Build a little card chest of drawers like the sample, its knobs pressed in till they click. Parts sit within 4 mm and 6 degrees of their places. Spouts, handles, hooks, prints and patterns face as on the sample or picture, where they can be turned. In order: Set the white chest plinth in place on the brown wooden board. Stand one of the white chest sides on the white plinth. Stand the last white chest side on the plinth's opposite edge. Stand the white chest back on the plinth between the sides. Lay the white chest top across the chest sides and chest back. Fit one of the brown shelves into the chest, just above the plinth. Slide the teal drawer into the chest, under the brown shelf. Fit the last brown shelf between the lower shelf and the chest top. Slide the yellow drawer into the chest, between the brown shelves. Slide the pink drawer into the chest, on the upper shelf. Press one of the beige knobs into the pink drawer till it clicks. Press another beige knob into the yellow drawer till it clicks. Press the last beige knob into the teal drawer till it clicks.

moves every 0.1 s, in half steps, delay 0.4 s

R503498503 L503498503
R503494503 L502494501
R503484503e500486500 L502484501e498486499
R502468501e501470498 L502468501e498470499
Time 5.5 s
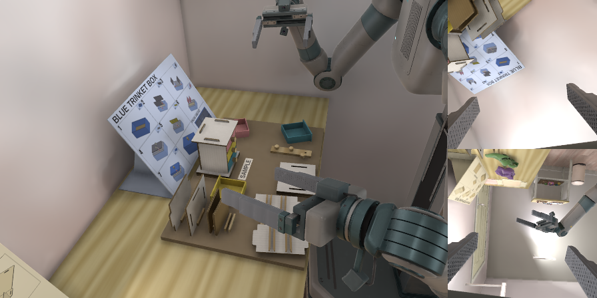C538 R536595487477517404597493476128e593657557 L508608365429522566430470435128e609654348

R502452501e498454499 L503450503e498452499
R504436501e491442502 L503434503e495442494
R503432503e491438503 L503430503e495440494
R503432503e491438503 L504430501e495438494
R501438502e496440501 L502436501e497440497
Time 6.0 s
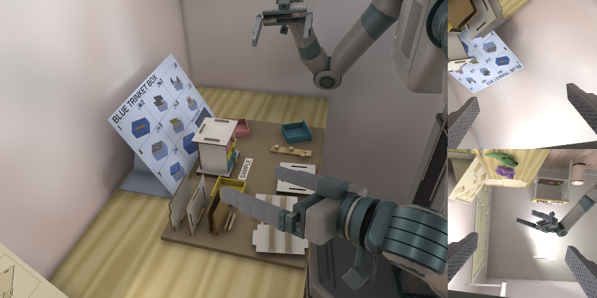C538 R536593487477517404597493475128e592654557 L508605365429522566430470435128e609651348

R502440501e500442500 L504440501e498442499
R504442501e502444499 L503442503e499442502
R504442501e502442499 L503440503e499442502
R503442503e502442499 L503440503e499442502
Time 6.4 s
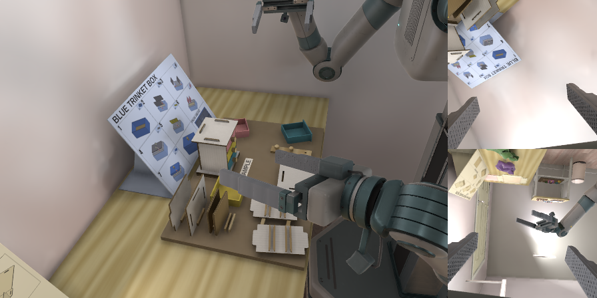C538 R536584487477518404597493475128e591646558 L508596365428522566430470435128e608643347

R503440503e501442498 L501440502e500442500
R501440502e500442500 L502440501e498442499
R503446503e505446497 L502446501e501444502
R504458501e512454495 L504456501e503452509
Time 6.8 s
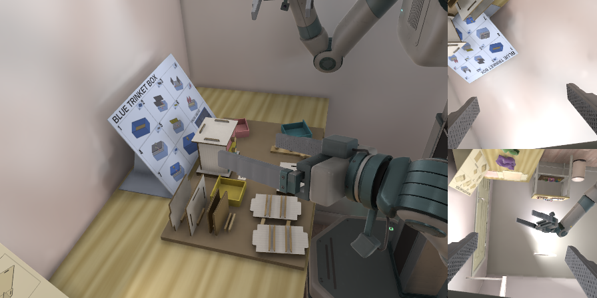C538 R536575487477517404597493475128e591637558 L508587365429522566430470435128e608634347

hold
R504488501
hold
R501496502
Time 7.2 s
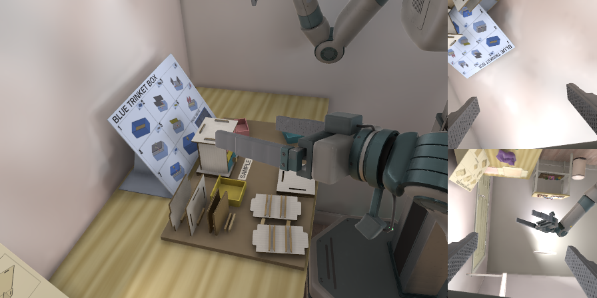C538 R536565487477517404597493475128e591628558 L508578365429522566430470435128e608625347

hold
hold
hold
hold
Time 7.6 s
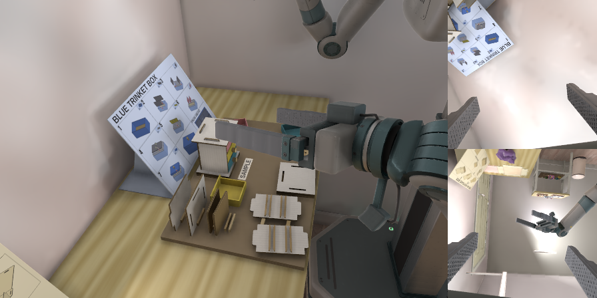C538 R536563487477517404597493475128e593624557 L509575365428522566430470435128e609621348

B499506496
B497517488
B496530478
B494541470
B493550464
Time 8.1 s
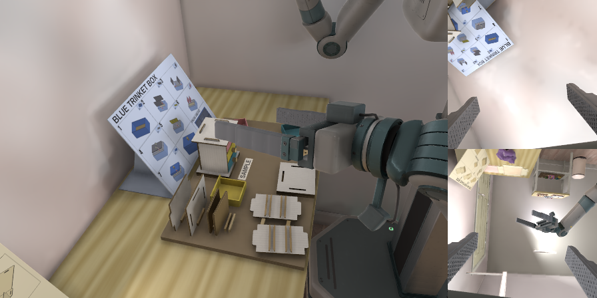C538 R536563487477517404597493475128e593624557 L509575365429522566430470435128e609621348

B492557459
B493562456
B493564454
B493564454
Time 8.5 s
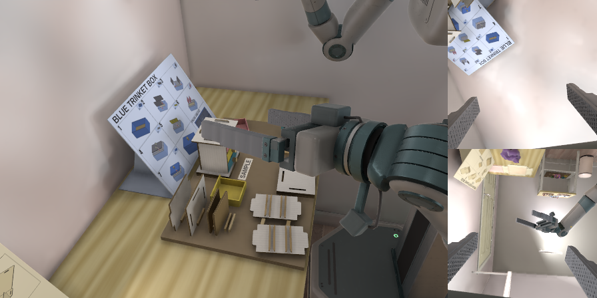C538 R537563483472517406595493470128e598624549 L503575363432522570427470439128e602621339

B492561455
B493555459
B494547465
B495538473
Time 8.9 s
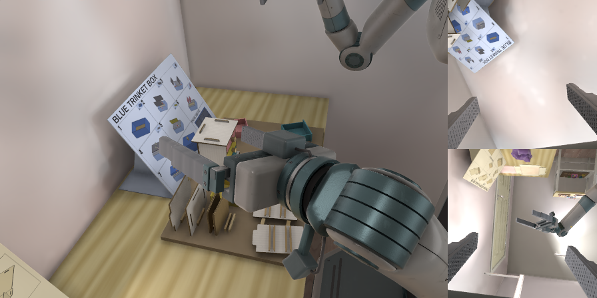C538 R539562469460517410591493458128e607624528 L490575355442522578420470449128e585621320

B496527481
B498514489
hold
hold
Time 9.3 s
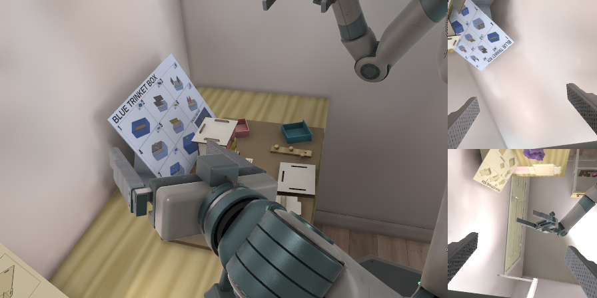C538 R539562457449518416585494448128e614624508 L476575349452522585414470459128e567621304

hold
hold
hold
hold
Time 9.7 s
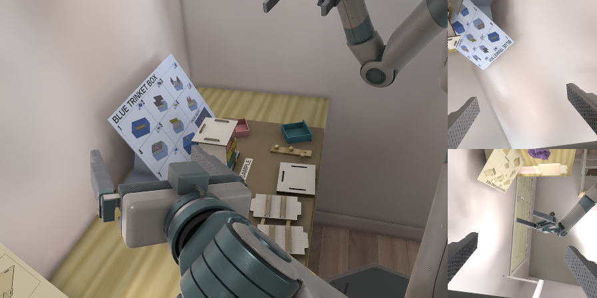C538 R538562454446518418583493444128e616624502 L472575349455522587412470462128e561621299

hold
hold
hold
hold
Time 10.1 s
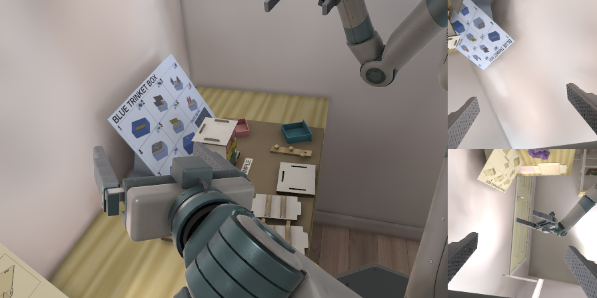C538 R539562455446517417583493445128e616624502 L472575350455522586413470462128e561621299

hold
hold
hold
R504496500498500500500
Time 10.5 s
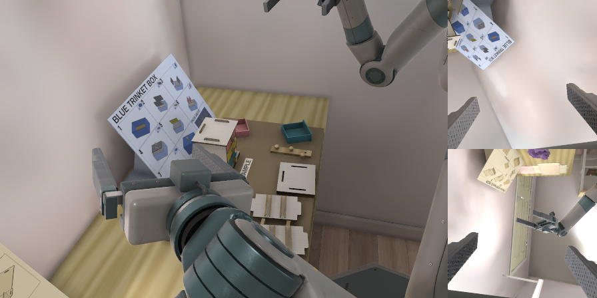C538 R538562455446517418583493444128e616624502 L472575349455522587412470462128e561621299

R506490496494498498500
R507482490488496497500e500498502
R507472484480494493500e502498506
R509460477471492490500e502498508
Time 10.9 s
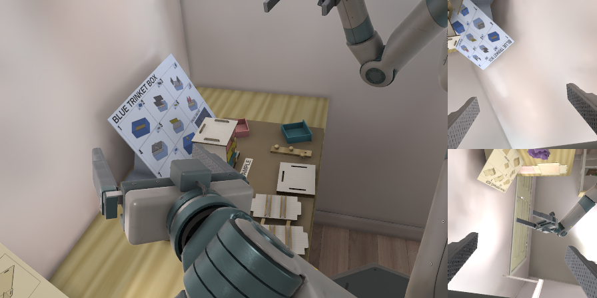C538 R538562455446517418583493444128e616624502 L472575349455522587412470462128e561621299

R513448473463488488500e502498506
R514436469455486482500e502498506
R516426469447482477500e504498506
R517418473438478471500e504498506
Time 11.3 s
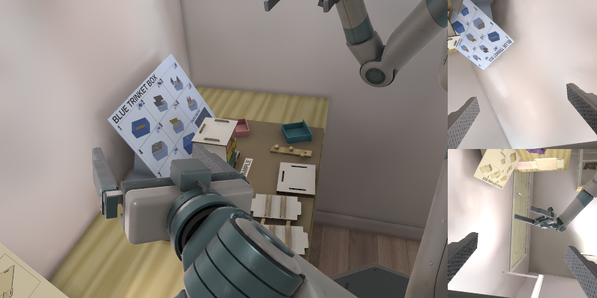C538 R539560453448514416584489446128e616624502 L472575349455522587412470462128e561621299

R517408479432476466500e504498506
R513402489426472458500e504498508
R508398502419468450500e506498508
R499398516413464443500e506498508
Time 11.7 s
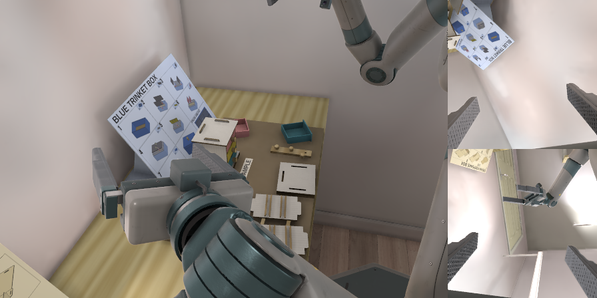C538 R540552449454499411585471457128e616624503 L472575349455522587412470462128e561621299

R486400531408460437500e506498508
R470408546404458429500e507498510
R449422561402454423500e509498510
R430442574399452415500e509498510
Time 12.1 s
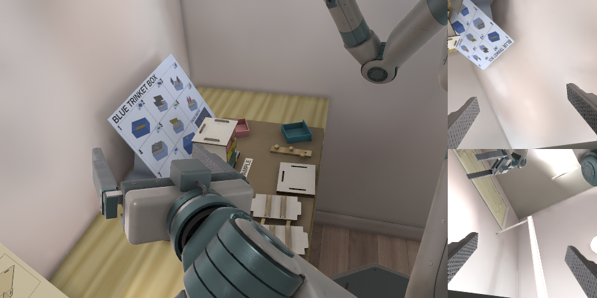C538 R542537446464473410580441486128e617623505 L472575349455522587412470462128e561621299

R408466583397450411500e508496508
R391496588397450407500
R373530589397450404500
R362564586396452402500
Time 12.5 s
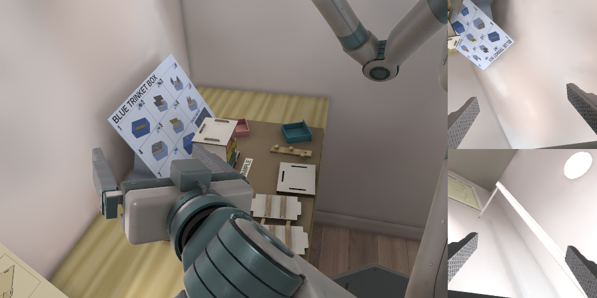C538 R538522451468443424551422537128e618622507 L472575349455522587412470462128e561621299

R356600576394456400500
R357632564396460400500
R365666551398464399500
R378692537402468399500
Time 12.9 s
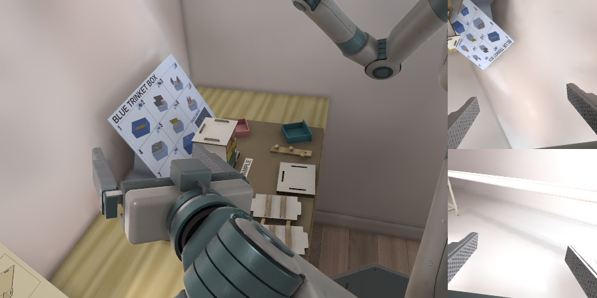C538 R522519464452427451498445583128e619622508 L472575349455522587413470462128e561621299

R397712522406474401500e509492518
R418724508413480403500e507492518
R442728497419486406500e507492518
R467726488425492410500e507492516
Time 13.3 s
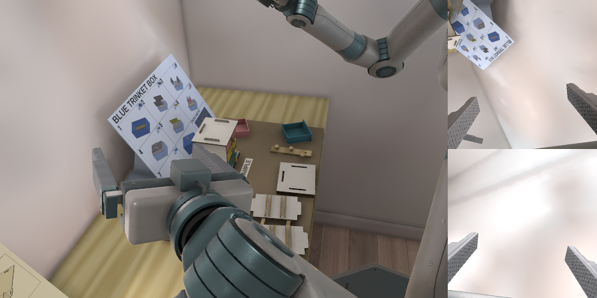C538 R496541476421444477461518590128e621621510 L472575349455522587412470462128e561621299

R489720481431496414500e505492516
R509706475439500419500e505492514
R523688475448502425500e503492514
R533668474456504432500e503492512
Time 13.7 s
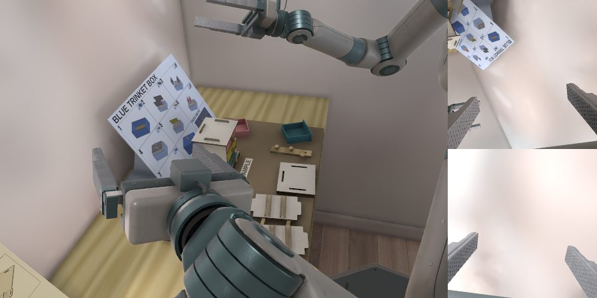C538 R483575478403482485476574563128e623621512 L472575349455522587412470462128e561621299

R539644476463504442500e501494510
R541620478471504449500e501494510
R537596484478504459500e500496508
R531572486482504469500e498496506
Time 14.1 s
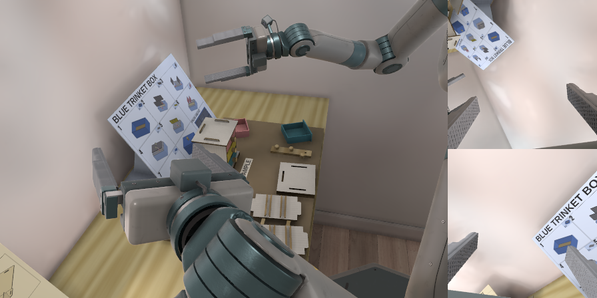C538 R483608474403519484513593534128e624620513 L472575349455522587412470462128e561621299

R524546491489504479500
R516524495
hold
R504502500
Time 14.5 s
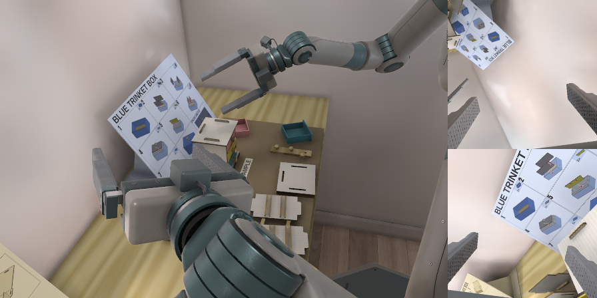C538 R488625471410540482536591520128e625620514 L472575349455522587412470462128e561621299

hold
hold
hold
hold
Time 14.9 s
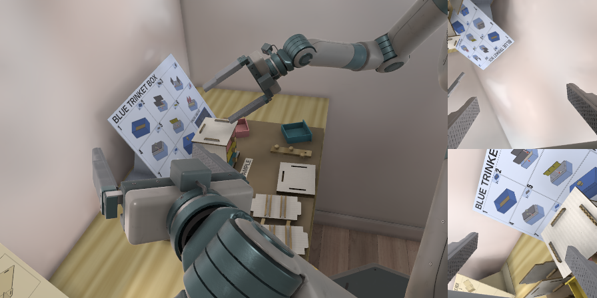C538 R490631470414547481545588515128e625620514 L472575349455522587412470462128e561621299

hold
R504496500
R506496502
R506496502
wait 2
R522512497495502490500
R543528490493504476500
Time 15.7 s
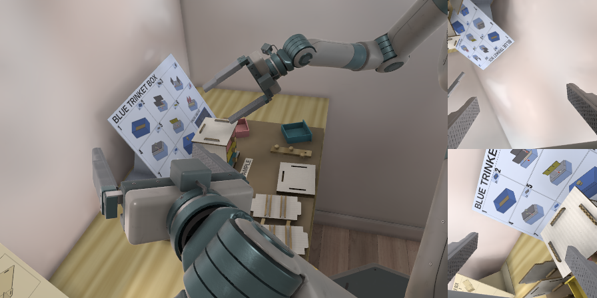C538 R490631470414547481545588515128e625620514 L472575349455522587412470462128e561621299

R573554482488508461500
R595574475483512449500e510504495
R611592470481514441500
R619602469481514437500
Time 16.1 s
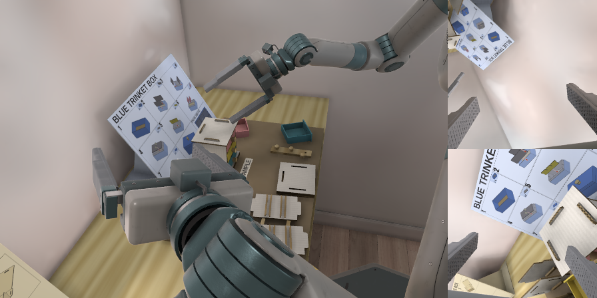C538 R492632469415549481547587514128e625620514 L472575349455522587412470462128e561621299

R622608467480514433500
R626610467480514433500
R626608465480514433500e507512482
R626606465478514433500e509512481
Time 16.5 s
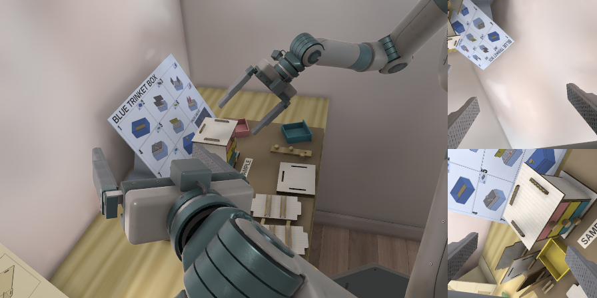C538 R506644466430568481569572503128e627621513 L472575349455522587412470462128e561621299

R626602465478514433500e507512480
R620596465481514437500e507514478
R605582470483512445500
R585564475488510457500
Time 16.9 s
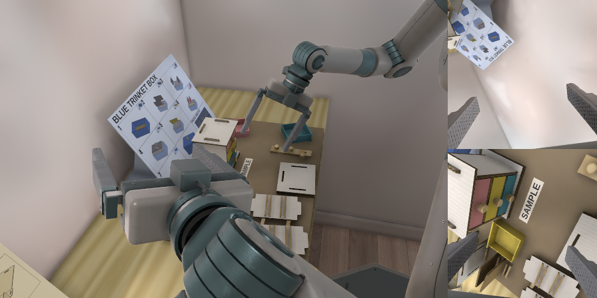C538 R525661460456587477590543490128e630623510 L472575349455522587412470462128e561621299

R557540485492506470500
hold
hold
hold
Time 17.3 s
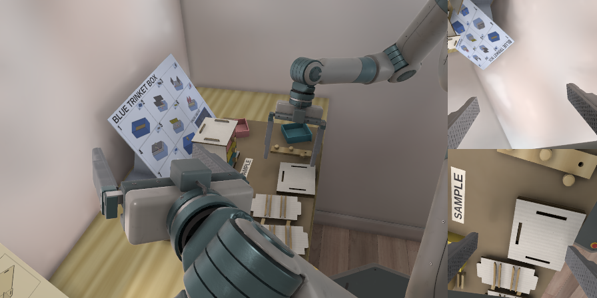C538 R543676455484594469598510480128e631625507 L472575349455522587412470462128e561621299

hold
hold
R500510498
R500520494498500502500
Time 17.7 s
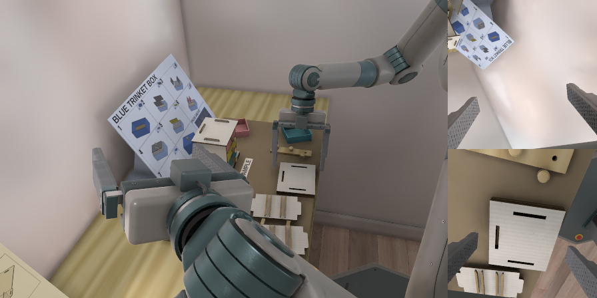C538 R548680453493594467598500478128e632626505 L472575349455522587412470462128e561621299

R499534488
R499540486
R499540486
R499534488
R500522492
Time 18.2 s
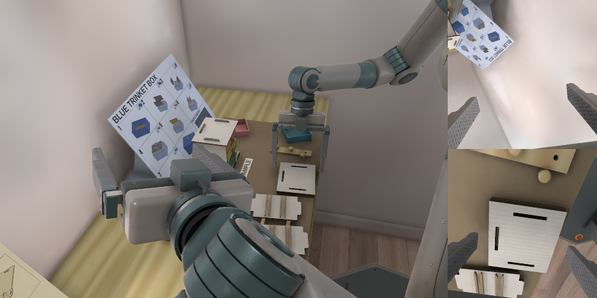C538 R548682453493594467598500478128e632626505 L472575349455522587412470462128e561621299

hold
hold
R502500500500500500470
hold
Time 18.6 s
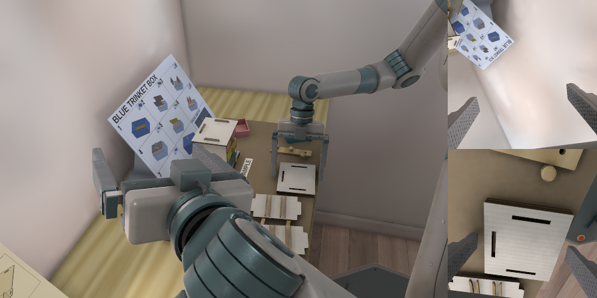C538 R547688451493594466598500479128e632628502 L472575349455522587412470462128e561621299

hold
hold
hold
hold
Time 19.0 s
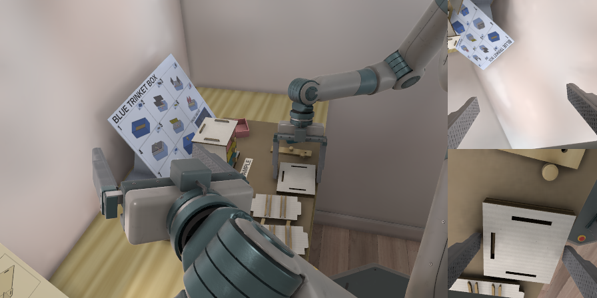C538 R547689450493594466598500479109e632628501 L472575349455522587412470462128e561621299

R500488502
R496478504500502500500
R485470511500504500500
R473472518500508500500
R463484522500510502500
R461500522500512502500
R469514520500510502500
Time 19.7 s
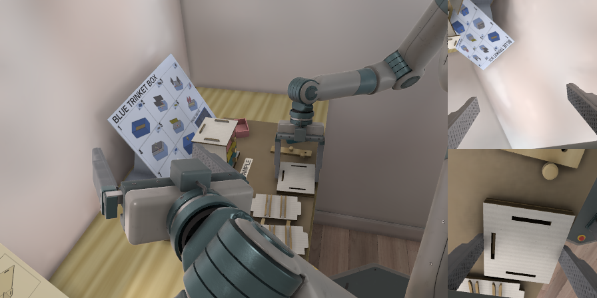C538 R547688450492594466598500478107e632628502 L472575349455522587412470462128e561621299

R479520515500508502500
R488520509
R496516504
hold
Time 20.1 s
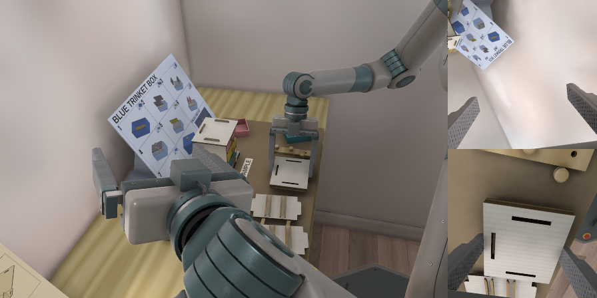C538 R542685453491594467597500474107e629627502 L472575349455522587412470462128e561621299

hold
hold
R502500500
hold
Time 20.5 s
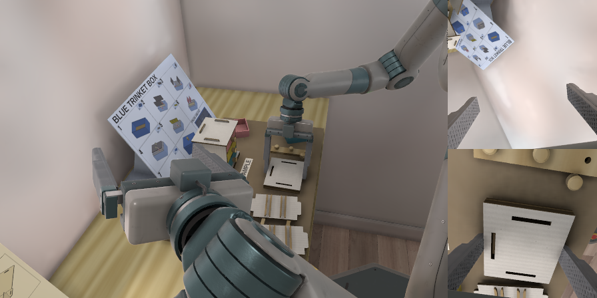C538 R538688455489594467596501471107e628628501 L472575349455522587412470462128e561621299

hold
hold
R502498500
hold
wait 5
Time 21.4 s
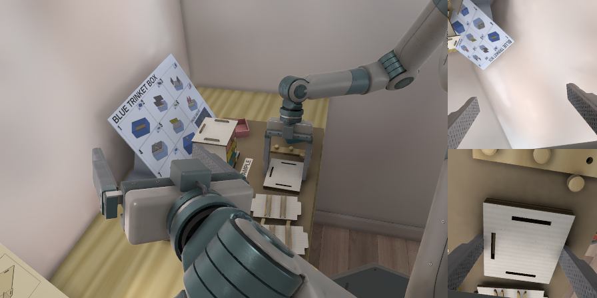C538 R538689455489594467596501470107e628628501 L472575349455522587412470462128e561621299

hold
R502498500500500500515
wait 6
R504488506
R505470510
R507454516
R507444518
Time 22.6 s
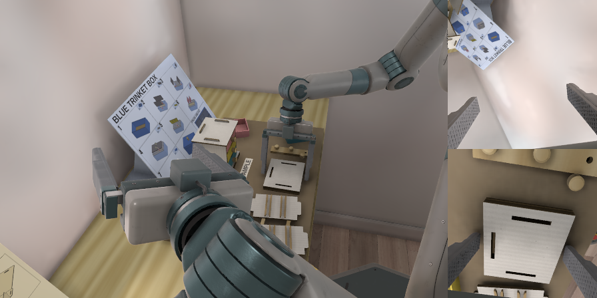C538 R538689455489594467596501470122e627628500 L472575349455522587412470462128e561621299

R507448512496496506500
R502458502493490516481
R497466488488482531500
R493466476486474545500
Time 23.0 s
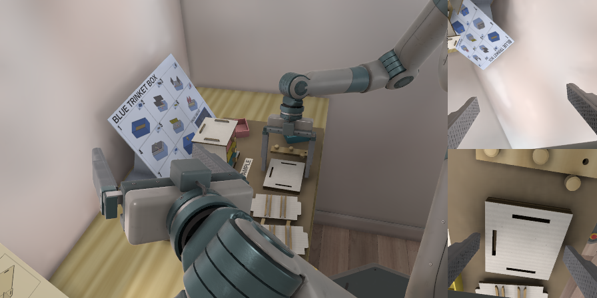C538 R539684456489594467596501470122e628627503 L472575349455522587412470462128e561621299

R490464470489468557500
R490462466494464564500
R490464466504462566500
R492468466514460565500
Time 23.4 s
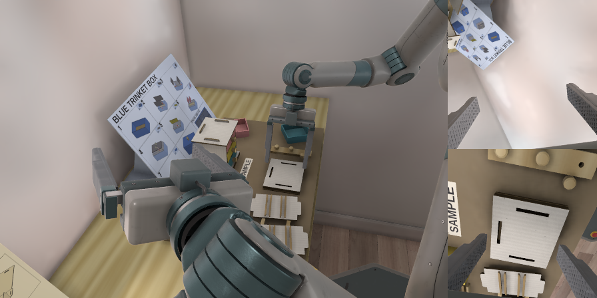C538 R539678457484592464596507474103e631626505 L472575349455522587412470462128e561621299

R494476468523460563500
R494482468531460560500
R496488468537460558500
R498490466543460554500e526498499
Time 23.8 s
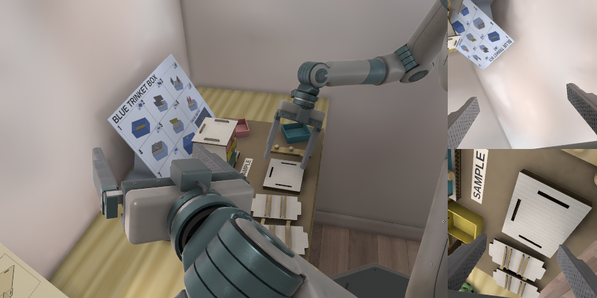C538 R537673452464582456593536491103e642626507 L472575349455522587412470462128e561621299

R500494466549460551500e520502495
R500496466555462547500e513506487
R502498464556464543500
R502502462560466539500
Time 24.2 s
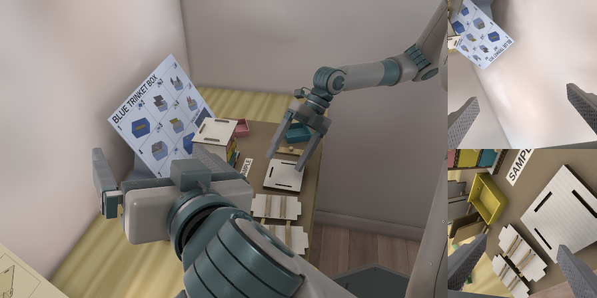C538 R535670447447574458575564518103e650625508 L472575349455522587412470462128e561621299

R504506458564468535500
R506508456568470532500
R507514450572474526500
R509520447573478518500
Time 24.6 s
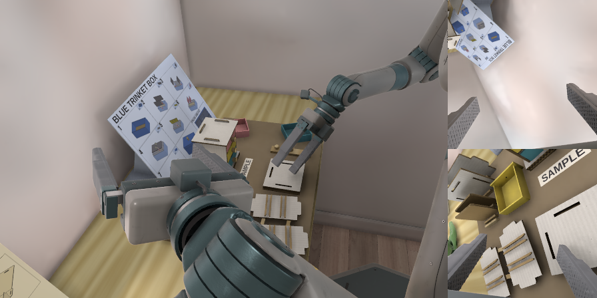C538 R535670442437569465549571551103e652626506 L472575349455522587412470462128e561621299

R511526441575482510500e477536401
R513530439574488500500e464536390
R513530443568492494500
R511524451558496491500
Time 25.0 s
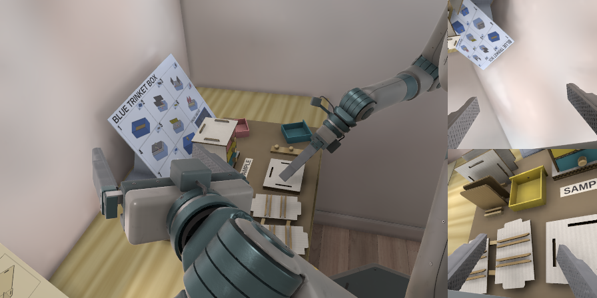C538 R536671435429567478526554580103e653630498 L472575349455522587412470462128e561621299

R510516465542498492500
hold
hold
R504500498
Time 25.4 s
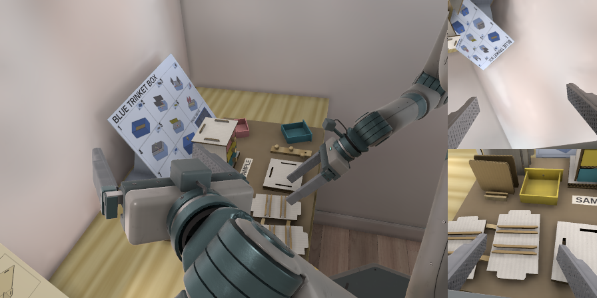C538 R537676425428570500517518597103e649636481 L472575349455522586412470462128e561621299

hold
hold
hold
hold
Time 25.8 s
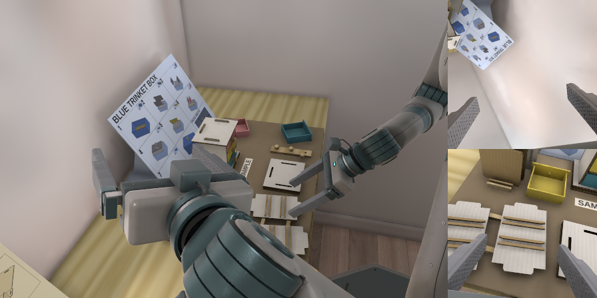C538 R538678421431571512517500599103e645637472 L472575349455522587412470462128e561621299

R492510502
R480522505500500502500
R466536508
R458542508
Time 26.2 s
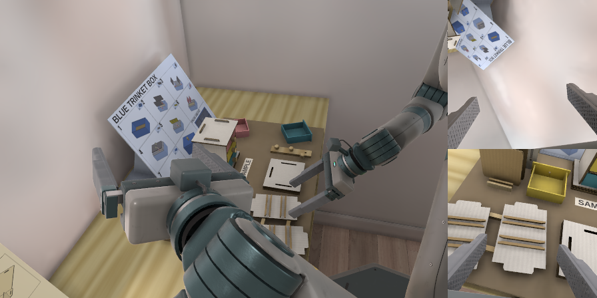C538 R538679421431571512517500599103e645638472 L472575349455522587412470462128e561621299

R456542508
R462536508
R476524505e476498501
hold
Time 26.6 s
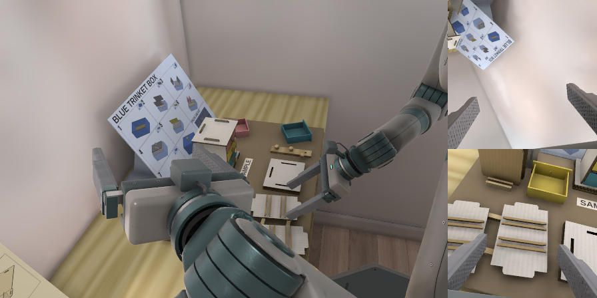C538 R535682421431571512517500599103e644638471 L472575349455522587412470462128e561621299

hold
R502500502500500500473
R502498502
hold
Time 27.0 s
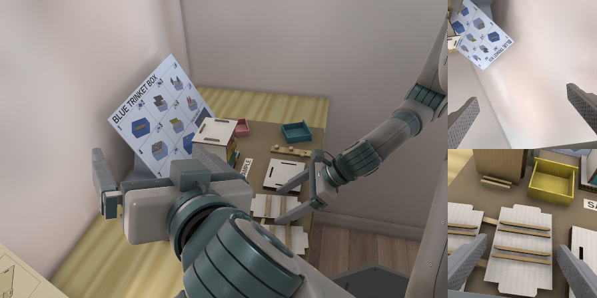C538 R529688422430571512517500599103e639638471 L472575349455522587412470462128e561621299

hold
hold
hold
R502484500498502500500
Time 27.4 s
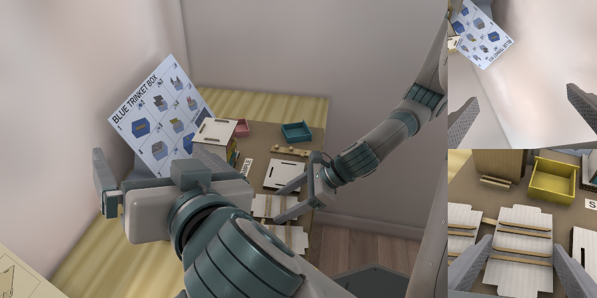C538 R529688422431571512517500599085e638637471 L472575349455522587412470462128e561621299

R504468502496504500500
R504454504492512496500
R507448510485520491500
R507448514475532485500e488504467
R507454520469544480500e486504455
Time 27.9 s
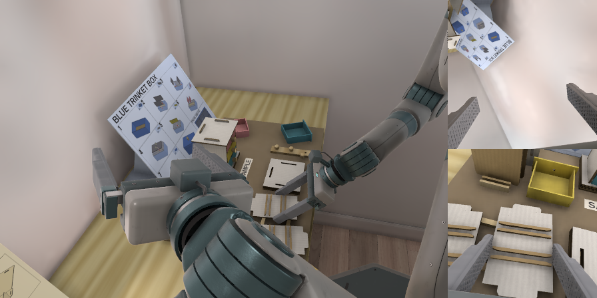C538 R528687422431571512517500599085e638637471 L472575349455522587412470462128e561621299

R509460522463552476500e483504443
R511464523459556474500e480502433
R513466521459558474500e478500431
R513466521457558474500
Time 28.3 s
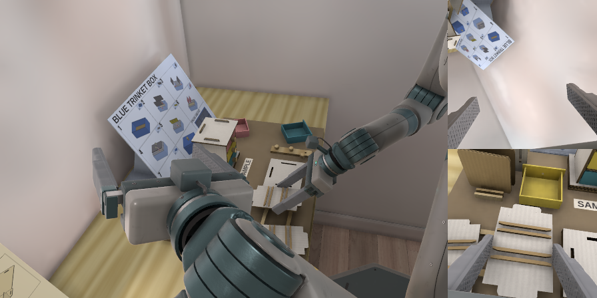C538 R529680424436576513529508596085e638638469 L472575349455522587412470462128e561621299

R513468519456560472500
R511470519456560472500
R511472519458560472500
R511474517458558472500e453490454
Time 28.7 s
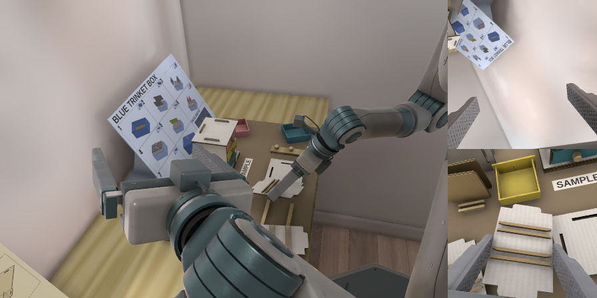C538 R530674427451586512557521579085e636638460 L472575349455522587412470462128e561621299

R511474517456558472500e449492481
R509476518456558472500e447492513
R509476518456558472500e449494529
R509478516456558472500e456494532
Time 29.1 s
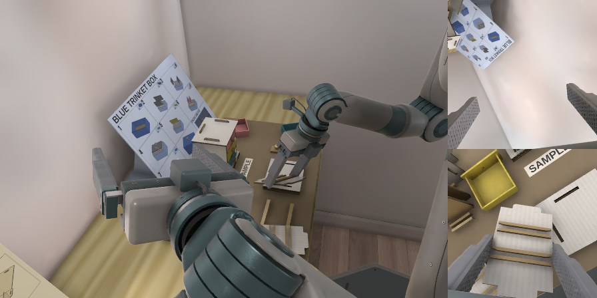C538 R531670430467594504582527550085e631637448 L472575349455522587412470462128e561621299

R509480516456558472500e463494524
R507482514459556474500e471494518
R505490512463550476500e481496517
R505500510469542482500e491500523
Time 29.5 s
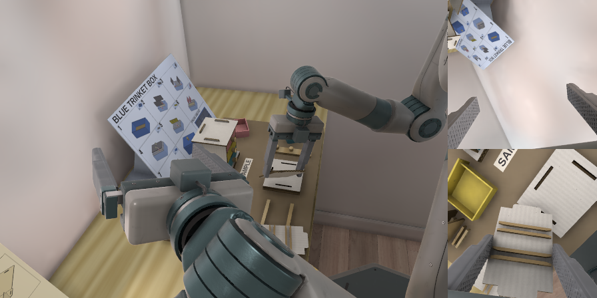C538 R533666433481597489597521515085e624636447 L472575349455522587412470462128e561621299

R504514508477530487500e499502526
R504522506486520493500e505504526
R502518504e505502518
R502510502
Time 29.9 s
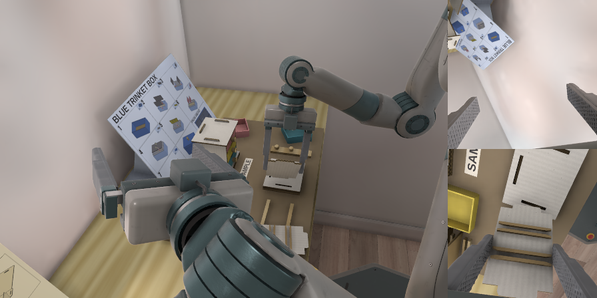C538 R533664435488595472598507483085e619635451 L472575349455522587412470462128e561621299

hold
hold
hold
hold
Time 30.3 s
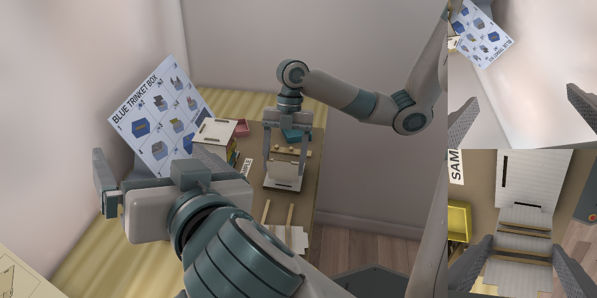C538 R533667436489593465596500472085e620636455 L472575349455522587412470462128e561621299

R502506500
R504514498
R504518498
R502516498
R502510498
R500504496
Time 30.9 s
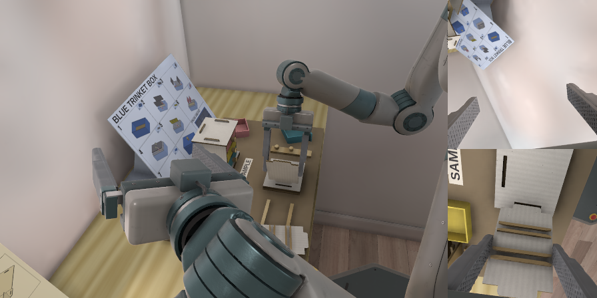C538 R533668436489593465596500471085e620636455 L472575349455522587412470462128e561621299

R502502496498500500500
R502500500494500500500
R504498506484500505500
R505494514474500507500
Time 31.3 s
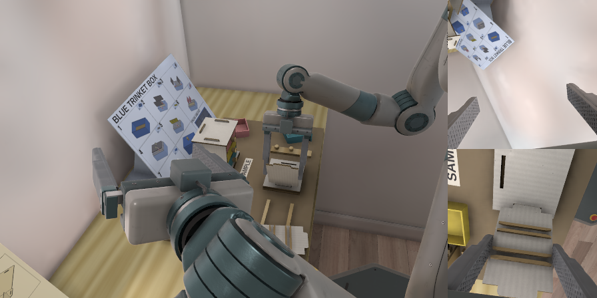C538 R534670435489593465596500471085e621636455 L472575349455522587412470462128e561621299

R507494520466500510500
R509496524463500512500e532504536
R509498526463502512500e537504552
R509500526465502512500e535504552
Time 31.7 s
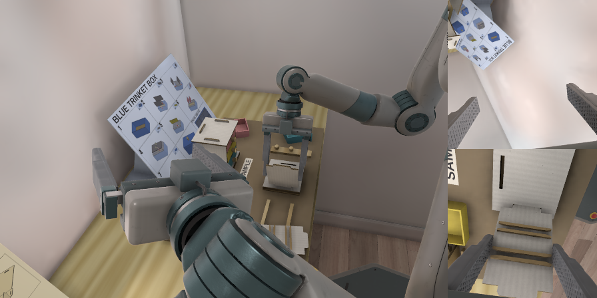C538 R533671435489592463596500471085e621636455 L472575349455522587412470462128e561621299

R509502524468500510500
R509506520474500507500
R507510514484500505500
R507514510492500502500
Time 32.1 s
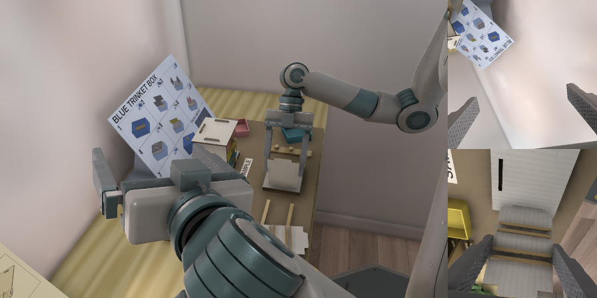C538 R534670438484582446596500471085e626637459 L472575349455522587412470462128e561621299

hold
R504510504500500500500
hold
hold
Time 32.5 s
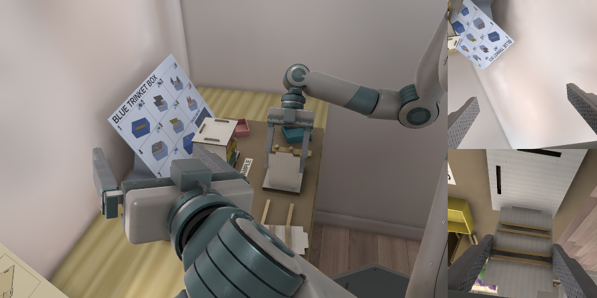C538 R535670441480571433596500471085e629637464 L472575349455522587412470462128e561621299

hold
L502498504
L500496508504500498500
L499494514508500496500e502500500
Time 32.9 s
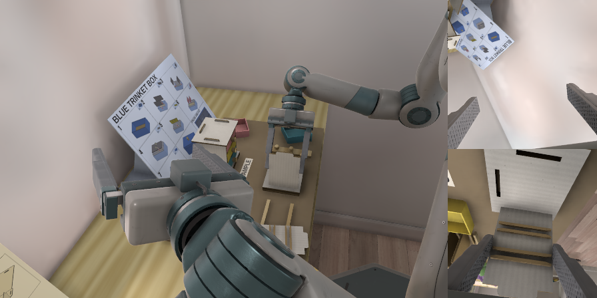C538 R535671441479570431596500471085e630637464 L472575349455522587412470462128e561621299

L497494522512500491500e506502500
L496492532517498489500e508502500
L494492540521498485500e510504501
L493490548527498480500e510506503
L491488557533500476500e512506503
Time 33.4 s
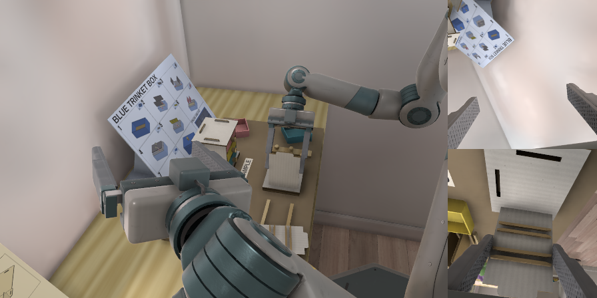C538 R535671441479570431596500471085e630637464 L472575350455520587412472461128e561622300

L491488563539500472500e514506505
L490488567542500468500e518508505
L490490569548498463500e520508507
L490492573552498459500e522510507
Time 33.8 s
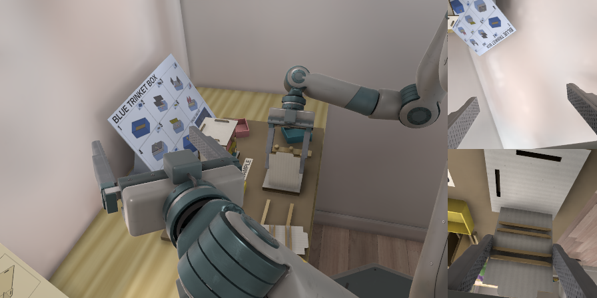C538 R535671441479570431596500471085e630637464 L470574356456514589411485458128e562622299

L490496575556498453500e524510507
L490502575559498447500e526510507
L490508573561500443500e528510506
L490516569565498436500e531510508
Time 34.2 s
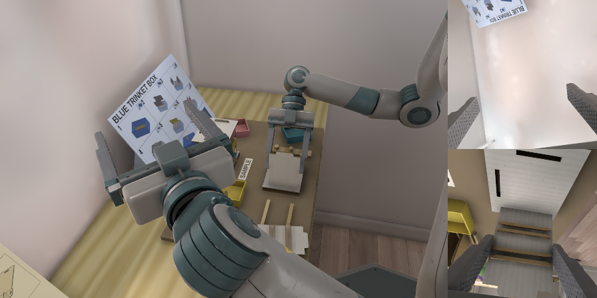C538 R535671441479570431596500471085e630637464 L468572367457501590410511457128e564623300

R504506502 L490524567566498432500e532510508
L491536563568498428500e534510508
L493548558570498424500e536508508
L495562554572496422500e538508508
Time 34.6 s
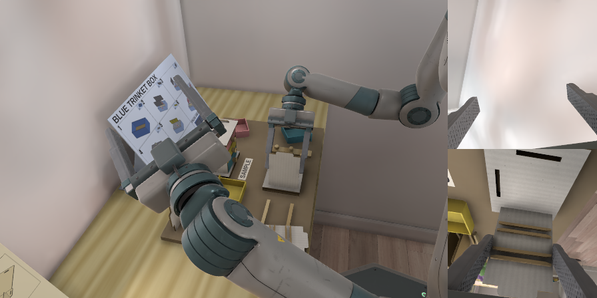C538 R535671441479570431596500471085e630637464 L466573380454483587422554469128e569624301

L499578550572494418500e540508508
L502592544572492416500e540508506
L510608540571490414500e540506504
L520622535569488412500e540504502
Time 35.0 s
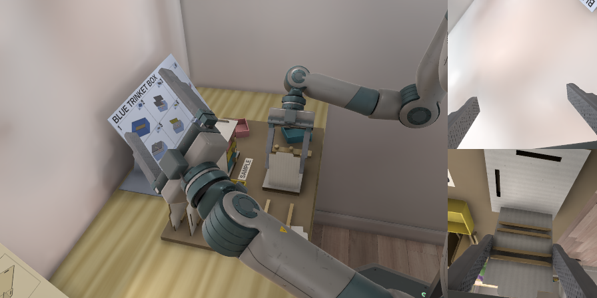C538 R535671441479570431596500471085e630637464 L464579388445473579446584491128e573626302

L532638530567484412500e540502500
L543648526563482412500e540500500
L557654521562478417500e538498498
L571658516558476419500e536496496
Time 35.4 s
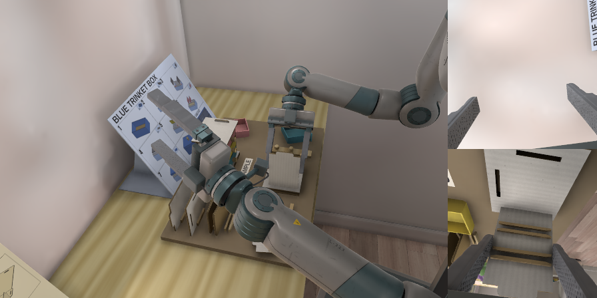C538 R535671441479570431596501471085e630637464 L464593395430473565488595527128e580627304

L585660513554474421500e536496496
L599660509548472423500e536496498
L610656504544470425500e534496498
L618648500538468430500e534496500
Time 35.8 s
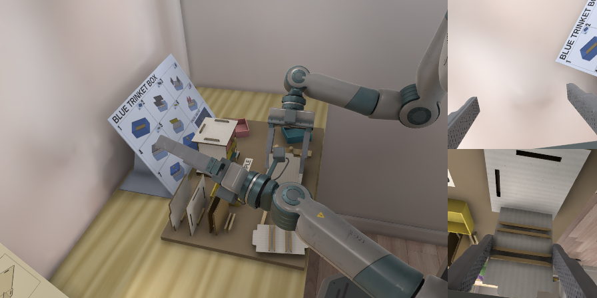C538 R535671441479570431596501471085e630637464 L470616399414489551526576560128e588628305

L626638495532466434500e532496500
L630626491529466440500e530498500
L631616487523468445500e530498500
L631602483519468451500e528496500
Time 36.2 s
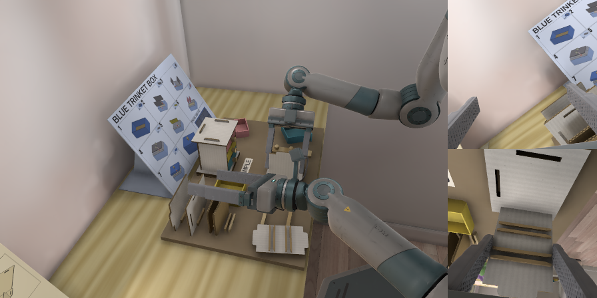C538 R535671441479570431596501471085e630637464 L485641401408514537540542581128e594628305

L625588481516470455500e526496501
L617576482512472461500e524496501
L607564482508476466500e522496501
L597552483506478472500e518498501
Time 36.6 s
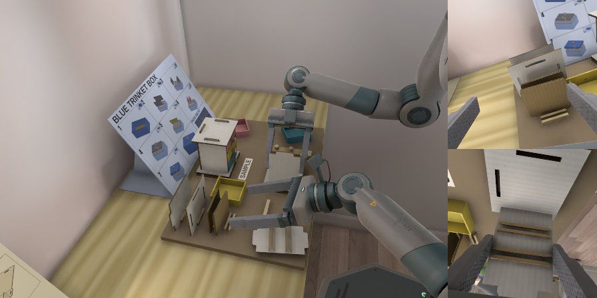C538 R535671441479570431596501471085e630637464 L505661399411539525533516593128e600627305

L583540483505482476500e516498501
L567530486503486482500e512498501
L551522489501488486500e510498501
L536514494e506498502
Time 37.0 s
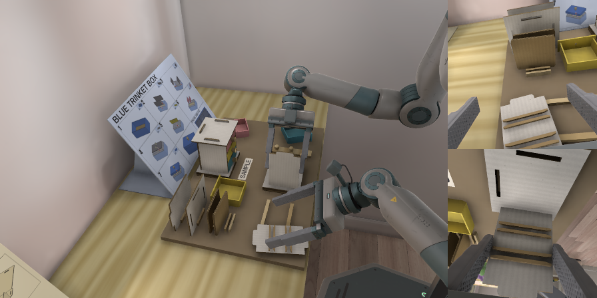C538 R535671441479570431596501471085e630637464 L523674396418555516521504598128e604626306

hold
L510502497
hold
hold
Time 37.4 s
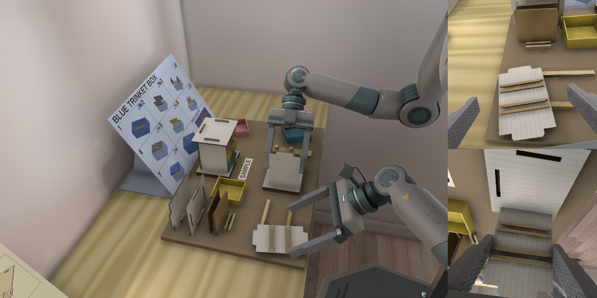C538 R535671441479570431596501471085e630637464 L534679394423563510513500599128e606626306

hold
hold
hold
L502498500
hold
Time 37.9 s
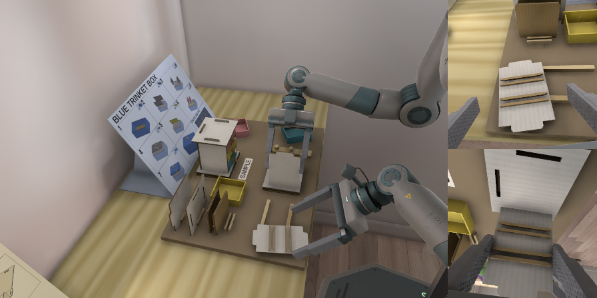C538 R535671441479570431596501471085e630637464 L535679394424564509512500599128e606626306

hold
R504502502502500498513 L502498500500500500475
R504498502
R504486508
R505472516502500500500e504498528
R510460528e509496554
R514450535e512494573
R514450535e512490577
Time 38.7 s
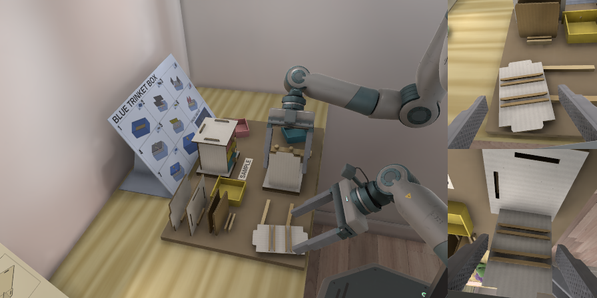C538 R536671442480570432596500471098e630637464 L535679394424564509512500599103e607626306

R512456531e507490562
R509470520e504492538
Re501496518
hold
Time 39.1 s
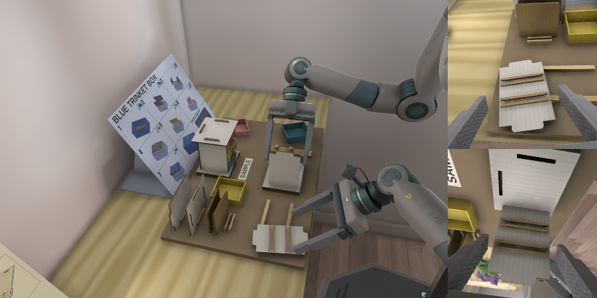C538 R537665446479571432596500471098e631637471 L535679393424564509512500599103e607626306

R502496500
hold
hold
hold
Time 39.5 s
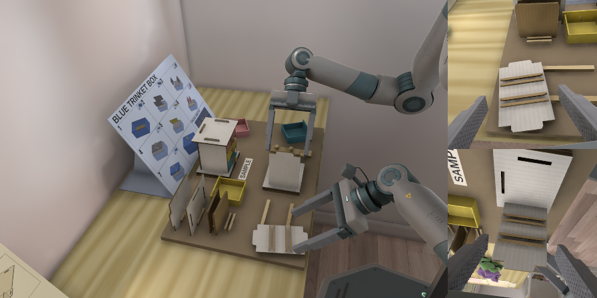C538 R538661449480571432596500471098e632635478 L535679394424564509512500599103e607626306

hold
R502500498
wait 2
R500500498 L492510502
L478520503502500500500
L464534506
L454540505
L454540507
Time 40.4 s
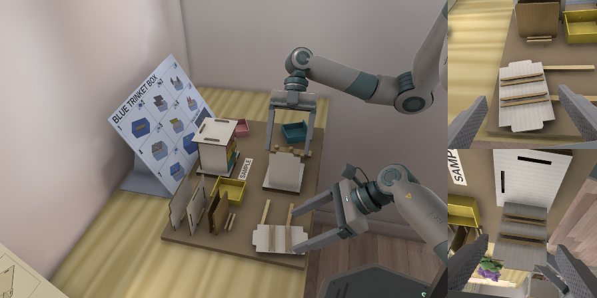C538 R538661449480571432596500471098e632635479 L535679394424564509512500599103e607626306

L460534504
L474522503
hold
hold
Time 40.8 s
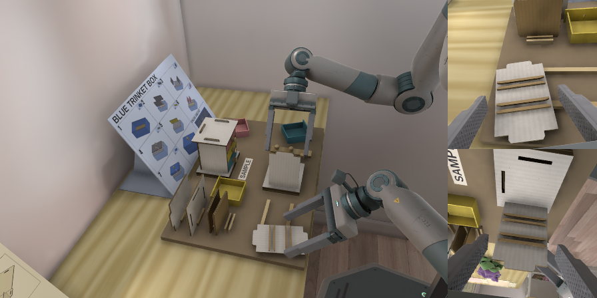C538 R537661449480571432596500471098e632635479 L529685395424564510512500599103e602627307

L500500500500500500472
hold
hold
R502498500
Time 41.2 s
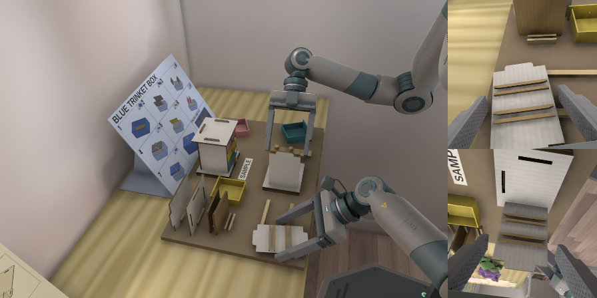C538 R538661449480571432596500471098e632635478 L526688395424564510512500599103e600628309

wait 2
R509498522e512494531 L502482500502500498500e492498494
R517498547e521488561 L502466502504500498500e493496490
R529500585e531482582 L505446510514498493500e493494482
R536498610 L509436518525496489500
R541498630 L514432529541496482500
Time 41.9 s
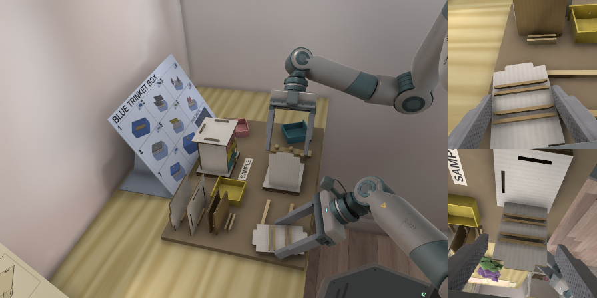C538 R538661449480571432596500471098e632635479 L525688395424564510512500599085e600628309

R544498638e539466596 L518432537555494475500
R544498638e542456606 L520434543562496469500
R543498636 L523432549566496464500
R539498618 L523430553568500460500e457474446
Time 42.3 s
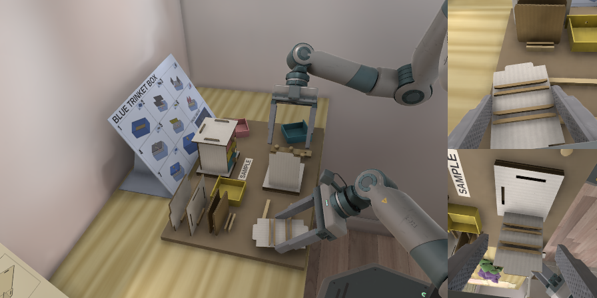C538 R542661462480571432596500471098e637632492 L526680397427567514511491599085e599627306

R531496596 L525426557568502456500e443472445
R519496561 L527422559565508452500e423470444
R512498529 L527416561561512451500e407468449
L530410566555516447500e383468456
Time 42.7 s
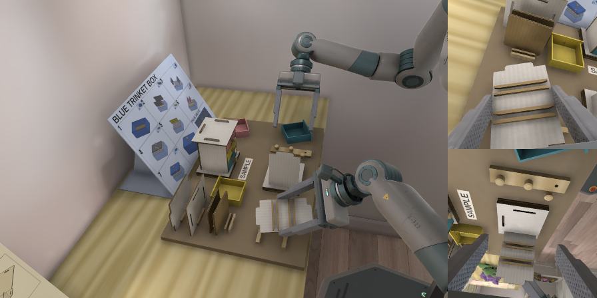C538 R548661481480570432596500471098e642627504 L529672403436570532505462593085e598625300

L532404572551520443500
L534400580541526438500
L537398586531530436500
L537400592512530435500
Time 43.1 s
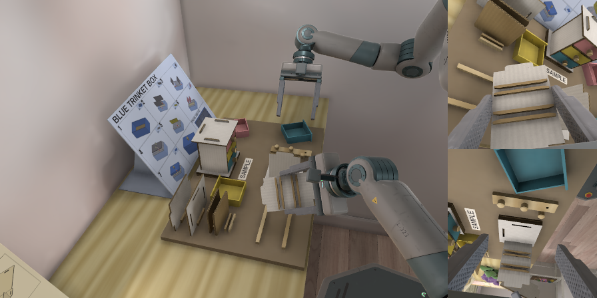C538 R551661493479570432596500471098e644624511 L532660412454568558493433574085e588620292

L537408596498526436500
R502498500 L535422598481518439500
L532436600467508442500e361532704
L525458599455494448500e386530727
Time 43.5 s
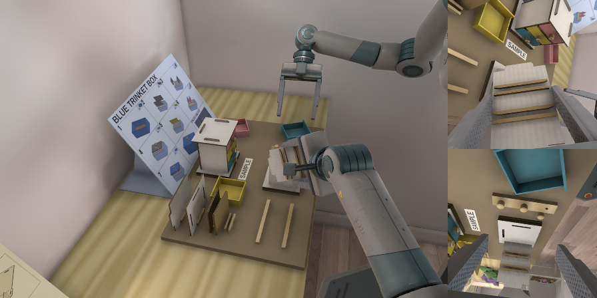C538 R551661493480571432596500471098e645624511 L537645424483561577477421557085e566617290

L519480593448480457500e416522731
L515514585444468465500e458518713
L510546580444458471500e492516685
L508578572449450477500
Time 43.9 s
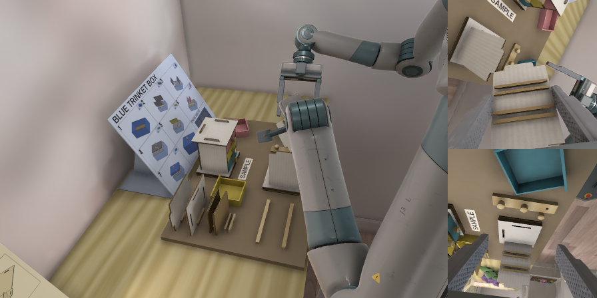C538 R551661493480571432596500471098e645624511 L542633440512566574458436564085e542621312

L504602568451444481500
L501618564455438486500
L501624562457436488500
L501622554464440492500e563516585
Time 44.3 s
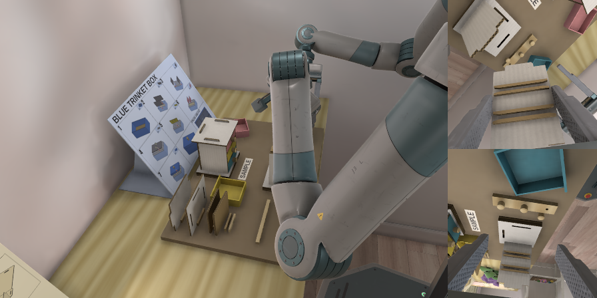C538 R551661494480571432596500471098e645624511 L544633454520581555437467571085e533624345

L500614544470448496500e554512569
L500596532480462499500e541508546
L499574518488476501500
L498546508494486500500
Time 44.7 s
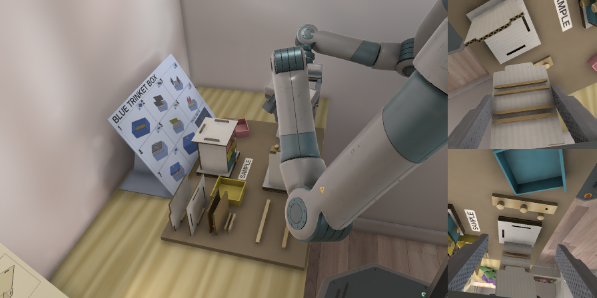C538 R552661494480571432596500471098e645624511 L545650465515591538415492553085e541628364

L500524502
hold
hold
hold
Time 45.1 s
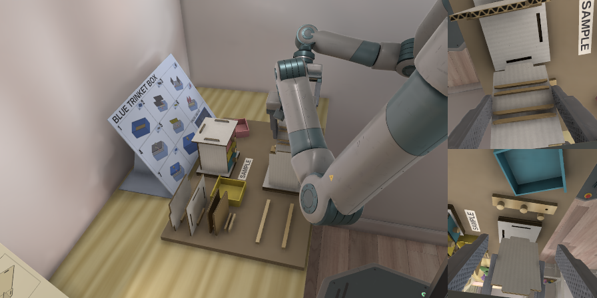C538 R552661494480570432596500471098e645624511 L545667472509596527405500532085e548629373

hold
hold
hold
R500498496 L500498494
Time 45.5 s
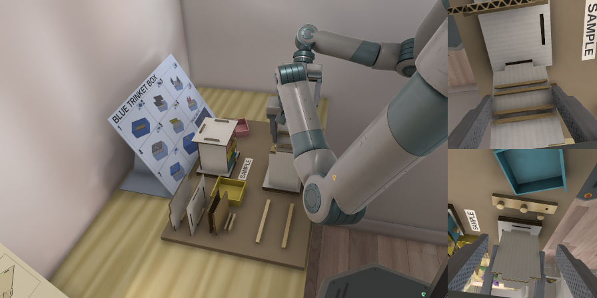C538 R552661494480570432596500471098e645624511 L545670472508596526404500529085e550630374

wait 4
L502506498
L502514498
L502516498
L500514498
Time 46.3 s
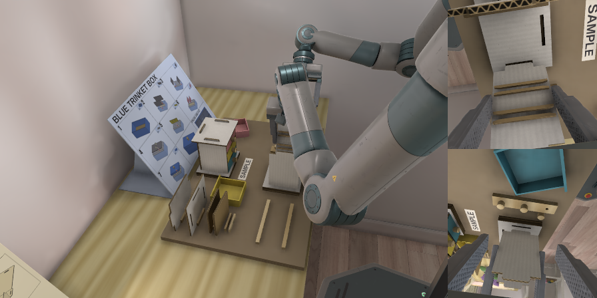C538 R551661494480570432596500471098e645624511 L545670472508596526404500529085e550630373

L500508500
L502504504
L502500504502500500500
L502500500506500500500
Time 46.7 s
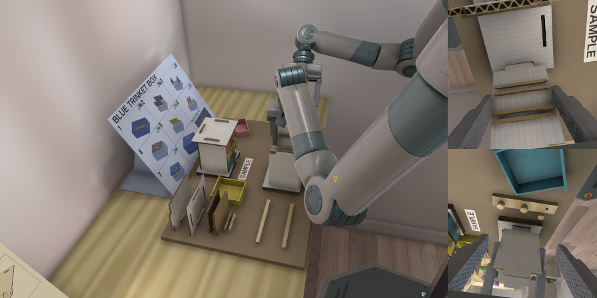C538 R551661494480570432596500471098e645624511 L545672472508596526404500529085e550630373

L500498494516500495500e518512469
L497496486526500493500e537522446
L495496480536500490500
L495496476540500490500
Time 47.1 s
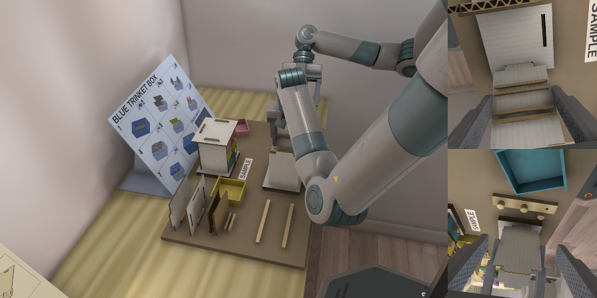C538 R551661494480570432596500471098e645624511 L545673473508596527404500529085e551630373

L495498476540500490500
L495500478537500488500
L495502480532500490500
L495506482526500491500
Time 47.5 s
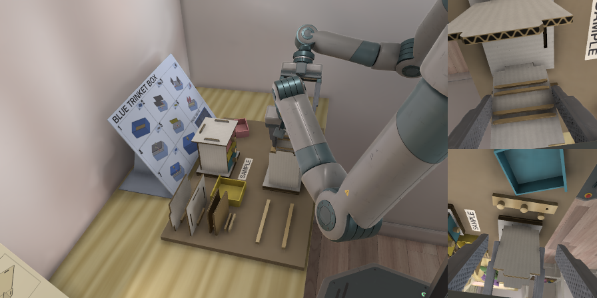C538 R551661494480570432596500471098e645624511 L544672471513590542404500529085e556634363

L497510486518498495500
L497514490
L500512492
L500510494500500500500
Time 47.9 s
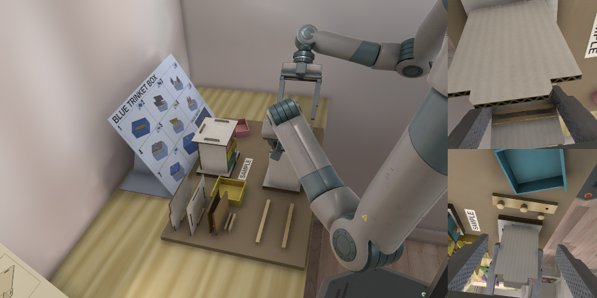C538 R551661493480570432596500471098e645624511 L544672468517581557404500529085e559635353

hold
hold
hold
L502502496498500500513
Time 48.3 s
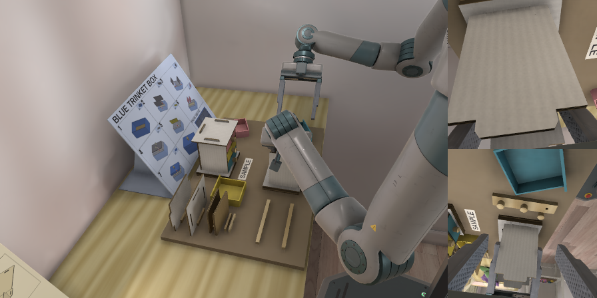C538 R551661494480570432596500471098e645624511 L543674467518576562404500528085e561636347

L500496496
L499486490
L497470484
L494456472
L492448464
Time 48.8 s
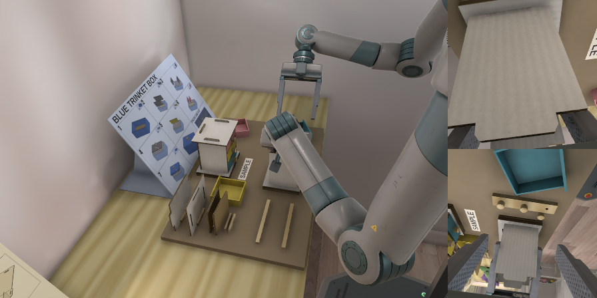C538 R551661494480570432596500471098e645624511 L543674467519576562404500528098e561636346

L490446464
L490450470500502500500
L481454477496512500500e448484499
L469452484492522500460e417474515
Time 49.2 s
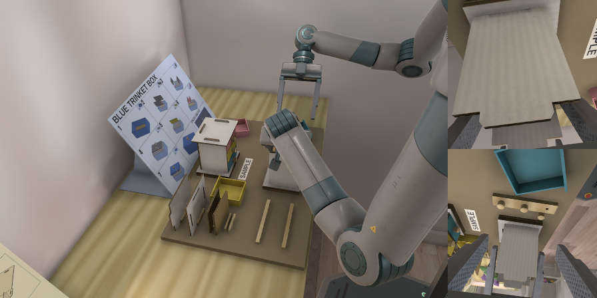C538 R551661494480570432596500471098e645624511 L543671465519576562404500528098e561635345

L449440485488534503460
L431428484486542503460
L415422481484544503465
L401422481484538503500
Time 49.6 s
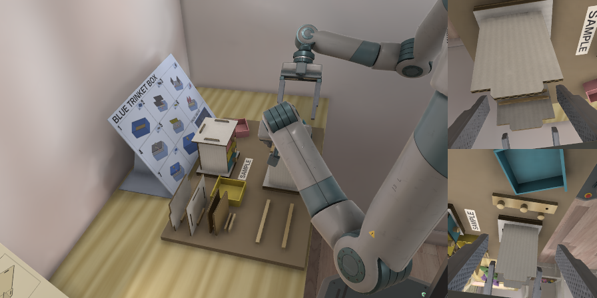C538 R551661493480570432596500471098e645624511 L541663460519577561404500530098e558634342

L389436480484524505500
L377452481482508507500
L369472479477492511500
L365490479469480514500
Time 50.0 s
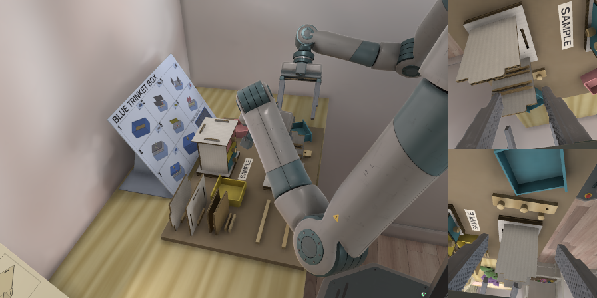C538 R551661494480570432596500471098e645624511 L531653458529581551412502548058e538627348

L369508477457474520500
L374522475447472525500
R502498498 L386534472442474529500
L394542470438478531500
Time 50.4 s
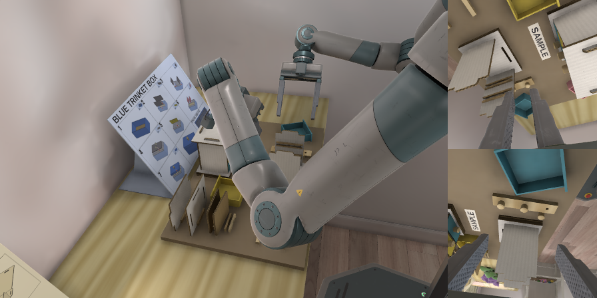C538 R551661494480570432596500471098e645624511 L513645455531586540417504555023e522617354

L406550469434484534500
L414552471432488534500
L422552470432492534500
L428550472436494532500
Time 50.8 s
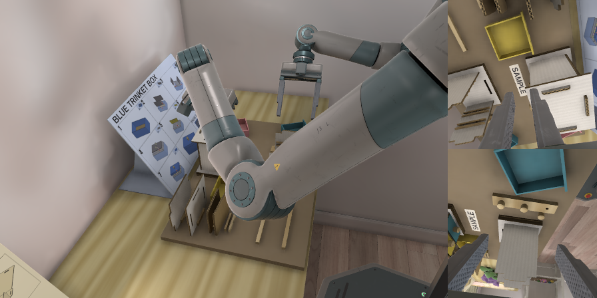C538 R551661493480571432596500471098e645624511 L492648452516597520409507542023e512608363

L441540475445496527500e504452606
L453530479455498522500e509458592
L469518484471500516500
hold
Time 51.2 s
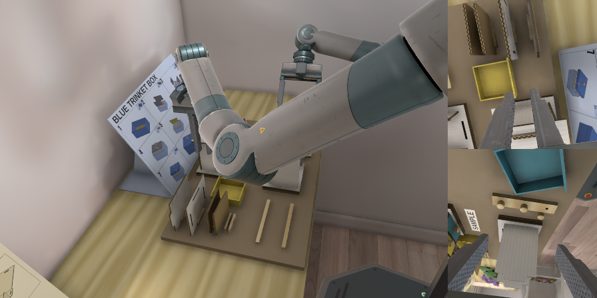C538 R551661493480571432596500471098e645624511 L478656448500599485405505532023e508600379

hold
hold
hold
hold
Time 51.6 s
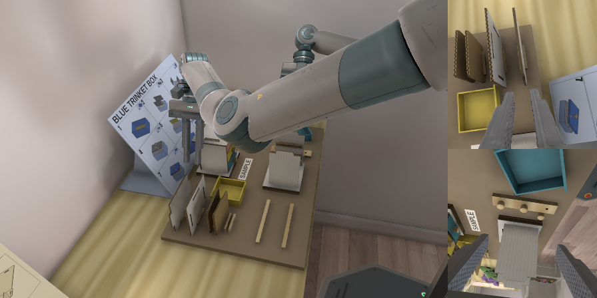C538 R551661494480570432596500471098e645624511 L470662445488590459404501530023e509593393

hold
hold
L499512490
L497528482
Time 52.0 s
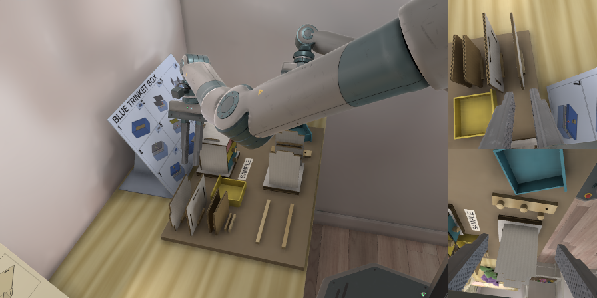C538 R551661493480570432596500471098e645624511 L469663444487589456405500530023e509593394

L494548472
L492560468
L492566464
L492564464
L492558466
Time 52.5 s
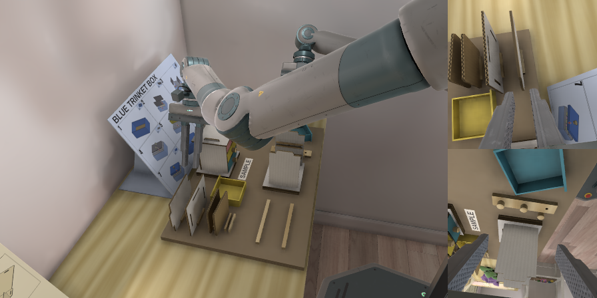C538 R551661494480570432596500471098e645624511 L469665443487589456405500530023e509593394

L492548472
L495532480
hold
hold
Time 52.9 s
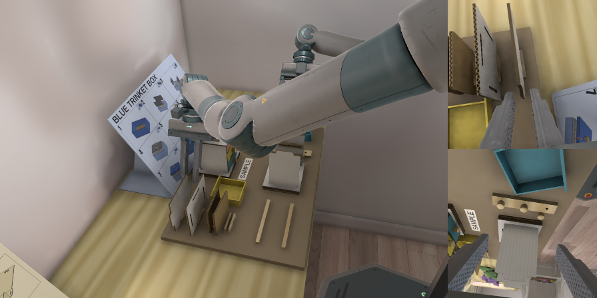C538 R551661493480570432596500471098e645624511 L467676438487589456405501530023e511597392

L502500496502500500477
hold
hold
hold
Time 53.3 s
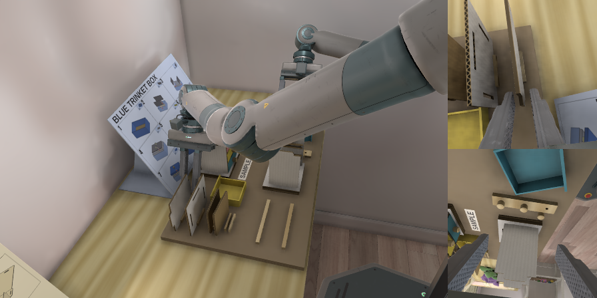C538 R551661493480570432596500471098e645624511 L466681436487589456405500530023e512599391

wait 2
L502482498
L502462498
L502432498502498500500e475484481
L506410502504498498500e471478474
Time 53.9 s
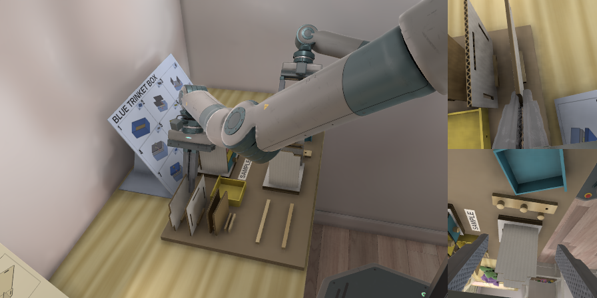C538 R551661494480570432596500471098e645624511 L466681436487589457405500530004e512599390

L512390503510496495500e464476468
L521376509516496491500e466476464
L527366515521494487500e464474462
L535364520527494482500e456462458
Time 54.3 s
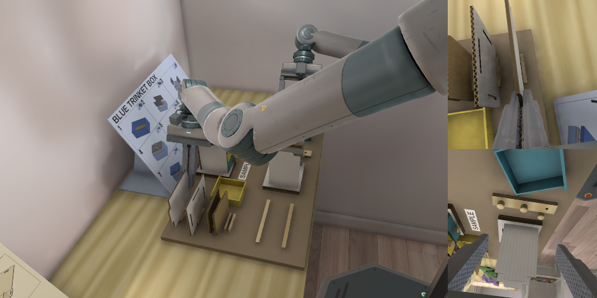C538 R551661493480570432596500471098e645624511 L466675436487590458405500530004e511598388

L545372526535492478500e457462454
L556386533545490474500e461466444
L568410540554486467500e466474432
L577432548562484463500e478494421
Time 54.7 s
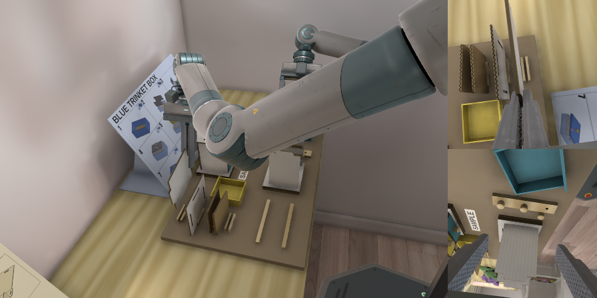C538 R551661493480570432596500471098e645624511 L469656438491593466404501528004e505595381

L583452552566484460500e500522418
L587468555570484458500
L585486555572484458500
L585502555572482458500e576598432
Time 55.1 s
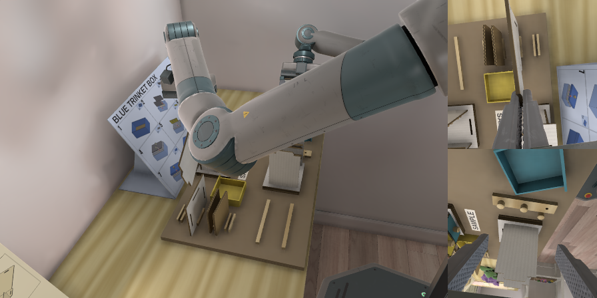C538 R551661494480570432596500471098e645624511 L478639443505599489403508524004e499590373

L583524556572482460500e599612437
L581544554572482460500
L579562552570482460500
L577570548568482462500
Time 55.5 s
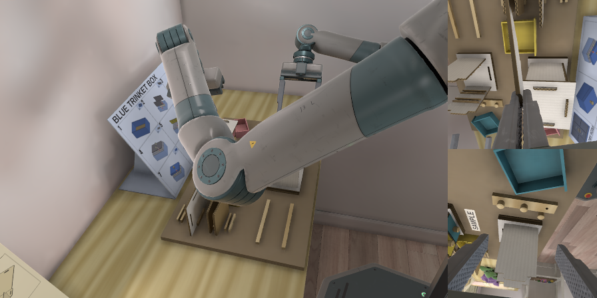C538 R551661493480570432596500471098e645624511 L491635452526593526405521521004e501596360

L574572538560484467500
L570568526551486473500
L561556513535490482500
L548542503521494489500
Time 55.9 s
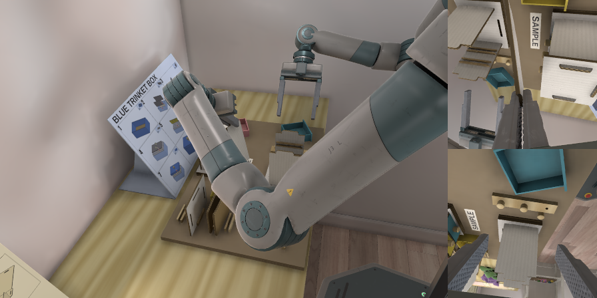C538 R551661493480570432596500471098e645624511 L504642461541569560409534523004e517613350

L532526498510496495500
hold
hold
hold
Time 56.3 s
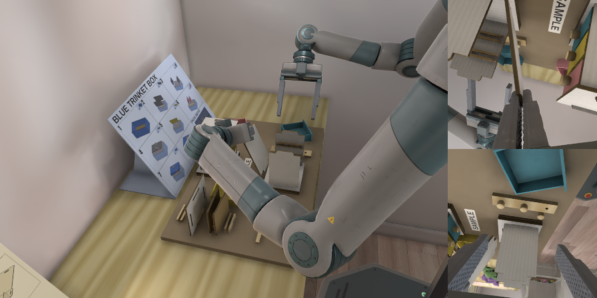C538 R551661493480570432596500471098e645624511 L514652465544544578412540527004e536626346

hold
hold
hold
L502506498
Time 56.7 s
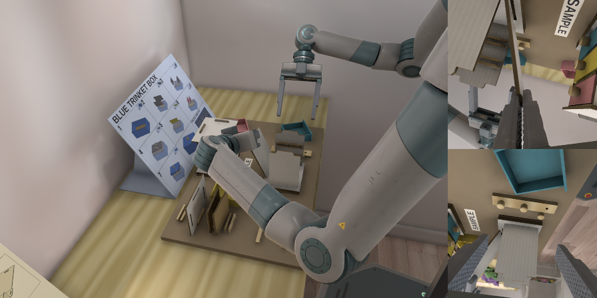C538 R551661493480570432596500471098e645624511 L517655465544541580413540527004e542629345

L502514496500498498500
L502518496
L502514498
L498508498
L496504500500500502500
L498502500500500504500
L502500498500500506500
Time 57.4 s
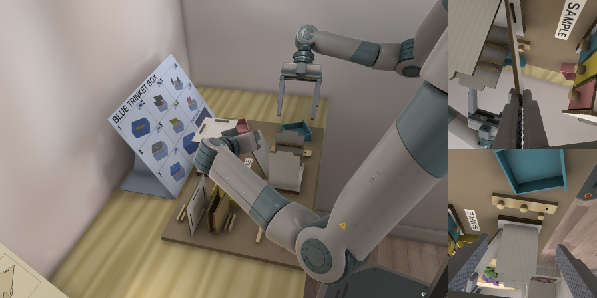C538 R551661493480570432596500471098e645624511 L517657465544541580413541526004e542629345

L514496495505500516500
L524492491507500526500
L535490488510500536500
L541490486512500539500
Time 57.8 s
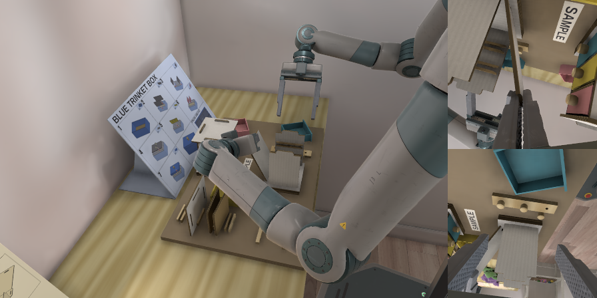C538 R551661493480570432596500471098e645624511 L517658465543541580413541526004e542629345

L543492484514500539500
L541496486512500537500
L537500486510500532500
L531504488507500526500
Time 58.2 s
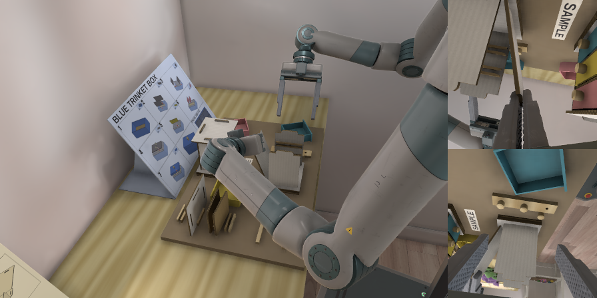C538 R551661493480570432596500471098e645624511 L520657464538543581409530527004e546630342

L522508491505500518500
L514512493
L508510496
L504506498500502502500
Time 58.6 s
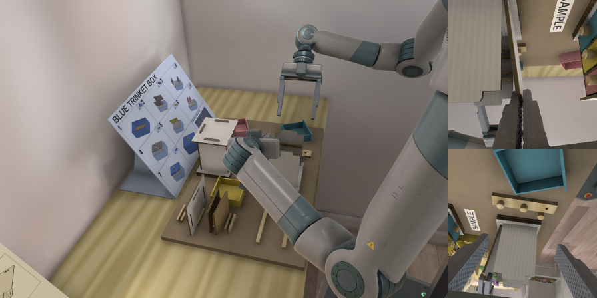C538 R551661493480570432596500471098e645624511 L526657462529545585404509528004e554632335

hold
hold
hold
hold
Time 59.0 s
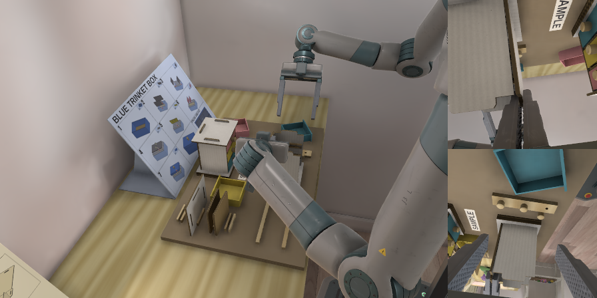C538 R551661493480570432596500471098e645624511 L528658462525545586404500528004e558633332

L502502498500500500512
L502496496
L502478496
L500460492
L497442484
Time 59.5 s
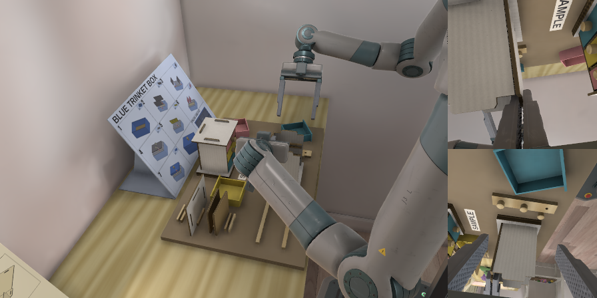C538 R551661493480570432596500471098e645624511 L529658462525545585404500528004e557633332

L495428478
L492422470
L490422464
L490434462
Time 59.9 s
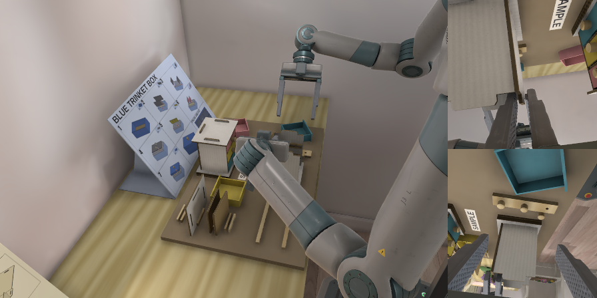C538 R551661493480570432596500471098e645624511 L529656461525545585404500528016e557633332

L492446466
L497466476
L499480486
L502492494
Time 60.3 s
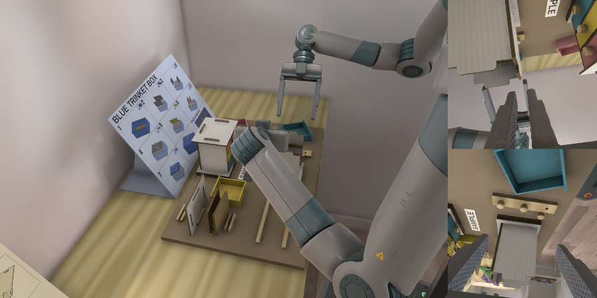C538 R551661493480570432596500471098e645624511 L527645457525546585404500528016e554631328

hold
hold
B499500500
B491500500
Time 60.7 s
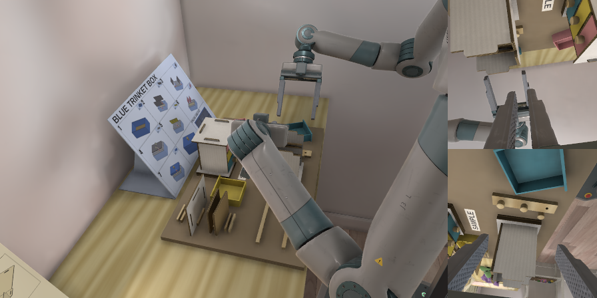C538 R551661493480570432596500471098e645624511 L526638453525545585404500528016e552629325

B478500500
B469500500
L512494493502500500500 B472500500
hold
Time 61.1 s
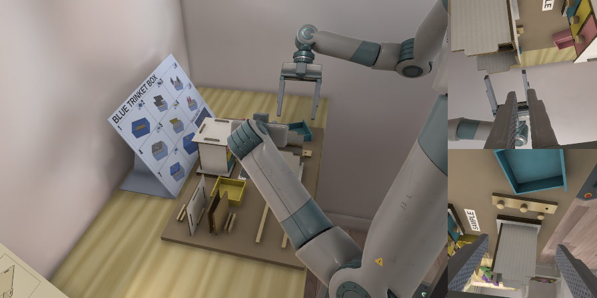C538 R551661493480570432596500471098e645624511 L526638453525545585404500528016e552629325

L492502502
hold
hold
hold
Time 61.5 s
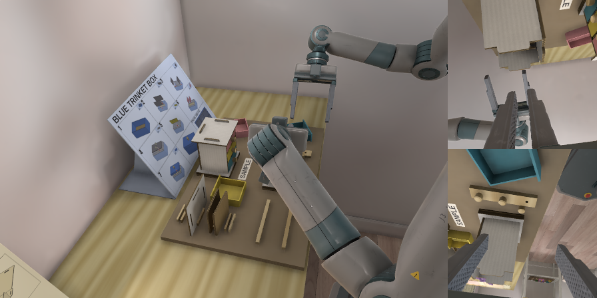C538 R563660487479571432596501471098e654624506 L538637446525545586404500528016e561629319

hold
hold
hold
hold
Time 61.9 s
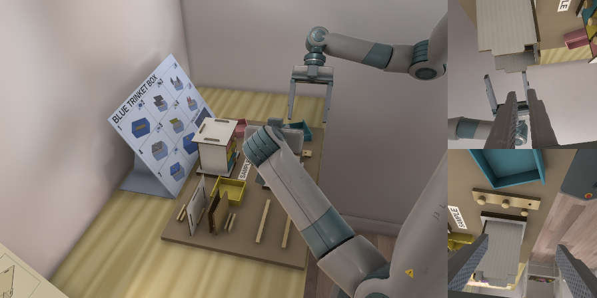C538 R559662489480570432596499471098e654624506 L534639449526545586404501528016e561629320

hold
hold
hold
hold
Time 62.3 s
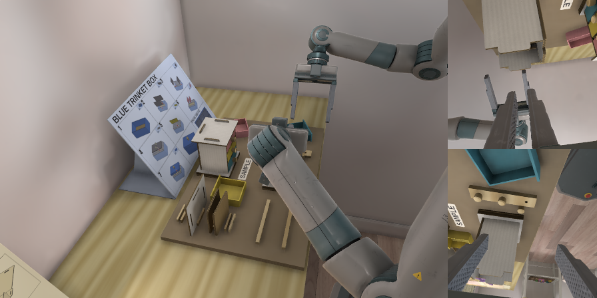C538 R561661488479571432596500471098e655624505 L536638447526545586404500528016e561629319

hold
R489488483506500500500 L486506495490500503500
R476478463512500497530 L466514492478500507507
R457460438518500495500e456498502 L441524485461502512500
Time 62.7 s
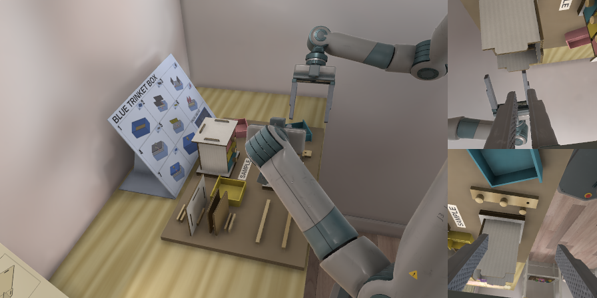C538 R561661488480570432596500471098e654624506 L535638448526545586404501528016e561629319

R445450417524500493500e439490511 L423530478449502517500
R435442403528498492500e414488511 L406536473439500519500
R430442396532498490500e397480514 L398538470433500522500
R430444394532498492500e381470517 L394538466431500522500
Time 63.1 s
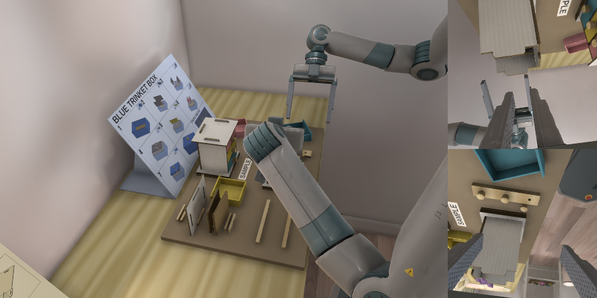C538 R559659485480573435596500471127e653624505 L533639447525550583404500529023e559629320

R430450396532500492500e373462515 L392536464429500522500
R441458409528500492500e380460511 L392534462429500522500
R452468427522500495500e396462508 L392530464427500524500
R471478453514500497500e430472506 L392528462427502524500
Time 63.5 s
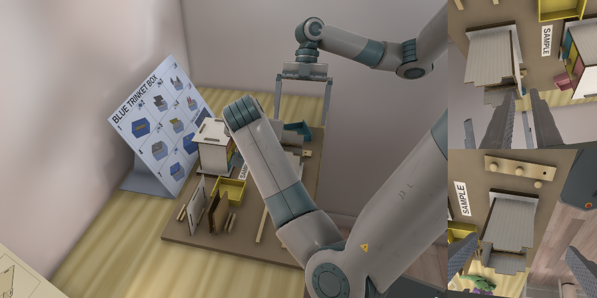C538 R549651471485583446596500472128e642623506 L519646443519576562404500529023e542622327

R487488475e462482504 L392526462429502524500
L396522464431500522500
L402518465435500522500
L416514471443500519500
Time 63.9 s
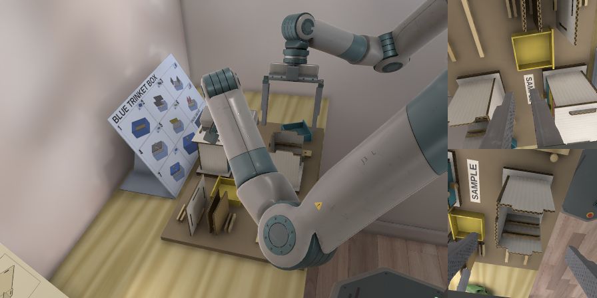C538 R539645457488591460596500472128e623617508 L501652438509595529405500530023e526613340

L433510476455502517500
L455504482471502512500
hold
hold
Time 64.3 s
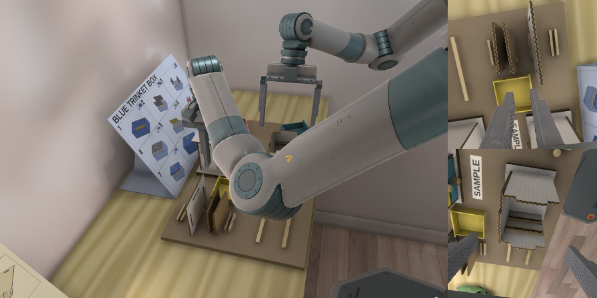C538 R538644455488591461596500472128e619615509 L485656432498600492405501530023e515602356

hold
hold
hold
hold
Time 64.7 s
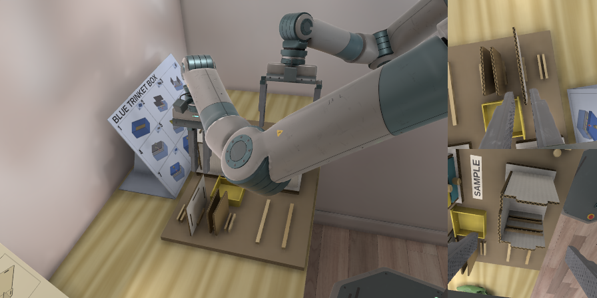C538 R538644455488591461596500472128e619615509 L477657430493597476405500531023e513597366

hold
R502500500 L504500502
hold
hold
R502498500
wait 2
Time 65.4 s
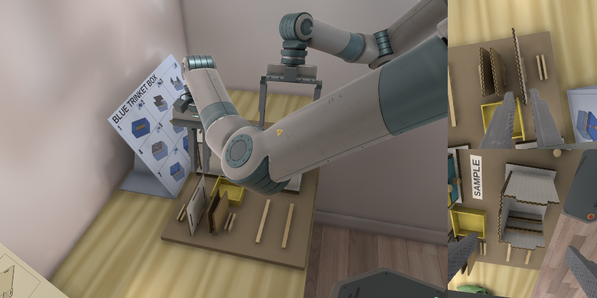C538 R538644455488591461596500472128e619615509 L477657430492597476405500531023e513596367

L500508494500498500500
L497520490
L497536486
L495544484
L497544486
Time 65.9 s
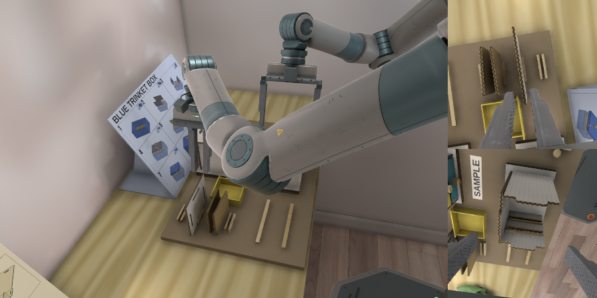C538 R538644455488591461596500472128e619615509 L478657430492597476405500531023e513597367

L497538488
L500526492
hold
hold
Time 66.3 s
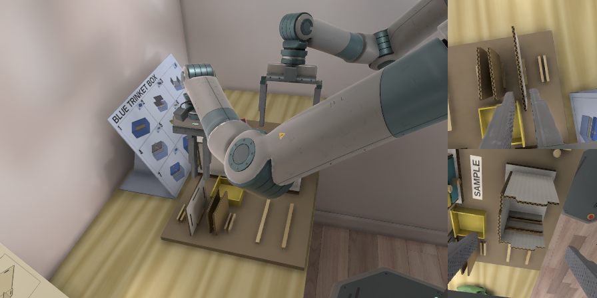C538 R538644455488591461596500472128e619615509 L477663429493597475405500530023e514598366

L502498498500500500477
hold
hold
hold
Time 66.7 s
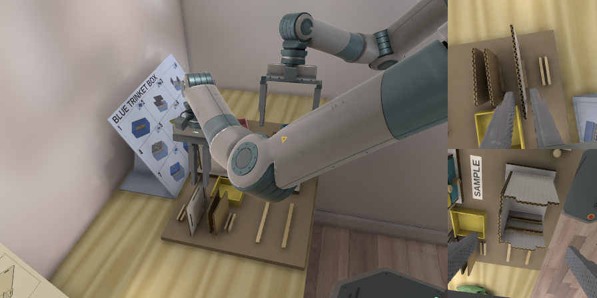C538 R538644455488591461596500472128e619615509 L476667427493597475405500530023e515600365

hold
L502498500
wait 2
R500494498498490506500 L502482500
R498490496497478514500 L502462500e486484499
R496482496495462524500 L506434500504502500500
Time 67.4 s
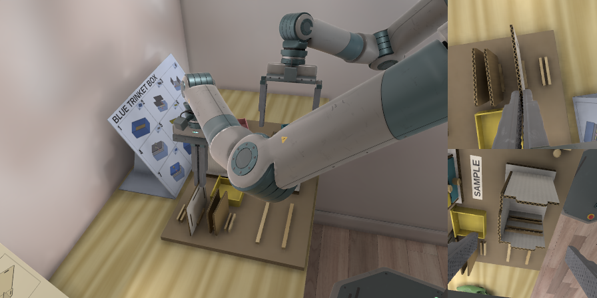C538 R538644455488591461596500472128e619615509 L476667427493597475405500530004e515600365

R496478492494452532500 L514414501508508496500
R496474492492442538500 L526396507518518491500e474476465
R495472490490438543500 L541386512527530484500e463460444
R493470490490436545500 L555384517539540482500e450442421
R493470490490436545500 L565390520547548479500e447430403
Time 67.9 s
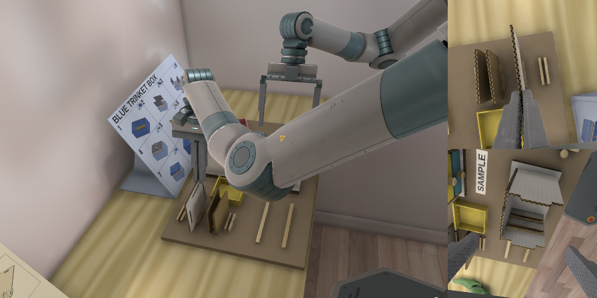C538 R537643455487590459598506481128e620614510 L476663428493597476405500530004e513598365

R495470490491436547500 L573404520551554481500e462448398
R495470490491434547500 L575420520553558483500e485474403
R497470490490434545500 L575436520555560489500e503498406
R500470492490434545500 L573448520556560497500
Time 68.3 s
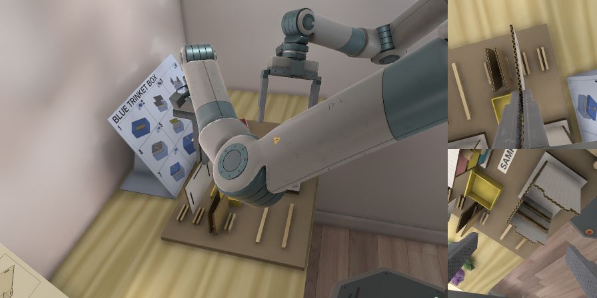C538 R536639453483585450596527512128e623612514 L481646430495599489409500542004e508593356

R499470490490436545500 L569456518554560503500e527526416
R500472492492440542500 L567458516555560509500e534532422
R500474492492448536500 L567460512553562515500
R502480494494456528500 L565462510551562519500
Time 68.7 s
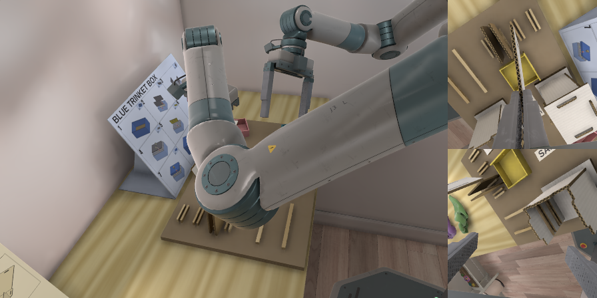C538 R535635452482577439576550541128e624610518 L492633433505598517426492567004e504587340

R502486496497472518500 L564468506547562525500
R502492498499484510500 L564474504546560528500
L568482502546560532500
L572488500544558536500
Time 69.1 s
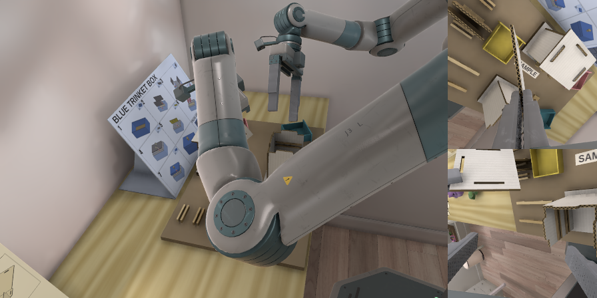C538 R535631451487571431546566559128e622608519 L502626436511590542451468581004e509591327

L578500494542556540500
L586510489538554544500
L593524483533546548500
L599534479527536551500
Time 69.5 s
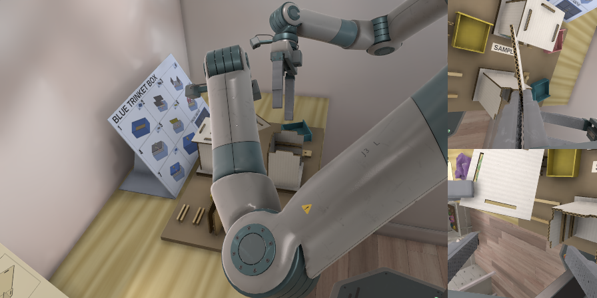C538 R535629450491569428533571563128e620608519 L512622437516579559486442580004e514594316

L593538477520524545500
L579534480514514537500
L553524485507508526500
L530512492
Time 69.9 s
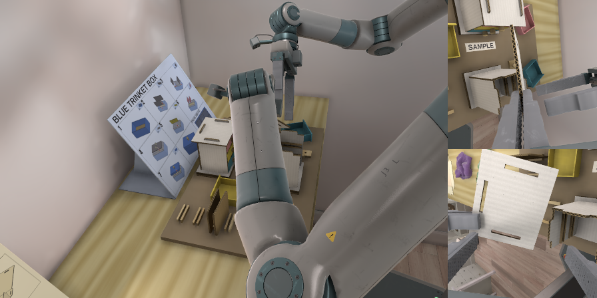C538 R535629450491569428532571563128e620608519 L525623435518569570523428565004e521597306

hold
hold
hold
hold
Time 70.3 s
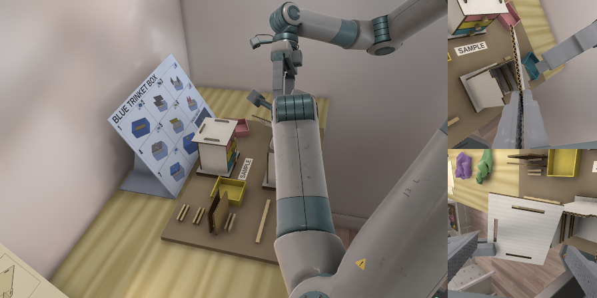C538 R535629450491569428532571563128e620608519 L537629432511565575545430555004e530602298

hold
hold
R504498500
hold
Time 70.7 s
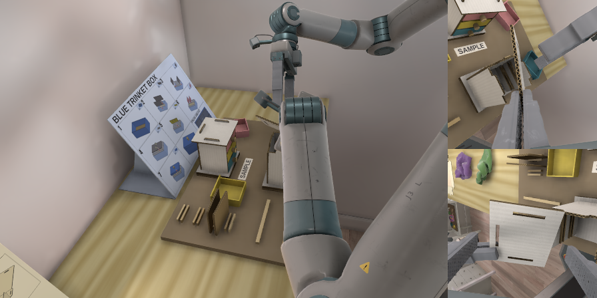C538 R535629450491569428532571563128e620608519 L538630432510565575547431554004e531602298

hold
R503506490
R501514480
R500526466
R498532460
R498534460
R498530466
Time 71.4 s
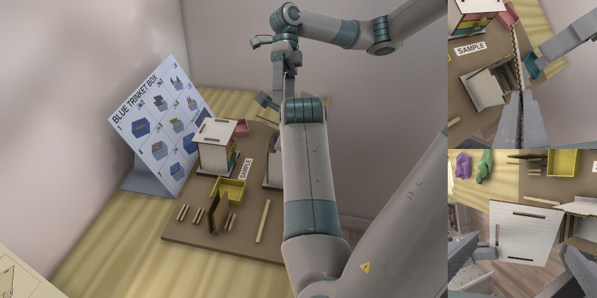C538 R535629450491569428532570563128e620608519 L538630432510565575547431554004e531602298

R501520478
hold
hold
R502498500500500500470
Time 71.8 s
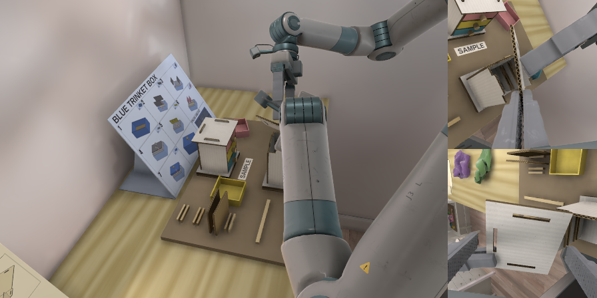C538 R534634444491569428532571563128e620610516 L538630432510565575547431554004e531602298

R502498500
hold
hold
hold
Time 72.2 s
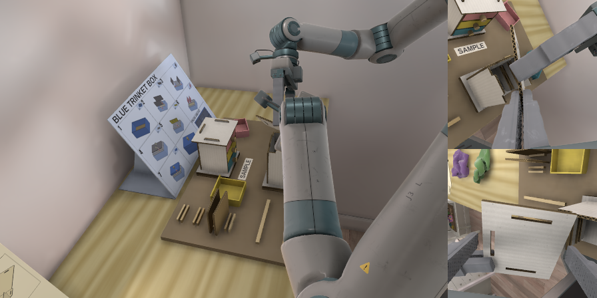C538 R534636442491569428532570563128e619612514 L538630432510565575547431554004e531602298

hold
L502498500500500500516
hold
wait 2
L502494496
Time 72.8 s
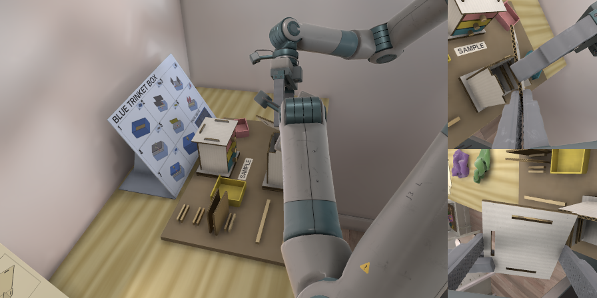C538 R534636442491569428532571563108e619612514 L538630432510565575547430554004e531602298

L501486486
L500474472
L498464460
R502500502498506496500 L489466453500504504500
R504500506495514490500 L477480451501512510500
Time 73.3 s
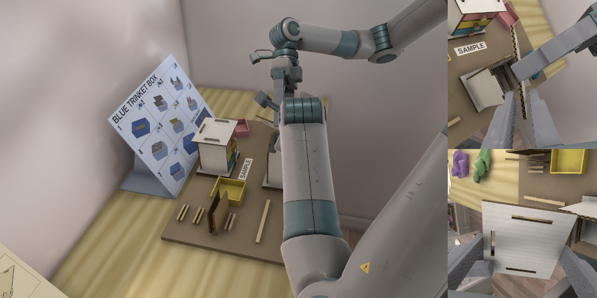C538 R534636442491569428532570563108e619612514 L538630431510565575547430554020e531602298

R507502512495524478500 L460506456499524520490
R509504520492534466500 L442532463500538528500
R509506524490544458500 L428554470500548536500
R512508527487550453500 L418568472500554540500
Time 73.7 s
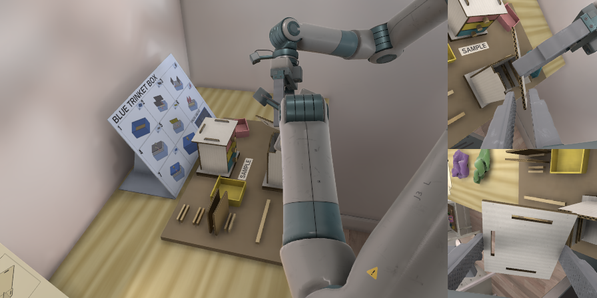C538 R534637442491568428534570562108e619612514 L537625425510565575548431554020e530597293

R512508527487554451500 L414576471498556542500
R512508527487554449500 L410578471498558544500
R512512527487554449500 L410578471499558546500
R512514529487554449500 L410578471501560546500
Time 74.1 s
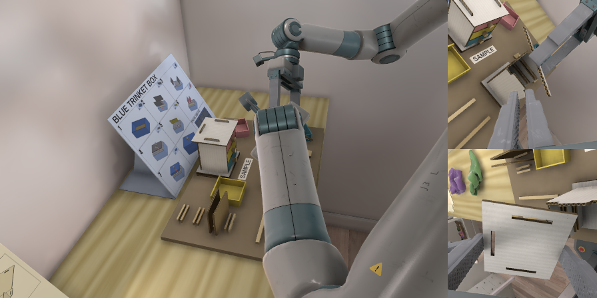C538 R535637445489567427557565551108e622612514 L528630420515567572568440542010e526587287

R512518529487556449500 L410578471501560546500
R512522529487556449500 L410580469499560546500
R512524529487554449500 L410578471499558546500
R512526527487552451500 L412576471499556546500
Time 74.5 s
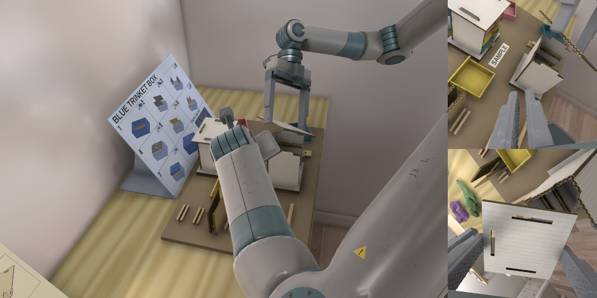C538 R536639449486566426584548526108e627614515 L514643415521572566589458518010e522583288

R509526526489548455500 L420568474498550540500
R507522522490540462500 L435558478498544534500
R507516516492530472500 L453540485499532526500
R507510510 L473522491
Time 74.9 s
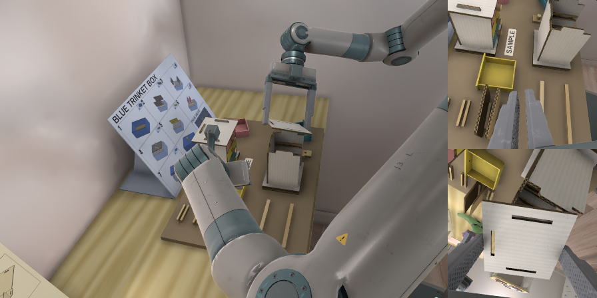C538 R538643454482565426597522496108e632615515 L499655411523577559597481487010e519585294

hold
hold
hold
hold
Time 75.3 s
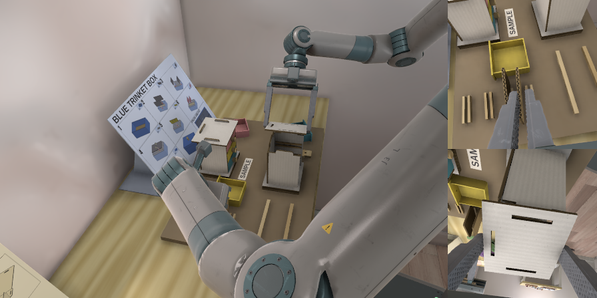C538 R539646457479565427597502474108e636616515 L489664407522581554594498465010e517587300

hold
L502498500
R500498500
hold
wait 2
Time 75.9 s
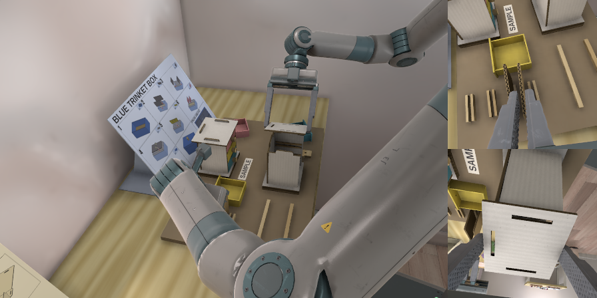C538 R539647457479565427596500472108e637616515 L488665407521582554593500463010e516587300

R502504496
R500510492
R499514488
R499512486
R499508488
R499506488504500500500
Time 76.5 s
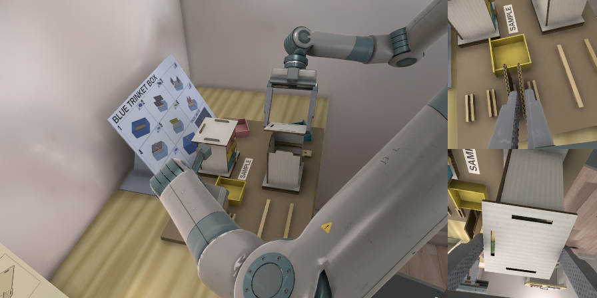C538 R538647457479565427596500472108e636616515 L488665407521582554593500463010e516587300

R499510490516500495500
R500514492530500490500
R500518498541500488500
R500520504545500488500
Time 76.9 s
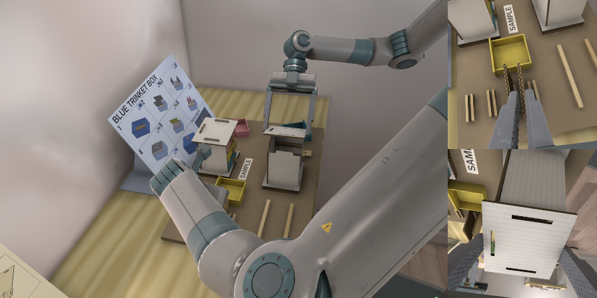C538 R538649455479565427596500472108e636617513 L488665407521582554593500463010e516587300

R502520506545500488500
R502518506540500490500
R504512504528500492500
R506506502518500495500
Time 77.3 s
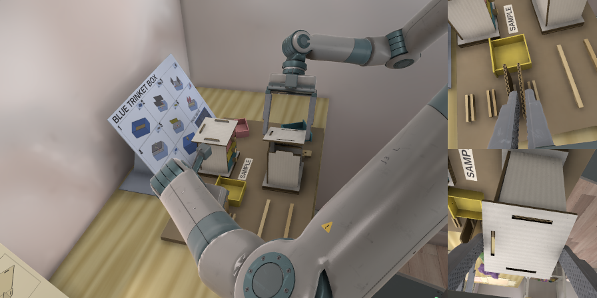C538 R537651454482574435596499472108e632616513 L488665407521582554593500463010e516587300

R508500500
R510500497
hold
hold
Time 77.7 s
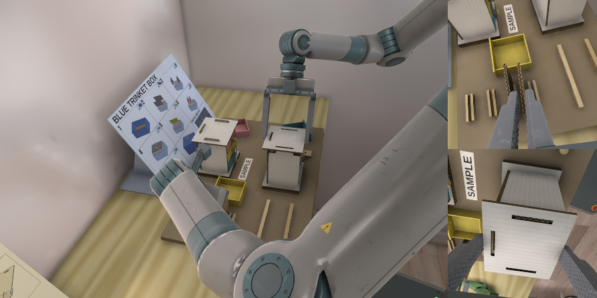C538 R537655455487587453596500472108e625614513 L488665407521582554593500463010e516587300

hold
R502500502
hold
hold
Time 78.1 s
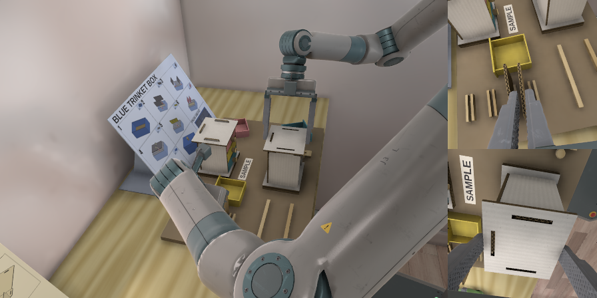C538 R538655454488589457596500472108e624614513 L488665407521582554593500463010e516587300

R502498500
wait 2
R502498502
R502498504498502502500
R504498504500502502500
R504498504
hold
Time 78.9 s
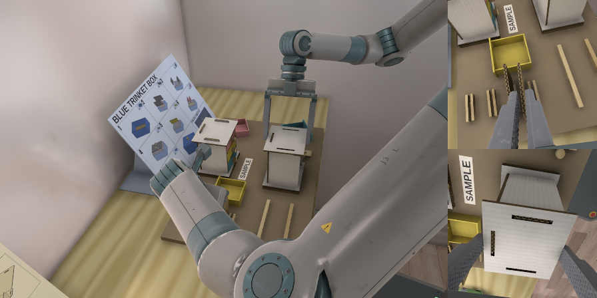C538 R538655454488589457596500472108e624614513 L488665407521582554593500463010e516587300

hold
hold
R502498502500502500500
R502498502500504502500
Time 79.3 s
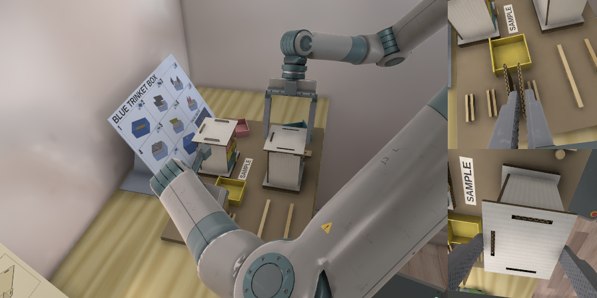C538 R538655455487589457596500471108e625614513 L488665407521582554593500463010e516587300

R502500502504504504500
R502502502508502504500
hold
R502500500
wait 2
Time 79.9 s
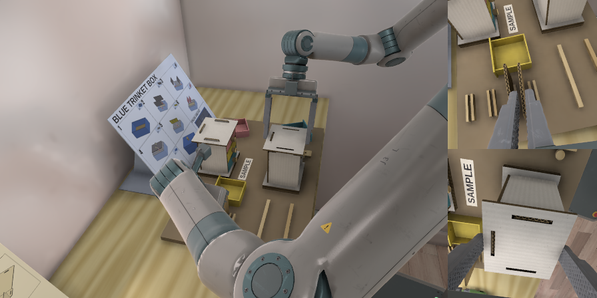C538 R538655455485589458595501470108e626615513 L488665407521582554593500463010e516587300

hold
R504502500
R502506500500498498500
R502510498
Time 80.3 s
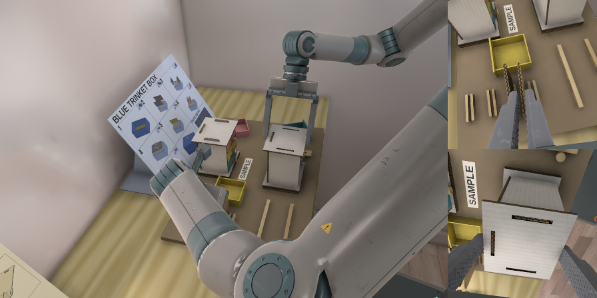C538 R538656455485591460595503470108e625615513 L488665407521582554593500463010e516587300

R502512498502496496500
R504514500502496494500
R502510500
R504508500
hold
R504506500
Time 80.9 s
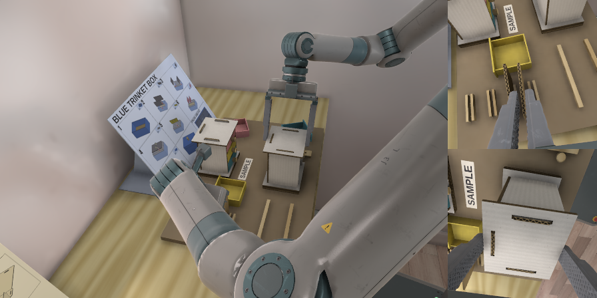C538 R538657455487591460596501471108e624615512 L488665407521582554593500463010e516587300

hold
hold
R504502500
R504500500500500500513
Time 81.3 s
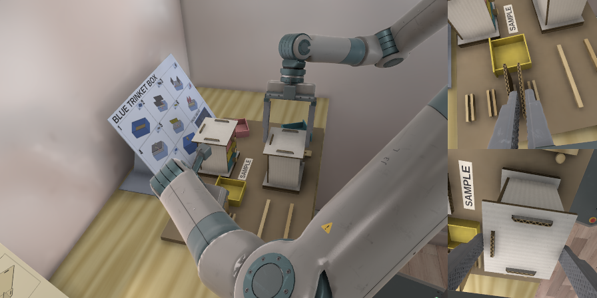C538 R538658455489591460596500472108e623614512 L488665407521582554593500463010e516587300

hold
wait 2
R504494502 L504498502
R504478508 L504508508
R507458516 L509520516
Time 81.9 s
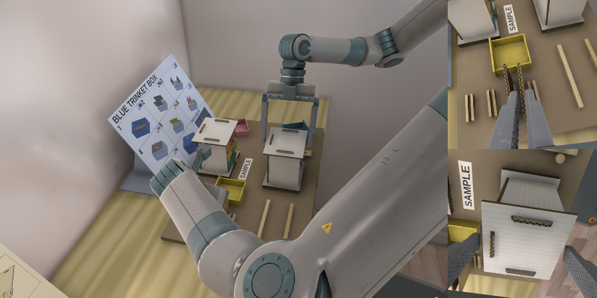C538 R538658455489591460596500472121e623615512 L488665407521582554593500463010e516587300

R507442524 L511536525
R509440526 L514544531
R507452518500498500500 L514544531
L514538527
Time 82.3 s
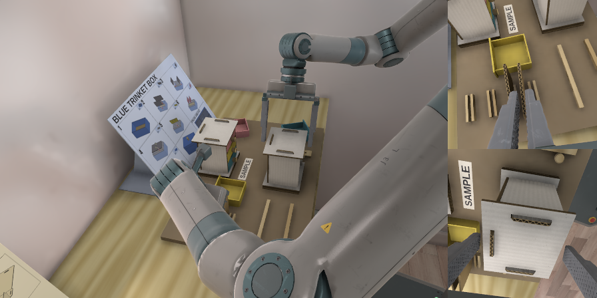C538 R538656455489591460596500472121e623614512 L488666407521582554593500463010e516588301

hold
L506512508
hold
L502500502498500500490
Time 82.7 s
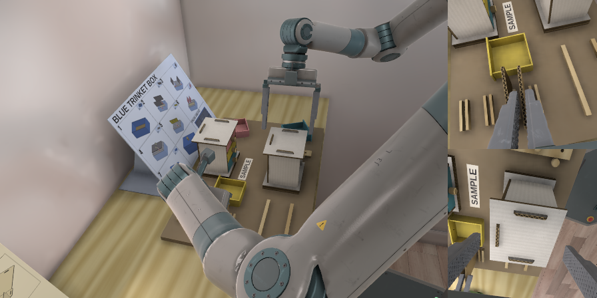C538 R539648459489591461596500472121e623611515 L490672412522581554593500463010e517592305

hold
hold
hold
hold
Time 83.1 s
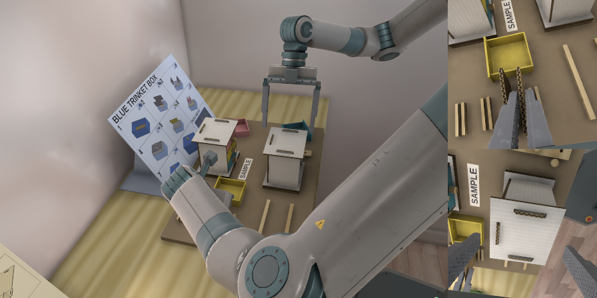C538 R539647459489591461596500473121e622611516 L490675413521582554593500463010e517594307

hold
R513500519504496500500 L504482500
R524502543510492499460 L506464500500500502500
R540510572516484499460 L512444497502500504500
R551518591522480499460 L526434497502500508500
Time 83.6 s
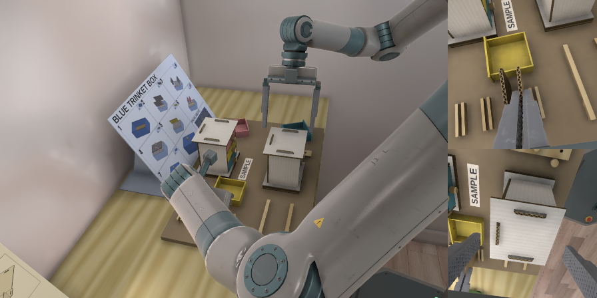C538 R539647459489591461596500473121e622611516 L490675413522582553593499463003e517594308

R560532605526476499460 L552432495507500516500
R562544611528474498460 L576436492509500524500
R562558613526474499469 L602444492512498533500
R562568611526474499500 L620448493514498539500
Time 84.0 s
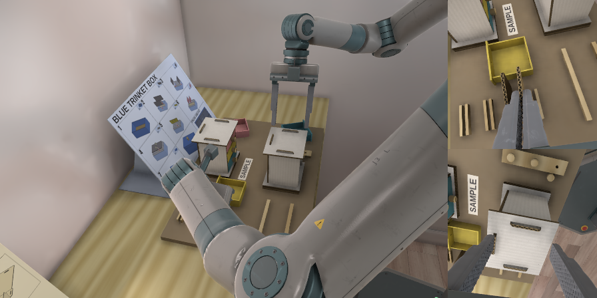C538 R543648465491593465597501477081e624609519 L491670413520582553593501463003e517592306

R560574609526474499500 L630450499516498543500
R558576607526476499500 L632446503519500547500
R556576603526476497500 L631444509521500549500
R552572599524478499500 L627440517521498553500
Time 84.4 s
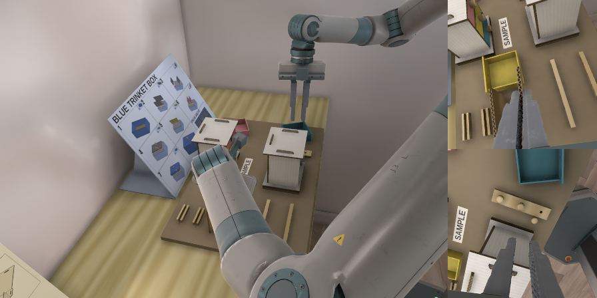C538 R552656482496597478600502491020e632605526 L502661412509582557592515464003e520588296

R545562586522480499500 L624438525521498555500
R538548568518484499500 L620434531523496559500
R524532543 L616438540523496561500
L613448548523494563500
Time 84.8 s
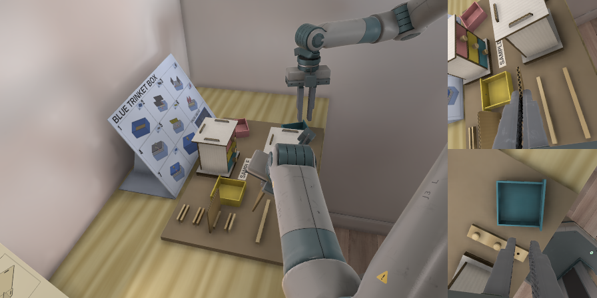C538 R561668499499600491600501505020e641602531 L523653412489576564585540467003e531592285

L605468558524494567500
R502500502 L598486567524494567500e719588542
L588506573524496565500
L578518578521496563500
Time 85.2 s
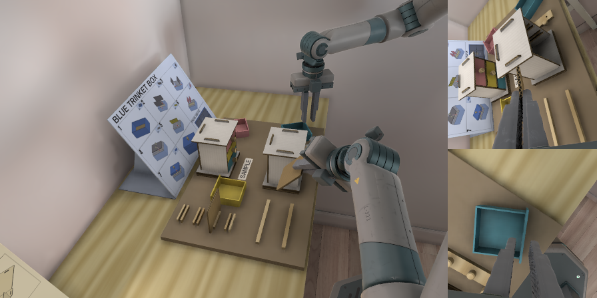C538 R566676509500600499599500513020e647600533 L542644417467561572569568474003e552607284

L570532578519498559500e654540568
L560548579517498553500e600538579
L552566573515500547500e547536584
L542588564512502537500e505536584
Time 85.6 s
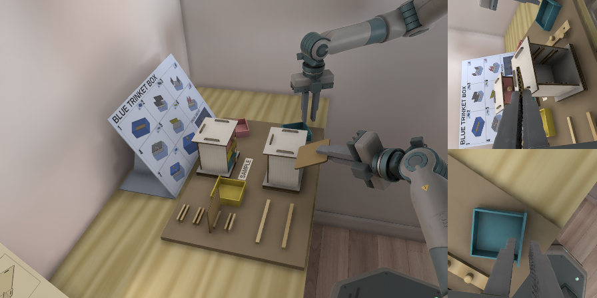C538 R566676510500600500599500514020e647600533 L558643430445533577538592488003e591624293

L531604550510502530500e480532581
L520616537507502522500
L513616525505502516500
L509604518503502510500
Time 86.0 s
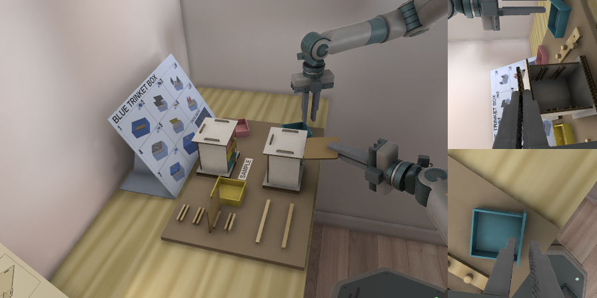C538 R566676510500600500599500514020e647600533 L565651440438513577515599495003e604629302

L505580512500500506500
L504548506500500504500
L502522502
hold
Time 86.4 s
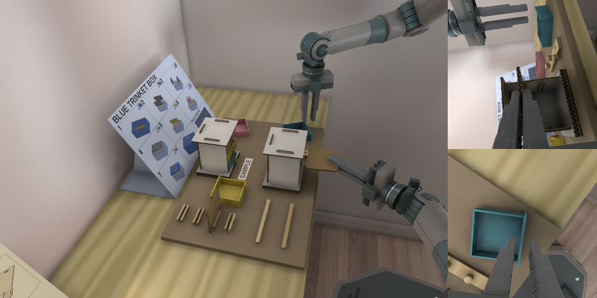C538 R566676510500600500599500514020e647600533 L569669447438501578502600500003e600634315

hold
hold
hold
hold
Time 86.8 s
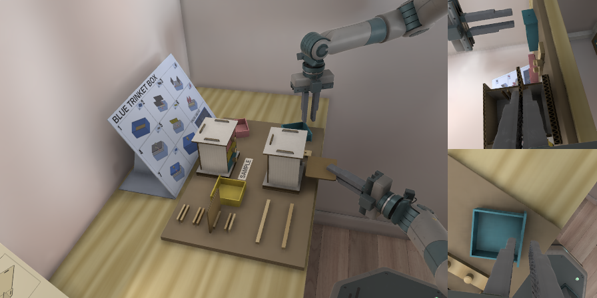C538 R566676510500600500599500514020e647600533 L569677448438500578500600500003e598636322

L500498498
R500498496 L498498496
hold
hold
R500498496
L502500498
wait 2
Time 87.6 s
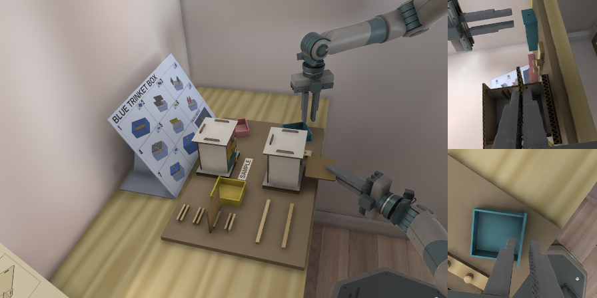C538 R566676510500600500599500514020e647600533 L569677448438500578500600500003e598636322

L496498498
L490498499500502500500
L480498499500504500500
L474498501
L468500504
L464500506
L462500510
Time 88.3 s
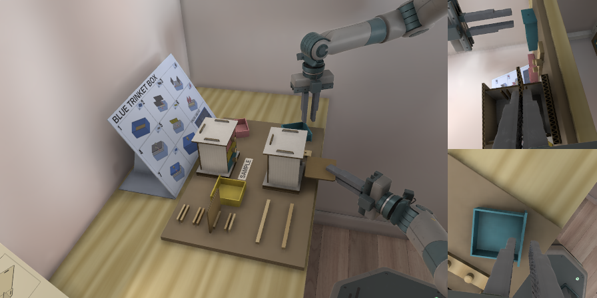C538 R566676510500600500599500514020e647600533 L568677448438500578500600500003e598636322

L460498510
L459500512
L455500512
L451500513
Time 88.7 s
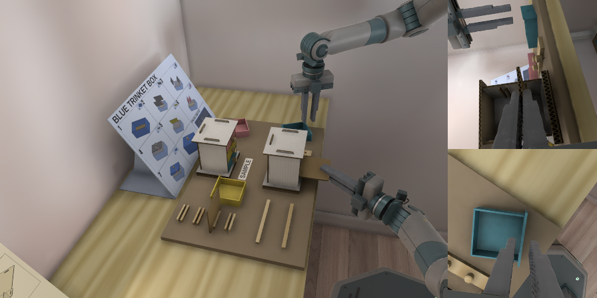C538 R566676510500600500599500514020e647600533 L563677449439500579500600500003e593636322

L449500513
L451500513
L451500513
L457500512
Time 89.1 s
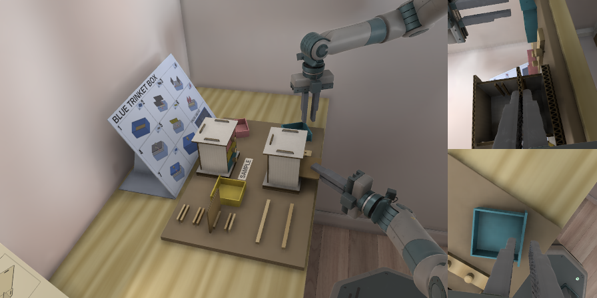C538 R566676510500600500599500514020e647600533 L557677451439500579500600500003e590636324

L464500510
L476500505
hold
hold
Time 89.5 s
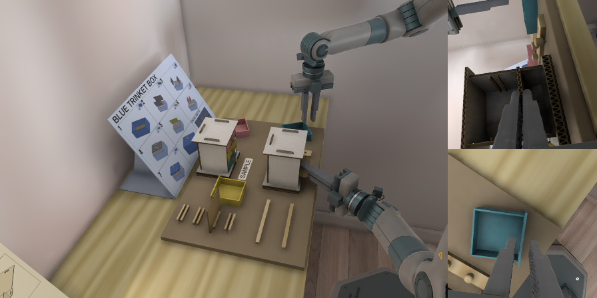C538 R566676510500600500599500514020e647600533 L549677453439500579500600500003e586636326

hold
hold
L500500498500500500512
hold
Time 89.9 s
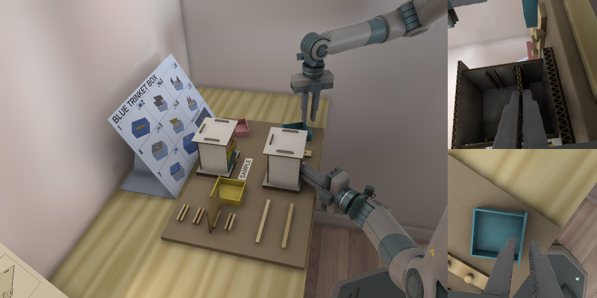C538 R566676510500600500599500514020e647600533 L545677455439500580500600500003e583636327

hold
hold
R502502498 L508496496
R502514498 L520498491
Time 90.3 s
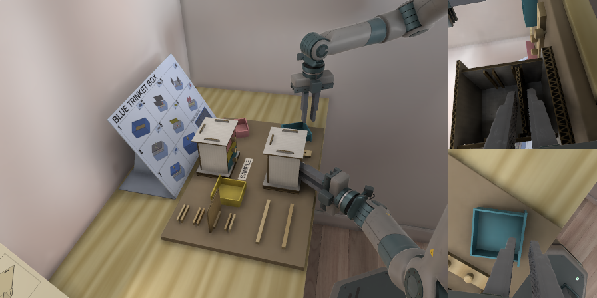C538 R566676510500600500599500514020e647600533 L545678455439500580500600500015e583636327

R502530498500498500500 L535498486
R500544498 L549498483
R500548498e495512490 L555498481
R502544498 L553498483
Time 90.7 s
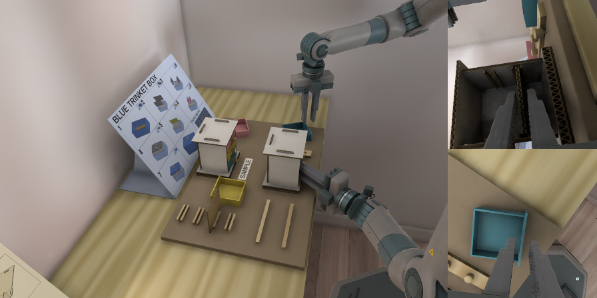C538 R566676510500600500599500514020e647600533 L545678455439500580500600500015e583636327

R502534498 L541498486
L526498491
hold
hold
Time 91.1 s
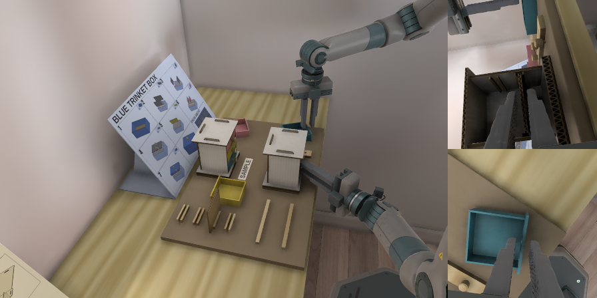C538 R566683510500600500599500514020e647602531 L552677453439500579500600500015e586636325

R500498498502500500480
R502498498
hold
hold
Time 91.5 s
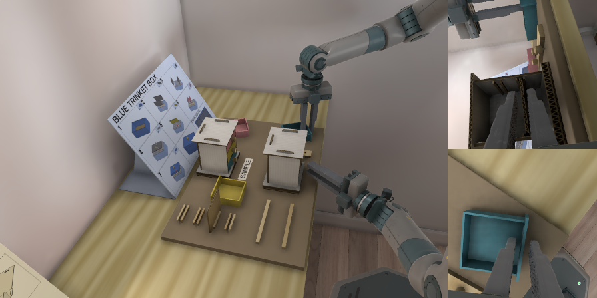C538 R566687510500600500599500514020e647603531 L556677451439500579500600500015e589636324

hold
hold
R502482494 L500474498
R503464490500502500500 L500446498
R509440477500504500500 L502410498
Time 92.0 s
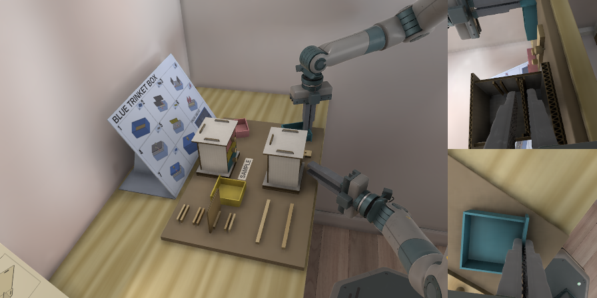C538 R566687510500600500599500514003e647603531 L556677451439500580500600500015e589636324

R518420461500506500500 L502382496
R525406443500510500500 L500362496500500500500
R532398424500514500500 L498354494500500498500
R533394414500516500500e494498502 L483360489498498492500
R533394410500516500500e484502497 L465376482495498484507e526490469
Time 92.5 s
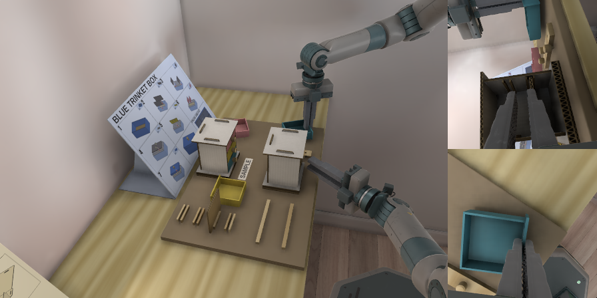C538 R566683509500600500599500514003e647602531 L556671452439500579500600500015e590635321

R527402416498516500500e472498498 L446408473491496474500e482490473
R522414423498514498500e462488506 L434438466486496467500e433490478
R518424427498514498500e449476515 L426464462482496461500e397488482
R516432421500516498500e435468516 L413486455477494453500e371484487
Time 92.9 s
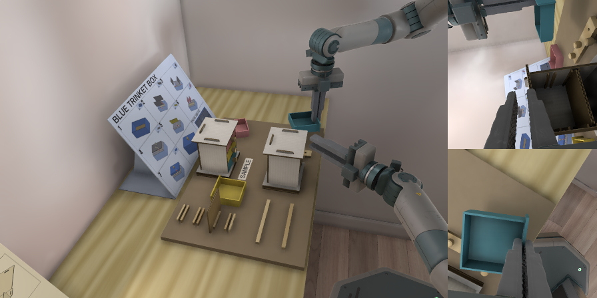C538 R571668499500600501600500507003e649601532 L555650451439502579502600498015e597634314

R515440409500518498500e424476506 L405500449475494445500
R514454393500520498500e413496485 L395516442471492438500
R509472375498524498500e402512463 L388530436468492432500
R503492368498526500500e402534437 L384542430466492430500
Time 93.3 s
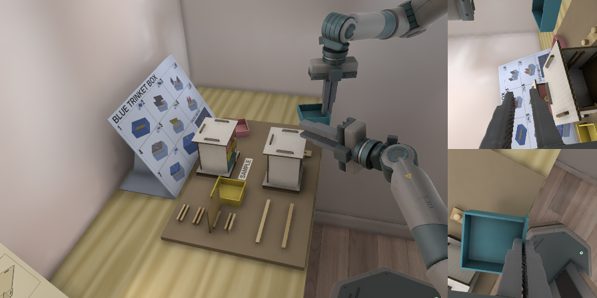C538 R575652485499600500600501498003e641599534 L544638446439520576521597491022e585631309

R495508368500526500500e411552419 L384552428466492430500
R492532382500524500500e437562413 L386558428466490430500
R491556402500518500500e466560420 L388562428466490430500
R492586430498514500500e499554440 L390562430466488430500
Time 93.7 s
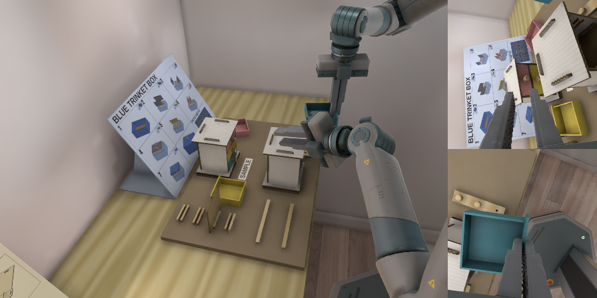C538 R576646471500600500599500488003e631598532 L529640438445546570548586481022e566627308

R495612454e529554450 L390560430468488430500
R498628472498506502500e546548461 L394556434468490432500
R499632482500504502500 L401548439472490435500
R499618486 L419538448477492445500
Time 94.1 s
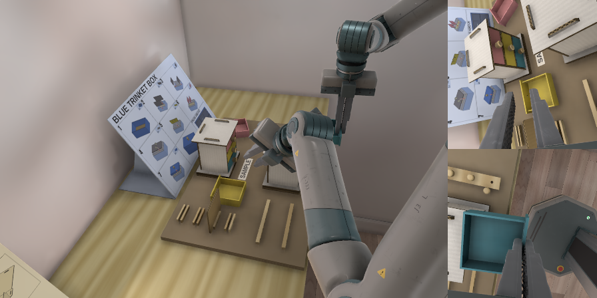C538 R575649452501600500597499475003e619607519 L510649427465575556576558470022e542615307

R499600490500502502500 L442530461482494459500
R502568492 L465520476489496475500
R502538496 L483510489493498486500
hold
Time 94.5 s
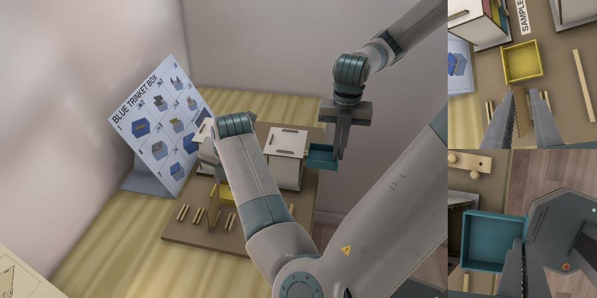C538 R574668446501600500596499471003e624615512 L492659417493591540592521468022e526604310

hold
hold
hold
hold
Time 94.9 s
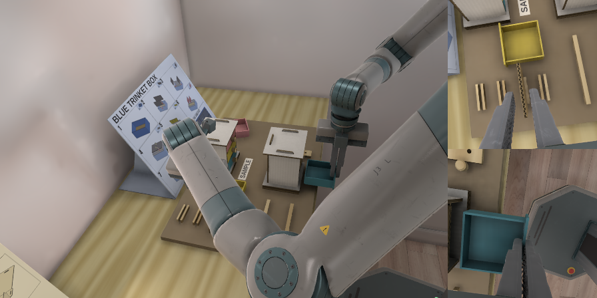C538 R573681444501600500596500470003e628618509 L484663411510594533595500470022e520601315

hold
R504498502 L504498500
hold
L504498502
L504498502
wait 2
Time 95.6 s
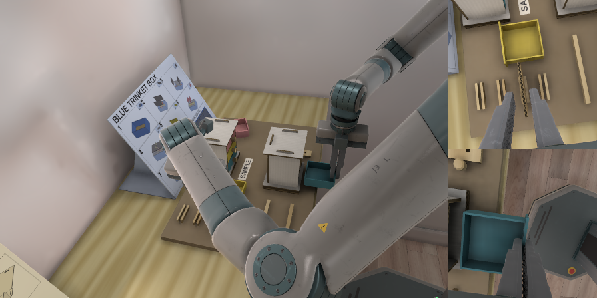C538 R573682444500600500596500470003e629618509 L484664412511594533595500470022e520601316

R498500502
R492500504
R482498509
R474498509e480490505
R469498512e476488505
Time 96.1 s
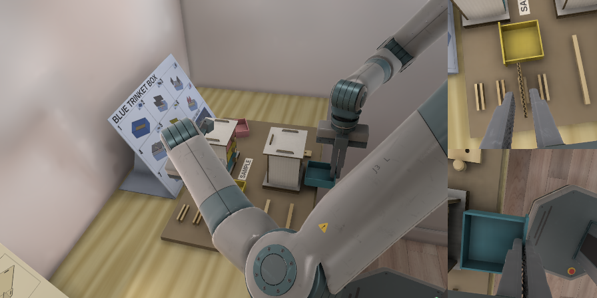C538 R574682445500600500596500470003e629618509 L484664412511594533595500470022e520601316

R465500512e474488505
R461500514
R459500514
R459500514
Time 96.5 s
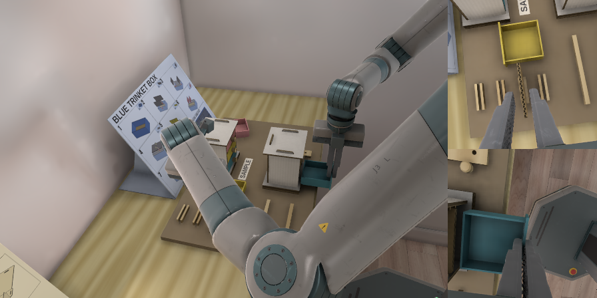C538 R571682446500600500596500470003e627618509 L484664412511594533595500470022e520601316

R457500514
R461500512
R466500510
R480500507
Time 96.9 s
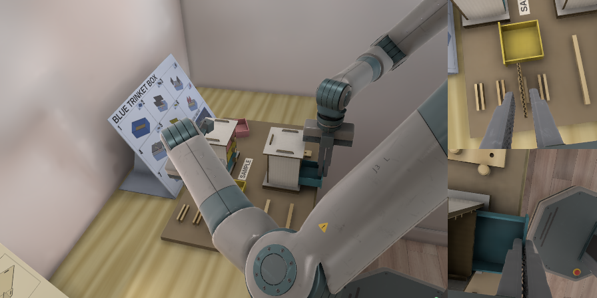C538 R564682448501600500596499470003e623616509 L484664412511594533595500470022e520601316

R490498505500500502500
R498498502
hold
hold
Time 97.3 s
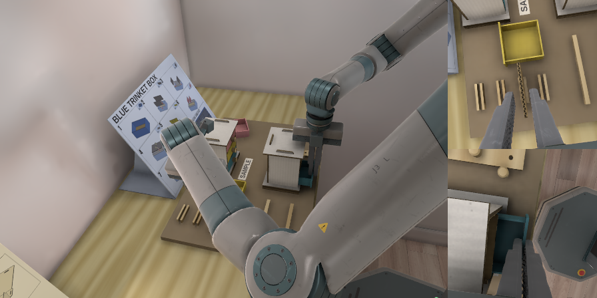C538 R558682449501600500596499470003e620615508 L484664412511594533595500470022e520601316

R502498502500500500510 L502498500
hold
hold
hold
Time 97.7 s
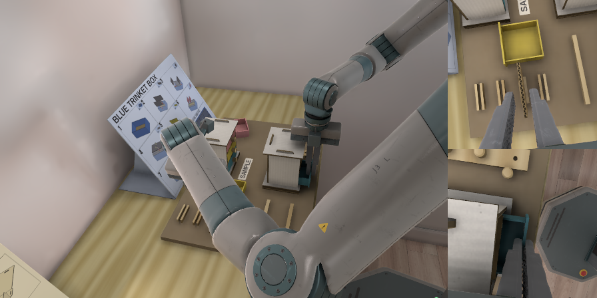C538 R557682450500600500596500470003e619615508 L484664412511594533595500470022e520601316

R504496500 L502500502
R506484500 L504510504
R508468498 L507524510500498500500
R516450497e493488514 L509540516
R524440495 L509550520
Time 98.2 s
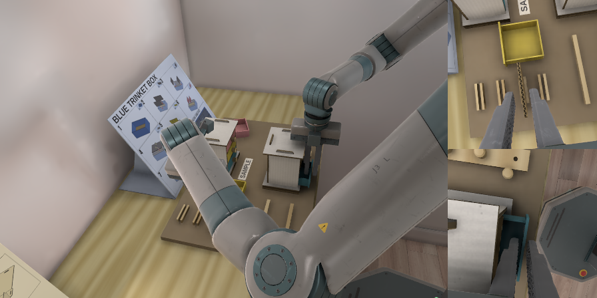C538 R557682450500600500596500470013e619615508 L484664412511594533595500470022e520601316

R532442492 L509550518500498502500
R534452490 L509542516
R528468492 L507528510
hold
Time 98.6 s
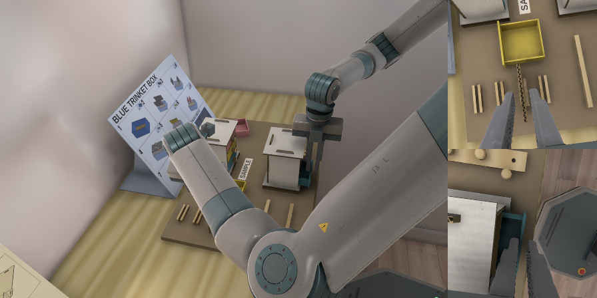C538 R558677450500600500596500470013e619614509 L485668413511594533596499471022e521602317

hold
L502500502500500500478
hold
hold
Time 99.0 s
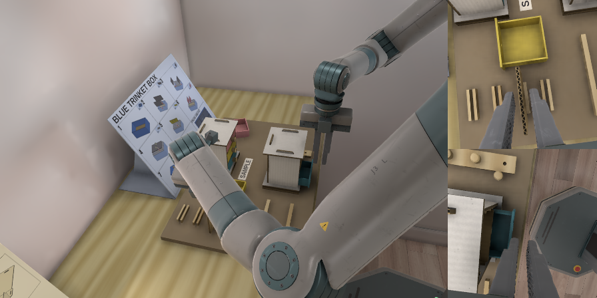C538 R563670448500600500596500470013e619613511 L485675415510594533596500471022e522605320

hold
hold
hold
R507496518 L502480500
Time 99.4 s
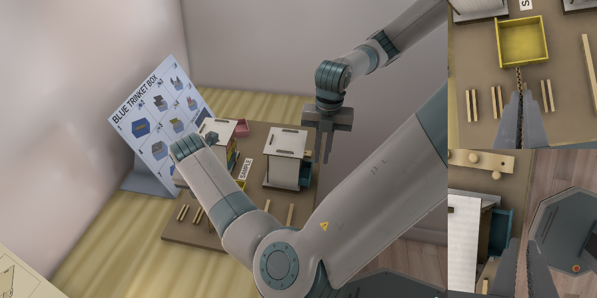C538 R563670448500600500596500470013e619613511 L485675416510594533596500471004e523606320

R514492537 L502462500
R524486567 L504434500
R531484586e550462567 L508414502500500502500
R533480598e558454577 L520404507503500510500
R534480602e560450575 L537402514505500520500
R531482592e558456565 L559410525510502532500e516506471
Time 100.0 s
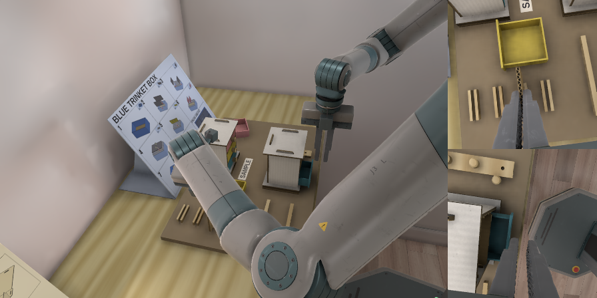C538 R564669451500600500595500470013e620613513 L485672416510594533596500471003e522605320

R526486575 L580416532512502541500
R519490549 L594416537515502549500
L602412540517500553500
R505496510 L608410542519500555500
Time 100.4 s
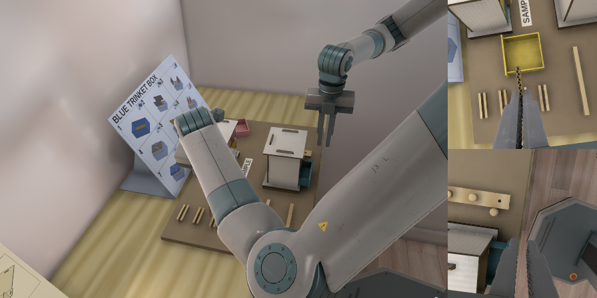C538 R569667466500600500596500470013e629607523 L488658417504594534596506472003e520602317

L611412544519500557500
L615424546521500559500
L619440548521500561500
L619462548521500563500
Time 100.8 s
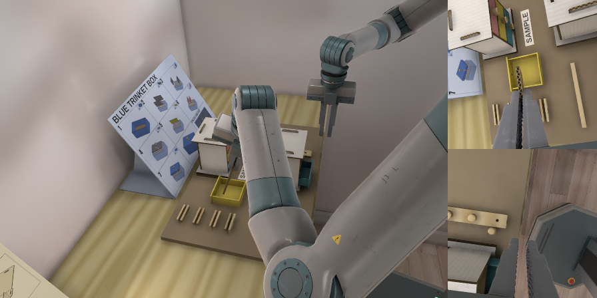C538 R572665474500600500596500470013e636602530 L502645423479589541590533472003e525605313

L619480546519500563500
L621498543519500563500
L623510543519500563500
L624520541521500563500
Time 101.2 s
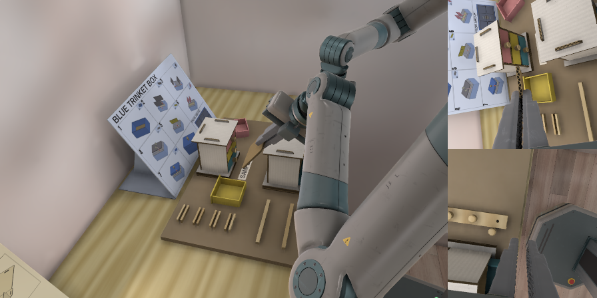C538 R571665474500600500596500470013e636602530 L520634430454573550575563477003e535615318

L626528541522502565500
L628534541520502565500e609534520
L628540541519504563500e594528533
L616550536517504555500e574522542
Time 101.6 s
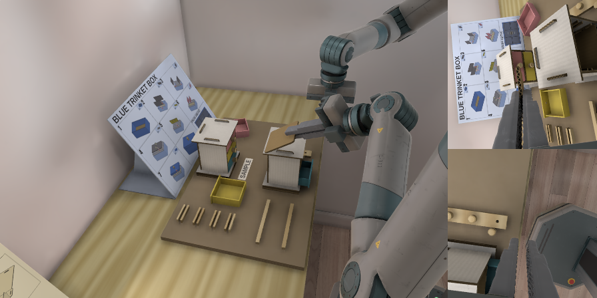C538 R571665474500600500596500470013e636602530 L539635437433549555550585485003e555628324

L596566529514504545500e559518545
L567588520510502530500e542512542
L539608510505502518500e530510536
L518612503e522506531
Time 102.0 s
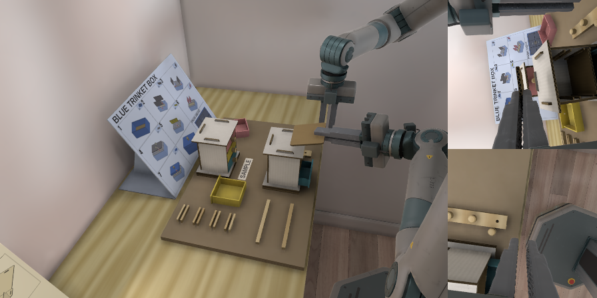C538 R572665474500600500596500470013e635602530 L558641444421517559518598494003e574634326

L508602500e515504525
L502574498
hold
hold
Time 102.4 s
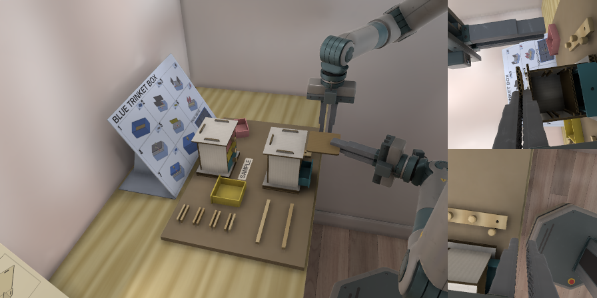C538 R572665475500600500596500470013e635602530 L569655447420500560500600500003e582637333

hold
hold
hold
hold
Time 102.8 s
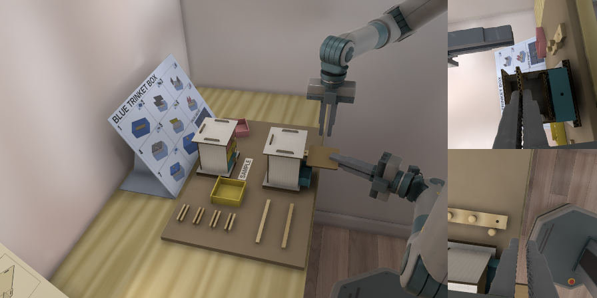C538 R571665475500600500596500470013e635602530 L569666447421500561500600500003e584637336

hold
R500498496 L500498496
hold
hold
L500500496
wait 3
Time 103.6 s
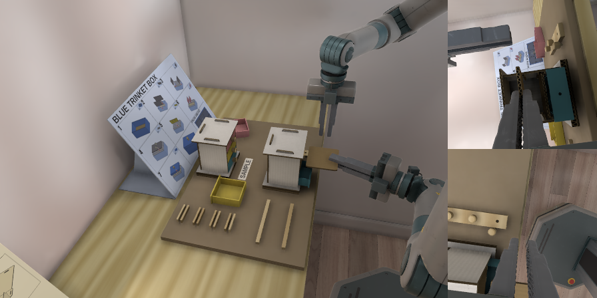C538 R571665474500600500596500470013e635602530 L569667447420500561500600500003e584637336

L494498498
L488498501
L476498505
L468498508
L462498510
L459498512
L457498512
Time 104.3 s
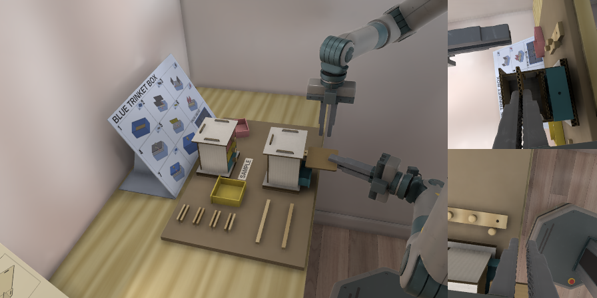C538 R571665474500600500596500470013e635602530 L568667447420500561500600500003e584637336

L453500513
L449500515
L445500515
L443500515e461494512
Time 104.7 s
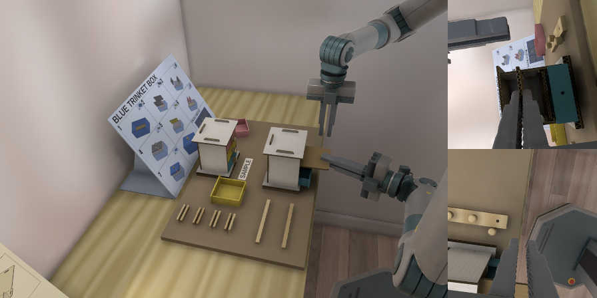C538 R571665474500600500596500470013e635602530 L563667449421500561500600500003e581637337

L443500515
L449500515
L458500510
L472498506
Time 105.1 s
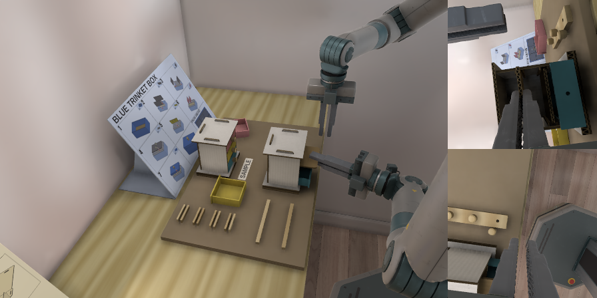C538 R571665474500600500596500470013e635602530 L555667451420500561500600500003e577636338

hold
hold
hold
hold
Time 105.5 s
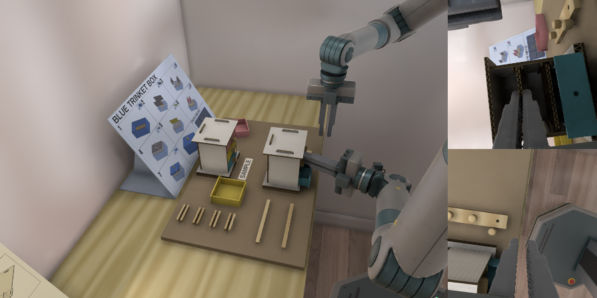C538 R571665474500600500596500470013e635602530 L546667454421500561500600500003e571636340

L502500498500500500512
hold
hold
hold
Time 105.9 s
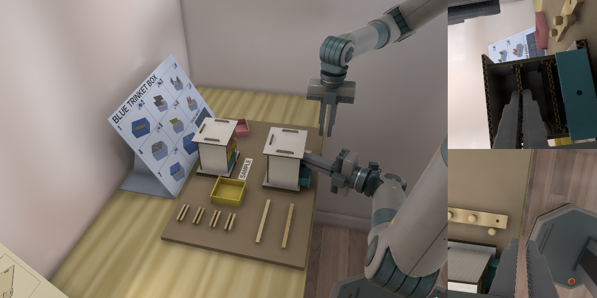C538 R571665474500600500596500470013e635602530 L544667454420500561500600500003e570635340

L504498498
L514498495
L526498491
L543498486
L555498477
L554498457496498492500
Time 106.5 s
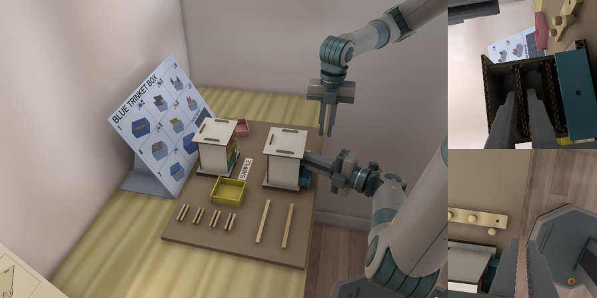C538 R571665474500600500596500470013e635602530 L545667454420500561500600500015e570635340

L544500433489494485504e523498445
L523506405480490471500e513492417
L502508386474484459500e503484402
L479514373467480450500e494478398
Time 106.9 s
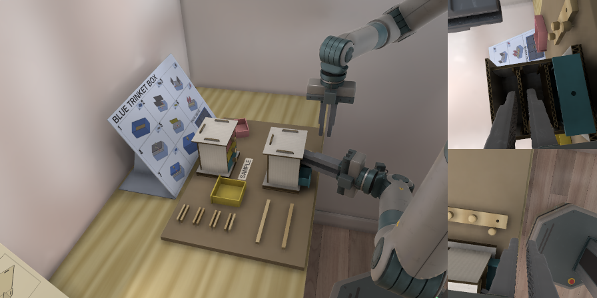C538 R571665474500600500596500470013e635602530 L550667453421500561500600500015e573636339

L465516376463480444500e483474409
L448520389461478442500e470476432
L435520405459478440500e456478460
L418520430459478440500e440484495
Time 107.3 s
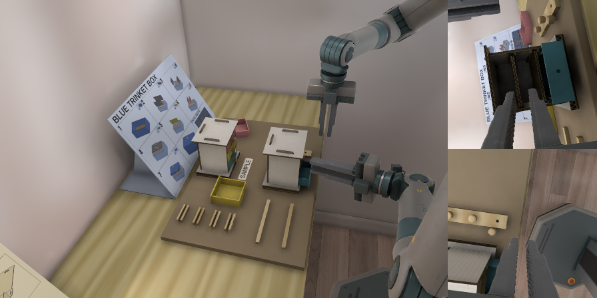C538 R571665474500600500596500470013e635602530 L555668441419516556513599491019e576635328

L407518453459478438500e423488528
L397518476461478440500
L390514496461480442500
L385510514463482444500
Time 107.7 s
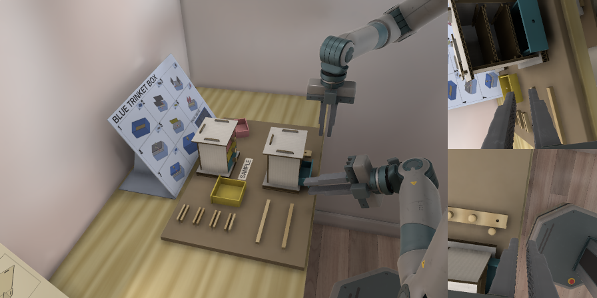C538 R571665474500600500596500470013e635602530 L547671422424551540544586475019e572631315

L383506530465482448500
L382504542469484452500
L385502552474484455500
L385500558476486459500
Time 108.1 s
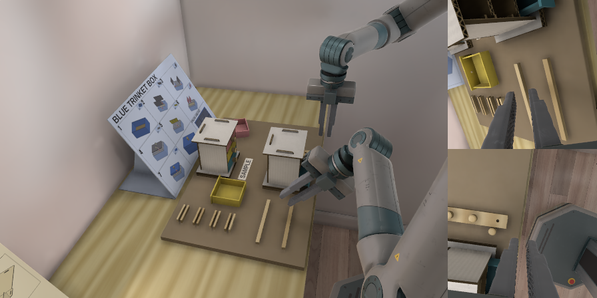C538 R571665474500600500596500470013e635602530 L531675417441579517572561466019e560629321

L387500564478486463500
L391498566478488467500
L397498566480490471500
L413498557485492475500
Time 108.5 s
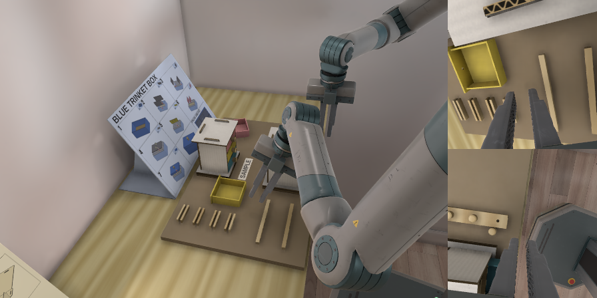C538 R571665474500600500596500470013e635602530 L512676422464593497588533464019e546626341

L428498546489494481500
L455498528493496488500
hold
hold
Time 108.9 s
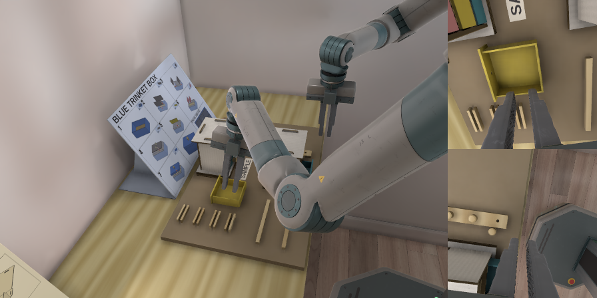C538 R571665474500600500596500470013e635602530 L494677433484597483594510468019e533617364

hold
hold
L500498498
L500500498
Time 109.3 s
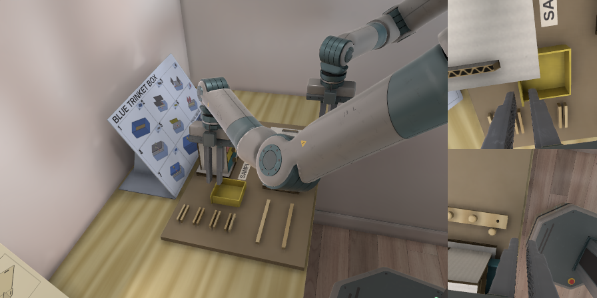C538 R571665474500600500596500470013e635602530 L485677439493597477596499471019e528608378

L500508494
L499520490
L497536486
L497546486
L497546486
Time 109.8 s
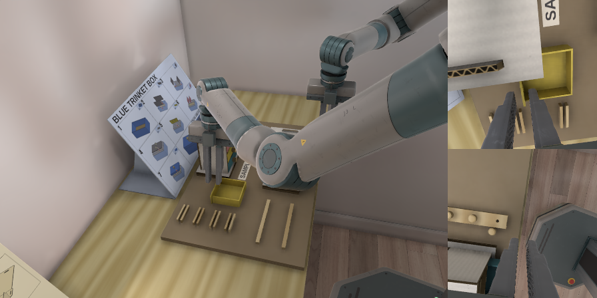C538 R571665474500600500596500470013e635602530 L485677439493597477596500471019e528608378

L499538490
L500524492
hold
hold
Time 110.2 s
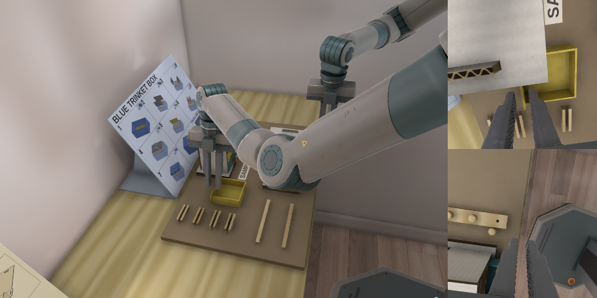C538 R571665474500600500596500470013e635602530 L484682438493597477596500471019e529609378

L502500496500500500481
hold
hold
hold
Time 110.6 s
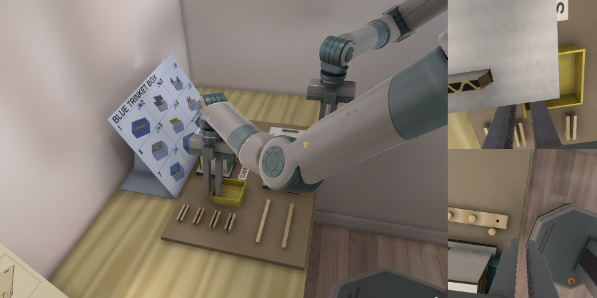C538 R571665474500600500596500470013e635602530 L484686437493597477596500471019e529610378

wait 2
R490498505494490496500 L504486494500496500500
R481498511486478493500 L509470487498490500500
R465498520475462489500 L520456471498478498500
R455498524469448488507 L534450454498464494500
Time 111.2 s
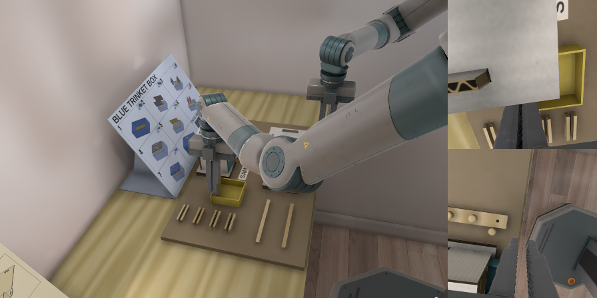C538 R571665474500600500596500470013e635602530 L484687437493597477596500471003e529610378

R448496531463438490500 L549452435498446492500
R444494531462434494500 L564456424495434490500
R440492531460432498500 L576464420493424490500e517528441
R440492531460430502500 L584468423493420490500e492510418
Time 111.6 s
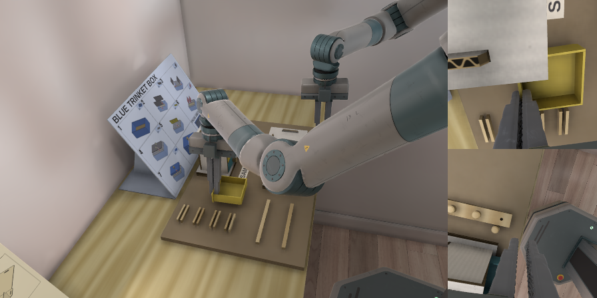C538 R568665476505600492598494483013e634600531 L485682434495597476597500477003e529610376

R440494531460428508500 L590474431493420490500e473496405
R442496531461428512500 L595476437493420490500e473492401
R442498531463428516500 L599482445495418490500e489500406
R444498531465428520500 L604484454496418492500e509510413
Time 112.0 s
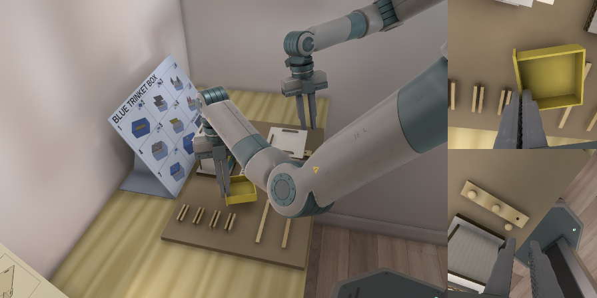C538 R559665482515596475597490520020e627595534 L495676424508597475599495512003e532615368

R444500529469426524500 L604488464498418494500e515512415
R444502529471426526500 L605488472498418496500e513506415
R446504529475426527500 L603492480498418498500e507500415
R444504529478426529500 L606494488500418498500e505494416
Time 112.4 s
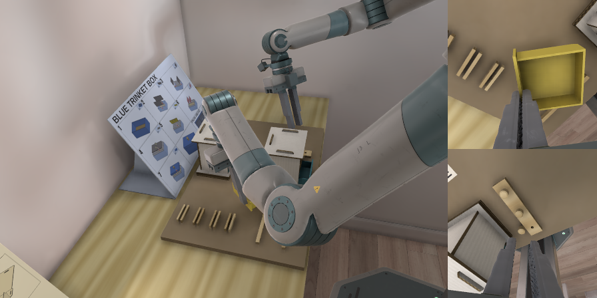C538 R550665487522590462582504556020e618592533 L509673414521596479585493553003e529616352

R444506529482426531500 L604496496500418498500e502488420
R444508529486426533500 L604498502502418498500e504488424
R446510529490426535500 L603498510502418498500e525504439
R446510531494426534500 L603500518502418498500e552524453
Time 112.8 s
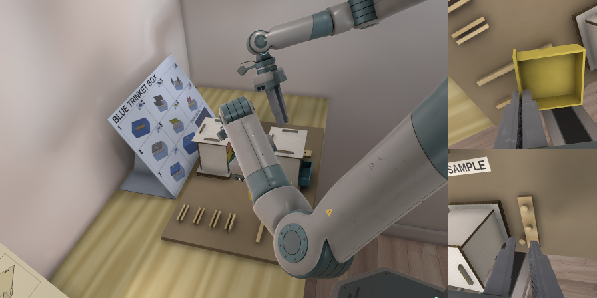C538 R541665492526586457553524581020e607590528 L525671410528595490554493584003e532617338

R444510531498424534500 L602500526502418500500e574542470
R444510531502424534500 L598502535502418500500
R444514531506424532500 L594502543502418500500
R444514531510424532500 L591502551500418498500
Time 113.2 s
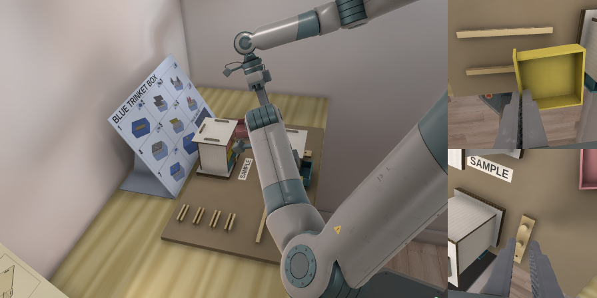C538 R531667496528588461512538592020e597587523 L540671410530595503513493599003e533616326

R444514531514424529500 L587502561498418498500
R442512531516424527500 L582502572496418498500
R444514531519424525500 L575500584494420498500
R442514531521424523500 L565498597494420498500
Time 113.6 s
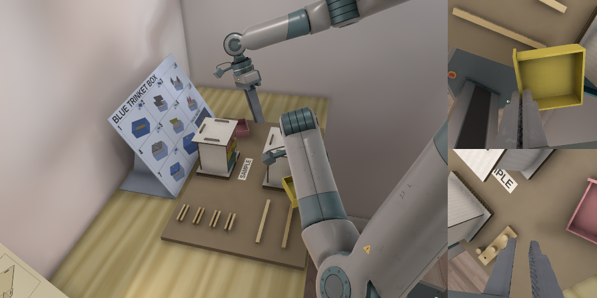C538 R522669501526592472468536588020e588584518 L555671416526595516469492595003e546623322

R444512531525424521500 L554498607492422496500
R442512529527424519500e468486472 L544496612490424497500
R444512529531424514500e470486472 L532496602490434497500e593516629
R441510527533424512500 L521494587490448499500e572506610
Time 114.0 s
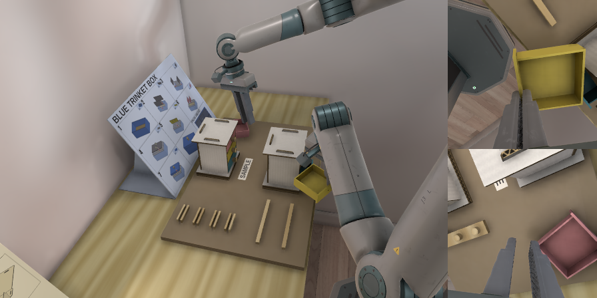C538 R513672506520597489431522569020e582581513 L568672427518595524431495573003e564632329

R443510527532426508500 L513496555494466500500e546500574
R445510525532430506500
R453508521530440504500
R463506514526452503500
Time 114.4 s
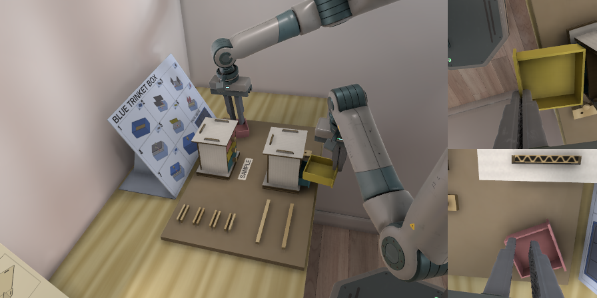C538 R504674511511599510407507536020e577579510 L574672444510597524409500540003e581638348

R476502507516468501500
R488500505
hold
R500498500502498502500 L500498500
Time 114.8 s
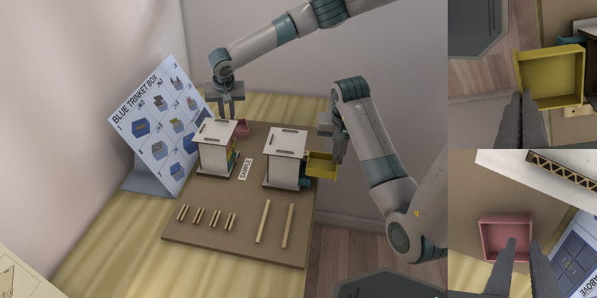C538 R495676515501596529400500501020e573578505 L575672450508597523405500530003e587638357

hold
hold
hold
hold
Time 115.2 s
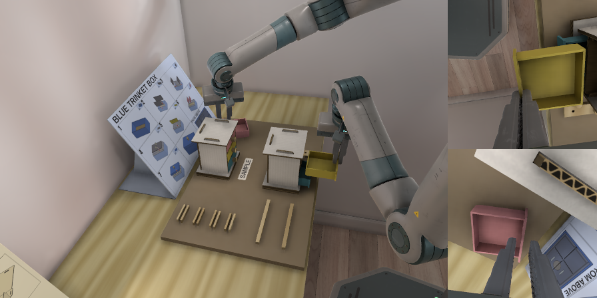C538 R493677516497594534400501490020e572578503 L575672450508597523405500530003e587638357

hold
R504496500
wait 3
L498498500
L492498504
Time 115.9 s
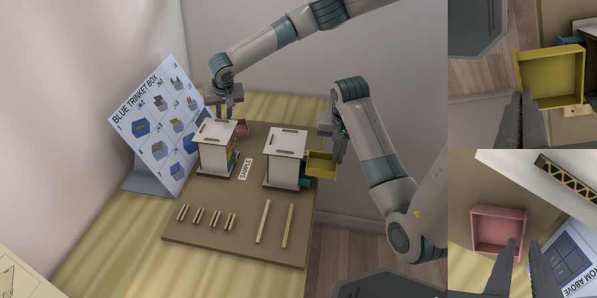C538 R493677516497594534400500490020e573578503 L575672450508597523405500530003e587638357

L482498507
L474498509500498500500
L468498510
L465498512
L461498512
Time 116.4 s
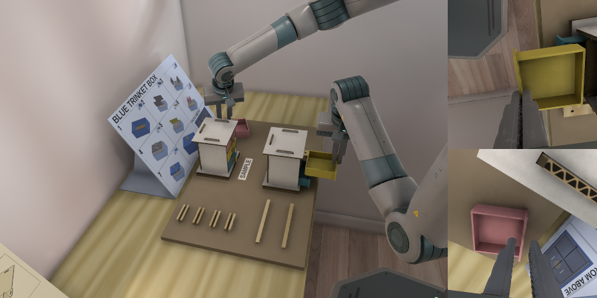C538 R493677516497594534400500490020e573578504 L575672450508597523405500530003e587638357

L459498512
L457500512e463494516
L457502512
L460502510
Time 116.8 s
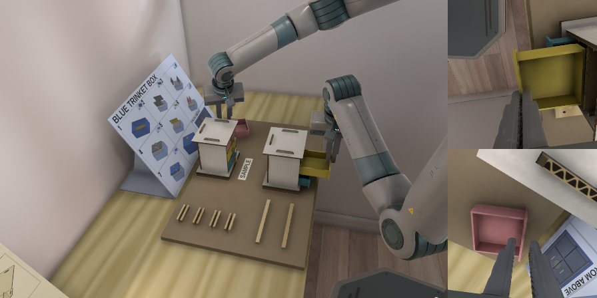C538 R493677516497594534400500490020e573578504 L570672452508597523404501530003e585637359

L466502508
L478498505
hold
hold
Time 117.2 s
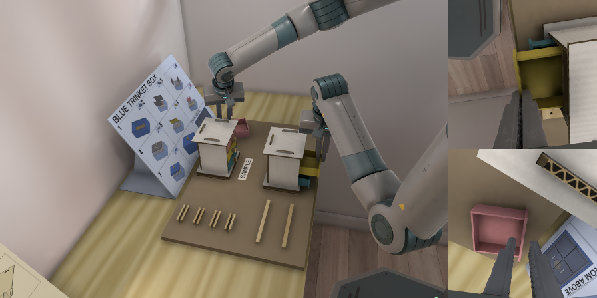C538 R493677516497594534400500490020e573578504 L563672454508597523404500529003e580636362

hold
hold
L502500500500500500510
hold
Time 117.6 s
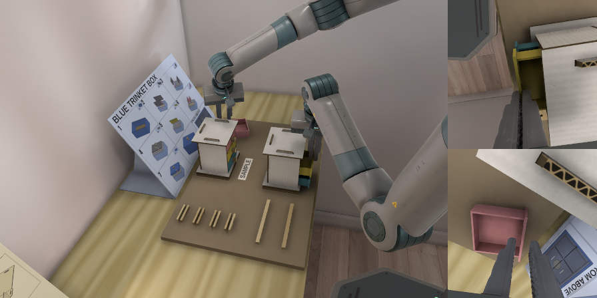C538 R493677516497594534400500490020e573578504 L559672455508597523404500529003e577636363

hold
hold
R502504500 L502490496
R502514504 L504476492
R502528508500498500500 L507458488
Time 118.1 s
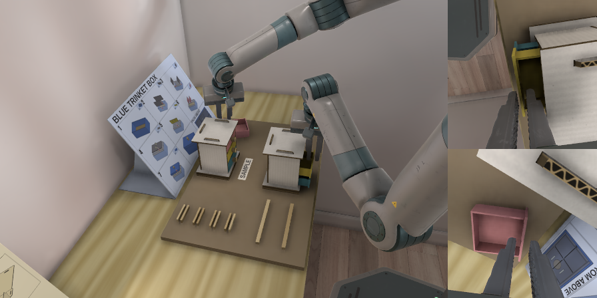C538 R493677516497594534400500490020e573578504 L559672455508597523404500529013e577636363

R501540512 L515444483
R501544512 L525440479
R501540512 L531446478e502500504
R501528510 L529460480
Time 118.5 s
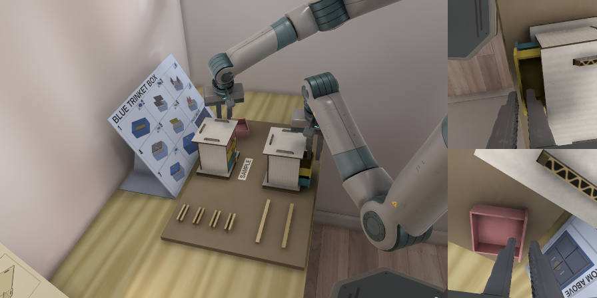C538 R493678517497594534400500490020e573579503 L559670455508597523404500529013e577636363

hold
R504506502
hold
R504498500500500500480
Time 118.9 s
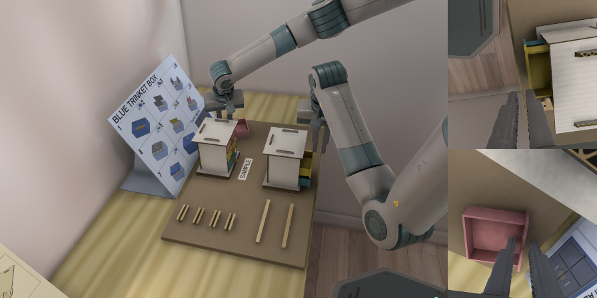C538 R493685519497594534401500489020e571582498 L563662452507597523404500529013e578636364

hold
R502496498
hold
hold
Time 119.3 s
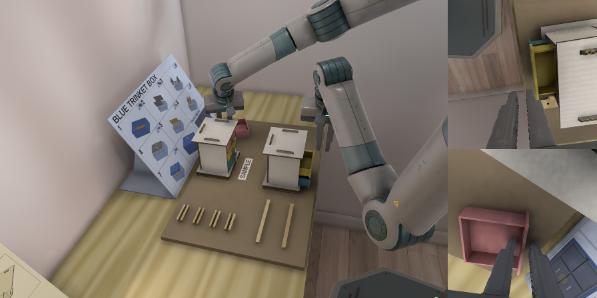C538 R493687520496594534401500489020e571583495 L564660451507597523404500529013e578636364

hold
hold
R510484497500504500500 L500482492506508504500
R522472495500510500500 L497466484514516507500
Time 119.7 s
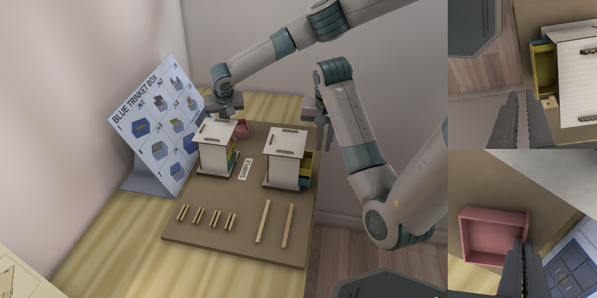C538 R493687520497594534401500489003e571583495 L564660451508597523404500529013e578636364

R549460487498522498500 L492446470527528511500
R579458478496538498500 L490434462537540514540
R612462468496556496500e553492581 L484434455545548518540
R636468461496568496500e558500579 L479444453549552521540
R650474454496576494500e566506573 L471466453553554523540
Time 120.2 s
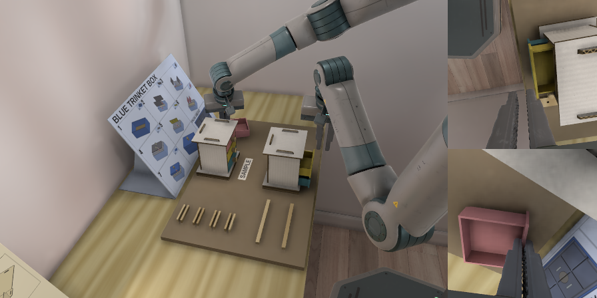C538 R493685520497594534400500491003e572583497 L564658450507597525405498532013e578636362

R655478447496578492500 L464490458555554523540
R657478441496578492500 L452510461557552523522
R655476435496578494500 L442522465559550525500
R652474432498576496500 L428530470562546527500
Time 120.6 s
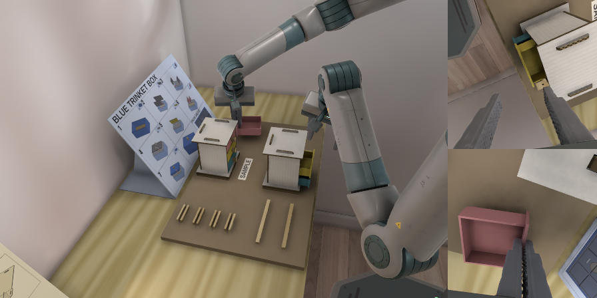C538 R507680516506595532401501516003e580581511 L561649444507590544416481551061e572636346

R646474428500572496500 L418532474562542529500e443428367
R632476429500566496500 L411532483558536531500e428428400
R616476432500560498500 L409530487552528529500
R605478434500556498500e559522521 L407530493546524530500
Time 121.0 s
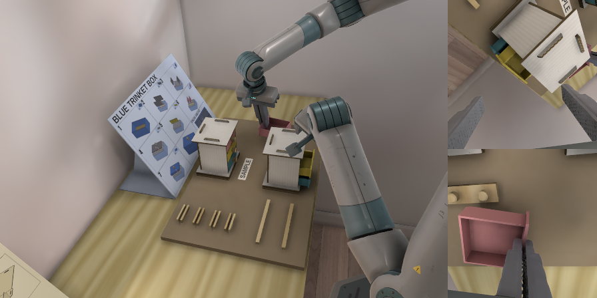C538 R531676507520595524416503554003e592584522 L555649438513574566437455563113e567631318

R595480435500554500500 L408530497544522532500
R590480433500554500500 L406530503542520534500e498518536
R586480429500558502500 L402530509544520536500e526546573
R584478421500566502500 L399532514546522538500e524558607
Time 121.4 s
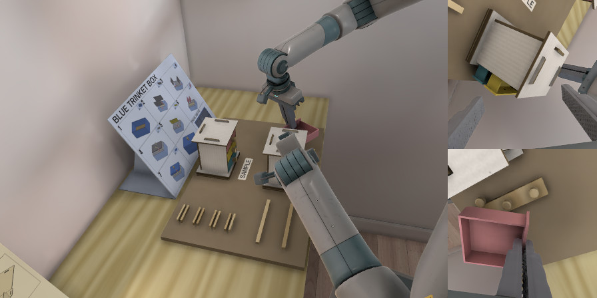C538 R552672496527595516441504581003e605589527 L543654435520553582460428556113e557620300

R578478418500574502500 L401532515546522540500
R566478418498580500500 L411528517540520536500
R554480423498584500500 L433522514532514528500
R542482428498584498500 L460512508
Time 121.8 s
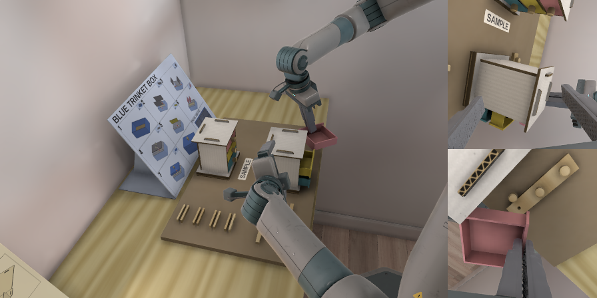C538 R566669486530595507467503594003e614593530 L527660435523537590480411541113e555620302

R532484432498584498500
R523486437498584498500
R515488441498584498500
R507490446498584498500
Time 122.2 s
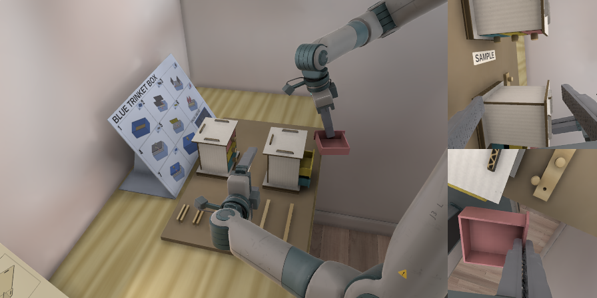C538 R577666473529596495508503600003e624599529 L513664438528520594501402521113e554627320

R501490448498582498500
R497490450496582498500
R493490452496582496500
R490492457498584496500
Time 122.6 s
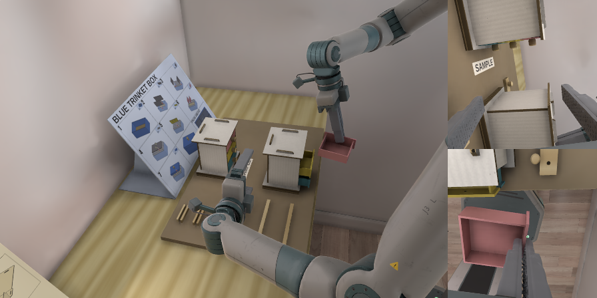C538 R581664463524595481551504586003e632604527 L510665438529518594505402517113e553627323

R486492459498584496500
R484494461498584496500
R480494461498582498500e534534464
R478494463498580496500
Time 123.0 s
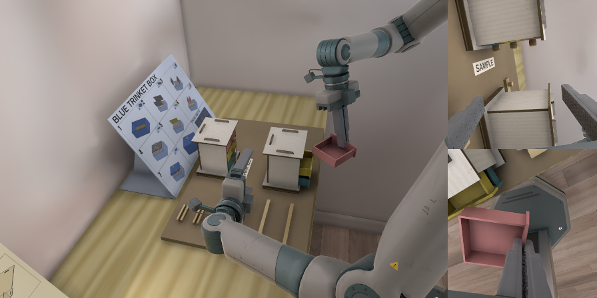C538 R580662454513594470586504550003e641611522 L510665438529518594505402517113e553627323

R476496467500574498500
R480496473500564498500
R485498481500548498500
hold
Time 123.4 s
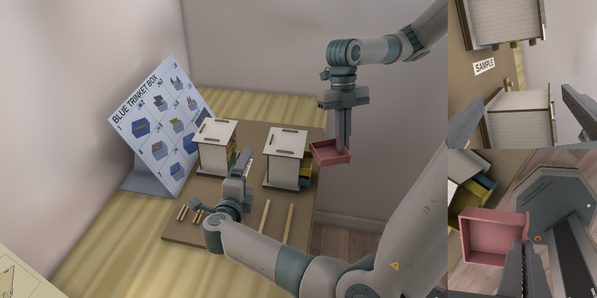C538 R578662449503594466599502513003e645615518 L510665438529518594505402517113e553627323

R496498494500514500500
R500498498
hold
hold
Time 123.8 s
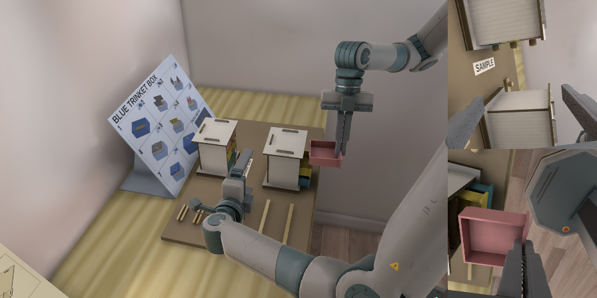C538 R574661444491594467597500474003e649621511 L510665438529518594505402517113e553627323

hold
hold
hold
L504498502
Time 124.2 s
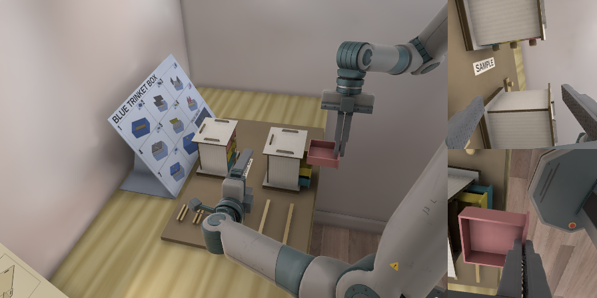C538 R574661444490594467595500470003e649621510 L510665438529518594505402517113e553627323

hold
hold
L502498500
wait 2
R496498502
R490498505
R480498507
R472498508
R466498510498500500500
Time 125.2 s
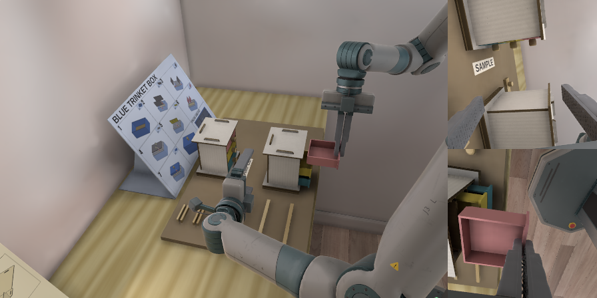C538 R574661444490594467595500470003e649621510 L511665438529518594505402517113e553627323

R463498512
R461500514
R459500514
R457500512
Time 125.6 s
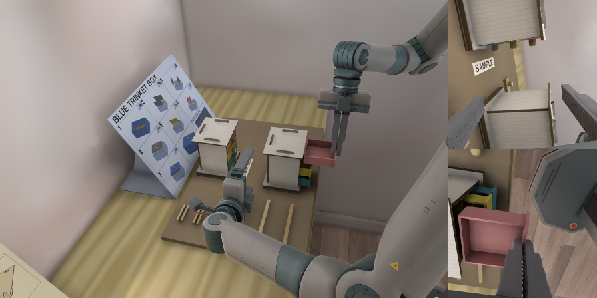C538 R571661445490594467596500470003e647621510 L511665438529518594505402517113e553627323

R455502512
R457500512
R465500512
R478500507
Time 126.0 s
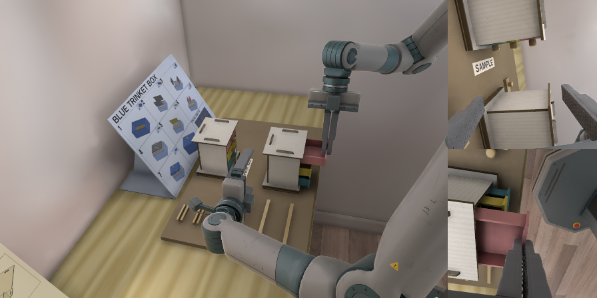C538 R564661447490594466596500470003e641620510 L510665438529518594505402517113e553627323

hold
hold
R500498500
hold
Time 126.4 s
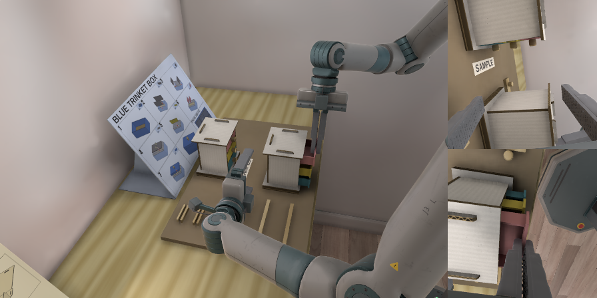C538 R558662449490594466596499470003e637620510 L510665438529518594505402517113e553627323

hold
hold
hold
R502500500
hold
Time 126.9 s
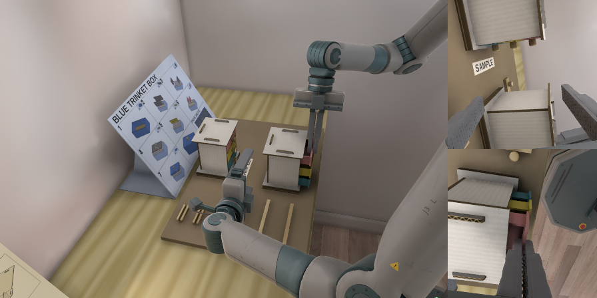C538 R556662449490594466595500470003e636620509 L511665438529518594505402517113e553627323

hold
R502500500500500500510
hold
R502498500
hold
R504490502 L507500512
R506478506 L514506531
R515460509e497484518 L523512557
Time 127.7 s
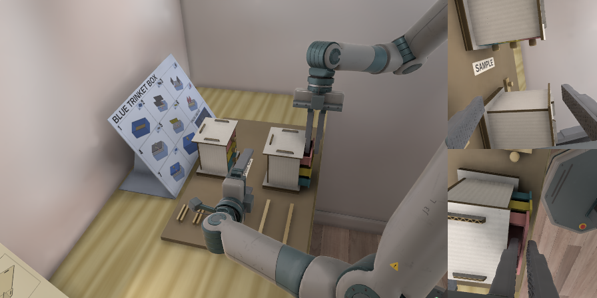C538 R556662449490594466595500470013e636620509 L510665438529518594505402517113e553627323

R525446511e499482524 L530518578500500502500
R534440508 L537520590
R540448506 L539522596
R539462512 L537522592
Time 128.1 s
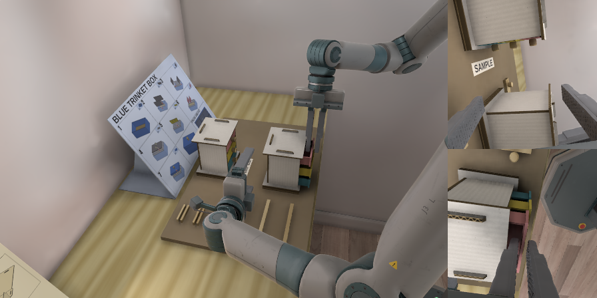C538 R556660450490594467596500470013e636620510 L511666441529518594505402517113e553628324

R537480526 L537520588
R535494550498500500517 L534518572500500500500
R534504574496500500500 L533514550
R527516593494500502500 L528510529
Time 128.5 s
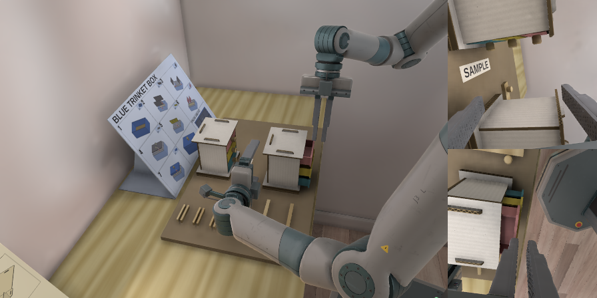C538 R561652451490594467595500470013e637617513 L517669455529518594505402517113e555630333

R515530599492500502500 L523506513
R499552590492500502500 L516504503
R480574575494500502500
R465592558496500502500 L506500498
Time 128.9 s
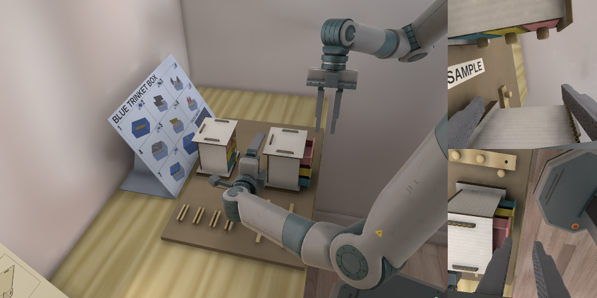C538 R566651459490593465595500470030e644614518 L522672466529518594505402517113e557631343

R458600542496500502500
R457596528
R461584518498500502500
R470560510
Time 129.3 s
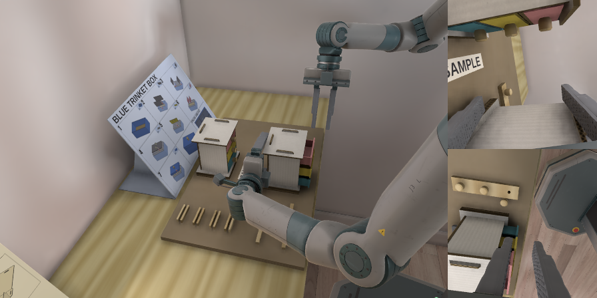C538 R566659473489592461596500470030e653610524 L524673467529518594505402517113e558632344

R482534505
hold
hold
hold
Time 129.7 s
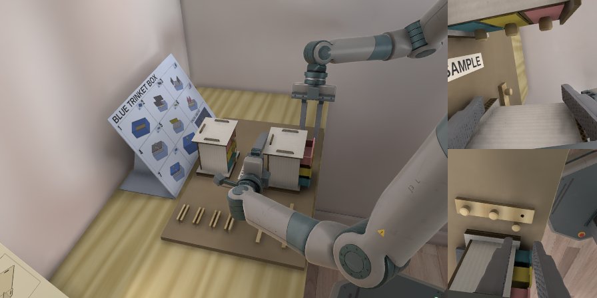C538 R558676478488590459596499471030e650614520 L524673467529518594505402517113e559632344

hold
hold
hold
hold
hold
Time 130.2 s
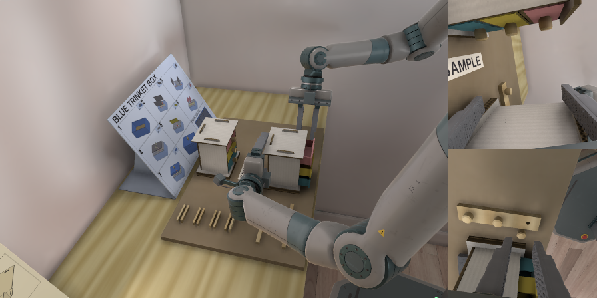C538 R557677479488591459596500471030e650614520 L524673467529518594505402517113e559632344

R498508494
R495518488
R493532482
R493542480
R493542480
R495534482
R497522488
hold
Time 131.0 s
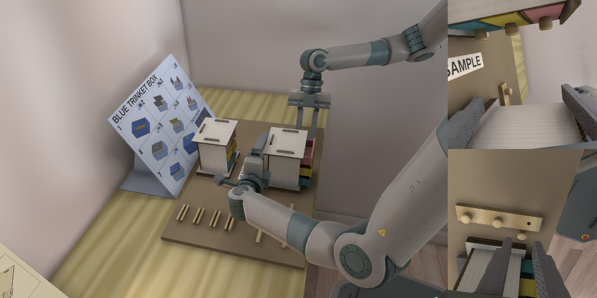C538 R557680478488591459596500471030e649615518 L524673467529518594505402517113e559632344

hold
R500500498500500500477
hold
hold
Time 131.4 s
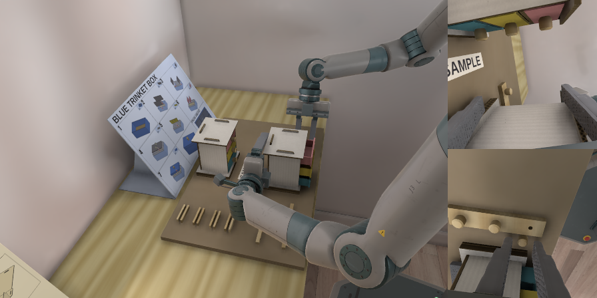C538 R556686475488591459596500471030e648618515 L524673467529518594505402517113e559632344

hold
hold
hold
R502492500
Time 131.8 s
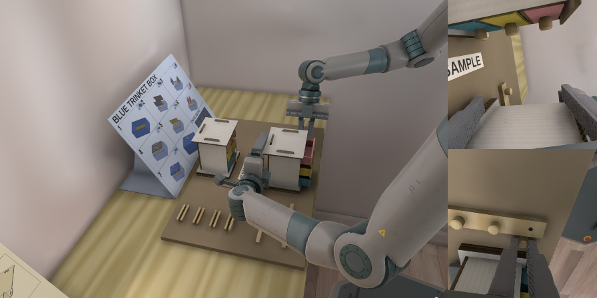C538 R556687475488591459596500471014e648618515 L524673467529518594505402517113e559632344

R502486500502500502500
R502474500504498506500
R504464502507496510500
R508456504515492521500e533484522
R510452507522488533500
R515452509532482544500
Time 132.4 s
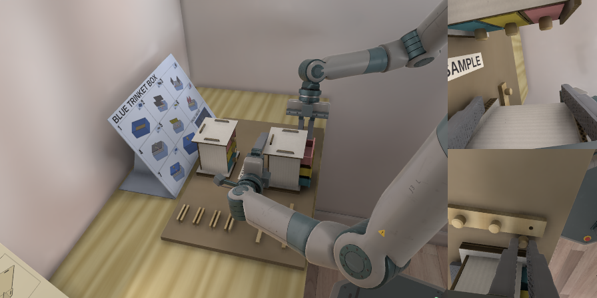C538 R555685475487591460596500471013e648618515 L524673467529518594505402517113e559632344

R517452509539480552500
R517450509545478556500
R514448507547478556500
R512444505551478555500
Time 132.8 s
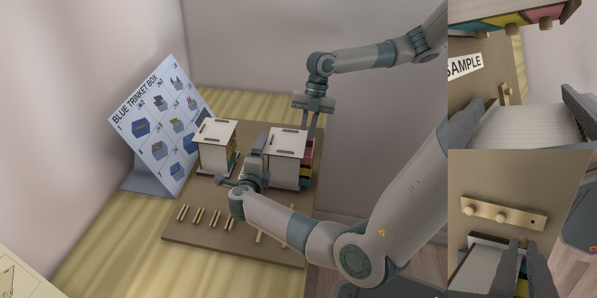C538 R556679476478592467596514476013e652616518 L524673467529518594505402517113e559632344

R512442503553478553500
R512440499557478549500
R514440497561478547500
R512440493562478543500e566508460
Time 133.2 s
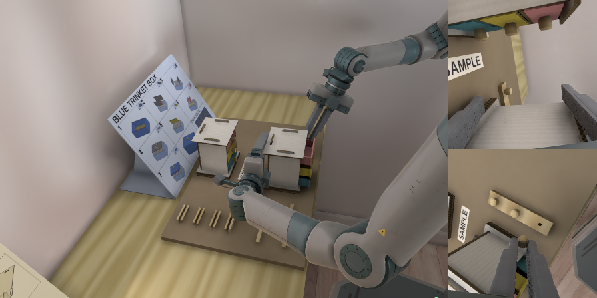C538 R559672478455588485589545494013e667613519 L524673467529518594505402517113e559632344

R511440489564478541500e562510457
R511442485568478536500e552512455
R513444479570478532500
R513452473572478526500
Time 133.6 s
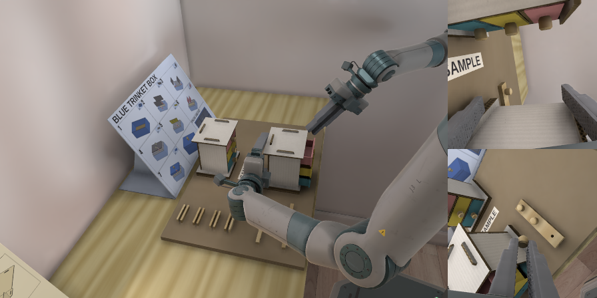C538 R561663478434575503573565521013e680614515 L524673467529518594505402517113e559632344

R512456465571476522500
R510462455573476516500
R511470445573474510500e506520460
R508484429570474500500
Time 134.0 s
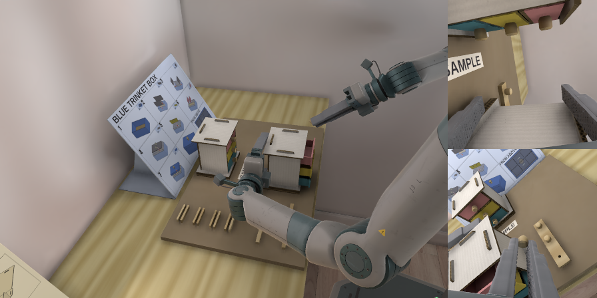C538 R562655476420557517556563553013e689615508 L524673467529518594505402517113e559632344

R505502416568474494500
R501526406559476487500
R499548402549480483500
R497558412537484482500e465538442
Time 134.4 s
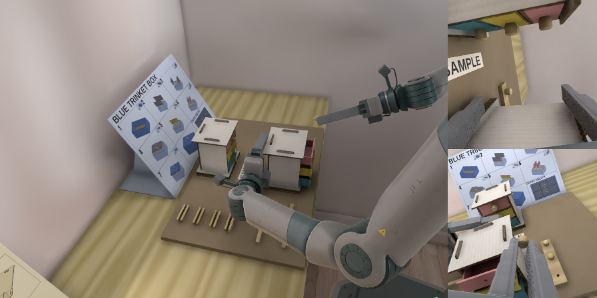C538 R564649469413541525543541581013e693618501 L524673467529518594505402517113e559632344

R498556428525488483500
R497540454
hold
hold
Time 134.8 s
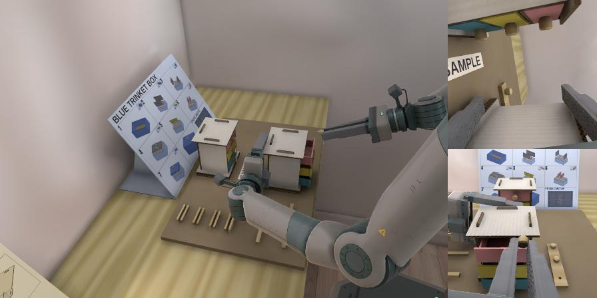C538 R564655453412539527532508594013e689625489 L524673467529518594505402517113e559632344

hold
hold
hold
hold
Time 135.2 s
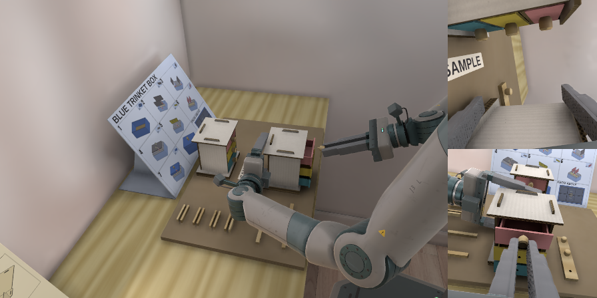C538 R564660448413542527530501595013e686628485 L524673467529518594505402517113e559632344

hold
R502500500
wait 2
R500504502
R498510502
R496516504
R494520504
R492516504
R490512505
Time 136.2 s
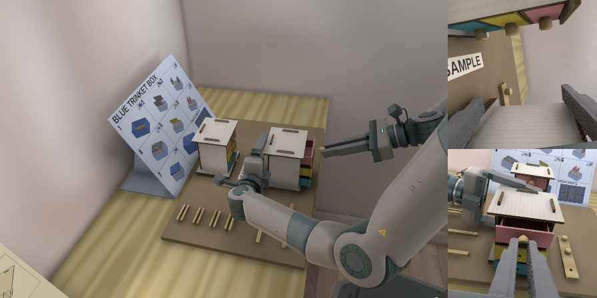C538 R564661448413542527530501596013e686628485 L524673467529518594505402517113e559632344

R486504503
R482502503
R476500505
R472498508
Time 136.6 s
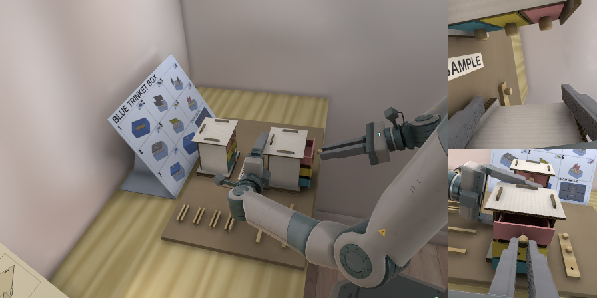C538 R562664449413542527530501596013e685628486 L524673467529518594505402517113e559632344

R468498510
R468498510e469504512
R472498508e471504512
R480498505e476502509
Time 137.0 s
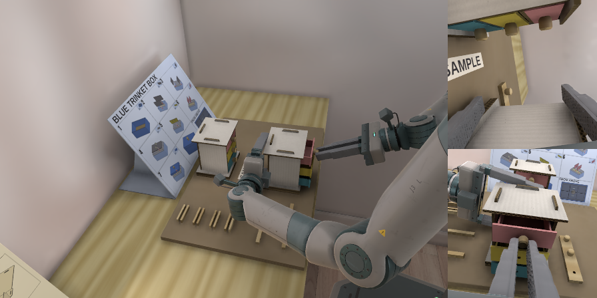C538 R559664450413542527530501596013e683629485 L524673467529518594505402517113e559632344

R490500503e488502505
Re494502502
hold
R500498500
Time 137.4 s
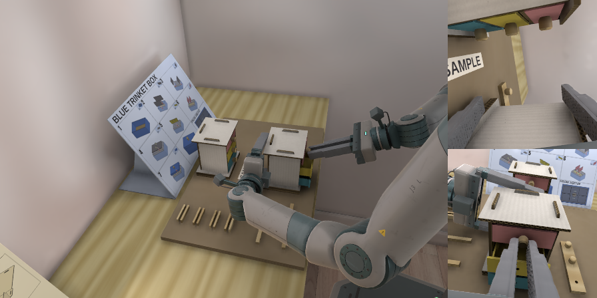C538 R554664451413542527530501596013e678630487 L524673467529518594505402517113e559632344

hold
hold
hold
R496498500
R492498502
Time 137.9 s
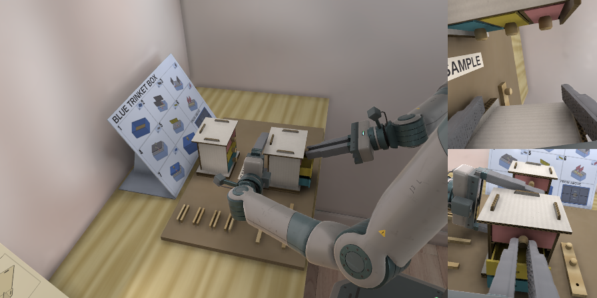C538 R553664452413542526530501596013e677630487 L524673467529518594505402517113e559632344

R484498503
R480498505
R476498505
R472498508
R472500508
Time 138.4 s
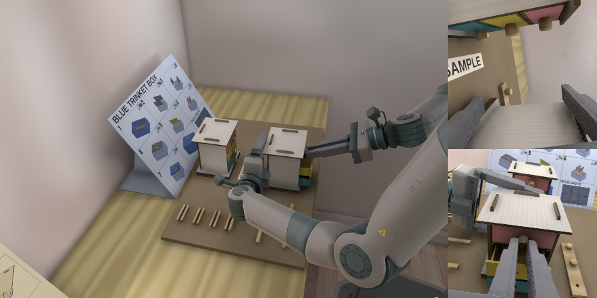C538 R553664452413542527530501596013e677630487 L524673467529518594505402517113e559632344

R470500510
hold
hold
hold
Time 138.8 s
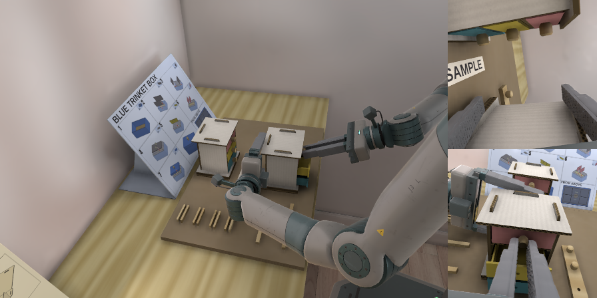C538 R551664452413543526529501596013e676630487 L522673467528518594505402517113e558632344

hold
R490500505
R500500502
R512500499
R518500497502500500514
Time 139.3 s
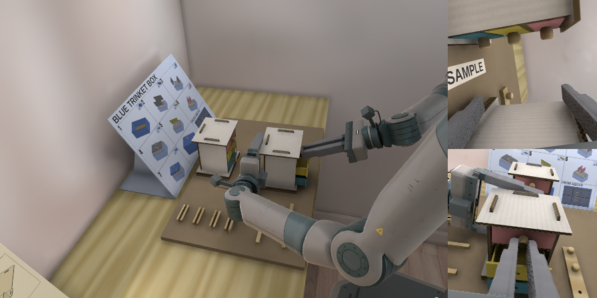C538 R550664452413543526529501596013e675630487 L521673467528518594505402517113e557632345

R516500495
R510500495
hold
R506498498
R522496493e512494505
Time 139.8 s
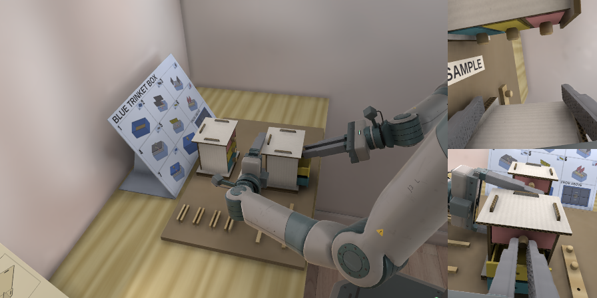C538 R552664452413542526529500596027e677630486 L524673467529518594505402517113e558632344

R539494488
R553492483
R557490487498500500500
R550494505492506496500
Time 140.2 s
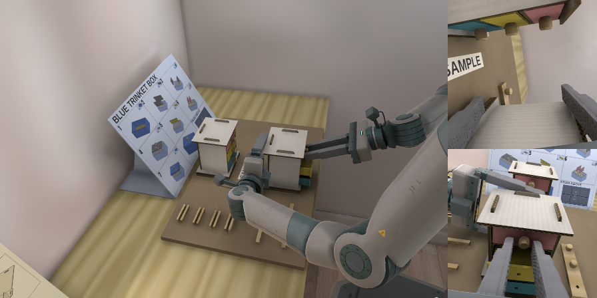C538 R552664452413542527529500596027e677630486 L524673467529518594505402517113e559632344

R538496530481514491503
R529498560469526484500e513486525
R529500583459534478500e504486536
R529502593453540475500e496484542
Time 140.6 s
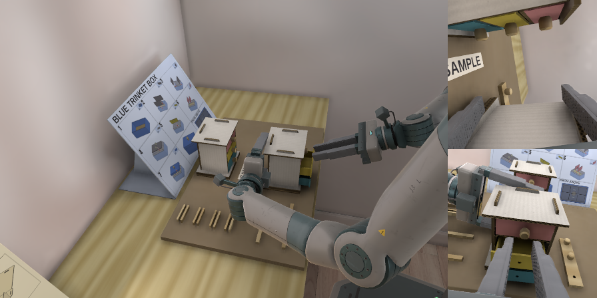C538 R559663450414543526529500596027e682629486 L524673467529518594505402517113e559632344

R527504593448542473500e488486545
R523508589446544471500
R517514583444544471500
R510520576444544469500
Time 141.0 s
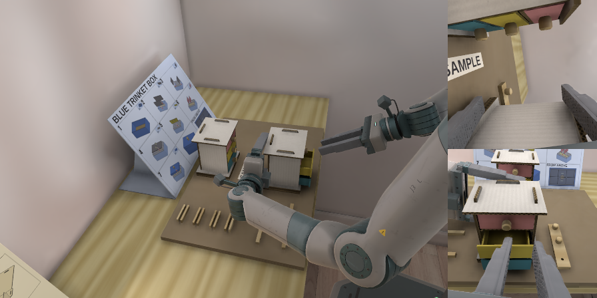C538 R564663457420552529540511591030e686626489 L524673467529518594505402517113e559632344

R506524568444546469500
R499526558444546469500e446498531
R493526550444546469500
R484524543444544469500
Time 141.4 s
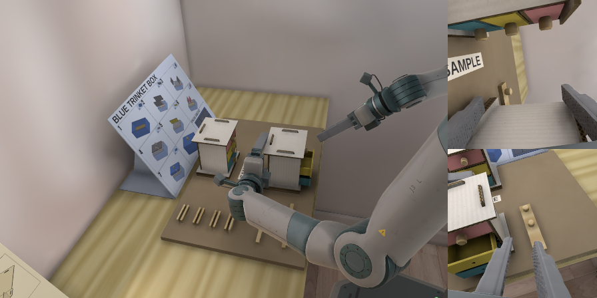C538 R568665472436572528562527574030e684624496 L524673467529518594505402517113e559632344

R478522537442544469500
R472520530442544471500
R463518520442546471500
R457518512444546471500
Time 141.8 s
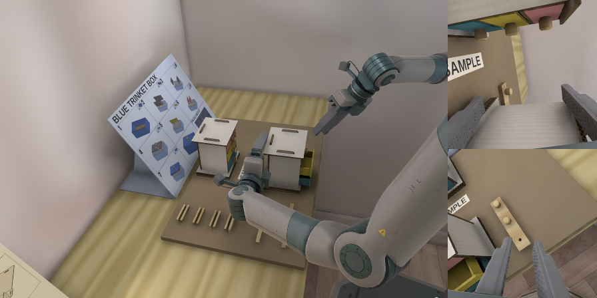C538 R568669482455588517582533546030e676624501 L524673467529518594505402517113e559632344

R450518507444544471500
R446516501446544471500
R442514495448542473500
R445510491455536476500
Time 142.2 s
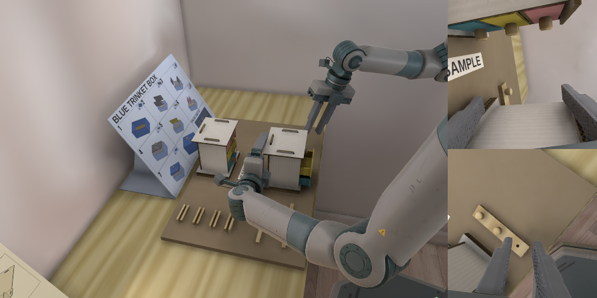C538 R564673488472596497595528514030e665625502 L524673467529518594505402517113e559632344

R453508491463528482500
R471504492477518487500
R486500495
hold
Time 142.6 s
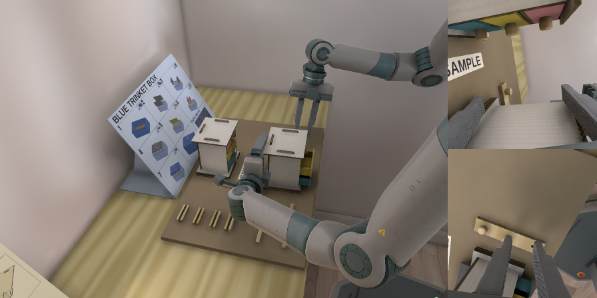C538 R555676489484595473598512484030e650627500 L524673467529518594505402517113e559632344

hold
hold
hold
R498508494
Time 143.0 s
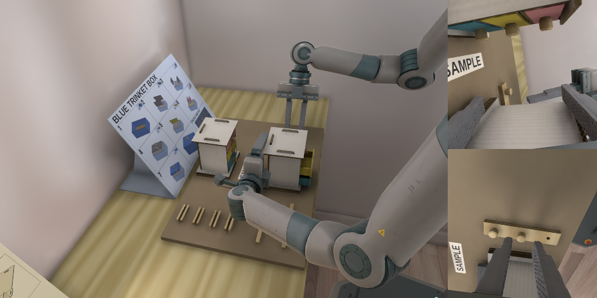C538 R549677488488591460596500471030e640627498 L524673467529518594505402517113e559632344

R497520490
R495534484
R495542480
R495540480
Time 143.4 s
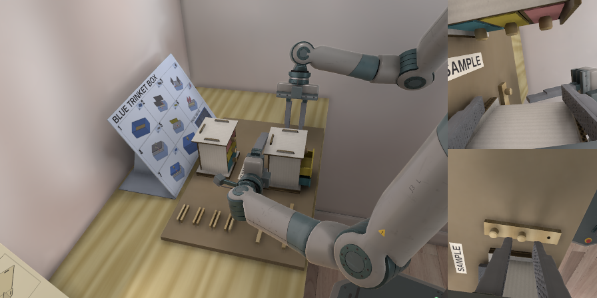C538 R549677488488591460596500471030e640627498 L524673467529518594505402517113e559632344

R497534482
R497522488
hold
hold
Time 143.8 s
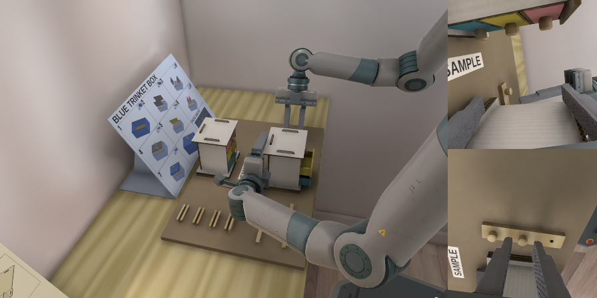C538 R548682486488591460596500471030e639628496 L524673467529518594505402517113e559632344

R502500498500500502477
hold
hold
hold
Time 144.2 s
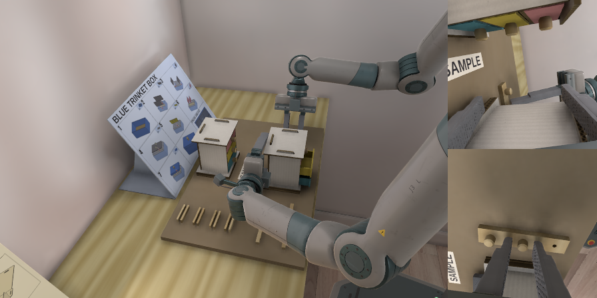C538 R548686484488591460596500471030e639629494 L524673467529518594505402517113e559632344

hold
hold
R500492498
R502486498
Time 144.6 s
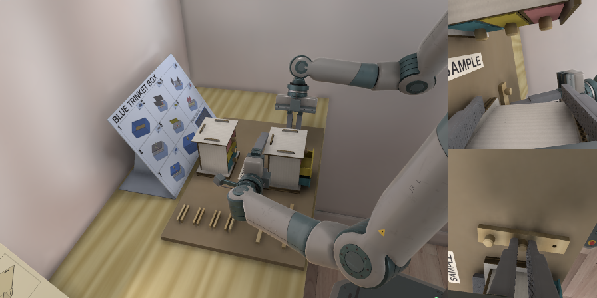C538 R548686484487591460596500471013e640629494 L524673467529518594505402517113e559632344

R508474498504498502500
R516466497510492505500
R530460492523482511500
R543460490533474516500
R555460485543464524500
R561464479550458527500e589494521
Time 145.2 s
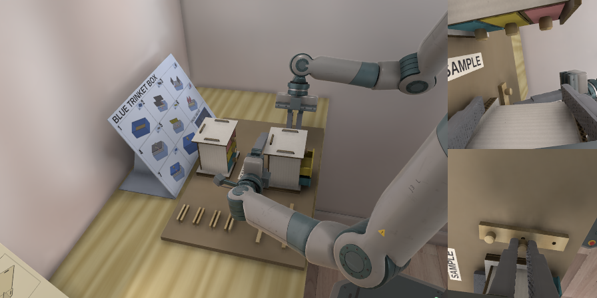C538 R548684484487591461596501471013e640629494 L524673467529518594505402517113e559632344

R561464475554454529500
R556464471556454531500
R548462467558454531500
R542460464558452531500
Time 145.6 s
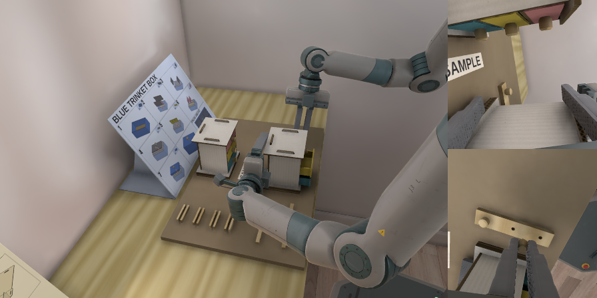C538 R554678483483595476598514487013e648629495 L524673467529518594505402517113e559632344

R536458458558452531500
R530458456558452531500
R521458451558454531500
R517462447558454533500
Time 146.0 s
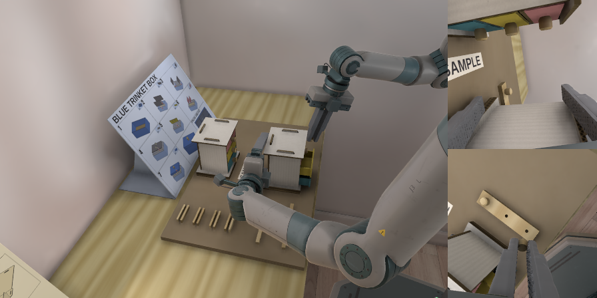C538 R563673478470595500594530518013e662627498 L524673467529518594505402517113e559632344

R511468441558454533500e547496485
R505476438558452533500
R498486434558452533500
R492496430558452531500
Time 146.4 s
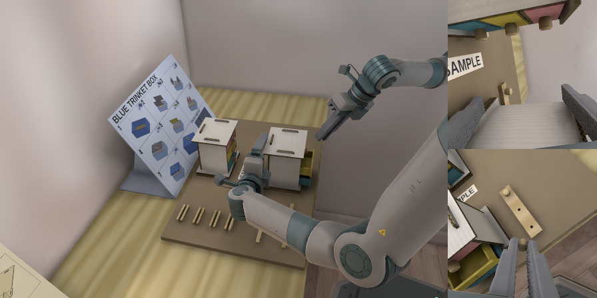C538 R567667472452586519579533551013e672626498 L524673467529518594505402517113e559632344

R488510427558454531500
R484522425556456531500e511506479
R484530431548460527500e501506484
R487532441537468522500e493506490
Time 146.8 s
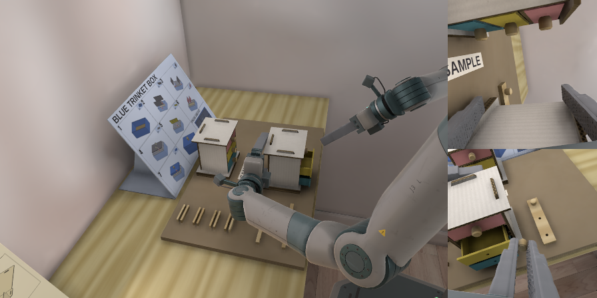C538 R568664462433568528558524578013e680626495 L524673467529518594505402517113e559632344

R492522460525478513500e494504494
R497512478
hold
hold
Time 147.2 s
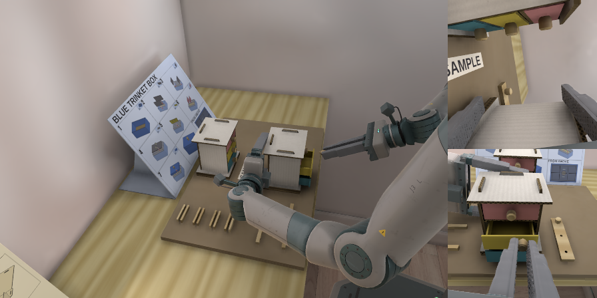C538 R565667452417548528535506593013e682627491 L524673467529518594505402517113e559632344

hold
hold
R498504502
R496510504500498500500
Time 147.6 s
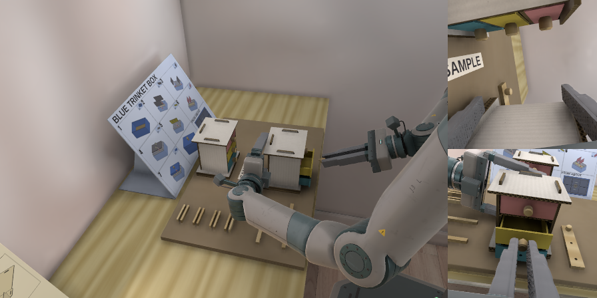C538 R565670448413542526528500596013e682627490 L524673467529518594505402517113e559632344

R492516504
R490520507
R488516505500498500500
R486510505
R484504505
R480502505
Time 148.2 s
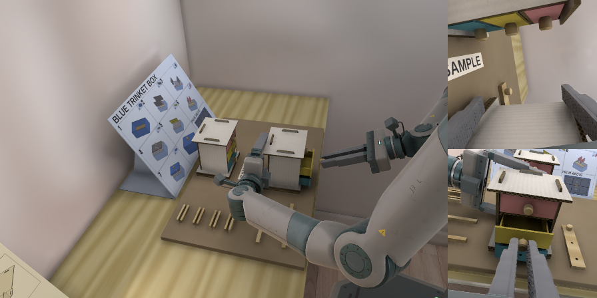C538 R564671448413542525528500596013e681627490 L524673467529518594505402517113e559632344

R474500507
R468500508
R464498510
R464498510e468504510
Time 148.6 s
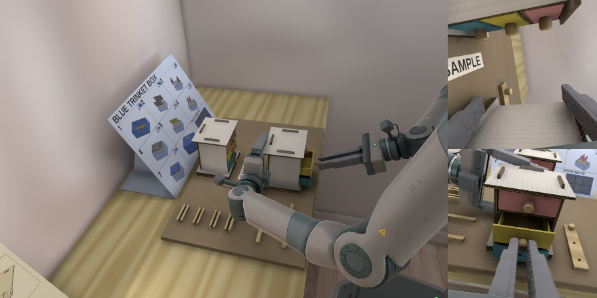C538 R562673449413542524527500596013e680627491 L524673467529518594505402517113e559632344

R470498510
R478498505
R488498503
hold
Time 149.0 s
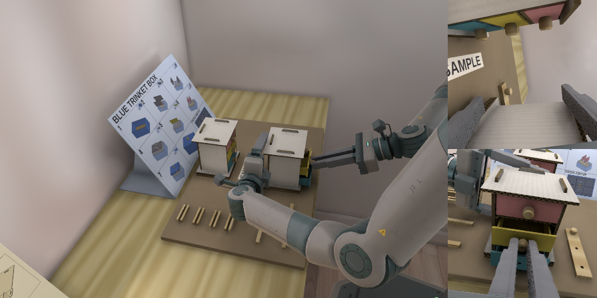C538 R557673451413542524527500596013e677628491 L524673467529518594505402517113e559632344

hold
hold
R496498500
R490498503
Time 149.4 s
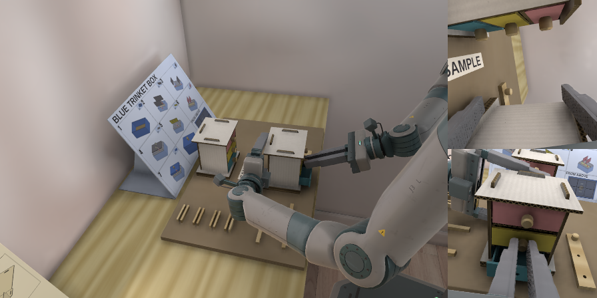C538 R553673452413542524527500596013e673629492 L524673467529518594505402517113e559632344

R484498505
R480498505
R474498507
R472498508500500502500
R470498510
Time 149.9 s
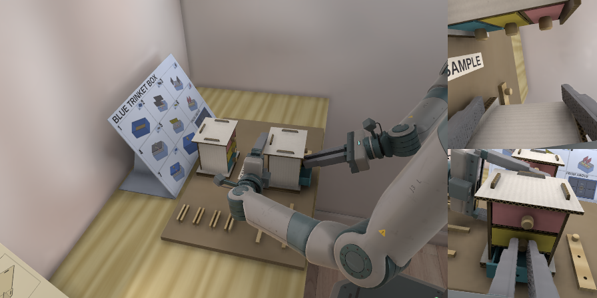C538 R552673452413543524527500596013e672629492 L524673467529518594505402517113e559632344

R470498510
R470498510
hold
R476498509
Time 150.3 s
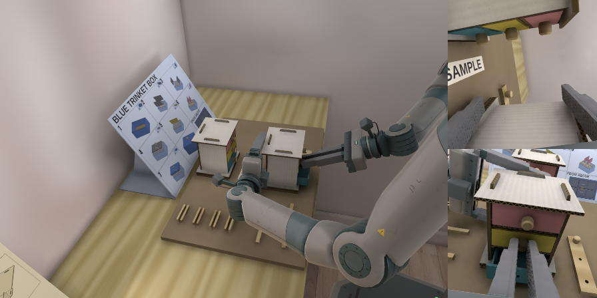C538 R550673452413543524527500596013e671629492 L522673467528518594506402517113e558632345

hold
hold
R488498507
R500498504
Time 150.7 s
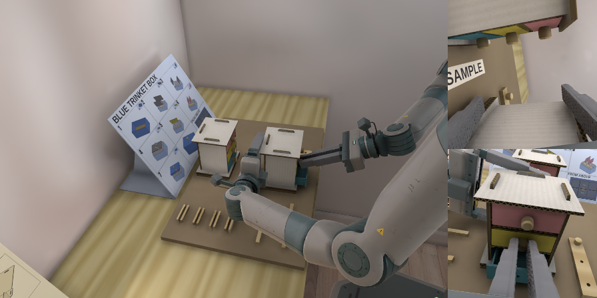C538 R549673452413543524526500596013e670629492 L521673467527518595506402517113e558632345

R510498501e504498504
R518498499500500502514e508498504
R516498497e506498504
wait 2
R506498498
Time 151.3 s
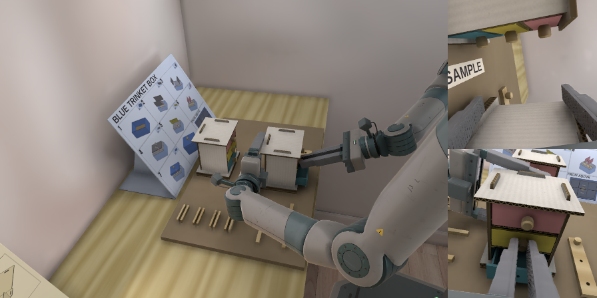C538 R550673452413543524527500596013e671629492 L522673467528518594506402517113e558632345

R522496493
R539494488
R555492483
R557492487500502500500
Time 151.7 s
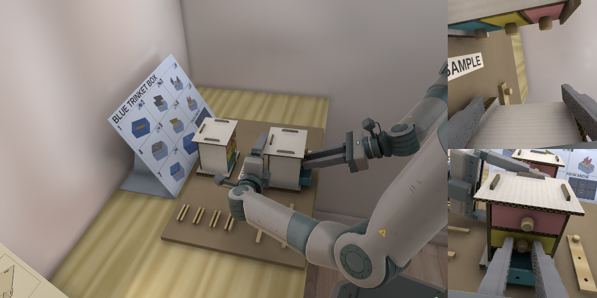C538 R552673452412542524526500596027e672629492 L524673467529518594505402517113e559632344

R548494501492508498500e532492500
R533496520482518495503e520492503
R524498543467530490500
R519498559457538486500
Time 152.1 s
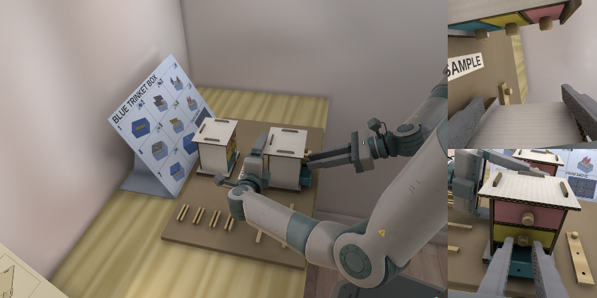C538 R557673451412542524526501596027e678628491 L524673467529518594505402517113e559632344

R518500569449546485500
R516500571445550485500
R512504569443552483500e495498510
R510506566443552483500e485500515
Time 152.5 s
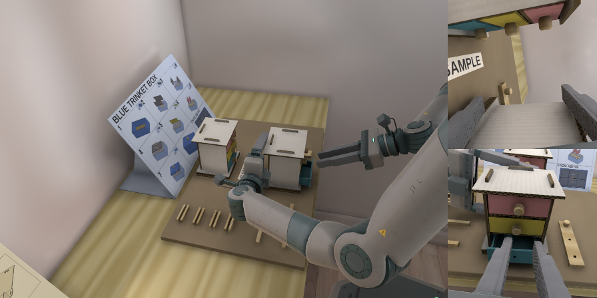C538 R562672453415546527534507594030e681627492 L524673467529518594505402517113e559632344

R503508564443552483500
R497508560443552483500
R491508555441552483500
R487508551441552483500
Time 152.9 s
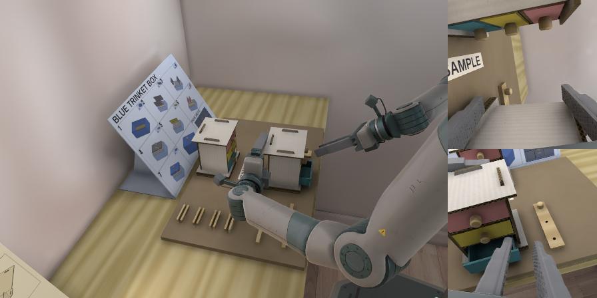C538 R565673465429563531560531574030e681626493 L524673467529518594505402517113e559632344

R482508545441552483500e451506511
R476508543441552483500
R468506540441552483500
R464506536441552483500
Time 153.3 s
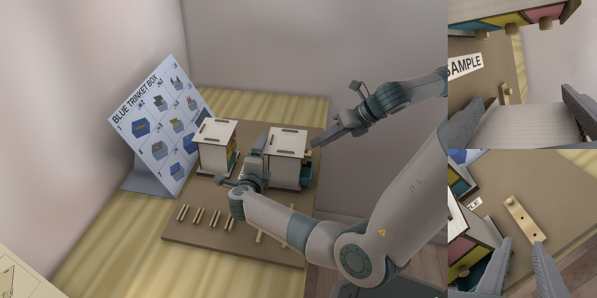C538 R564674474442577528578542546030e678626495 L524673467529518594505402517113e559632344

R458504532441552483500
R451504529443550483500
R445502527443550483500
R439502523443550483500
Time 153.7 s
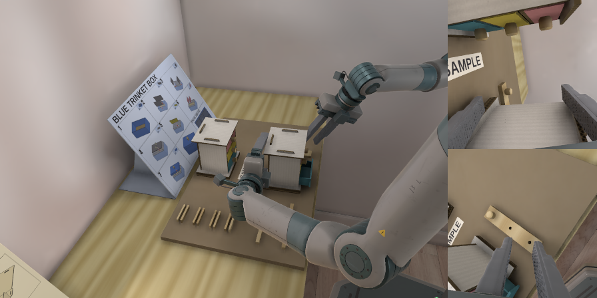C538 R560676482458590513591542503030e668628496 L524673467529518594505402517113e559632344

R435500520443550483500
R435498516445548485500e407500491
R441498513453542487500e418496494
R451496511461534490500
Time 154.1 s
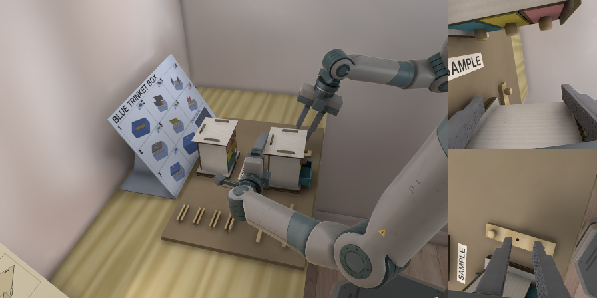C538 R554677487467594497590531470030e659629495 L524673467529518594505402517113e559632344

R466496506476522493500
hold
hold
R500498500500502500500
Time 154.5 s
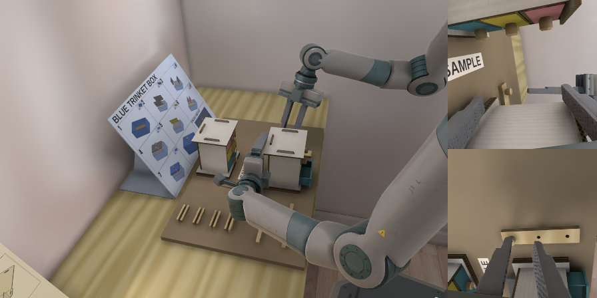C538 R543677490472593476580509441030e645630493 L524673467529518594505402517113e559632344

hold
hold
R498510494
R495520490
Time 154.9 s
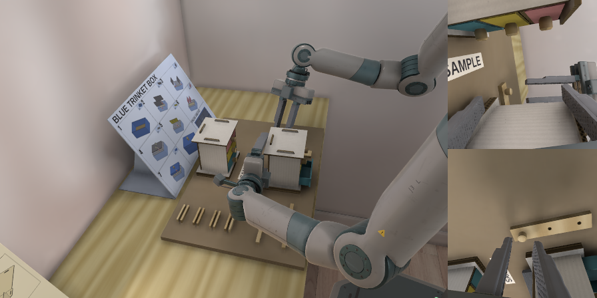C538 R539677491472591469575500433030e640629492 L524673467529518594505402517113e559632344

R491534486
R487540485
R487540485
R489534485
R493522490
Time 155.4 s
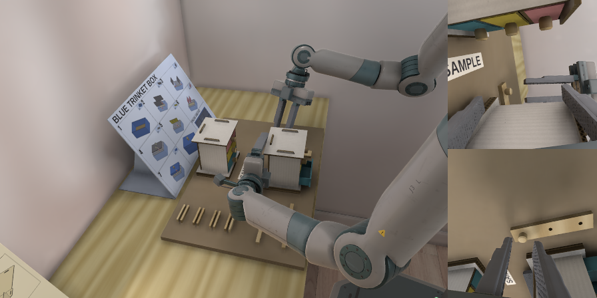C538 R538678491472591469574500433030e639630492 L524673467529518594505402517113e559632344

hold
hold
R502500498500500500477
hold
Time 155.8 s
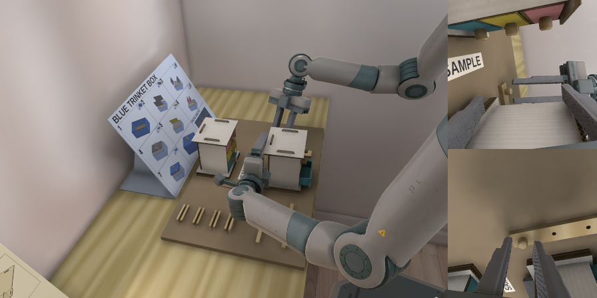C538 R536685488472591469574500433030e638630489 L524673467529518594505402517113e559632344

hold
hold
hold
R500498500
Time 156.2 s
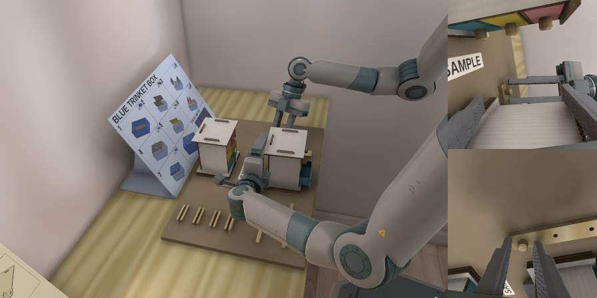C538 R536686488472591469574500433028e637631489 L524673467529518594505402517113e559632344

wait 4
R502492498
R502486498500500502500
R510476497504498504500
R520470495510494507500
R538466492521484513500
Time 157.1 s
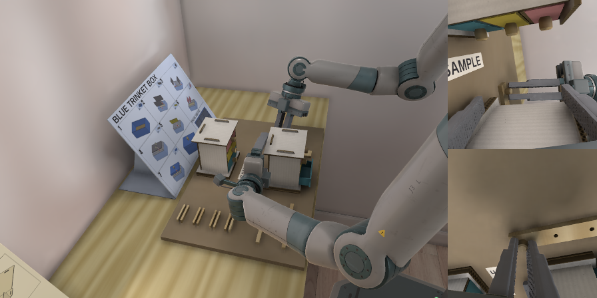C538 R536686488472591469574500433014e637631489 L524673467529518594505402517113e559632344

R557468487531476518500
R573474480541466524500
R581480474550460529500
R580482468554456533500
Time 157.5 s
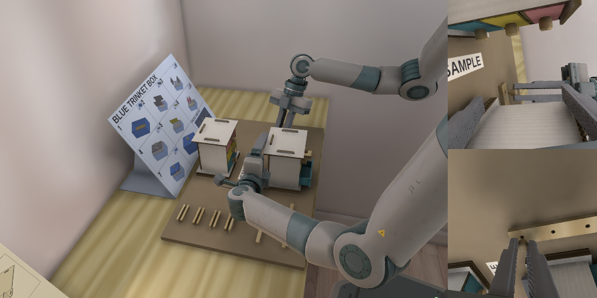C538 R537683487470591471575504434014e639631489 L524673467529518594505402517113e559632344

R576482464554454533500e636486503
R570482460554454533500e630480499
R562482457556454533500e624476495
R554482453556454535500e616476488
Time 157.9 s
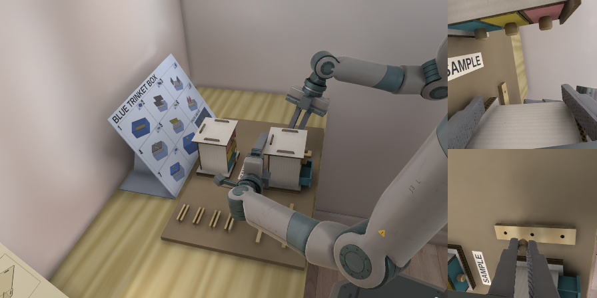C538 R550679484460591489584531456014e660632489 L524673467529518594505402517113e559632344

R547482449556454535500e609476482
R539480448556454535500e599476477
R533480444556454535500e591476473
R525482441556454535500e580478468
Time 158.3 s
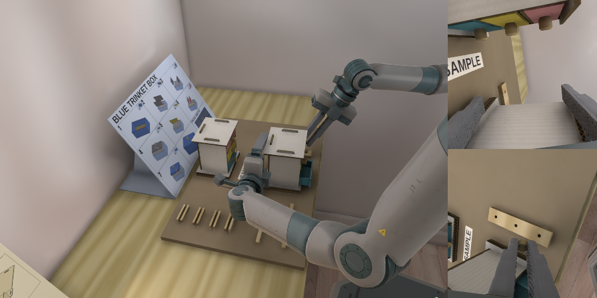C538 R559677479448585502584552486014e675629489 L524673467529518594505402517113e559632344

R519486437556456535500e570480462
R512492433556456535500e560486457
R506498430556456535500
R500512428556456535500
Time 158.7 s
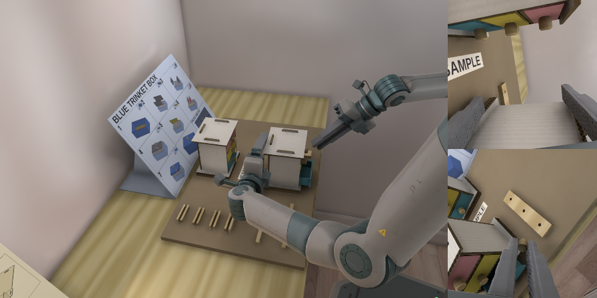C538 R565674471431572511572566524014e692626485 L524673467529518594505402517113e559632344

R494524428554458533500
R492536434546462528500
R495540444537470522500
R498532460525480513500
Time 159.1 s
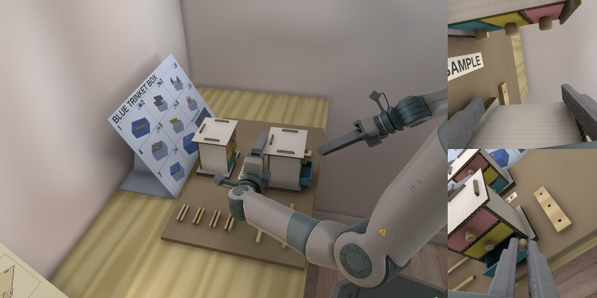C538 R566673461416553512549564559014e702623479 L524673467529518594505402517113e559632344

hold
hold
hold
hold
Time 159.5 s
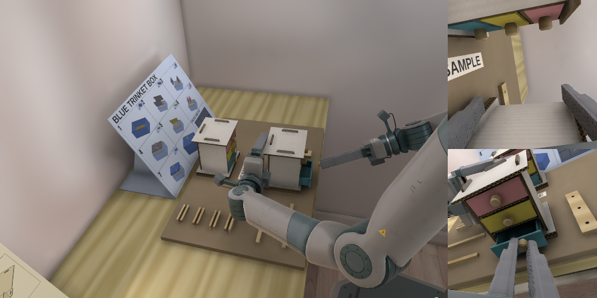C538 R565678452407537506526553581014e706624464 L524673467529518594505402517113e559632344

hold
R498504498
R494508496
R490514495500498500500
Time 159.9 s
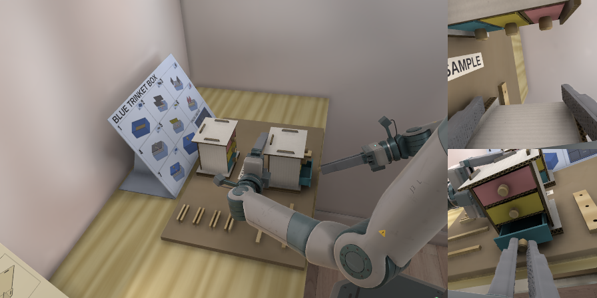C538 R565680450407536504523550583014e706625457 L524673467529518594505402517113e559632344

R486516493
R486514495
R484508499
R484504501
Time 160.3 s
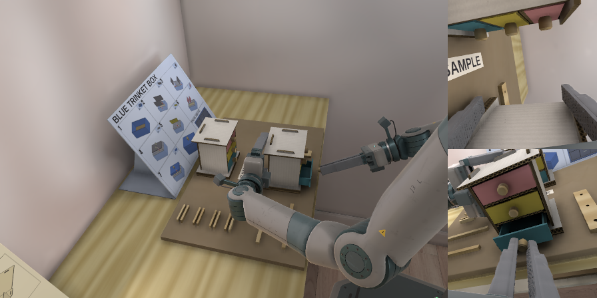C538 R564681450407536504523550583014e706625457 L524673467529518594505402517113e559632344

R482502503
R476500505
R468498510
R464498510e464512538
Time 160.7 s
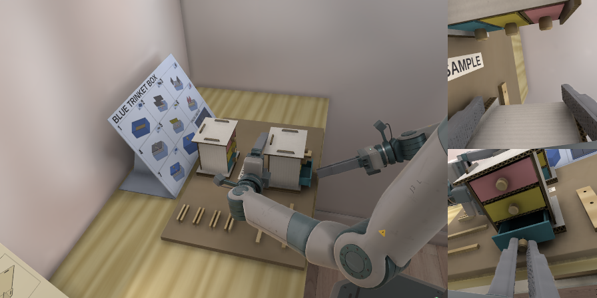C538 R562683449407536504523550584014e703627455 L524673467529518594505402517113e559632344

R464500510e464512538
R470500508e470510530
R480500505e477508521
R490498503e487504515
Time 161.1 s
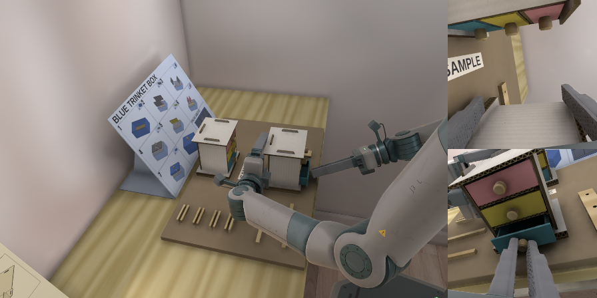C538 R558683450407536504523550584014e699628458 L524673467529518594505402517113e559632344

Re492502508
hold
hold
hold
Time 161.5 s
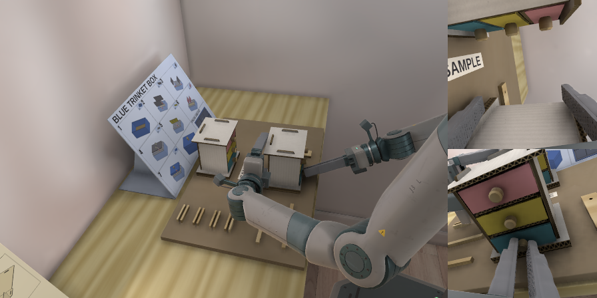C538 R553683452407536504523550584014e695630463 L524673467529518594505402517113e559632344

R496498500
R490498501
R484498503
R480498505
R476498507
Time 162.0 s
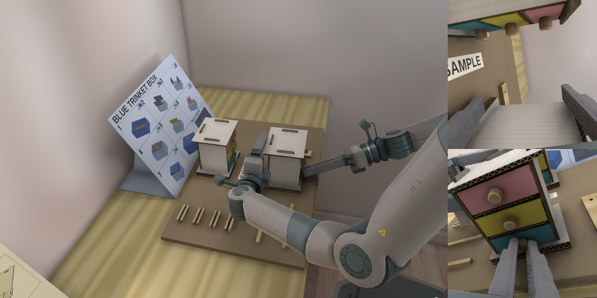C538 R552683452407536504523550584014e694630464 L524673467529518594505402517113e559632344

R474498507
R472498508
R472498510
R474498507
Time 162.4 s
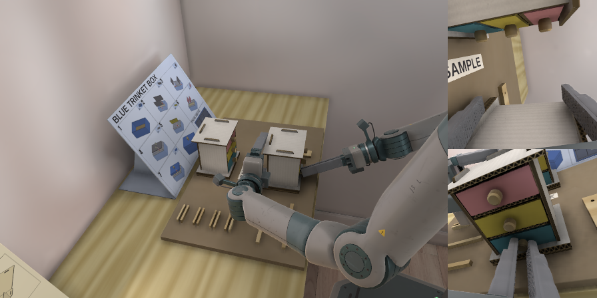C538 R551683452407537503523550584014e692631465 L523673467528518594506402517113e558632344

hold
hold
hold
R476498509
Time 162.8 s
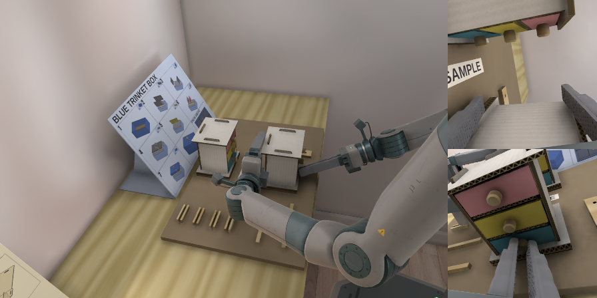C538 R549683452407537503522550584014e690631466 L522673467527518595507402517113e558632345

R472498510
R469498512
R465498512
hold
hold
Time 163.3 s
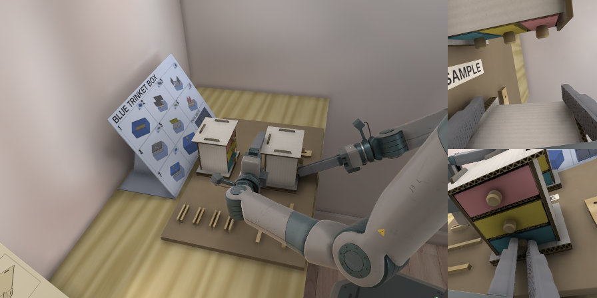C538 R549684453407537503522550584014e690631467 L522673467527518595507402517113e558632345

hold
hold
R471496512
R467496512
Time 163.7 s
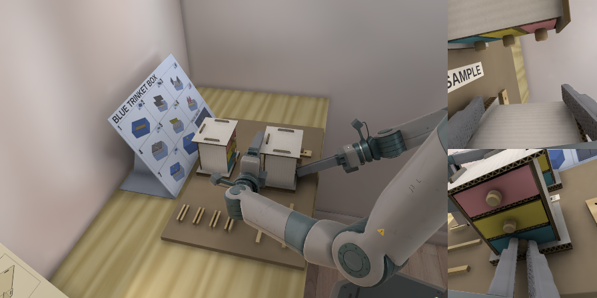C538 R548684453407537502522550584014e689631468 L521672467526518595508402516113e558632345

R465496512
R465496512
R465496512
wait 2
R478496509
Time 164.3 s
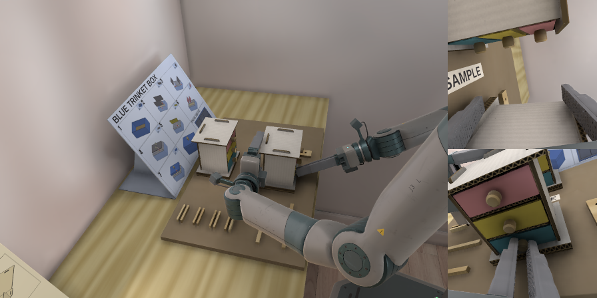C538 R547684453407537502522550584014e688631468 L520672467526518595508402516113e557632345

R490496507e492504496
R502496504
R514496499
R524496497
R526496495500502502514
R520496495
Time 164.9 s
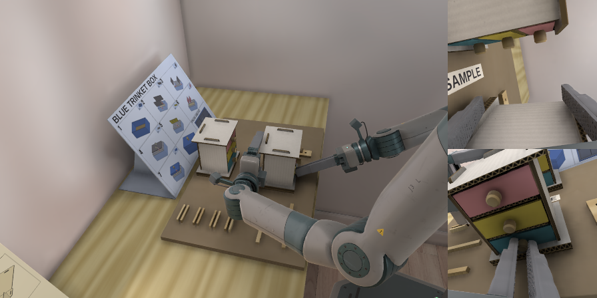C538 R547684453407537502522550584014e688631468 L520672467526518595509402516113e557632345

hold
hold
hold
R512500495
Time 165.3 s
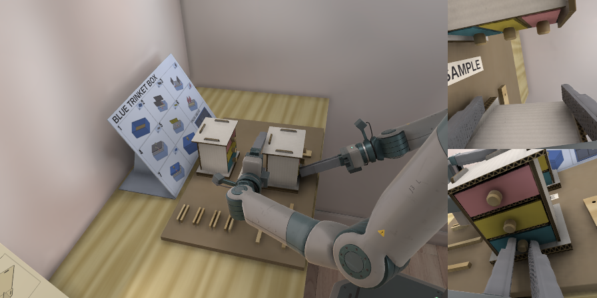C538 R550683452407536503522550584028e692631466 L523673467528518594506402517113e558632344

R522504493
R529506488
R529508486
R521508489
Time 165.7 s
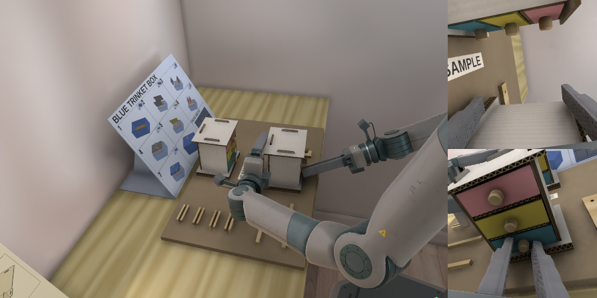C538 R551683452407536503522550584028e693630464 L524673467529518594505402517113e559632344

hold
R506502498
hold
hold
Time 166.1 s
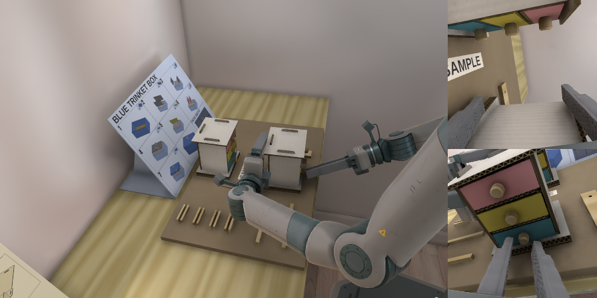C538 R555684451407536503522550584028e696629460 L524673467529518594505402517113e559632344

R502498498500500500472
hold
hold
hold
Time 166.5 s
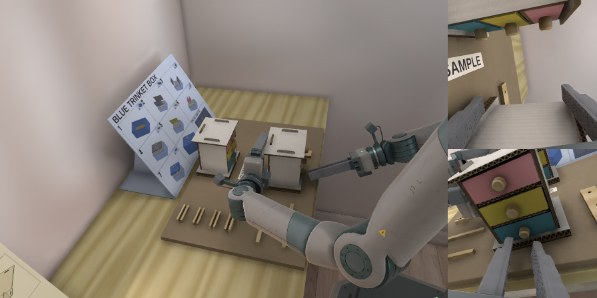C538 R556685450407536504523550584028e697629457 L524673467529518594505402517113e559632344

hold
R498498502
R492500504
R486500505
R482500507
R480498507
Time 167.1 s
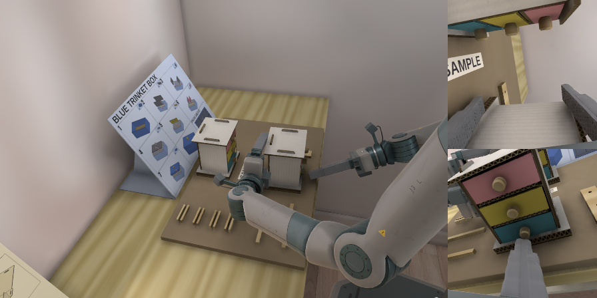C538 R556685450407536504523550583000e697629457 L524673467529518594505402517113e559632344

R478498507
R476498507
R472498506
R472496508
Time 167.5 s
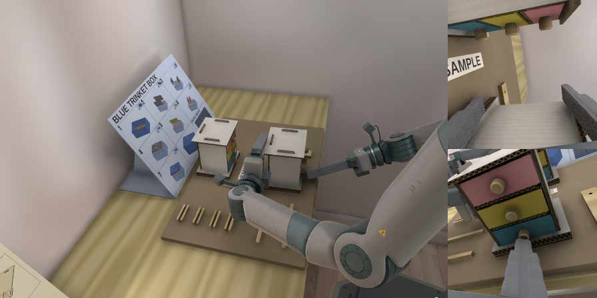C538 R555685451407536504523550583000e696630459 L524673467529518594505402517113e559632344

R470494508e471508522
hold
L520504497
hold
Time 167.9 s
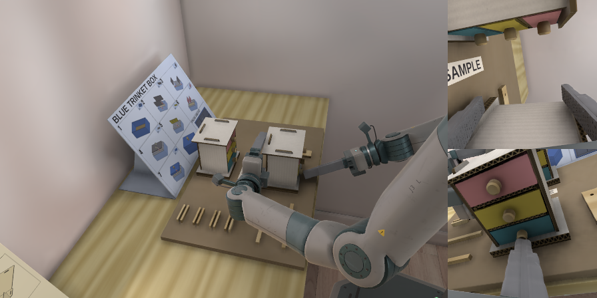C538 R552686451407537503523550583000e693631461 L523673467528518594506402517113e558632344

R480490507
hold
hold
R476490507
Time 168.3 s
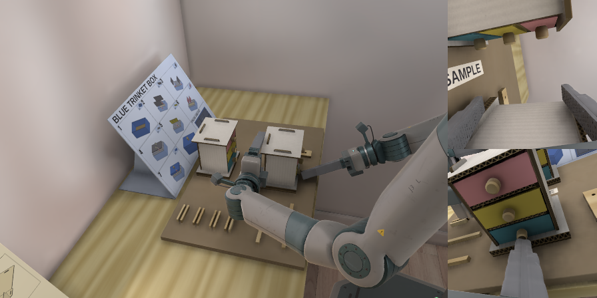C538 R551686451407537503523550583000e692631464 L521672467527518595507402516113e558632344

R472490510
R468490510
R466488510
R468488510
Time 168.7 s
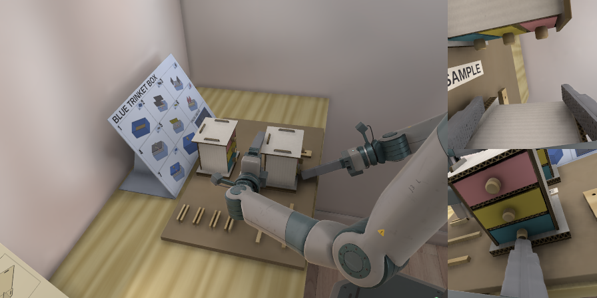C538 R551686451407537503523550583000e692631464 L521672467527518595507402516113e558632344

hold
hold
hold
R468488510
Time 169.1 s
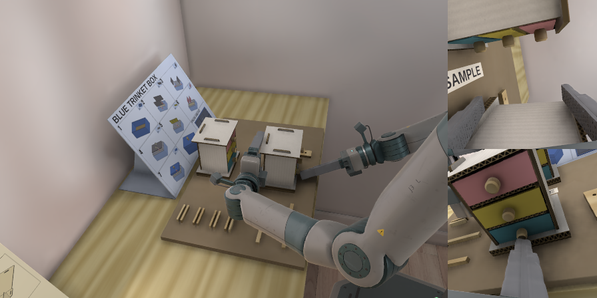C538 R550686452407538503523550583000e691631465 L521672467526518595508402516113e558632345

R465488512
R461486512
R459486512
hold
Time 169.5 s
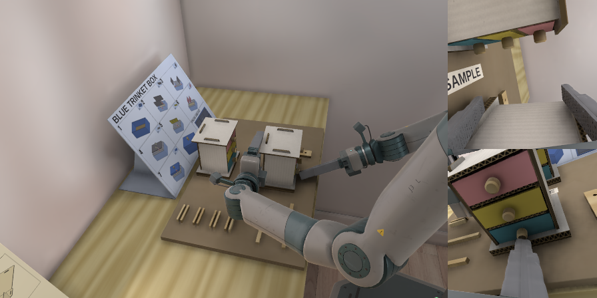C538 R550686452408538503523550583000e690631466 L520672467526518595509402516113e558632344

hold
hold
hold
hold
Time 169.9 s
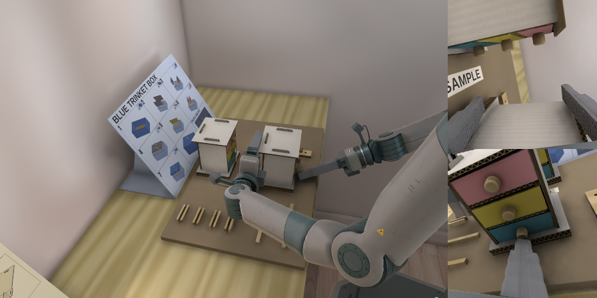C538 R549687452408538502523550583000e689631466 L519672467525518595509402516113e558632345

R473488512
R469488512
R465488514
R463488514
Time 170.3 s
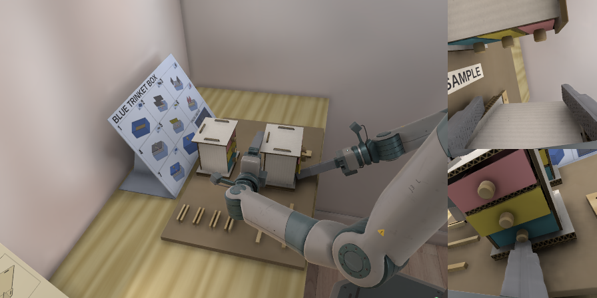C538 R547686452407538503523550583000e688632467 L521672467526518595509402516113e558632344

R463488514
R465488512
hold
hold
hold
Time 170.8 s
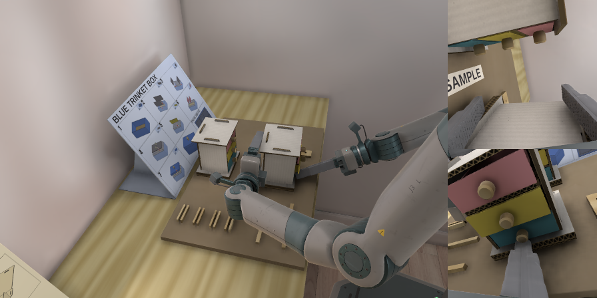C538 R546686452407538503523550583000e687632467 L520672467525518595510402516113e558632344

R465488512
R459488514
R455488514
R453488517
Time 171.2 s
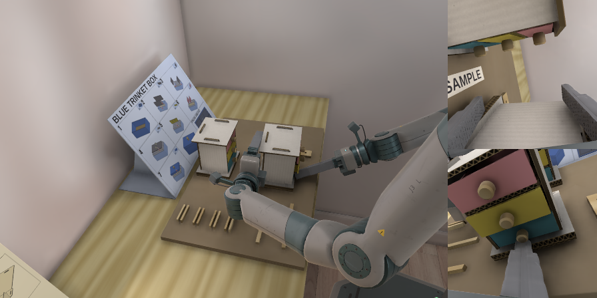C538 R546686452407538503523550583000e687632467 L519672467525518595510402516113e558632344

hold
hold
hold
hold
R471486512
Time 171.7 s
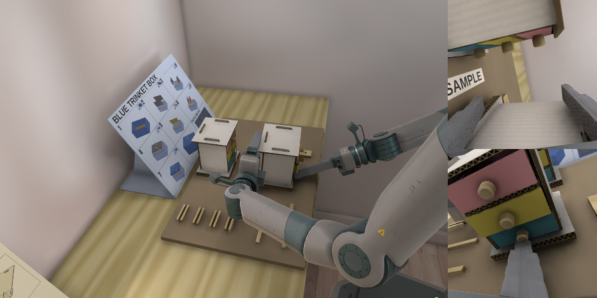C538 R545687453407538503523550583000e686632467 L519672467524518595511402516113e558632344

R480486509
R492486504
R506486502
R514486499
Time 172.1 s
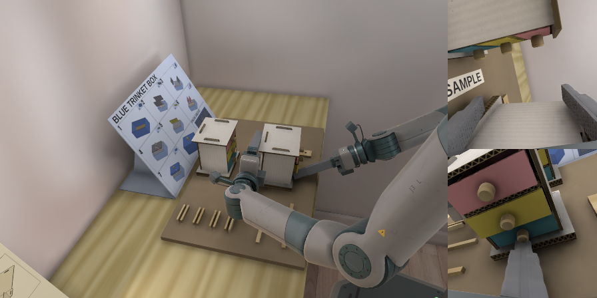C538 R545687453408539502523551583000e685632469 L519672467524518595512402516113e558632344

R522486497e524496471
R526488495e528494468
R532490492e534490466
R543490488e542486462
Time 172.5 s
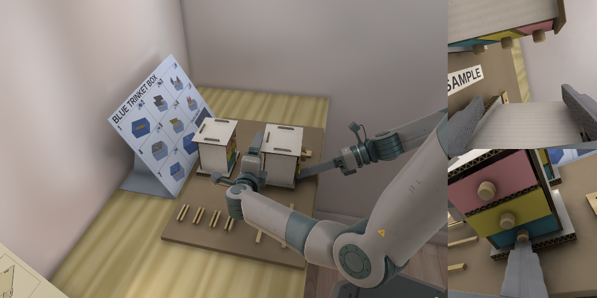C538 R547686452408538503523550583000e687632467 L521672467525518595510402516113e558632344

R553488485
R559488483
R557486485
R541488488
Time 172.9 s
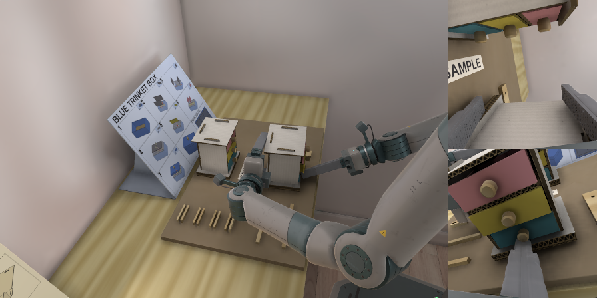C538 R551685452407537503523550583000e692631464 L524673467528518594506402517113e559632344

hold
hold
hold
hold
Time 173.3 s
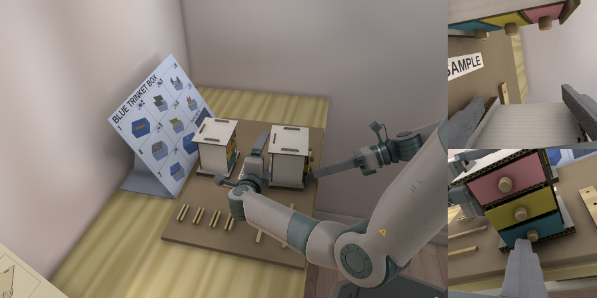C538 R561683449407536503523550583000e702627457 L524673467529518594505402517113e559632344

hold
R502486502514498497540
R504470506530496492540
R507452514547494485540
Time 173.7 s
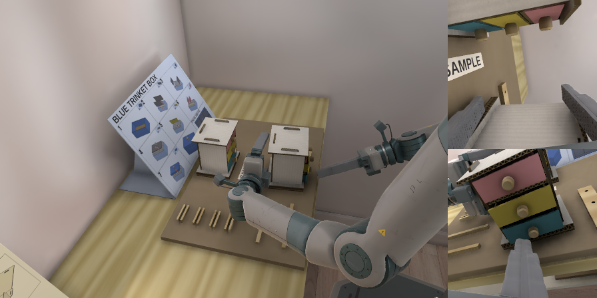C538 R562683449407536503523550584000e703627456 L524673467529518594505402517113e559632344

R509440518561492481520
R511428517563492479500e471496598
R509418514559492479500
R505404510543494482500
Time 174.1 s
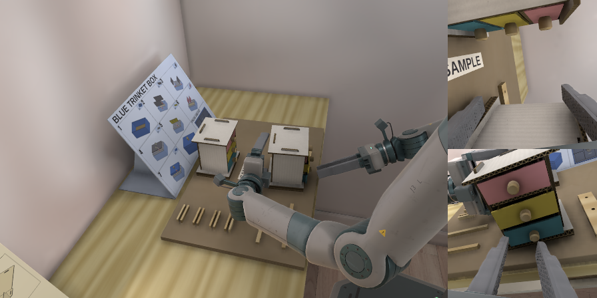C538 R562680449407538506523542588054e703626459 L524673467529518594505402517113e559632344

R500394506525496485500
R490390505511498487500
R478396505e448512531
R452414509502498494500e425520526
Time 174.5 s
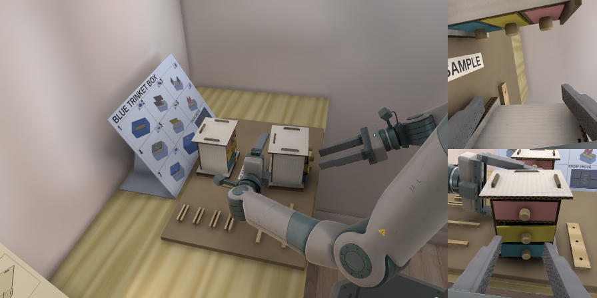C538 R563669452412544516522509597060e699626475 L524673467529518594505402517113e559632344

R431438512e409526521
R413466517e401526513
R407490519e402524511
R415510517e416518507
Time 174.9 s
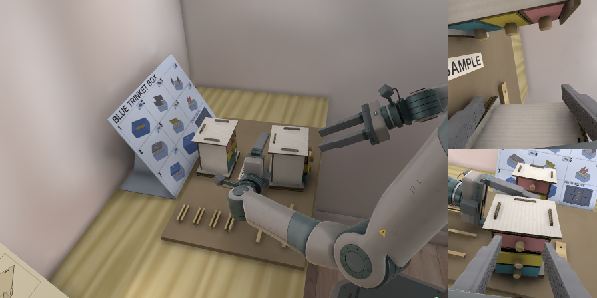C538 R561653453415549518521501598060e694626481 L524673467529518594505402517113e559632344

R429520514e434512506
R450522509e456508502
R470520506e472504502
hold
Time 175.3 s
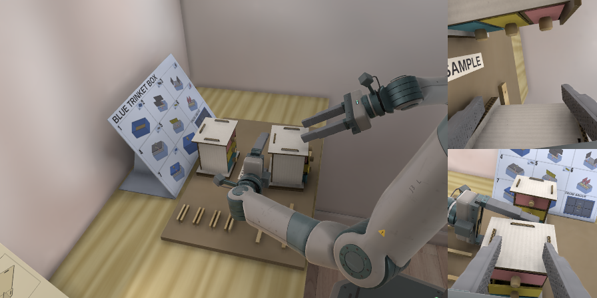C538 R548648456415550518520500598060e680630484 L524673467529518594505402517113e559632344

hold
hold
R500500500
hold
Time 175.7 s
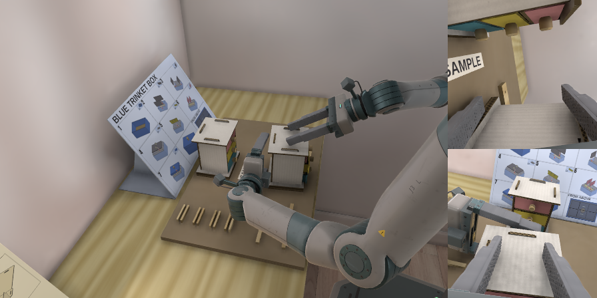C538 R540651457415550518520500598060e671632484 L524673467529518594505402517113e559632344

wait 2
R502502500
R502506500
R502510500
R502510498
R502514498
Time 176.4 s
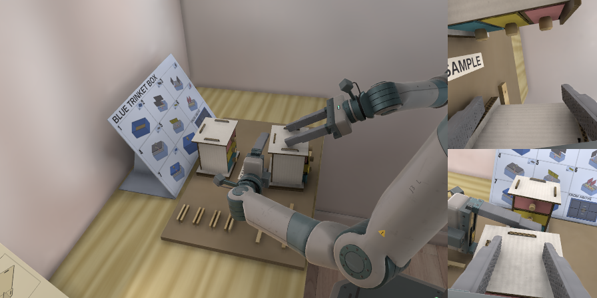C538 R539652458415550517520500598060e671632484 L524673467529518594505402517113e559632344

R504516498
R502520500
R504522500
R504522500
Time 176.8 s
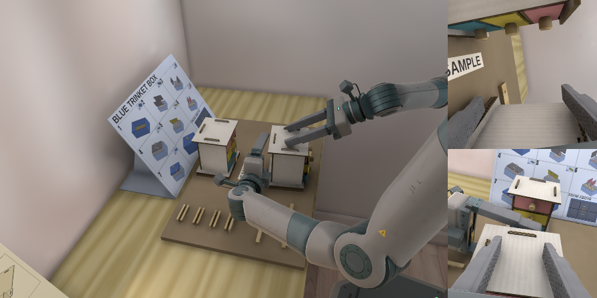C538 R539653458415549518520500598060e671632484 L524673467529518594505402517113e559632344

R504524500
hold
R500500500500500500500
R504500500500500496500
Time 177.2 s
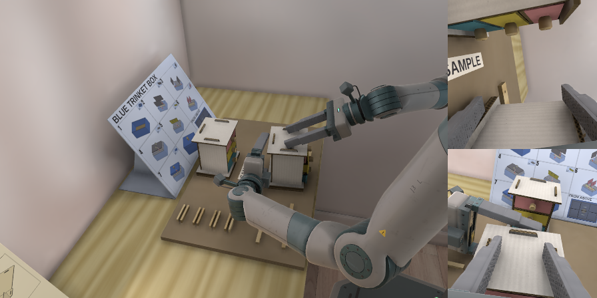C538 R539653458414548518520500598060e672632484 L524673467529518594505402517113e559632344

hold
hold
hold
hold
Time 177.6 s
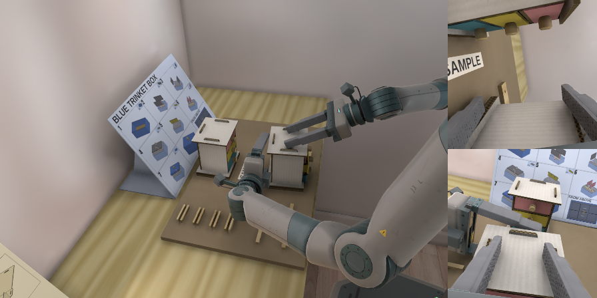C538 R539653458413547518520500598060e672632483 L524673467529518594505402517113e558632344

R508494496498502494500
R516486495
R532474490
R551468487500502502500
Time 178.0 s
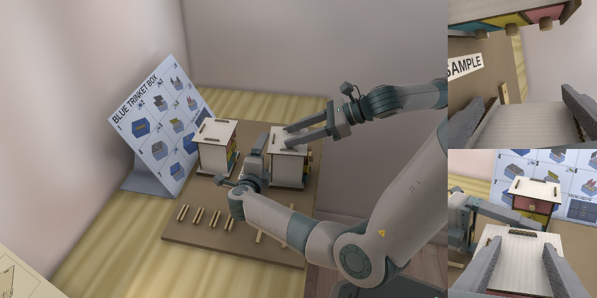C538 R539653458414548518520500598060e672632483 L524673467529518594505402517113e559632344

R577470482503502510500
R595478479503502518500e613474480
R601494478505500524500e633464473
R595508481508500530500e636458462
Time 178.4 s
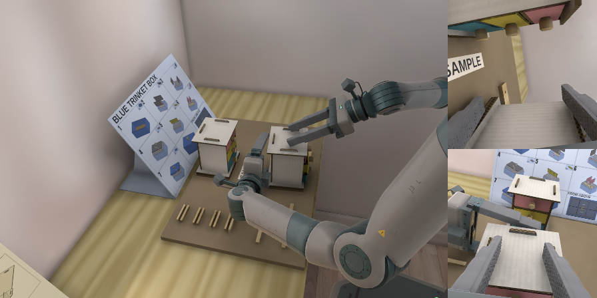C538 R541651457415550518521500598060e672632483 L524673467529518594505402517113e559632344

R573530484508500534500e619464443
R549546487508500538500e592474429
R529562488508500536500e553488441
R519568489508498534500e513498475
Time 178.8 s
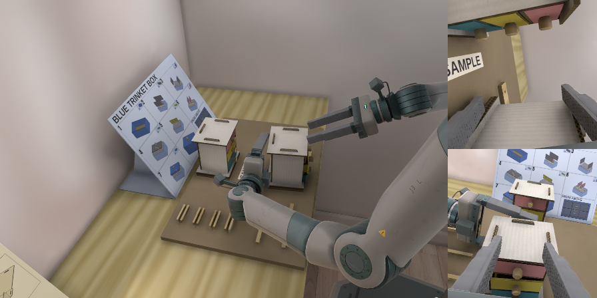C538 R555648454411542519522501598060e687629480 L524673467529518594505402517113e559632344

R510568491508498532500e480510505
R496558496508498530500e457518520
R482546499505498526500e445522521
R470530504503498522500e441522517
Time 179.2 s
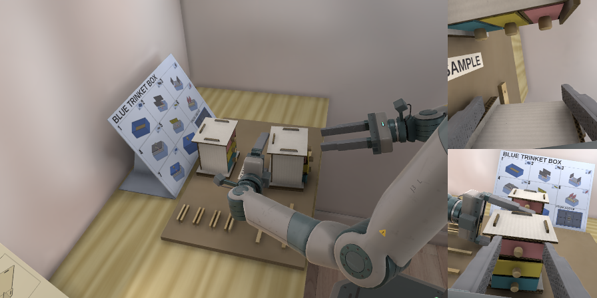C538 R563657453405522522522501597060e704624470 L524673467529518594505402517113e559632344

R466520504503498516500
R468512506
R472508504
R476502505500500502500
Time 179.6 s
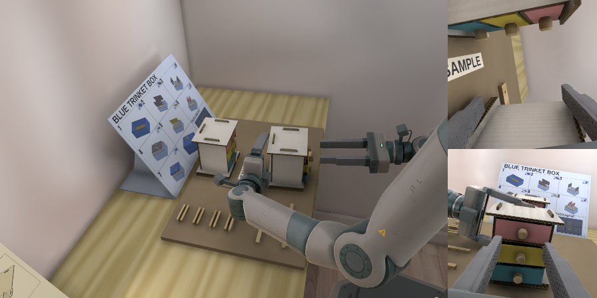C538 R562665453403508522522500598060e699626472 L524673467529518594505402517113e558632344

R480502503
R480500505
R482498503
R486498503
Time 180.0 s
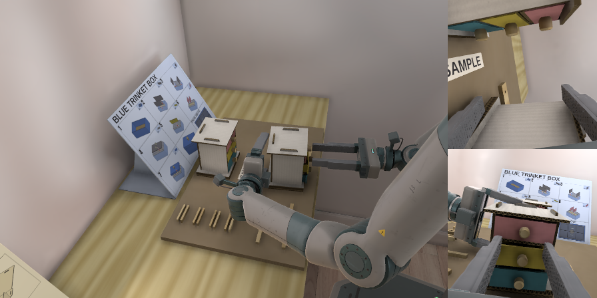C538 R557667454402502521521501598060e692629474 L524673467529518594505402517113e559632344

R490498501
R492498500
R498498500
R510498497
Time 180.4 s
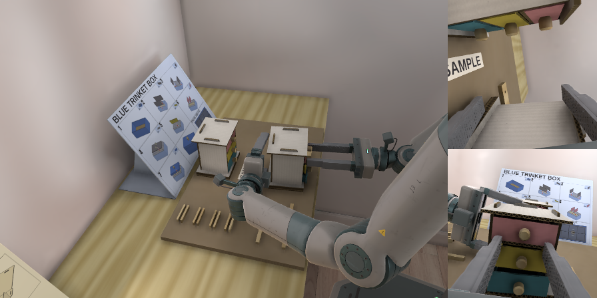C538 R554667454402502521521501598060e689630474 L524673467529518594505402517113e559632344

R522500495
R534504492
R538514490
R536530492
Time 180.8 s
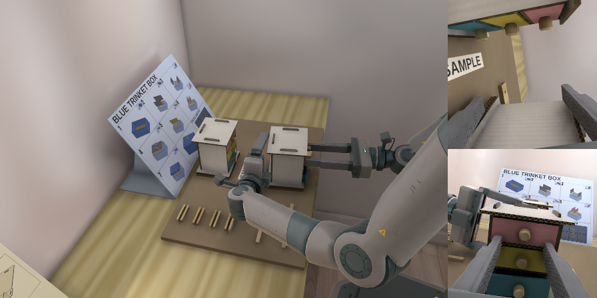C538 R553667455402502521521501598060e688630474 L524673467529518594505402517113e559632344

R526544495
R510548497
R496544500
R486532503
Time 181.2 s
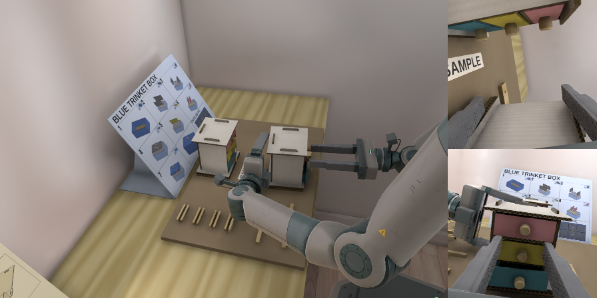C538 R557669454402502521521501598060e690630474 L524673467529518594505402517113e559632344

R480520503
R478510503
R480504503
R482502503
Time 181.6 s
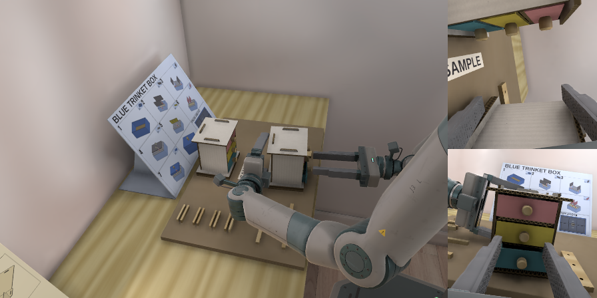C538 R559676453402502521521501598060e688630474 L524673467529518594505402517113e559632344

R482500503
R486500503
R488498503
hold
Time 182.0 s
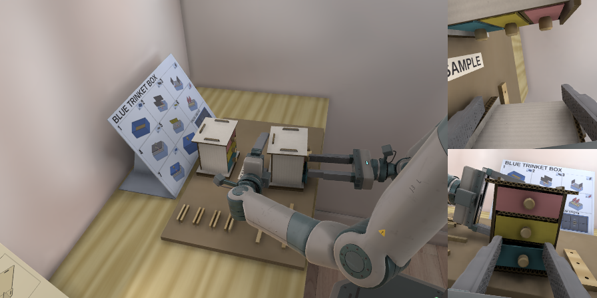C538 R555678454402502521521501598060e685631474 L524673467529518594505402517113e559632344

R496498500
hold
hold
hold
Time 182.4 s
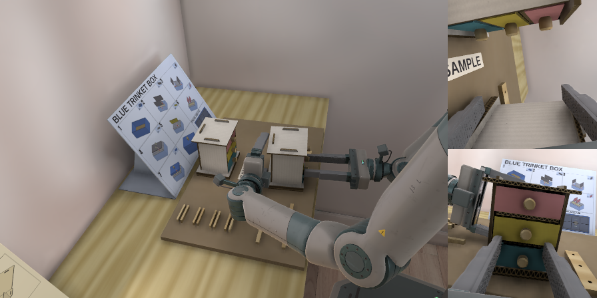C538 R553678455402502521521501598060e683632474 L524673467529518594505402517113e559632344

R504500498502500502470
R506500498502500504500
R508506498
R508512500502498504500
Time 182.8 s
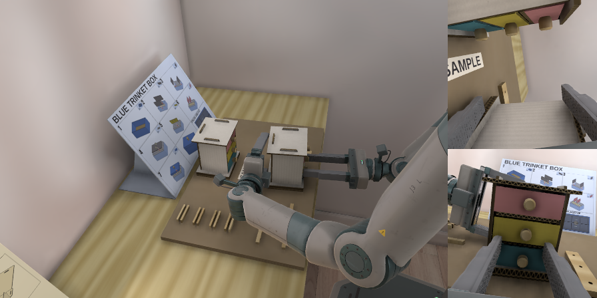C538 R552678455402502521521501598060e682632474 L524673467529518594505402517113e559632344

R506516500
R502520502
R500518500
R498514500
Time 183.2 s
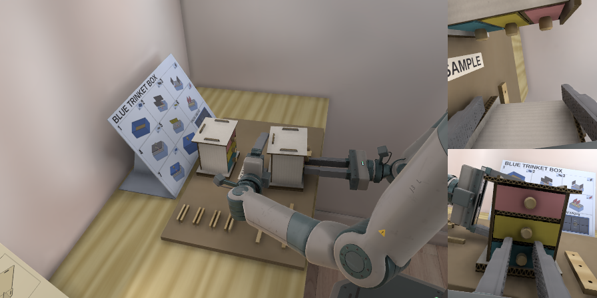C538 R553679454402501521521500598030e682632474 L524673467529518594505402517113e559632344

hold
hold
hold
R500498500500500500480
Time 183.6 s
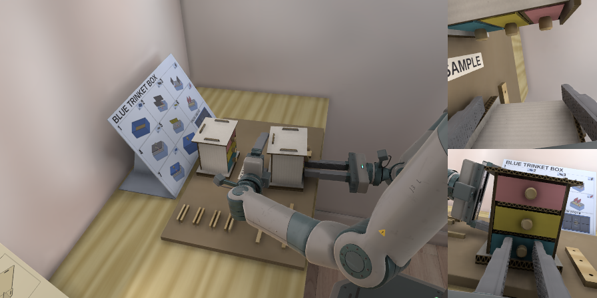C538 R553682455402499520520500598030e680633474 L524673467529518594505402517113e559632344

hold
hold
hold
hold
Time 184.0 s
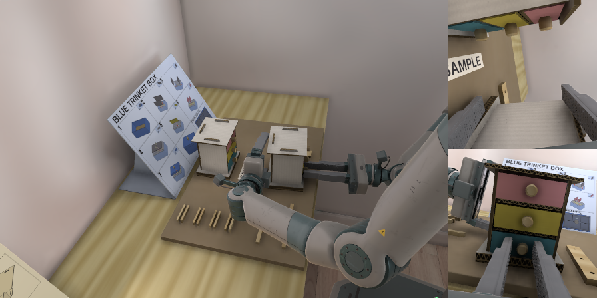C538 R553682455402499520520500598029e679633474 L524673467529518594505402517113e559632344

R502500498
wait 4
R500498500500498500500
R500498500500494500500
hold
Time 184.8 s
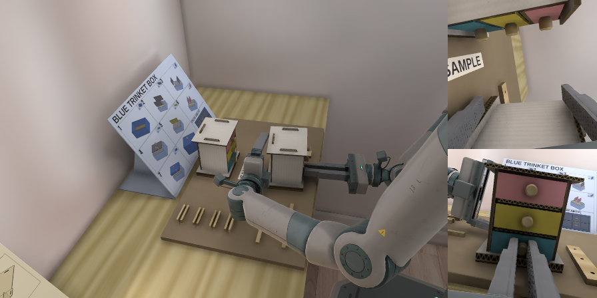C538 R553682455402499520520500598014e679633474 L524673467529518594505402517113e559632344

hold
hold
hold
R502498498500500500516
hold
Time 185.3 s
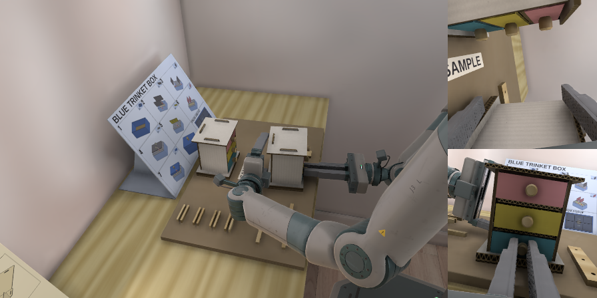C538 R553682455402499518518500598014e679633476 L524673467529518594505402517113e559632344

hold
hold
R506500500 L498498498
R516498497 L492496498
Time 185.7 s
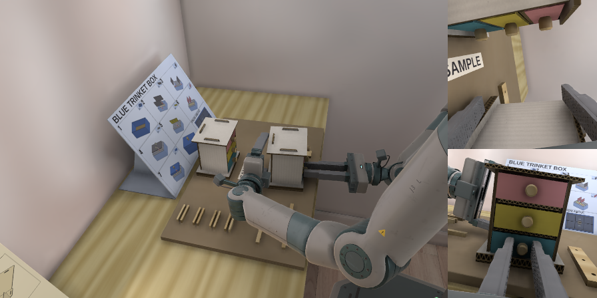C538 R553682455402499518518500598030e679633476 L524673467529518594505402517113e559632344

R530496494500500498500 L481490487
R542492492500500496500 L472482469
R552484493497502488500e566482496 L465472442
R554470493495502478500 L459462414
R548458495494504468500e606468468 L461460402
R538452498494504464500e605468444 L465462406
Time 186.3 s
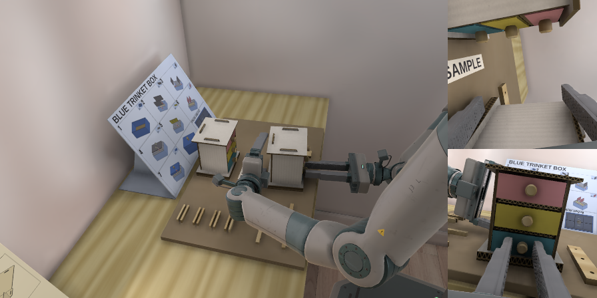C538 R555682454402500518518500598030e682632476 L522673466529518594505402517113e557631343

R528450498494502466500e592470429 L472466419
R520448501492502468500e572476432 L474470429
R514446503494500470500e545482474 L479474441
R508446504492500470500e512488527 L483480449
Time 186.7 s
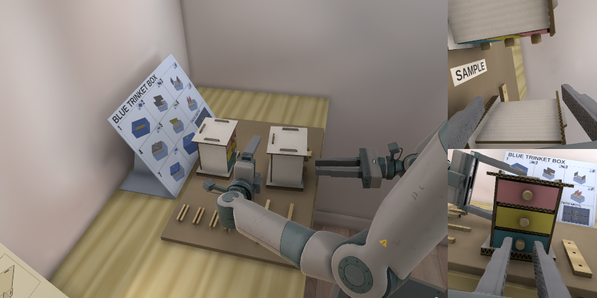C538 R562679454402510519519500598030e692629475 L517668456529518594505402517113e555630335

R504450502494500468500e482494573 L486482457
R504456500492500466500e465498586 L488486465
R506458498492498464500e458504572
R508464498492498468500 L497494488
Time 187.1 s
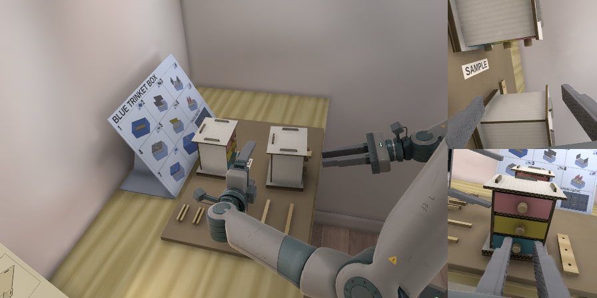C538 R566672454406529520521500598030e705624466 L512664443529518594505402517113e554628326

R508474496495498476500
hold
hold
hold
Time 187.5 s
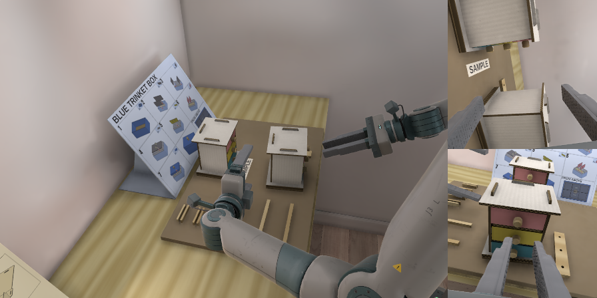C538 R566664455413545519522500598030e701624477 L510662438529518594505402517113e553627321

hold
hold
hold
hold
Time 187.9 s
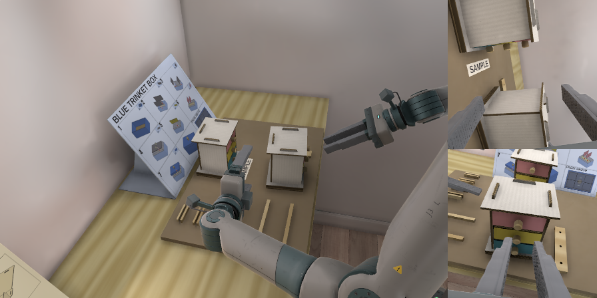C538 R566661454418554517521500598030e698625480 L510661437529518594505402517113e553627321

hold
hold
hold
hold
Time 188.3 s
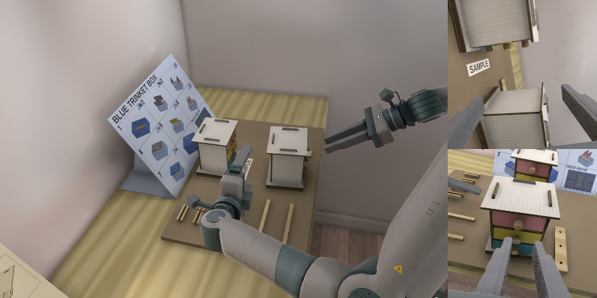C538 R566661454418555517521500598030e698625480 L510661437529518594505402517113e553627321

hold
hold
hold
hold
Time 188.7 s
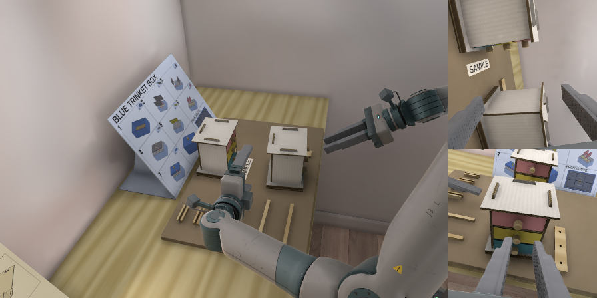C538 R566661454418554517521500598030e698625480 L510661437529518594505402517113e553627321

done
